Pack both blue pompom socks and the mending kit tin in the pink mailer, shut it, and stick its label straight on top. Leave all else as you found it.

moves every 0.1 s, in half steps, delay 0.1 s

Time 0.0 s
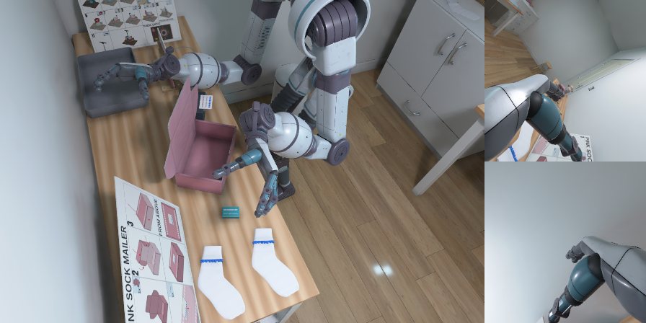C556 R414692446504487401405469500119t521486652i530630654m506630655e516763560 L508687354436501423424487564119t521513652i530370654m506370654e599759447

hold
E491500
E469499
E436498
E401497
E373497
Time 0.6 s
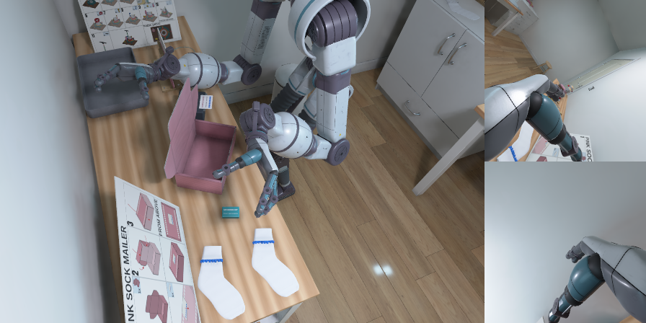C556 R414692446504487401405469500119t521486652i530630654m506630655e516763560 L508687354436501423424487564119t521513652i530370654m506370654e599759447

E356496
E354496
E365496
E390497
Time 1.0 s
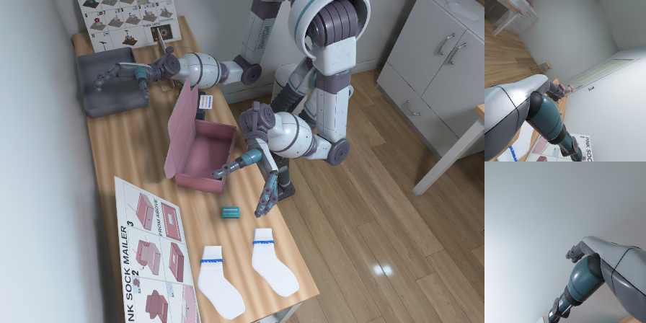C556 R414692446504487401405469500119t521486652i530630654m506630655e516763560 L508687354436501423424487564119t521513652i530370654m506370654e599759447

E425498
hold
hold
hold
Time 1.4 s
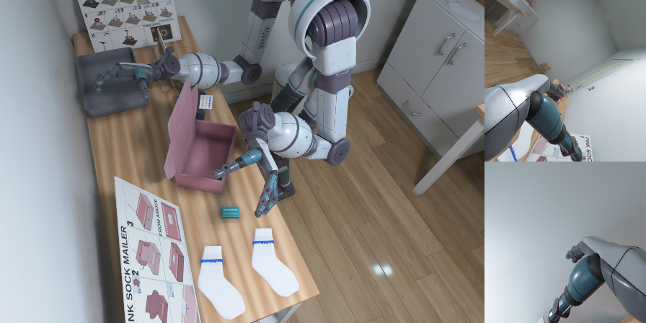C556 R414692446504487401405469500119t521486652i530630654m506630655e516763560 L508687354436501423424487564119t521513652i530370654m506370654e599759447

hold
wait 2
R503498503
R517490522t500503501i500497501m500496500e504504528
R533480544t500507501i500493501m500493500e506506557
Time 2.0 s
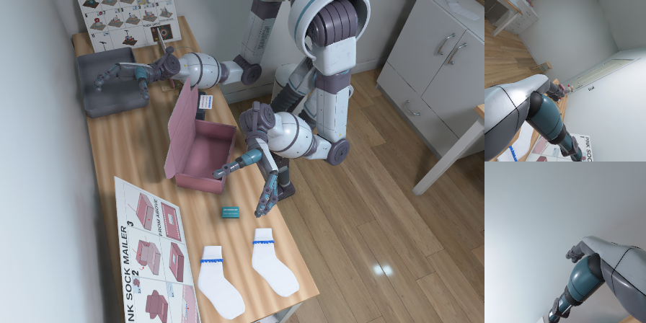C556 R415692446504487401405469500119t521486652i530630654m506630655e516763560 L508687354436501423424487564119t521513652i530370654m506370654e599759447

R555468571t500510501i500490501m500490500e525510569
R569458588t500511500i500490500m500489500
R578454598t500510500i500490500m500489500
R580452599t500510500i500490500m500489500
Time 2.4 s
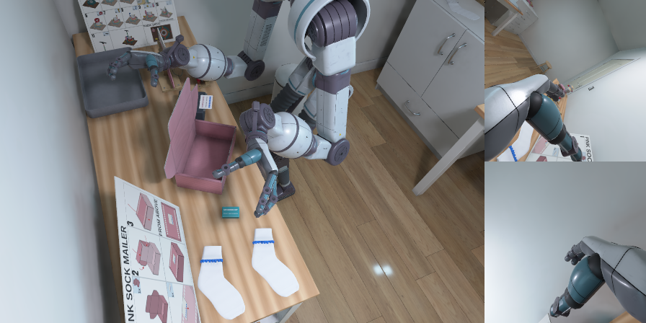C556 R424686458504487401405470501102t522497653i530619655m506620654e522765571 L508687354436501423424487564119t521513652i530370654m506370654e599759447

R577454595t500511500i500490500m500489500
R571458588t500511500i500490500m500489500
R557464572t500512500i500489500m500489500
R541474552t500503500i500498500m500499500
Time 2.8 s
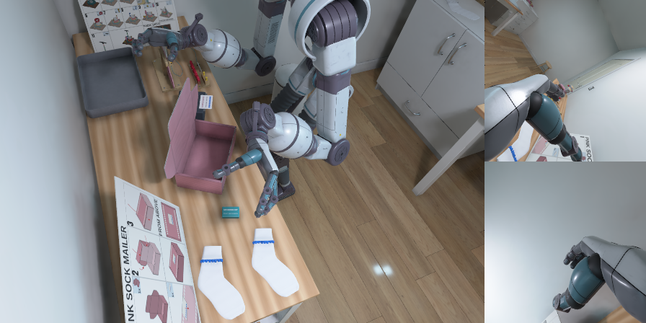C556 R440677478503487401405470501075t521510653i530606655m506606654e536765582 L508687354436501424424487564119t521513652i530370654m506370654e599759447

R521486526t501514499i500492499m500496499
Rt500499500i500498500m500498500
Rt500499500i500499500m500499500
Rt499497500i500501500m500498500
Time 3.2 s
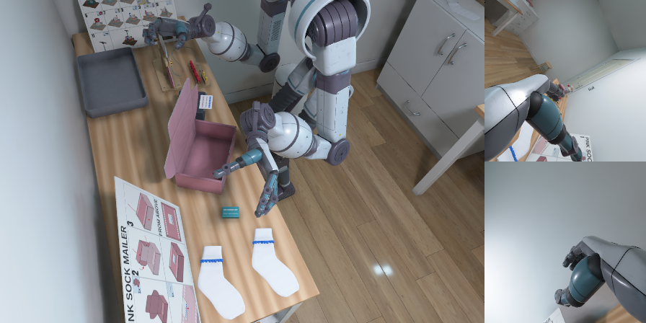C556 R446674485504487401405470501059t522520653i530598654m506601654e540765587 L508687354436501423424487564119t521513652i530370654m506370654e599759447

Rm500499500
B499501500
B497504500
B493509500
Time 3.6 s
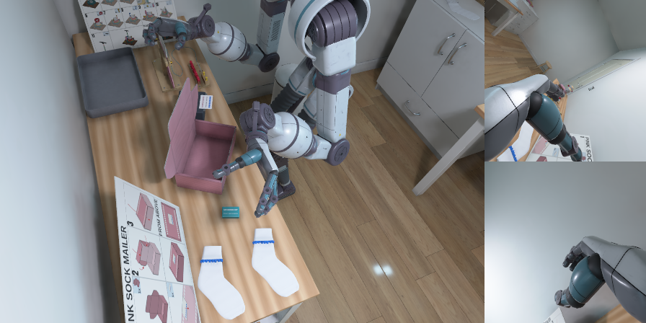C556 R445674485504487401405469500060t521518653i530598654m506599654e539765588 L508687354436501423424487564119t521513652i530370654m506370654e599759447

B490514500
R505498498 B486518500
B483522500
B479527500
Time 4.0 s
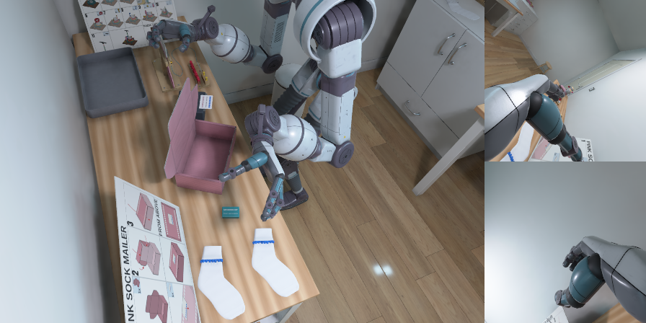C556 R450674481504487401405469500060t521518653i530598654m506599654e544765585 L513687351436501423424487564119t521513652i530370654m506370654e604759443

B477530500
B475533500
B473536501
B471538501
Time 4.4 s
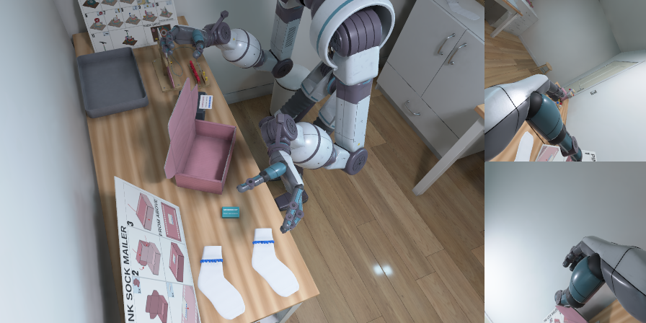C556 R463674473504487401405469500060t521518653i530598654m506599654e557765577 L526687343436501423424487564119t521513652i530370654m506370654e617759435

B470539500
B469540500
B469541500
B469540500
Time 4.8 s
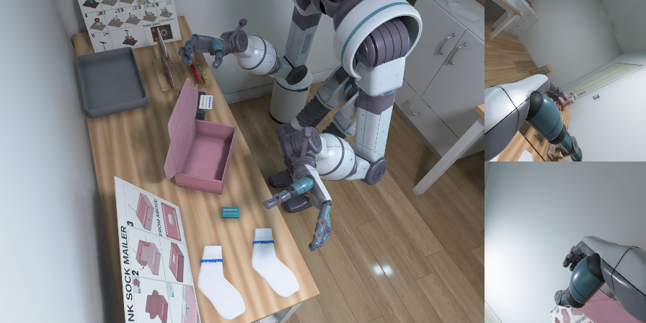C556 R480674463504487401405469500060t521518653i530598654m506599654e574765566 L543687332436501423424487563119t521513652i530370654m506370654e634759425

B470539500
B471538500
B472536500
B474533500
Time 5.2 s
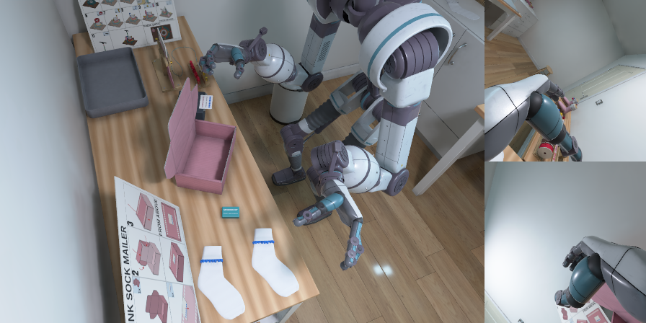C556 R497674452504487401405469500060t521518653i530598654m506599654e591765555 L560687321436501423424487563119t521513652i530370654m506370654e651759414

B477530501
B479527501
B482524500
B486519500
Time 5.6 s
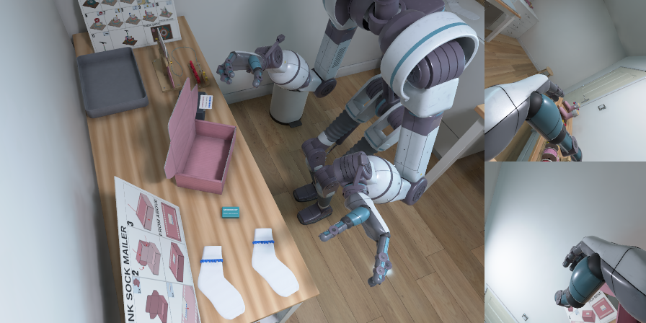C556 R510674444504487401405469500060t521518653i530598654m506599654e604765546 L572687313436501423424487563119t521513652i530370654m506370654e665759405

B489514500
B493509500
B496505500
hold
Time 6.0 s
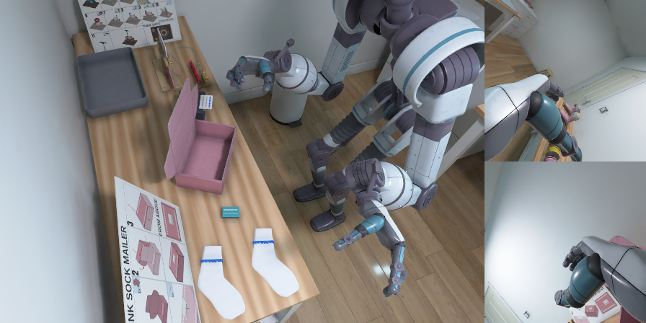C556 R518674438504487401405469500060t521518653i530598654m506599654e611765542 L580687308436501423424487563119t521513652i530370654m506370654e671759401

hold
hold
hold
hold
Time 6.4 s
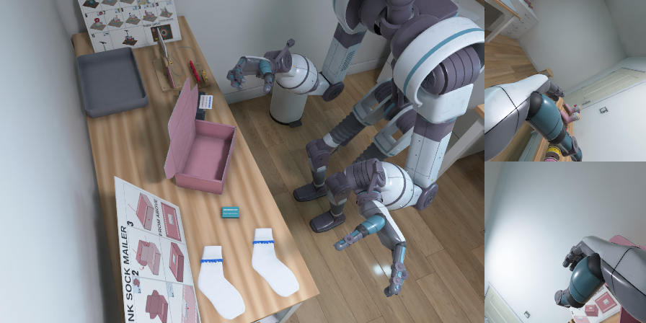C556 R518674438504487401405469500060t521518653i530598654m506599654e611765542 L580687308436501423424487563119t521513652i530370654m506370654e672759401

hold
L503496499497500501500
L505490498495500502500
L510480496489498506500
L513470495483498508500
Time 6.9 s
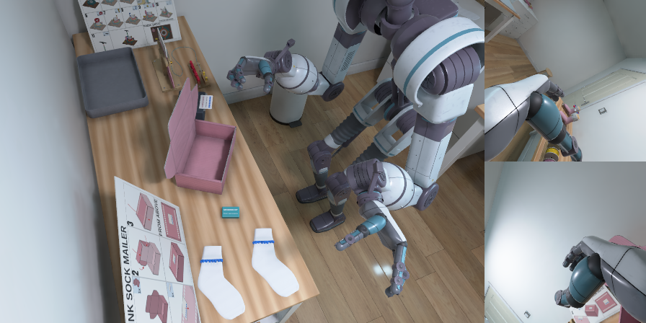C556 R518674438504487401405469500060t521518653i530598654m506599654e611765542 L581686308436499423424487564119t521513652i530370654m506370654e672759401

L518460494478498510500
L521452496471500512500e531490494
L522444500467502512500e537488494
L521438507462504512500e539488495
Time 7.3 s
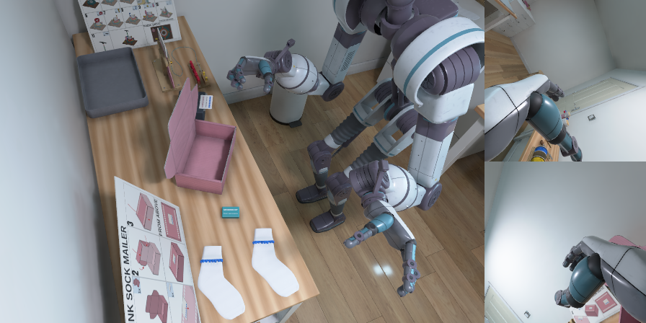C556 R518674438504487401405469500060t521518653i530598654m506599654e611765542 L584679307437487423424490564119t521513652i530370654m506370654e676758400

L519432512458508513500
L513430521456514512500
L505430528453520508500
L496436540452524506500
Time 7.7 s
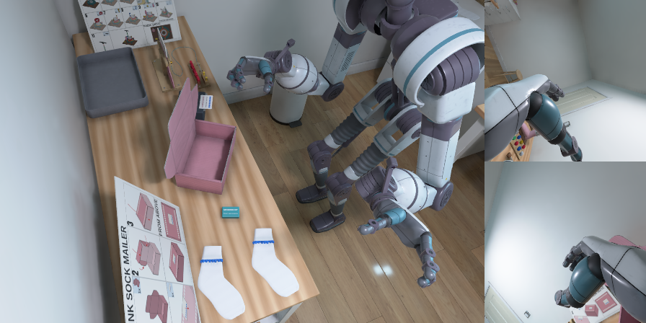C556 R518674438504487401405469500060t521518653i530598654m506599654e611765542 L588663309436459435428504569119t521514652i530370654m506370654e684755399

L487446547452530499500e553478498
L477458553456536492500e555474499
L469474558461542485500e558470496
L460492559466544477500e560468493
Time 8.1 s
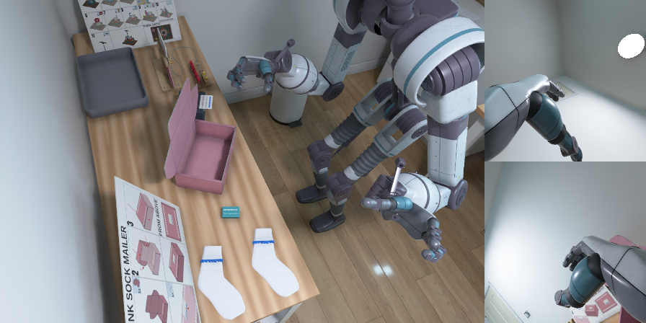C556 R518674438504487401405469500060t521518653i530598654m506599654e611765542 L585651320426443465442527577119t521514652i530370654m506370654e695751397

L452514556472546469500e560466491
L451536549480546461500e560462491
L452558541489542454500e561460489
L457576530498536449500e560456486
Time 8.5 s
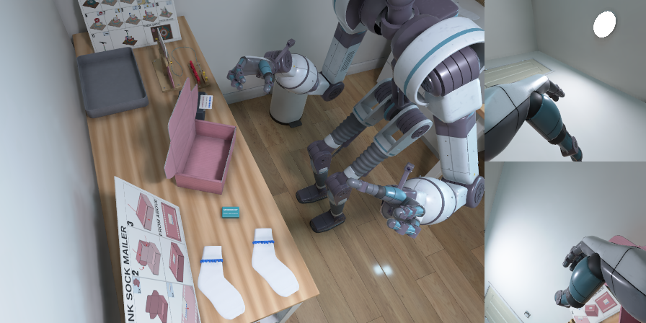C556 R518674438504487401405469500060t521518653i530598654m506599654e611765542 L576653333410456501475551582119t521514652i530370654m506370654e706745396

L465592516506530444500
L475604498514522441500e556450485
L489612485519514439500e555450484
L503616467521504440500e549454488
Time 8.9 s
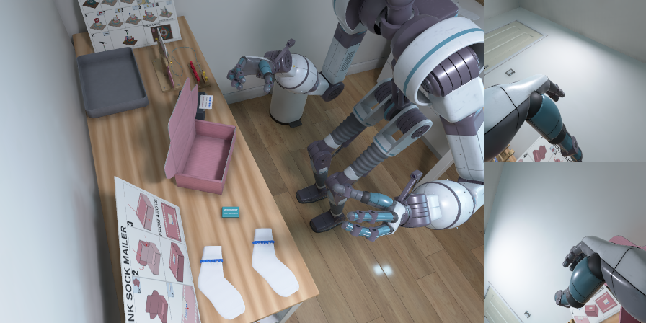C556 R518674438504487401405469500060t521518653i530598654m506599654e611765542 L568672338403490521513550585119t521514652i530370654m506370654e717736394

L519614456523494440500e544458488
L533606447523486445500e539460490
L545598439524478449500e534462491
L554586434521472455500e530464491
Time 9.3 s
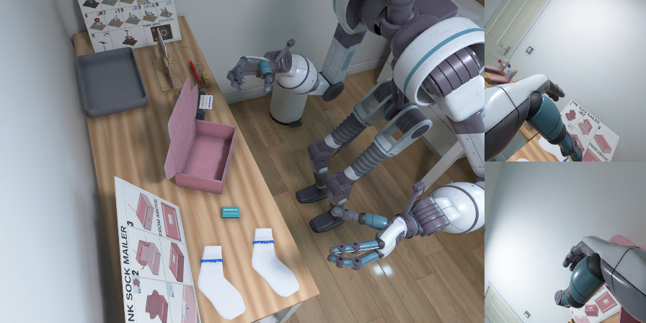C556 R518674438504487401405469500060t521518653i530598654m506599654e611765542 L571696330406525521528527592119t521514652i530370654m506370654e726727391

L560574434519468460500e525466491
L565560434517466466500e524468490
L566550437512466471500e520470489
L564538442511468474500e517474490
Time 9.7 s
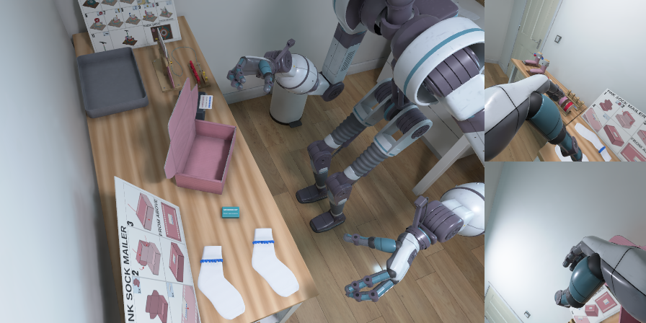C556 R518674438504487401405469500060t521518653i530598654m506599654e611765542 L583713316413548508513507599119t521514652i530370654m506370654e733719389

L559528449507470479500e513478490
L551518456504472484500e510480491
L543514466503476488500e509484493
L532508475502482490500e505488493
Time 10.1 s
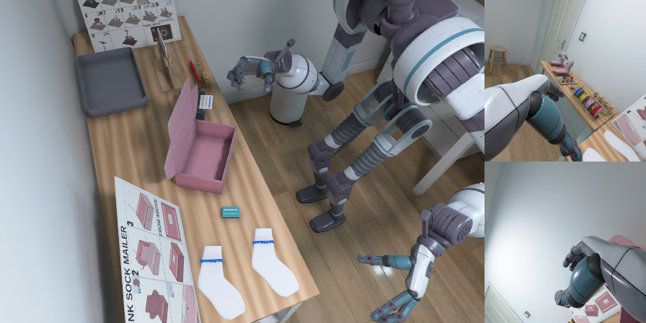C556 R518674438504487401405469500060t521518653i530598654m506599654e611765542 L596720304421560493492500600119t521514652i530370654m506370654e736714388

L522506483500488494500e504492495
L510502491500494496500e502496496
L503502497
hold
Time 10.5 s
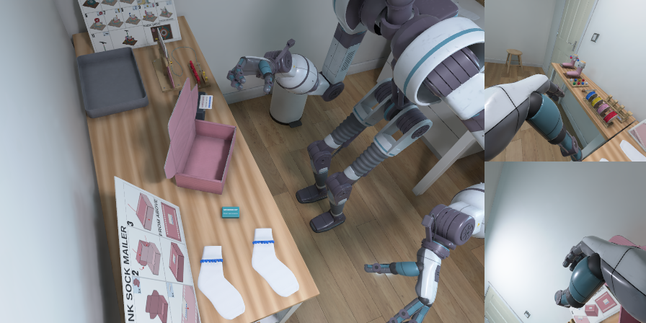C556 R518674438504487401405470500060t521518653i530598654m506599654e611765542 L601722300424564487483500598119t521514652i530370654m506370654e737712387

hold
hold
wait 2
R501498503497498497500
R500496504493496495500
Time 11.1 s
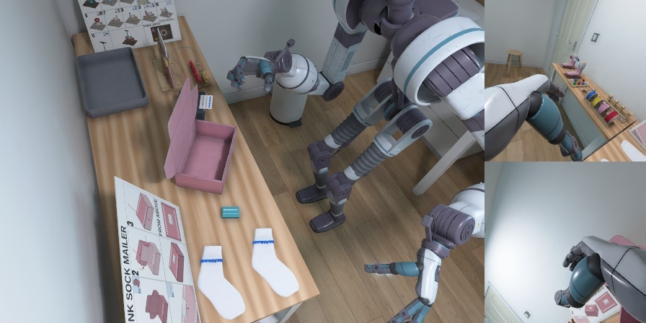C556 R518674438504487401405470500060t521518653i530598654m506599654e612765542 L601722300425564487483500598119t521514652i530370654m506370654e737712387

R501492507491494492500e496500509
R502490510488494488500e495500513
R503486514485490485500e496500516
R501484518479488482500e496498520
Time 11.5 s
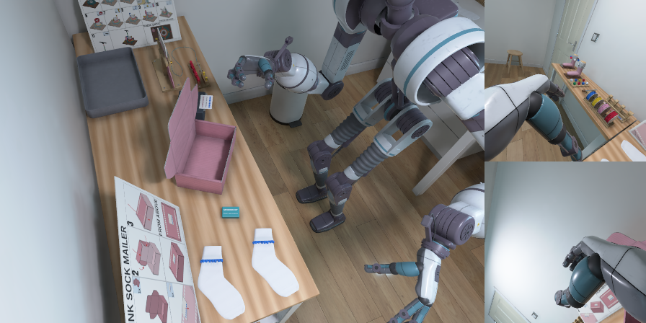C556 R518672440507479402403476498060t521518653i530598654m506599654e611765544 L601722300425564487483500598119t521514652i530370654m506370654e737712387

R500482522476486479500e494496524
R499482523473484476500e495496528 L500500500
R499478528470482472500e494494530
R495478533467480466500e492494534
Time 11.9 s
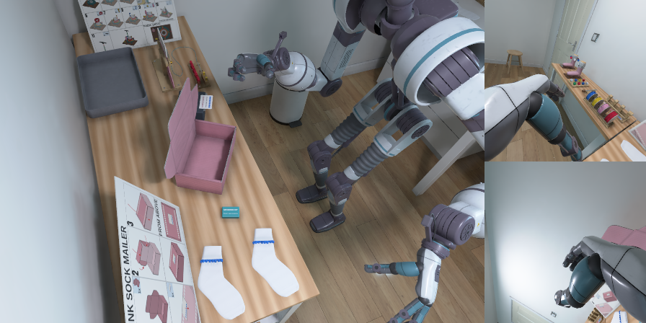C556 R519667445513461409401490490060t521518653i530598654m506599654e610764548 L601722300425564487483500598119t521514652i530370654m506370654e737712387

R493478538464476463500e491492537
R488478543463474460500e490492539
R485476546459474459500e489490541
R481478551458472456500e490488544
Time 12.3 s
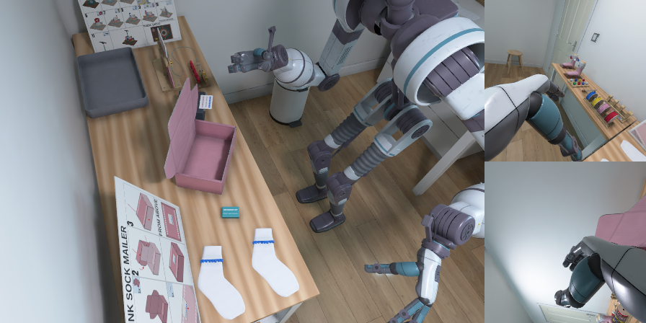C556 R517662452514440422404509475060t521518653i530598654m506599654e608763556 L601722300425564487483500598119t521514652i530370654m506370654e737712387

R476482553456470451500e489486545
R470486555453468447500e489484547
R465490557452466445500e488484549
R460494559450464444500e488482549
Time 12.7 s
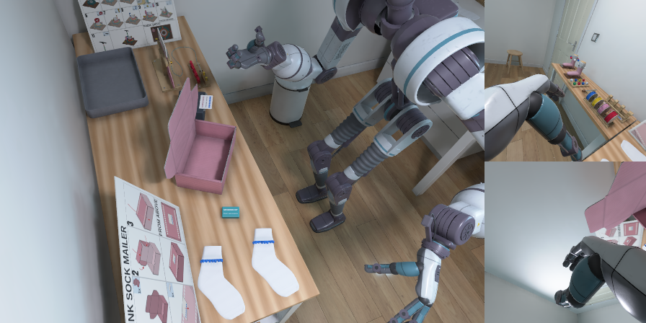C556 R511657465501413450421530446060t521518653i530598654m506599654e606760565 L601722300425564487483500598119t521514652i530370654m506370654e737712387

R455500561449464441500e487480551
R449506559446462438500e487478551
R448512556445462435500e484476554
R444518555446462434500
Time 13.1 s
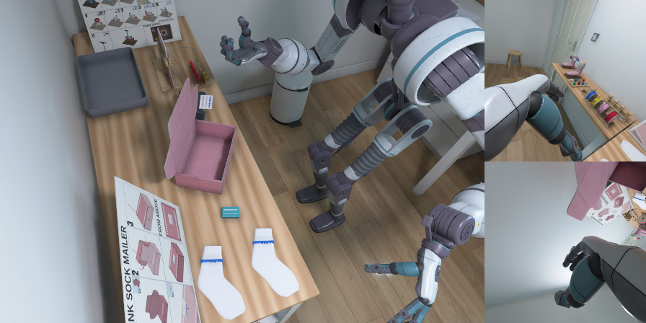C556 R502656477475406477449533420060t521518653i530598654m506599654e603756575 L601722300425564487483500598119t521514652i530370654m506370654e737712387

R443526552444464433500
R445532548442464432500e483468556
R447540543441464429500e483466556
R449544537439466429500e480464557
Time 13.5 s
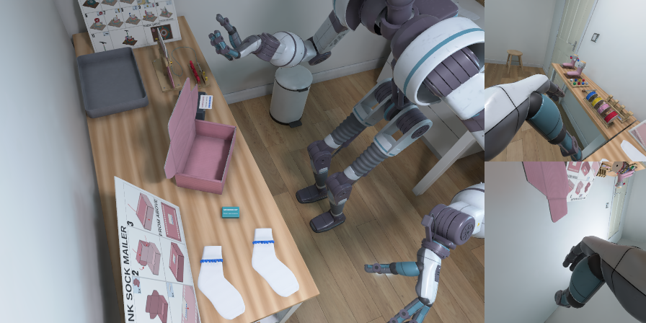C556 R489662489437423499485513402060t521518653i530598654m506599654e600750586 L601722300425564487483500598119t521514652i530370654m506370654e737712387

R452548532439468429500e479462554
R458550528439470429500e479460554
R463554526439472429500e482460553
R469556522439476429500e481458551
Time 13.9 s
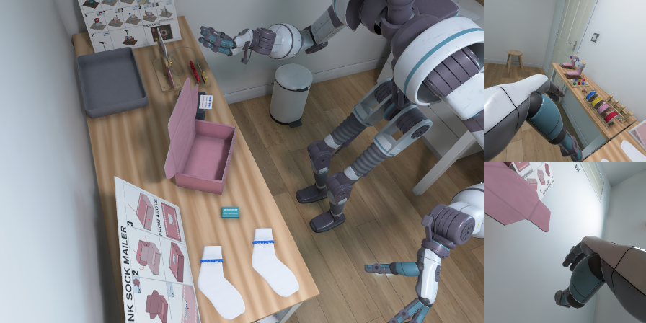C556 R477675496404471504506466406060t521518653i530598654m506599654e596743597 L601722300425564487483500598119t521514652i530370654m506370654e737712387

R475554518439480429500e479456550
R481554514441482429500e481456546
R486554512443486430500e481456544
R491550511443490430500e480456542
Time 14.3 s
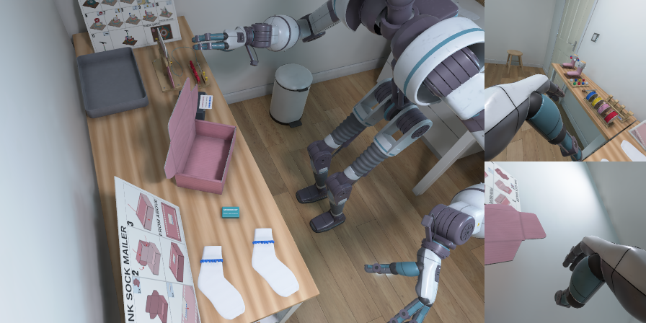C556 R472688499403521491492431429060t521518653i530598654m506599654e592735607 L601722300425564487483500598119t521514652i530370654m506370654e737712387

R496544509445494431500e479456539
R501542507447496434500e480456537
R506538507451500436500e481456535
R508538508453504437500e481458533
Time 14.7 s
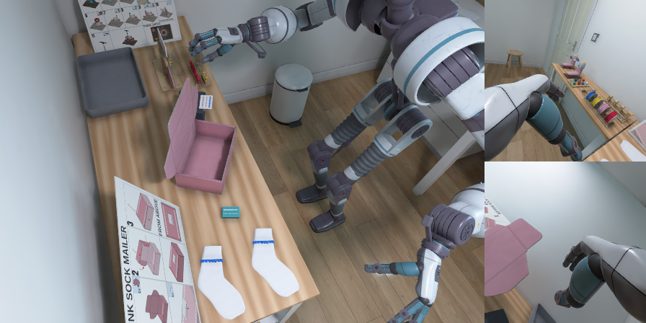C556 R472699500423557472457420457060t521518653i530598654m506599654e589726615 L601722300425564487483500598119t521514652i530370654m506370654e737712387

R508532506456506440500e483458530
R510530507459508443500e484458528
R512526507464510446500e485460526
R515526506468510447500e484462523
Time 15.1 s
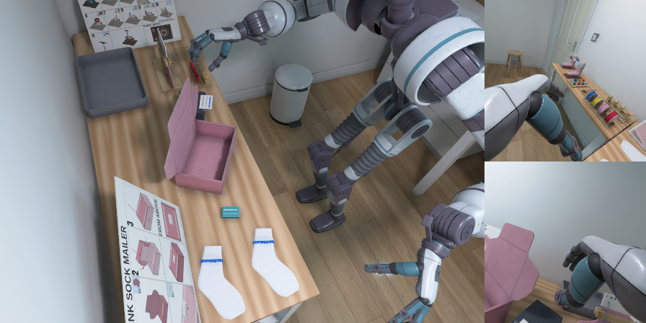C556 R475707500449572454425436483060t521518653i530598654m506599654e585717621 L601722300425564487483500598119t521514652i530370654m506370654e737712387

R513520505470512453500e484464522
R513520505473512456500e484464522
R513516505476512459500e486468518
R512514507480512461500e487470516
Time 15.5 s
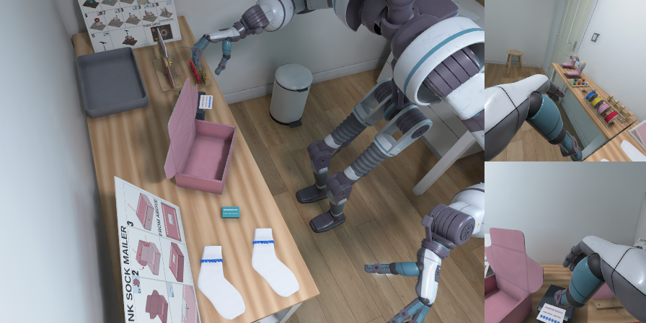C556 R479712501470575441407463500060t521518653i530598654m506599654e583710626 L601722300425564487483500598119t521514652i530370654m506370654e737712387

R512512507483512464500e487472514
R511510505485512470500e490474513
R511508505487512475500e492478509
R509506504490510478500e492482508
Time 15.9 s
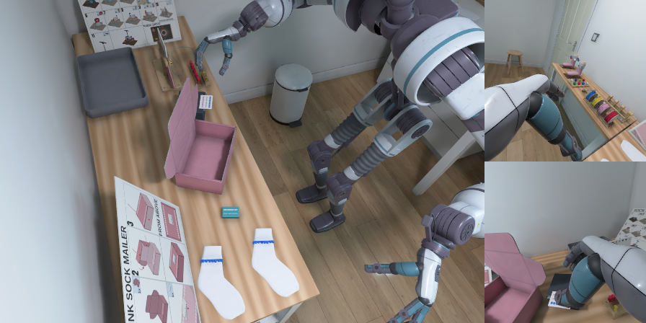C556 R481714502481573434402484510060t521518653i530598654m506599654e581705629 L601722300425564487483500598119t521514652i530370654m506370654e737712387

R507508503493506482500e492486508
R506504502495504487500e493488506
R504504502497504492500
hold
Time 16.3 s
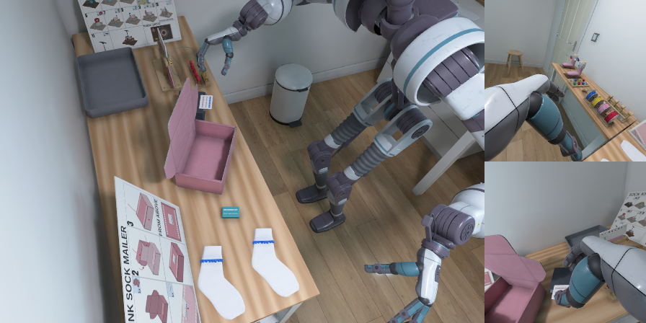C556 R483715502487571431401498516060t521518653i530598654m506599654e580702630 L601722300425564487483500598119t521514652i530370654m506370654e737712387

hold
R500500500501500498500
hold
hold
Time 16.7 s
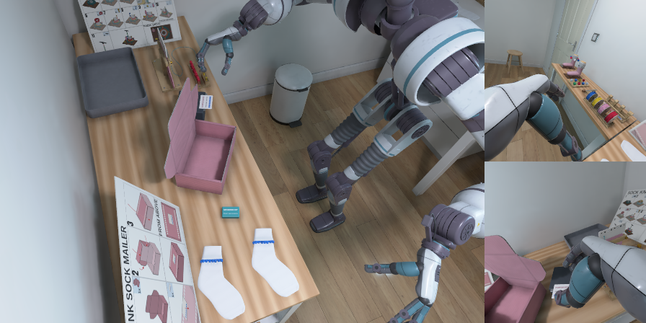C556 R483715502488571431402500517060t521518653i530598654m506599654e579702630 L601722300425564487483500598119t521514652i530370654m506370654e737712387

hold
Li498500500m500512500
Li495500500m500541491
Li493500499m501566465
Li494500499m502558445
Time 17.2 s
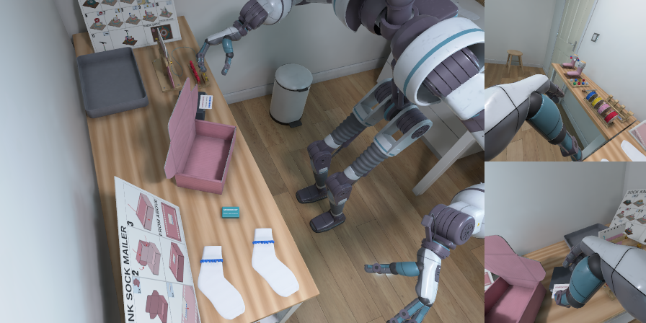C556 R483715502488571431402500517060t521518653i530598654m506599654e579702630 L601722300425564487483500598115t521514652i528371653m506386653e737712387

Lm500530453
Lm500510477
Lm501503492
Lm501502495
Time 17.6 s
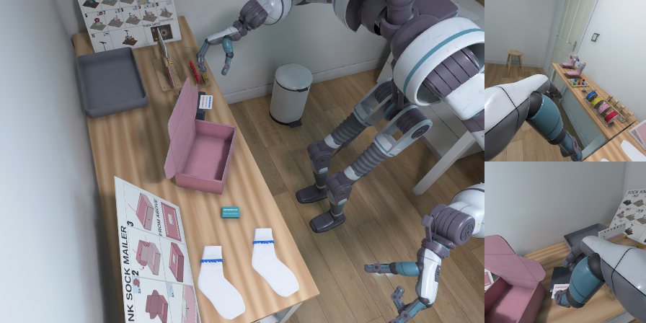C556 R483715502488571431402500517060t521518653i530598654m506599654e579702630 L601722300425564487483500598086t521514652i522371653m508444598e737712387

hold
hold
hold
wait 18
R487478490501500503500t500503500i500497500m500497500 L477512512500498500500t500497501i500511502
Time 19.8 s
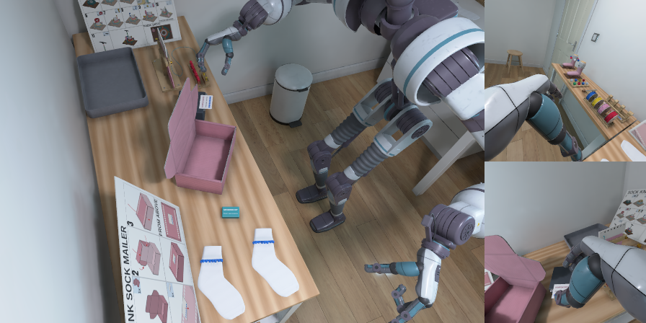C556 R483715502488571431402500517060t521518653i530598654m506599654e579702630 L601722300425564487483500598085t521514652i522371653m509446593e737712387

R473456478t500505500i500495500m500495500e446486488 L454524526500496500500t500493501i500514502
R459440469503500503500 L433534535500494500500t500490501i500515501
R455438468505502504500t500504500i500495500m500495500e422508463 L428538537500494500500t500489500i500512500
R454434465505502504500t500503500e426552434 L425540540500494500500t500490500i500511500e434564492
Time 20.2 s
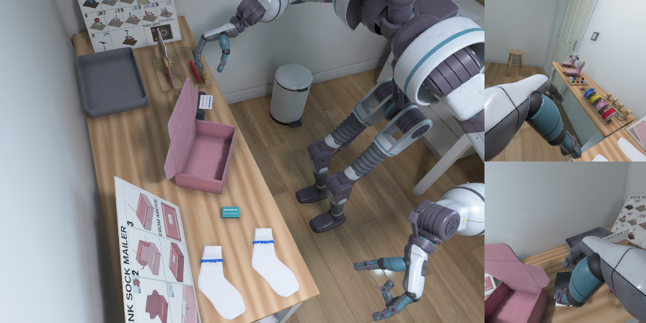C556 R479708499487571431402498518052t521521653i530594654m506594654e570700628 L594725304425564485480500598071t522507653i522384654m509446593e731720386

R454426461503500503500t500504500i500497500m500499500e424586403 L421542543500494500500t500490500i500511500e427564493
R451420457505500504500t500499500i501500500e416594375 L416542545502492501500t500490500i500506500e418568498
R448420450505500504500t500501500i501500500m500499500e407576365 L410548549502492501500t500489500i500506500e409572505
R446416442506502507500t501507499i500495499m500497499e396530382 L405550551502492501500t500489500i500504500e401572513
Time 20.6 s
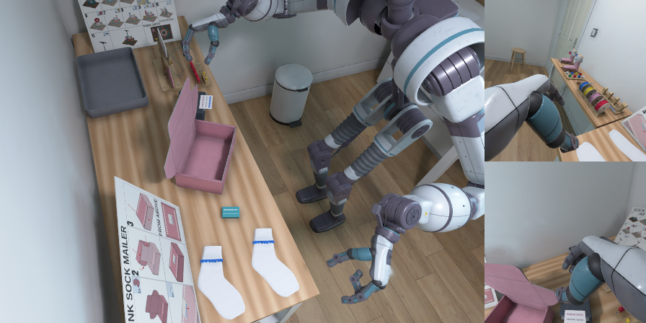C556 R469693492484573434402495518046t521525653i530591654m506592654e554714610 L578734313426564481475500597052t522494653i522398654m509446593e716734386

R468438432503504508500t500501500i499500500m500499500 L399554553500492500500t500497500i500505500m500500499e394572520
R508482421500506506500 L396556556500492500500t500488500i501516499m500500497e387570530
R547532420496508505500 L397556558502492501500t500499500i500501500m500500499e387564537
R571566435494508504500i500501500 L400552557502492501500i500498500m500500501e392556539
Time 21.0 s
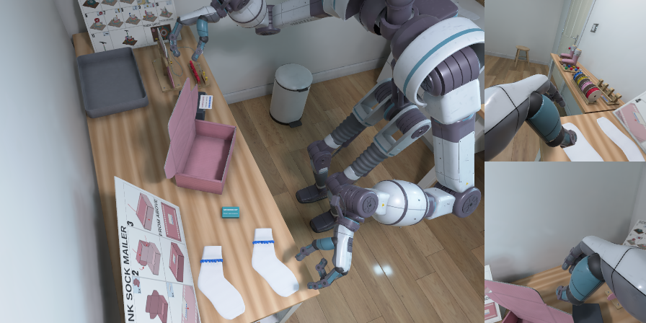C556 R463682478480574436402491520043t522527653i530590654m506590654e537719589 L558745323427564476469500595039t522485653i522405654m509445592e694748390

R582586450493508501500 L414544548500494500500t500501500i499492501e408542537
R584592455491506501500 L434532537500494500500e431530529
R584592455493504501500 L459520524
R584592451494502500500 L483510510
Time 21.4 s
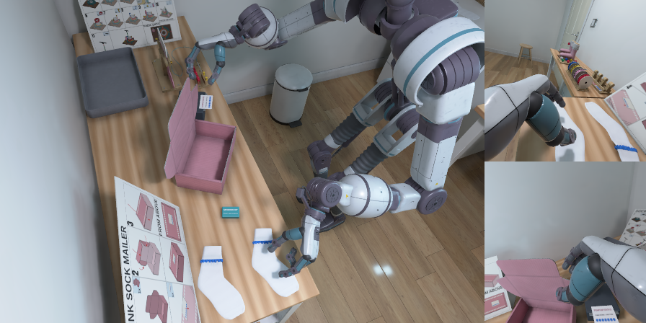C556 R478697467475571434404490526045t521525653i530591654m506591654e547732583 L540754333428564472464500593038t522483653i522402655m509445593e675758397

R582586444495498496500e574556475
R579582436497494492500e557544472
R569578434500488489500
R554576434501484487500
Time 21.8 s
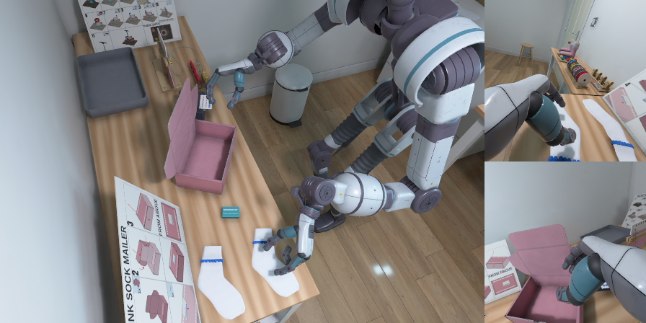C556 R495714455477569431404493526045t521525653i530591654m506591654e562744578 L538755334428564472463499593038t522482653i522402655m509445593e673759398

R534576445502486490500
R517576459500492494500e526514494
R506570474
R501560483
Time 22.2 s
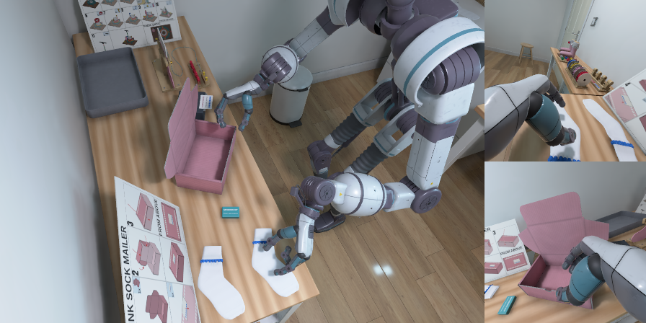C556 R503730444487571430402499518045t521525653i530591654m506591654e569749573 L538755334429564472463499593038t522482653i522402655m509445593e673759398

R498542488500498500500
R498522495
hold
R499500502
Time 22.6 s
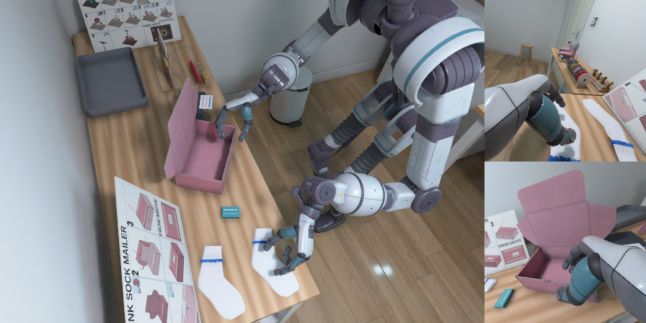C556 R503739441488571430401500516045t521525653i530591654m506591654e572750573 L538755334428564472463499593038t522482653i522402655m509445593e673759398

hold
R500502500t500501500i500499500m500499500
R499516497t500505500i500496500m500496500
R498530495
R497538492t500504500i500496500m500496500e513504501
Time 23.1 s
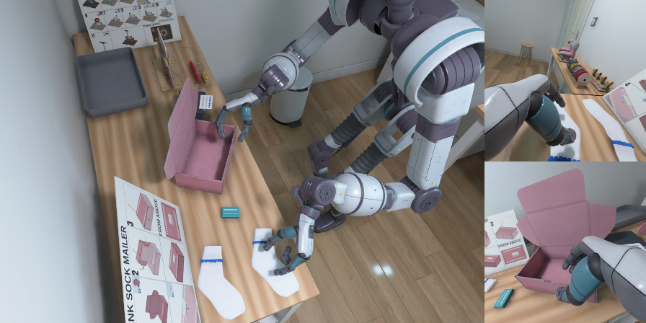C556 R503740441488571430401500517043t521526653i530590654m506589654e573750574 L538755334428564472463499593038t522482653i522402655m509445593e673758398

R498536490t500503500i500496500m500496500e512504498
R499534491t500503500i500496500m500496500e512504498
R499528493t500503500i500496500m500496500e512506497
R500516496t500504500i500496500m500496500e505504498
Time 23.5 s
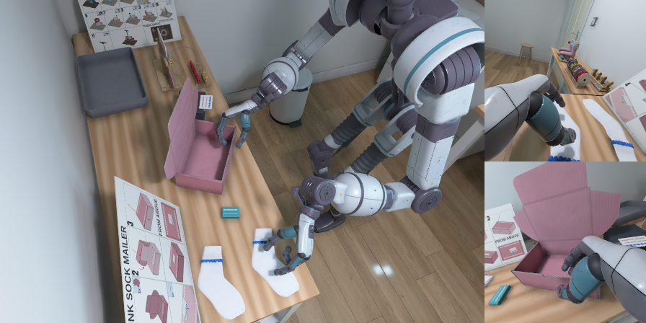C556 R502747440488571430401500516034t522531653i529585654m506585654e575751573 L538755334428564472463499593038t522482653i522402655m509445593e673758398

Rt500504500i500496500m500496500e503502499
Rt500504500i500496500m500496500
R500500500t500504500i500496500m500496500
Rt500504500i500496500m500496500
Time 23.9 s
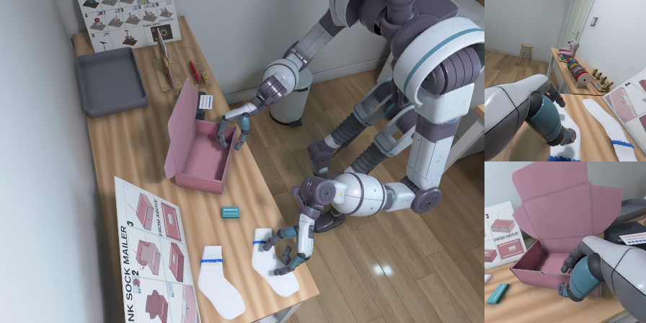C556 R502749439488571430401500517023t522535653i529580654m506579654e576752573 L538755334428564472463499593038t522482653i522402655m509445593e673759398

Rt500504500i500496500m500496500
Rt500504500i500496500m500496500
Rt499504500i500496500m500496500
Rt499504500i500495500m500495500
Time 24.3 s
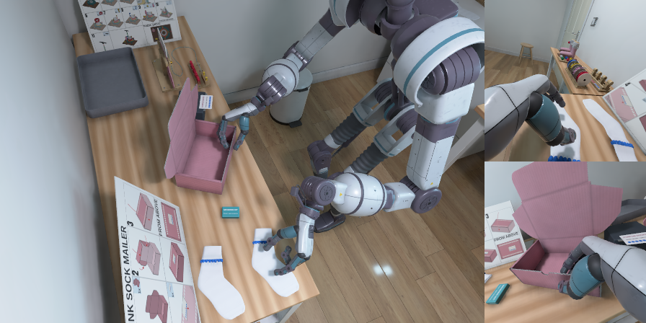C556 R502750439488571430401500517014t522540653i529575654m506574654e576752573 L538755334428564472463499593038t522482653i522402655m509445593e673759398

Rt500504500i500495500m500495500
R496500505500494500500t500504500i500495500m500495500
R493500510500488500500t500504500i500495500m500495500
R489500517500482500500t500501500i500498500m499500500
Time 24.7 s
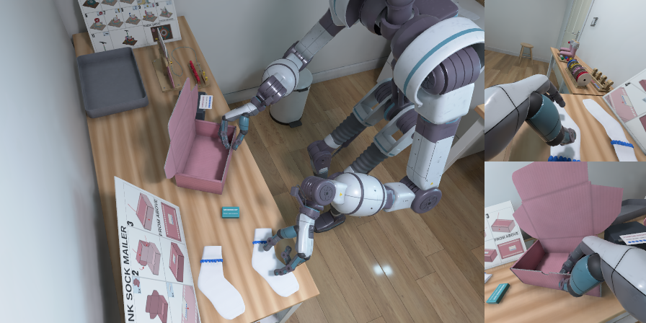C556 R502750439489571430401500515003t521544653i529569655m506568654e576751574 L538755334428564472463499593038t522482653i522402655m509445593e673759398

R486500518500478500500t500504498i500498498m500500499
R482500523500472500500t501511496i500495497m500498498e448442567
R479500524498468499500t501516494i500491496m501496498e438430574
R474498526498464499500t501514495e434418574
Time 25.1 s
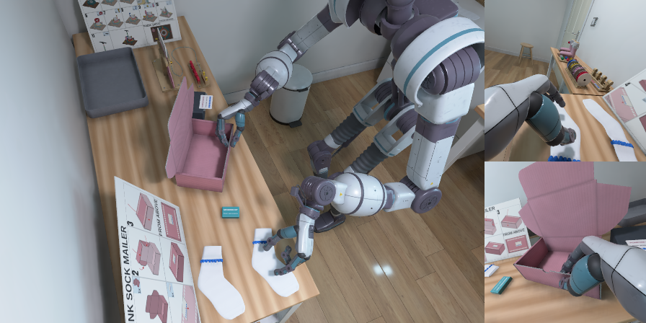C556 R501750442499571430400499500000t522547652i529567654m506567654e569744584 L538755334428564472463499593038t522482653i522402655m509445593e673759398

R474498526498462499500e431412566
R473496523500464500500e430410557
R474498521500466500500
R475498518498470499500 L500500500
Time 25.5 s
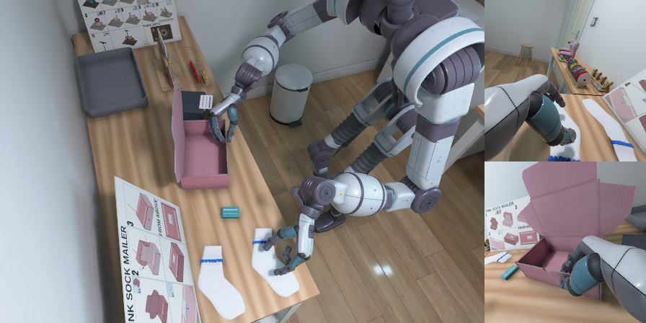C556 R497750446515571431402499479000t522548652i530567654m506566653e555727597 L538755334428564472463499593038t522482653i521402655m509445593e673759398

R476500516499474497500
R480500511499478497500
R483498508500482500500
R491498505500488500500
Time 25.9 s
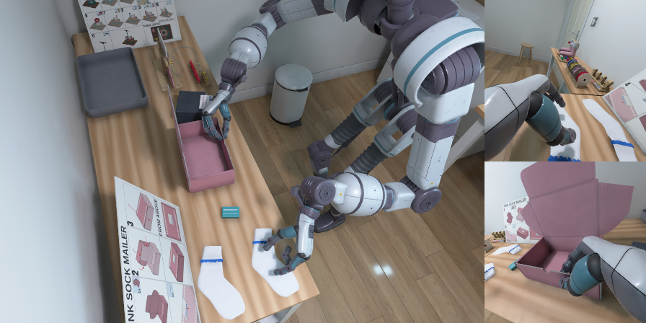C556 R493750449528571435408500460000t522548652i530567654m506566653e545715602 L538755334429564472463499593038t522482653i521402655m509445593e673759398

L500500500
hold
hold
hold
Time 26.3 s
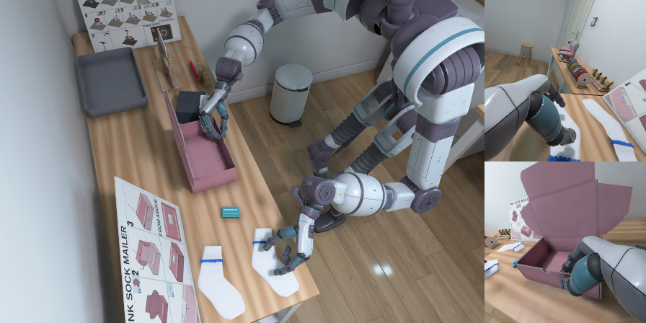C556 R491750450533571437411500454000t522548652i530567654m506566653e543712603 L538755334428564472463499593038t522482653i521402655m509445593e673759398

Rt500506498i500495498m500498499
Rt500501500i500499500m500499500
Rt500499500i500501500m500501500
Ri500501500
Rt500500499i500501500m500502500
Rt500499500i500501500m500502500
Rt500495500i500506500m500505500
Rt500489500i500510500m500511500
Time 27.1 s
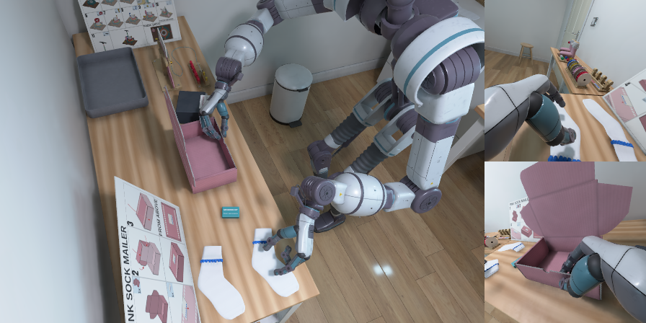C556 R492750450533571437411500454002t522545652i530569654m506568654e543712603 L538755334428564472463499593038t522482653i521402655m509445593e673759398

Rt500487501i500513501m500514501
Rt500489501i500511501m500512501
Rt500495501
Ri500503500
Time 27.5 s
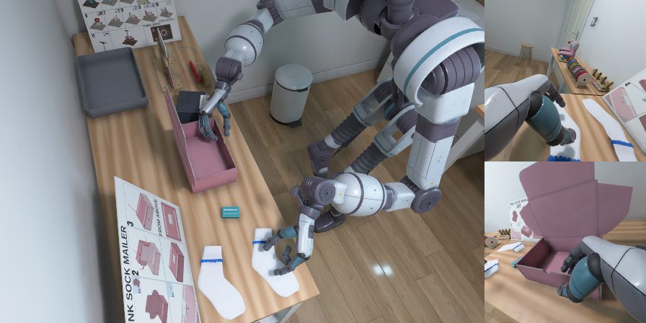C556 R491750450533571437411500454031t522532653i530583655m506583654e543712603 L538755334428564472463499593038t522482653i521402655m509445593e673759398

hold
Rm499501500
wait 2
R499488502
R496466509
R492444514
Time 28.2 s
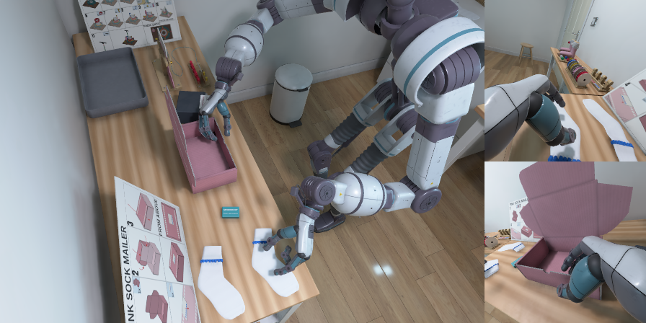C556 R491749450533571437411500454033t522531654i530585655m505585655e543711603 L538755334428564472463499593038t522482653i521402655m509445593e673759398

R490436518
R484432528498506499500
R473428543494514500500
R460430568492524499500e522446555
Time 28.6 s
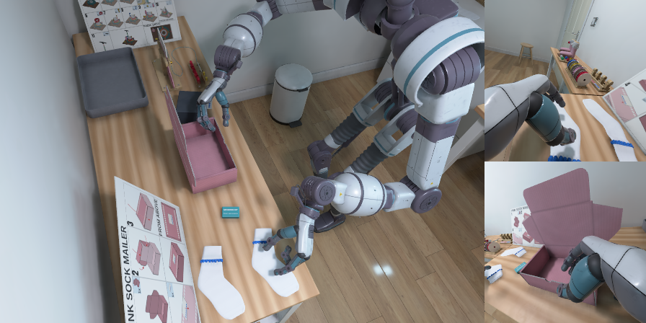C556 R489737454532570436411500455033t522531654i530585655m505585655e541705607 L538755334428564472463499593038t522482653i521402655m509445593e673759398

R448434587487532499500
R441438599486540498500
R439442602484542497500
R437440602483544499500
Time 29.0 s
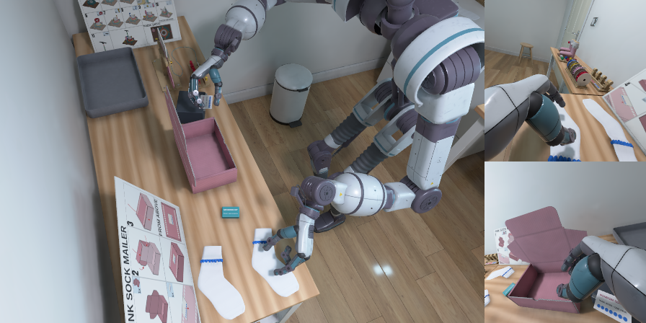C556 R481724467520566428404498471033t522531654i530585655m505585655e548695619 L538755334428564472464499593038t522482653i521402655m509445593e673758398

R436440599483544499500
R439442598485544500500
R441444594486542498500e543478531
R451454579487536499500
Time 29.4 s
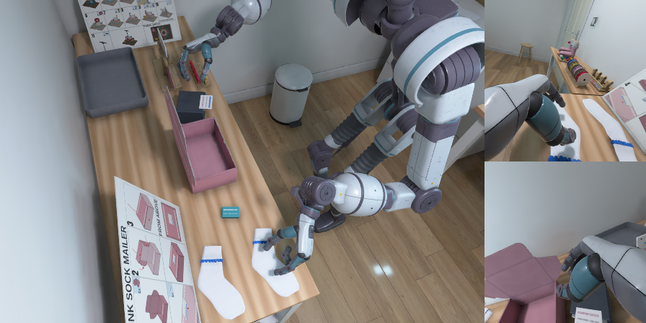C556 R465710490494556417400498505033t522531654i530585655m505585655e559687629 L538755334428564473464499593038t522482653i521402655m509445593e673758398

R462464560489528500500
R475480537494518500500
R486492518
hold
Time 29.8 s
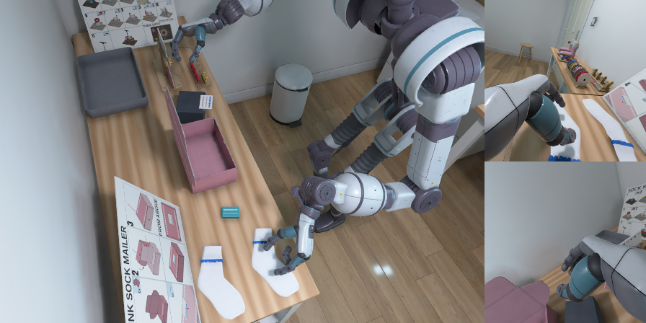C556 R457702502479550416403500525033t522531654i530585655m505585655e564685632 L538755334428564472464499593038t522482653i521402655m509445593e673758398

R500502500
hold
hold
L497504501500502500500
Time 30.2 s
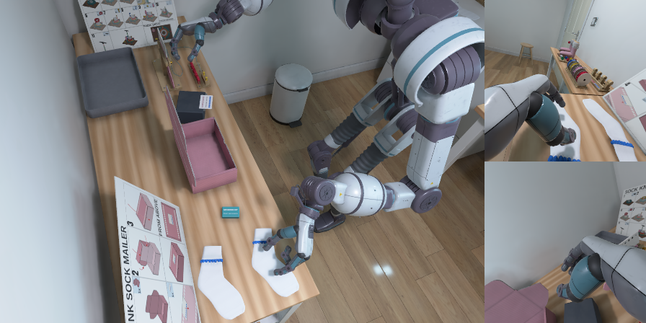C556 R456702503478550416403500526033t522531654i530585655m505585655e565686632 L538755334428564472463499593038t522482653i521402655m509445593e673758398

L495508502500504500500
L493510501500504500500
L495510502500504500500
L495510502500506500500
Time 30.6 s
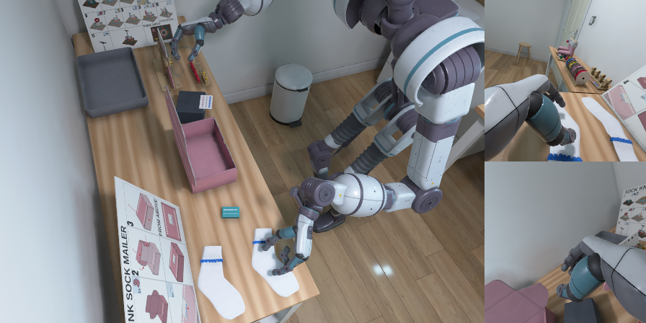C556 R456702503478550416403500526033t522531654i530585655m505585655e565686632 L537756334428564474465499594038t522482653i521402655m509445593e673758398

L494510504500506500500
L495510502500504500500
L495510502500504500500
L495510502500504500500
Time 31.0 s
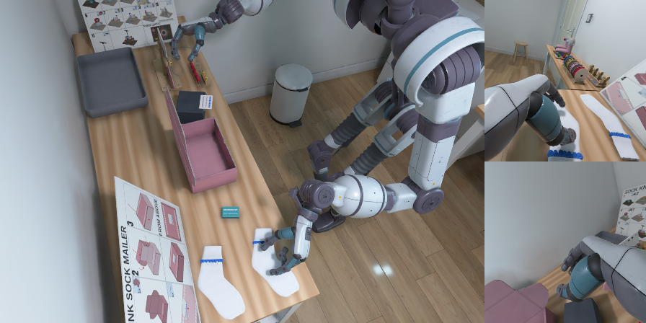C556 R456702503478550416403500526033t522531654i530585655m505585655e565686632 L536759335427564476469499595038t522482653i521402655m509445593e674758397

L496510500
L498512499
L500512500
L500512500500502500500
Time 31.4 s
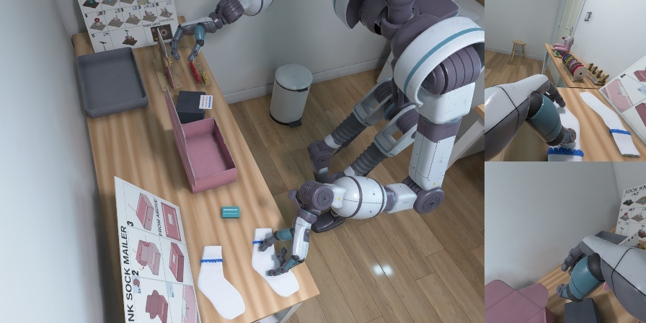C556 R456702503478550416403500526033t522531654i530585655m505585655e565686632 L535761335427564477470499595038t522482653i521402655m509445593e675758397

L500512500
L500512500e504500495
L500512500e503500499
L500512500e502500501
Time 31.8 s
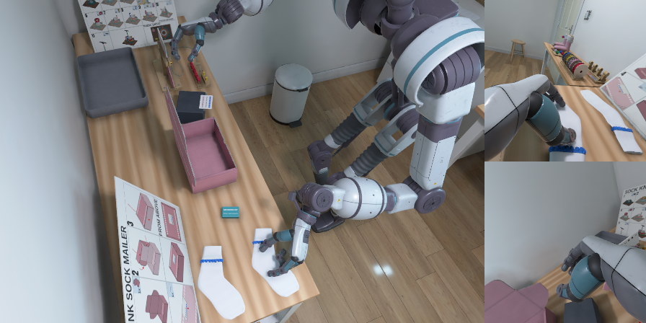C556 R456702503478550416403500526033t522531654i530585655m505585655e565686632 L535763335427564478471499596038t522482653i522402655m509445593e676758398

R500500500 L500500500t499500500
Lt498500500i499500499
hold
L498502499
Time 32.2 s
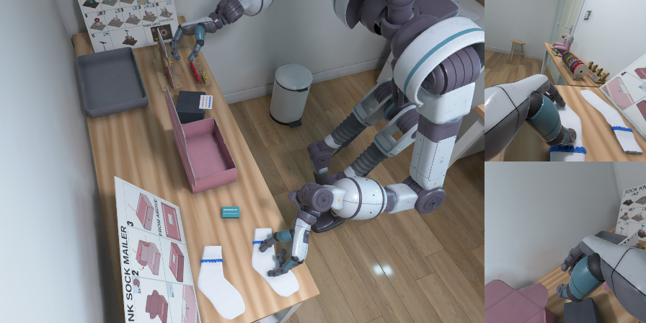C556 R456702503478550416403500526033t522531654i530585655m505585655e565686632 L535763335426564478471499596038t522482653i521402655m509445593e676758398

R500500500
hold
Lt499499500
L500504500t499496500i500504501
L500508500t499495500i500505501
Lt499495500
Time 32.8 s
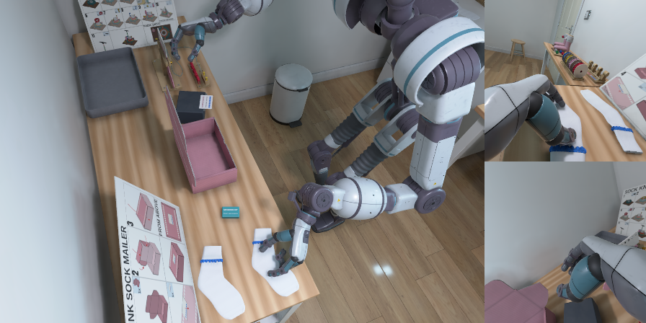C556 R456702503478550416403500526033t522531654i530585655m505585655e565686632 L535763335426564478471499596036t522481653i521403655m509445593e676758398

L498508499t499496500i501506500
Lt499496500i501507500
L498508499t498496500i500507500
Lt498496500i500507500
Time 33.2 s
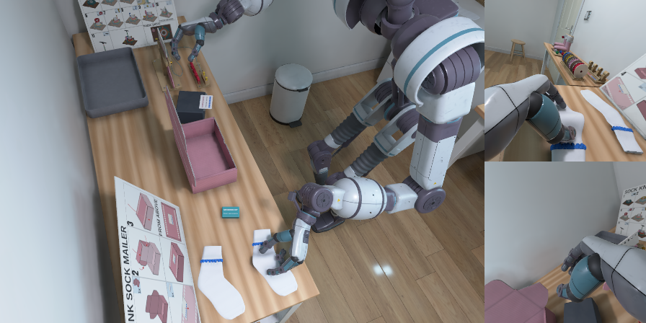C556 R456702503478550416403500526033t522531654i530585655m505585655e565686632 L535763335426564478471500596030t523477654i523408655m509445593e676758398

Lt498495499i500507499
Lt498495499i500508499
Lt498495500i500507500
Lt498496500
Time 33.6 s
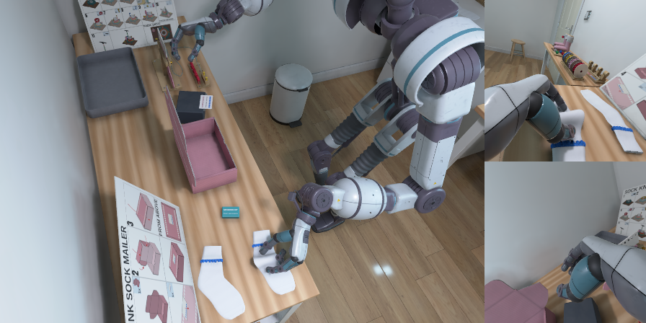C556 R456702503478550416403500526033t522531654i530585655m505585655e565686632 L535764335426564478471500596022t524473653i523416655m509445593e676758398

Lt497496500i500505500
Lt498495500i501507500
Lt498495500i501507500
Lt497494500i500507500
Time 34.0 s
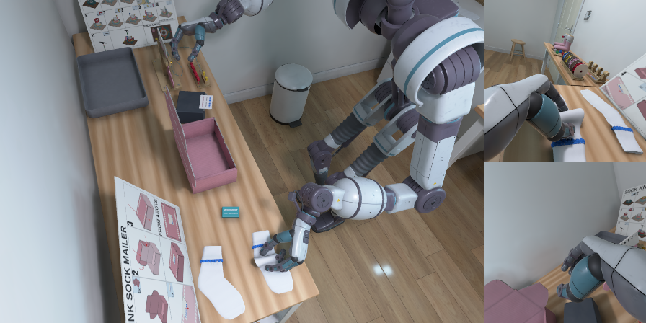C556 R456702503478550416403500526033t522531654i530585655m505585655e565686632 L535764335426564478471499596016t524470654i524422655m509445593e676758398

Lt497494499i500507499
Lt497493499i501507499
Lt497493500i501506500
Li501504500
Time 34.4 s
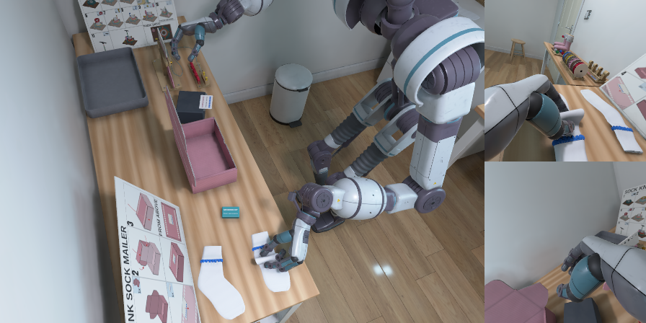C556 R456702503478550416403500526033t522531654i530585655m505585655e565686632 L535764335426564478471499596006t525464654i525430655m509445593e676758398

Lt496494500i500505500
Lt496492499i500506499
Lt496491499
Lt497492499i501504499
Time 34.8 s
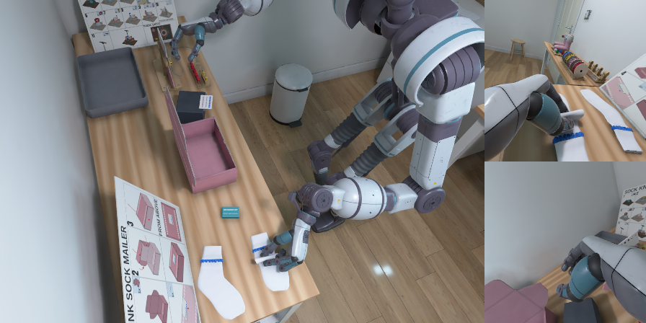C556 R456702503478550416403500526033t522531654i530585655m505585655e565686632 L535764336426564478471499596000t525460654i525435655m509445593e676758398

Lt496492499
L501492498t497488496i502510496m500500499
L501472498t499476491i504523490m500500496
L498450499t501467486i506533484e487500486
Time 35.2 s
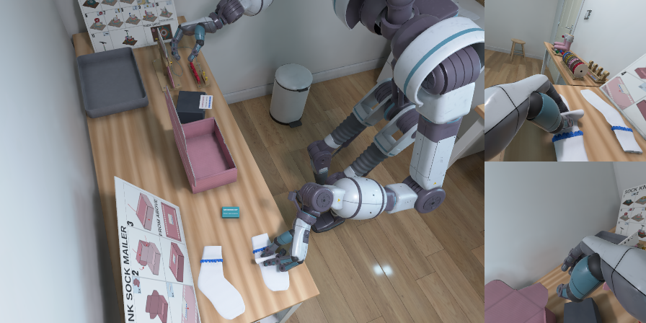C556 R456702503478550416403500526033t522531654i530585655m505585655e565686632 L535763335426564478471499596000t524456654i525435655m509445593e676758398

L497438503t500473490i505528488m500500496e482500481
L495432511t499480493i504521492m500500496e475500481
L493424517t498482494i503518493m500500496e469502485
L491418522t499481494i503518493m500500496e461502485
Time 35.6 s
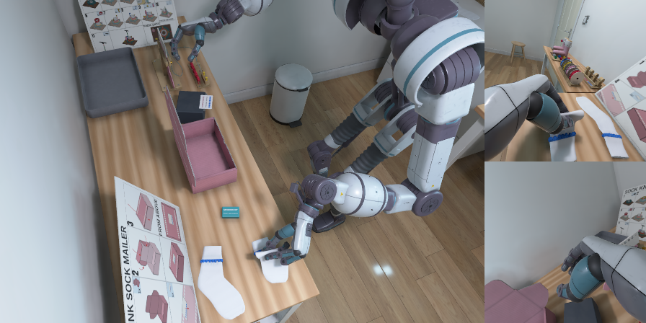C556 R456702503478550416403500526033t522531654i530585655m505585655e565686632 L534752336427564478471499596000t524456654i525436655m509445588e672758395

L489420526t499478493i504519493m500500496e453504487
L490430524t499476492i504520492m500500496e455504488
L492446518t499473490i504523490m500500496e463502491
L495468511t500472490i505525489m500500497e476502494
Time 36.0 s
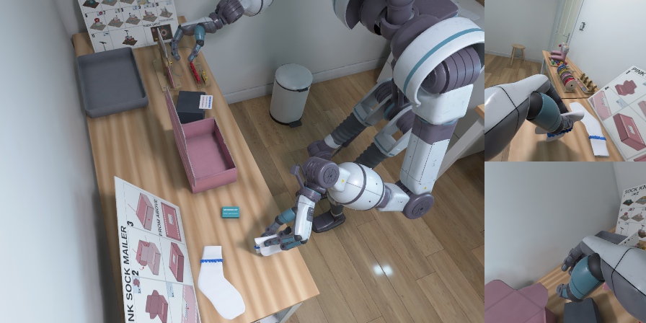C556 R456702503478550416403500526033t522531654i530585655m505585655e565686632 L533736341427564478471500596000t524457654i525437655m509445582e664759392

L498486506t499479493i504519492m500499497e488500497
Li503518493e498500499
hold
L500502500
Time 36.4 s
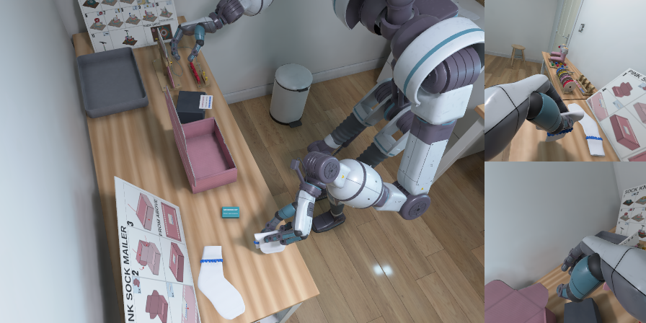C556 R456702503478550416403500526033t522531654i530585655m505585655e565686632 L532732342427564478471500596000t524457654i525436655m509444578e661759392

hold
hold
hold
hold
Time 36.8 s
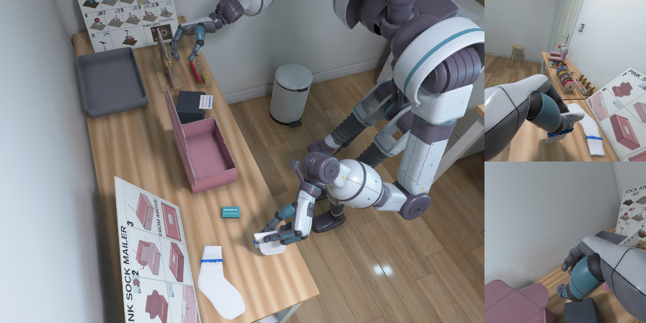C556 R456702503478550416403500526033t522531654i530585655m505585655e565686632 L532732342427564478471500596000t525457654i526436655m509444578e661759392

hold
hold
hold
hold
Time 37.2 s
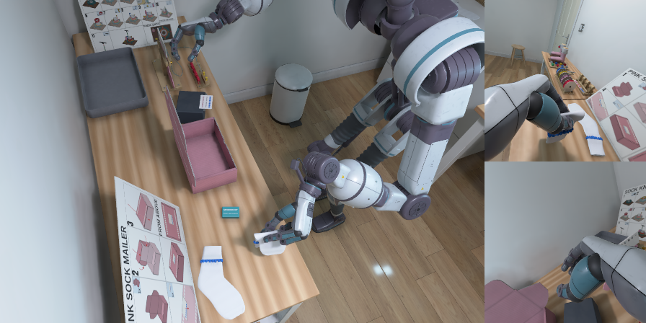C556 R456702503478550416403500526033t522531654i530585655m505585655e565686632 L532732342427564478471500596000t525457654i526436655m509444578e661759392

L482490516
L462480538501502498500e448506500
L439468561501506494500t499478493i503520492e416506499
L428462574501508492500e395504501
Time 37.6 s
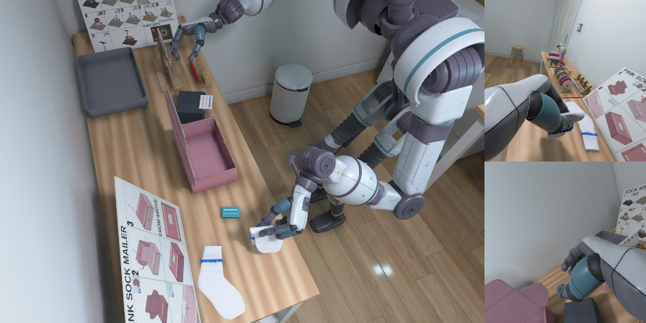C556 R456702503478550416403500526033t522531654i530585655m505585655e565686632 L527729347427565479472500596000t525457654i526436655m509444578e656759392

L417456582503510493500e381500510
L416456586503510493500t499480494i504518493e376496515
L418458591501510492500e380492523
L421464595501508492500t499478493i503520492e386490532
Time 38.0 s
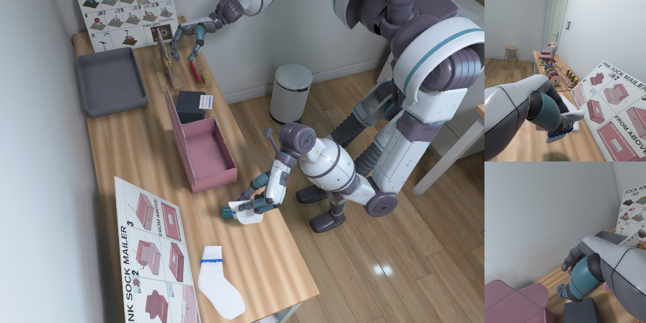C556 R456702503478550416403500526033t522531654i530585655m505585655e565686632 L511721364429569484478500598000t525456654i529436655m509444578e633759394

L425470601502506494500t499480493i497518492e398488541
L430478605502506496500t501480493i498520492e410488549
L435488612e422490556
L441494614i495517492e430490562
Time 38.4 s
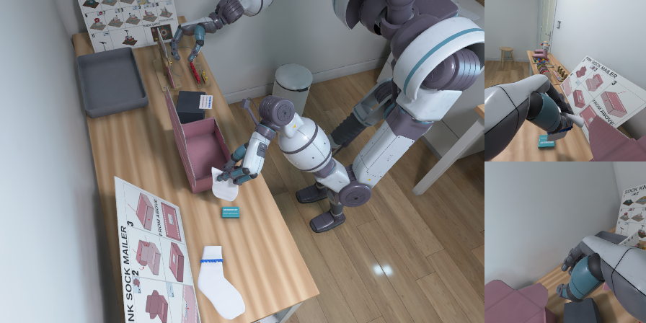C556 R456702503478550416403500526033t522531654i530585655m505585655e565686632 L496715385432572487482501598000t519454653i532438655m509444578e612757402

L444498617i499519492e439488567
L445508614t506483495i500518493e450488568
L449530600e472494560
L458558580t506481494i500519492e493500532
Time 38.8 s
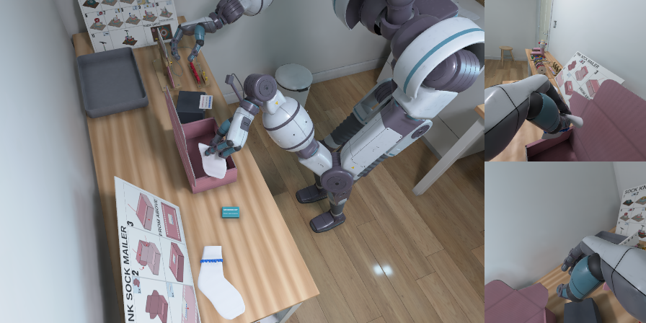C556 R456702503478550416403500526033t522531654i530585655m505585655e565686632 L485716408432572487482501598000t515454653i526437655m509444578e599755415

L469580552t508477492i504522490e516508509
L481592529t508480494i503519492e528512486
L484596522t507477492i501522490e531512487
L485590526t508474491i503526488e526510500
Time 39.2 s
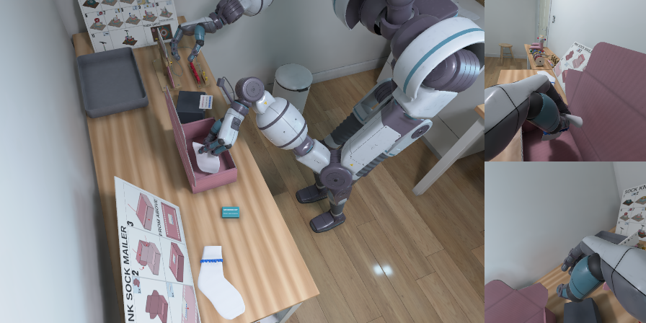C556 R456702503478550416403500526033t522531654i530585655m505585655e565686632 L479732418432572487482501598000t516454653i527437655m509444578e600756418

L480576542t509471489i505529486e516508520
L478566552t509468487i505532484
L475554559t510465485i506535481e492498525
L477550560t510471489i506529486e480492502
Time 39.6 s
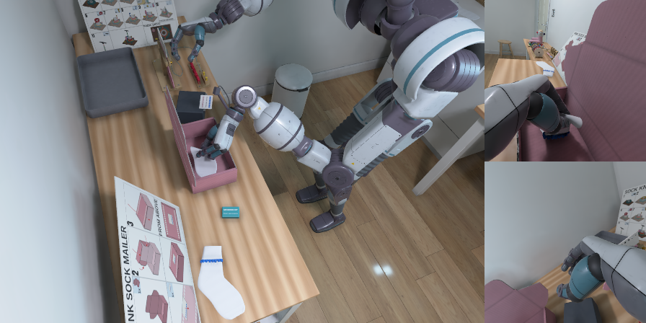C556 R456702503478550416403500526033t522531654i530585655m505585655e565686632 L475747427432572487482500598000t515453653i526437655m509444578e603757421

L480542552t509478492i504523490m500499499e476490496
L483534541t509475491i504526488e478492495
L490518524t510471489i506529486e484494496
Lt510468487i506532484m500501501
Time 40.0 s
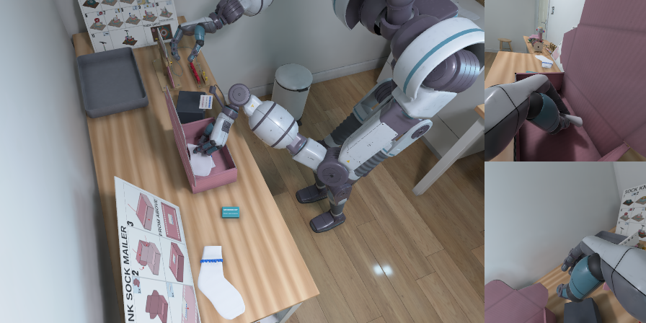C556 R456702503478550416403500526033t522531654i530585655m505585655e565686632 L471755437431572487482501598000t515454653i526437655m509443578e599756422

L500502500t509474491i505526488m500501500
Lt508481494i503519492m500500499
L500500500t508483495i503518493m500500499
hold
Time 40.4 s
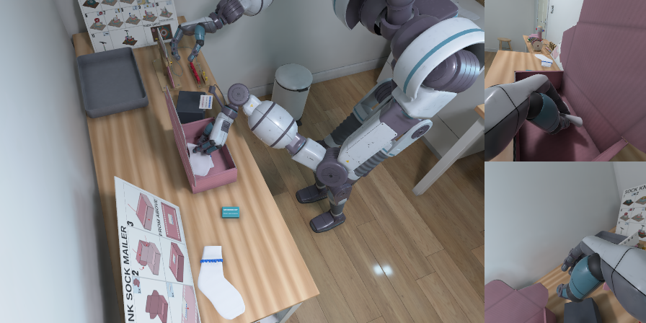C556 R456702503478550416403500526033t522531654i530585655m505585655e565686632 L471756437432572487482500598000t516454653i527437655m509444577e598755421

Lm500500501
Li501517493
L500502500t506490497i499508497m500501503
L500504500t505509500i496486502m500501507
L500504500t505524500i495469501m500501512
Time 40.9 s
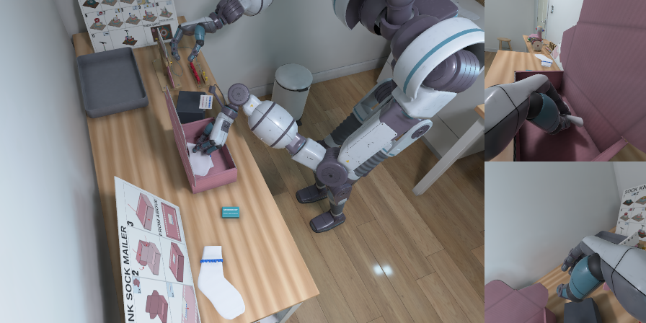C556 R456702503478550416403500526033t522531654i530585655m505585655e565686632 L471756437432572488482500598000t516455653i528438654m509444578e598755421

Lt506527500i495464500m500499509
Li497473498m500500507
Lt500508499i498488498m500501504
Lt500502500m500501503
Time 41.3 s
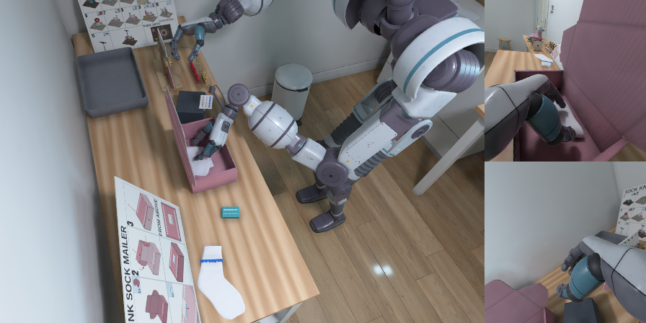C556 R456702503478550416403500526033t522531654i530585655m505585655e565686632 L471756437432572488482500598035t522481653i522405655m509445590e598755421

hold
L508480497
L516454494
L524428489e495494487
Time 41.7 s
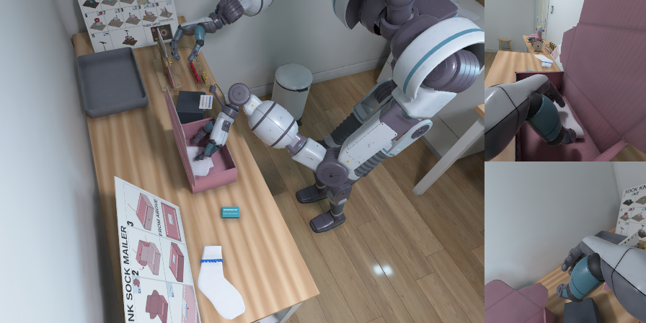C556 R456702503478550416403500526033t522531654i530585655m505585655e565686632 L471755437432572488482500598039t521483653i521402654m509446593e599755421

L529418482e491494481
L532426455500498500500e499496467
L534444425499496502500e511500453
L531466396499494502500e525502437
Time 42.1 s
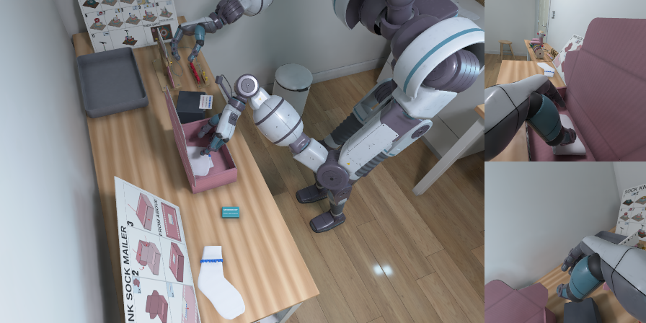C556 R456702503478550416403500526033t522531654i530585655m505585655e565686632 L478739431431572487482500598039t521483653i521402654m509446593e598755418

L530488378499494502500e539504429
L527502370498492504500e546504426
L525504369498492504500e548500427
L527504370498492504500e549498430
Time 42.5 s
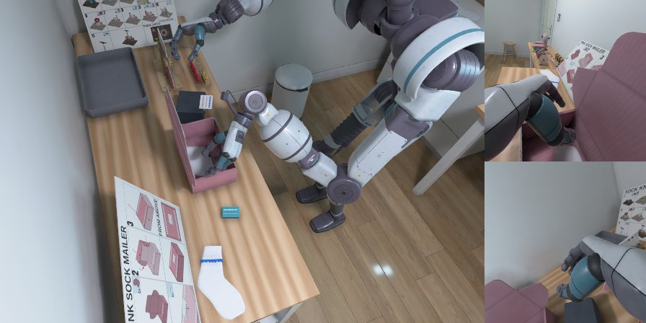C556 R456702503478550416403500526033t522531654i530585655m505585655e565686632 L483737406430570484478500597039t521483653i521402654m509446593e605755404

L527502370498492504500e550496432
L526506372498492504500e550494434
L527504370498492504500e549490436
L527504370498492504500e550488439
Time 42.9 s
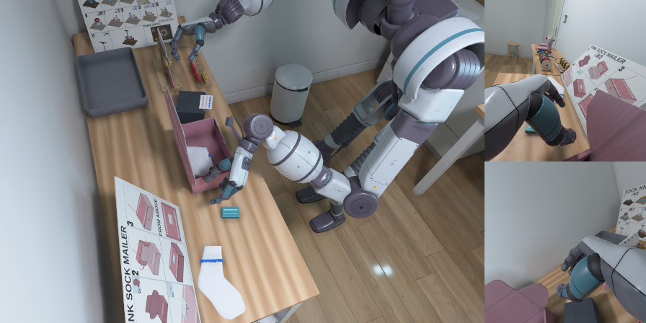C556 R456702503478550416403500526033t522531654i530585655m505585655e565686632 L489737380430568480473500596039t521483653i521402654m509446593e615754390

L527504370498492504500e548486442
L526506372498492504500e548486444
L527504370498494504500e545484445
L527502370498494504500e543480449
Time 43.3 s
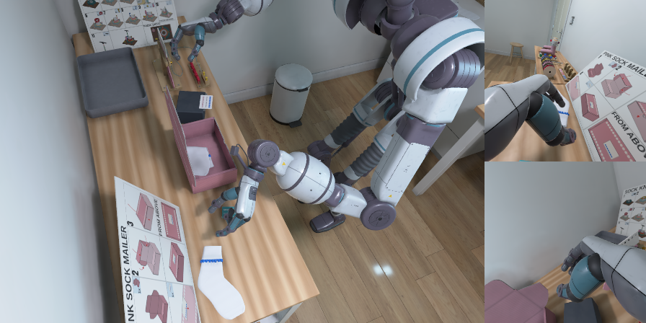C556 R456702503478550416403500526033t522531654i530585655m505585655e565686632 L494738353429566476468500595039t521483653i521402654m509446593e625752378

L527504370498492504500e540478452
L524512378498492504500e536480457
L518526386499494502500e530484465
L503548416499496502500e520492483
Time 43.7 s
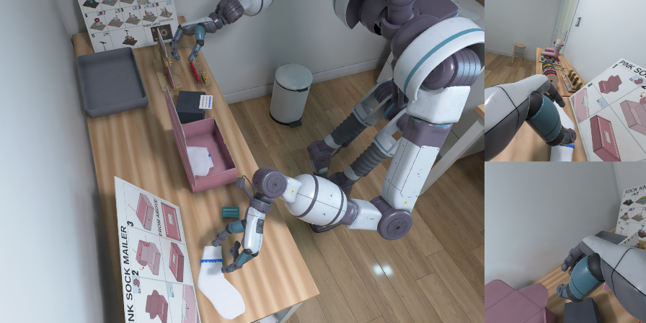C556 R456702503478550416403500526033t522531654i530585655m505585655e565686632 L498740328429565473464499593039t521483653i521402654m509446593e633748368

L489568450e508500501
L483576480e499508513
L482564492e494508515
L487538499e493506510
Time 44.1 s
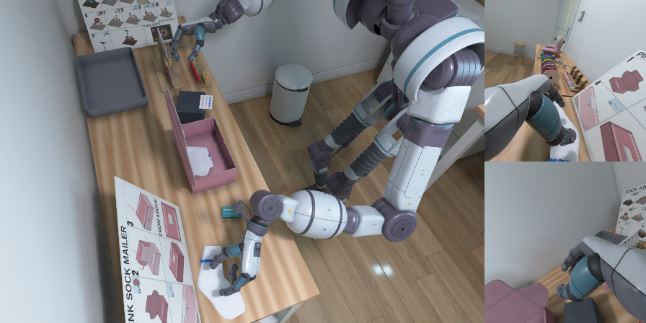C556 R456702503478550416403500526033t522531654i530585655m505585655e565686632 L497753317429564472463499593038t521483653i521402654m509446593e636747366

Le496502505
hold
hold
hold
L494512504500504500500
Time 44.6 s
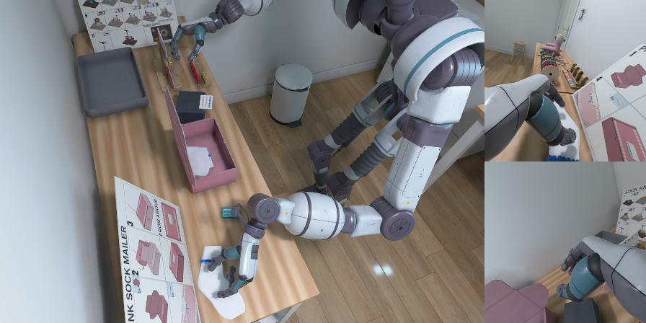C556 R456702503478550416403500526033t522531654i530585655m505585655e565686632 L495756317429564472462499593038t521483653i521402654m509446593e635748367

L487520505500510500500
L486528507500512500500
L490528504500510500500
L494528504
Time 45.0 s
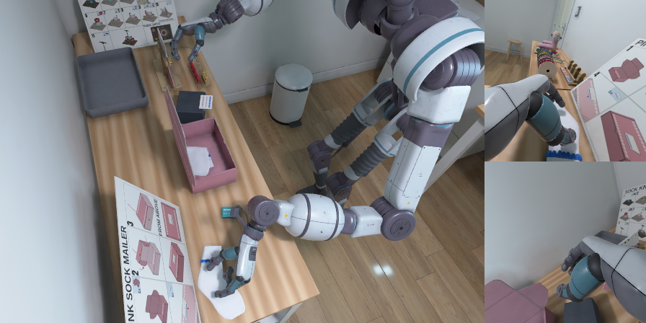C556 R456702503478550416403500526033t522531654i530585655m505585655e565686632 L493759318427564475467499594038t521483653i521402654m509446593e636748367

L497522501
L499512502e503498497
Le503496493
hold
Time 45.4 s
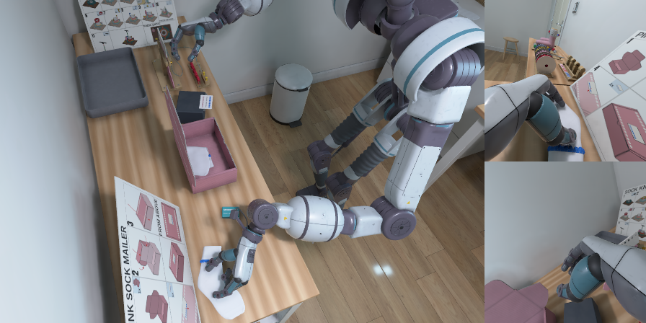C556 R456702503478550416403500526033t522531654i530585655m505585655e565686632 L493763319427564477469499595039t522483653i521402654m509446593e637748368

hold
L500506500t499495500i500504500
L500510500t499494500i500505500
hold
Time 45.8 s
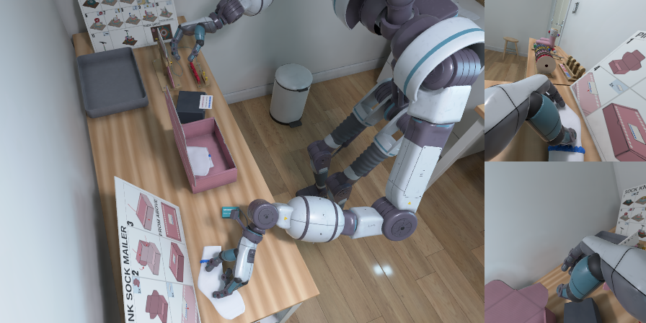C556 R456702503478550416403500526033t522531654i530585655m505585655e565686632 L493764319427564477469499595038t522482653i521402654m509446593e637748367

Lt498495500i500505500
Lt498496500
Lt498496500i500505500
Lt498495499i500505500
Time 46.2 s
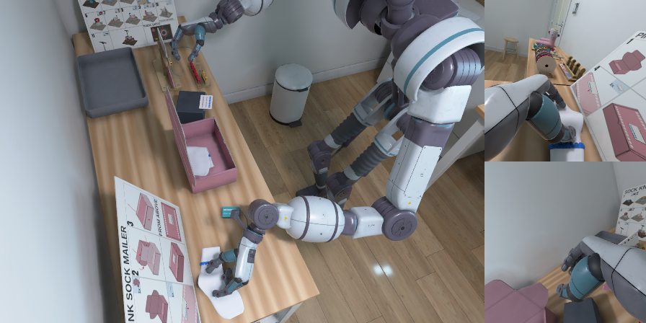C556 R456702503478550416403500526033t522531654i530585655m505585655e565686632 L493764319427564477469500595030t523477654i522406655m509446593e637748367

Li500505500
Lt498495500i500505500
Li500505500
Lt498497500i500505500
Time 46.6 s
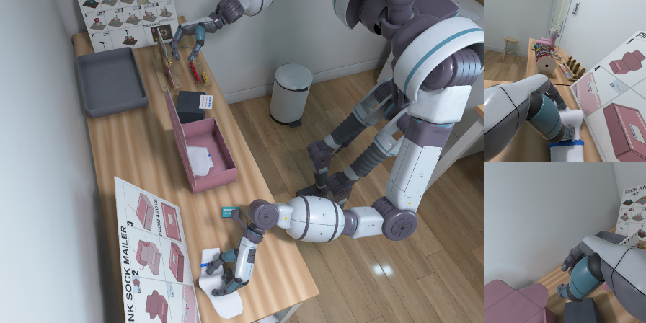C556 R456702503478550416403500526033t522531654i530585655m505585655e565686632 L493764319427564476469500595024t524473653i523410655m509446593e637748367

L498508499t498495500i500506500
Li500506500
Lt497495500i500506500
Lt497495500i500506500
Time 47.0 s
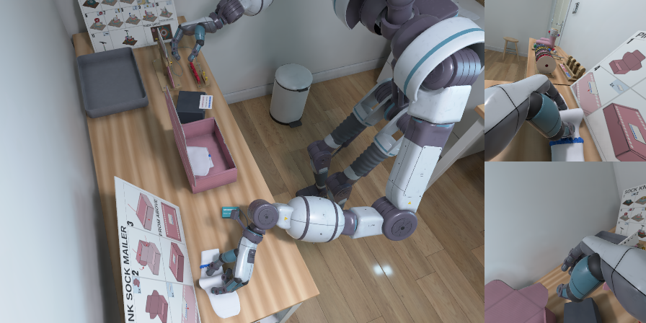C556 R456702503478550416403500526033t522531654i530585655m505585655e565686632 L493764319427564477469499595018t524469654i523415655m509446593e637748367

Lt497494500i500506500
Lt497494499i500507499
Lt497493499i500507500
Lt497493499i501506500
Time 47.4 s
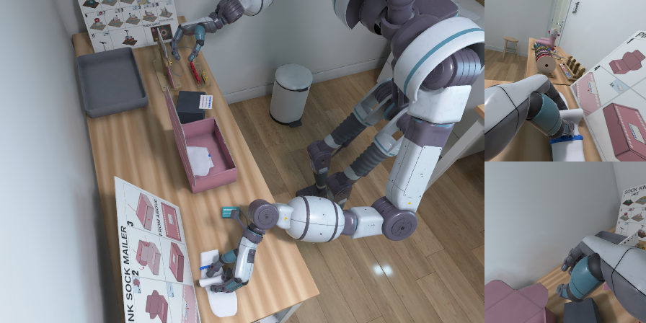C556 R456702503478550416403500526033t522531654i530585655m505585655e565686632 L493764319427564477469499595010t524465654i523422655m509446593e637748367

Li501505500
Lt497495500i501507500
Lt497495500
Lt497495500i501506500
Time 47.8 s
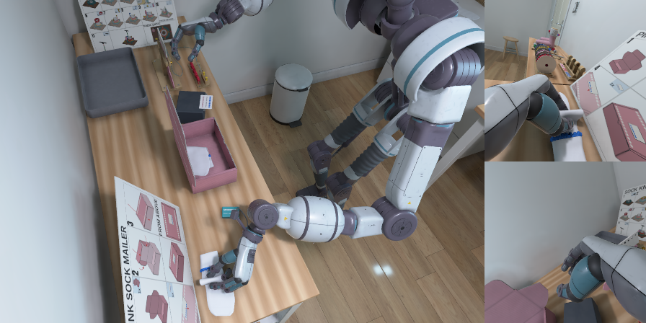C556 R456702503478550416403500526033t522531654i530585655m505585655e565686632 L493764319427564477469499595000t524459654i525430656m509446593e637748367

L499504497t497493499i501507498
L501488498t497493499i501507498
L500466500t497492499
L497446501t499487496i502512496m500500498
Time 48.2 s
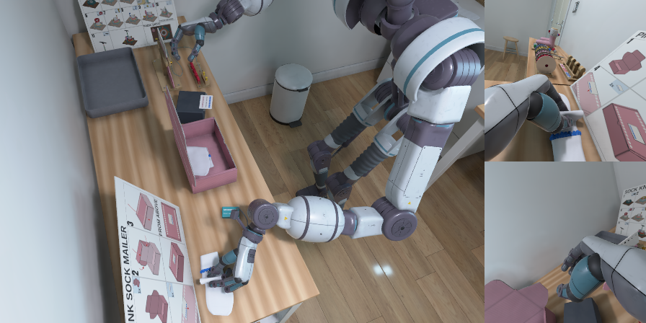C556 R456702503478550416403500526033t522531654i530585655m505585655e565686632 L493763319427564477469499595000t523455654i525433655m509446593e637748367

L496436505t501477491i504524491m500501496e487488484
L495428511t502468486i506533485
L493422517i506533485m500500496
L490420524t502465485i506533484m500500496e471490492
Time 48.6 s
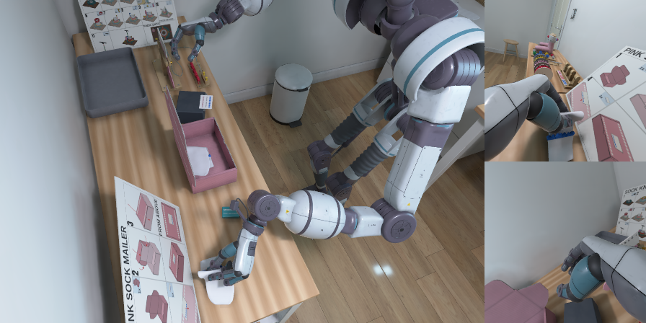C556 R456702503478550416403500526033t522531654i530585655m505585655e565686632 L492749320427564477469499595000t523455654i525435655m509446589e634746365

L488422528t503463483i507535482m500500496e467488490
L490436524m500500496
L493452517m500500496
L496474509m500500496
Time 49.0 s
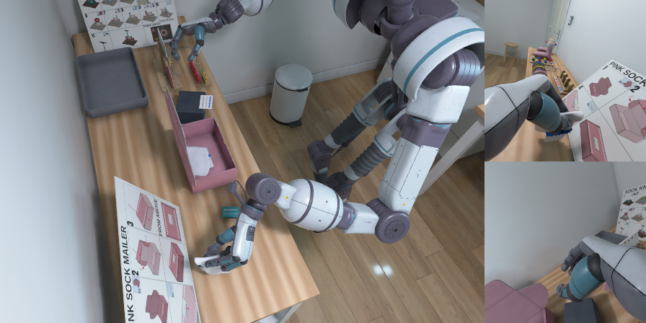C556 R456702503478550416403500526033t522531654i530585655m505585655e565686632 L490735325427564477469499595000t523455654i525435655m509446584e628744363

Lt503463484m500500497
Lm500499497
hold
Lm500498498
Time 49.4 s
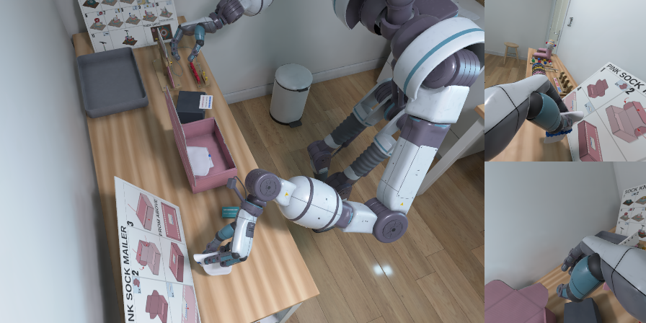C556 R456702503478550416403500526033t522531654i530585655m505585655e565686632 L490732326427564477469499595000t523455654i525435655m509446580e626744364

hold
hold
hold
hold
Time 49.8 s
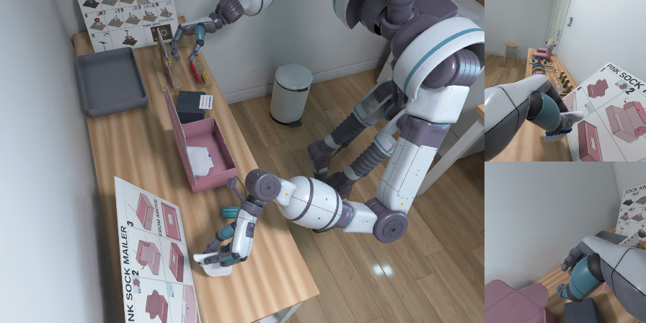C556 R456702503478550416403500526033t522531654i530585655m505585655e565686632 L490732326427564477469499595000t523455654i525435655m509444578e626744364

hold
hold
hold
hold
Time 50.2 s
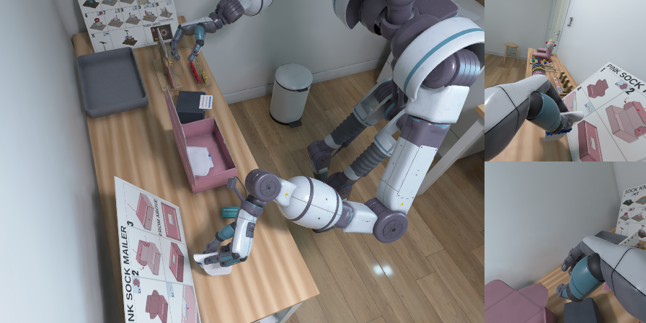C556 R456702503478550416403500526033t522531654i530585655m505585655e565686632 L490732326427564477469499595000t523455654i525435655m509444578e626744364

L505490524501502498500
L511480550501504498500e500504504
L518470581500506496500e496506509
L521464598500508494500e491508516
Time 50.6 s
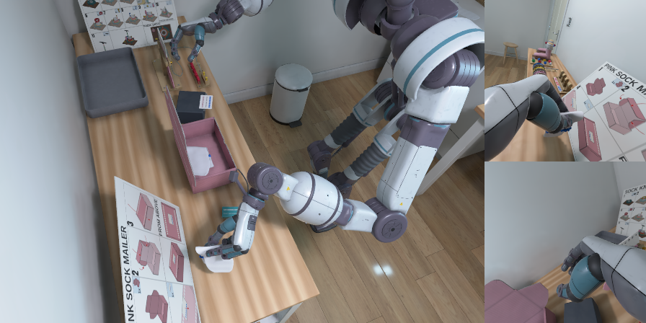C556 R456702503478550416403500526033t522531654i530585655m505585655e565686632 L491730332427565478471499596000t523455654i525435655m509444578e626744364

L521460613501510492500e482510523
L522458618501510492500e474510526
L518462621501510492500e463510530
L514462621503508493500e455508535
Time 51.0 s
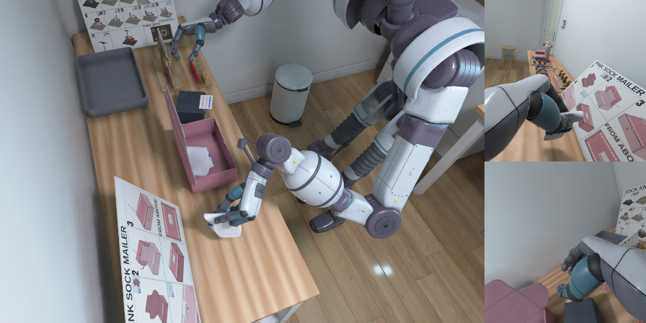C556 R456702503478550416403500526033t522531654i530585655m505585655e565686632 L496722355429568483477501597000t523455654i525435655m509444578e624746368

L502468624503508493500e441506542
L488472625502506494500e431504549
L473484625e425504559
L462490625501502498500e420502566
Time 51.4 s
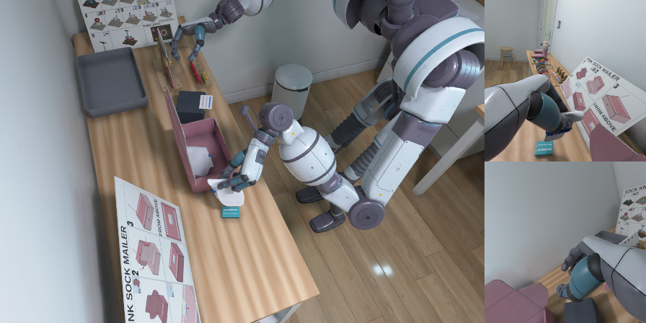C556 R456702503478550416403500526033t522531654i530585655m505585655e565686632 L497716377431571487481500598000t523455654i525435655m509444578e613748376

L452496623501502498500e419500572
L447502619e426502582
L447514610e441502584
L452538599e464506574
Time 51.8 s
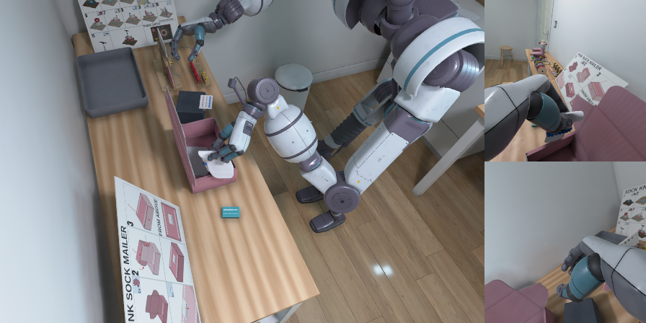C556 R456702503478550416403500526033t522531654i530585655m505585655e565686632 L488715401431572487482500598000t523455654i525435655m509444578e598748391

L461562571e493512552
L473584543e521520533
L483596525e534522521
L486594522e534520517
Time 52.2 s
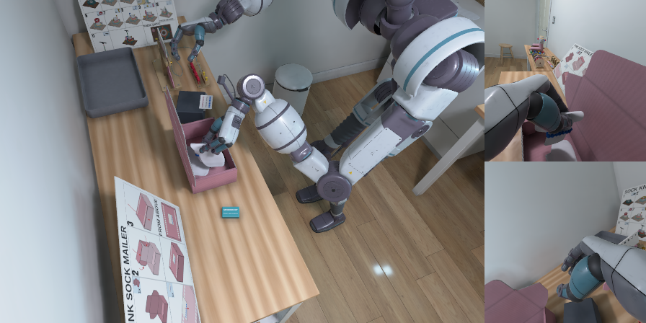C556 R456702503478550416403500526033t522531654i530585655m505585655e565686632 L479729417432572487482500598000t523455654i525435655m509444578e594750403

L482586532e524516521
L479576543e511512531
L477562553e499506539
L478552558e494504541
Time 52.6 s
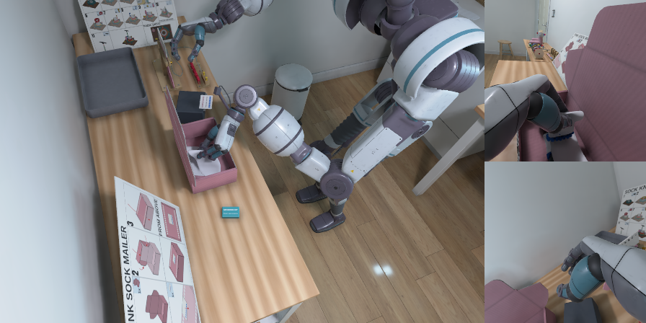C556 R456702503478550416403500526033t522531654i530585655m505585655e565686632 L476745425432572487482500598000t523455654i525435655m509444578e599754407

L480544552e491502537
L484534543
L490518524
L496506509
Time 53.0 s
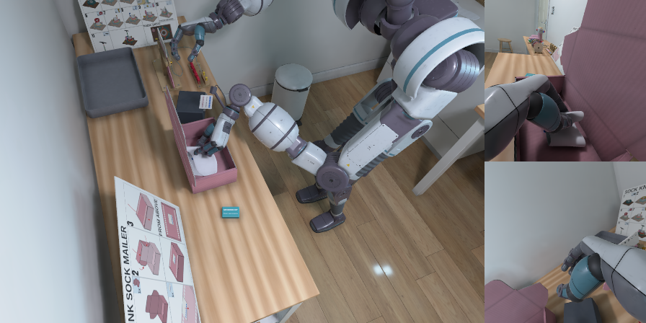C556 R456702503478550416403500526033t522531654i530585655m505585655e565686632 L472754435431572487482500598000t523455654i525435655m509444578e597754415

hold
hold
L500502500t502469487i506529486m500501501
L500504500t500493496i501503497m500501506
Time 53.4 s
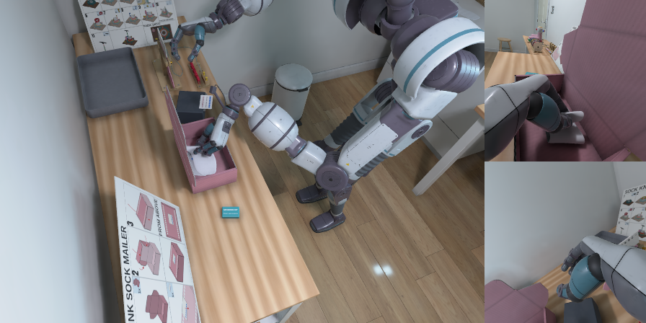C556 R456702503478550416403500526033t522531654i530585655m505585655e565686632 L472754435431572488482500598000t523455654i525435655m509444578e597754416

L500504500t498524500i497473501m500502512
Lt498533500i497467500m500500510
Lt498536500i497469500m500500504
Lt500517499i499481498m500500503
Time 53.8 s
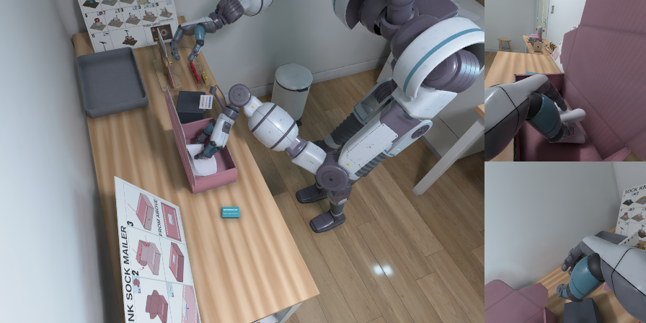C556 R456702503478550416403500526033t522531654i530585655m505585655e565686632 L471754435431572488482500598031t521478654i522408656m509446589e597754416

Li499492499m500500504
L502496501t501499500
L509474499t500499500
L518448499e494496493
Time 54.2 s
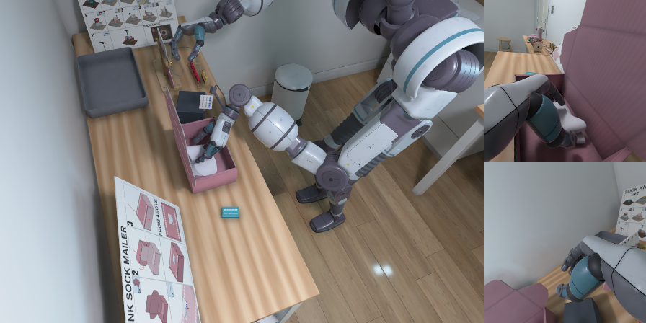C556 R456702503478550416403500526033t522531654i530585655m505585655e565686632 L472754435431572488482500598047t521488653i521397654m509446593e597754416

L530426491e492494483
L539422480e498494475
L550438449499502502500e524502454
L560460419498504504500e552508429
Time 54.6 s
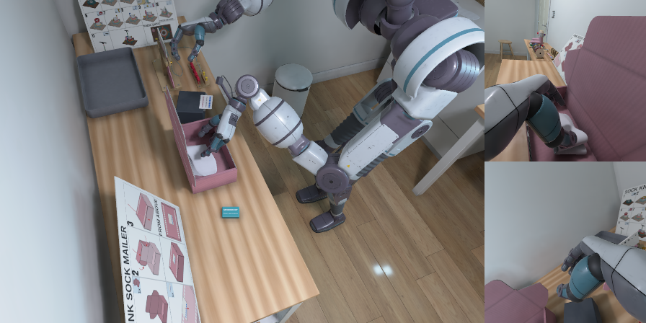C556 R456702503478550416403500526033t522531654i530585655m505585655e565686632 L478740432431572488483500598046t521488653i521396654m509445593e597754413

L569486393498506504500e579514410
L569498384500506506500e598514413
L570506382500506506500e616518441
L569506384498504506500
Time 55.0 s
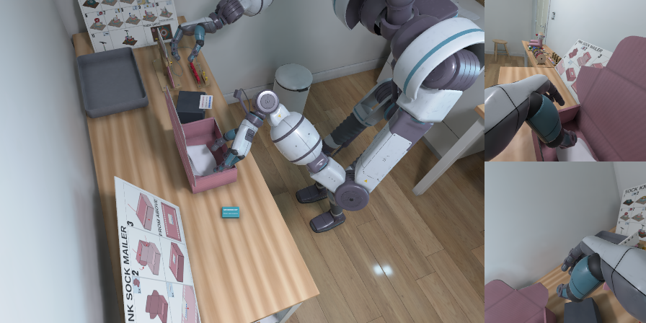C556 R456702503478550416403500526033t522531654i530585655m505585655e565686632 L492737411428569491487499599046t521488653i521396654m509445593e611756397

L569506384498504506500
L567508383497504507500e617484413
L564518386500504506500e618474411
L554528397498504506500e611468423
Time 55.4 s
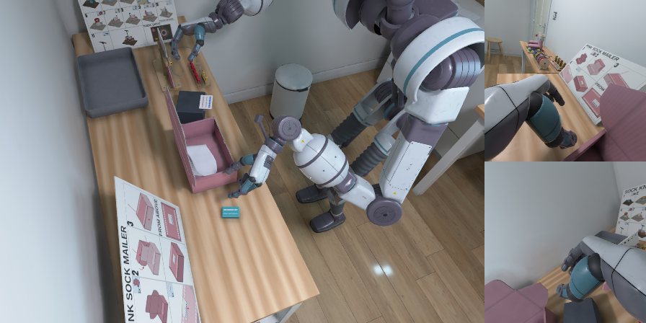C556 R456702503478550416403500526033t522531654i530585655m505585655e565686632 L505738388425566493491500600046t521488653i521396654m509445593e635756384

L528550429498504504500e581478456
L500570463e547492487
L484574487e518504508
L480560496e506506511
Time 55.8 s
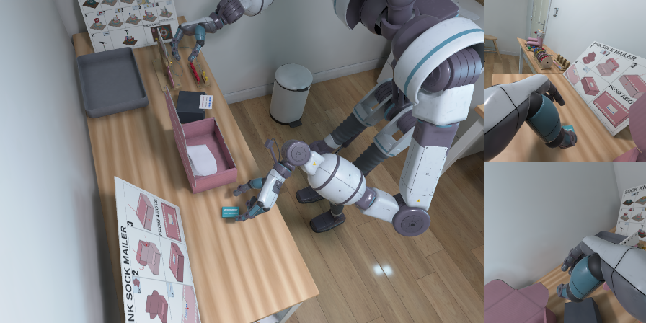C556 R457702503478550416403500526033t522531654i530585655m505585655e565686632 L510747375424564495493500600046t521488653i521396654m509445593e652752373

L489536500
hold
hold
hold
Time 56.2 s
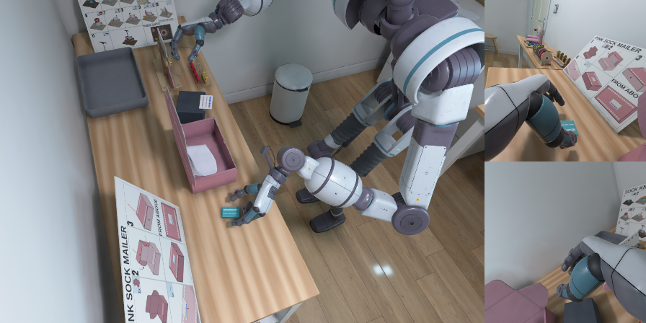C556 R456702503478550416403500526033t522531654i530585655m505585655e565686632 L508755374424564494493500600046t521488653i521396654m509445593e653752375

hold
L493518510500504500500t500496500i500504500
L490534519500506500500t500495500i501504500m500500499
L492544518500506500500t501485499i502515499m500500497
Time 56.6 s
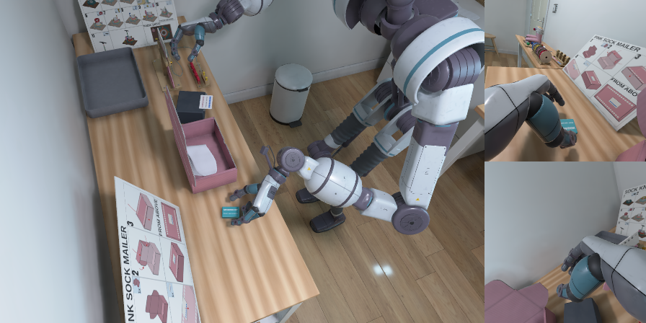C556 R456702503478550416403500526033t522531654i530585655m505585655e565686632 L507757376424564496494500600044t521486653i521398654m509445593e653752375

L497536507t500498500i500502500m500501500e510500502
L501522503m500500501
L500508500
L500502500
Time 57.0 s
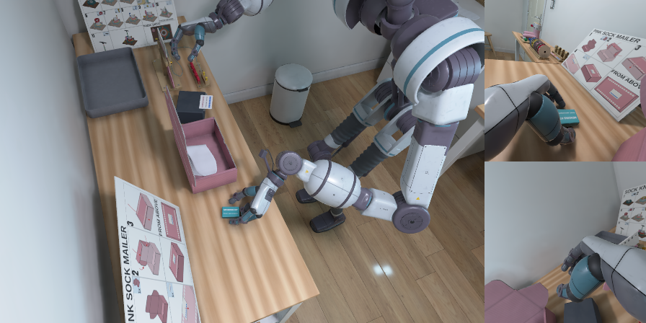C556 R456702503478550416403500526033t522531654i530585655m505585655e565686632 L506763378423564497496500600037t522481653i521402654m509446593e655753376

Li500499500
Lt499502500
Lt499497500i500504500
Lt499495500i500505500
Li500505500
Lt499496500i500505500
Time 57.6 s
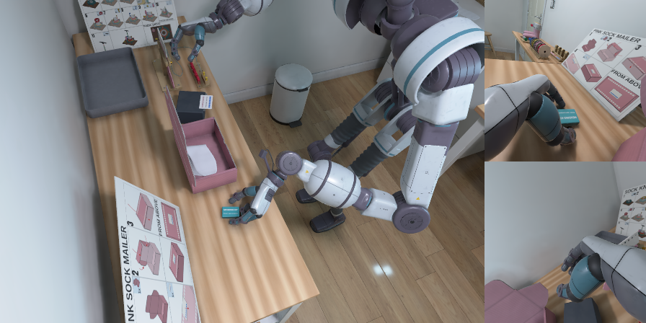C556 R456702503478550416403500526033t522531654i530585655m505585655e565686632 L506763378423564497496500600035t522481653i521404655m509445593e655753376

Lt500496500i501505500
Li501505500
Lt499496500i500504500
Lt499496500i500504500
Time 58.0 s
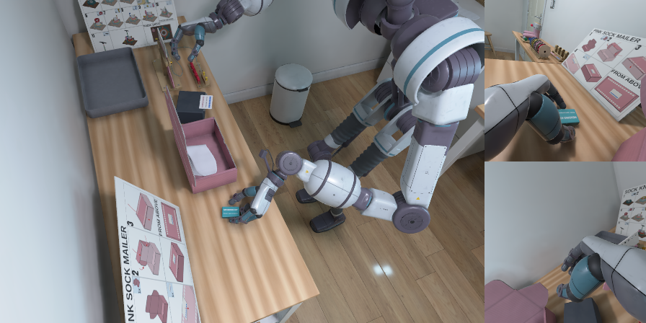C556 R456702503478550416403500526033t522531654i530585655m505585655e565686632 L506763378423564497496500600029t522477653i522409655m509445593e655753376

Lt499496500i500504500
Lt499496500i500504500
Lt499495500i500504500
Lt499499500i500501500
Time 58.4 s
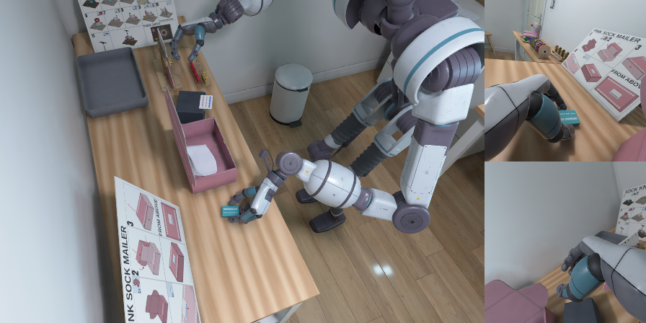C556 R456702503478550416403500526033t522531654i530585655m505585655e565686632 L506763378423564497496500600023t522473653i522414655m509445593e655753376

Lt500488497i502512497m500500498
Lt501476494i503523493m500501496
Lt501479495i503520495
Lt500486497i502513497m500500496
Li502513497m500500496
Lm500500496
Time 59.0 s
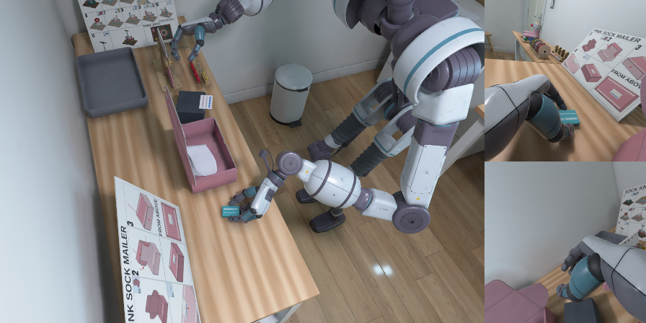C556 R456702503478550416403500526033t522531654i530585655m505585655e565686632 L506763378423564497496500600019t522471653i523416654m509446589e655753376

L498488504m500500496
L496464509
L494438515t501486497m500500496e473500497
L492424518e463500495
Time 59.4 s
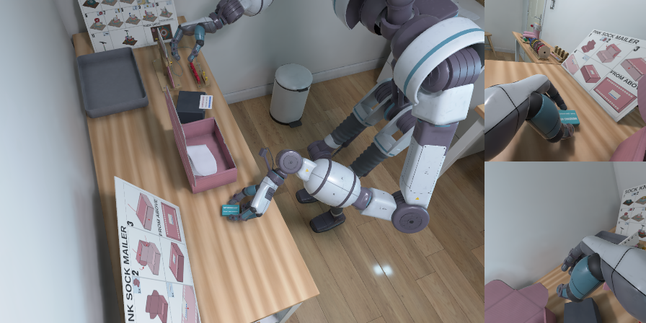C556 R456702503478550416403500526033t522531654i530585655m505585655e565686632 L506760378423564497496500600020t521471653i523416654m509446584e654753377

L493426517t502485496i502515496m500500496e462500497
L494436515t502486497i502514497m500499497e464502502
L495456511e473500502
L498480506m500499499
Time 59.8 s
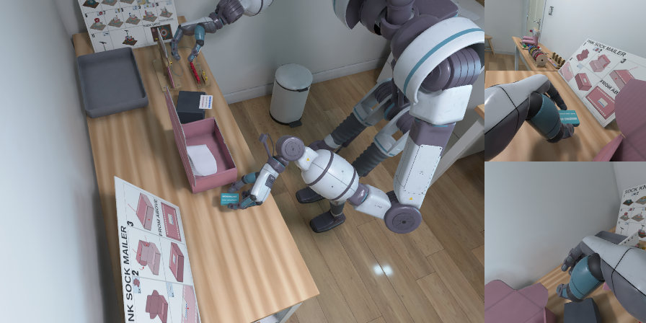C556 R456702503478550416403500526033t522531654i530585655m505585655e565686632 L505746382423564497496500600020t522471653i523416654m509445580e647753376

hold
hold
hold
Rt499495501i499507502m501495497
Rt499482502i497521502m501480483
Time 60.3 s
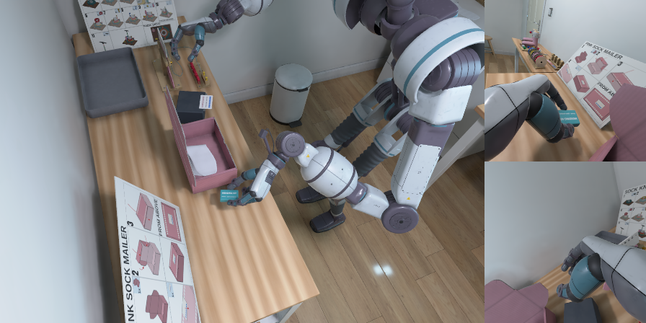C556 R456702503478550416403500526033t522531654i530585655m505585654e565686632 L504743382423564497496500600020t522471653i523416655m509445579e645753376

Rt500470501i494535500m502471462
Rt501466499i493534497m502477450
Rt501472497i495523496m502490459
Rt500483497m501497481
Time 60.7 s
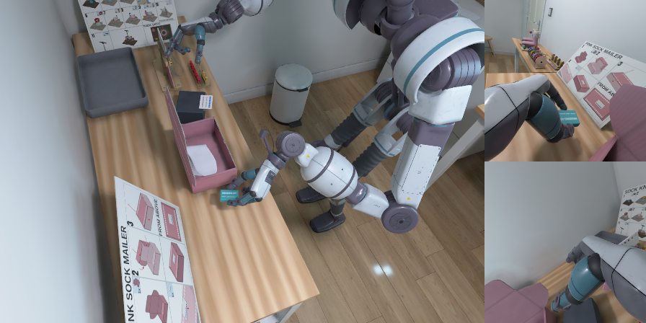C556 R456702503478550416403500526071t522498655i523623655m508555608e565686632 L504743382423564497496500600020t522471653i523416655m509445579e645753376

Ri499504499m500499493
Rm500500496
hold
hold
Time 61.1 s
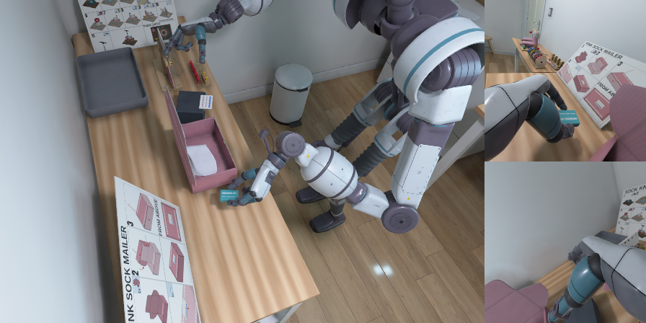C556 R456702503478550416403500526084t521487652i522629653m508554594e565686632 L504743382423564497496500600020t522471653i523416655m509445579e645753376

hold
R499498493498502488500t500509502i500490502 L493492510500508496500
R494496484498506475500t500512502i500486502 L489482521498516490500
R489494476497510462500t500514501i500485501e455524468 L483472530497524486500t502485497i502515496
R487496469496510453500t500512500i500488500e446546453 L478468536496530483500t502486497i502514496
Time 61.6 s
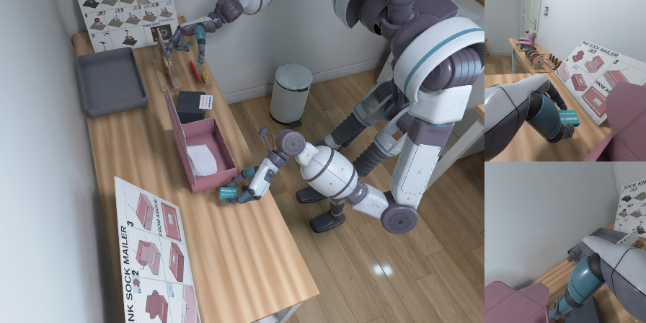C556 R456702502480550416404508527073t522493653i522621654m508554593e562685631 L504742385425566500501501600020t522471653i523416655m509445579e643753375

R489494465494510448500t500510500i500490500 L474464541497534481500t502483496i502517495
R489494465495512446500t500510500i500490500 L472464545498536480500t503479495i503520494e443474461
R489492465496512444500t500510500i500490500 L470464550498536480500t503476494i504523493e433472467
R488494462496512444500t500511500i500489500 L462468558498536480500t503473493i504526492e423474481
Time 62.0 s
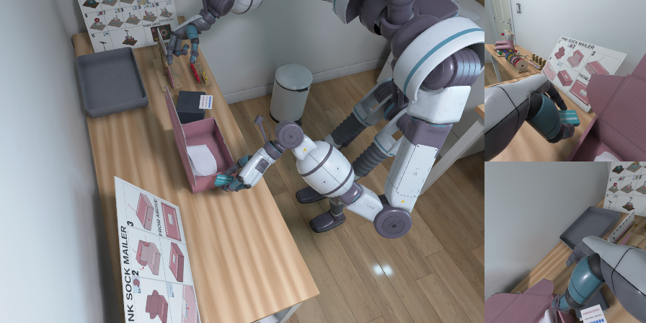C556 R454701496490552415413537533054t522506653i522607655m508554593e550693621 L500737392434574512520502598020t522471653i523416654m509445579e634748369

R487494464496512444500t500510500i500489500 L448478576498530484500t503469491i505529490e411486510
R487496464496512444500t500510500i501489500 L436492590498520488500t503468490i505530489e405496536
R486496466496512444500t500509500i501489500 L431506597500512494500t503471492i505528491e409504555
R486494466496512444500t500509500i500495500e437496434 L433516591t503470491i505529490e424508561
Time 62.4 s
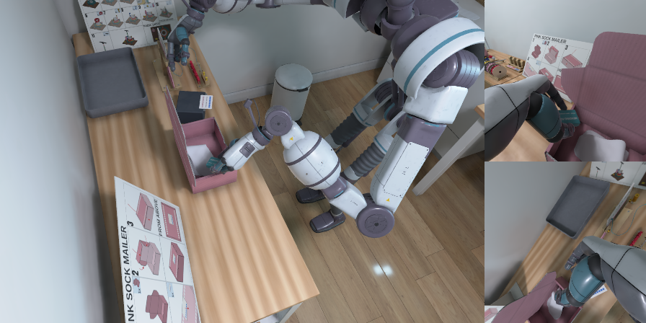C556 R452700488504549413441572538033t522520653i522592655m508554593e535698606 L490732408449582523542501591019t523470653i523417654m509445579e616745370

R489496465496510444500t500504500i500499500e440490437 L445538574500502500500t503468490i505530489e452512556
R490492463495510446500t501506499i501492499m500500499 L456554557e478514547
R491496464495512446500t500500499i500499500m500500501 L471570538e502516531
R490496463495512446500t500503500i500499500m500500501 L479574524e515516521
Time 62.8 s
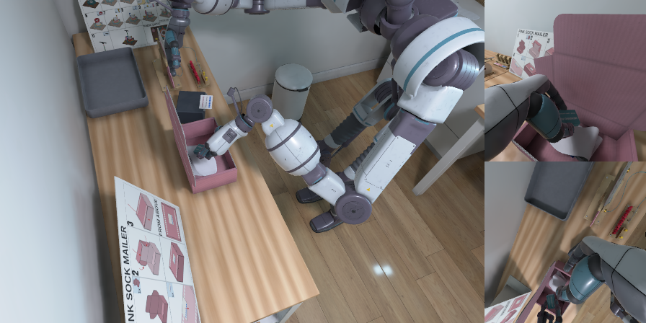C556 R450699482514543411472588538023t522527653i523587655m508554593e523697593 L479737423450583524544500590019t523470653i523416654m509445579e605747381

R489498465496512444500t500509499i500493499m500500499e459496437 L486568512e521514513
R489496465494512443500t500499500i500501500m500500499e461478453 L492556509e518512510
R491498466493512445500t500499500i500501500e465470465 L496534505
R491498466495512446500t499497501i499505501m500500501e468472467 L499514502t503471492i505528491
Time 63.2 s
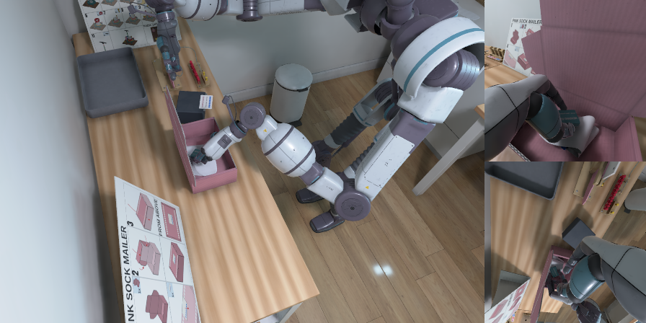C556 R448697473521531407517592535013t522534652i523580654m509554592e515696581 L475752428450583524544500590019t523470653i523416654m509445579e607750384

R491496466495512446500e470470468 Lt502477494i504523493
R490498467495512446500e473470471 Lt501483496i502517496m500499499
R491498470494512448500e479478474 Lt501487497i501513497
R493498471494512452500e482482475
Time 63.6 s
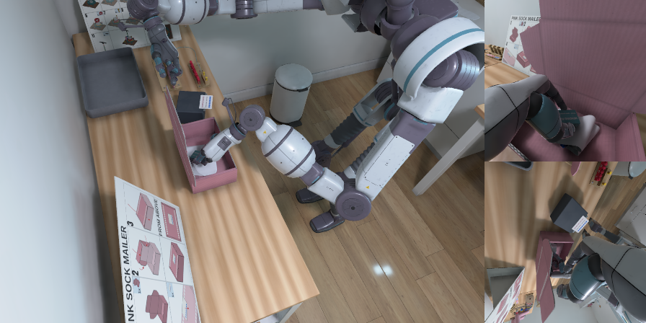C556 R447696467523520405549582529019t521531653i522585655m509554593e509690574 L475754428450583524544500590019t523470653i523416654m509444579e608750385

R493498475495508461500e488492477
R496498483496506472500e493500482
R499502493
R499500497
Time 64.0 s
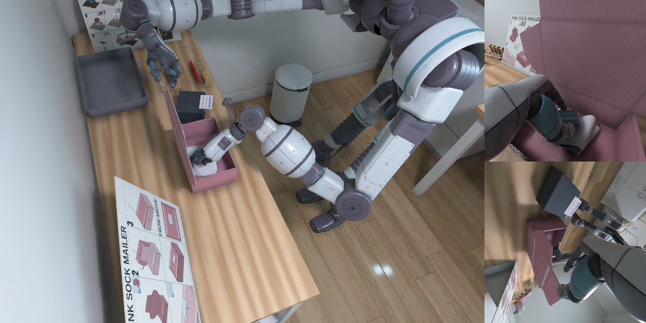C556 R445695461520510403576562522018t521531653i522585655m509554593e506688570 L475754428450583525544500590021t523470653i523416655m509444578e608750385

R500500500498500499500
hold
R500500500500500500500
L500502500
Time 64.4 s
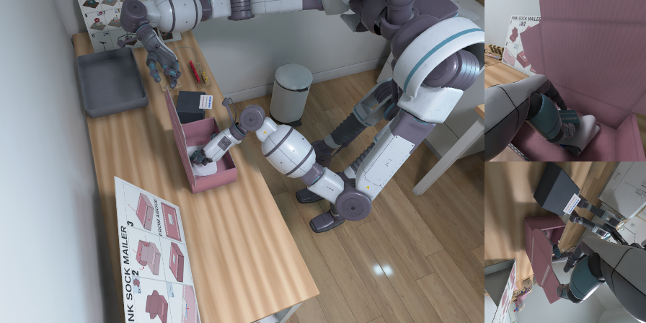C556 R445695461520509402577560521018t521531653i522585655m509554593e506688569 L475754428450583525544500590021t523470653i523416655m509444578e608750385

L500508500
L500512500
L500512500
L500512500
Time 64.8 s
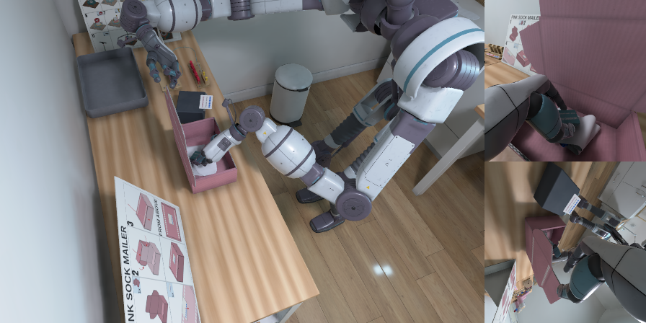C556 R445695461520509402577560521018t521531653i522585655m509554593e506688569 L475755428450583525544500590020t523470653i523416655m509444578e608750385

L500514500
L500514500t500485497i502516496m500501501
L500514500
L500514500
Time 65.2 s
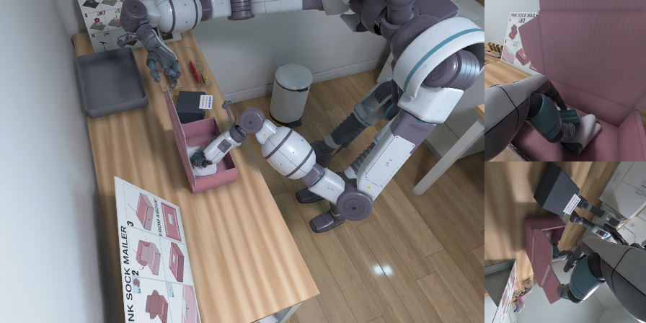C556 R445695461520509402577560521018t521531653i522585655m509554593e506688569 L475757428450583525544500590020t523470653i523416655m509444578e609751385

L500514500t500481496i503519495
L500514500t500483496i502517496
L500500500t500479495i503521494
Lt501476494i504524493
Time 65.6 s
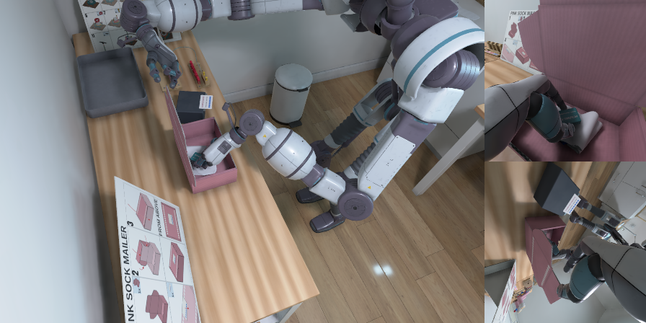C556 R445695461520509402577560521018t521531653i522585655m509554593e506688569 L475759428450583525544500590020t523470653i523416654m509445579e610751386

hold
hold
hold
hold
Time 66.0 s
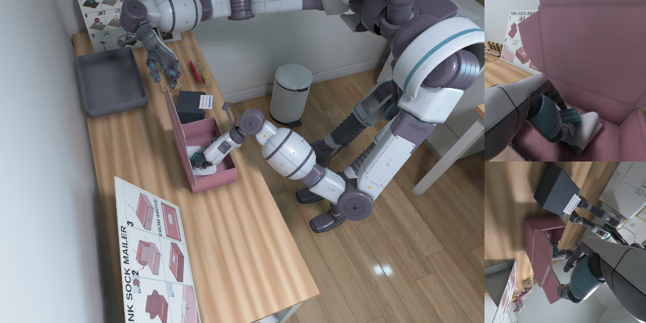C556 R445695461520509402577560521018t521531653i522585655m509554593e506688569 L475759428450583525544500590019t523470653i523416654m509445579e610751386

Lt501475493i504525492
Lt501473493i504527492
Lt502470491i505530490
Lt502466489i505533488
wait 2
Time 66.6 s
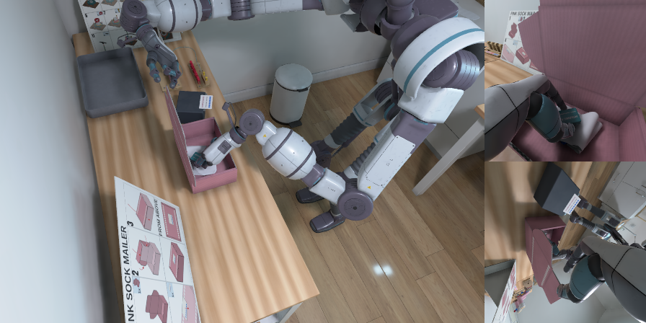C556 R445695461520509402577560521018t521531653i522585655m509554593e506688569 L475758428450583525544500590019t523470653i523416654m509445579e610751386

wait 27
R506500485 L500506500
R513500469 L500510500
R516502457
R515502459
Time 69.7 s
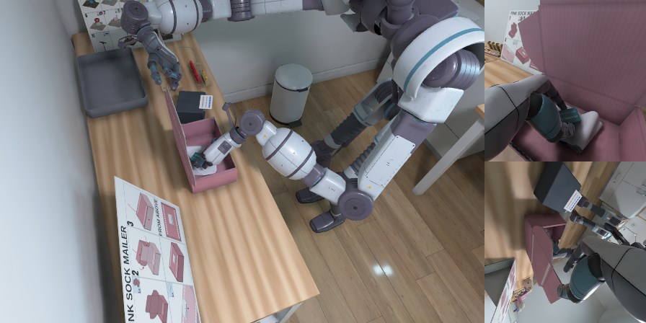C556 R447695457520509402577560521018t521531653i522585655m509554593e506689568 L475759428450583525544500590019t523470653i523416654m509445579e610751386

R515500461
R512500466
R507500479
hold
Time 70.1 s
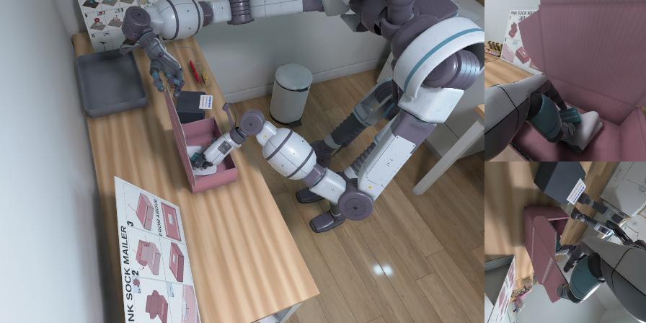C556 R450695449520509402577560521018t521531653i522585655m509554593e505690565 L475759428450583525544500590019t523470653i523416654m509445579e610752386

hold
hold
hold
hold
R498502499
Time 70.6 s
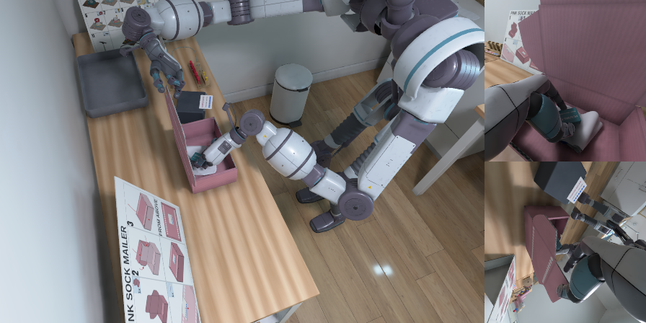C556 R450695449520509402577560521018t521531653i522585655m509554593e505691564 L475759428450583525544500590019t523470653i523416654m509445579e610752386

hold
hold
R498500499
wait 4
R498502499498500510500t500505500i500496500
R498502499496498520500t500507500i501494500
R499500502495498528500i501494500
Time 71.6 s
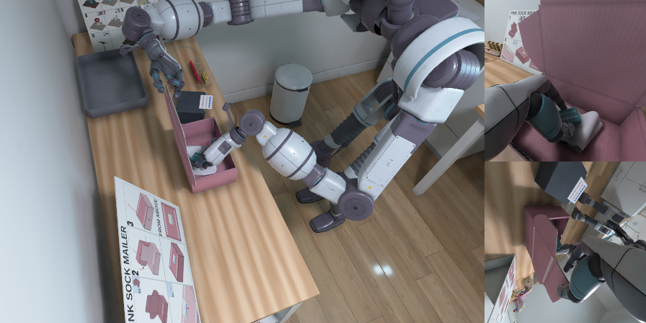C556 R450695449520509402575562521017t521532653i522585655m509554593e505691565 L475759428450583525544500590019t523470653i523416654m509445579e610752386

R499500502493498532500t501505499i501495499m500500499
R500500500494498530500t501511497i502489497m500500497
R500502500496498531500t500501500i500499500m500501500
R507502503494500541500t499498501m500500501
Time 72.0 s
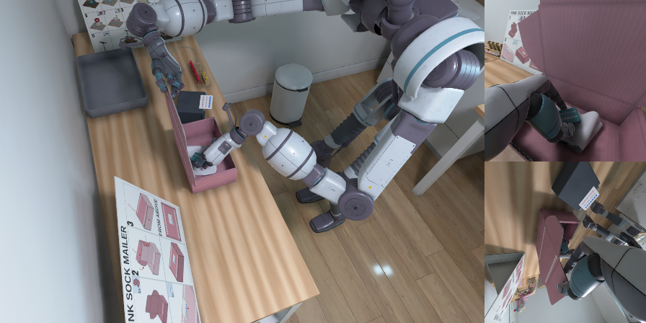C556 R450695449520508402562576519007t522538653i524578655m509554592e506691568 L475759428450583525544500590019t523470653i523416654m509445579e610752386

R517504507491502553500t499499500i499501500
R524506510490504559500t499504499i500495499m500500497
R524506510490504561500m500499496e542506576 L499506502
R522510509491504561500i501495499
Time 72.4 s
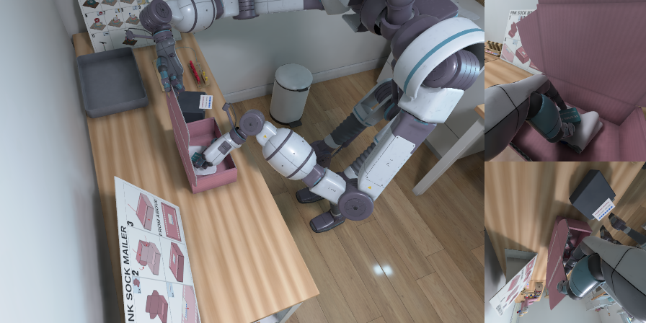C556 R453696450516509402531594514007t523538653i523578655m509554592e512692579 L475759428450583525544500590019t523470653i523416654m509445579e611752386

R520514509491504561500t497503499i500497499m500500496
R518518508493504562500t496502499
R516520509493506562500i500498499
R514522508494506565500t496502500i500499500m500500501
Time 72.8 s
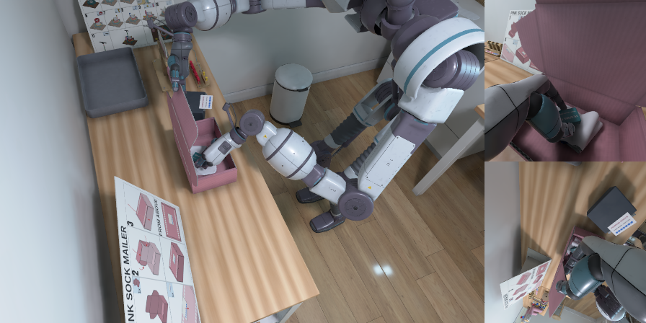C556 R457698451511509401490599508008t526537653i523577655m509554587e520694592 L475759428450583525544500590019t523470653i523416654m509445579e610752386

R513524505496506566500t496504499i501498499
R511526505497504564500t496508498i501495499m500500499
R510528502498504562500t496507498i501496499m500500497
R506528502498506562500t496507498i501495499
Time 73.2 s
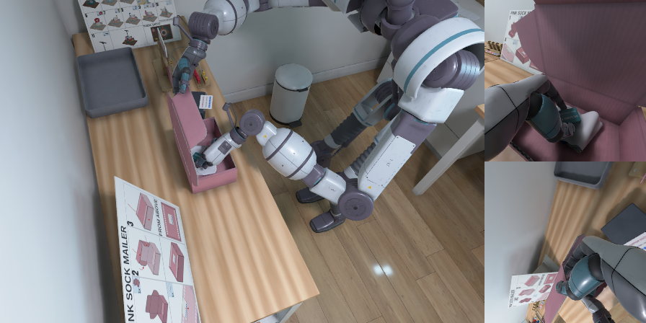C556 R460701453504509401448585506009t526536654i524577654m509554587e529696602 L475759428450583525544500590019t523470653i523416654m509445579e610752386

R504530502498506560500m500500497
R502530501498506560500m500501497
R500532500501506559500e550564495
R496532498502506557500i500497499
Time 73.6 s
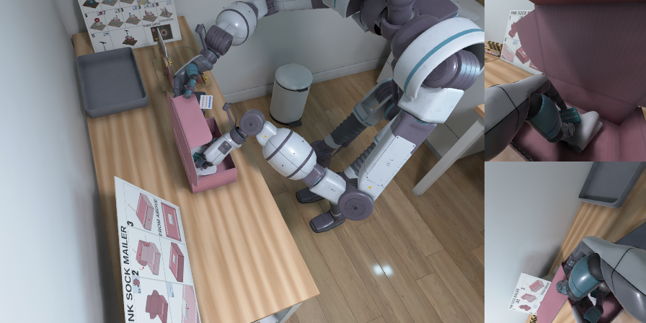C556 R461705453499509400421561506007t526538653i524576654m509555584e538704605 L475759428450583525544500590019t523470653i523416654m509445579e610752386

R493530497502504557500t496505499i500498499
R491532496501502555500m500500501
R489530495502500553500
R484530496503498554500i500498500
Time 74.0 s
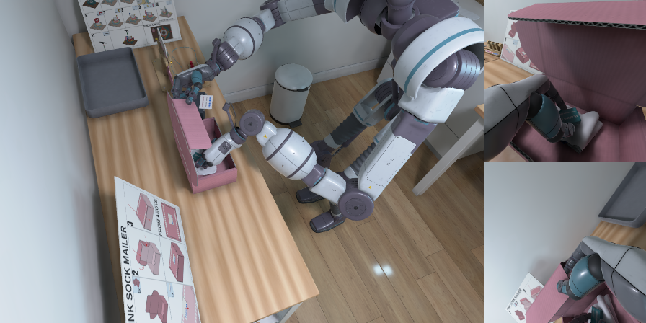C556 R461710453494509401402520508005t525539653i524575654m509555582e547717602 L475759428450583525544500590019t523470653i523416654m509445579e611751386

R483528495501498555500
R485526494494500556500
R491526496485500550500t496501500i500499500m500499501
R496522498488502534500t495500500i500499500m500499502
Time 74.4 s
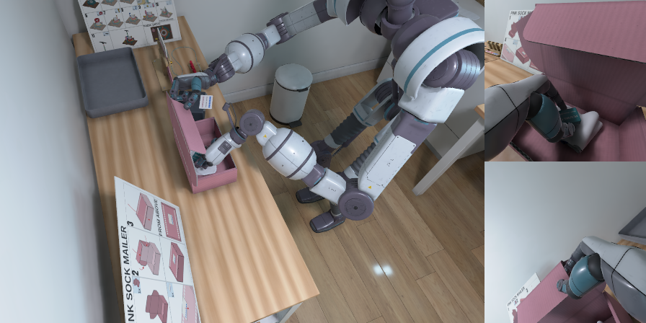C556 R459713452493508401401486506004t526541653i524575654m509555583e557732592 L475759428450583525544500590019t523470653i523416654m509445579e611751386

Ri500499500m500499503
Ri500499500m500500503
Rt494498500m500500503
Ri500499499m500500503
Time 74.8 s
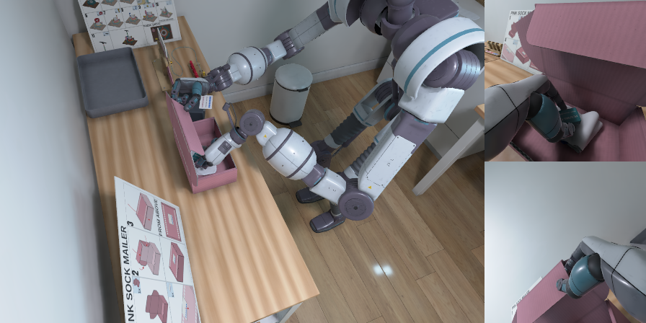C556 R459715452492500400406467508003t527542653i523577655m509554586e565742584 L475759428450583525544500590019t523470653i523416654m509445579e610751386

Rm500500503
hold
R494508500i500499500m500500502
hold
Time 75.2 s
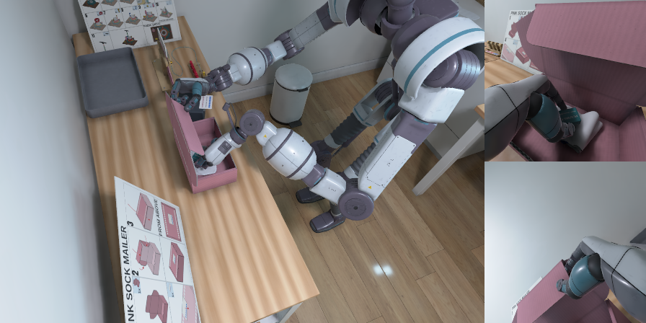C556 R459715452491500400406467508005t526541653i523578655m509554589e565743583 L475759428450583525544500590019t523470653i523416654m509445579e611751386

Ri500499500
hold
Rm500500501
hold
hold
L498502499500500500500
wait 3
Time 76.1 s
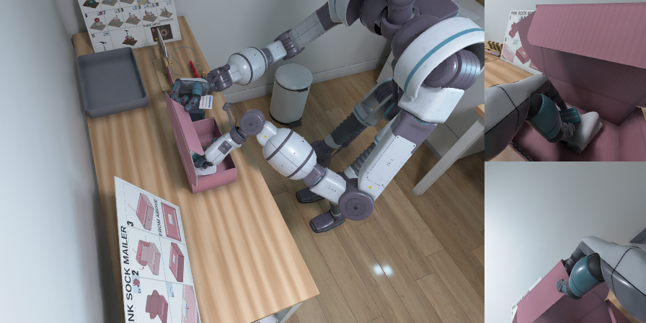C556 R458715452491500400406467508005t526540653i523578655m509554591e565743583 L475759428449583525544500590019t523470653i523416654m509445579e611751386

L498502499
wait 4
R496498500507500473500t495498501i500499500 Lt502468490i506531489m500500501
R497490501513500449500t495493501i499504500m500501501 Lt500483496i502517496m500501505
R504478506508502434500t497488501i499510500m500501502 Lt499501500i500498500m500500507
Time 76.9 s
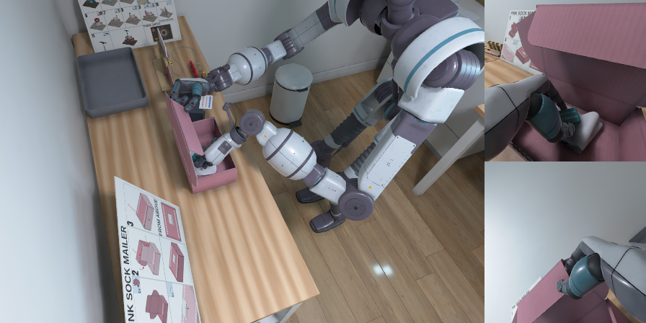C556 R458715451492502400404473508006t525540653i523578655m509554591e563740586 L475759428449583525544500590019t523470653i523416654m509445579e611752386

R512482507502504429500t498487500i499512500 Lt498508500i497490500m500502510
R513476505498504428500t498489499 L500502500t498509500i498489500m500501509
R509472508500500433500t498493499e433396545 Lt499509500i499490499m500500507
R505480524501498457500t498495499e458410547 Lt499507500i500497500
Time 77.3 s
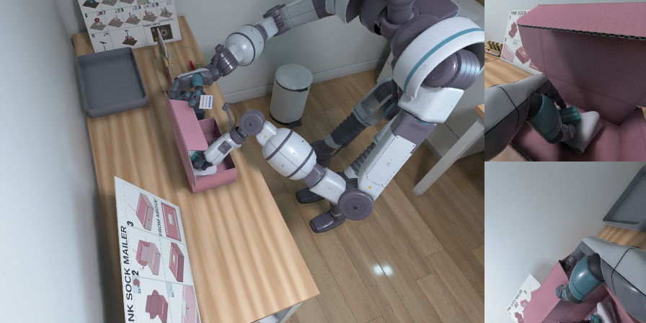C556 R460711453492507401402520509025t522526654i522590655m509555593e549720600 L475759428450583525544500590027t522475653i522408655m509447589e611751386

R503490545e492430551 L500498500t499505500i500501500
R499496558t499499500e512442555 L508480506
R496492561505496504500t499501500i500500499 L516456509
R483496551511492511500t500503500 L520438509t499500500
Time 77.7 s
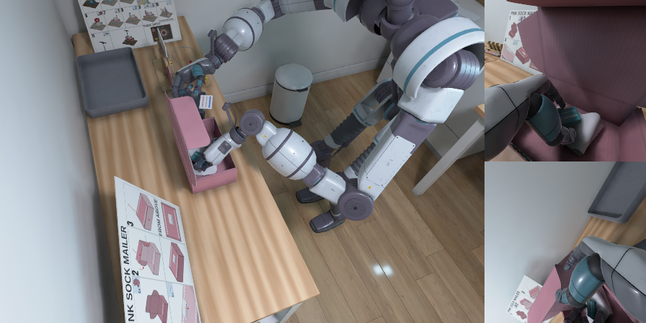C556 R461708460494508401408538508031t521521653i522591655m509555593e546706610 L475758428450583525544500590035t521481653i521405655m509446593e610751386

R470498540516488518500 L524428506t500497500e485492494
R460498533521484522500t501503500 L532422496502504501500e493490480
R457498530523484523500 L544420484505506504500e510490465
R457498530523484523500 L558422461508512508500e543490444
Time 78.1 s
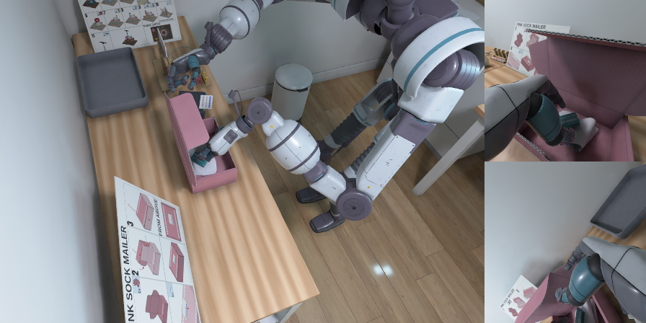C556 R456708469500518402404528505028t521524653i522591654m509555593e543691617 L480743429449582525545500589034t521480653i521406655m509446593e609750384

R460498529523484523500 L569426440510518513500e574484423
R460498529525484524500e475436502 L573434420515522517500e606476404
R461500525525484524500e477446499 L569442408516524518500e623464394
R461504520522484520500e474454494 L549448395517526520500e627448389
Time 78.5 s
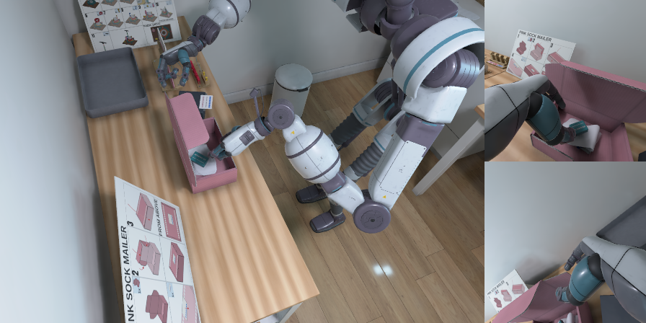C556 R448709475507534406401511497027t521525653i522591654m509555593e537676619 L493728419446576536554499584033t521479653i521406655m509446593e622747370

R458510517519488517500e476466490 L526456383517526520500e620432390
R464524509511492511500 L498468376517524520500e598426402
R470530498 L475474374518524519500
R483526495502500501500 L457484375516522518500
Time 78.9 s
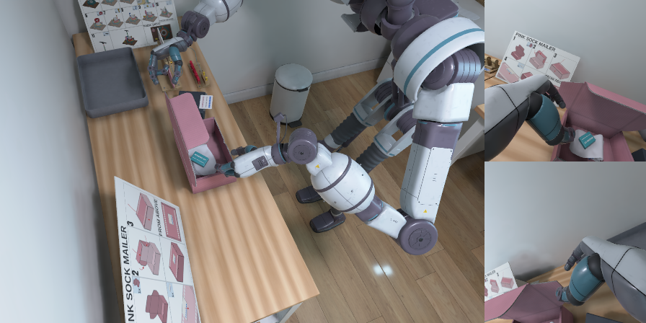C556 R441710479509546412401501490027t521525653i522591654m509555593e533669617 L500719401444565552566498575033t521479653i521406655m509446593e644735349

L446486377516520518500
L442492397515516517500
L440490422511512515500
L446496464
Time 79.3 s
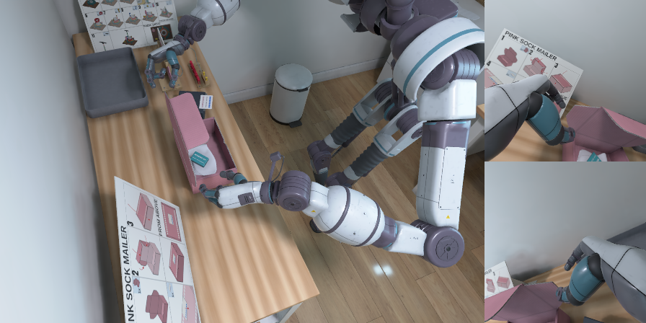C556 R438714478510547412401500489027t521525653i522591654m509555593e531670615 L489715375447551568578499562033t521479653i521406655m509446593e648721336

L453500498503502503500
L471502512
hold
R502498501
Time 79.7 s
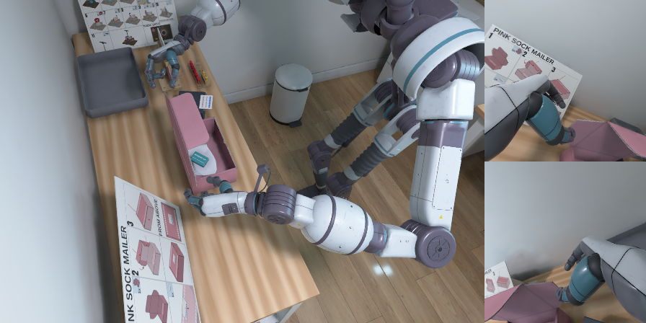C556 R438714478509547412401500489027t521525653i522591654m509555593e531671615 L480714372448547571581500559033t521479653i521406655m509446593e640721336

hold
hold
hold
hold
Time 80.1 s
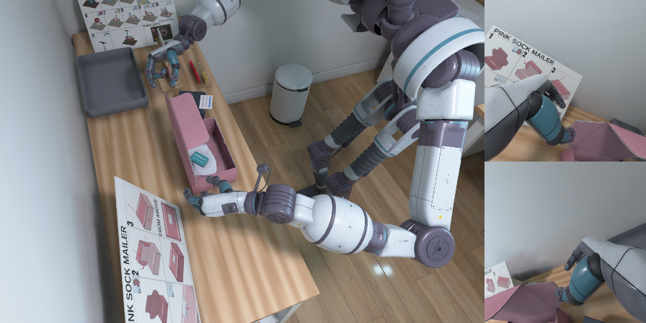C556 R438714478509547412401500489027t521525653i522591654m509555593e531670615 L480714372447547571580500560033t521479653i521406655m509446593e640721336

L500502500
L500502500
hold
hold
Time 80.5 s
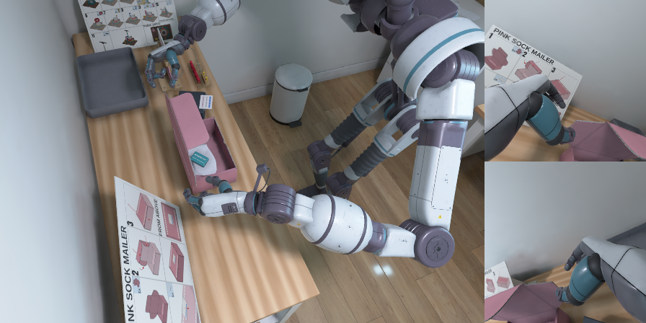C556 R438714478509547412401500489027t521525653i522591654m509555593e531670615 L480714372447547571580500560033t521479653i521406655m509446593e640721336

R505504487t500502500i500498500 L495504511t500497500i500503500
R511508474t500506500i500494500 L491508522t500494500i501507500
R515512465t500509500i501491500 L487510531t500491500i501510500
R513510464t500510500i501490500 L486510533t500489500i501511500
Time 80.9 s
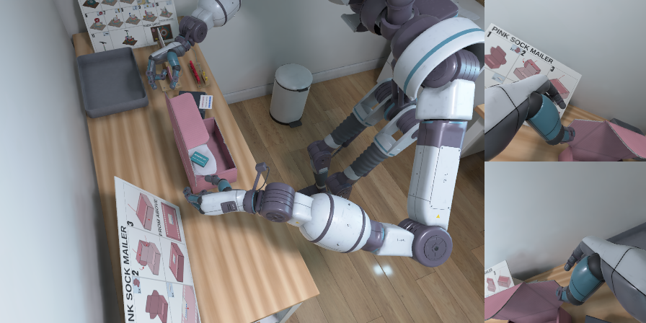C556 R440715476510547412401500489024t522527653i522589654m509555593e531672615 L479715374447547571580500560029t521477653i522409655m509446593e639723338

R516512463498500499500t500502500i500498500 L487510536t500490500i501510500
R516510463t501512497i502488497m500500497 L488512534502500501500t500492500i500505500
R514510467t500499500i500499500m499500500 L488510529t500497500i500503500
R511508474t500501501i500499501 L490508524t500498500i500501500
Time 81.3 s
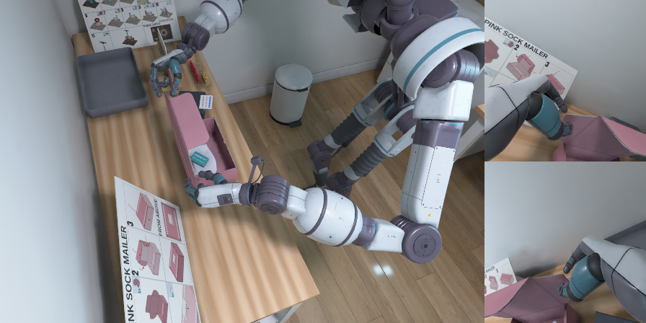C556 R442717469510546412401500489013t522535653i523581654m509555593e530678611 L477717380447547571580500560013t521466653i523420655m509446593e636727342

R506504485t499498501i499502501m500500502 L495502513t501497499i501506499m500500499
Rt501515496i502486496m500500498 Lt500500501i500501500m499500500
Rt500501500i500499500m500500501 Lt500497499i500503499
R500500500t501506499i501495499m500500499 Lt500500501i500497500
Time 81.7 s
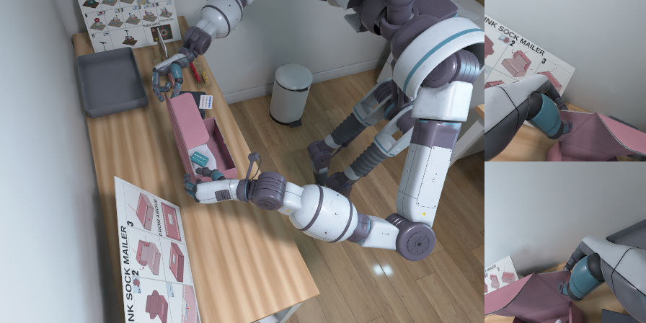C556 R444718465510546412401500489008t522537653i523578654m508555592e529682610 L475718384447546571580500560007t522462653i524424654m509446592e634729344

Rt501510497i502491497m500500496 L500500500
Rt499498501i499502501m500500501 Lt500498500i500501501
Rt499497502i499504502 Lt500494500i500502501
Rt499495502i499505502m500500503 Lt500494500i500503501
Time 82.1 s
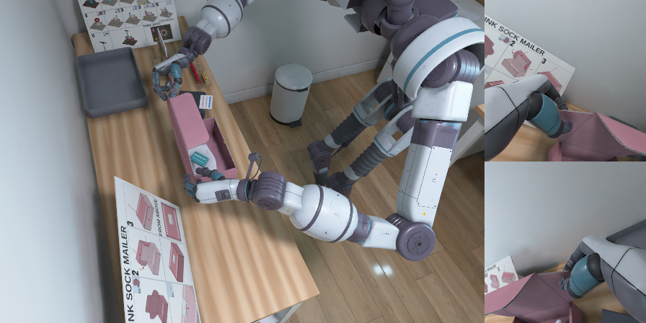C556 R444718465510546412401500489000t523548650i525568652m508555589e529682610 L475718384447546571580500560008t522462654i524422654m508446593e634729344

Rt501509498i501492498m500500497 Lt500495500i501505500
Rt502518494i503483494 Lt500495500i501506500
Rt500500501i500501501m500500501 Lt500495500i501507500
Rt499497501i499504501 Lt499495500i500506500
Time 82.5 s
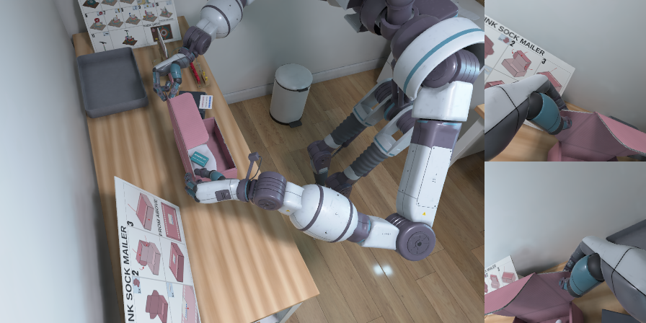C556 R444718465510546412401500489000t522547652i525569653m508555591e529682610 L475718384447546571580500560000t522456653i524427655m508446593e634729344

Rt500505499i500496499m500500499 Lt499495500i500506500
Rt502516495i503485495m500500496 Lt500493497i501508497m501500499
Rt502517494i503484494 Lt502485494i503516493m501501496
Ri503485494m500500496 Lt503478491i504520491
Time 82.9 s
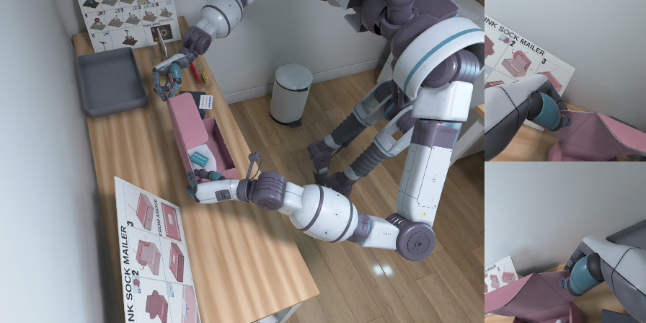C556 R444718465510546412401500489000t522550652i525568653m508555590e529682610 L475718384447546571580500560000t521452654i525433656m508446593e634729344

Rt502515494i502485494m500500496 Lm500500496
R503500499500504500500m500500496 L502500501500496500500t502478492i503521492m500500496
R506500500500508500500m500500496 L506500502500492500500i502521491m500500496e508512512
R514502502500518500500m500500496e527546503 L510502507499482502500i503522491m500500496e511530531
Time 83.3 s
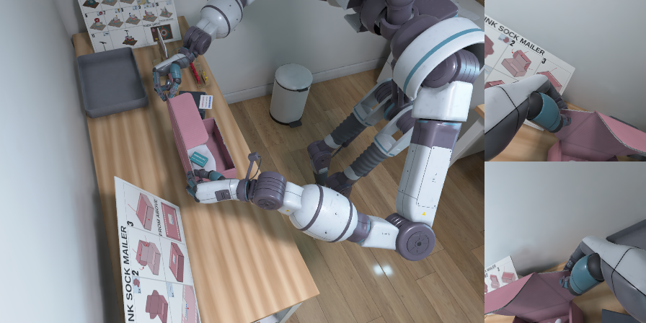C556 R444718465509546412401500490000t522550651i525568653m508555585e530683609 L475718384447546571580500560000t522450653i526433655m509446587e634729344

R518502503500528500500e537566500 L515502511499472502500e511554557
R524504504500536500500m500501497 L519502517500464500500t503479492m500500496e507576586
R528502501500544500500 L520500519500458500500
R529502499499548502500 L521500522500454500500m500500497
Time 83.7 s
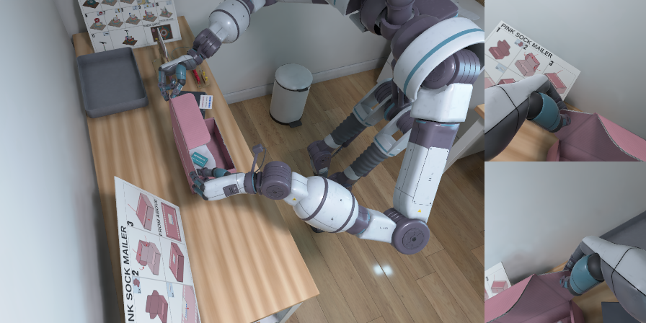C556 R447718465494547412400500507000t522551651i525568653m509555581e536694610 L478718386435546561568500573000t521450653i525433655m509446583e636739354

R528502495499548502500 L520502524500452500500t504479492m500499498
R531500489499544502500 L517502527498452499500e478566634
R532500485500542500500 L514502530498456499500m500498498e472554627
R534502482500540500500e509576428 L511502535498460499500e470544622
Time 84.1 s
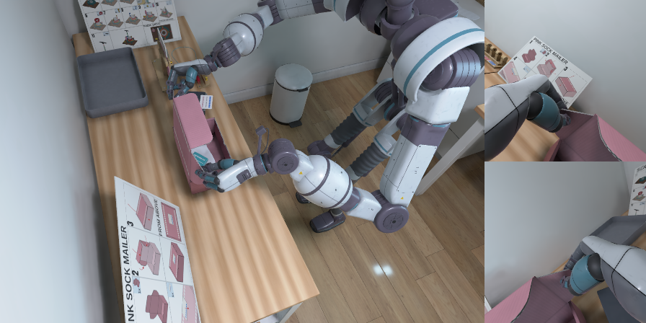C556 R451718466466546418407500538000t521551651i525569654m509556579e544714602 L481718388420546538542500591000t521450653i525433655m509445580e634754379

R534504477500538500500e504574419 L510504539500462500500e470532607
R535502474500534500500e505568417 L508500543500466500500e472516571
R534504471500526500500t504513496i503483493m500500499e506558424 L506500542499472502500e476504531
R533504468499518502500e507546438 L504502541499482502500e482498501
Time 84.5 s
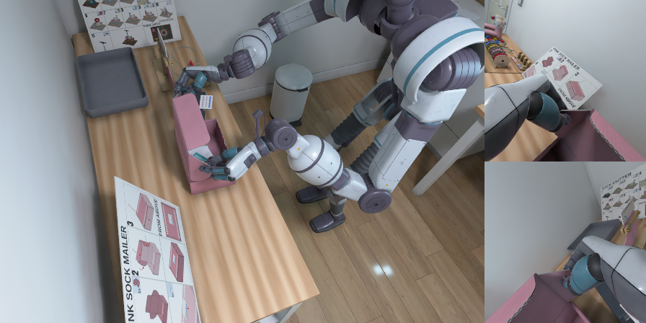C556 R456718464446546429421500561000t521552651i525569654m509556579e546728588 L483718394413546516517500598000t521449653i525433655m509444578e629760398

R531506468498510504500e507534453 L503506540501490503500e489498495
R528510470498504504500 L501508539500496504500e500502506
R525512472497500503500 L501512539500500506500e508506517
R523514477494500504500 L501514538500502506500e514506513
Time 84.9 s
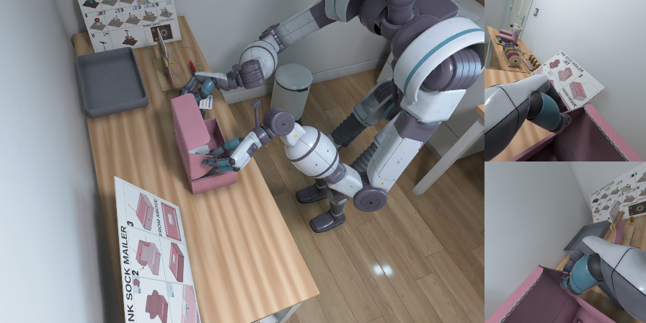C556 R462718459439543434427500568000t523550652i526568653m509556579e547735579 L485719400410544506507500600000t523451653i525432655m509444578e627760399

R520516478494498504500t500516494i502484494 L502514531501504507500e517502496
R517514481497496503500 L501512524e512498488
Le507498490
R505508487500496500500 Lt501480492
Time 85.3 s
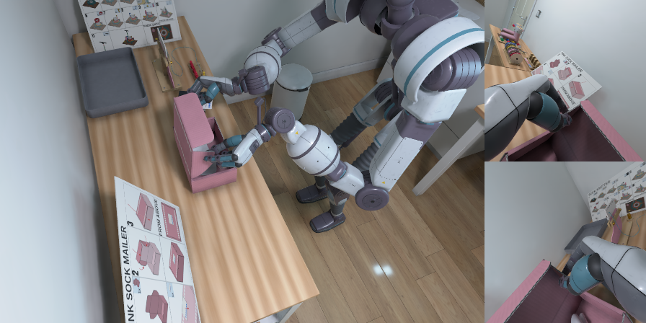C556 R466720457436539434428500569000t524549653i525570654m509556579e551738577 L486720405408539505506501600000t523450653i524430656m509444578e630761400

hold
hold
hold
R508514491 L499512513502506501500
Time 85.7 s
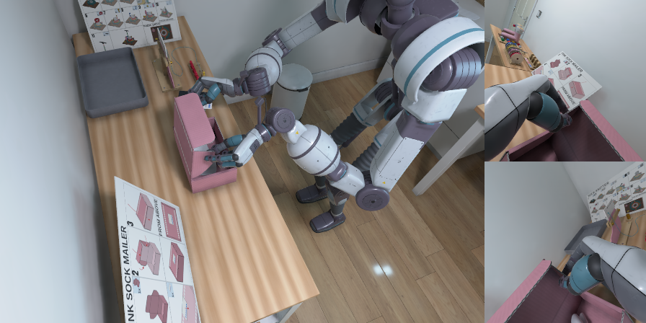C556 R466720457435538434428499570000t524549653i525570654m509556579e551738576 L486720405408539505506501600000t523451653i524430656m509444578e630761400

R516520494498494499500 L506520516501506503500
R527532498494494504500 L517532520501508507500
R530540500491494507500 L522540520502508512500e562506496
R532550501487494510500 L524550521504506517500e572506500
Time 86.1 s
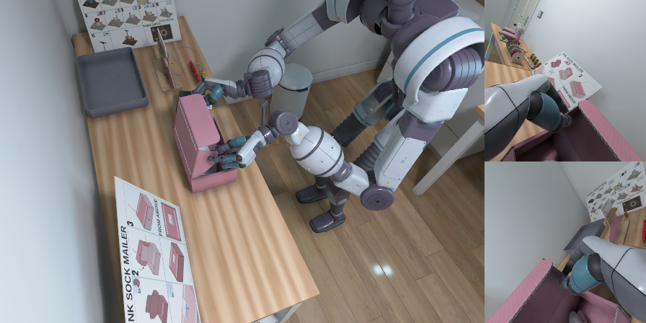C556 R469723458434534433429499570000t523549652i525571654m509556579e554740578 L489723406406535505506501600000t523451653i525430656m509444578e635762401

R532556502484494513500e553512529 L523556518503506519500e576504506
R529562504484494513500 L521562518503506519500e576502510
R523562503484494513500e572522515 L518564514504506521500e569500512
R519560501484494513500e585534499 L514562513504506521500e560498512
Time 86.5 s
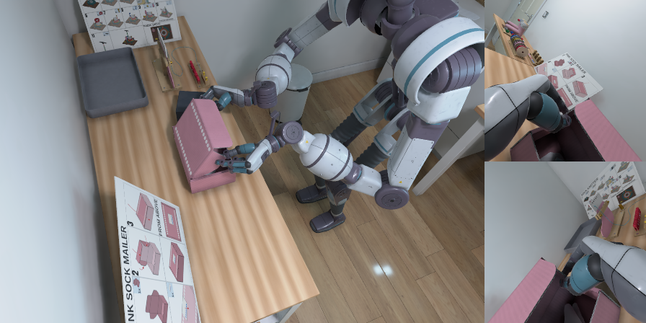C556 R475731461431520430428499570000t522549652i525571654m509556579e566743584 L495731408402521506506501600000t522451653i525430656m509444578e650763403

R518562499485496511500e590538488 L512562512504506517500e549500512
R512546497490496509500e571528487 L507548509503506512500
R508534497493496506500e550520489 L501536507503506508500
R503520497e526510496 L500520506
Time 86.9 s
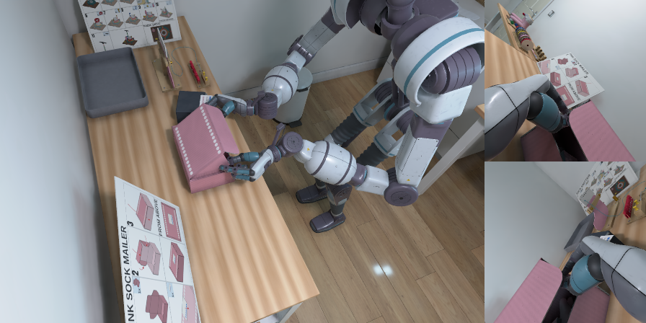C556 R477740462430508429428499570000t521550652i525571654m509556579e582749582 L498740409401508507507500600000t521451653i525430656m509444578e660763407

L498514506500504500500
hold
hold
hold
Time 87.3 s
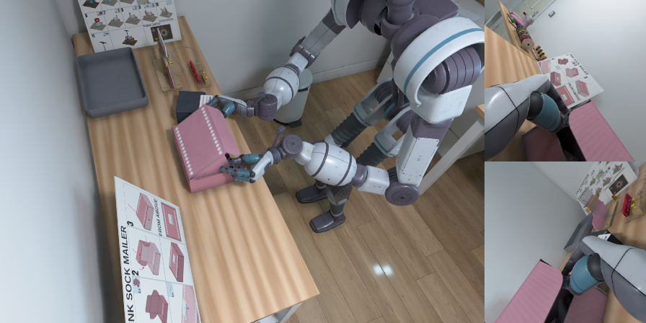C556 R477741462430507429428499570000t521550652i525571654m509556578e585751581 L498742409400506507507501600000t520451653i525430656m509444578e661763407

R502504490t501507498i501490497e508504497 L497504507t502490497i502513496
R502502490t500499500i500499500e517506492 L497502507t501500500i500501500
Ri500501500e514506493 Lt500501500i500499500
hold
Rt500500499i500500499 Lt500500499i500500499
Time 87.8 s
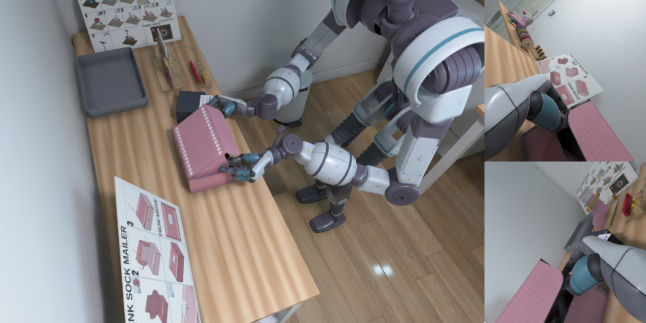C556 R478741462431507428428500569000t520547653i525573655m509556578e588752580 L498741409400506507507500600000t521453653i525428657m509444578e661763407

Rt500499500i500500499 Lt500501499
Rt500495500i500504500 L497502501t500505500i500497499m500500501
R503502497t500488501i498509500m500501505 L502500501t500509500i499494498m500501506
R517500511t501486501i498514500m500498510e542508503 L522498499t500511501i498491498m500501507
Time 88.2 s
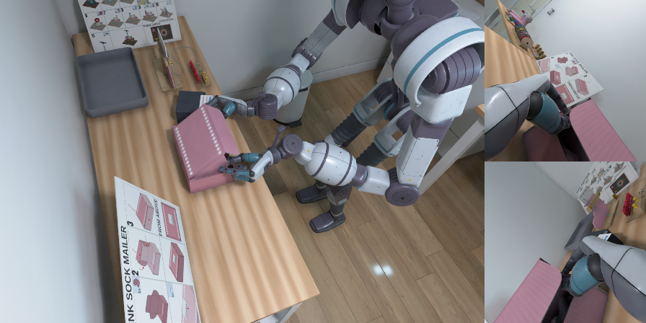C556 R478741462431507428428500569000t520546652i525575654m509556578e588752580 L498742410401507508508500600000t521454653i525426656m509444578e661763407

R531494530t501485501i497517499m500496512e582512502 L545492495i498492498m500500507
R535484550t501487500i498514499m500499509e601510508 L565484495i499497499m500501508
R522470561t500487500i499509500m500501505e593502511 L573472496i500501501
R486458568t500488500i500507501e568504503 L577458502t501500500m500501505
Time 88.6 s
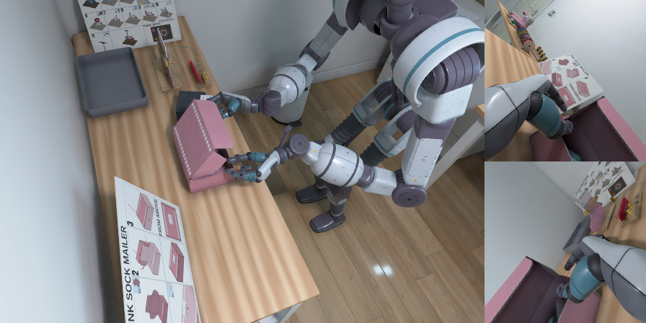C556 R481740466432508427427500568020t521531653i522591654m509553589e600753581 L503741409401507509509500600013t521464653i523417654m509445586e668761405

R451446570498498499500t500488500i500508501e520496509 L572438509501500498500i500502501
R426440566501492492500t500488500i500509500e467482532 L550422530498502490500
R419440557504484484500t500491500i500507500e426464556 L519414552497506481500i500501500e471508503
R428458532506474475500i500503500e402448572 L477424570496508474500e413524520
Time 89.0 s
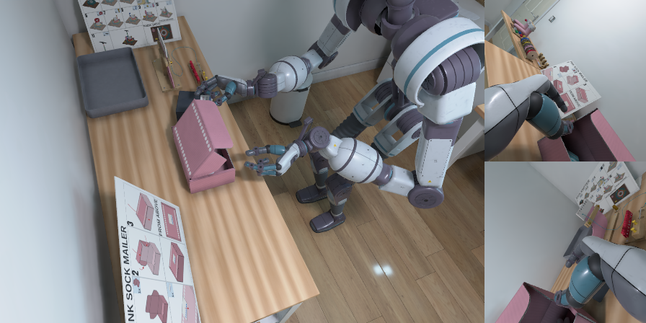C556 R475729481434509426425501566044t521514653i521604655m509555592e605752585 L520729411401510509509500600012t521464653i523419655m509446592e679758403

R443480506508468466500e389434577 L448440578495508470500e372532535
R453490493509464463500e385424573 L432448580494510469500e347530548
R455494488511464463500e376408571 L430454579494510467500e339522558
R459494485511462463500e365382578 L430454577496510468500e338510564
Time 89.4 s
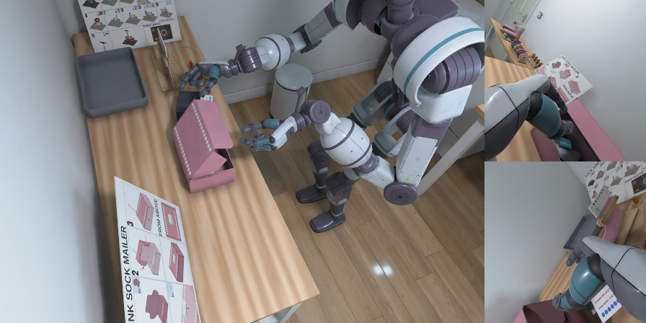C556 R464724484454524415415515550051t521509653i521607655m509555592e585740598 L512716426405529514515501599011t522464653i523419655m509446592e657763409

R456494486511462463500e360360573 L434454574495510470500e344496566
R455496489511462463500e372370550 L438458569495510470500e353486566
R454496491513464464500e389396520 L450468557496508474500e381482556
R457496488513464464500e400420495 L462474543497506481500e407480530
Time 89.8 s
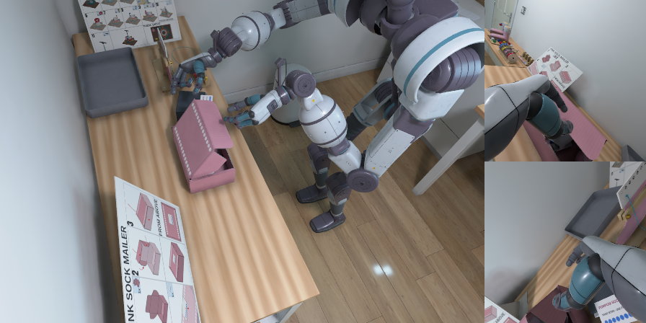C556 R456723480484537408410533529051t521509653i521607655m509555592e559717610 L499708442415549518522501598011t522464653i523419655m509446592e626764423

R456496486511462463500e405442473 L475482528498504488500e433482504
R453498482512460462500e405464447 Le461490494
R449500481513458458500 L497498503
R448500478513456458500
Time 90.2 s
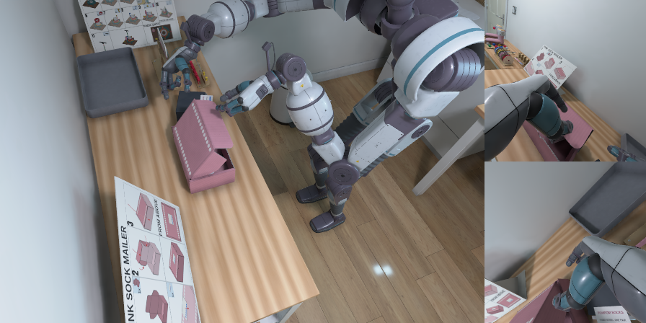C556 R450723478513543411415551512051t521509653i521607655m509555592e540705606 L494705448420557520524501597011t522464653i523419655m509446592e611760426

R447498476512454457500
R448500474512454457500
R455502463513456458500
R471510440514458462500
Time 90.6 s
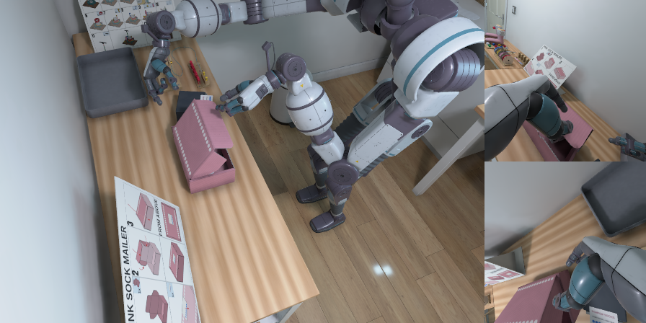C556 R439722474556538426436576491051t521509653i521607655m509555592e519702583 L494705449420557520524501597011t522464653i523419655m509446592e611760426

R495520413511466468500
R524528393508478482500
R547532385507490494500
R557532387504498500500
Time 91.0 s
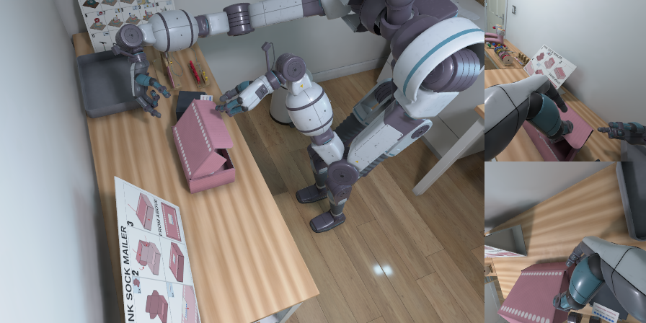C556 R438725459578526444458589483051t521509653i521607655m509555592e505697554 L494705448420557520524500597011t522464653i523419655m509446592e611760426

R552530398e507526462
R539524419
R526514444 L498500499
R514508471
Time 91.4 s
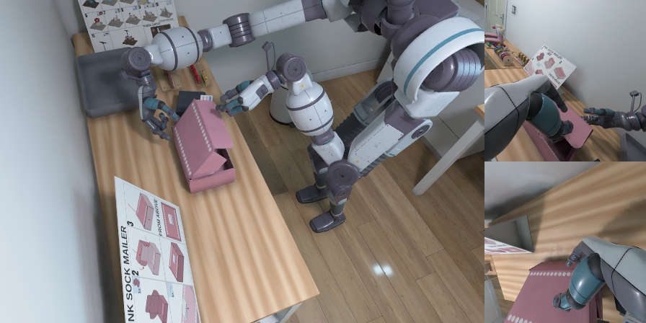C556 R448730438579527446458590484051t521509653i521607655m509555592e506702545 L494705449420557520525500597011t522464653i523419655m509446592e611760426

hold
hold
hold
hold
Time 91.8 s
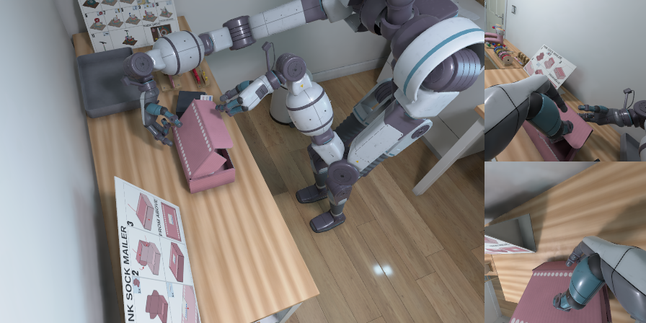C556 R450731435579527445458589484051t521509653i521607655m509555592e506703543 L494705449420557520525500597011t522464653i523419655m509446592e611760426

hold
hold
L503500499
hold
hold
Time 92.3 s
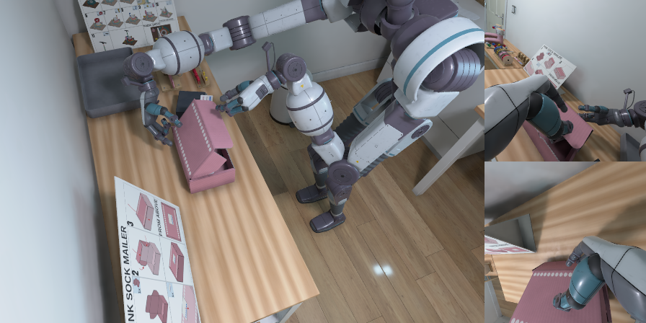C556 R450731435579527445458589484051t521509653i521607655m509555592e506703544 L494705448420557520525500597011t522464653i523419655m509446592e611760426

hold
R508520506498500504500 L499510502
R518536510497500507500 L498522504
R525540513497500507500 L498530506
R522522509498500506500 L498528506
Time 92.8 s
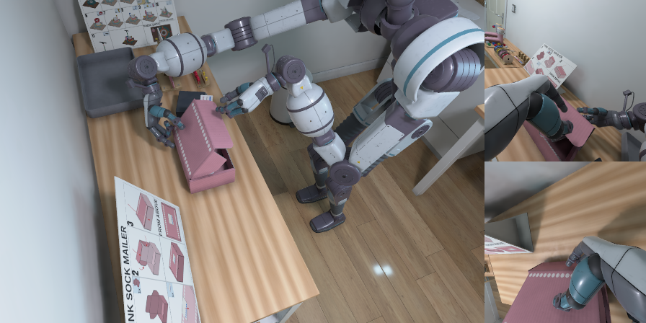C556 R452736436578529445455588483051t521509653i521607655m509555592e508706546 L494708449421557520525500597011t522464653i523419655m509446592e613761426

R515512506 L498530506e520504489
R506506502 L498532504e517504485
L498528504e511502479
L498524504500502500500e507500473
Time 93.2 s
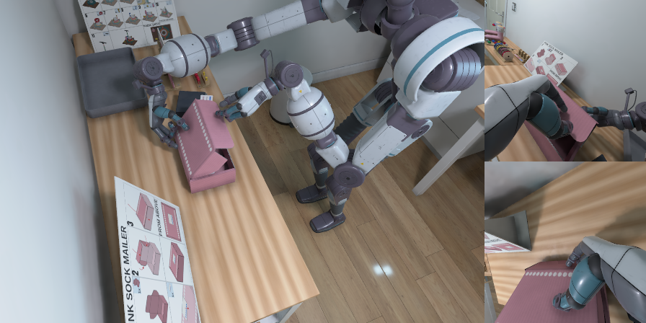C556 R455738437578530445454587483051t522509653i521607655m509555592e510709550 L493714450420557520524500597011t522464653i523419655m509446592e617762425

R502500501498500504500 L499522502e503498467
R502502501498500506500 L502528501e506498466
R502502501498500506500 L502528501e510500476
R502500501498500506500 L500526500e513500484
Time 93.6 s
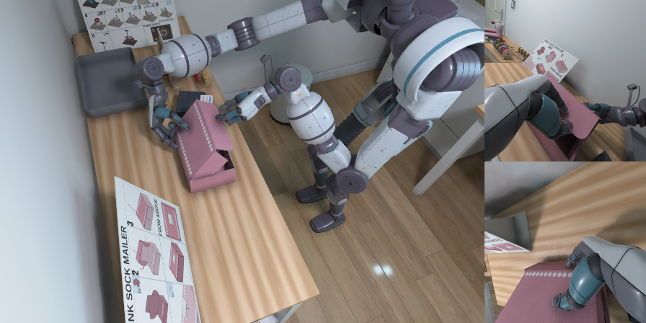C556 R455739437577531445452586482051t522509653i521607655m509555592e511709550 L494718450420557520525500597011t522464653i523419655m509446592e618762418

R504500502498500506500 L496526498e508500482
Rt499501500 L493526497e499496471
R502502501498500504500 L489524495e493494466
R503502499498500506500 L489524495e493492466
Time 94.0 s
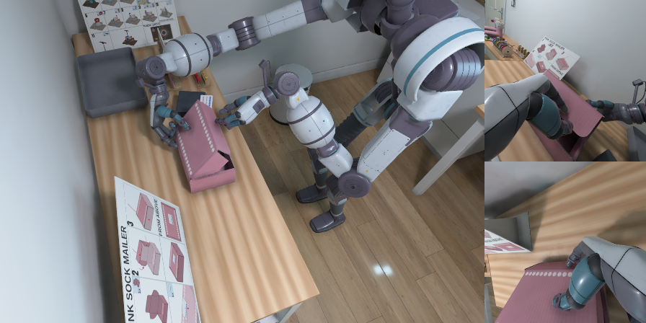C556 R455739437576533444449584481051t522509653i521607655m509555592e512710552 L493723450420557520525501597011t522464653i523420655m509446592e620762414

R504504500495500511500 L493526497e501496477
R507504503493500517500 L500530500e514500488
R508504506494502519500 L503532503i500498500e519504495
R509502504494502519500 L503532503e519504495
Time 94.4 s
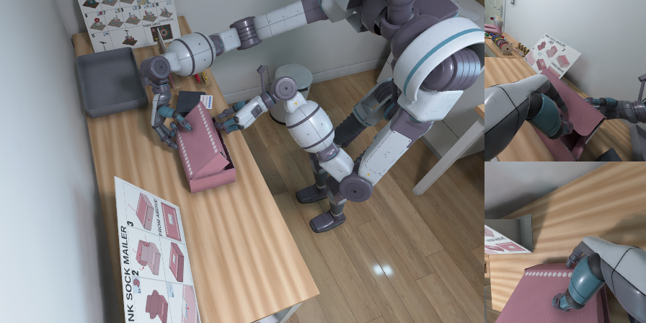C556 R456739438573538443442579478051t522509653i521607655m509555592e513711555 L492729449421557520525500597011t522464653i523421655m509446592e620761409

R507504503492500518500t498501500 L504528502i500497500e517502496
R506506500493500517500t497501500 L506524502i499497501e516502498
R506506502493500517500 L506520502e514502497
R507506503493500517500 L506520502
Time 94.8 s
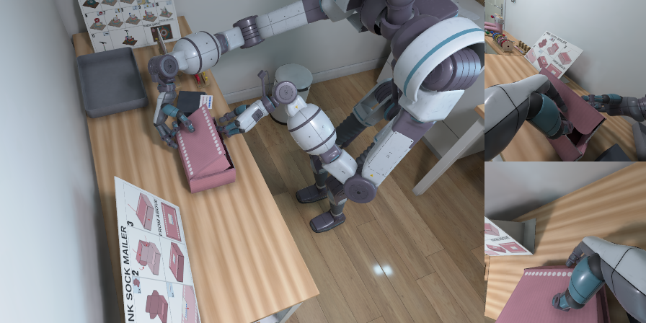C556 R457740438568544441433570475051t523509653i521607655m509555592e516713560 L493734450421557521525500597011t522464653i523420654m509446592e624762408

R507506503493500517500 L506518500i499497501
R507508503493500517500t496501500 L506516500
R508508501493500517500m500500501 L506516502
R508508501494502515500t494501499 L506516502
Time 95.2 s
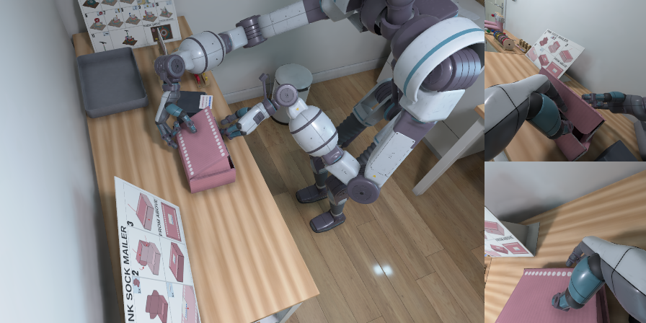C556 R458741438563548439426561472051t524509654i521607655m509555592e519715565 L495738451421557521525500597011t522464653i523419655m509446592e627762408

R508510501495502513500 L506512502
R508510501496500514500t493501499 L504508502i500498500
R506510500497500512500 L502506501
R506510500496500509500 L502506501
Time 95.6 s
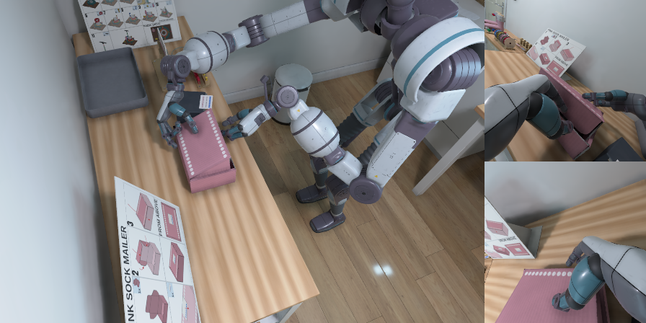C556 R459741439558552437421553471051t524509653i521607655m509554593e522717568 L496740451421557521525500597012t522464653i523419655m509446592e630763408

Rt492502500 Li500499500
R504510502498500504500 L500502500
hold
Rt492502500 Li500499500
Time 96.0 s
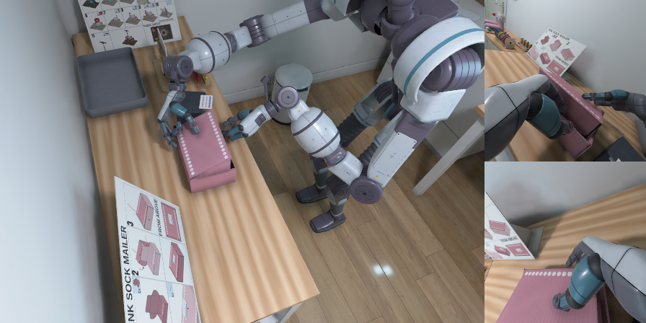C556 R459741439556553436419550470051t523509653i521607655m509554593e524718569 L496741451421557521525500597011t522464653i523419655m509446592e630763408

hold
R506510500499500502500t492501499 L506492502t500496500i501503500
R510512502497502507500e512504518 L520478509t500494500i501504500e500500500
R514514504495502511500t492501499 L525466502499508497500i501504500e500496480
R514516504494500515500 L516466487496522494500t500495500i500504500e496486444
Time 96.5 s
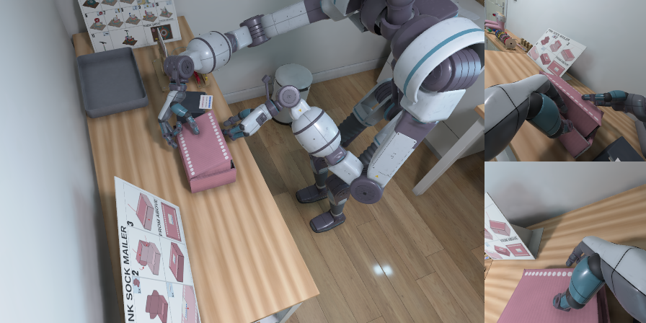C556 R459742439554554435418548470051t521509653i521607655m509554593e524718571 L498739452421557521525500597007t522461653i524422655m509446592e631763408

R510516502494500515500m500500501 L499472467494538489500t500496500i500504500e491474403
R506516500493500512500 L484482452490548487500i500504500e487460373
R506516500493500510500t496502500 L474486443491552485500t500496499i500503499e483446356
R508518501494500508500t497502500 L472488443491554485500t501489497i502509497m500500497e479432350
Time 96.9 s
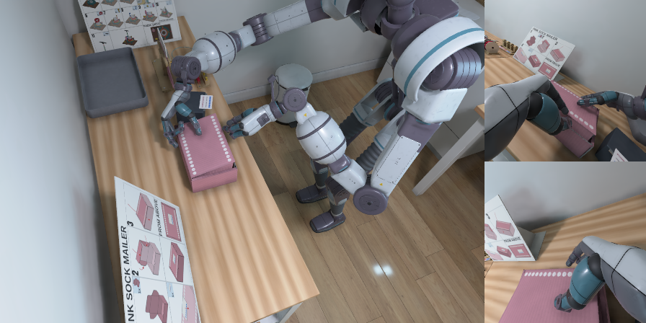C556 R461742439548557433413538469051t519509653i521607655m508554593e527719575 L499734447430563534546502589000t522456654i524427655m509446592e629758392

R506518500495500507500 L473486445491556485500t500499499i500499500m500500501e476420351
R506516500t498502500 L473488445491556485500t500496498i501504499m500500499e475412359
R501506498t499502500 L471494446491552485500t500497499m500500496e476410377
R495488496 L469502450492546488500t500491497i501509497m500500496e480416398
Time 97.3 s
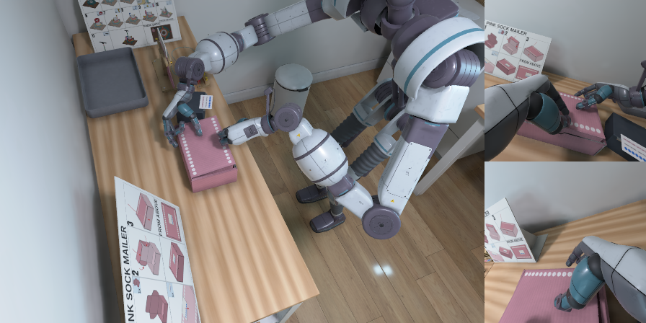C556 R461743439545558432411531468050t519510653i521607655m508554593e529720576 L495732438454572551575502566000t522451652i525430654m509446592e624744364

R487468499t500501500 L473518460495534491500t501487496i502512496m500500496
R482448506t502499500 L480536476500518496500t501495498i501506498m500500496
R485444524t503499500 L488544488t500502501i500498501m500500496
R489450545t503499500m500500499 L494538498t499508502i499495502m500500507
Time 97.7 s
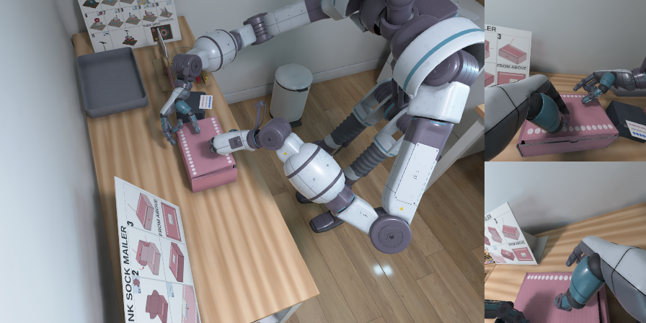C556 R459737439546557432411532468049t518511653i521607655m508554594e527719576 L491736430471577557589499546000t522448651i525433653m509446586e621732350

R493464558 L498530499500500500500i499495502m499500508
R495476552 L501530503
R498486536 L499524502t499506501
R500494515 L500514500t499504502i500501500
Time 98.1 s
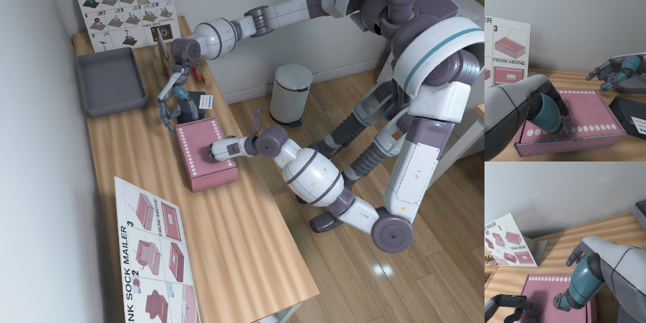C556 R457729449545557431411532468050t521510653i521607655m508554593e528714583 L490742430472577558589498546000t522453652i524428655m508446592e624733351

L500512500t498504502
hold
Lt496505501i499499500
R499500502500502500500t500502500i500499500 L499508502t496506501i499498500
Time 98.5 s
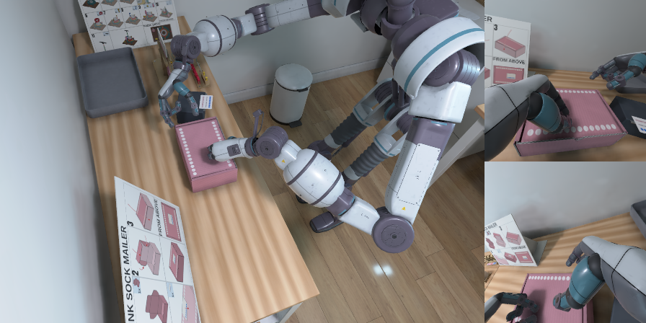C556 R458728451546557432411532468050t521510653i521607655m508554593e528713584 L490743430471576558589499546000t524454653i525429655m508446593e624734351

R504502517500510494500t500505500i500495500 L499494502t496509501i499495500
R512504533502520486500t500508500i500492500 L497480501t495510501i499494500
R522506555502534475500t500510500i500490500 L492466492t495509500i499496500
R531508570502542470500t500511500i500489500 L486464481t500500499i500499500e484478482
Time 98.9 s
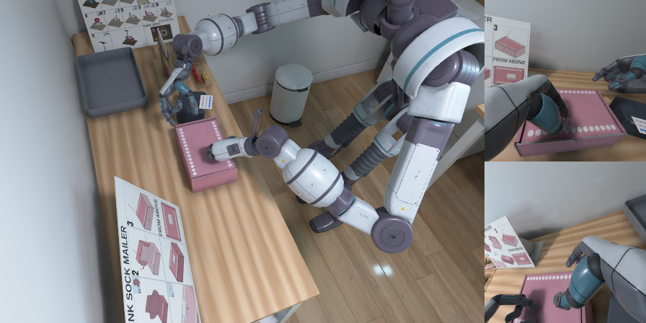C556 R458729454543555429411537474044t521514653i521602655m508554593e530713588 L490741430472576558589498546005t520461654i524426655m508446593e623733351

R534510578503546467500t500510500i501489500 L481476468t502496499i500501500
R534510578502548464500t500509500i501489500 L476490459
R534510578502548464500t500509500i500495500 L476498459
R535510576502548464500t500502500i500495500 L478500465
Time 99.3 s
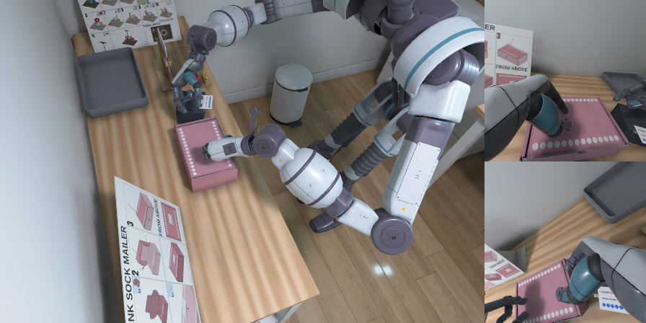C556 R464730468530548418418557502025t521526653i522589655m508554593e540709603 L486736424472577558589498546004t520460653i524425655m508446593e620729347

R534508578504548465500t500503500i500496500e542456565 L486498481
R536510578504548465500t500502499
R536508578504548465500t501513497i502488497m500500498
R537508577502548464500t500502500i500499500m500500501
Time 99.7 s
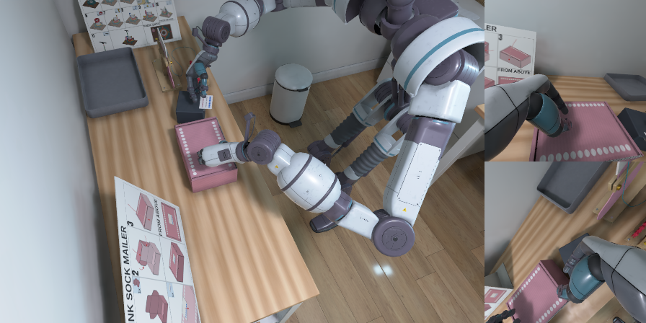C556 R470731482514544411436572526018t521530653i523584655m509554593e550701616 L483736419472576558589498545003t521459653i524425655m508446593e620727346

R536506574502548464500t501504500i501495499m500500499
R536508574502548464500t500496501i499505501m500500501
R533506575503548462500
R533510571502546464500i499504501m500500501e521424542
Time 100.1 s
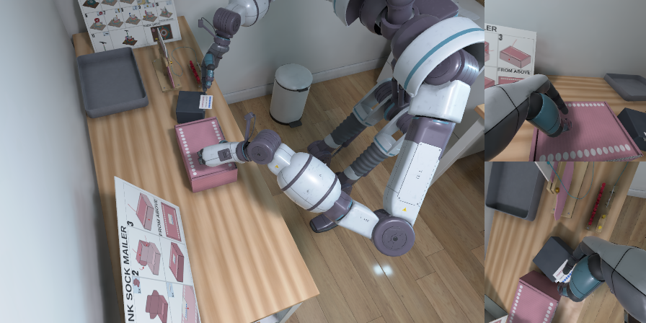C556 R477733499491544411472585545010t522536653i524579654m509554592e558690627 L483736420472576558589498546003t521459653i524425655m508446593e620728346

R526526550499538471500e517450527
R517544527498526480500
R506554502495514487500
R496548490495504496500
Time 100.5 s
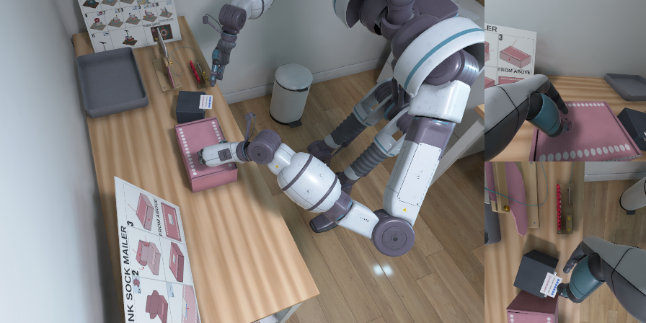C556 R482738510476547415503588548014t522534653i523583655m509554593e562680633 L484736420472576558589498546003t521459653i524425655m508446593e620728346

R497532488496500500500
hold
hold
L503500499
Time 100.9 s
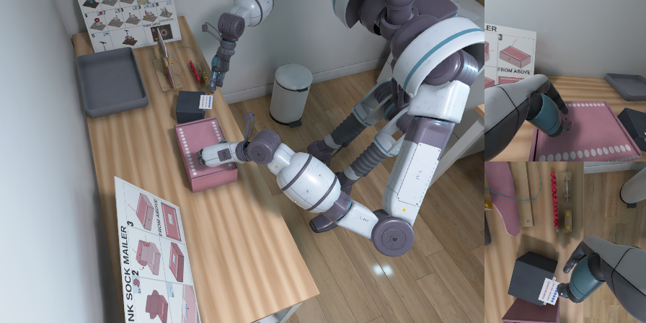C556 R481744508476545414506589545014t522534653i523583655m509554593e563686631 L483736420472577558589498546003t521459653i524425655m508446593e620728346

hold
hold
R499506487497500501500t500501501i501498500
R499510476493500501500t500504501i501494500
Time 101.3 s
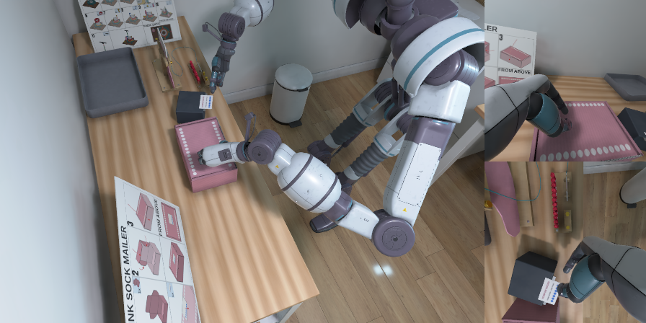C556 R482744508475545414505589545014t522534653i523583655m509554593e563686631 L484736419472576558589498546003t521459653i524425655m508446593e620728346

R498512469493500501500t500505500
R495510470495500502500t500506500i500495500
R495508470t499505500i500495500
R496506474t499504500i500495500
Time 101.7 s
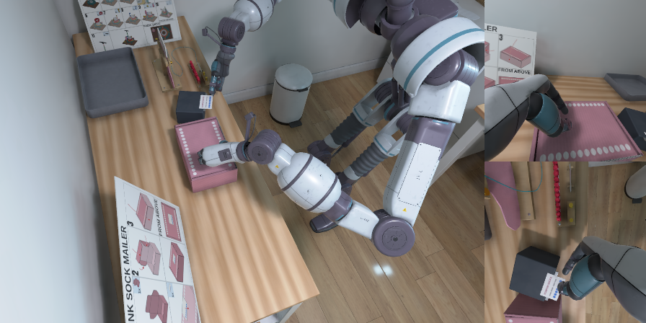C556 R481746503475541412504591542007t522538653i524577655m509554593e562693628 L484736419472577558589498546003t521459653i524425655m508446593e620728346

R495502485t500505500i501494500
Rt500505500i501494500
Rt500505500i501494500
Rt500505500i501494500
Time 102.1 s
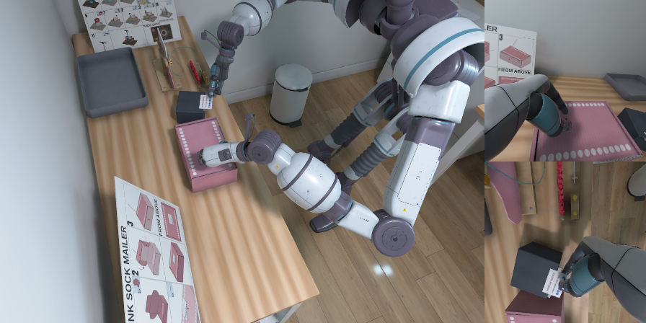C556 R480747499475541412504591541000t521544654i524570655m509554593e561697625 L483736419472577558589498546003t521459653i524425655m508446593e620728346

Rt500505500i500496500
Rt500501499
Rt501512496i502486495m500500498
Rt503524490i505475489m500499496
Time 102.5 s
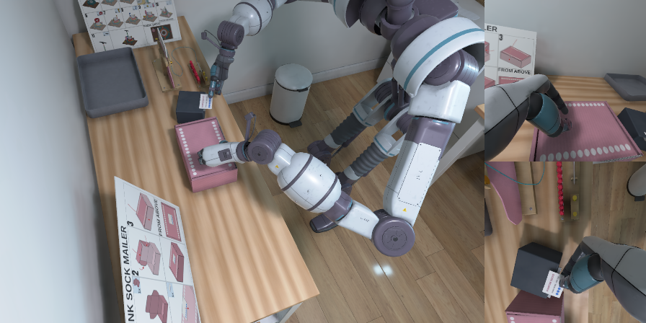C556 R480747499475541412504591541000t521548654i525566655m509554593e561697625 L484736419472577558589498546003t521459653i524425655m508446593e620728346

Rt504533485i506470484
R500498500m500500496
R498494499505500498500t505534485i506468484m500500496
R496488498512500497500m500500496
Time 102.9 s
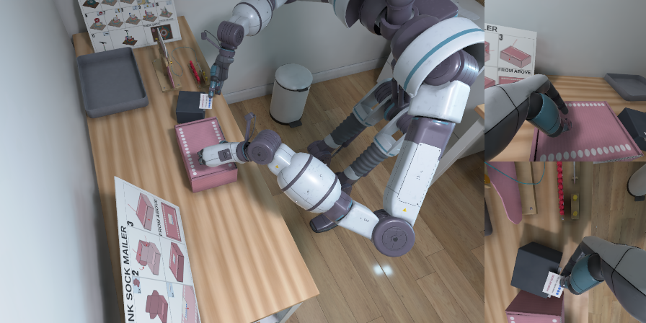C556 R480747499475541412504591541000t521550652i525563654m509553589e561697625 L483736419472576558589498546003t521459653i524425655m508446593e620728346

R495484496518500494500m500500496
R494482493522500494500i506467483m500500496
R493480491522500494500
R493478491520500493500m500500497
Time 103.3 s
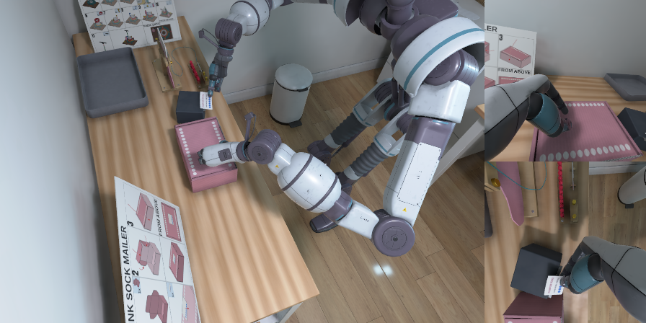C556 R480745499476549416507587549000t521551653i526563655m509554584e556699621 L484736420472577558589498546003t521459653i524425655m508446593e620728346

R496474490513500495500
R496468490m500501498
R497460486497500501500
R500460485492500503500t506533485m500502498
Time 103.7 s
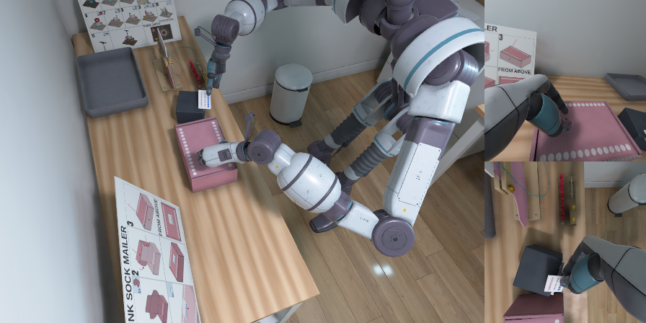C556 R478739497478559423510580559000t520550653i526563655m509554580e549701616 L483736419472577558589498546003t521459653i524425655m508446593e620728346

R500472489
R499490497496500500500
R500500500
hold
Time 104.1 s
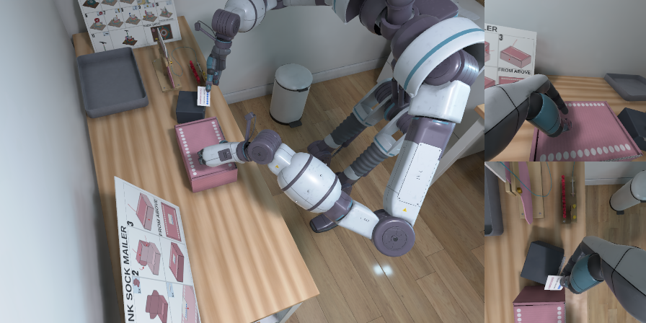C556 R478733495477556421508583556000t521550653i526563655m509556578e548701615 L484736419472576558589498546003t521459653i524425655m508446593e620728346

hold
hold
hold
hold
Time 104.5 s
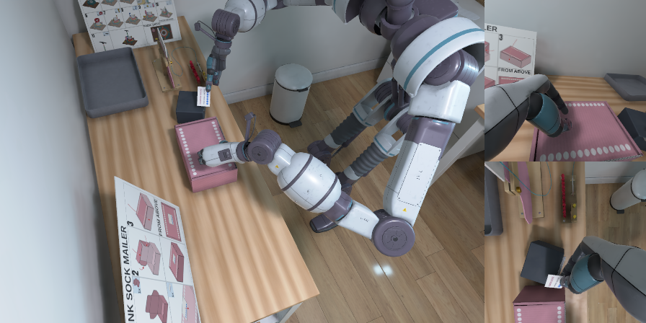C556 R478733495477556420509583555000t521550653i526563655m509556578e548701616 L484736419472576558589498546003t521459653i524425655m508446593e620728346

hold
R498496475502494496500
R491490449500490494500
R486486416498486488500
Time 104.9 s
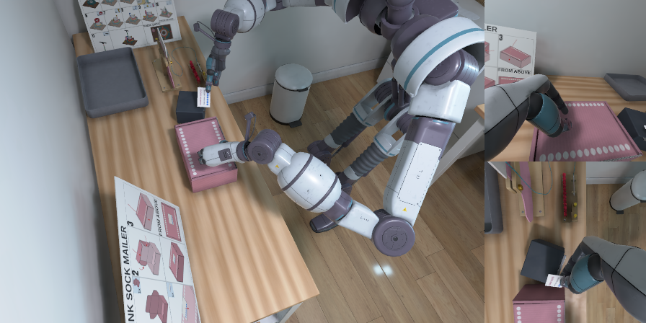C556 R478733492480556420508583556000t521550653i526563655m509556578e547701614 L484736420472577558589499546003t521459653i524425655m508446593e620728346

R482484399500482485500e426538399
R482484388500480485500e420532386
R481484390500480485500e425526386
R491492394499484487500t507533485e438524391
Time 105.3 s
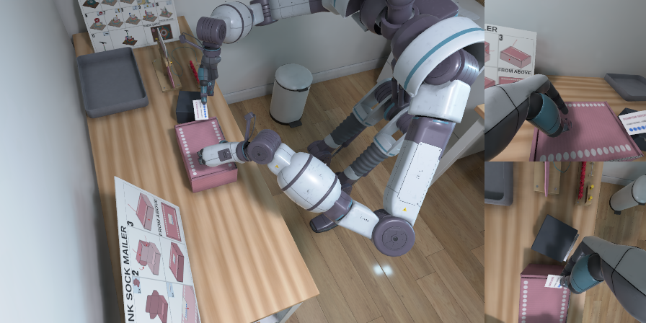C556 R475730472495557418510582557000t521550653i526563655m509556578e533709595 L483736419472577558589498546003t521459653i524425655m508446593e620727346

R497496403499488491500
R508506414500492496500
R516516426499496497500
R519518441
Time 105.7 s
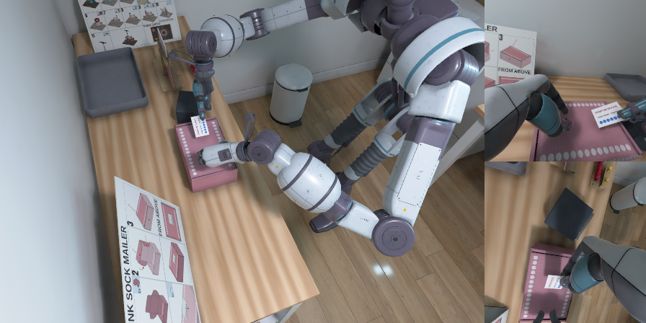C556 R476730453506557418510581557000t521550653i526563655m509556578e523713575 L483736419472577558589498546003t521459653i524425655m508446593e620728346

R518516453500500500500
R511508474
hold
hold
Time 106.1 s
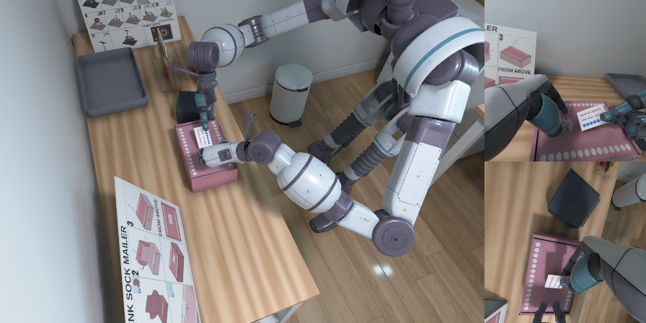C556 R479733445506557418510581557000t521550653i526563655m509556578e522717567 L484736419472577558589498546003t521459653i524425655m508446593e620728346

hold
hold
R502506494
R505512489
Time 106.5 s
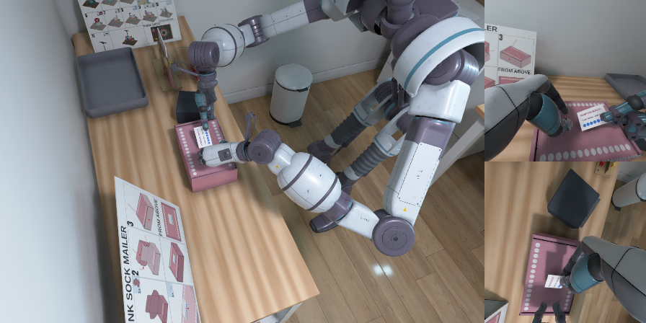C556 R479733445506557418510581557000t521550653i526563655m509556578e522717567 L484736420472577558589498546003t521459653i524425655m508446593e620728346

R505518489t508533485i506468484
R502518494502502501500
R501518498
R500516500
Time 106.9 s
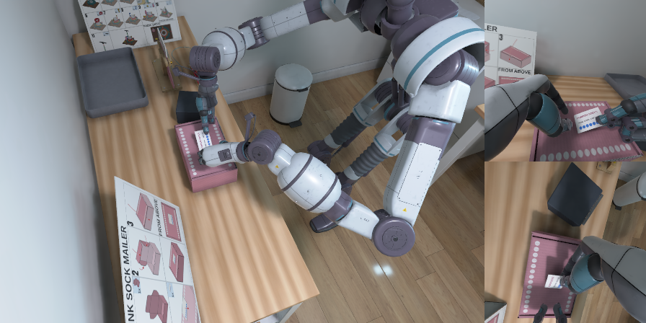C556 R479736444505558418510581558000t521550653i525563655m509556578e522718566 L484736419472577558589498546003t521459653i524425655m508446593e620728346

R499516502
R499514502
R498512504
R499512502
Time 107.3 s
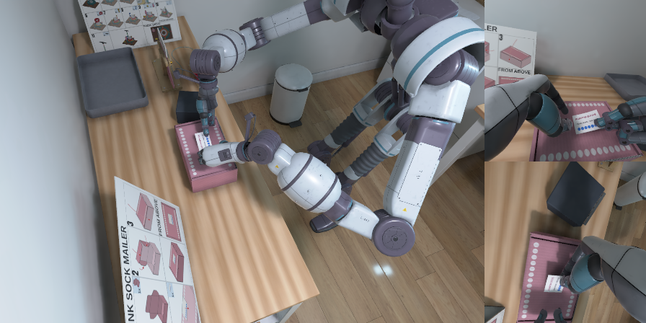C556 R479739444505558418511581558000t521550653i525563655m509556578e524719566 L484736419472577558589498546003t521459653i524425655m508446593e620728346

R499508502
hold
hold
hold
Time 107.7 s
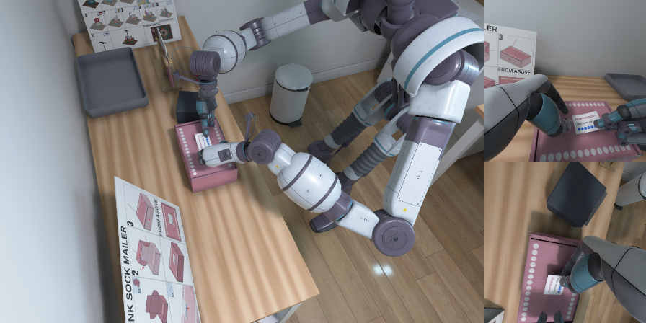C556 R479740444505558418510581558000t521550653i525563655m509556578e524720567 L484736419472577558589498546003t521459653i524425655m508446593e620728346

L495508517
L490516535
L487524542500498500500
L488524534
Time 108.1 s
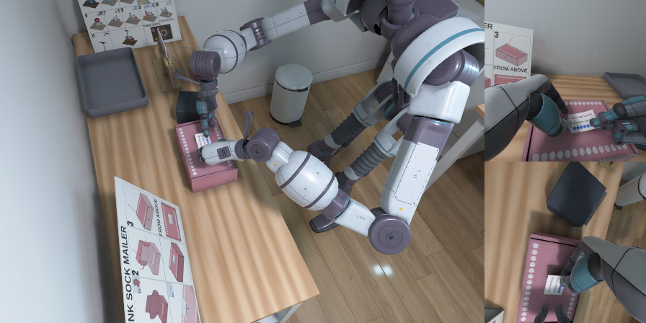C556 R479740444505558419510581558000t521550653i525563655m509556578e524720567 L482738424472576558589498546003t521459653i524425655m508446593e618729348

L493524521
L496522509e500506506
Rt509533485 L498522504
L499522502
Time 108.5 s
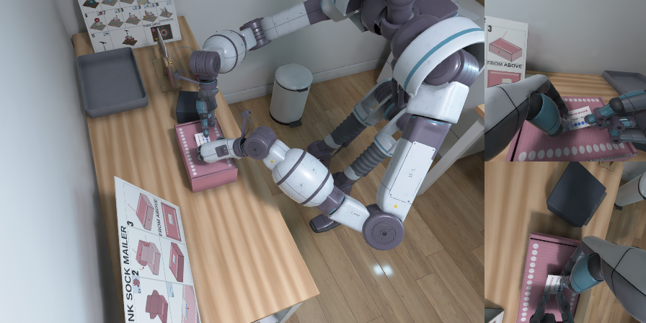C556 R479740444505558418510581558000t521550653i525563655m509556578e524720567 L481742428471576558589498546003t522459653i524425655m508446593e617733353

hold
Lt498500500
L498520504
Lt497499500
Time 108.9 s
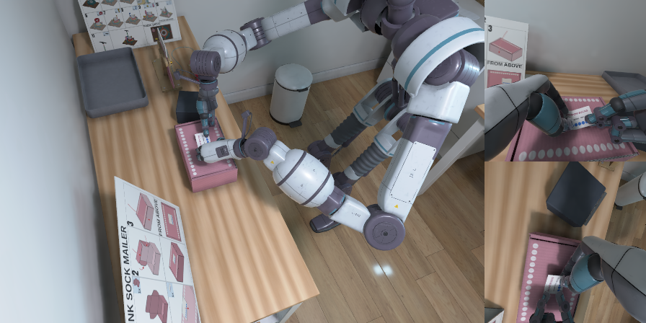C556 R479740444505558418510581558000t521550653i525563655m509556578e524720567 L481742427470576558589499546003t523459653i524426655m508446593e617733352

Li499499500
R498500499t505518494i503483494 Lt496499500
R497498497t499500500i500499500
R496494494t500499500i500501500 Lt495500500
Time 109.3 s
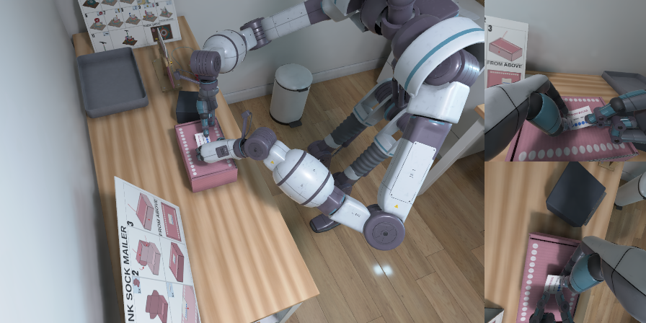C556 R480740444505558418510581558000t522550653i527563655m509556578e524720567 L481742428470576558589499546003t523458653i524425655m508446593e617733352

R494494493i499501500
R494494493t500500499i499501500
R494492493t500499500 Lt494500500
R492492492t501495500i499504500m500500501 Li499499501
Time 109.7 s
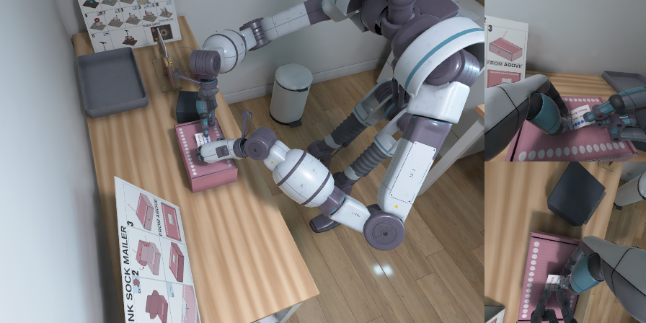C556 R479739443505558418510581558000t521548653i525566655m509556578e523720566 L481742428470576558589499546002t523458653i524425655m508446593e617733352

R492492492t501491500i499510499m500499506
R492494494t501489500i498518499m500500507 Lt493501499
R493494495t500488500i498518497m500499510
R497496497t500489500i498518497 Lt493500499
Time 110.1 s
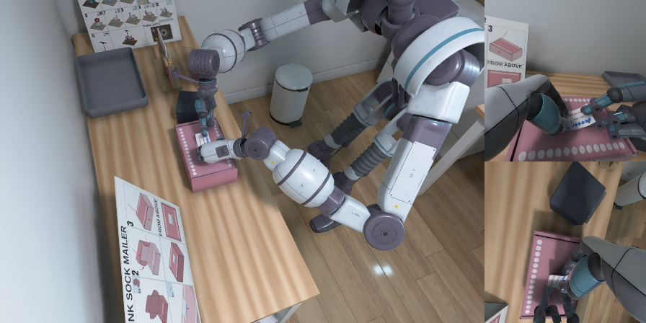C556 R478737442505558418510581558008t522539653i524580655m509555584e522719564 L481742428470576558588499547003t523459653i524426655m508446593e617733353

R498496499i498512497m500500503 Lt493500499
R498498506t500497500i498508499m500500504 Lt492499499
R494500515i498504500
R492502525501500498500i499502501 Lt492499500i499497500
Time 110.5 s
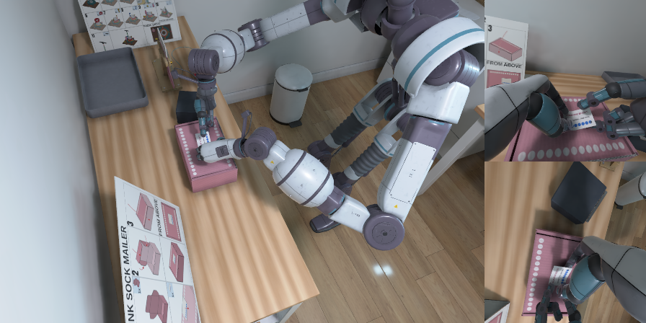C556 R478736441505557418510581557022t521530653i522591652m509555591e522719563 L481742428470576558589499546003t522459653i524426655m508446593e617733353

R489502532t500501500i499501501e502488527
R485502539i499500502
R483502545504498502500i499499502
R488502538506496507500i500498502 Lt490500499
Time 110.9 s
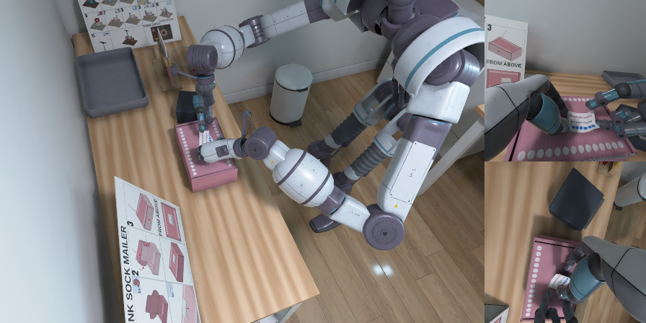C556 R476736447505557418511581557021t521531653i522591654m509555593e522717568 L481742428471576558589499546002t523458653i524425655m508446593e617733353

R497502523511490515500i500497501
R507502509516486524500i500496500
R509502508519486527500 Lt489501499
R513502510519486527500
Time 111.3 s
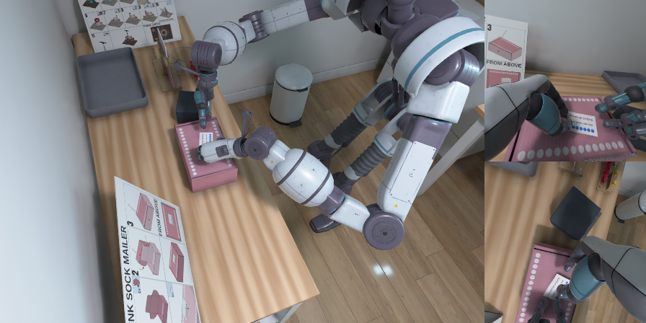C556 R476736452503564423496577564019t521531653i522587655m509555593e522714572 L481742428471576558589498546002t523458653i524425655m508446593e617733353

R511502509517486527500i500498500
R508506506515488521500 Lt488500499
R503516503510492513500
R500522500
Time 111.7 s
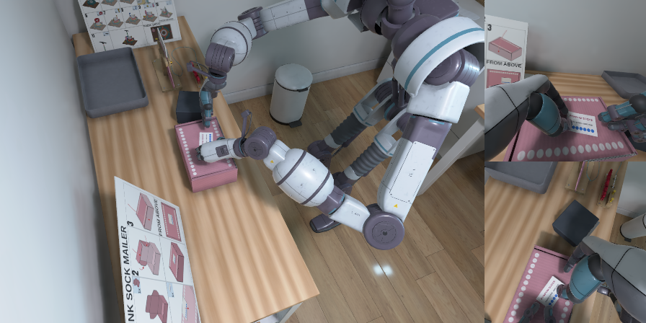C556 R479737454498572430479568570018t521531653i522586655m509555593e521712574 L481742428471576558588498547002t523458653i524425655m508446593e617733353

R498526499502500501500
R498524499 Lt487501499
Ri499506501
Ri499509501
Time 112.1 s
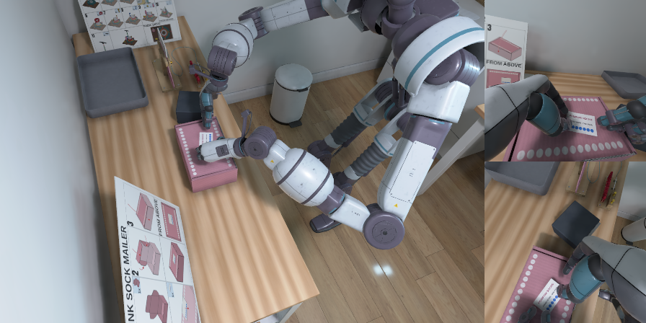C556 R479740455497573432476565572014t521531653i524577653m509555593e522712574 L481742428471576558588498547002t522457653i524424655m508446593e617733353

R499514493i498512502
Ri498514502 Lt487502499
R499512493t500501500i499509502
R499502493t500505500i499503502 L499520497497500501500t487503499
R500490494 L499520497497500503500
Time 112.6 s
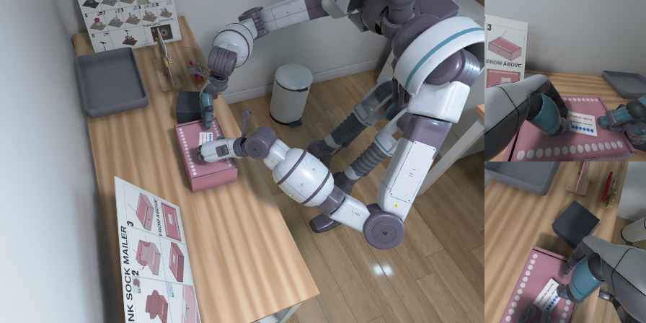C556 R479740455497574432476565572014t522532653i524578653m509555593e522712574 L481742428471576558588498547002t522458653i524424655m508446593e617733353

R510484491498500499500t500505500i500501501e494492500 L501518498495500507500t486503500i499500501
R519482491t500504500i501496500 L501518498494500508500
R530488491499500502500t500504500 L503518499494500508500i500501500
R535498489 L503518499494500508500
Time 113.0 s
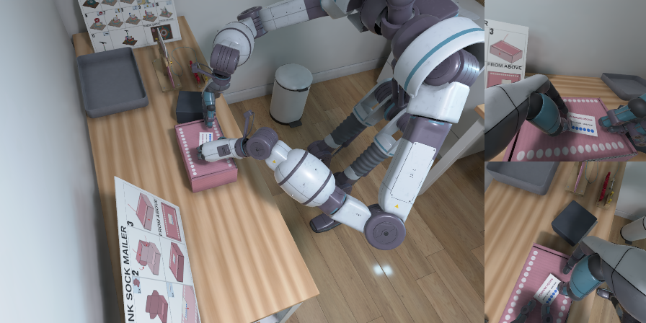C556 R482736453497573432476566571008t522538653i524578655m509555593e521711574 L481742428467575557588503547003t522458653i523424656m508446593e619734353

R537506485501500503500t500507498i500494498m500500499 L501518498494500508500t486503499i500501499
R532508481t499499500i499500500m500499500 L502518496494500508500
R521508476t500502500i500498500 L502518496495500507500t486504499
R511508474t501509498i502491498m500500497 L501518498496500505500
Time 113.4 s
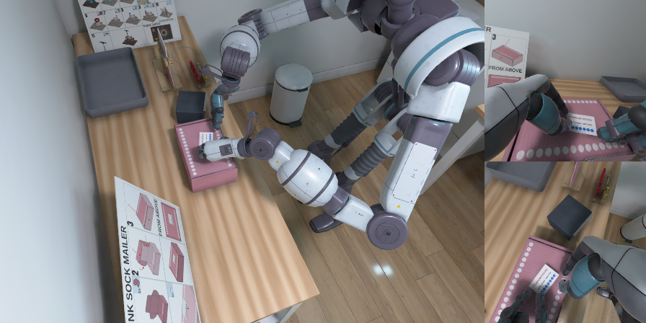C556 R489737451495573432475565572002t522541652i524575654m509554593e522714572 L481742429463574555588510546002t522458653i524426655m508446593e621735354

R504510476t502520493i503481493m500499496
R500512478t500499500i500502500m500500501 Lt486505499
R499514487t499491503i498510503 L499518497497500501500
R498512495
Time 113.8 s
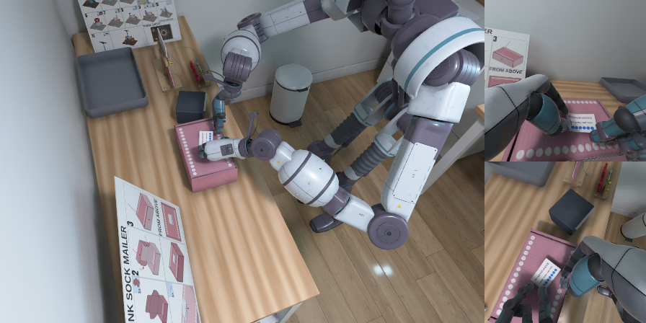C556 R490738447496573432475565572000t522550650i525566652m509553590e521716568 L481741429461574555588511546002t521458653i524426655m508446593e622736354

R498508499
Lt486505499
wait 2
L500518496
hold
Lt486506500
R496504498
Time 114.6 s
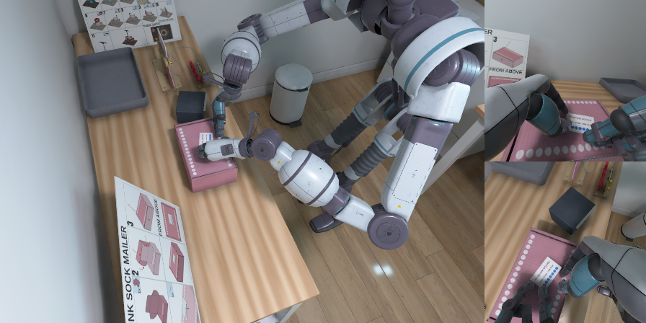C556 R490740446496573432475565572003t521541653i524576655m509554593e521716567 L481742429461574555588512546002t521458652i524426655m508446593e622736354

R494504498
hold
Lt487506500
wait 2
R498504499 Lt487506501
R496506498
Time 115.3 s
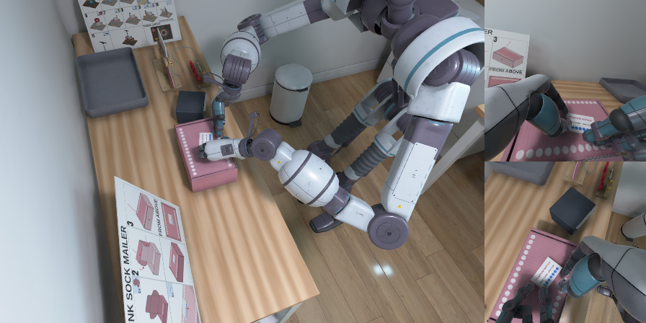C556 R490740446496573432475565572003t521541653i524576655m509554593e521716567 L481741429461574555588512546002t521458653i524426655m508446593e622736354

R494506498
R493504497 Lt488507500
R490504498
R490504498 Lt488508500
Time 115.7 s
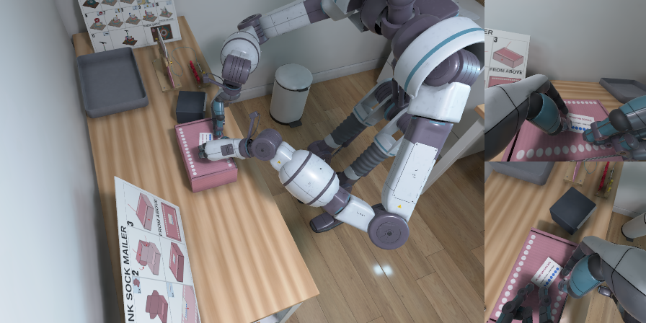C556 R490740446496573432475565572003t521541653i524574654m509554593e522717567 L481741429461574555588512546002t521458654i524426655m508446593e623736354

R492504499i500502501
R492502499i499503501 Lt488508500
hold
R494504498i499504501
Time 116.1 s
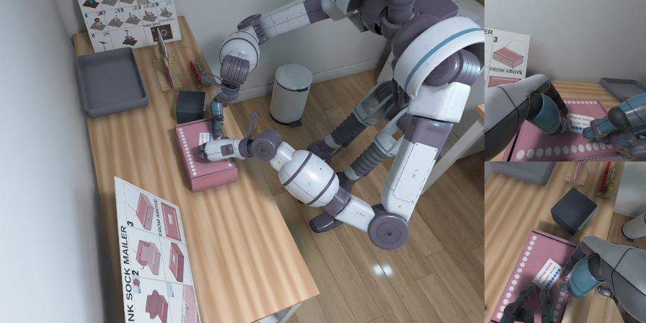C556 R488740446496573432475565572003t521541653i524574655m509554593e521716567 L481741428461574555588512546002t522458653i524426655m508446593e623736354

Lt489508500
R496504498i499505501
Lt489509500
hold
Ri499506502
hold
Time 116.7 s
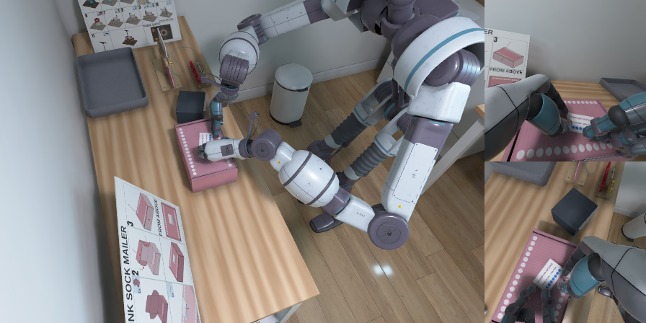C556 R488740446496573432475565572003t521541653i524574655m509554593e521716567 L481742428461574555588512546003t522459653i524426655m508446593e623736354

R494504498 L501516498
Ri499507501 L501514498
R492504499 L499512497t489509501
hold
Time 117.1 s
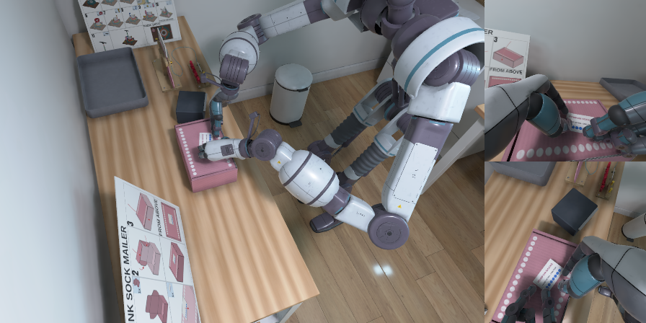C556 R488740446496573432475565572003t521541653i524574655m509554593e521716567 L481742428461574555588512546003t522458653i524426655m508446593e623736354

R492504499i499507501
R492504499i499507501e497494503 Lt489508501
R489504500
hold
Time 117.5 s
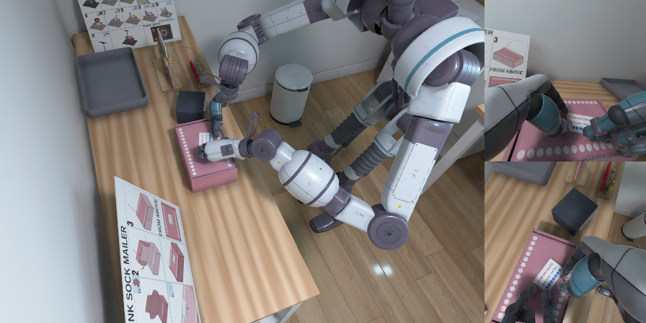C556 R488740446496573432475565572003t521541653i524575655m509554593e521716567 L481741428461574555588512546003t522459653i524426655m508446593e622736354

Ri499507502 Lt490508501
L500514500
Lt491507501
hold
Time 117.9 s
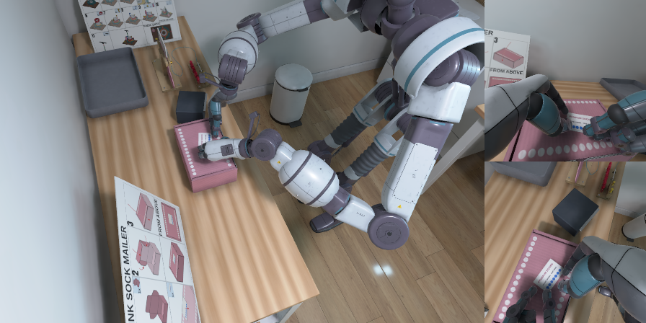C556 R487740446496573432475565572004t521541653i524575655m509554593e521715567 L481741428461574555588512546003t521459653i524426655m508446593e622736354

hold
R494504500
hold
R494500500 Lt492507500
R494498500
R494496500i499507501
R494496500
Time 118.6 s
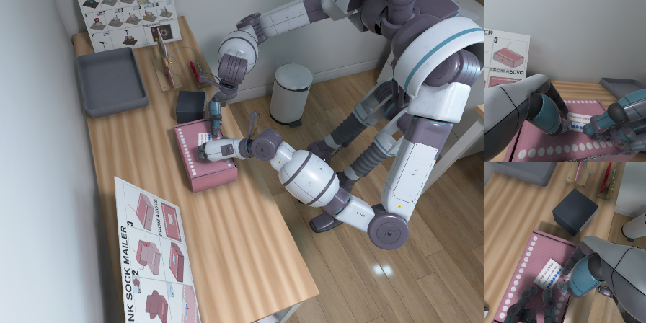C556 R487739445496573432475565572004t521541653i523577655m509554593e520715567 L481741428461574555588512546003t521459653i524426655m508446593e622736354

R494494500 Lt492507501
R493492501i500504500
R493492501i500503500
R495494502i500501500
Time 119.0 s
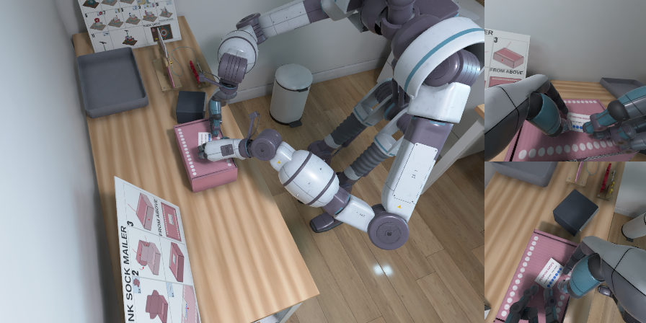C556 R487738445496573432475565572006t521540653i523580656m509554593e520715566 L481741428461574555588512546003t522459653i524426655m508446593e622736354

R496496500i500501500 Lt493506501
Ri500499500
Lt493506500
Ri500498500 Lt493506500
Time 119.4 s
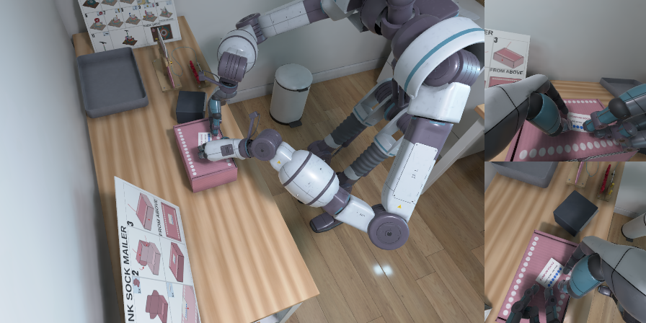C556 R487737445496573432475565572006t521540653i523580655m509554593e520715566 L481741428461574555588512546003t522459654i524426655m508446593e622736354

hold
Ri501497500 L500514500499500497500
R496498498504500502500 L498514499500500494500t493505501
R497496497506500502500 L496512498502500490500
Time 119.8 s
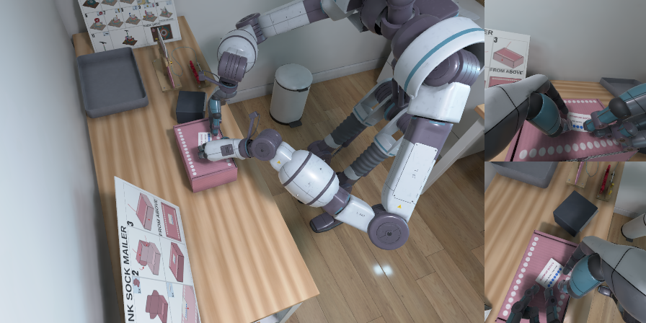C556 R487737445496573432475565572005t521540653i523578655m509554593e520715566 L481741428461574555588512546003t522459653i524426655m508446593e622736354

R496496494508500501500i501498499 L496512500504500486500
R498496495508500501500i500498499 L496512500504500486500
R498496495508500501500i500498499 L496514498504500486500
R500496494508500501500 L496512498504500486500t494505500
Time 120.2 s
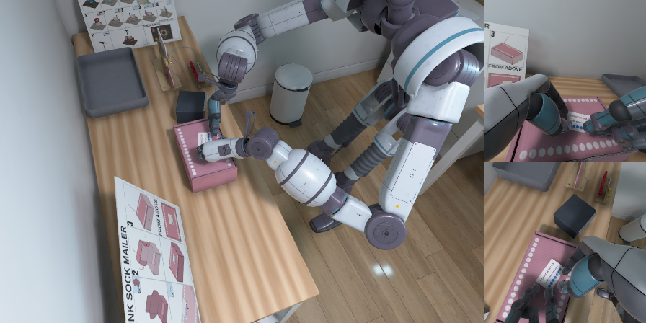C556 R486736445495576435475562574004t521540653i524576655m509554593e518714563 L481742428466575556588505547003t521459653i524426655m508446593e619734353

R500494494508500501500 L496512498504500484500t494504500e482488492
R500496496509500499500 L496512498505502487500e482488492
R500496496509500499500i500501501 L496512498505502487500e483488495
R500496494508500501500 L498512499504500486500t495503500
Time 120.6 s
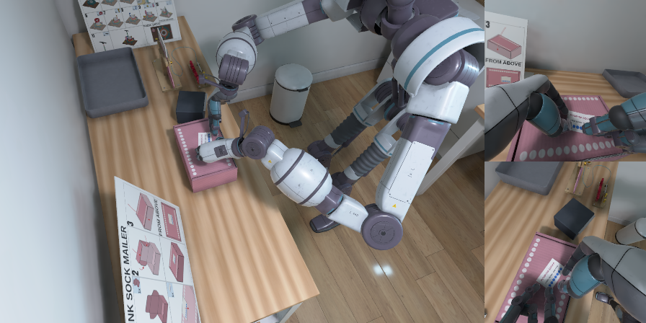C556 R486735444494580440475557578003t521540653i524575654m509554593e516713559 L480742428474576560588494546004t521460653i524426655m508446593e615732352

R500494496506500500500 L498512499504500486500t496502500
R499500497504500500500 L500512500503500488500t497500500i499498501
L500512500i499497501
Lt500498500i499496501
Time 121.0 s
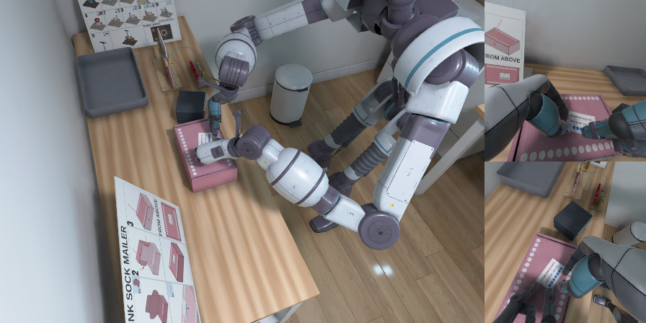C556 R486735443494582444474553581004t521540653i524576655m509554593e514712556 L480742428480576562588486546006t517463654i524427654m508446593e612730352

Lt503497500
Lt504496500i499495501
R497498501 Lt504496500i499495501
R493484512 L502502501t503498500
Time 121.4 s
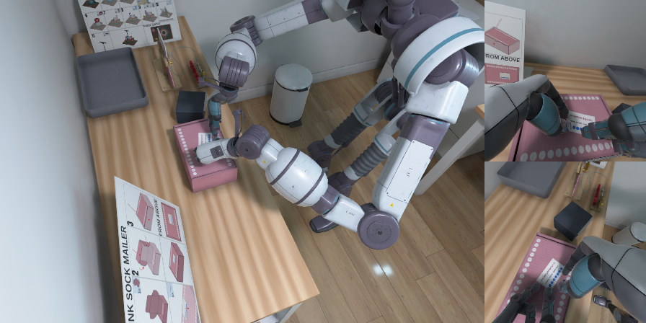C556 R486735443494583444474553581004t521540653i524576655m509554593e514712556 L480742428480576562588485546003t520460654i524427654m508446593e612730352

R489470521502498501500 L502490501501500498500i498494501
R486468522505486504500e484468522 L502482494503500503500i498494501
R487478516509472508500e477454523 L505482487505498509500i500499500
R489490506514458513500e468432525 L510492476507498514500i500502500
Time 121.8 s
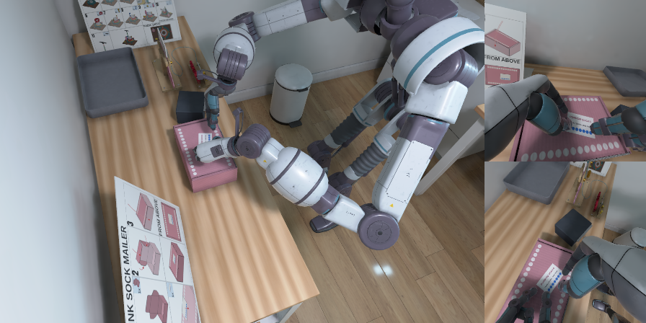C556 R484730447496584445468551580004t521540653i524576655m509554593e512708558 L480740427479575563588486546004t522458654i523422655m508446593e612730351

R488496497518450514500e470430520 L513500469510498517500i501503500
R487500495520446515500e477444514 L515504465512496518500i500502500
R489504495519446517500e485460511 L514508467514496519500
R490504493517446516500e488468512 L513510475510498517500
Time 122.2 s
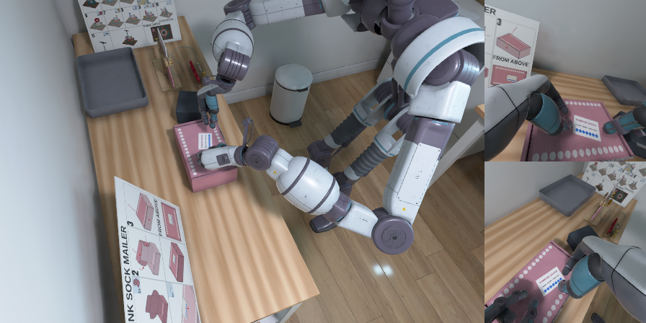C556 R482729447504590457437536569004t521540653i524576655m509554593e507696562 L482739421469568567588493547003t522458654i524425655m508446593e622731349

R490502493517446516500e489468511 L508510482507498514500
R490502493517446516500e490468513 L504512491505498509500
R491506496517446516500e492470514 L502518496
R490502493517446516500e494470515 L499516497
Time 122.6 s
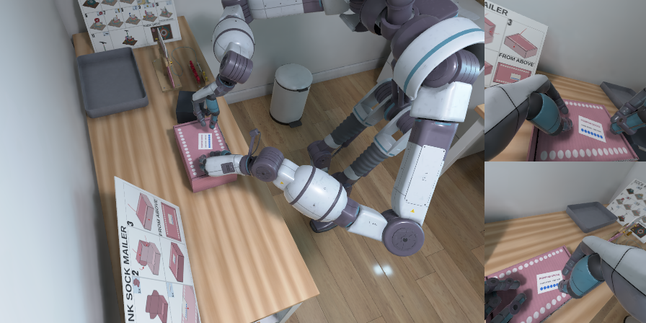C556 R481730447508595469415522547004t521540653i524576655m509554593e504689564 L483740418464562569588498548003t522458654i524425655m508446593e630733349

R492502494517446516500e496472516 L500514500
R493504495517446516500e496472514 L500514500
R493504495517450516500 L500514500
R493504495512458512500e503496512 L500514500t498501499
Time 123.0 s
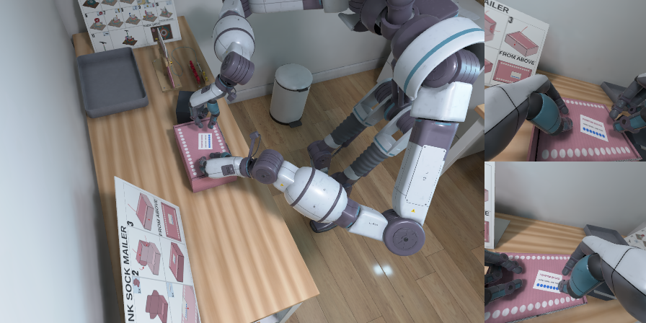C556 R479731446505599487401506508004t521540653i524576655m509554593e503683566 L483743418463561570588498548002t523458654i524425655m508446593e631733349

R495504496509470508500
R496504498504484506500
hold
Lt497500500i500500499
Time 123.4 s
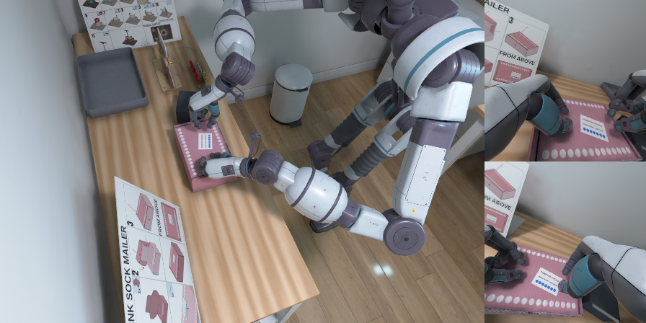C556 R478731446501600493400500491004t521540653i524576655m509554593e503682568 L483743418462561570588499548003t523459653i524425655m508446593e632734349

Lt496500500i499500499
hold
R498500499t500498500i499503500
Rt499487502i498516502 Lt495501500
Rt499468503i497535502 Li499500500
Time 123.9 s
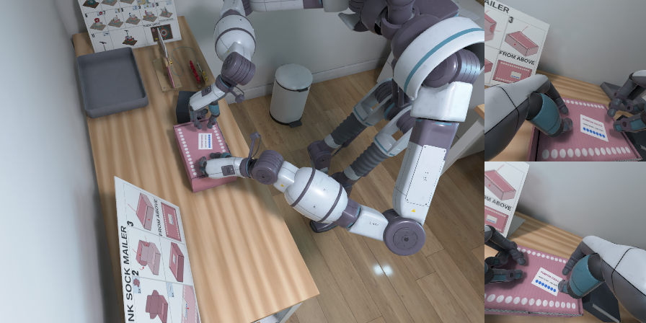C556 R478731446500600493400500490006t521539654i524577655m509554593e503682568 L483743418463561570588498548003t523458653i524425654m508446593e632734349

Rt500455499i499540499
Rt501463497i500536495 Lt494501501i499500501
Rt501475495
Ri500511497
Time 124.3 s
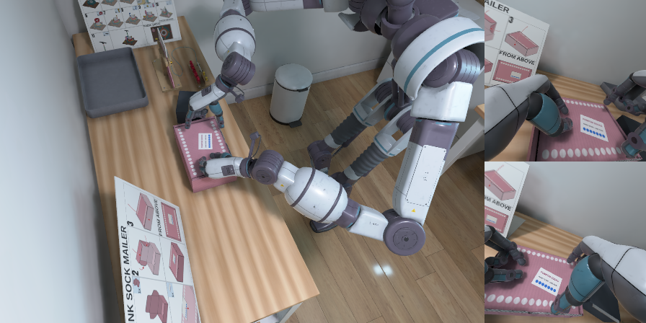C556 R478731446500600493400500490074t521495654i522623655m509554593e503682568 L483743418463561570588498548002t523458653i524425655m508446593e632734349

Ri500503499
Lt493502500
Rt500499500
Lt493502499
hold
Lt492502499
hold
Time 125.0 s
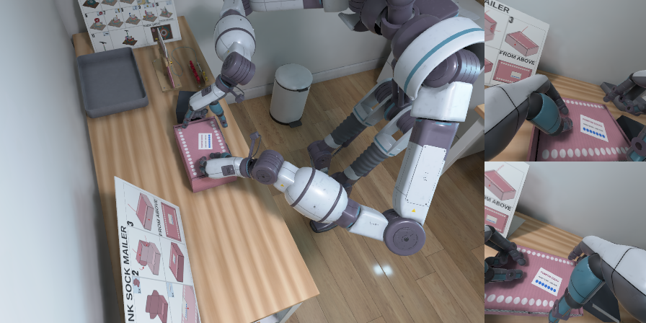C556 R478731446500600493400500490085t521486652i522629653m509554593e503682568 L483743418463561570588498548002t523458653i524426655m508446593e632734349

Li499499500
Lt492502500
hold
Lt491502500i499498500
Li499498499
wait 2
Li500500501
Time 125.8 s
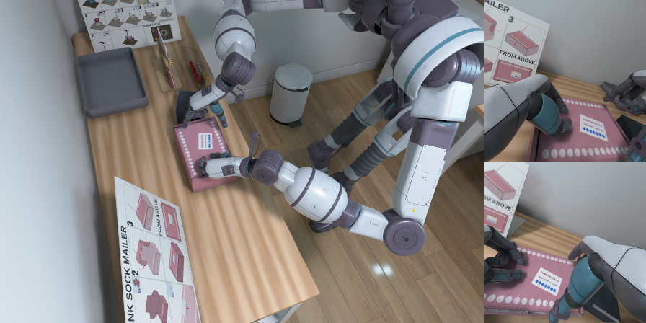C556 R478731446500600493400500490085t521486652i522629653m509554593e503682568 L483743418463561570588498548002t522458653i524424654m508446593e632734349

Lt490503500i500501501
Lt493501500i500499500
Lt498495498i501505498m501500499
Lt499492498i501508498m501501496
Lt499493498
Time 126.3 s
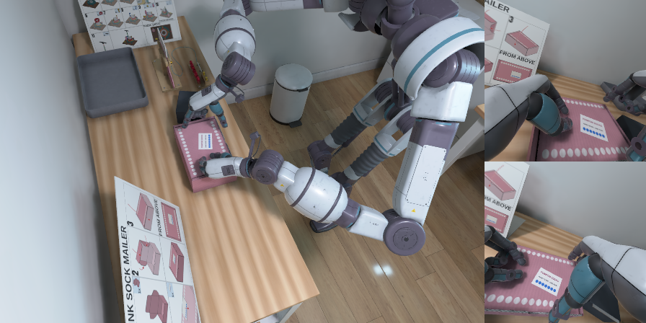C556 R478731446500600493400500490085t521486652i522629653m509554593e503682568 L484743418463561570588498548001t523457653i524426654m508446593e632733349

Lt498493498m500500496
Lt497497499i500499500m500500496
Lt497500500i499497501m500500496
Lt497501500i499496501m500500496
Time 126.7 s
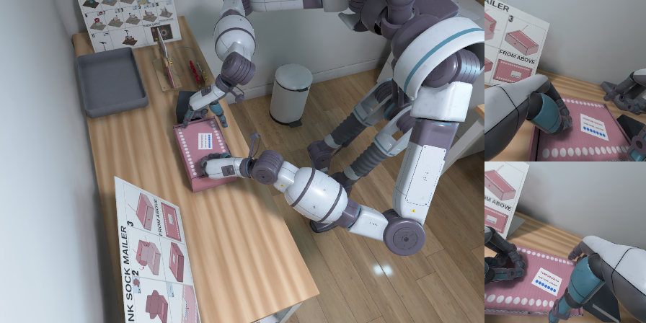C556 R478731446500600493400500490085t521486652i522629653m509554593e503682568 L483743418463561570588498548000t525453652i525433653m509446587e632734349

Lt497502500i499496501
Lt497503501i499495501m500499499
Lt497504501m500500501
Li499494502m500500503
Lm500500503
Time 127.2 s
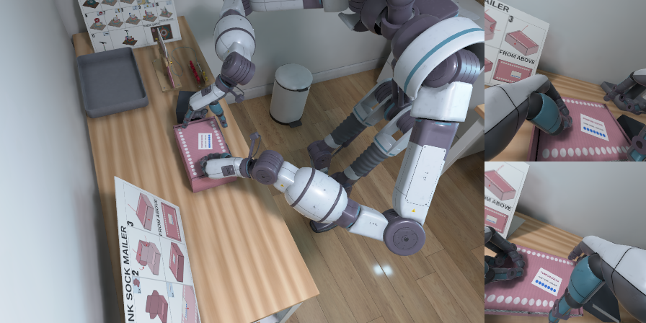C556 R478731446500600493400500490085t521486652i522629653m509554593e503682568 L483743418463561570588498548000t525453652i525431653m509446584e632734349

Lt497504501m500500503
Lm500500503
hold
Lt497504501i499494501m500500502
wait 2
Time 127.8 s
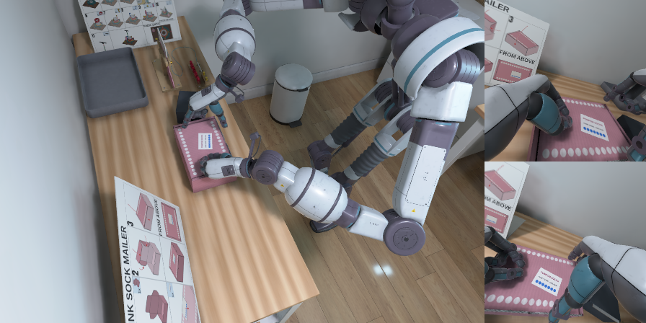C556 R478731446500600493400500490085t521486652i522629653m509554593e503682568 L483743418463561570588498548000t525454652i525430653m509446589e632734349

Lt497503501i499496502m500500501
Lt497500500i500499501m500500499
Li500500501m500500496
Lt497501500i499498500
L499510502m500500497
Lt497502501i499496501
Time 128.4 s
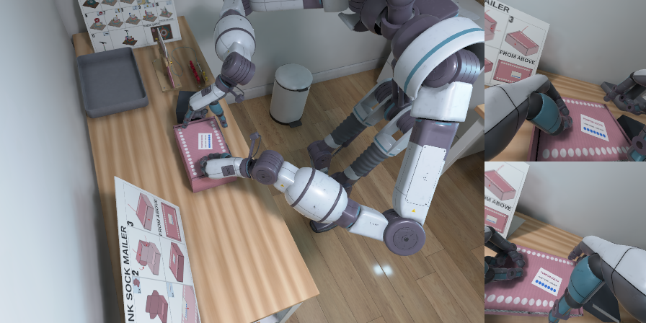C556 R478731446500600493400500490085t521486652i522629653m509554593e503682568 L483743418463561570588498548000t524454652i525430653m509446586e632734349

Lm500500501
hold
Lt497503500
Rt500507502i500492502 Lm500500502
R498504499t500511502i500489502 L499514502t497504500
R498508499t500513501i500487501 Li499496501m500500502
R498512499501500498500t500512500i500489500 L499516502
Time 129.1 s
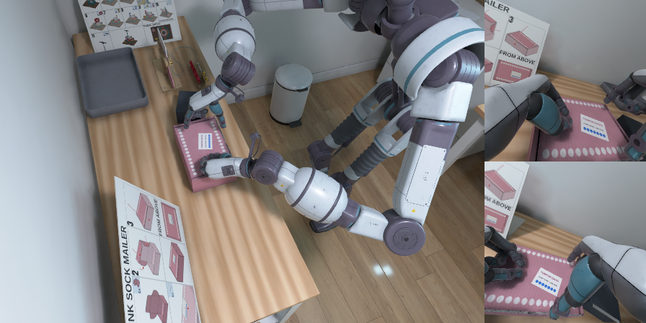C556 R478731446500600493400500490072t522494654i522620655m509554593e503682568 L483743418463561570588499548000t524454652i525430653m509446588e632734349

R498512499t500510500i500490500 Lt497503501m500500501
R498510499502500501500t500510500i500490500 Lt497501501i499497501
R500510500502500501500t500509499i500489494 Lt497500500i499498500m500500499
R501510498t500510494i501489488 Lm500500497
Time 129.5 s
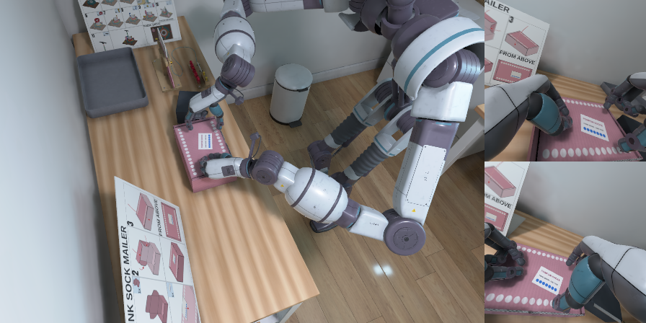C556 R478733446500600494400500490052t522508653i522606655m509554593e503683568 L483743418463561570588499548000t525454652i525430653m509446589e632734349

R499512497t501511486i501493488 Lt497502501i499498501
R498512499t502510484i501497492 Lt497501500i500499501
R498512499503500499500t502507492i501497496 Lt497498499i500502500m500500497
R498510499t501503496i502496493 Lt497499500i499500500m500500497
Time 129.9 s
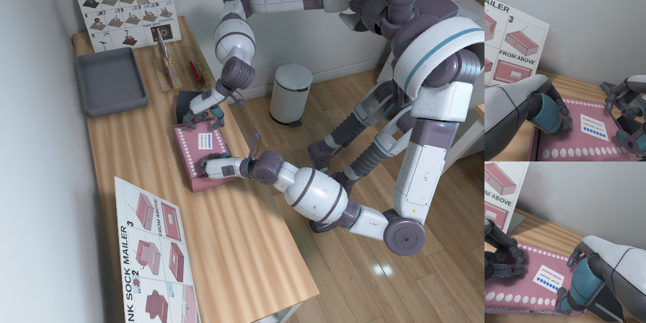C556 R478735446501600494400500491033t523522639i523596641m509554593e503684567 L483743418463561570588499548000t525454652i525430653m509446586e632734349

R499510497t500500498i500499497 Lt497500500i499498500m500499497
R500510500 Lt497501501i499497501m500500499
R498510499502500501500 Lt497502500m500500501
R498510499 Li499496501m500500503
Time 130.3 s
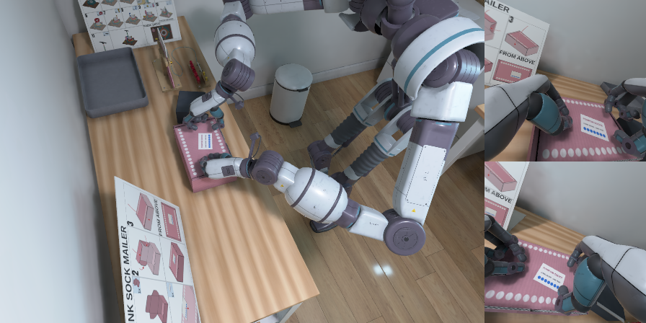C556 R478737446501600495400500491030t524523636i524594637m509554593e504685567 L483743418463561570588499548000t525454652i525430653m509445583e632734349

R498510499 Lt497503500m500500504
R498510499 Lt497503501m500500504
R498510499 Lt497502500i499497501
R498512499502500501500 Lt497499500i500500501m499500500
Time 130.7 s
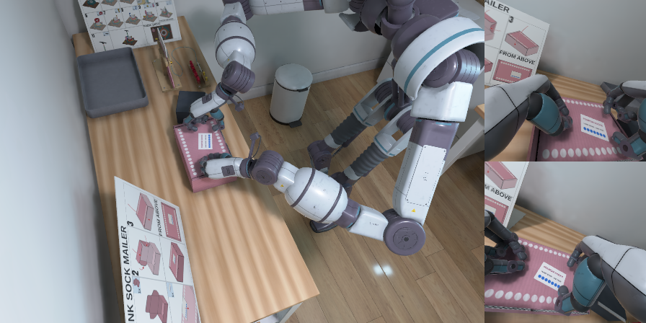C556 R478739446500600496400500491031t524523636i524594638m509554593e504686566 L483743418462561570588499548000t525454652i525430653m509446588e632734349

R498510499 Lm500500496
R498510499
R498510499 Lt497500500i499498500m500500496
Li499497500m500500499
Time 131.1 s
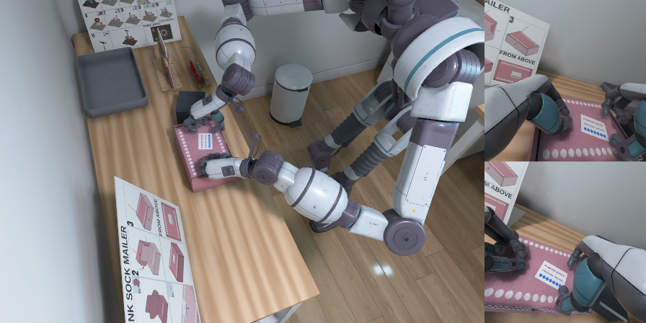C556 R478741445500600497400500491031t524523636i524594638m509554593e504686566 L483743417462561570588499548000t525454652i525431654m509446585e632734349

Lt497502500i499496501m500500501
Li499496501m500500502
Lm500500503
hold
Lt496500500i499498501
Lt497499500i499500500m500500499
Lt497498500m500500497
Lt497499500m500500496
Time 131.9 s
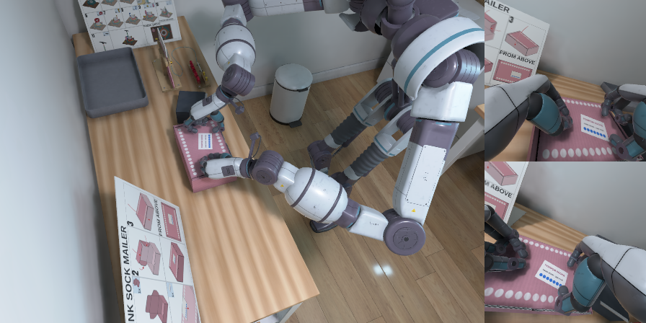C556 R478741445500600497400500491031t524523636i524594638m509554593e504687566 L483743418462561570588499548000t525454652i525431653m509446586e632734349

R498504499t499498503i499502503 Lt497500500i500498501
R498508499 Lt497501500m500500499
R498512499t500498503 Lt496502500i499497501m500500502
R498514499i500500501 L499514502i499496501m500500503
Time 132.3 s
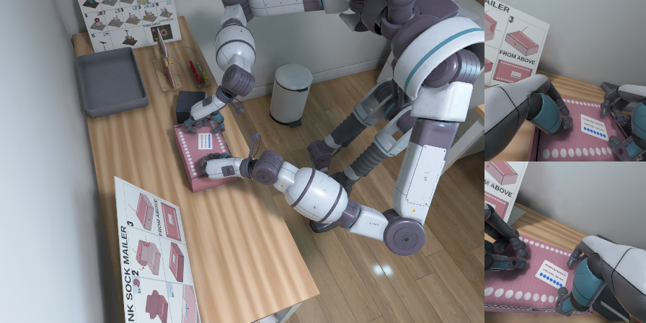C556 R478742445500600497400500491034t523521638i523596640m509554593e504687566 L483743418462561570588499548000t525454652i525431653m509445583e632734349

R498514499 Lt496503501m500500504
R498514499e499498497 Lm500500503
R498512499 Lm500500503
R497510501
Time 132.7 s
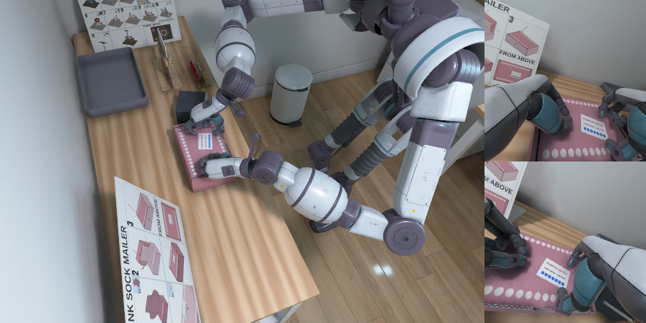C556 R478744445500600497400500491034t523520640i523596641m509554593e504688566 L483743418462561570588499548000t525454652i525430653m509446588e632734349

R497508501
R498502499 L498502499500500500500i499495502m500500501
hold
Li499496501
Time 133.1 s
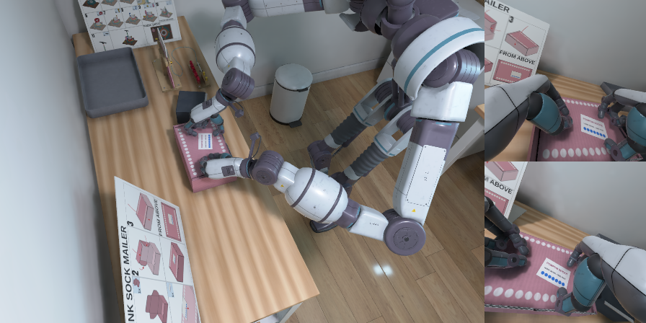C556 R478745445500600497400499491034t523520640i523596641m509554593e504688566 L483743418462561570588499548000t524455653i525428654m509446589e632734349

Lm500500501
hold
R500502500
Rt501503495i501498496 Lt498502500
R499504502t500504496i500498498
Rt500507498i501493499m500500498
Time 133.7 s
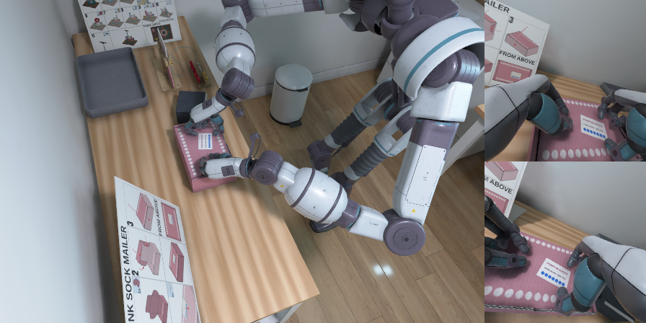C556 R478745445500600497400500491032t524522637i524594639m509554593e504688566 L483743417462561570588499548000t524456653i524427654m509446590e632734349

R500504500t501513497i502487497m500499496
Rt500499498i500500496m500501500 Lt498501500i500499500
Rt500497501i500504500m500500501 Li499500500
Rt500495499i500505499m500501502 Lt498500500m500500499
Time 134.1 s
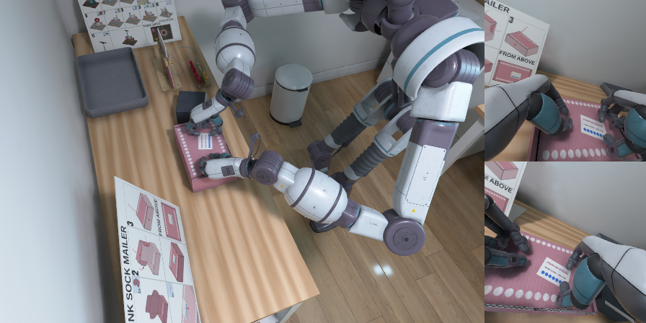C556 R478745445500600497400500491018t524531634i525585636m509554590e504688566 L483743417462561570588499548000t524456653i524427654m509446590e632734349

Rt500498498i500501499m500500501 Lt498498500i500502500m500500498
R500502500 Lm500500496
Lt498499500i500501500m500500496
Lt498500500
Lt498501500i500499500m500500499
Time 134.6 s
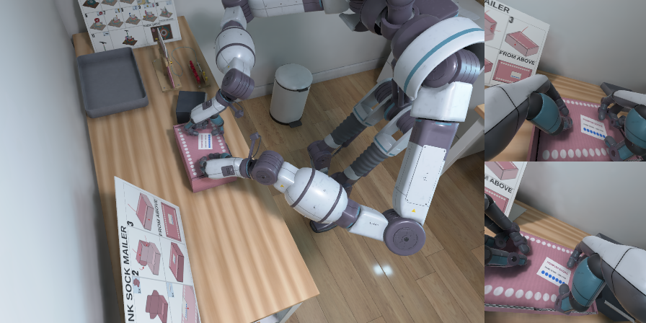C556 R478745445500600497400500491027t524525633i525591635m509554593e504688566 L483743418462561570588499548000t524455653i524429654m509446587e632734349

Lt498502500i500498500m500500501
Lm500500502
Lm500500503
hold
Lt498501500m500500502
Lt498499500i500501500m499500500
R498504499 L500506500m500500498
R498506499 L500508500m500500497
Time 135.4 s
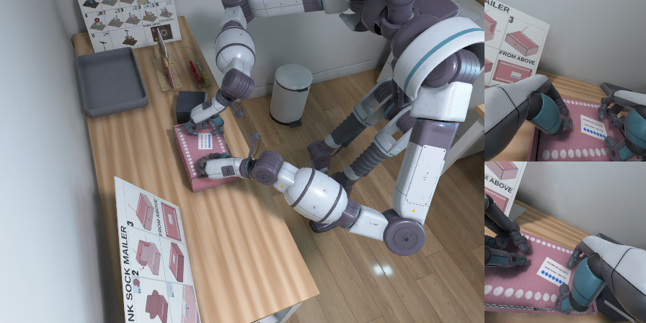C556 R478745445500600497400500491027t524525633i525591635m509554593e504688566 L483743417462561570588499548000t524456653i524428654m509446589e632734349

R500508500 L500512500t498500500
R500508500 L499514502t498501500i500499500
L499516502t497501500m500500501
Lt497502500
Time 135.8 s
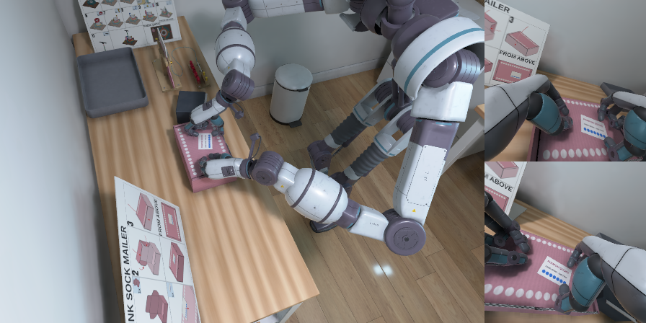C556 R478746445500600497400500491027t524525633i525591635m509554593e505689566 L483743417462560570588499548000t525455653i525428654m509446586e632734349

Lm500500502
L499514502t497501500
Lt497498500i499501500m500500499
Lt497497499i500503499m500500497
Ri500501501 Lm500500496
Lt497498500i500501500m500500496
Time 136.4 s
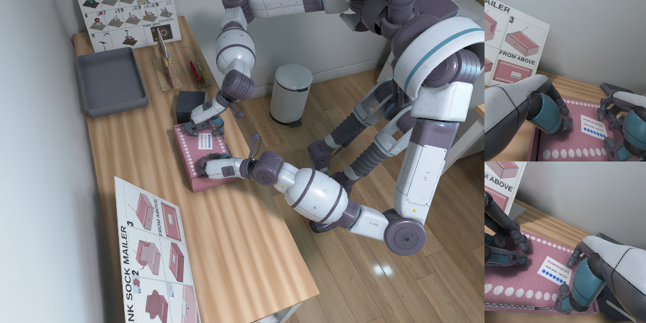C556 R478747445500600497400499491027t524525633i525591635m509554593e505689566 L483743417462560570588499548000t525455653i525429654m509446586e632734349

hold
Lt497498499i500501500
R498506499501500503500 Lt496500499i499500500
R498506499500500506500 Lt496501500i499499501m500500501
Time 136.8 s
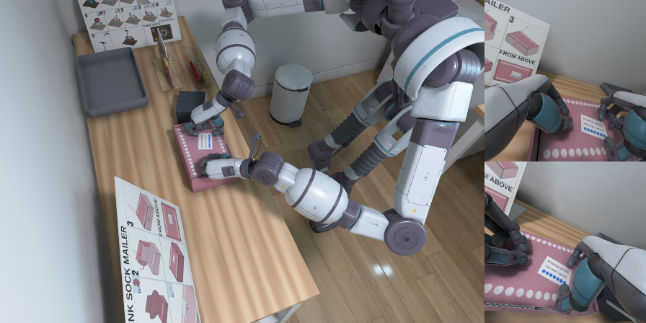C556 R478746445500600497400499491027t524525633i525591635m509554593e505689566 L483743417462560570588499548000t525454653i525430654m509446583e632734349

Lt496501500i499498501m500500502
Lt496501501i499497501m500500503
Ri499501501 Lt497502500m500500503
Li499496501m500500503
Lm500500503
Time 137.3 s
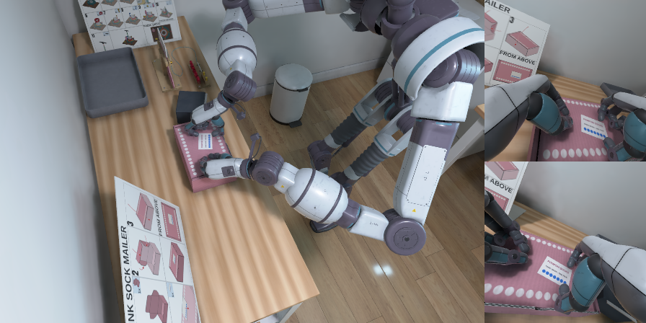C556 R478747445497600496401496491027t524525633i525591635m509554593e505689566 L483743417462560570588499548000t525455653i525430654m509446586e632734350

Lm500500503
Ri499502501
Lm500500502
Li499495501
R500506500501500503500
R500506500501500507500 Lm500500501
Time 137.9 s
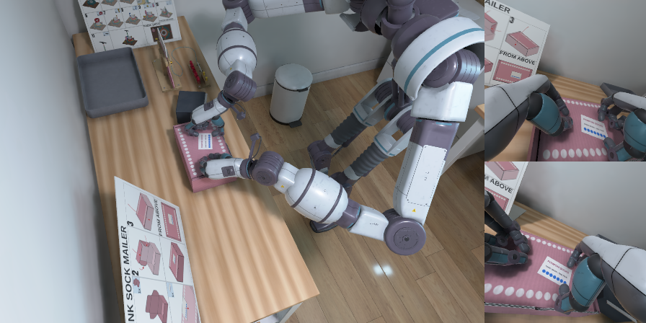C556 R478747445496600496401496491027t524525633i525591635m509554593e505689566 L483743417462560570588499548000t525455652i525430654m509446590e632734350

R500508500500500506500 Li499497501
Lt496500500i499499500m500500499
Rt500500501i499502501 Lt497499500m500500496
Rt500502501i500499500m500500499
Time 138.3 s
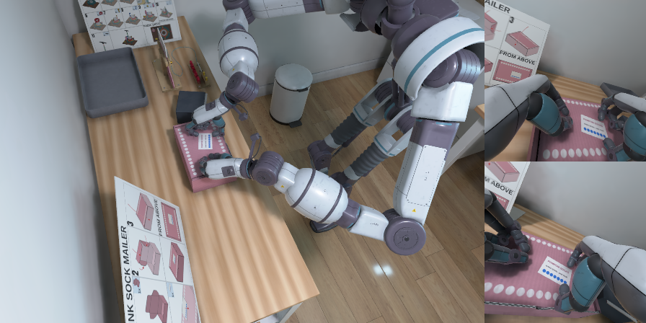C556 R478747445493600496401492491027t524525632i524592635m509554593e505690566 L483743417462560570588499548000t525455652i525430653m509446590e632734350

Rt501504500i501496499m500500496 Lt497498500i500501500m500500496
Rt501506499i501494497 Lm500500496
Rt500499501i500500499m500500499 Li500501500
R496506500i499503501m500500504 Lt497500500i500499501
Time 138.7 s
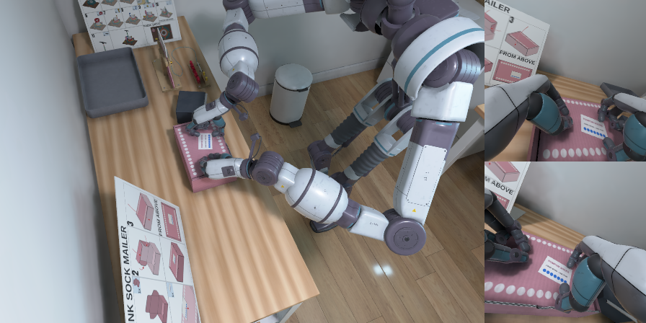C556 R478747445493600496401493491023t524527632i525588634m509554589e505690566 L483743417462560570588499548000t525454653i525430654m509446585e632734350

Rt500497501m500500504 Lt496501500i499498501
Rt500498501 Lt496502500i499497501m500500502
R496506500t500498501 Lt496502500m500500503
R494506500 Li499496501m500500504
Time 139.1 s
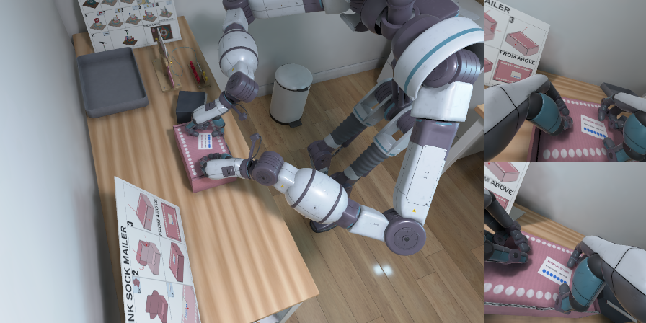C556 R478747445493600496401493491027t524525633i525591635m509554593e505690566 L483743417462560570588499548000t525455653i525430654m509446585e632734350

R494508500501500498500 Lt496503501m500500503
R496508500502500496500t500499501 Lm500500503
R496508500
Rt500500501 Li499496501m500500502
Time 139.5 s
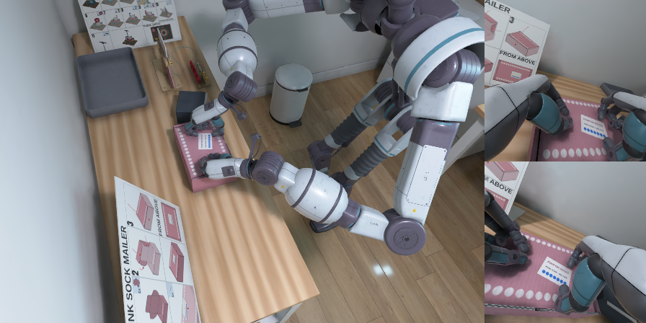C556 R478747445495600496401494491028t524524633i525591635m509554593e505690566 L483743417462560570588499548000t525455653i525430654m509446589e632734350

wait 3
Ri500499500 Lm500500501
Ri500496500
R496506500i501495500
Ri501495500
Rt500501500i501495500
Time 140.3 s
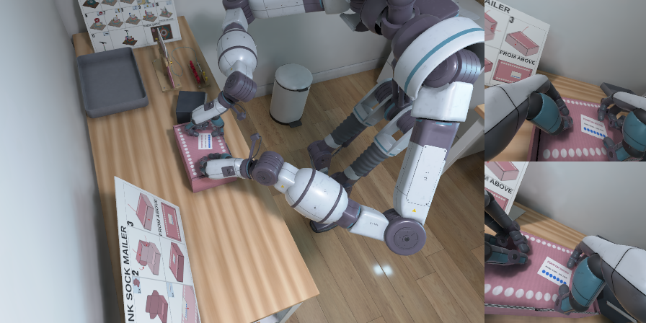C556 R478747445495600496401495491026t524524633i525588635m509554593e505690566 L483743417462560570588499548000t525454653i525430654m509446591e632734350

R497504501t500502500i500499500
Rt500504499i500497499m500500498
Rt500506498i500496498m500499496
hold
Rt500506499i500496499m500500496
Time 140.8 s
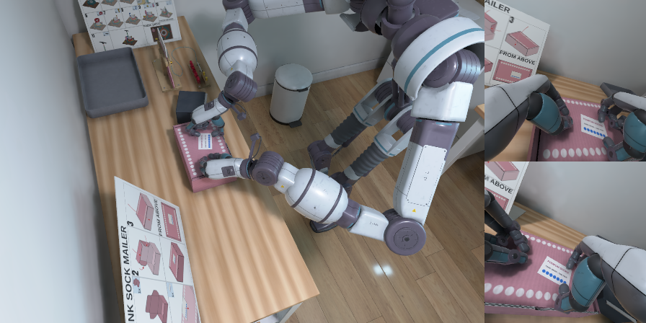C556 R478747445495600496401495491022t524526633i526584634m509554591e505690566 L483743417462560570588499548000t525455653i525430654m509446591e632734350

Ri500497500m500500496
R498502499t500505499i500497500m500500496 L498502499500500500500
Rt500505499i500497500m500500496
Rt500505499i500497500m500500496
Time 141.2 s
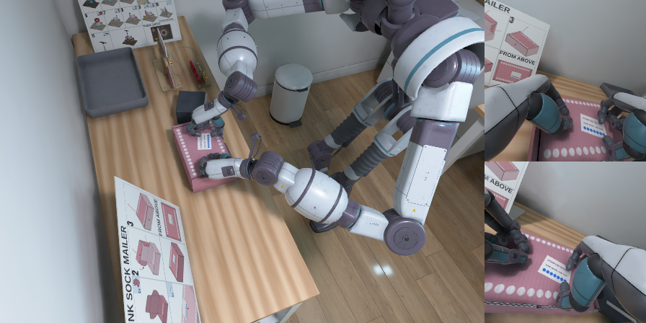C556 R478747445495600496401494491016t524530633i526580634m509554586e505690566 L483743417462560570588499548000t525455653i525428654m509446591e632734350

Rt500505500i500497500m500500496
Ri500497500m500500496
Rt500505499i500497500m500501497
Rt500505499i500497500
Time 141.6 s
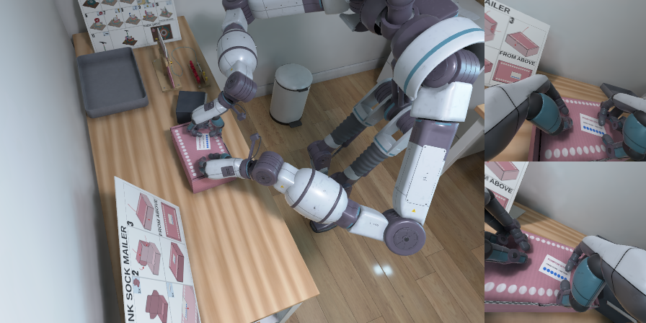C556 R478747445495600496401494491011t524534633i527577634m509554581e505690566 L483743417462560570588499548000t524456653i524426655m509446591e632734350

Rt500505499i500497500m500502499 Lt498502500
Rt500505499m500501499
Ri500497500
Rt500504499
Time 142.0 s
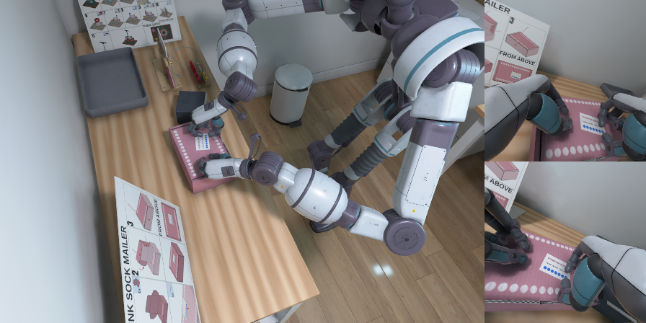C556 R478747445495600496401494491006t524538633i527573634m509556579e505690566 L483743417462560570588499548000t524456653i524426655m509446591e632734350

Rt500504499i500497499
Rt500505499i500497499
hold
Rt500504499i500498500
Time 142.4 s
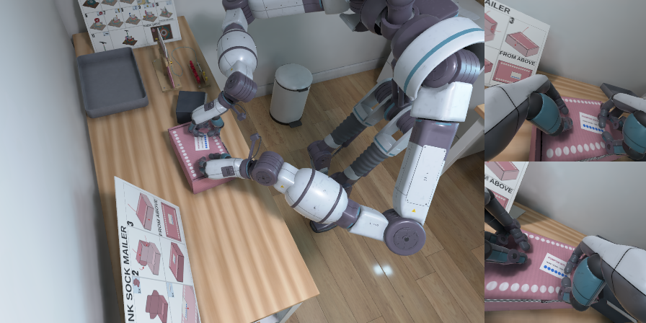C556 R478747445495600496401494491001t524541632i527570633m509556579e505690566 L483743417462560570588500548000t523457653i524426655m509446591e632734350

Rt500504499i500498500
hold
Rt500504499i500498500
Rt501504499i500498500
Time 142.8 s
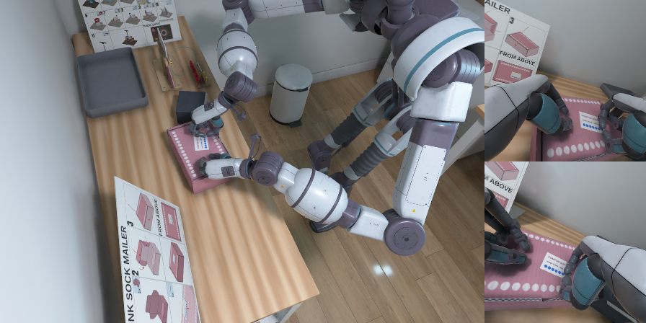C556 R478747445495600496401494491000t524543632i528568633m509556579e505690566 L483743417462560570588500548000t523457653i524426655m509446591e632734350

hold
Rt501504499i500498500
hold
Ri500498500
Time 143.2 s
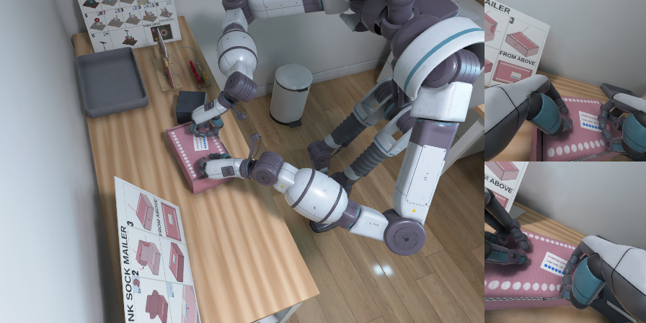C556 R478747445495600496401494491000t524546632i528566633m509556579e505690566 L483743417462560570588499548000t523457653i524426655m509446591e632734350

Rt500503499
Rt500504499i500498500
hold
hold
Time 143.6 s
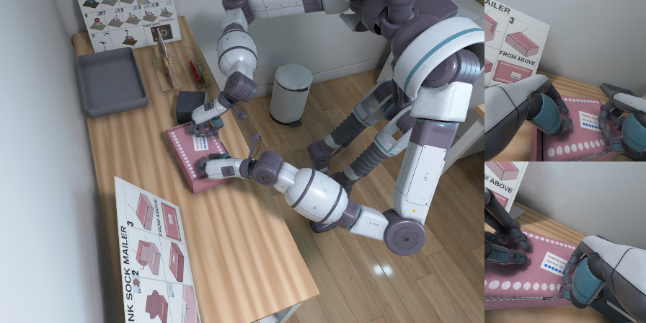C556 R478747445495600496401494491000t524546632i528564634m509556579e505690566 L483743417462560570588499548000t523457653i524426655m509446591e632734350

Rt500504499i500498499
L499508502
L499512502
R498498499 L500514500
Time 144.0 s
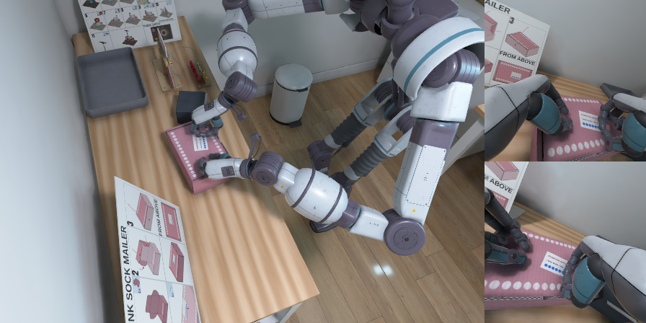C556 R478747445495600496401494491000t524547632i528564634m509556579e505690566 L483743417462560570588500548000t524457653i524426655m509446591e632734350

R498496499 L499516502
R498494499i501497499 L499518502
R498496499
R498498499t501504499
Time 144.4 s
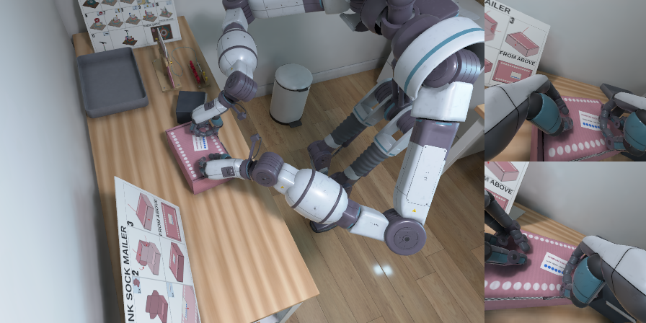C556 R478746445495600496401494491000t524548632i528564634m509556579e505690566 L483743417461560570588500548001t524457653i524427655m509446591e632734350

Rt501502500i500499500m500501499
Rt500501500i499500500m500500502
Rm500499504
Ri500499500m500499505
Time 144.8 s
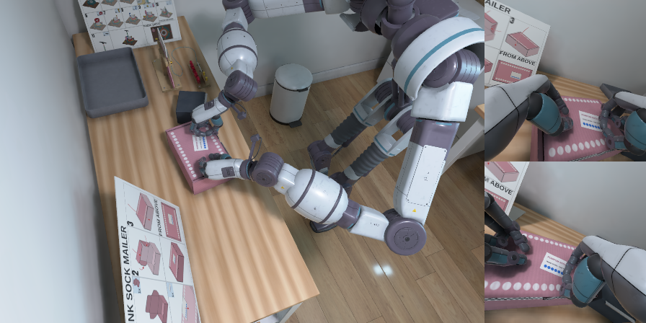C556 R478746445495600496401494491000t524548633i528565635m509556579e505689566 L483743417461559571588500548001t525457653i525427655m509446591e633734350

Rm500499504
hold
Rm500500502
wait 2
L501520503
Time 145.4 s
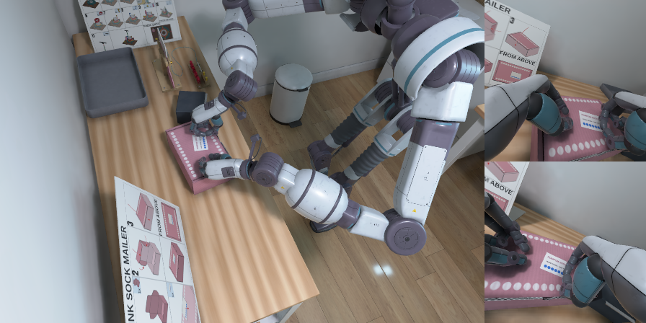C556 R478746445495600496401494491000t524548633i528565635m509555585e505689566 L483743417461559571588500548001t525457653i525427655m509446591e633734350

hold
L499522502
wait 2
R494500500t501500500i500501500m500500501
R490500498501498498500t500491502i498511501m500499504 L498524504
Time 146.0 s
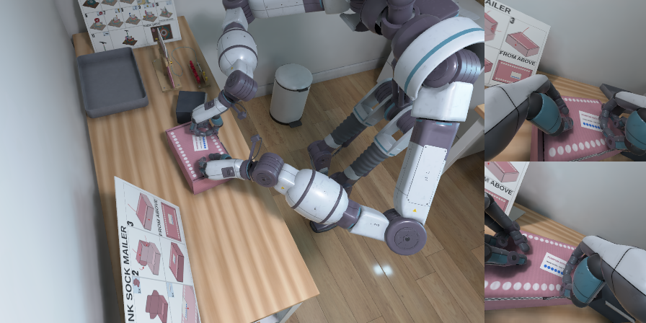C556 R478746445495600496401494491000t524548633i528565635m509555585e505689566 L483743417461559571588500548001t525457653i525427655m509446591e633734350

R486498498501496498500t500482501i497521500m500500507
R486500498501496498500t500479500i497523500m500500507
R484500497501496498500i498517499m500500503
R482502497501496498500t500492500m500500501
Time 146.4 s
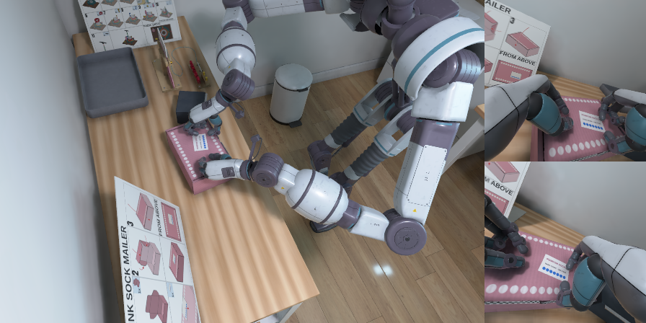C556 R476745445496600497401495489016t524532634i525584636m509554591e505689566 L483743417461559571588501548001t525457653i525427655m509446591e633734350

R482504497500496500500t500497500
R486506498500496500500
R490506498
R490504498
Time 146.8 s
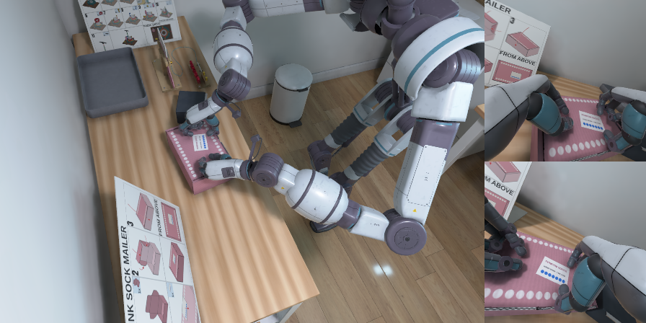C556 R473745445496600497401496486028t524525634i524592635m509554592e505688566 L483743417461559571588501548001t525457653i525427655m509446591e633734350

hold
R496502498501498498500
hold
hold
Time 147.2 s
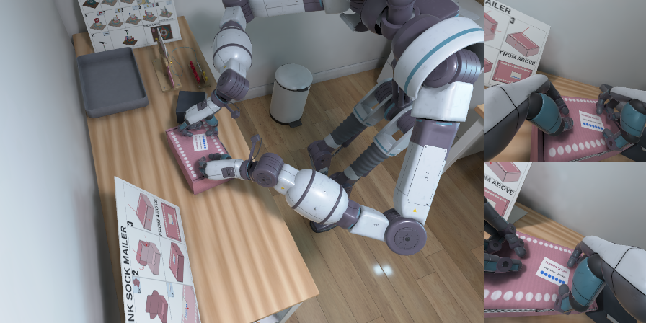C556 R473746444496600497401496485028t524525634i524592635m509554592e505688566 L483743417461559571588501548001t525457653i525427655m509446591e633734350

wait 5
R497506497
R498510495
R498512495
R497510497
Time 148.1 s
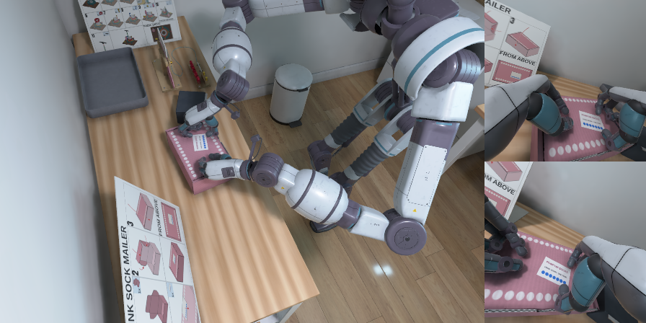C556 R473746444497600497401496485028t524525634i524592635m509554592e505688566 L483743417461559571588501548001t525457653i525427655m509446591e633734350

hold
hold
Ri500500501
R498506499500500500500
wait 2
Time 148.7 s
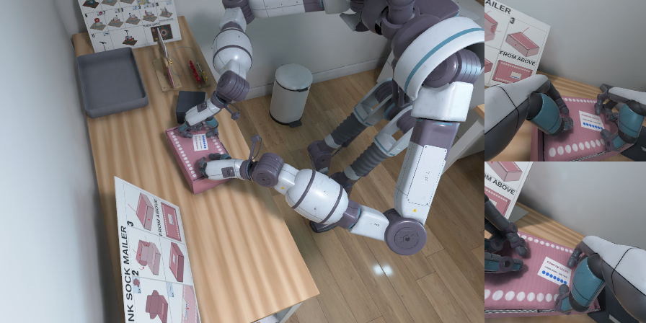C556 R473747444496600497401496485028t524525633i525592635m509554592e505689565 L483743417461559571588501548001t525457653i525427655m509446591e633734350

R496508498
R496510498t500500499
hold
R498510499
hold
Rt500500501
hold
Ri500501502
hold
Rt500503500i500497501
Rt500505500i500495500
Rt500505500
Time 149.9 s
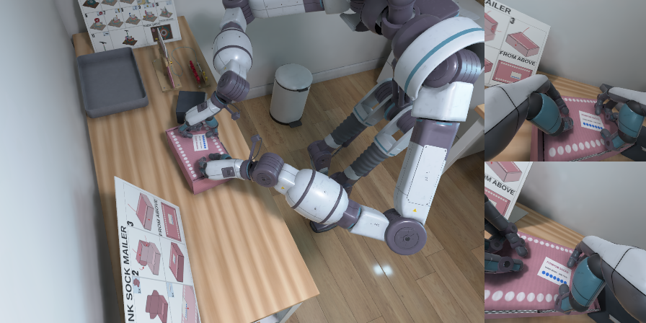C556 R472747444496600497401495485026t524526633i525591635m509554592e505689566 L483743417461559571588501548001t525457653i525427655m509446591e633734350

Rt500500499i501495500
Rt500502499i500498499
Rt500504499i500497499m500500498
Rm500500497
Rm500500496
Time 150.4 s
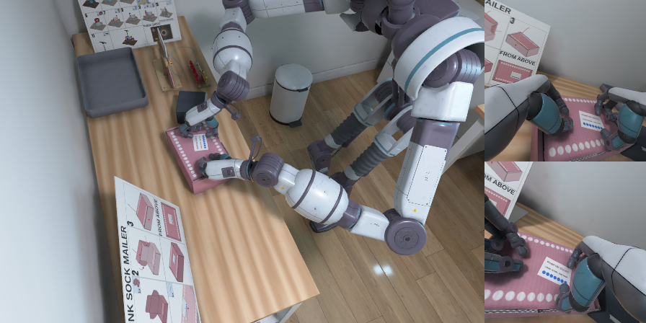C556 R473747444496600497401496485025t524526633i525589634m509554592e505689565 L483743417461559571588501548001t525457653i525427655m509446591e633734350

Rm500500497
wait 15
R496508498
R496506498e497494501
R496504498
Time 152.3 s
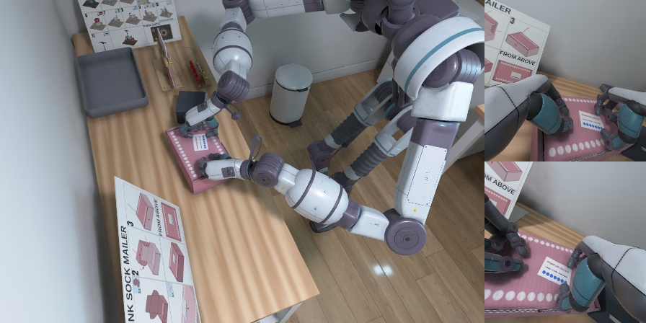C556 R473747444496600497401496485025t524527633i525589634m509554588e505689565 L483743417461559571588501548001t525457653i525427655m509446591e633734350

R496502498
R496500498
R496498498t501504499i501497500m500500499
R496496498t501505499i500497500m500500498
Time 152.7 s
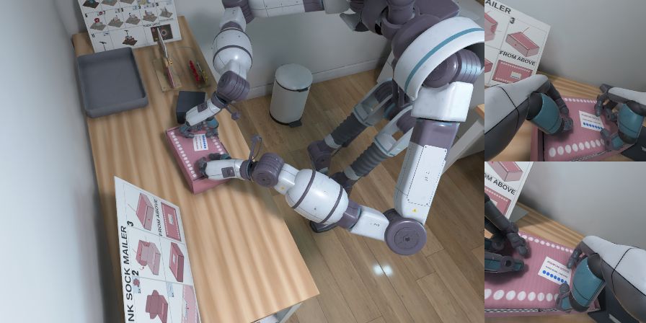C556 R473747444496600497401496485023t524527633i525587634m509554588e504688565 L483743417461559571588501548001t525457653i525427655m509446591e633734350

R497496497t501504499i501497499m500500498
R497496497t500498501i500501501m500500501
Rt500500501i500498501m500500507
Rt500502501
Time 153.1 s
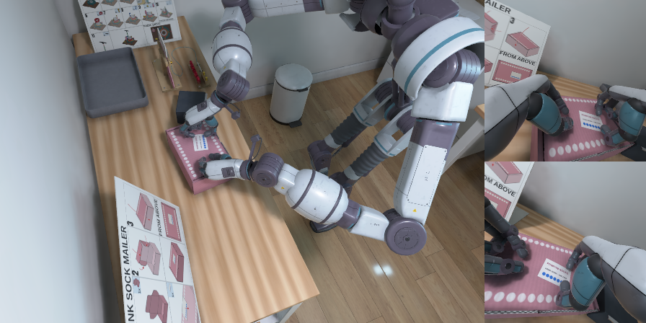C556 R473745443496600497401496485017t525532632i526584634m509554586e504688565 L483743417461559571588500548001t525457653i525427655m509446591e633734350

Rt500504500
Rt500503499i500497499m499500500
Rt500504498i501495498m500500497 L500522504
Rt500501499i500499499m500500498 L498514506500502496500
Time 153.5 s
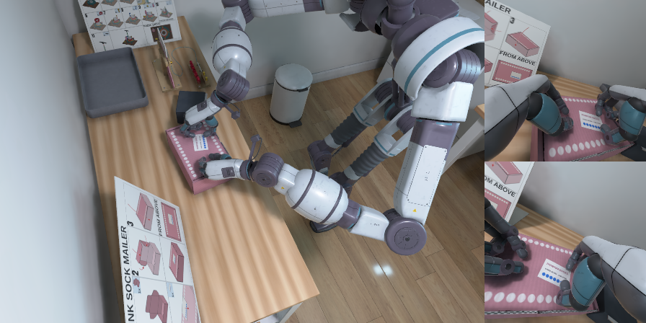C556 R473745443496600497401496485014t525534633i526582635m509554593e504688565 L483743417461559571588500548001t525457653i525427655m509446591e633734350

Rt500494501i499506501m501500500 L494504508500506496500
Rt499489502i498512502m500500502 L485502520499514497500
R498500499i499511501 L477504529499522497500
Ri499506500 L472504536498530499500
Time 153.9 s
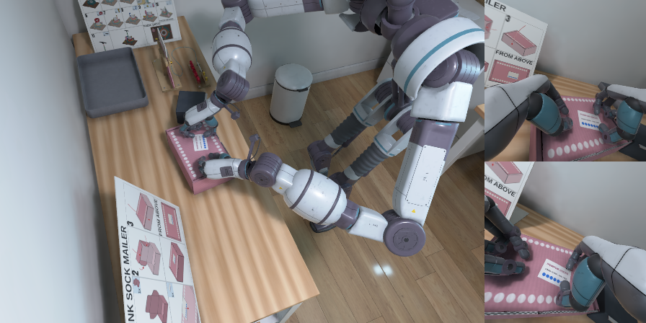C556 R472745443496600497401496485019t524530633i525585635m509554592e504688565 L482743418465560572590499544001t524457653i524427655m509446591e630732348

Rt500498500 L472504536498532499500
R498506504 L477508529500526500500
R500508506 L482512521501518498500
R500510506 L491520511t497501500i499499500m500500502
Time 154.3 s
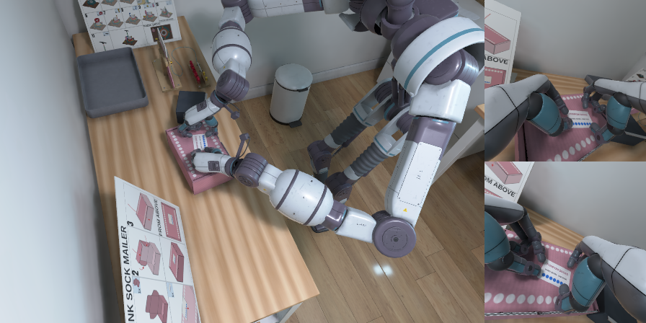C556 R472745443496600497401496485027t524525634i525591635m509554592e504688565 L477743425480560577597500526001t524457653i524426655m509446591e619725344

R499510502 L497528507498504499500
L500528504t496501500i499497501
Lt495501500
Lt494502500i499496501
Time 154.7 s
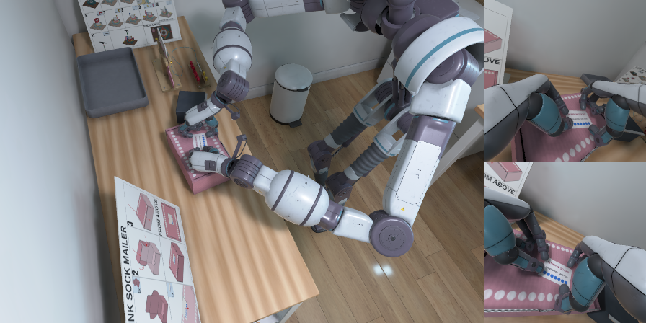C556 R473747444496600497401496485027t524525634i525591635m509554592e505688566 L476743426483560578598500521001t525458653i524427654m509446593e616724344

L500528504
Lt493502500
Lt492502500i498495501
Lt491502500i498494501
R496504500
Lt490502500i498494502
Li498494502
R496502500 Lt489503500i498493502
hold
Lt488503500i498492502
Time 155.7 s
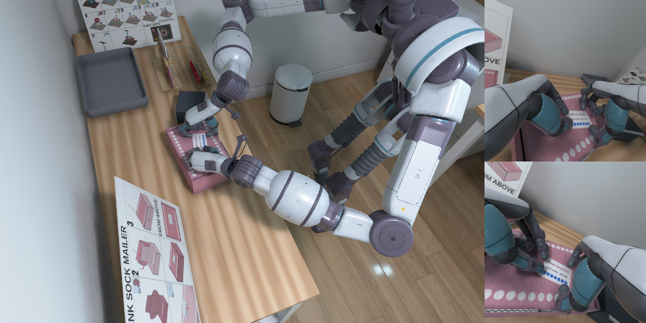C556 R473747444496600497401496485027t524525634i525591635m509554592e505688566 L476743426482559578598500522001t524458653i524427654m509446593e617724344

hold
Lt487503500i498491502
hold
Lt486504500i498490502
L498528504t485504500
hold
Li498490502
Lt485505499
Lt484506499
L498528504
L499516502i498492501
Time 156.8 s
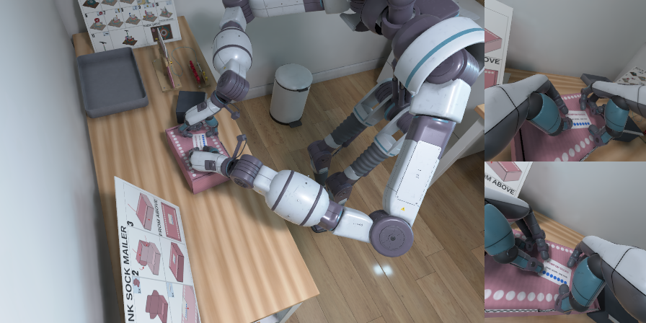C556 R472746444496600497401496485027t524525634i525591635m509554592e505688566 L476743426483559579598500522002t523457653i524425655m509446593e616724344

L501506498499498497500t483506499
R496490498500498500500 L509504484498492499500
R498476499500496500500 L521510465497484501500i499498500
R501476498500486500500 L527518457497482501500i501505499
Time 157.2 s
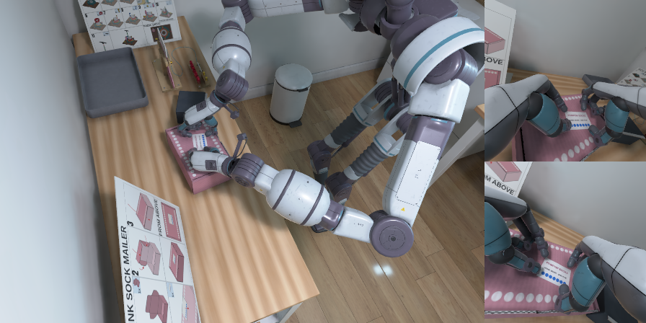C556 R472745444496600497401496484027t524525634i525591635m509554592e504688566 L477742425480560578597499525008t519460653i523418656m509446593e617725344

R503490497500476500500 L523526462497484501500t488504499i501507499
R499500497500466500500e504480532 L512534477498490499500t488504499i501506499
R496504498498462499500 L505540489
R496504498498462499500 L502538494t484503499i500502500
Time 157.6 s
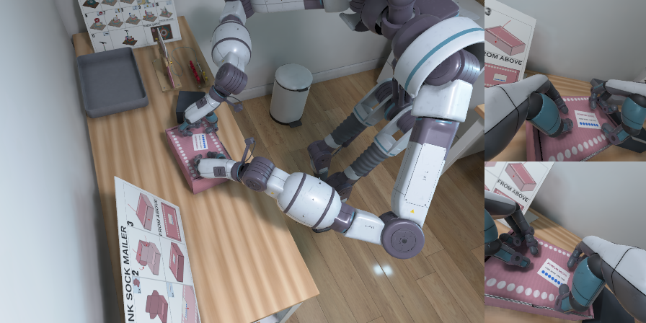C556 R472743444496600497406495466027t524525634i525591635m509554592e505685570 L480743419472559576594500535005t523460653i524424655m509446593e626727344

R497504497498462499500 L502538496
R495502496498460499500e505478528 Lt482502499
R495502496498460499500 Lt482502498i499502499
R494504498499460497500 Lt481501498
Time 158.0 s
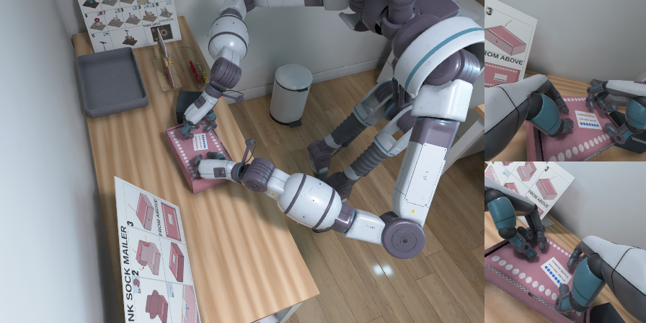C556 R473742443497600495419495442027t524525634i525591635m509554592e506681576 L480743419471558576594501535005t524460654i525425655m509446593e626727344

R497504497499460497500 Lt480501498i498502499
R495502496498460499500
R495504496498462499500e499474513 Lt479500498
R494504498499462497500
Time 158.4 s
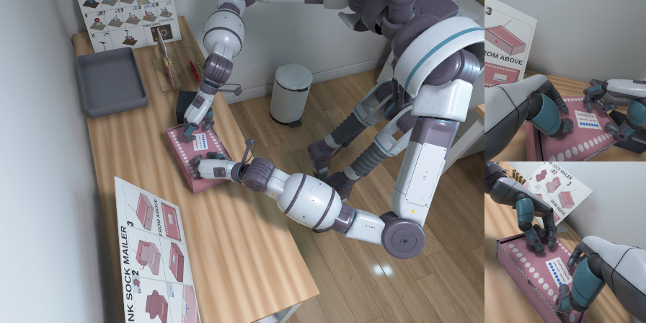C556 R473743443498600495435495424027t524525634i525591635m509554592e506677580 L480743419471558576594501535005t524460653i524424655m509446593e626727344

R495502496499460497500 Lt479500497
R495504496499460497500 Li499503499
R495502496498460499500
R495504496500462500500 Lt479499497
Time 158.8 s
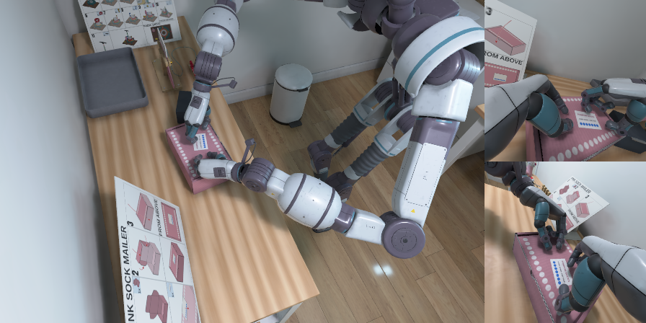C556 R473743443500600494461495408027t524525634i525591635m509554592e505672580 L480743419471558576594501535005t524460653i524425655m509446593e626727344

R495502496501462498500e491484490
R495502496499460497500
R495502496499460497500 Lt479498497
R498506495501462498500
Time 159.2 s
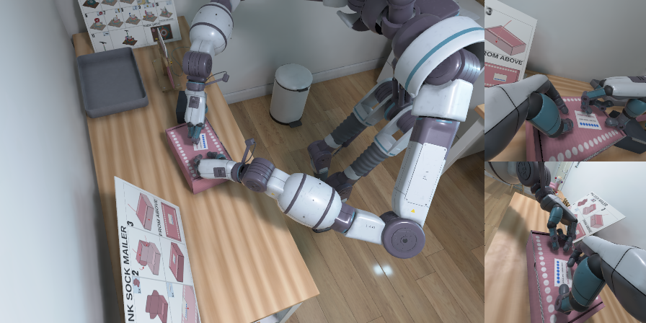C556 R473742443501600494484494401027t524525634i525591635m509554592e504669579 L480743419471558576594501535005t524460653i524425655m509446593e626727344

R496504494501462498500e490506476
R495504496500464500500 Li499504499
R495504496500468500500 Lt479497497
R497514497501480498500
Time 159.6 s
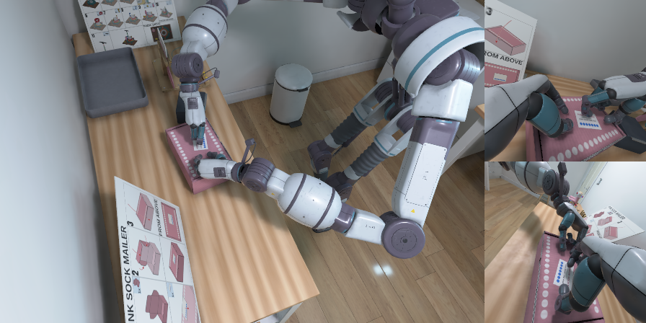C556 R473743442502600494514494401027t524525634i525591635m509554592e503671575 L480743419471558576594501535005t524460653i524425655m509446593e626727344

R495524496501490498500
R496524498 Lt479497497
hold
hold
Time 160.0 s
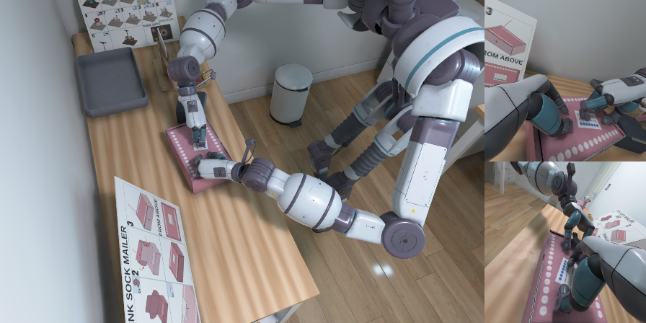C556 R473746442503600494521494402027t524525634i525591635m509554592e502674572 L480743419471558576594501535004t524460654i524425655m509446593e626727344

Lt479497497
R495506496 Li499504500
L502536496t479497497
L502532496
L502528496i499503499
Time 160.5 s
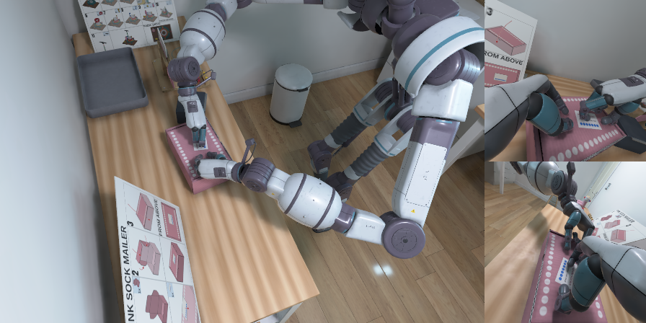C556 R473746442503600495521494402027t524525634i525591635m509554592e502674572 L480743419471558576594501535003t524460654i524426655m509446593e626727344

R496502498 L502526496t480496496
hold
L500524496i499501499
Li499500499
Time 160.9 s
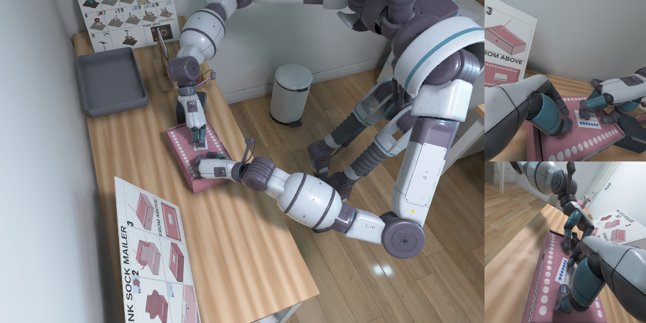C556 R473746442503600495521494402027t524525634i525591635m509554592e502674572 L480743419472559576594500535001t524458653i524428655m509446593e626727344

Li499499499
Lt480498497i499498500
Li500497501
L500524496t480499497
L499524497
L499526497i499498501
Lt480500498
Li499498501
Li499497500
Lt480501498
hold
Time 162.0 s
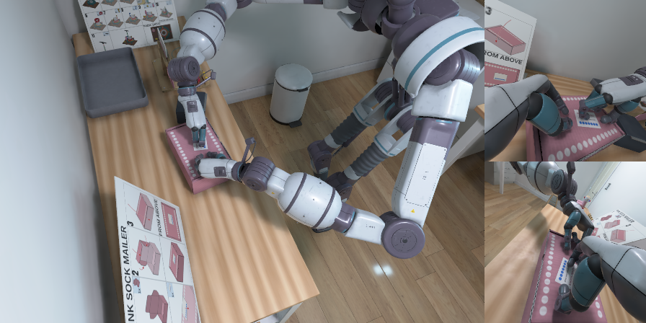C556 R473746442503600495521494402027t524525634i525591635m509554592e502674572 L481743420472559576594500535001t523457653i524426655m509446593e626727344

Lt480502498
R496506498 L499526497
R497508497 Lt480503498i499498501
R497510497
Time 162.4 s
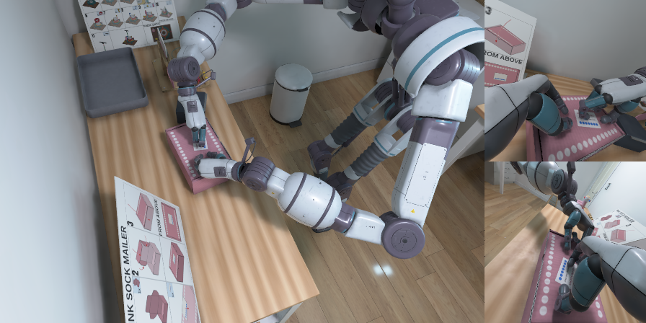C556 R473746442503600495521494402027t524525634i525591635m509554592e502674572 L481743419472559576594499535001t523457653i524425655m509446593e626727344

R498510495
R497510497 Lt480503498
hold
Lt481504498i499497500
hold
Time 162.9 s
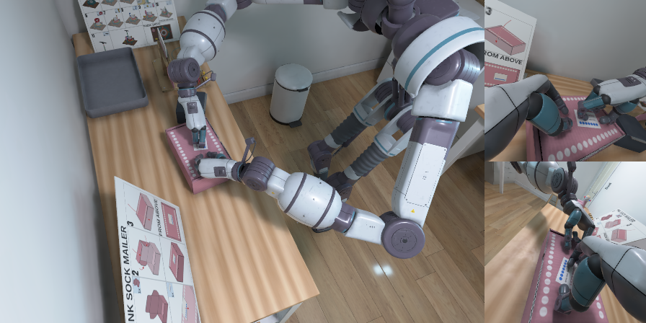C556 R473747442503600495521494402027t524525633i525591635m509554592e502674572 L480743419472559576594500535002t523458653i524425655m509446593e626727344

Lt481505498
hold
Rt500499500
Lt481505499i499497501
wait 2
R497506497500500500500
R499506493501500503500 Lt481506499
R499508491
R499508491501500503500t501500501
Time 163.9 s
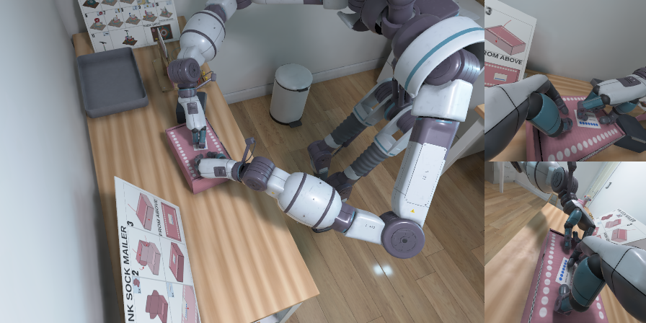C556 R473747441502600495521495402028t524524633i525591635m509554592e502674571 L480743419472559576594500535002t523458653i524426655m509446593e626727344

R499506493
R499506493
R499508493
Lt481507499i499496501
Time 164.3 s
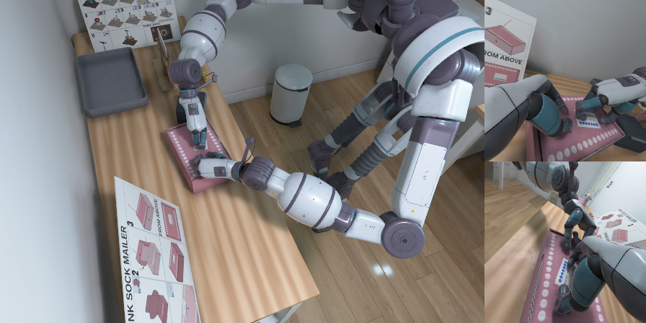C556 R473747440501600496521496402028t525524633i525591635m509554592e502674571 L480743420472559576594500535002t523458653i524426655m509446593e626727344

R498508495
Rt500501500 Lt481507500
hold
Rt499502500 Lt481508500
Li499497501
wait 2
R499506493t499502500 Lt482508499
hold
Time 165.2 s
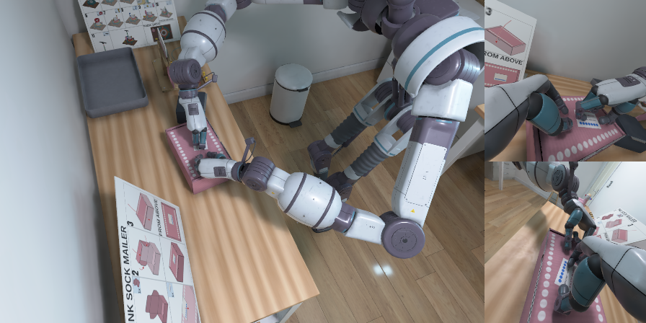C556 R473747440501600496521496402028t525524634i525591635m509554592e502674570 L480743419472559576594500535002t523458654i524425655m509446593e626727344

hold
R499506493 Lt482508499
Li499497500
hold
Rt499503499
hold
Lt483508500
Rt499503498
hold
R499506493496498498500 Li500498500
R499504493493498497500 Lt483509499
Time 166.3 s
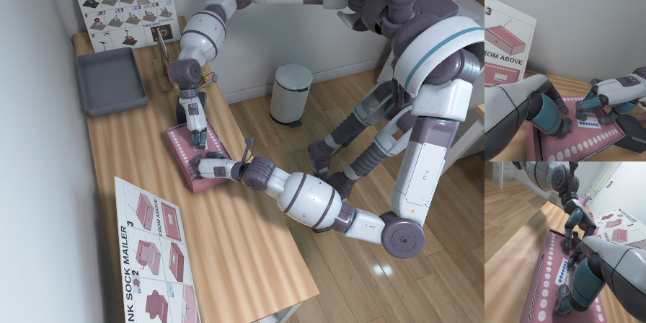C556 R473747440501600496521496402028t524524633i525591635m509554592e502674571 L480743419472559576594500535003t523458653i524424655m509446593e626727344

R498502495490500498500e506508511
R498502495488500497500 Li499499501
R500502496486500496500
R500502496484498496500 Lt483508500i499499501
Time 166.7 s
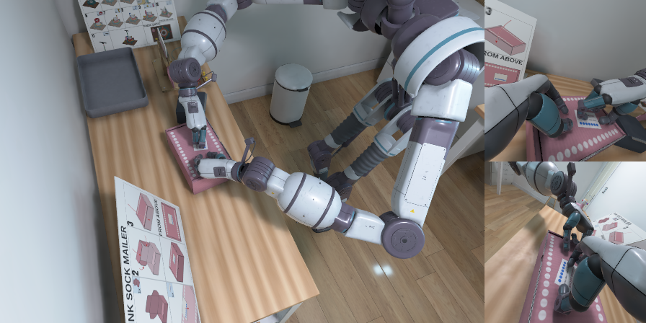C556 R473746440502599489520489403027t525525633i525591635m509554592e503675573 L480743419472559576594500535004t523459653i524425655m509446593e626727344

R500500496484498496500 Lt484507500
R496500500484500496500t500499500
R495498502484500497500t500498501 Lt484506500i499499500
R497500503484500496500t501498501 L501526498
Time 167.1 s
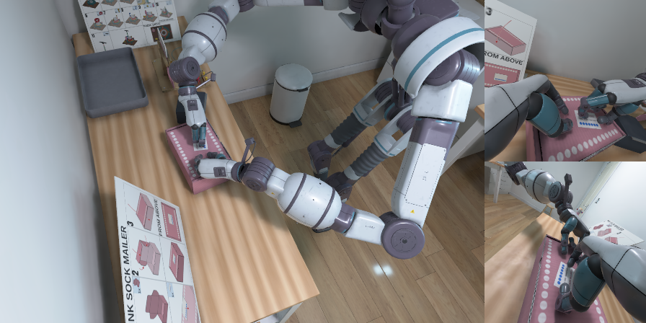C556 R474745439505598480521479404026t523527632i525591635m509554592e505680576 L480743419472559576594500535004t523460653i524425655m509446593e626727344

R497498501484500496500
R497498501484500496500t501499501
R497500503486500496500e513516514 Lt484506499
R495498502486502496500t501499501
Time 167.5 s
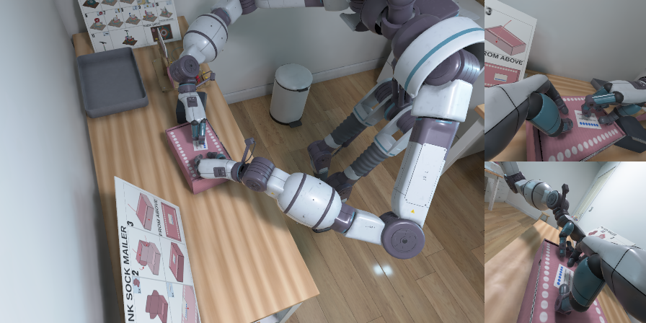C556 R474744439507595469520468408027t524525633i525591635m509554592e509684579 L480743419472559576594500535004t523459654i524425655m509446593e626727344

R496500500490502498500 Lt484505499
hold
R498504499
R498504499498500499500 Lt485504500
hold
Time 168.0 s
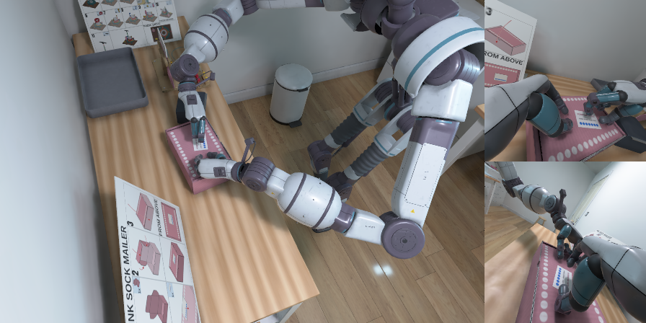C556 R473743440508593464519463409028t524525634i525591635m509554592e510686581 L480743419472559576594500535004t523460653i524425655m509446593e626727344

hold
Rt500499499 Lt485504499
R496506498
hold
R496506498501500498500
R497504501508500501500
R497504503516500503500
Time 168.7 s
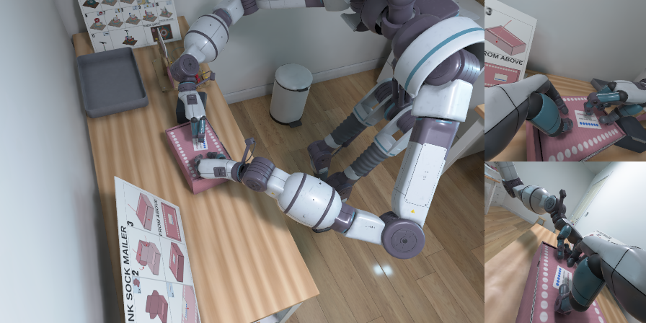C556 R474743440508593464519463409028t524525633i525591635m509554592e510686581 L480743419472559576594500535003t523459653i524425655m509446593e626727344

R497506503526500505500
R497512501531500504500t500500501
R496512498532500507500e468450467
R496516498530500506500t500501500e473456467 Li500500499
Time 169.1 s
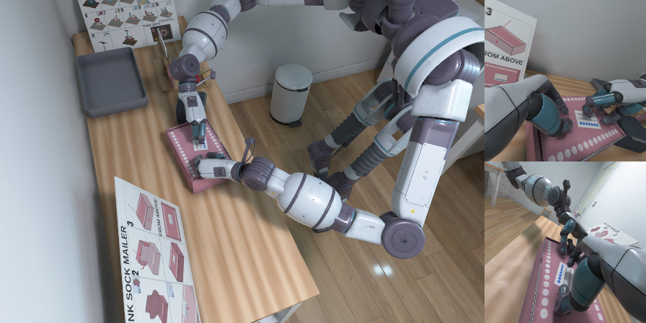C556 R473744441506597476520475405028t524524633i525591635m509554592e506680578 L480743419472559576594500535004t523459653i524425655m509446593e626727344

R497512497522500505500e479468472 Lt486503499
R497514497514500504500
R498512495508500501500
R499508493 Li499500501
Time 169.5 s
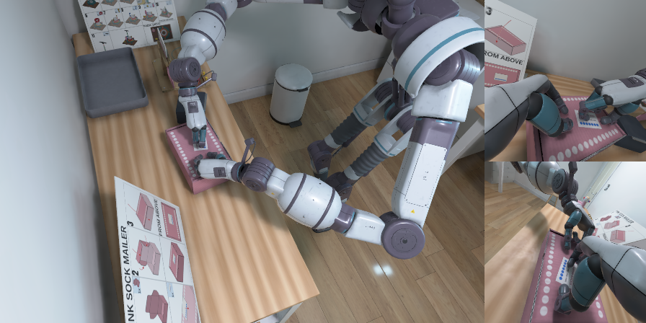C556 R473746442502600493521493402027t524525633i525591635m509554592e502673572 L480743419472559576594500535004t524459653i524425654m509446593e626727344

R500508489 L500524500t485503499
R500508489
R499506487t500500501
R498506488i500501501 Lt485502499
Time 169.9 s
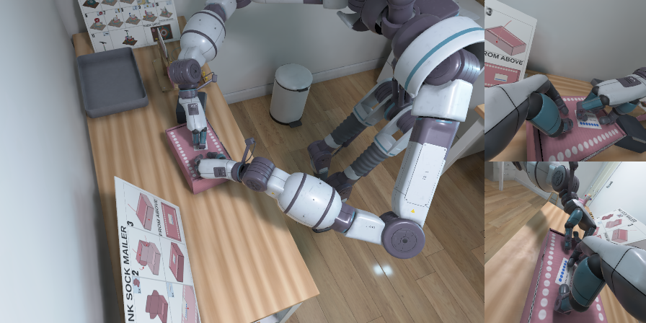C556 R473747440501600496521496402027t524525633i525591635m509554592e501673571 L480743419472559576594500535003t523460653i524426655m509446593e626727344

R500506489
Rt499501500 Lt485502499
hold
Rt499502499 Li499499500
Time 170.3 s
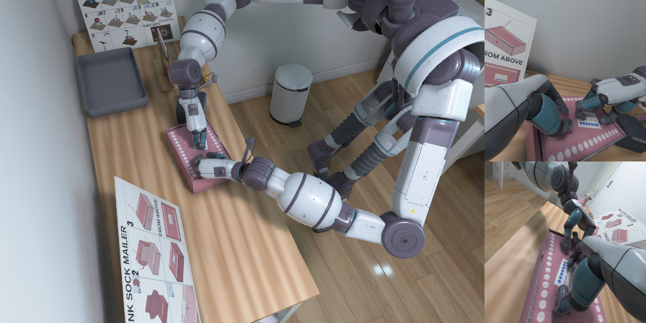C556 R473746440501600496520496402029t525523634i525592635m509554592e501673570 L480743419472559576594500535003t523459653i524426655m509446593e626727344

hold
Rt499503499 Li499498500
Rt498503499 Lt485502499
hold
Rt498504498 Lt485502499
R499508491496498498500 Lt485502499
R499506491492498499500
R499504493488500497500t500502500i500499500
R500502496486500496500t501504500i500496499m500500497
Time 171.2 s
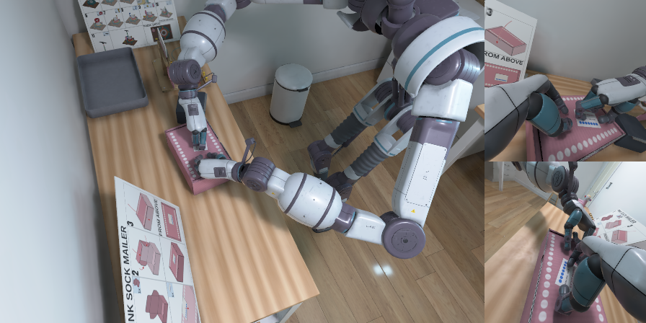C556 R473747439501600494521494402028t523524633i525592635m509554592e501674570 L480743419472559576594500535002t522458653i524425655m509446593e626727344

R500502496488500497500t502506499i501494498m500499496 Li500500501
Rt502501499i500501500m500500501
hold
Lt486503500
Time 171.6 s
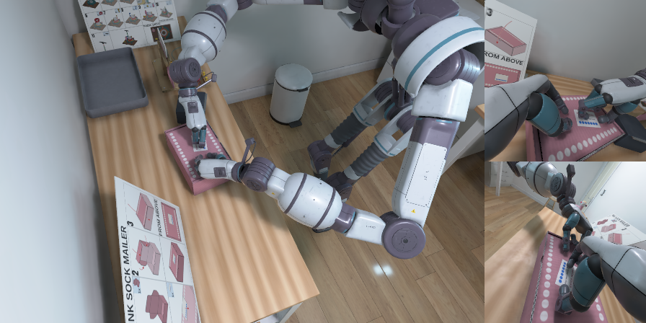C556 R473746439502599488521488403025t523525634i525588634m509554590e503676573 L480743419472559576594500535002t522458653i524425656m509446593e626727344

Li499500500
R500506494 Lt486504500i499500499
Rt502501499
Li500500499
hold
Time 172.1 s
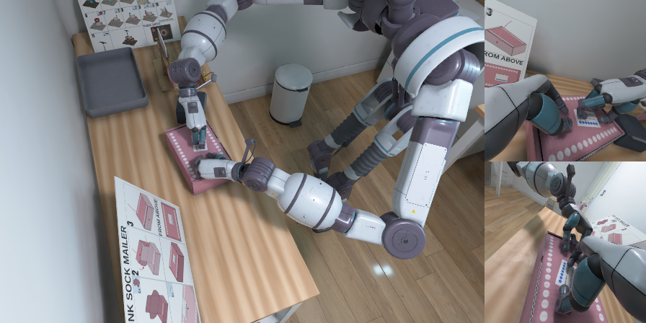C556 R473746439502599488521488403028t523524633i525591635m509554593e503676573 L481743419472559576594500535001t523457653i524426655m509446593e626727343

Rt503501500 Lt486505499
R500504494494500498500 Lt486506499
R500502494491500496500
R502502494489500495500t502502499 Lt486506500
R503502493488500497500
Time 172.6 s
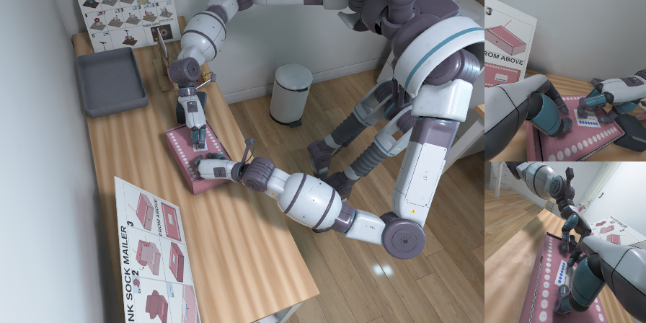C556 R473745439503599485521484403029t524524634i525591635m509554593e504677574 L480743419472559576594499535002t523458653i524426654m509446593e626727343

R503502493 Li500499501
Lt486506500
hold
Rt502503498
hold
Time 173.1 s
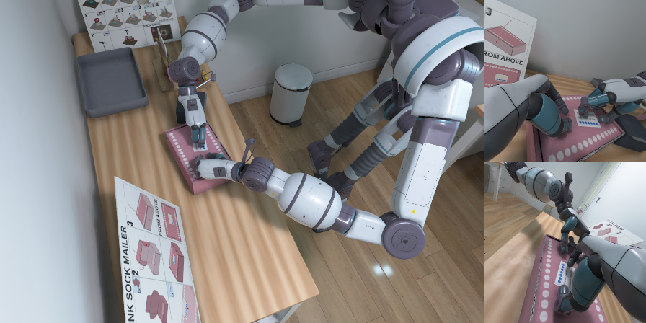C556 R473745439504598481521480404029t524523634i525591635m509554593e505679575 L480743419472559576594500535002t523458653i524426655m509446593e626727343

hold
R503502493496500498500t502504498
R503500493494500498500 Lt486507501
R503500493494500498500 Li499499500
hold
Rt499499501 Li499499500
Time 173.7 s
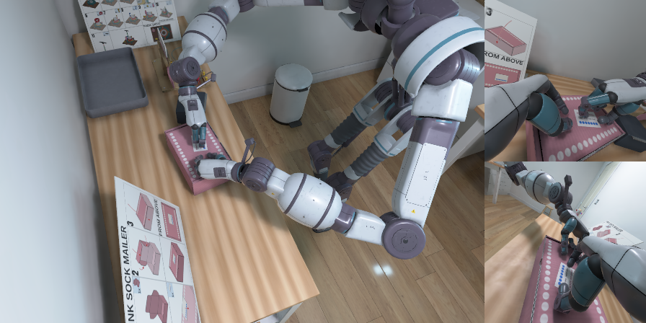C556 R474745438505598479521478405026t526526633i525591635m509554593e505680575 L480743419472559576594500535002t523458653i524426655m509446593e626727343

Rt498498501
hold
R496502498 Lt486508500
hold
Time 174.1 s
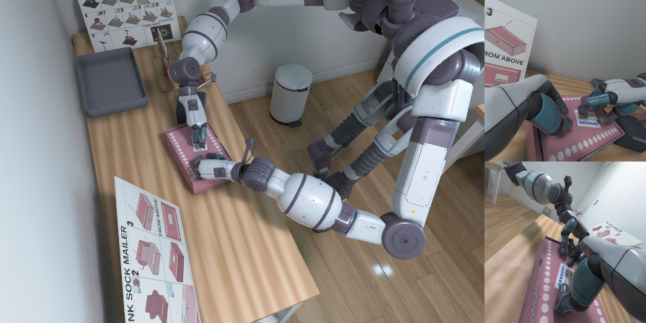C556 R474745438505597478521477405027t524525633i525591635m509554593e506680576 L480743418472559576594500535002t523458654i524426655m509446593e626727343

Rt500499500
Li499498500
R497500503
R495492507501500498500 Lt486509500
R494488508502496494500 Lt486509499
R495494507507490490500
R497504503510486487500e485492470
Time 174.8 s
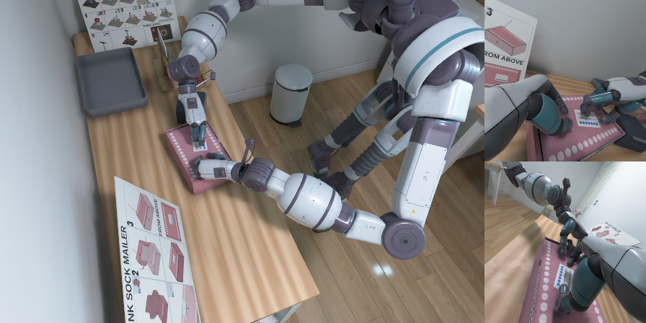C556 R474743439506597478521478405028t524525633i525591635m509554593e506679576 L480743418472559576594500535002t523458653i524425655m509446593e626727344

R496506500513486484500 L500524504
R496504500513484484500
R497504503513484484500
R497504503511484483500
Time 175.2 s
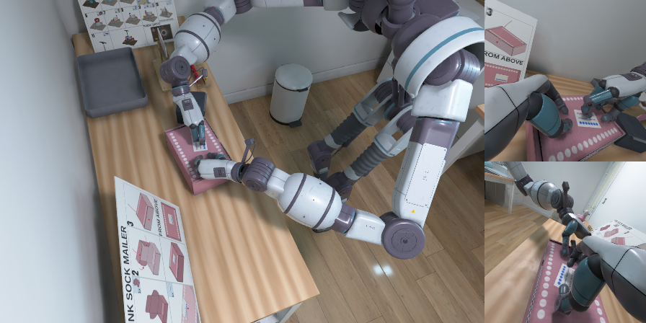C556 R474743440517598487529482406028t524525633i525591635m509554593e502678569 L480743419472559576594500535003t523459652i524426655m509446593e626727344

R495504502514484482500
R496506500514484482500 Lt487507501
R496506500513484484500
R497508501510488487500 Lt487506501
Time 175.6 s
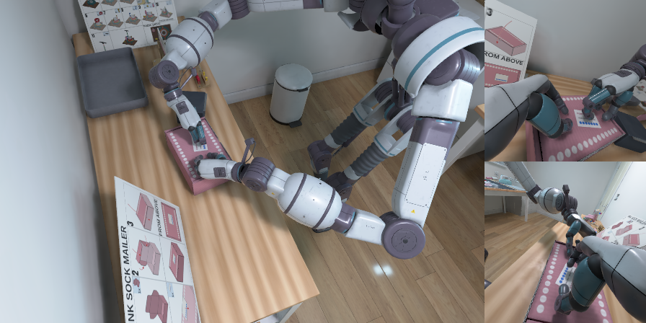C556 R474743441530596498537486408028t524525633i525591635m509554593e499679560 L480743419472559576594500535003t523459653i524426655m509446593e626727344

R497510501506492492500 Li499498501
R497516501
R498518499
R497514497
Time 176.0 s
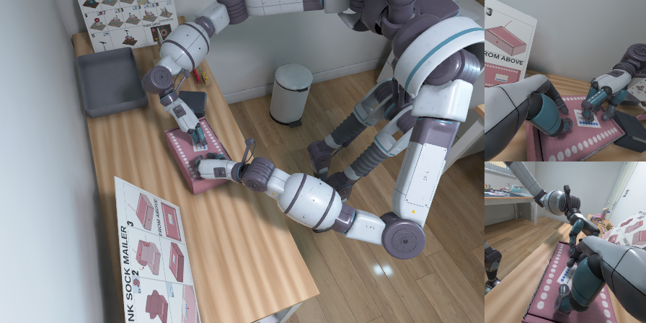C556 R474744442535593504542488410028t524525633i525591635m509554593e498680554 L480743419472559576594500535003t523459653i524425655m509446593e626727344

hold
Li499497500
hold
hold
Rt499500501
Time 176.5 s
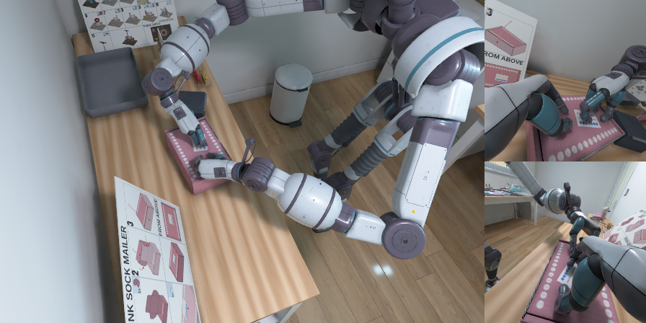C556 R474746442535594504542488410028t525524633i525591635m509554593e498680553 L480743419472559576594500535003t523458653i524425655m509446593e626727344

hold
Li499498501
hold
R498506499503500499500
R498506499506500502500t499500500
R499506497509500504500e492482492
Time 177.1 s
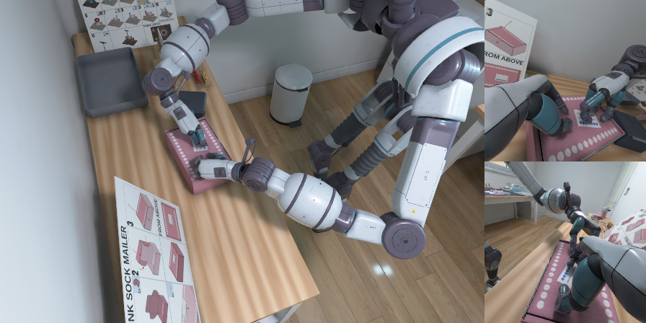C556 R474746442535593505542489410027t524525633i525591635m509554593e498680553 L480743419472559576594500535003t523458653i524425655m509446593e626727344

R497508497511500505500
R497508497511500505500
R497508497509500504500
R499508497507500503500
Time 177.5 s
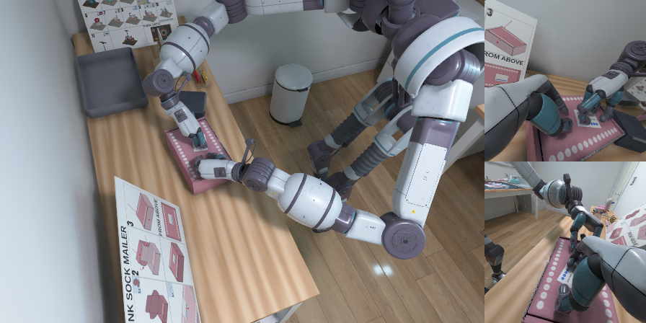C556 R474747442531594512542498409027t524525633i525591635m509554593e497677551 L480743419472559576594500535003t523458653i524425655m509446593e626727344

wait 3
Ri499502501
hold
hold
R496508498499500497500
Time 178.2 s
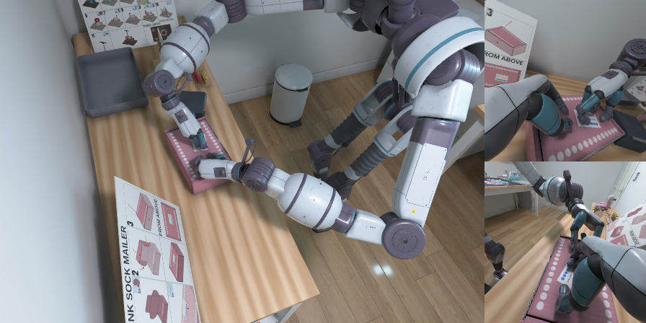C556 R474747442530594514542500409027t524525633i525591635m509554593e497676551 L481743419472559576594500535003t523458653i524425655m509446593e626727344

R496506498497500497500
R496506498496500498500 Li499498500
Rt501500500i499502501
hold
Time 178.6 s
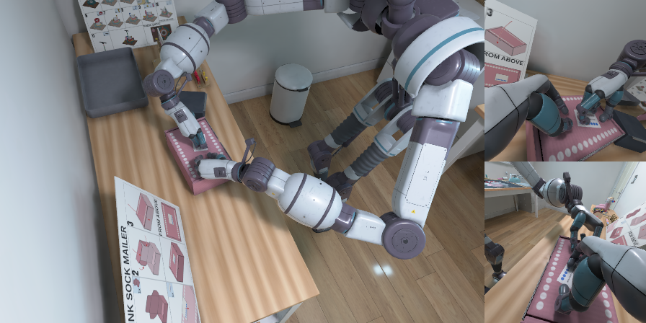C556 R474747441531594512542498409028t524525633i525592635m509554593e497677551 L481743419472559576594500535003t523458653i524425655m509446593e626727344

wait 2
R500506496t499500500
R499506493 Lt488508500
R499506491
R499506491
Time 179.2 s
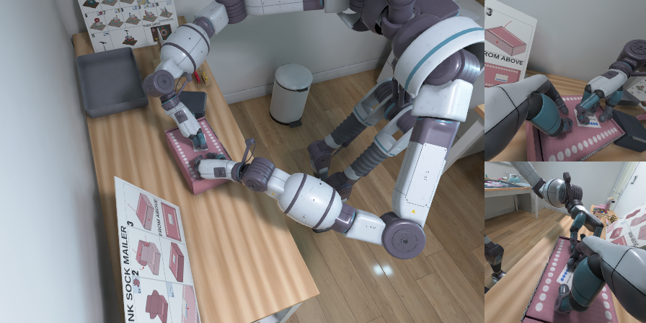C556 R475747441531594512542498409028t524525633i525592635m509554593e497677551 L481743419472559576594500535003t523458653i524425655m509446593e626727344

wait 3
Ri499502501 Lt488507501
Rt499500500
hold
hold
R499508497
R497510497499500497500
R498510495
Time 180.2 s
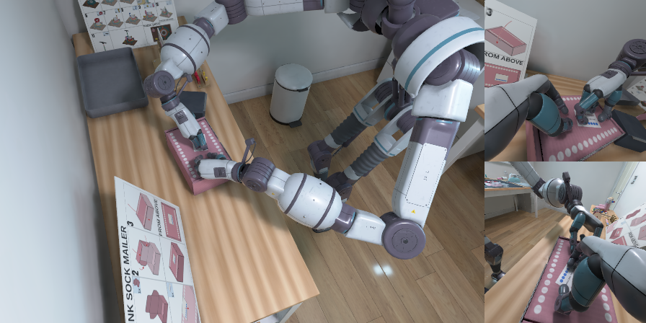C556 R475747440531594512542498409028t524524633i524592635m509554593e497677550 L481743419472559576594500535003t523458653i524425655m509446593e626727344

R499512493
hold
hold
hold
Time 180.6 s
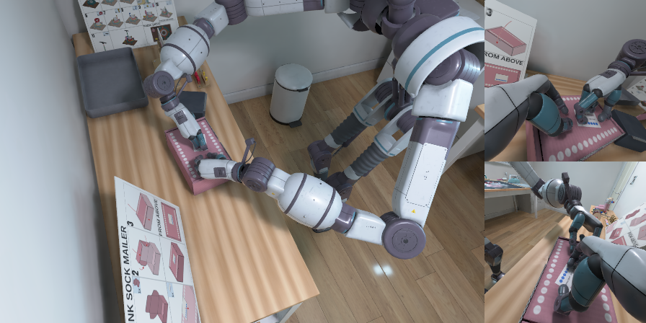C556 R475747440532594512542497409029t525524633i524592635m509554593e497677550 L481743419472559576594500535003t523458653i524425655m509446593e626727344

hold
Rt498502500
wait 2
R501512492 Li500499500
Lt488508500
R502512490t497502500 Li500500501
hold
Rt497503499
R501512492
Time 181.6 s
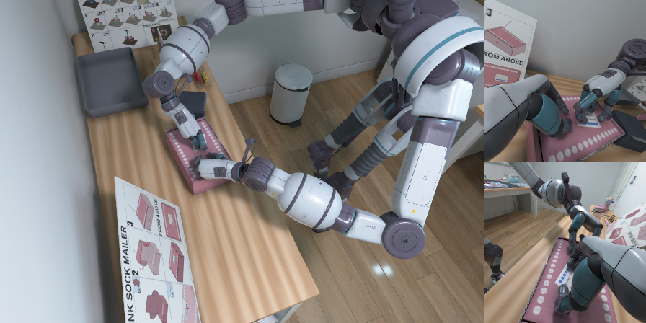C556 R475747440532594512542498409029t525524634i524592635m509554593e497677549 L480743419472559575594500535003t523459653i524426655m509446593e626727344

hold
Ri500501500 Li499498500
hold
Rt496504499
Li499498500
R501510492 Lt488507501
R500506494t496504498
R500506496t496505498 Li499499500
R500506496498498499500
hold
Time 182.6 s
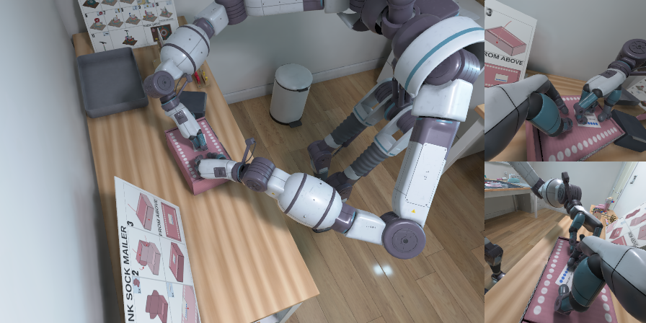C556 R475747440532594512542498409029t524524633i524593635m509554593e497677550 L481743419472559576594500535002t523458653i524425655m509446593e626727344

Ri500499500
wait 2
R499502493i500499500
hold
R499500493
Rt498504498 Lt488508500
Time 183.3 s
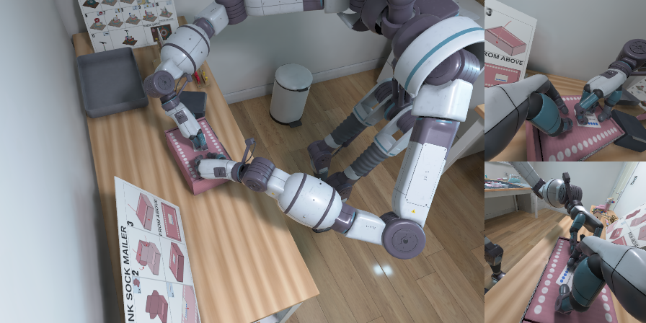C556 R475747440532594512542498409028t523525633i524592635m509554593e497677550 L481743419472559576594500535003t523458653i524425655m509446593e626727343

hold
Rt500503498
hold
Lt488507501
Rt500502499
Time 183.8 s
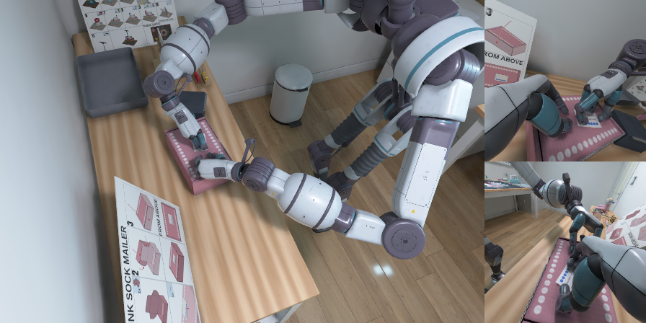C556 R475747440532594512542497409027t523526633i525592635m509554593e497678550 L480743419472559576594500535003t523459653i524425655m509446593e626727344

hold
Rt501501499
hold
R499498493
hold
R500498496
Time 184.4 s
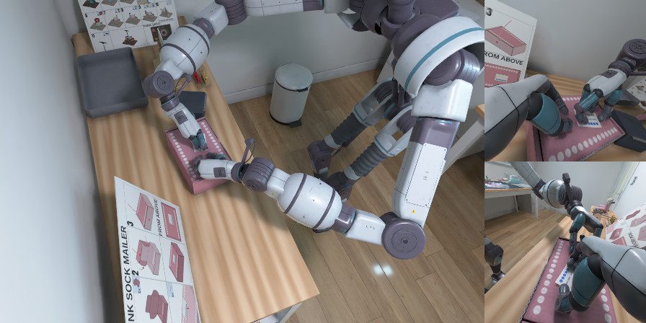C556 R475746440532594512542497410027t524525633i525592635m509554593e497678550 L480743418472559576594500535003t523459653i524425655m509446593e626727343

Rt501501498
hold
hold
Rt501501499
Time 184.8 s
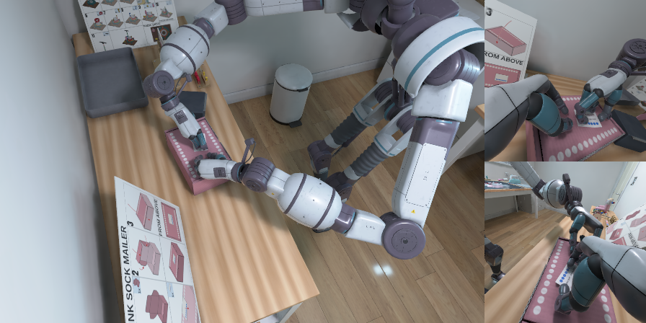C556 R475746440532594512543497410027t524525632i525592635m509554593e497677550 L480743418472559576594500535003t523459653i524425655m509446593e626727343

Rt501501500
Li500499500
hold
Lt487507500
R500498496 Lt487507500
hold
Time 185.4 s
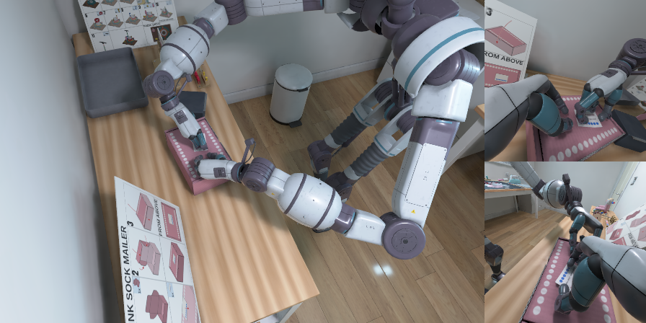C556 R475746440532594512543497410027t524525633i525592635m509554593e497677550 L480743418472559576594500535003t523459653i524425655m509446593e626727343

R500498496
Rt501500500
hold
Rt502500500 Li499500500
R499500497
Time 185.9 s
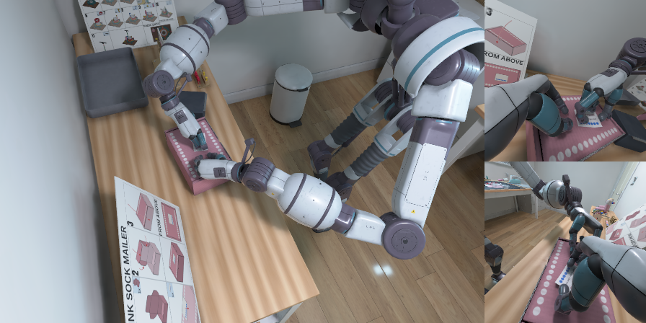C556 R475746439532594512543497410028t524524633i525592635m509554593e497677550 L480743418472559576594500535003t523459653i524425655m509446593e626727343

Rt502501499
hold
hold
R497500497 Li499499500
R498500495
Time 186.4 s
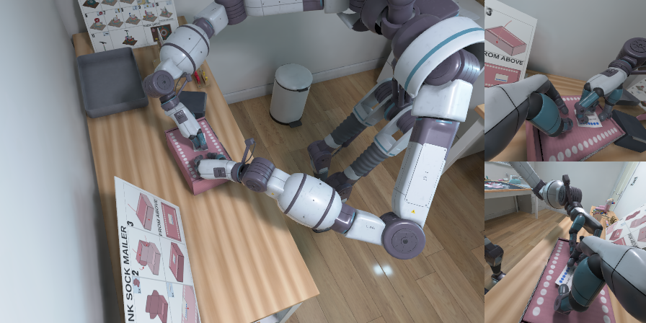C556 R475746439532594512543497410028t525524633i525592635m509554593e497677550 L480743418472559576594500535003t523459653i524425655m509446593e626727343

R498498495494502500500 Lt487506500
R498496495487504499500e505504519
R497494497483506499500t500502499
R497492497478506500500
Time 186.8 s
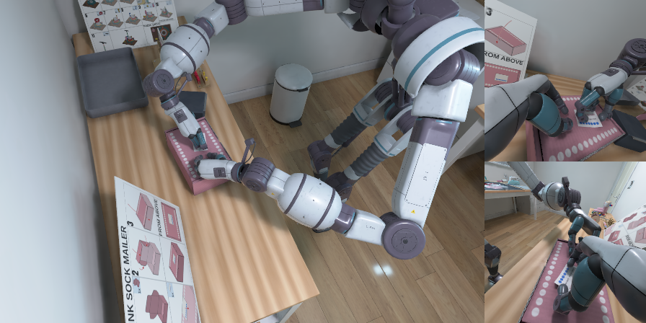C556 R475745439532594509542495409028t526524633i525592635m509554593e497678551 L480743418472559576594500535003t523459653i524425655m509446593e626727343

R499492497478508500500t499502499 Li499500501
R499492497476510501500
R497492497477510503500t499502499
R499496497477510503500
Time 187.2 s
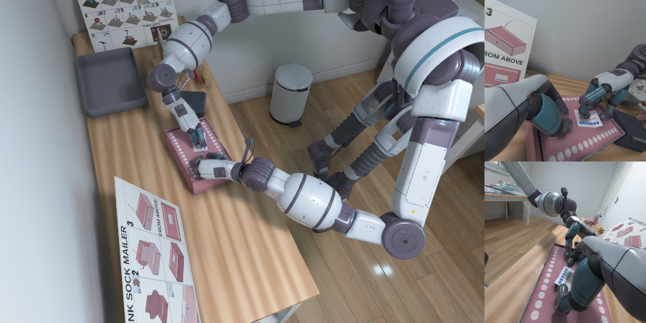C556 R474743438532595492537480409028t526524633i525592635m509554593e500681559 L480743418472559576594500535003t523459653i524426655m509446593e626727344

R498496495484506502500 Li499498500
Rt498501500
hold
Rt498501500 Li499498500
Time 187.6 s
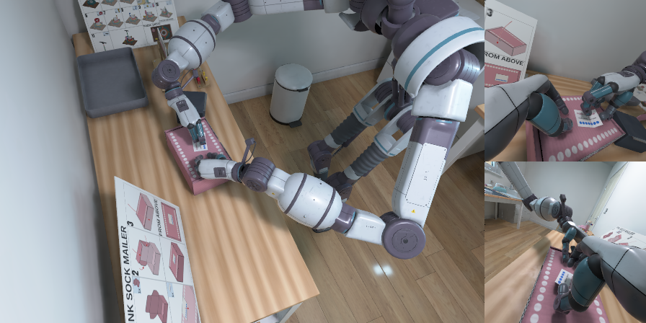C556 R474742438529594481533472410027t526525633i525592635m509554593e502684564 L480743419472559575594500535003t523459653i524426655m509446593e626727344

hold
Lt486505500
Rt497501500
R497504497500500500500
Rt497500500 Li499499500
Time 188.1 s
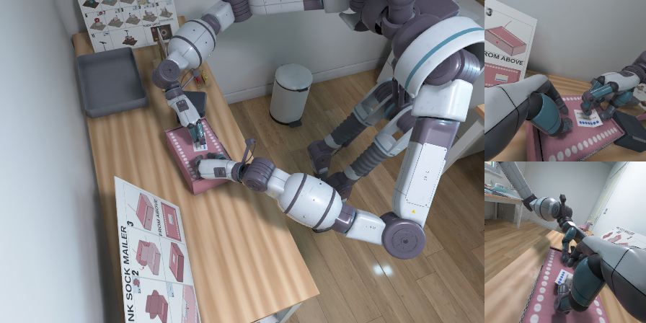C556 R474741438529594481533472410027t526525633i525592635m509554593e502684564 L481743419472559576594500535003t523458653i524425655m509446593e626727344

R497504497496502500500
R497502497487504501500
R497498497480508502500
R497496497478508501500e520522530 Lt486506500
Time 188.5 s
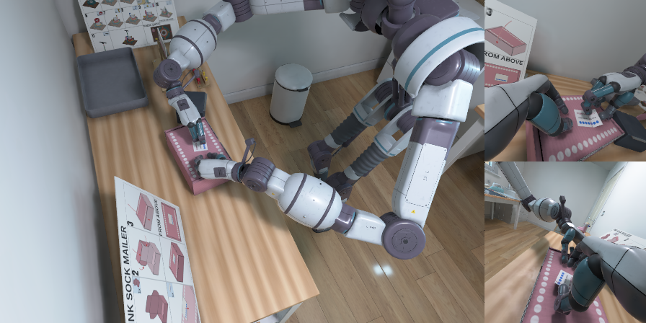C556 R474741437528593478532469411028t525524633i525592635m509554593e503685566 L481743419472559576594500535002t523458653i524425655m509446593e626727344

R496496494476508501500
R496496494475508502500
R497500497477510503500
R497500497480510502500 Lt486507499i499500500
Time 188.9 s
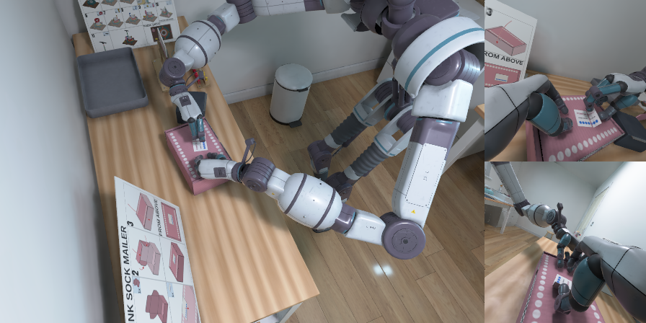C556 R475739436524588460527454415027t525525633i525592635m509554593e508690572 L481743419472559576594500535003t523458653i524425655m509446593e626727344

R495500496484510502500
R495500496486510503500
R497502497488506502500t500499500
R500506496492502499500t501499500
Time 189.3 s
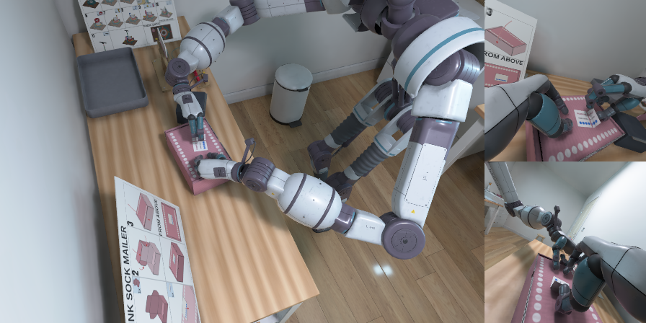C556 R474738435519584449522446419027t523525633i525592635m509554593e512695576 L480743419472559576594500535003t523459653i524426655m509446593e626727344

hold
R497506497498500499500 Lt487505500
hold
R498504499
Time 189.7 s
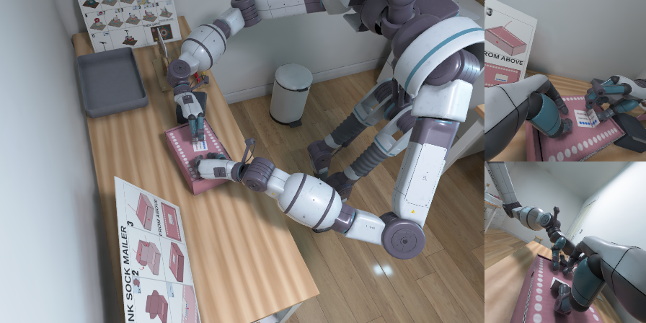C556 R474739434520582447522444420028t524525633i525592635m509554593e513697576 L480743419472559576594500535003t523459653i524426655m509446593e626727344

hold
Lt486504501
hold
Li499499500
Lt486505500
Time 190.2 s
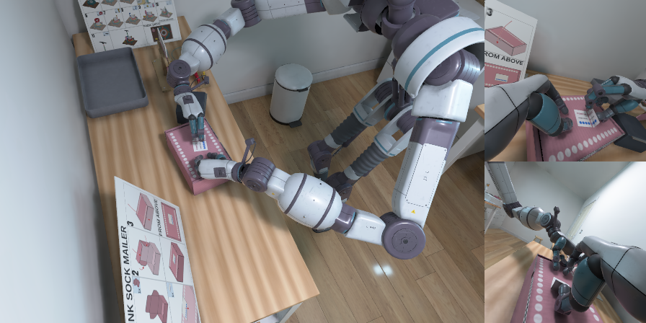C556 R474739434520582447522443420028t524525633i525592635m509554593e513697576 L481743419472559576594500535002t523458654i524425655m509446593e626727344

Rt500501500i500498500
R496506498506504502500t500505500i500495500e493484506
R496510500513506505500t500508500i501492500e490472509
R496512500517504507500t500510500i500495500e485464505
R496514500519502506500i500495500
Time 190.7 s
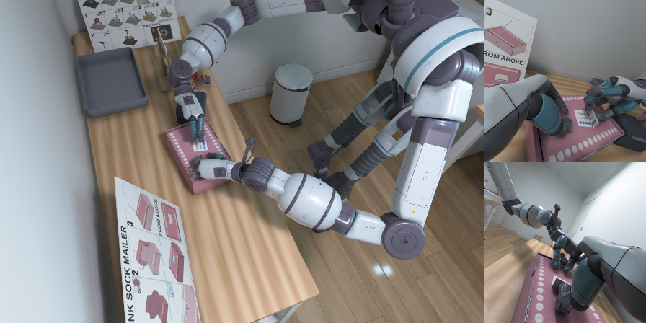C556 R474740435517585450521447418021t524529633i525587635m509554593e512695577 L481743419472559576594499535002t523458654i524425655m509446593e626727343

R495514502522500505500t501500500i500496500 Lt486506499
R497512503522500505500t500498500
R497512503520500504500t500499500i500498500
R497510501517500505500t500501500
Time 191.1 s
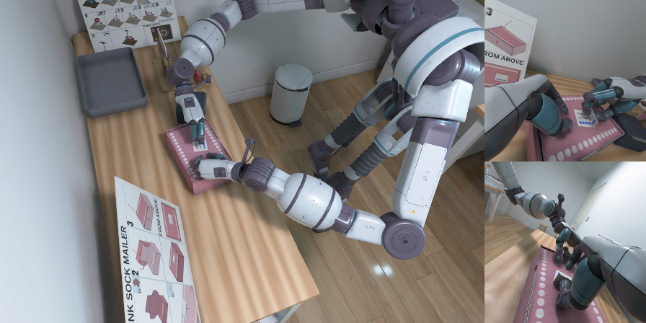C556 R474742435514591460522458412013t524534633i526582635m509554593e509688576 L481743419472559576594500535002t523458653i524425655m509446593e626727344

R496508500514500504500t500503499i501496499m500500499
R496506500512500503500t500501500i500499500m500500501
Rt500501500i500499500m499500500
Rt500501500i500502500m500500501
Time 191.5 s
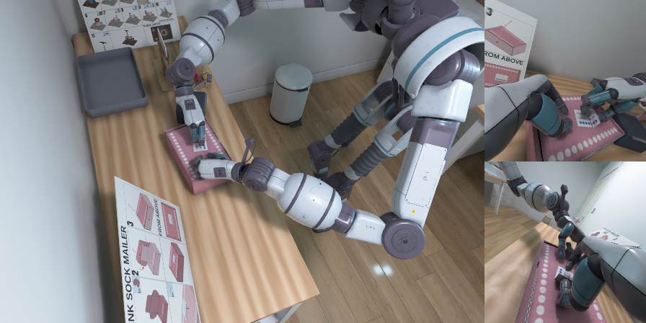C556 R474744436511595471523469408011t524535633i526579635m509554592e506683574 L480743419472559576594500535003t523459653i524425655m509446593e626727344

Rt500501500
Ri500501500
hold
hold
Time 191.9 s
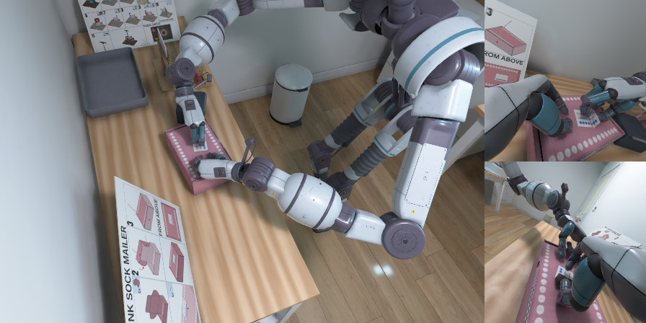C556 R474744436510596473524471407011t524536633i526580635m509554593e506683574 L480743419472559576594500535003t523459653i524425655m509446593e626727344

R497506501504500500500t500503500i500497500
R497508503508500501500t499505500i500495500
R496508505512500503500t500504500
R496508505514500504500i501495500
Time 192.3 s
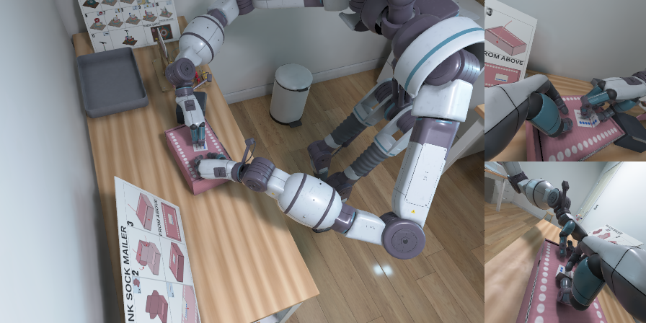C556 R473744437510596475524473407007t524538633i526578635m509554593e505682574 L480743419472559576594500535003t523459653i524425655m509446593e626727344

R496506505514500504500t500502500i500495500
R496506505514500504500t500502500i501495500e489474491 Li499499501
R496508505512500503500t500503500i501495500
R496504505510500502500t500504500i501495500
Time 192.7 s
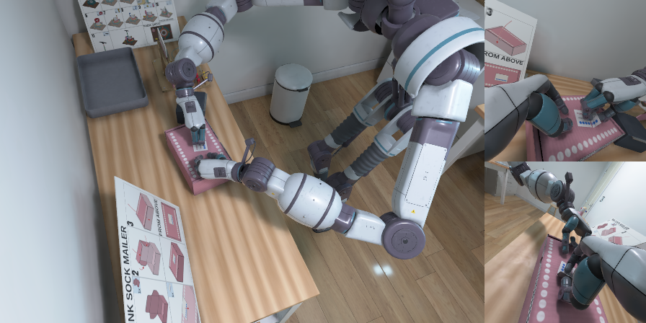C556 R473746439507599485524484404001t524541633i527571635m509554593e503678572 L480743419472559576594500535003t523459653i524426655m509446593e626727344

R496506505508500501500t500504500i500495500
R495504502508500501500t500504500i500496500
Rt500504500
Rt500504500 Lt486504500
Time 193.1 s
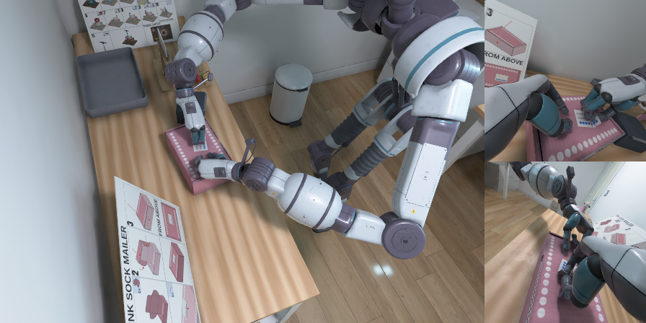C556 R473746440506599490524489404000t524545633i528566635m509554593e502675571 L480743419472559576594500535003t523459653i524426655m509446593e626727344

R497504501t500504500 Li499498500
Rt500501500
Rt501506497i501493496m500500498
Rt502513492i503486491m500499496
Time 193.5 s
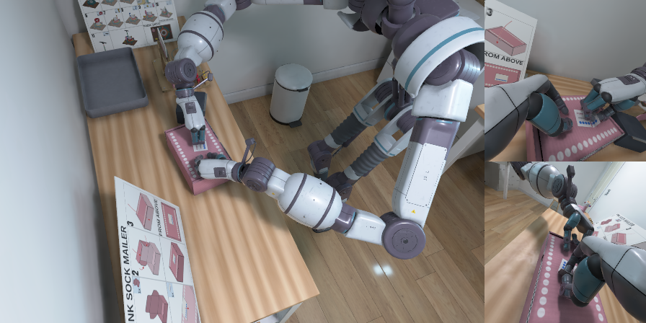C556 R473746440505599491524490404000t524548634i528566636m509554593e502675571 L481743419472559576594500535002t523458653i524425655m509446593e626727344

Rt503518488i504481487
Rt503517490m500500496
Rt503517490m500500496 Li499498500
Rm500500496
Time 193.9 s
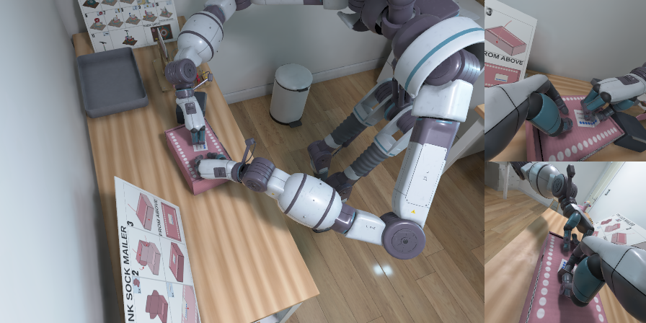C556 R473746439506599491524490404000t524549633i528565635m509554588e502675570 L481743419472559576594500535002t523458653i524425655m509446593e626727344

Rm500500496 Lt487505500
R497500501m500500496
R497498501
R498496499m500500496 Lt486506500
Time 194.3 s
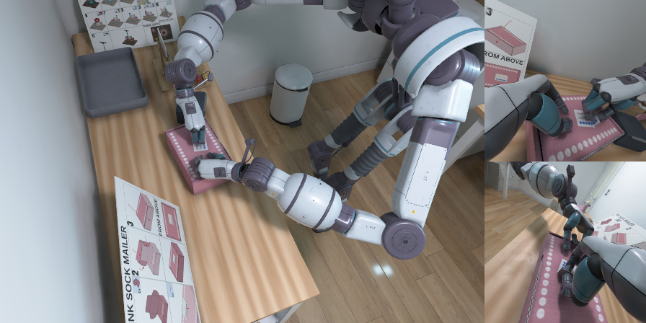C556 R473746439505599491524490404000t525550633i528565635m509554583e502675570 L481743419472559576594500535002t523458653i524425655m509446593e626727344

R498494499
R498492499
R498492499m500502498
R499492497
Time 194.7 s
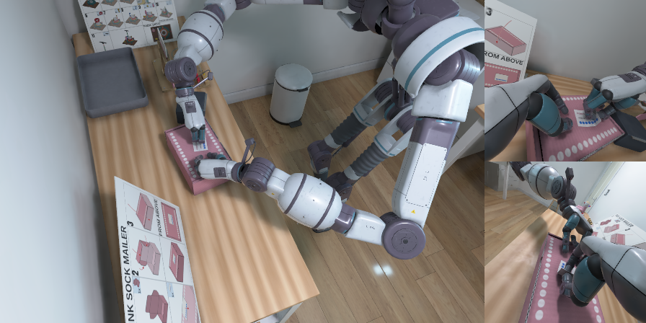C556 R473744439506599491524490403000t524550633i528565635m509554580e502674570 L481743419472559576594500535003t523458653i524425655m509446593e626727344

R498492495
R498492495
R498492495 Li500499500
R498496495
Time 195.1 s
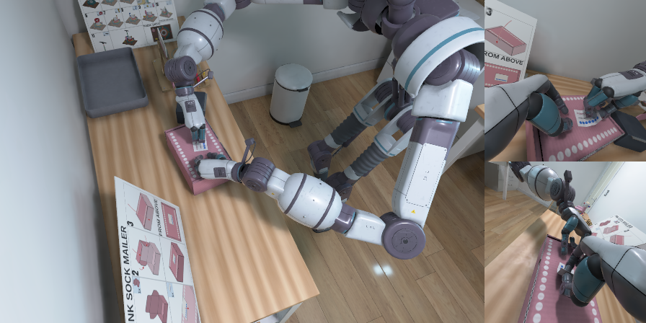C556 R473742438506599491524490403000t525549633i528565635m509556579e501673570 L481743419472559576594500535003t523458653i524425655m509446593e626727344

R499498497
hold
hold
Lt486506500
R497498497 Li499500500
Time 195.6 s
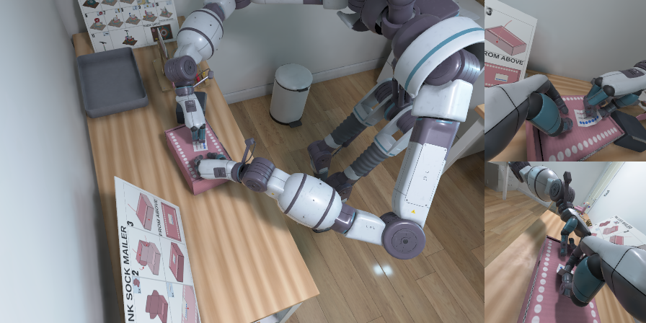C556 R473742438505599491524490404000t525549633i528565635m509556579e501673570 L481743419472559576594499535003t523458653i524425655m509446593e626727344

R499496493 Lt486507500
R499496491
R499496491
R500498489e494492493
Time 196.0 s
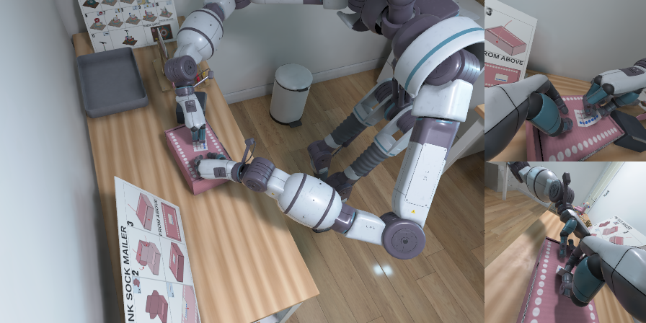C556 R474741437506599491524490403000t525549633i528565635m509556579e501673569 L480743419472559576594500535003t523458653i524425655m509446593e626727344

R500498489
R499498493
R497496497
R496496498
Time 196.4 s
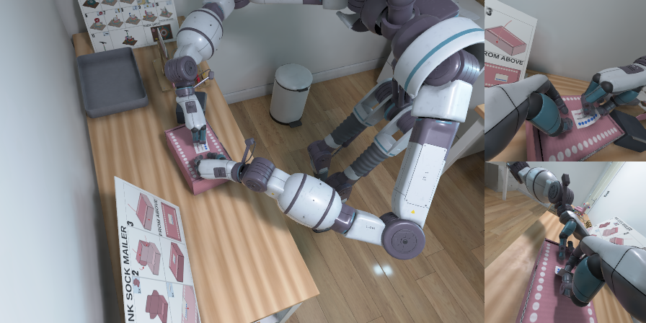C556 R474740435505599491524490404000t524549633i528565635m509556579e500672568 L480743419472559576594500535003t523459653i524425655m509446593e626727343

R496496498
R496496498
R498496499 Li499500501
R498498499
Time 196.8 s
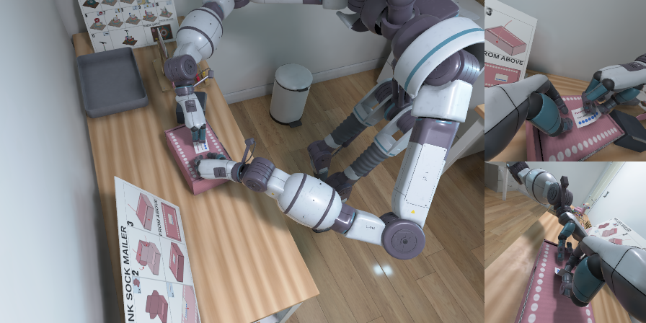C556 R474738435505599491524490404000t524549633i528565635m509556579e500671568 L480743419472559576594500535003t523459653i524425655m509446593e626727343

R496496498
R496498498
R499496497
hold
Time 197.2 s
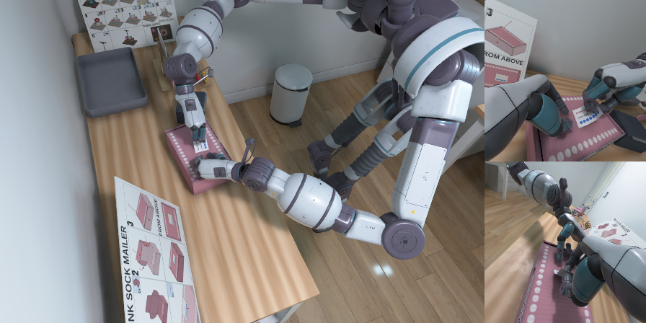C556 R474737435505599491524490404000t524549633i528565635m509556579e500671568 L480743419472559576594500535003t523459653i524426655m509446593e626727344

hold
R496504500 Li500498500
Li500498499
hold
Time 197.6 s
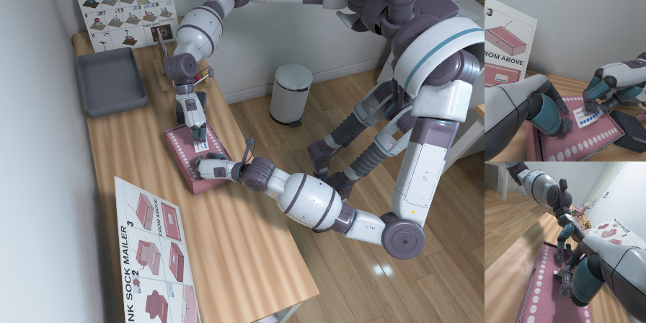C556 R474737435505599491524490404000t524549633i528565635m509556579e500670568 L480743419472559576594500535003t523459653i524426655m509446593e626727344

R496504500498500499500
R493506501495498496500
R492510503492496494500 Li500501501
R490512504490494493500
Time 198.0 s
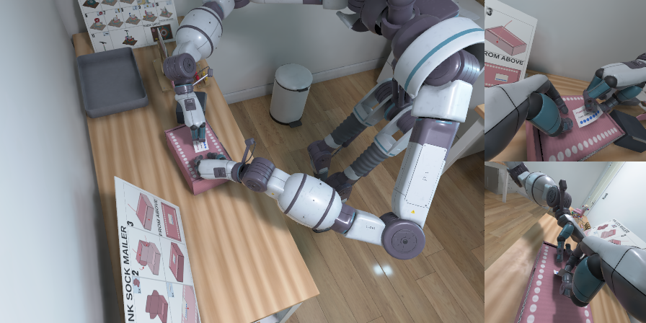C556 R474737435507599489525487404000t524549633i528565635m509556579e500671568 L480743419472559576594500535003t523459653i524424655m509446593e626727344

R487514505489494495500
R487514505490494493500
R488514503488494493500
R488514503488494493500 Lt487506499i500499499
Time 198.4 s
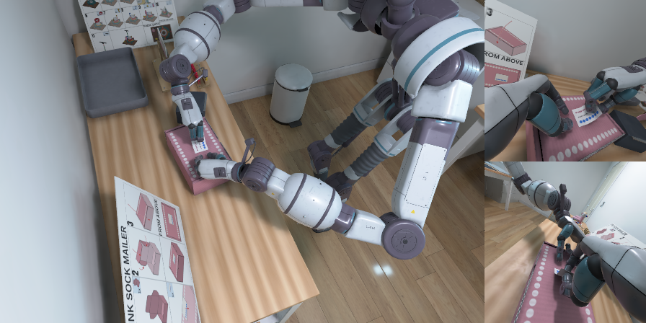C556 R472739436512598482528479406000t524549633i528565635m509556579e502677569 L480743419472559576594500535003t523459653i524426655m509446593e626727344

R489514506488494493500
R489512506490494493500e506520496
R490514504490494493500e504518495 Lt486505500i499500500
R488510502492494494500
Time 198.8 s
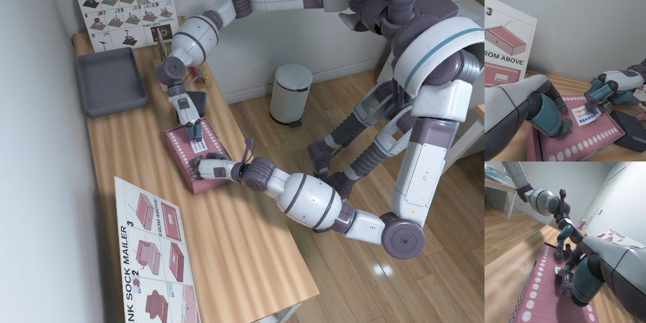C556 R471741436517595475531470410000t524549633i528565635m509556579e503682569 L480743419472559576594500535004t523459652i524425654m509446593e626727344

R492512503495496496500
hold
Lt486504500
hold
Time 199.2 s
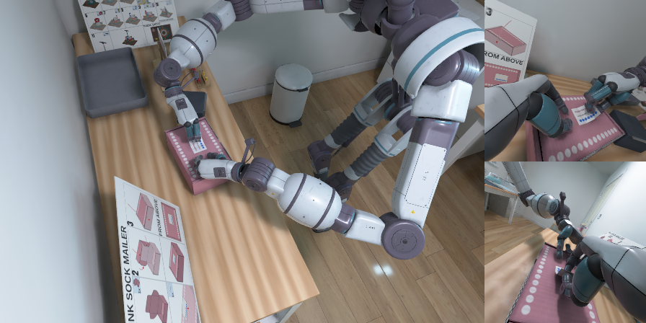C556 R470742437520594472533467412000t524549633i528565635m509556579e504685568 L480743419472559576594500535003t523459653i524425655m509446593e626727344

hold
R496506498 L495518511498496499500
R496508498 L492510518498490499500
L484512532497482501500
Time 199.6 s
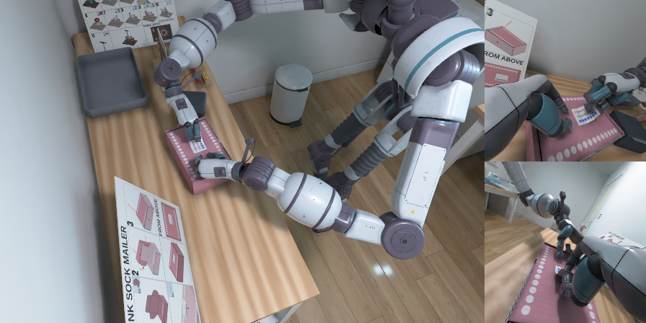C556 R470742437520594472533467412000t524549633i528565635m509556579e504685568 L480743419472559576594500535003t522459653i524425655m509446593e626727344

R498508499 L479518543497476501500t491503500
L480526542497478501500
L481532533497486501500t494502500
R496502498 L488538523t494503501
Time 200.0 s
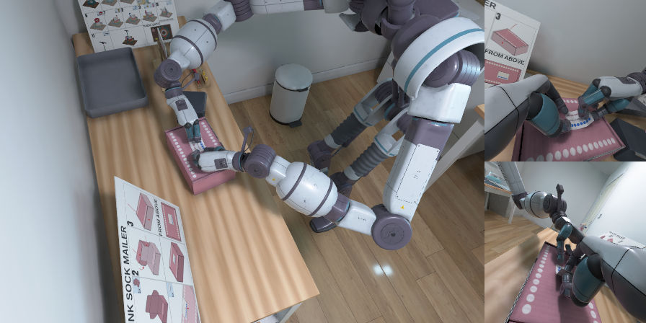C556 R470743437520594472533467412000t524549633i528565635m509556579e504685567 L477742425461559570588500548003t519459653i524425655m509446593e625737355

L492544514t493503501
L493542510t492504501
L493540512498498499500
hold
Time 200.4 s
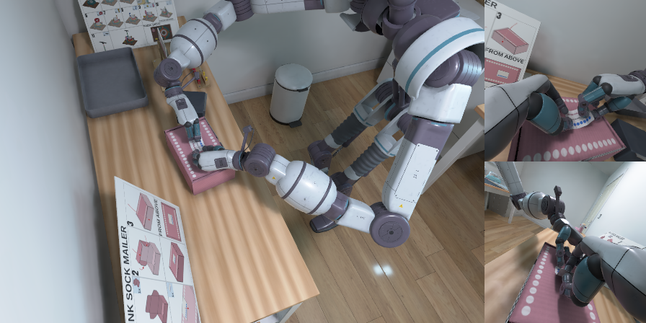C556 R470742437519594472533467412000t524549633i528565635m509556579e504685567 L477743425460559570587501549001t524457653i524425655m509446593e625739358

Lt489506500
hold
L490534513t488507500
L492530514i500500501
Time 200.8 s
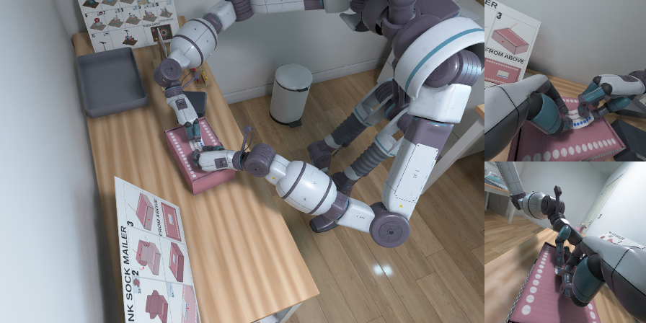C556 R470743437519594472533467412000t524549633i528565635m509556579e504685567 L477743425460559570587501549002t524457653i524425655m509446593e625739358

L492528514
L492526514
L492524514t488506501
Li500498500
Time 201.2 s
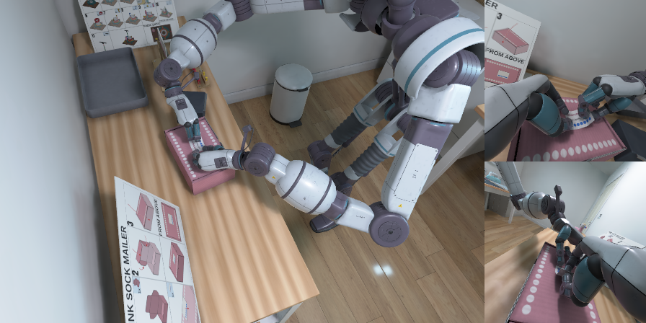C556 R470743437519594472533467412000t524549633i528565635m509556579e504685568 L476743425460559570587501549002t523458653i524427655m509446593e625740358

hold
hold
hold
L496510505t490507500
L496514509
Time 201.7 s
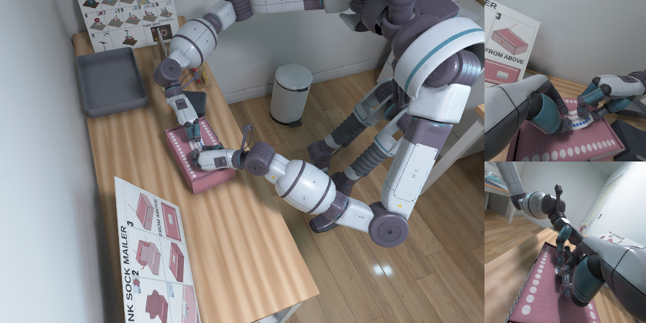C556 R470743437519594472533467412000t524549633i528565635m509556579e504685568 L476742426460559570587500549002t522458653i524425655m509446593e624739358

L495510511
L497512512t493506501
L495514513502498494500t494506501
L492520514506498492500t496506501
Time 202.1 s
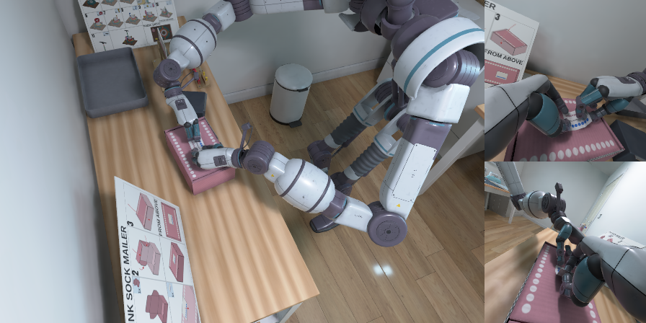C556 R469743437519594472533467412000t524549633i528565635m509556579e504685568 L476742426460560570587500549003t517459653i524425655m509446593e623740358

L492522514t498507501
L495524513502500496500t500507501
L495526513
L494530515t501507502
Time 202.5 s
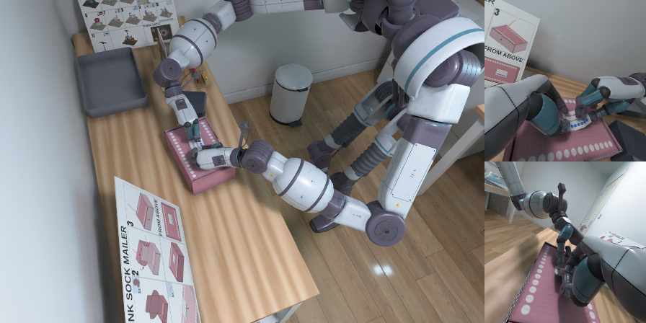C556 R469743437519594472533467412000t524549632i528565635m509556579e504685567 L475742427462559571587496550003t516458653i524425655m509446593e622739359

L494532515500498500500t501506502
L494536515
L492536514t499506502
L491538516
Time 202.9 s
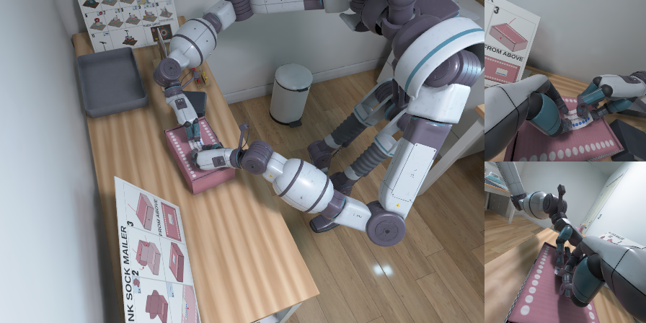C556 R469742437519594472533467412000t524549632i528565635m509556579e504685567 L476743426463560571587495549003t521459653i524425655m509446593e622739359

Li499500500
L492538518t498505501
hold
Lt498504501i499499500
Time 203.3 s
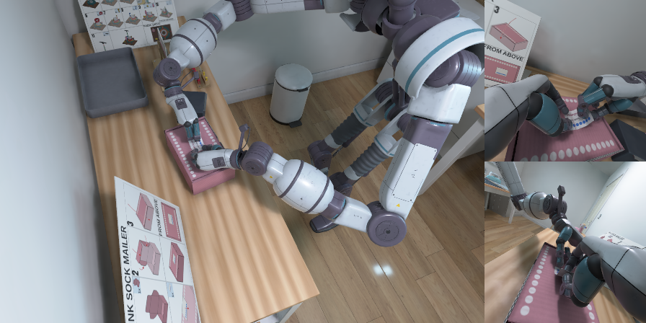C556 R469742437519594472533467412000t524549632i528565635m509556579e504685567 L476743426463559572587496549003t522459654i524426655m509446593e622739358

hold
L492534518i498499500
L492530518i498499500
L492528518
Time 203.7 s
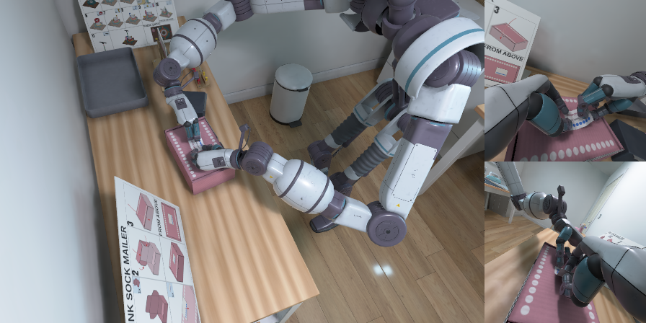C556 R469742437519594472533467412000t524549632i528565635m509556579e504685567 L476743426463559572587496549003t521459653i524426655m509446593e622739358

Lt498504501
L493526517t498503501
Rt505518490
hold
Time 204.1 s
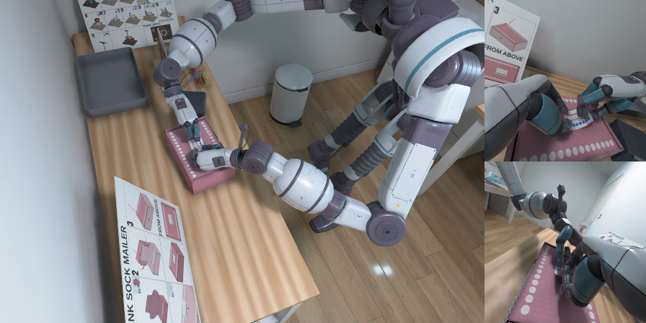C556 R469742437519594472533467412000t524549632i528564635m509556579e504685568 L476742426463559571587496549003t521459653i524425655m509446593e622739359

L491526516
hold
Lt499503501i499499501
hold
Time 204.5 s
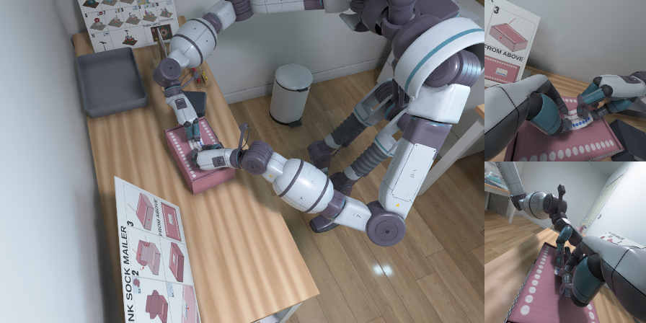C556 R469742437519594472533467412000t524549632i528564635m509556579e504685567 L476742426463560571587495549003t521459653i524425655m509446593e622739359

L494524515
L498520510
L500514504
L501506503
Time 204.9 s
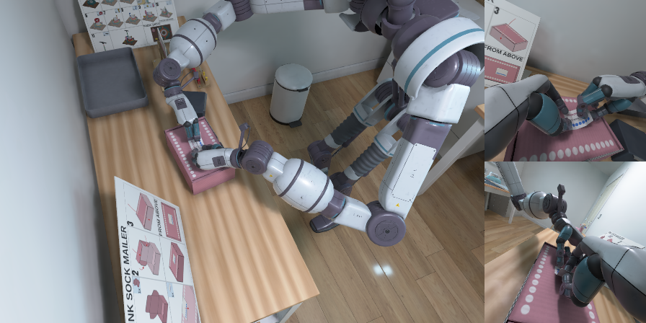C556 R469742437519594472533467412000t524549632i528564635m509556579e504685568 L476742426463560571587496549002t521458653i524425656m509446593e622740359

L501500503t500504501i499499500
L501494503i499499499
L501490503
L500492500t501499500i500500499
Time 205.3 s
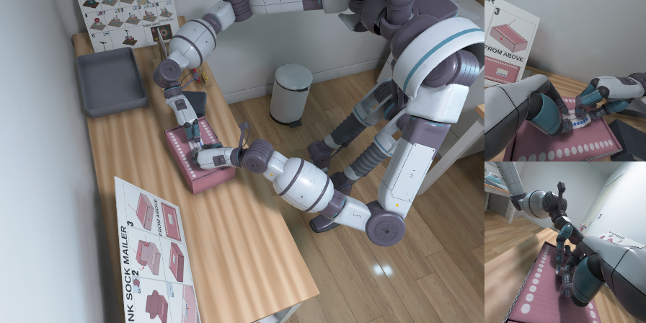C556 R469743437520594472533467412000t524549632i528564635m509556579e504685568 L476741427463560571587495550006t520462654i524425655m509446593e623740359

Lt501497499
Li500501500
hold
hold
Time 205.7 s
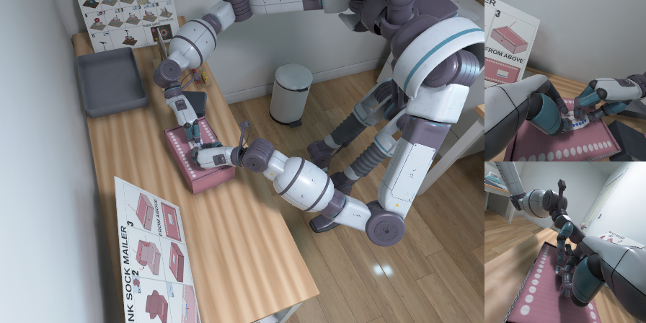C556 R469743436520594472533467412000t524549632i528565635m509556579e504685567 L476741427462560571587495550003t521459653i524425655m509446593e622740359

hold
hold
L500504500
hold
hold
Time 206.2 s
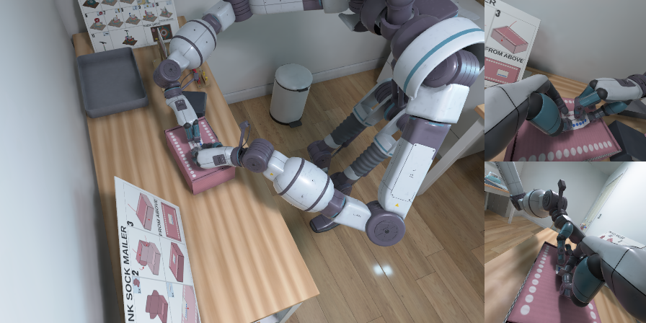C556 R469743436520594472533467412000t524549632i528565635m509556579e504685567 L476741427462560571587495550003t521459653i524425655m509446593e622740359

hold
L498502504
L497500507
L496500509
L497502507
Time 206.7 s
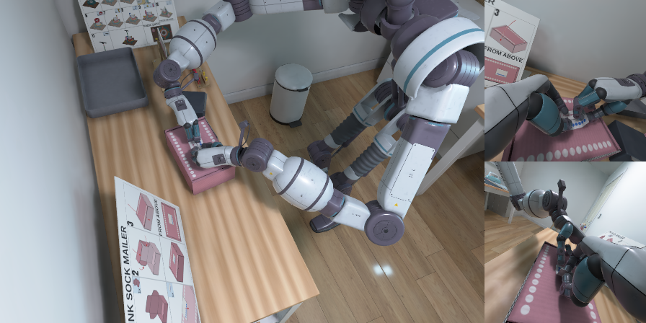C556 R469743436520594472533467412000t524549632i528565635m509556579e504685567 L475741427462560571587495550003t521459653i524425655m509446593e622740359

L498506504
L499508502
L500510500
L500510500
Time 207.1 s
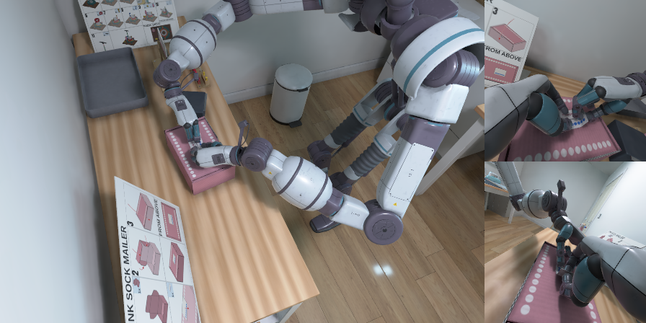C556 R469743436520594472533467412000t524549632i528564635m509556579e504685567 L475742428462560571587495550003t521459653i524425655m509446593e622741360

hold
L500504500
hold
Lt499500500
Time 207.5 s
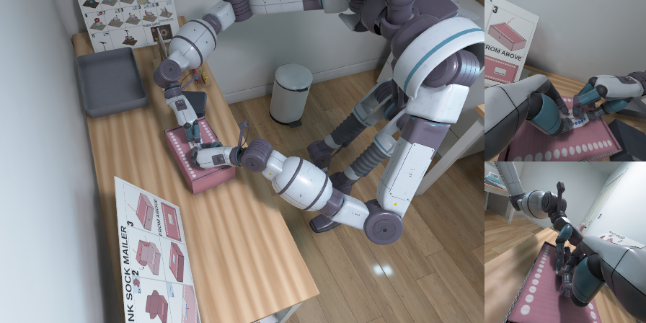C556 R469743436520594472533467412000t524549632i528565635m509556579e504685567 L475742428462560571587495550003t522459653i524426655m509446593e622741360

hold
L500506500i500499501
L500512500
L500516500
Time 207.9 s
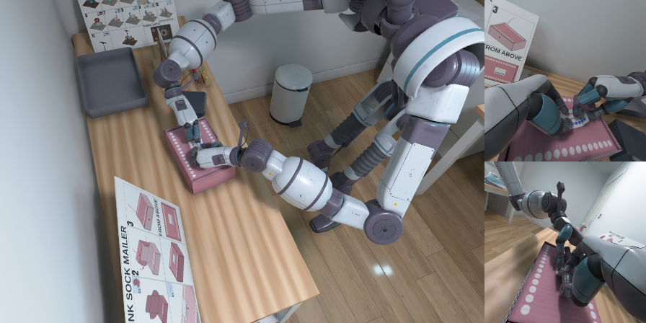C556 R469743437520594472533467412000t524549632i528565635m509556579e504685567 L475743428462560571587496550003t522459653i524426655m509446593e622741361

L499518502
L499520502t498499499
Lt497499499i499497500
L499522502i498497500
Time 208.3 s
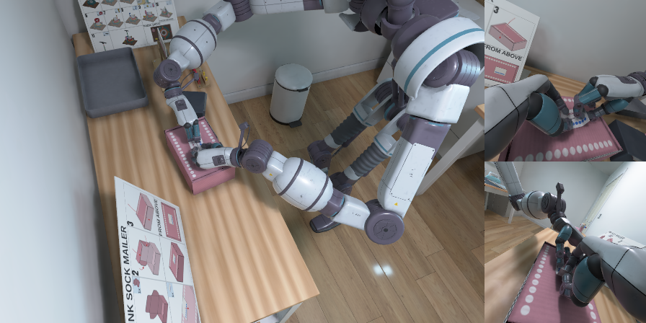C556 R469743436520594472533467412000t524549632i528565635m509556579e504685567 L475743428461559571587496550003t523459653i525427655m509446593e623741361

Lt496499499
Lt496499500
Lt497499500
Lt499496499i500503499m500500498
Rt504513493i502486491 Lt499492498i500507498m500501496
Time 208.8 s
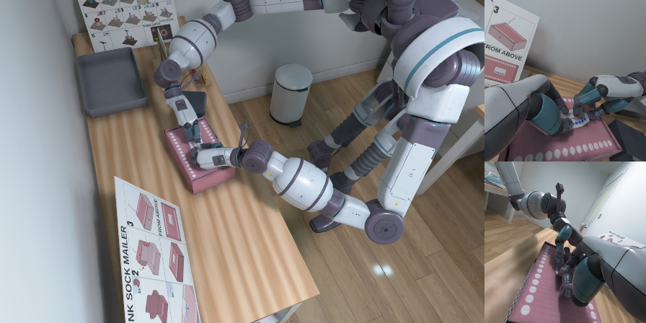C556 R469743437520594472533467412000t524549633i528565635m509556579e504685567 L475743428461559571587497550003t523459653i524426655m509446593e623741361

R498502504t502505498i501495497 L499522502i501508498
R496502505t500499500i499500500 Lt498493498m500500496
R495500507i500501500 Lt498496499m500500496
R494498508t500498500i500501500 L501520503t497499500i499499501m500500496
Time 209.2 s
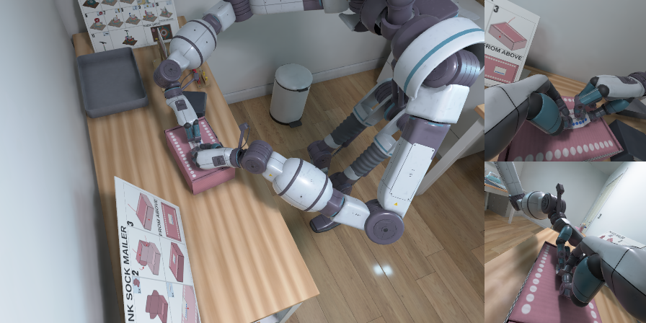C556 R469744437520594472533467412000t525549633i529565635m509556579e504685567 L475743428461559571587496550000t525453652i526433653m509446589e623741361

R493500510i500501500 Lt497501500i499497501m500500496
R492500509t500497499i499502499 L499522502t496502500i498496501m500500497
R491498511t500493499i498508499m500499504 Lt496503501i498495501m500499498
R489496515t500488500i498512498m500500507 Li498494502m500499501
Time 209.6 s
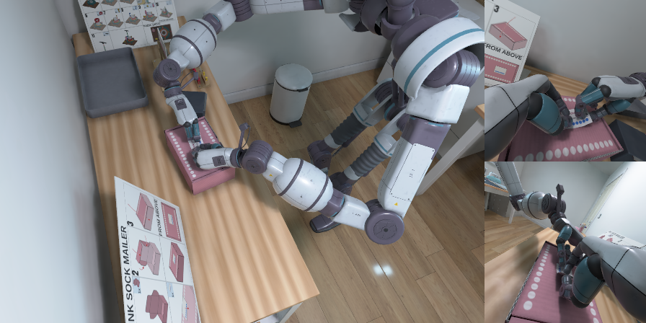C556 R469744438520594472533467412000t524546634i528568636m509556579e504685568 L475743428461559571587496550000t525453652i526433653m509446584e623741361

R488496519t501484500i498516499m500500507 Lt496503501m500500503
R486494518t501482499m500500508 L500522500t495504501i498492502m500500504
R486496518t500484499i499505501m500499506 Lm500500504
R486498518t500489498i500500501m500499506 Lt496503500m500500504
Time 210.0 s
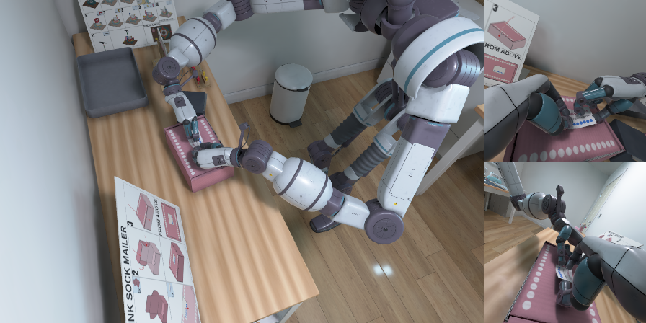C556 R468743440520594472533467412014t524534634i526583634m509555586e505685569 L475743429461558571587496550000t526455653i526434653m509446586e623742361

R490502513
R491502511t501498499
R493502506t500500499 Lt496501500i498494502m500500501
Rt500502500 Lt496499500i499497502m500500499
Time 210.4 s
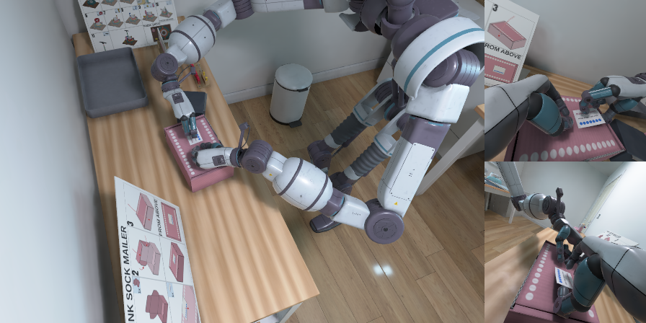C556 R466742444519594472533467412028t525520632i525585635m509554593e505685571 L475744429462558571587496550000t525456652i525433652m509446590e623741361

Rt500505499 Lt496497500i499498501m500500496
Rt501505500 L499524497
Rt502506499 Lt496499500i499496501m500500496
Rt501506498 Li499495501
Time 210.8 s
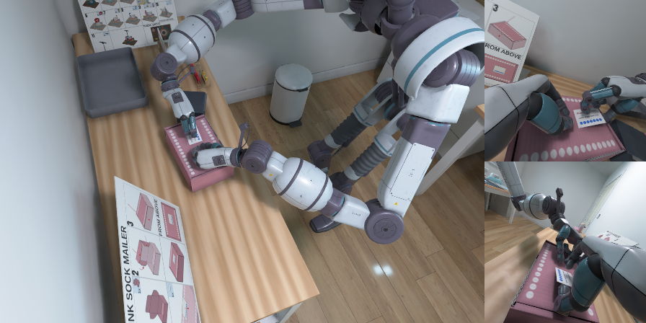C556 R466742444520594472533467412025t525524632i525585635m509554593e505685571 L475743428461558571587496550000t526455653i526433653m509446588e623742361

Rt500505498 Lt496501500
Rt499504499 Lt496502500i498495502m500500501
L499522497i498494502m500500503
Rt498501501
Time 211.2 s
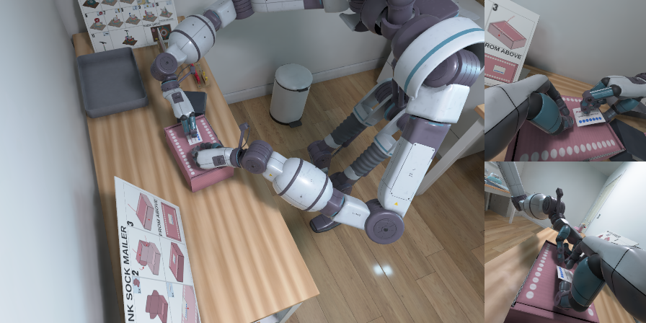C556 R466742444520594472533467412018t526530630i525585635m509554593e505685571 L475744428462558572587496550000t526455653i526432653m509446585e623741361

Rt498500502 Lm500500503
Rt498499502 Lm500500502
Rt499499502 Lm500500502
Rt499498502 Lt496502500
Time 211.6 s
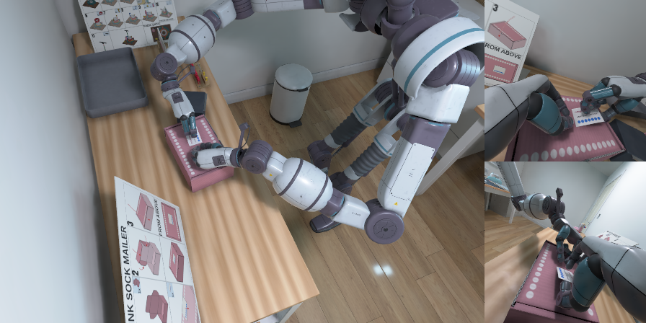C556 R466742444520594472533467412017t524532631i525585635m509554593e505685571 L475744428462558571587496550000t526455653i526433653m509446589e623742361

Lm500500501
Lm500500501
Rt500499501
Li498493502
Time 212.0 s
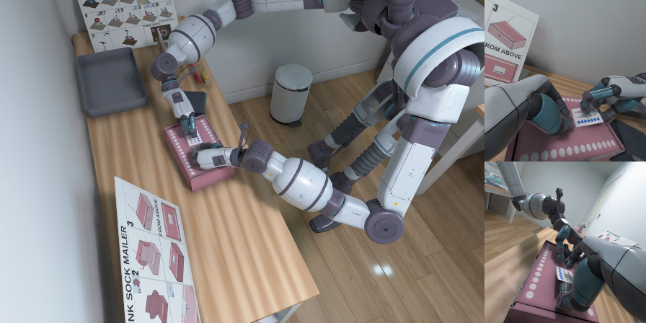C556 R466742444520594472533467412019t523530633i525585635m509554593e505685571 L475744428461558571587496550000t526456652i526433653m509446590e623742361

Rt501499500 L501514498
L501504498
L500496496m500500501
Rt501500500 L500488494
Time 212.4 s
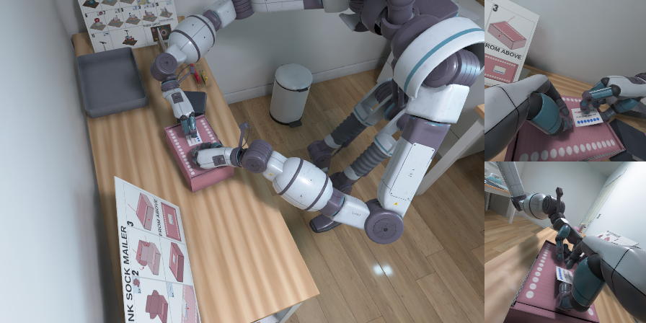C556 R465743444520594472533467412020t524529634i525585635m509554593e505685571 L475743429462559571587496550000t525456652i525432653m509446591e623742361

R499500497498500499500 L501484492
R500500496494500498500 L502484494t499502501i500498501m500500502
R501500494493500495500t500501500 L503492497
R500500494493500495500 Li500499500
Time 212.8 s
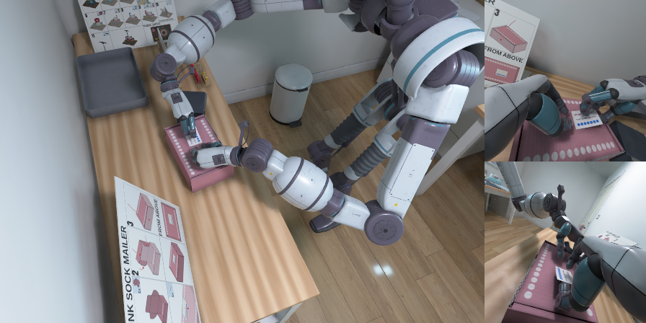C556 R465742443520593471533465412020t525529634i525585635m509554593e505686571 L476741427462560571586495550001t522458653i524426655m509446592e622740360

R500498494
Rt500500499
L500502500
hold
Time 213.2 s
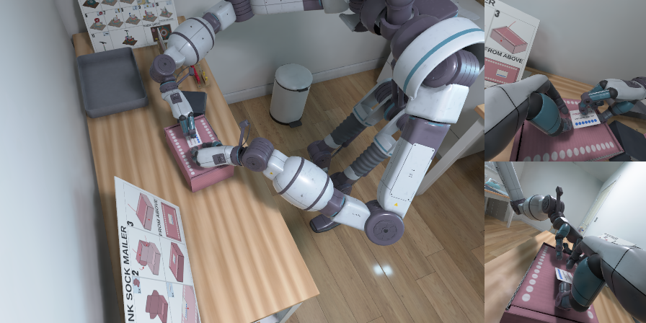C556 R465742442522592468532462413019t525530633i525585635m509554593e506687570 L476740427462560571587495550003t522459654i524425655m509446593e622740360

R500500500 L500500500
hold
R502500501 L500492500
R504500500498500499500t499500501 L501484503501500503500
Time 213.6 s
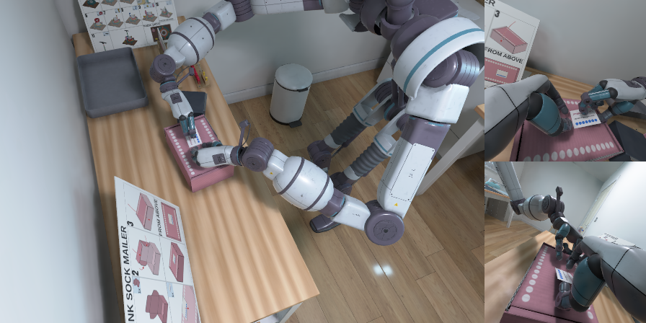C556 R465742442522592468532462413019t525530633i525585635m509554593e506687570 L476740427462560571587495550003t522459654i524425655m509446593e622740360

R506498496494500498500 L501484503503500503500
R505498493492500494500
R504498491490500493500 L500498500
R505498489490500493500 L500500500
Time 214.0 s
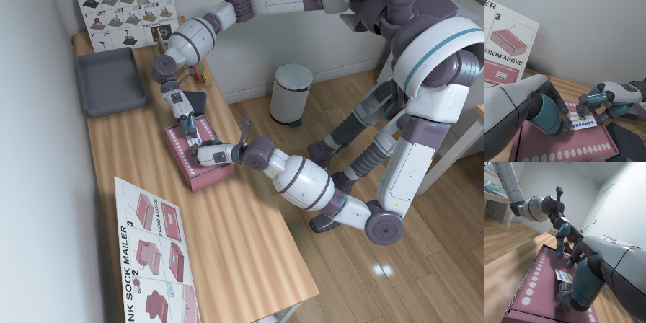C556 R466741442523591466531460414019t524530634i525585635m509554593e506689570 L476738427461558571587496550003t522459654i524425655m509446593e622740360

R507498490488500493500
R506498492487500495500
R505498493489500495500
R504498491492500494500
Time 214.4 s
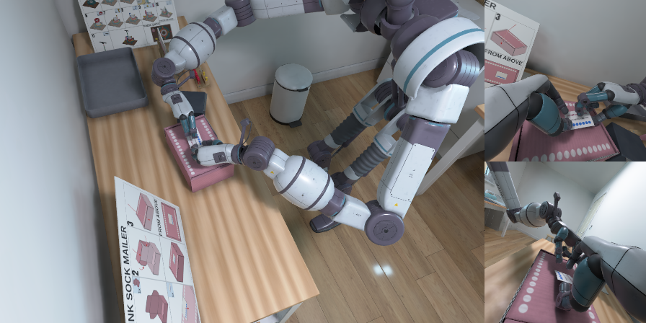C556 R468740439528586458529451418019t524530634i525585635m509554593e508693570 L476737427461558572587496550003t522459654i524425655m509446593e622740360

R503500493493500495500
Rt500500499
hold
hold
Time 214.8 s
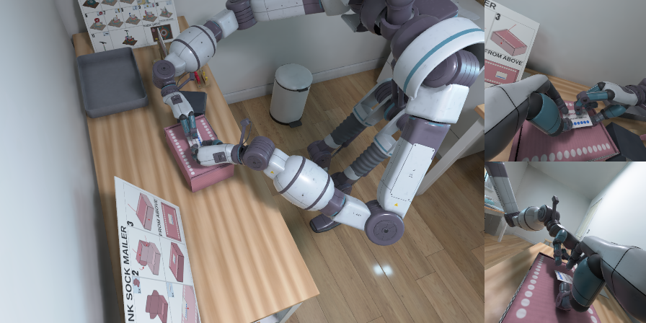C556 R468740438530584454528446420019t524530633i525585635m509554593e509695569 L476738427462558572587496550003t522459654i524425655m509446593e622740360

hold
hold
R502500501
R504498500
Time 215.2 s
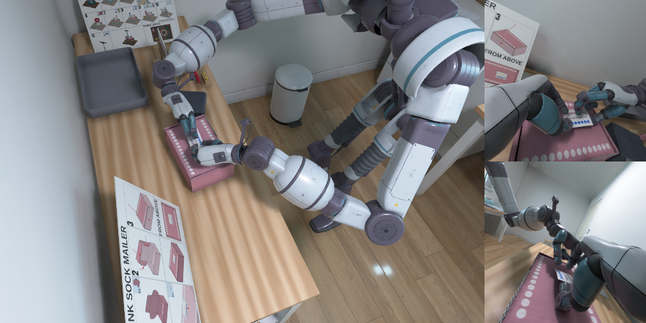C556 R468740438530583454528446420019t524530633i525585635m509554593e509695569 L476737427461558572587496550003t522459654i524425655m509446593e622740360

Rt501500501
hold
hold
hold
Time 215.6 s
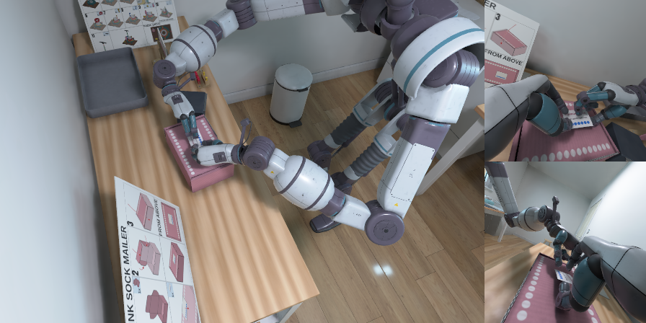C556 R469740438530583454528446420019t524530633i525585635m509554593e509695569 L476737427461558572587496550003t522459654i524425655m509446593e622740360

hold
R500502500506500502500
R501504498510500507500t499500500
R501504498514498508500e486472498 L497500503
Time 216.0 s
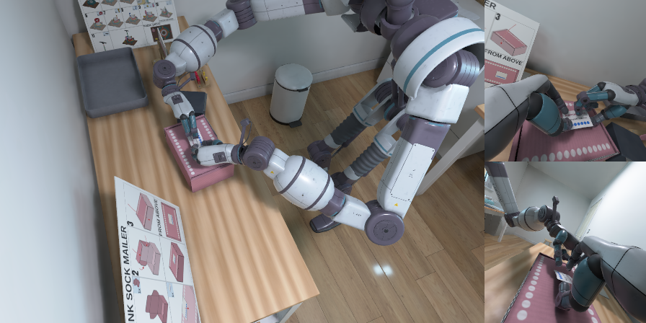C556 R469740438530584455528447420019t525530634i525585635m509554593e508695569 L476738427462558572587496550003t522459654i524425655m509446593e622740360

R503504497516498509500 L495502507
R501504498516498509500 L493506510
R501502498512498507500t500499499 L493510510
R500502500507500505500 L493512510
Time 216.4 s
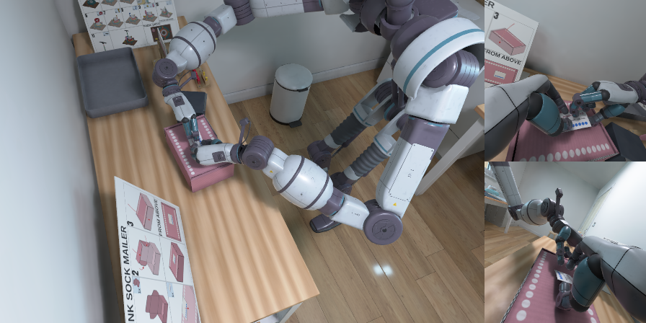C556 R469741438525590464532457415019t524530634i525585635m509554593e506689569 L475738429462558572587496550003t522459654i524425655m509446593e621741361

L494514508
L498516506
L499516502
L500514500
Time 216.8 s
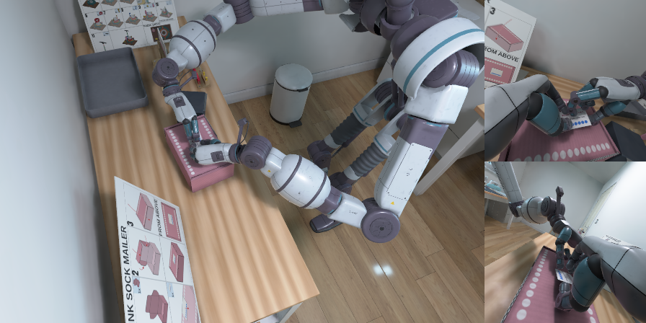C556 R469741438523591467533461414020t524529633i525585635m509554593e505688568 L474741430462558572587496550003t522459654i524425655m509446593e621742363

Rt500501501 L500512500
hold
hold
hold
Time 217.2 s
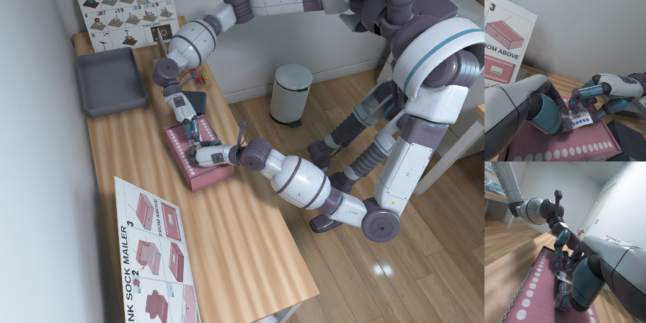C556 R469741438523591467533461414019t524530633i525585635m509554593e505688568 L474743430461558572587496550003t522459654i524425655m509446593e621743363

hold
L499506502t498500499
L499510502
L500516500
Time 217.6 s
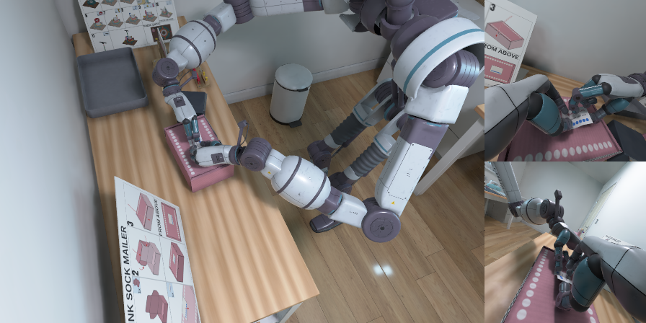C556 R469741438523591467533461414019t524530634i525585635m509554593e505688569 L474743430461558572587496550003t522459653i524425655m509446593e621743363

L500518500
L500518500t499497499i500503499m500500499
Rt500500499 L499520502t499492498i500507498m500500496
Lt499487496i501512496
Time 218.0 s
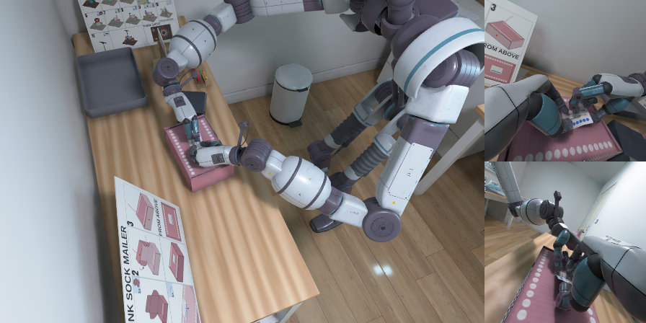C556 R469741438523591467533461414019t524530634i525585635m509554593e505688568 L474743430461557572587497550003t523459653i525425655m509446593e622743363

R498500499 L499520502t499486496i501514496m500500496
Lt498490497i501508497m500500496
Rt500499500 Lt497494498i500503499m500500496
Lt497496499i500502500m500500496
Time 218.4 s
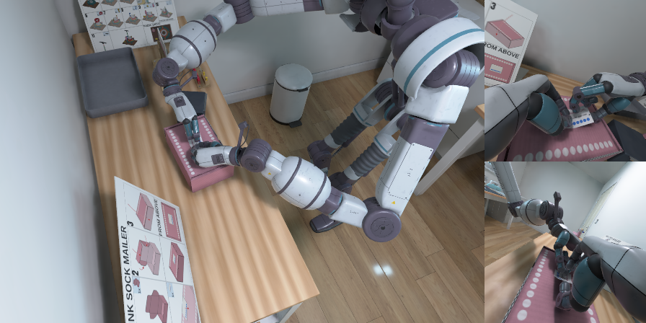C556 R469741438523591467533461414019t524530633i525585635m509554593e505688568 L474744430461557572587497550000t526451651i525435652m509446588e622743364

Lt497499500i500499501m500500496
R497500501 L500516500t496501500i499497501m500500496
R497500503t501500501 L500520500t496502501i499495502m500500496
R496500505 Lt496503501i499494502m500499498
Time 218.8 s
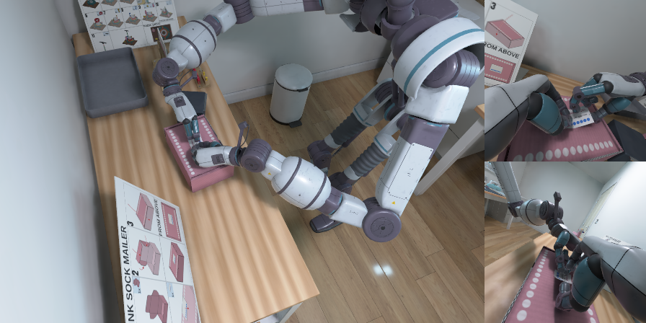C556 R469741438523591467533461414020t524529633i525585635m509554593e505688568 L474744430461557572587496550000t526451651i526435652m509446583e622743364

R495502507 Lt496504501i499493502m500499501
R493502506 L497522501m500500504
R492500508t500500499 Lt495505501i498492502m500501505
R492500508 Lm500501505
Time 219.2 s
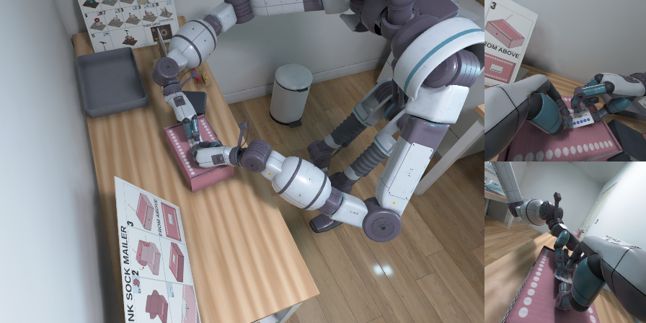C556 R469741439523591467533461414019t524530634i525585635m509554593e505688569 L474744430461557572587497550000t526452651i526435652m509445582e622743364

R491500511 Lt495504501i498493502
R498500499 Lt496502501i499495502m500500501
Lm500499499
Rt500501500 Lm500499498
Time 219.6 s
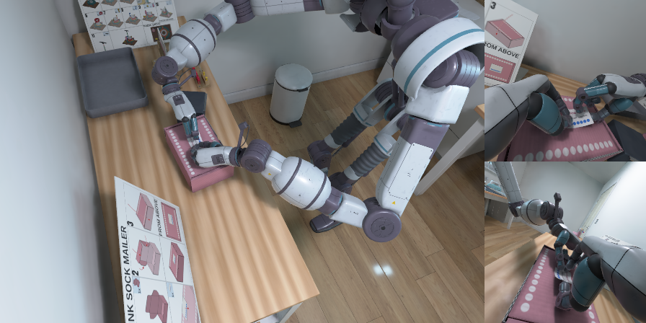C556 R468741440523591467532461414019t524530633i526585635m509554593e506688569 L474744430461557572587497550000t526452651i526434652m509446587e622743364

Rt500502500 Lm500500497
R496502498t500502500
hold
Lt495504501i498494502
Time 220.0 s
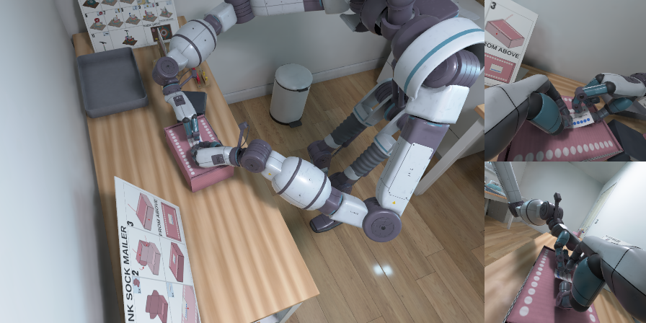C556 R469741439523591467533461414018t524531633i526585635m509554593e506689569 L474744430461557572587497550000t526452651i526435652m509446584e622743364

L497524501i498493502m500500502
L497526501t495505501m500500503
L499528502i498492503m500500503
L499528502497500497500t495504501m500500503
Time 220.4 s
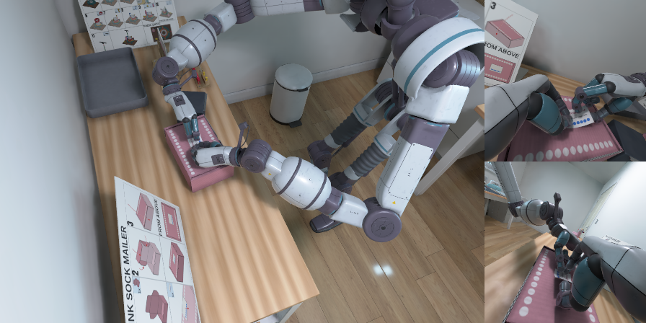C556 R469741439523591467533461414017t524531633i526585635m509554593e506689569 L474744430461557572587497550000t526452651i526435652m509446586e622743364

R496502498 Lt495503501i498494502m500500501
Lt495503501i498493502
Lt495504501
hold
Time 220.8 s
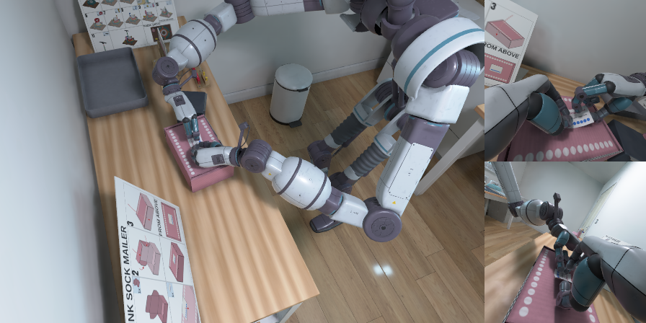C556 R469741439523591467533461414017t524531633i526585635m509554593e506689569 L474744430460557572587497550000t526452652i526435652m509446588e622743364

Lm500500501
R496504500
R495504502 Lt495504501
R494506504 Lm500500499
R493506506
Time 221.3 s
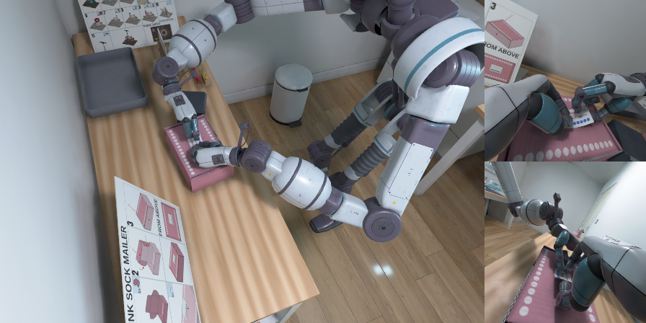C556 R469741439523591467533461414017t524531633i526585635m509554593e506689569 L474744430461557572587497550000t526452651i526434652m509446589e622743364

R493506506
R493506506
R493504506
R493504506
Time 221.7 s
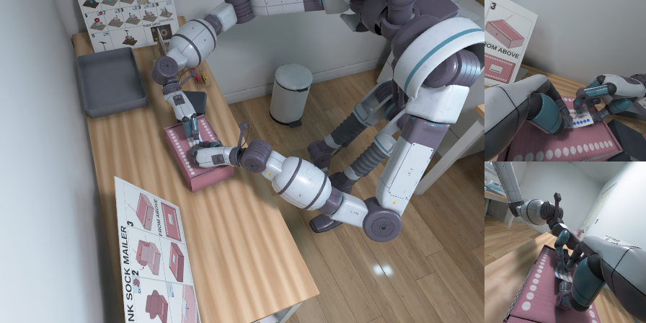C556 R468742440523591467533461414017t524531633i526585635m509554593e506689570 L474744430461557572587497550000t526452651i526434652m509446588e622743364

R491502505
R491504507
R490502509
R492502509
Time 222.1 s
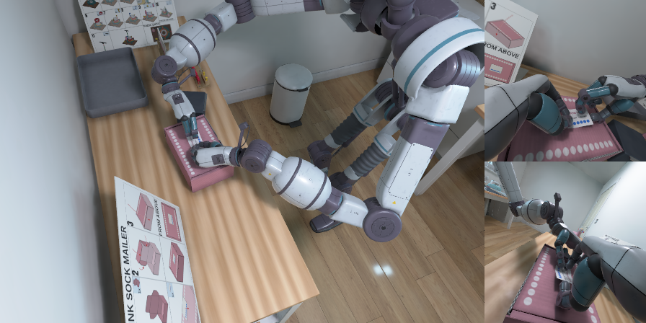C556 R467742442523591467533461414017t524531633i526585635m509554593e506689570 L474744430461557572587497550000t526452651i526434652m509446588e622743364

R492502509
R492504509
R492502508
hold
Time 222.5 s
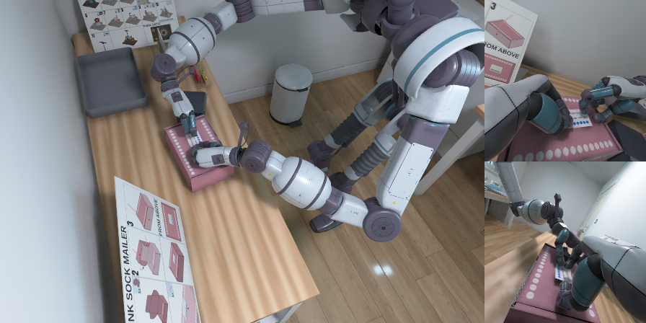C556 R466742444523591467533461414017t524531633i526585635m509554593e507689571 L474744430461557572587497550000t526452651i526434652m509446588e622743364

hold
R496504498
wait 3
R496504498
R494504498
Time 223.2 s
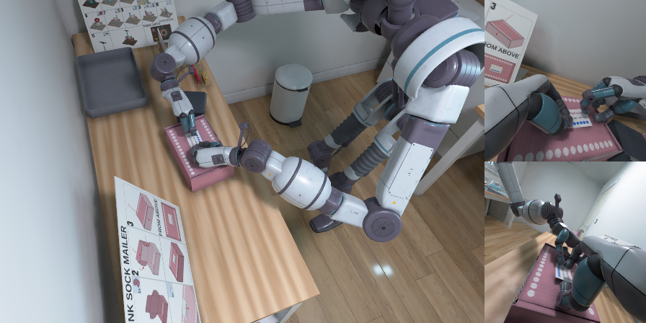C556 R466742445523591467533461414017t524531633i526585635m509554593e507689571 L474744430461557572587497550000t526452651i526434652m509446588e622743364

hold
R494504498
hold
Lt495503501m500500499
R496502500
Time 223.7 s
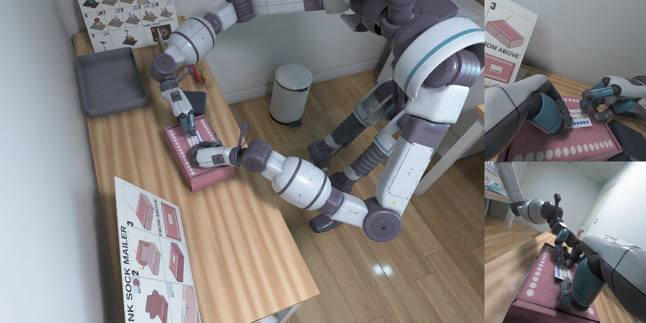C556 R465742444523591467533461414017t524531633i526585635m509554593e507689571 L474744430461557572587497550000t526452651i526434652m509446587e622743364

R492490509
R486474522e497480516
R481462540496504498500e507476535 L497520501
R481458555491510496500e520482556 L497508501
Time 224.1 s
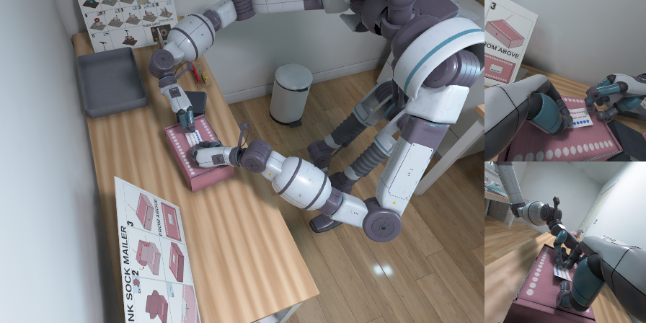C556 R464739446523591467533461414017t524531633i526585635m509554593e506687572 L474744430461557572587497550000t526452652i526434652m509446587e622743364

R483458571485518494500 L497500501
R486458583482524492500 L499492502t496504501
R489458589479528493500 L498490504m500500501
R490456589477528492500e562492596 L498488506i499497501
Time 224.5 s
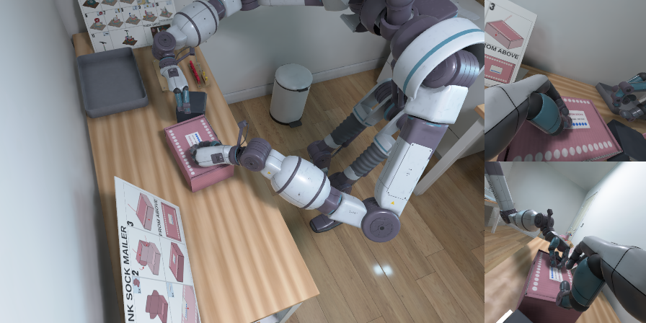C556 R460729461521587454519451415017t524532633i526585635m509554593e513685587 L474743430462558572587496550000t523455652i524429654m509446587e621743363

R491458587477526492500e563488587 Lt499503501i499497501m500500503
R489462582479526493500e563498577
R493478552485516494500 Lm500500503
L500504500m500500503
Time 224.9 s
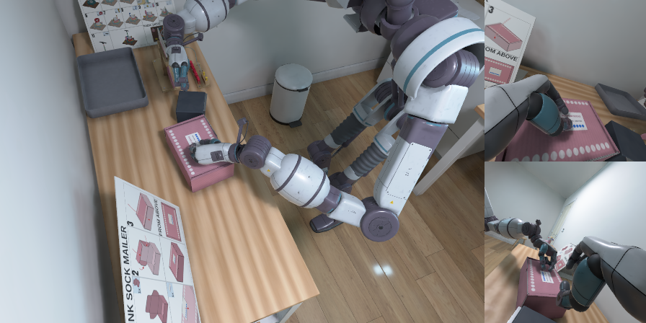C556 R458720478514578439502439421017t524532633i526585635m509554593e525683605 L474741431462558571587496550002t522458653i524426655m509446589e620743364

R500502500498500499500
Lm500500502
hold
hold
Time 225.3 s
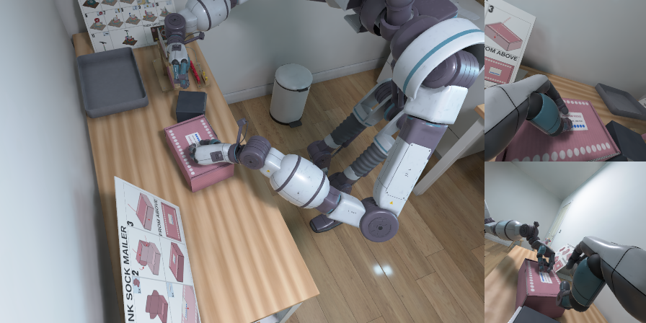C556 R458720478514577438501437422017t524532633i526584635m509554593e528684607 L473741431462558572587496550002t521459653i524426655m509446592e620743364

R503490519496506498500e519506517 L502486501501500503500
R504482532492510499500e533510529 L503476499503500503500
R504484528492508499500e528508525 L502478501
Re512506507
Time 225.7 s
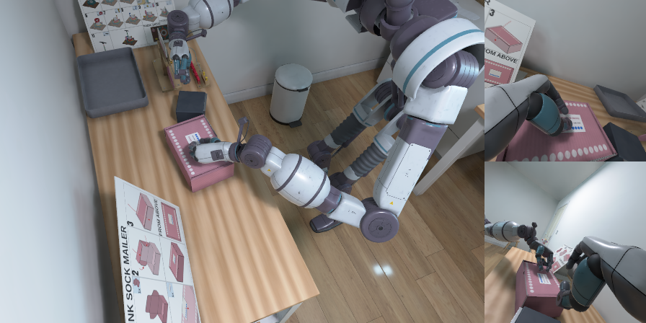C556 R458717483512575435497435424017t524532633i526584635m509554593e531685610 L474738431461557572587497550003t521459654i524426655m509446593e620743363

hold
hold
L501504498
R499500502
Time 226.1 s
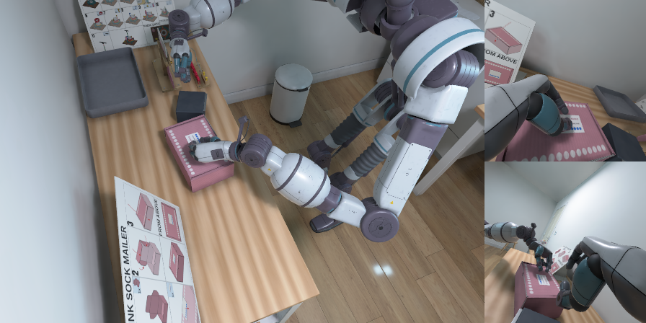C556 R458717483512574434496434425017t524532633i526584635m509554593e532685611 L474738431461557572587497550003t521459654i524426655m509446593e620742363

hold
L502498501
hold
hold
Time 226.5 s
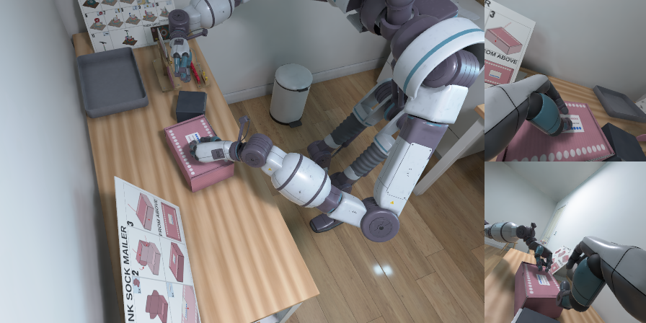C556 R458717483512574434496434425017t524532633i526584635m509554593e532685611 L474737431461557572587497550003t521459654i524426655m509446593e620742363

hold
L493504510
L489506521
L486512529
L485516524
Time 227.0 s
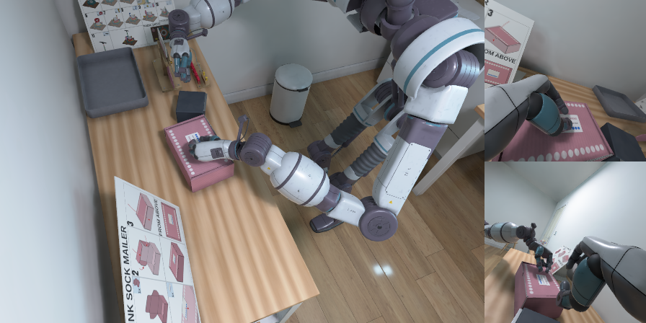C556 R458717483512574434496434425017t524532633i526584635m509554593e532685611 L473738432461557572587497550003t521459654i524426655m509446593e619743365

L490518519
L494520508
L499520502
L500518500
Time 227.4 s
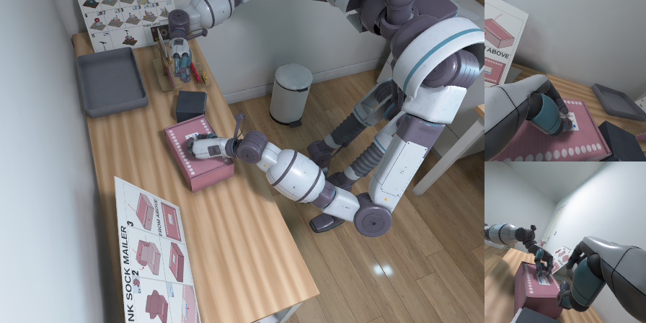C556 R458717483512574434496434425017t524532633i526584635m509554593e532685611 L471741437461557572587497550003t521459654i524426655m509446593e617745369

L499514502
L499518502
hold
Lt498500499
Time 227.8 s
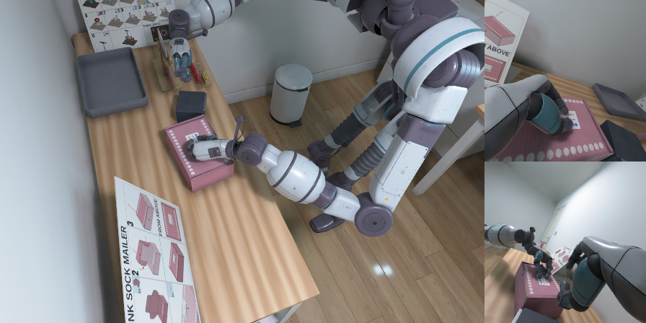C556 R459717483512574434497434425017t524532633i526584635m509554593e532685611 L471743437460556572587497550002t523459654i524426655m509446593e618746369

Lt497500499
hold
Lt496500500i499498501
Lt496499500
hold
Lt495499500
Li499497500
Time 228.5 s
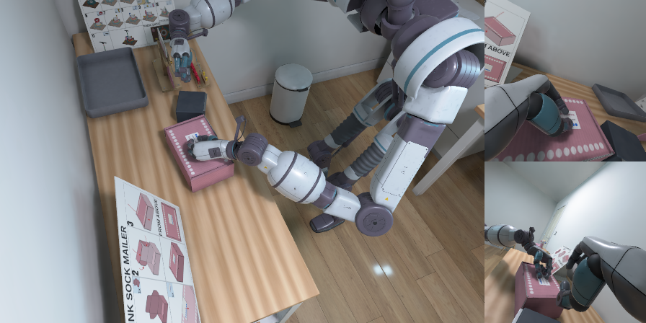C556 R459717483512574434497434425017t524532633i526584635m509554593e532686611 L471743437460556572587498550002t523458653i524426655m509446593e618746369

hold
Lt494500499
L499518502
L497520501
L499522502t493500500
R498502499
L499516502i498498501
L497508501t492501500i498498501
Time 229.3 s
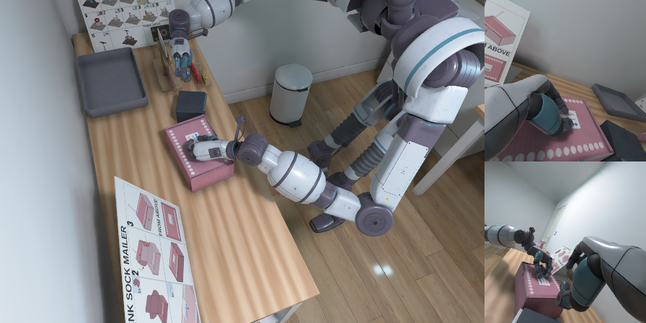C556 R459717483512574434497434425017t524532633i526584635m509554593e532685611 L471743437460556573587498550002t523458653i524425655m509446593e619746369

L497498501
L497488503
L495482507t493501499
L491484516i500501499
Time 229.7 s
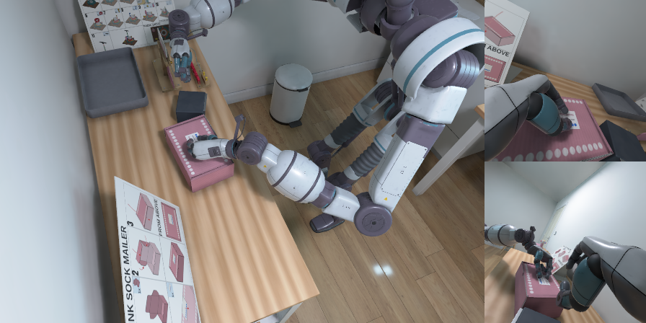C556 R458717483512574434496434425017t524532633i526584635m509554593e532686611 L471742437461557572587497550003t519458653i523423656m509446593e618746370

L488492523t503500500i500502499e481500509
L486500527t505500501
L490508519t505500501
L495514513t503500500
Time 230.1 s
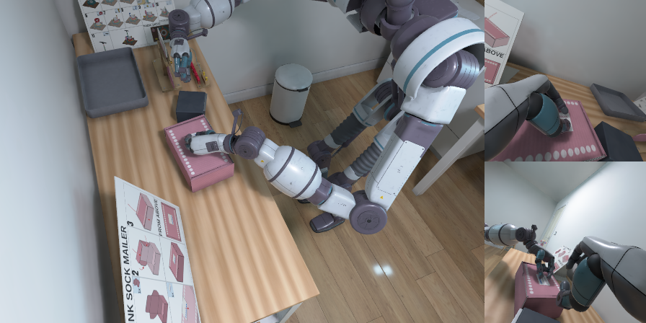C556 R459717483512574434496434425017t524532633i526584635m509554593e532686611 L469740440461557572587497550003t517459653i524425655m509446593e614746371

L498518506
L499518502
L500520500
L501520498
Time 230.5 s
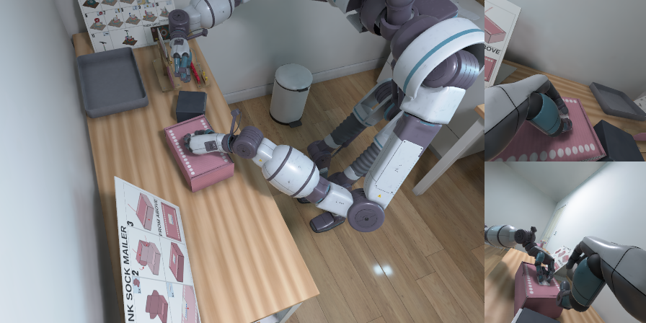C556 R458717483512574434496434425017t524532633i526584635m509554593e532685611 L468742443461557572587497550003t522458653i524425655m509446593e614747373

L500522500
L500522500
Lt497500500
hold
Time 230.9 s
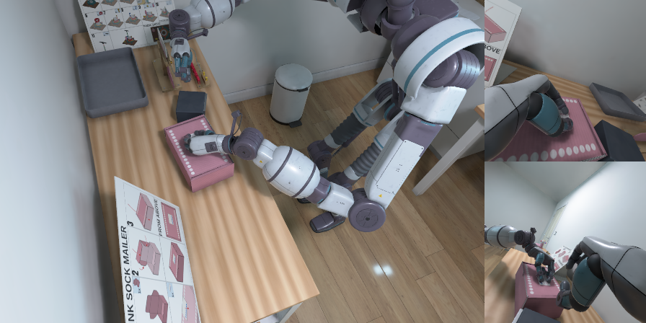C556 R459717483512574434497434425017t524532633i526584635m509554593e532686611 L468743442460556573587498550003t523459653i524426655m509446593e614747374

Lt496500500i499499501
hold
Lt495500500
hold
Lt494499500i498498500
Li498497500
hold
L500520500t493500499
L500514500
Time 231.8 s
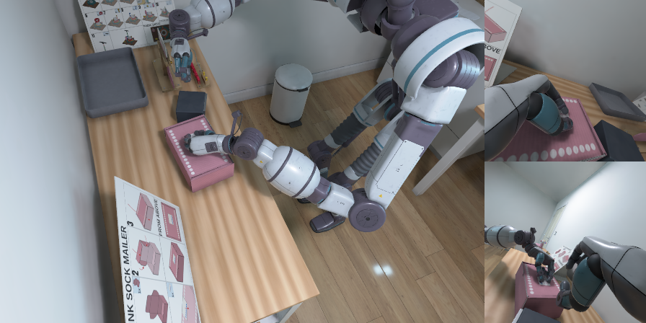C556 R459717483512574434497434425017t524532633i526584635m509554593e532686611 L468743443460556573587498549002t523458654i524425655m509446593e614747374

L500504500
L501494498
L502484496t493501500
L506482485t495501500i499500500
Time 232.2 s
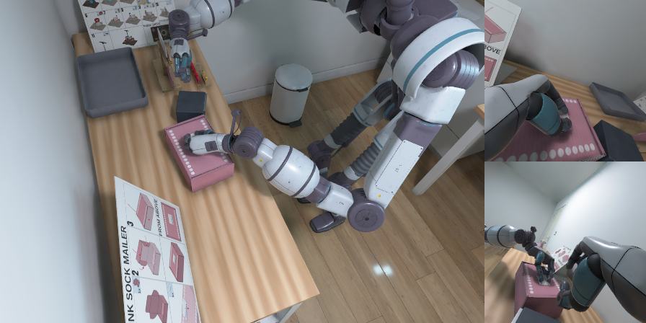C556 R458717483512574434496434425017t524532633i526584635m509554593e532686611 L468742443460556572587497550002t520458653i524424655m509446593e614747374

L513484475t501501500i500501500
L519492465t505500500e524486464
L523496460
L521504461
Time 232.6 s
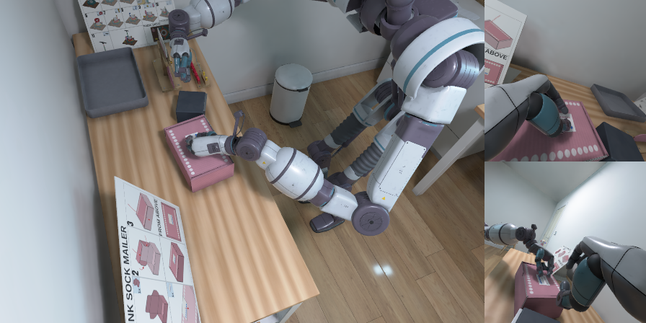C556 R458717483512574434496434425017t524532633i526584635m509554593e532686611 L471739437460557572587497550003t519459653i524425655m509446593e616745370

L518510468
L511514483t501500500
L506516492
L501518498
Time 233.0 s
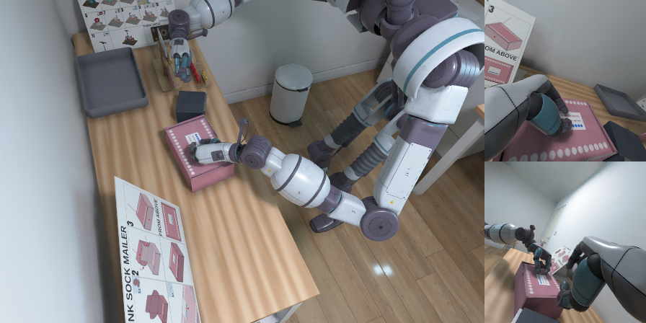C556 R458717483512574434496434425017t524532633i526584635m509554593e532685611 L474741432461557572587497550003t521459653i524425655m509446593e621744365

L500520500
L500520500
L500522500500500500500
L500522500
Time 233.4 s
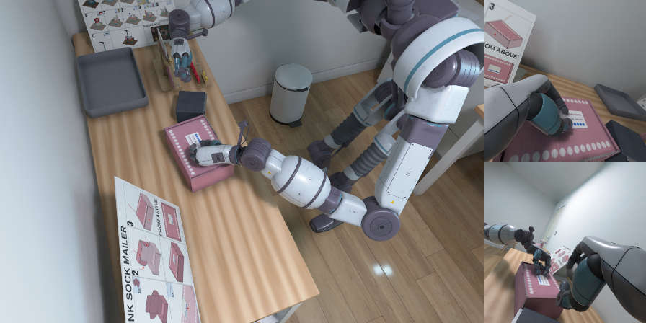C556 R459717483512574434497434425017t524532633i526584635m509554593e532685611 L474743431460556572587497550003t523459653i524425655m509446593e622744365

Lt497500500i499500500
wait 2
Lt496500500
hold
L499512502t495500500
L499502502
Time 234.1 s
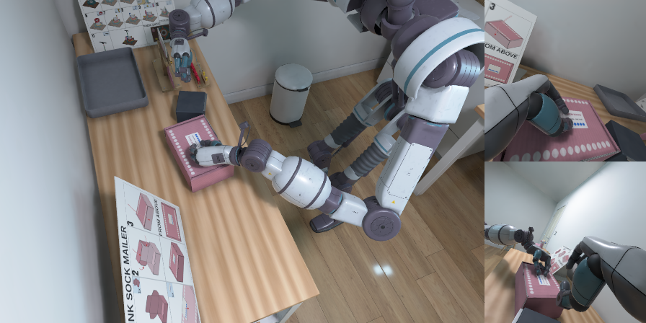C556 R459717483512574434497434425017t524532633i526584635m509554593e532686611 L474743431460556573587498549003t523459653i525425655m509446593e623744365

L499492502t495500500i498500499
L500482500t495500500
L501474498i499500500
L501474498t501500500i500500501
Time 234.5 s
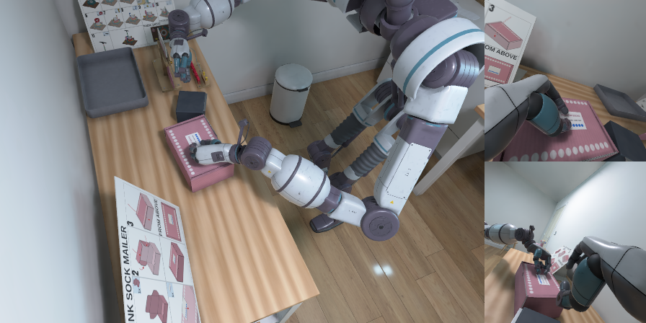C556 R458717483512574434496434425017t524532633i526584635m509554593e532686611 L474741432460556572587497550002t518459653i524425654m509446593e622744365

L501484498t503500500
L500494500
Lt502500500
hold
hold
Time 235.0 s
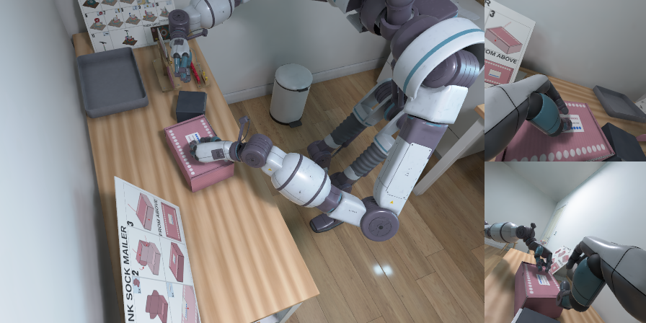C556 R458717483512574434496434425017t524532633i526584635m509554593e532685611 L474738431460557572587497550002t521458653i524425655m509446593e621743364

hold
hold
L498502499
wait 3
Rt500496500i499504500 L506480492t500503500i500498499e498490484
Rt500493501i499507500 L515458480500498500500t500506500i499494499e504486476
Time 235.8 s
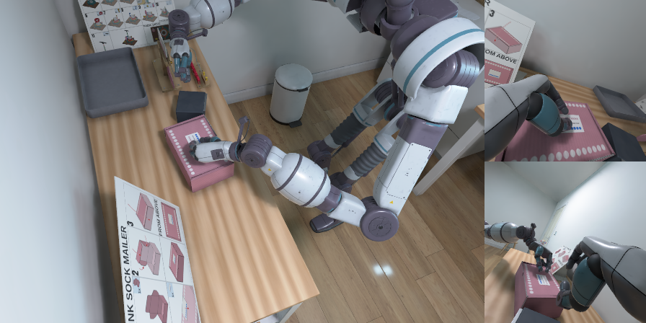C556 R458717483512574434496434425017t524531633i525585635m509554593e532685611 L474738431461557572587497550002t521458653i524425655m509446593e620743364

Rt499490505i498510504 L536450461498490499500t500509500i499491500e525486472
Rt496491509i498507507 L558458446499484497500t500511500i498489500
Rt497494507i498505507 L573464435499480497500t500511500i498489500
Ri499504505 L576466432500480496500t500511500i498489500
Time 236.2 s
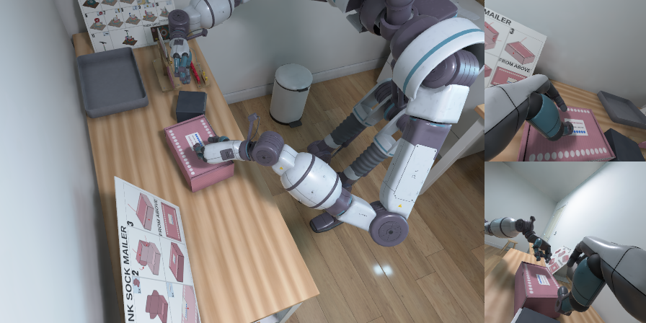C556 R458717483512574434496434425034t522521640i523595641m509554593e532686611 L482729422455558569583497556018t521469653i523415655m509446593e625741359

Rt499499502 L577468431498480495500t500511500i499489500
L575470430498480495500e572482468
Rt501499501 L575470432497478497500t500505500e572478468
Rt502499500 L570472436497480497500i500498500
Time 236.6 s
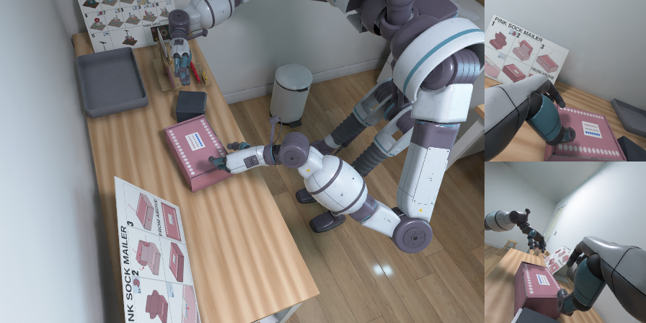C556 R458717483512574434496434425037t521519643i522598644m509554593e532686611 L497722408448560561573495568036t521481653i521403655m509446593e640739354

L559476449499484497500
L542484461499488497500
L522492479
hold
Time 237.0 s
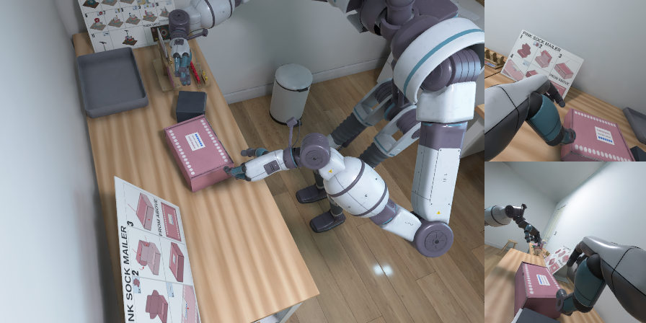C556 R459717483512574434496434425038t522518643i522598644m509554593e532686611 L508718398442561554565495576038t521482653i521402655m509446593e652735349

hold
hold
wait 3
R502498501
hold
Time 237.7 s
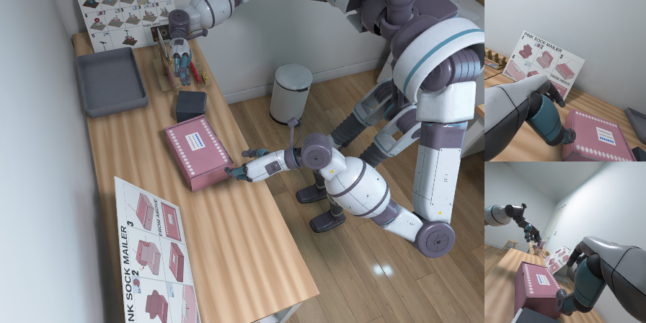C556 R458717483512574434496434425038t522518643i523598644m509554593e532686611 L508718397442561554565495576038t521482653i521402655m509446593e653735349

R502498501
hold
hold
hold
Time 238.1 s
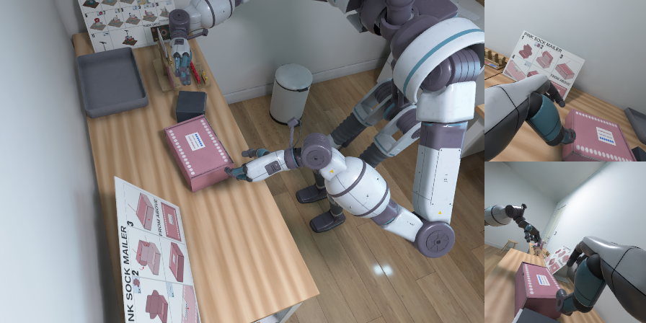C556 R459717483512574434496434425038t522518643i523598644m509554593e533685611 L508718397442561554565495576038t521482653i521402655m509446593e653735349

hold
hold
hold
hold
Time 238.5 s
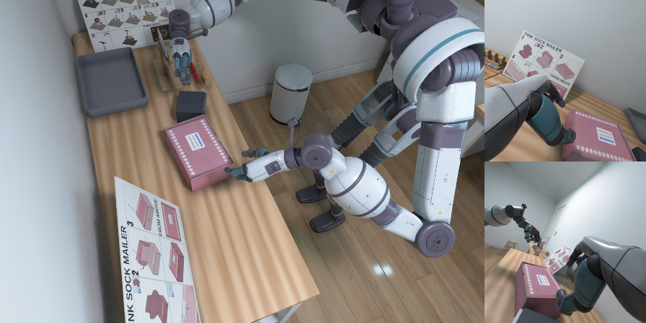C556 R459717483512574434496434425038t522518643i522598644m509554593e533685611 L508718397442561554565495576038t521482653i521402655m509446593e653735349

hold
hold
hold
hold
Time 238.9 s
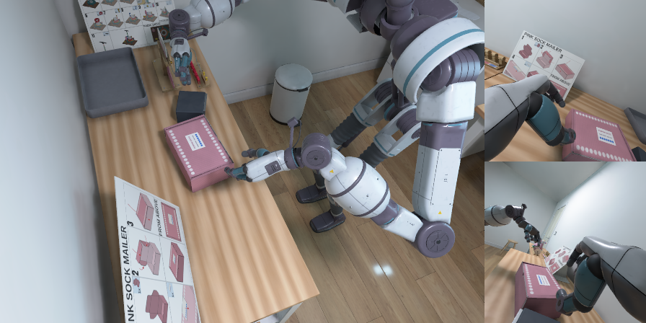C556 R459717483512574434496434425038t522518643i523598644m509554593e533685611 L508718397442561554565495576038t521482653i521402655m509446593e653735349

done
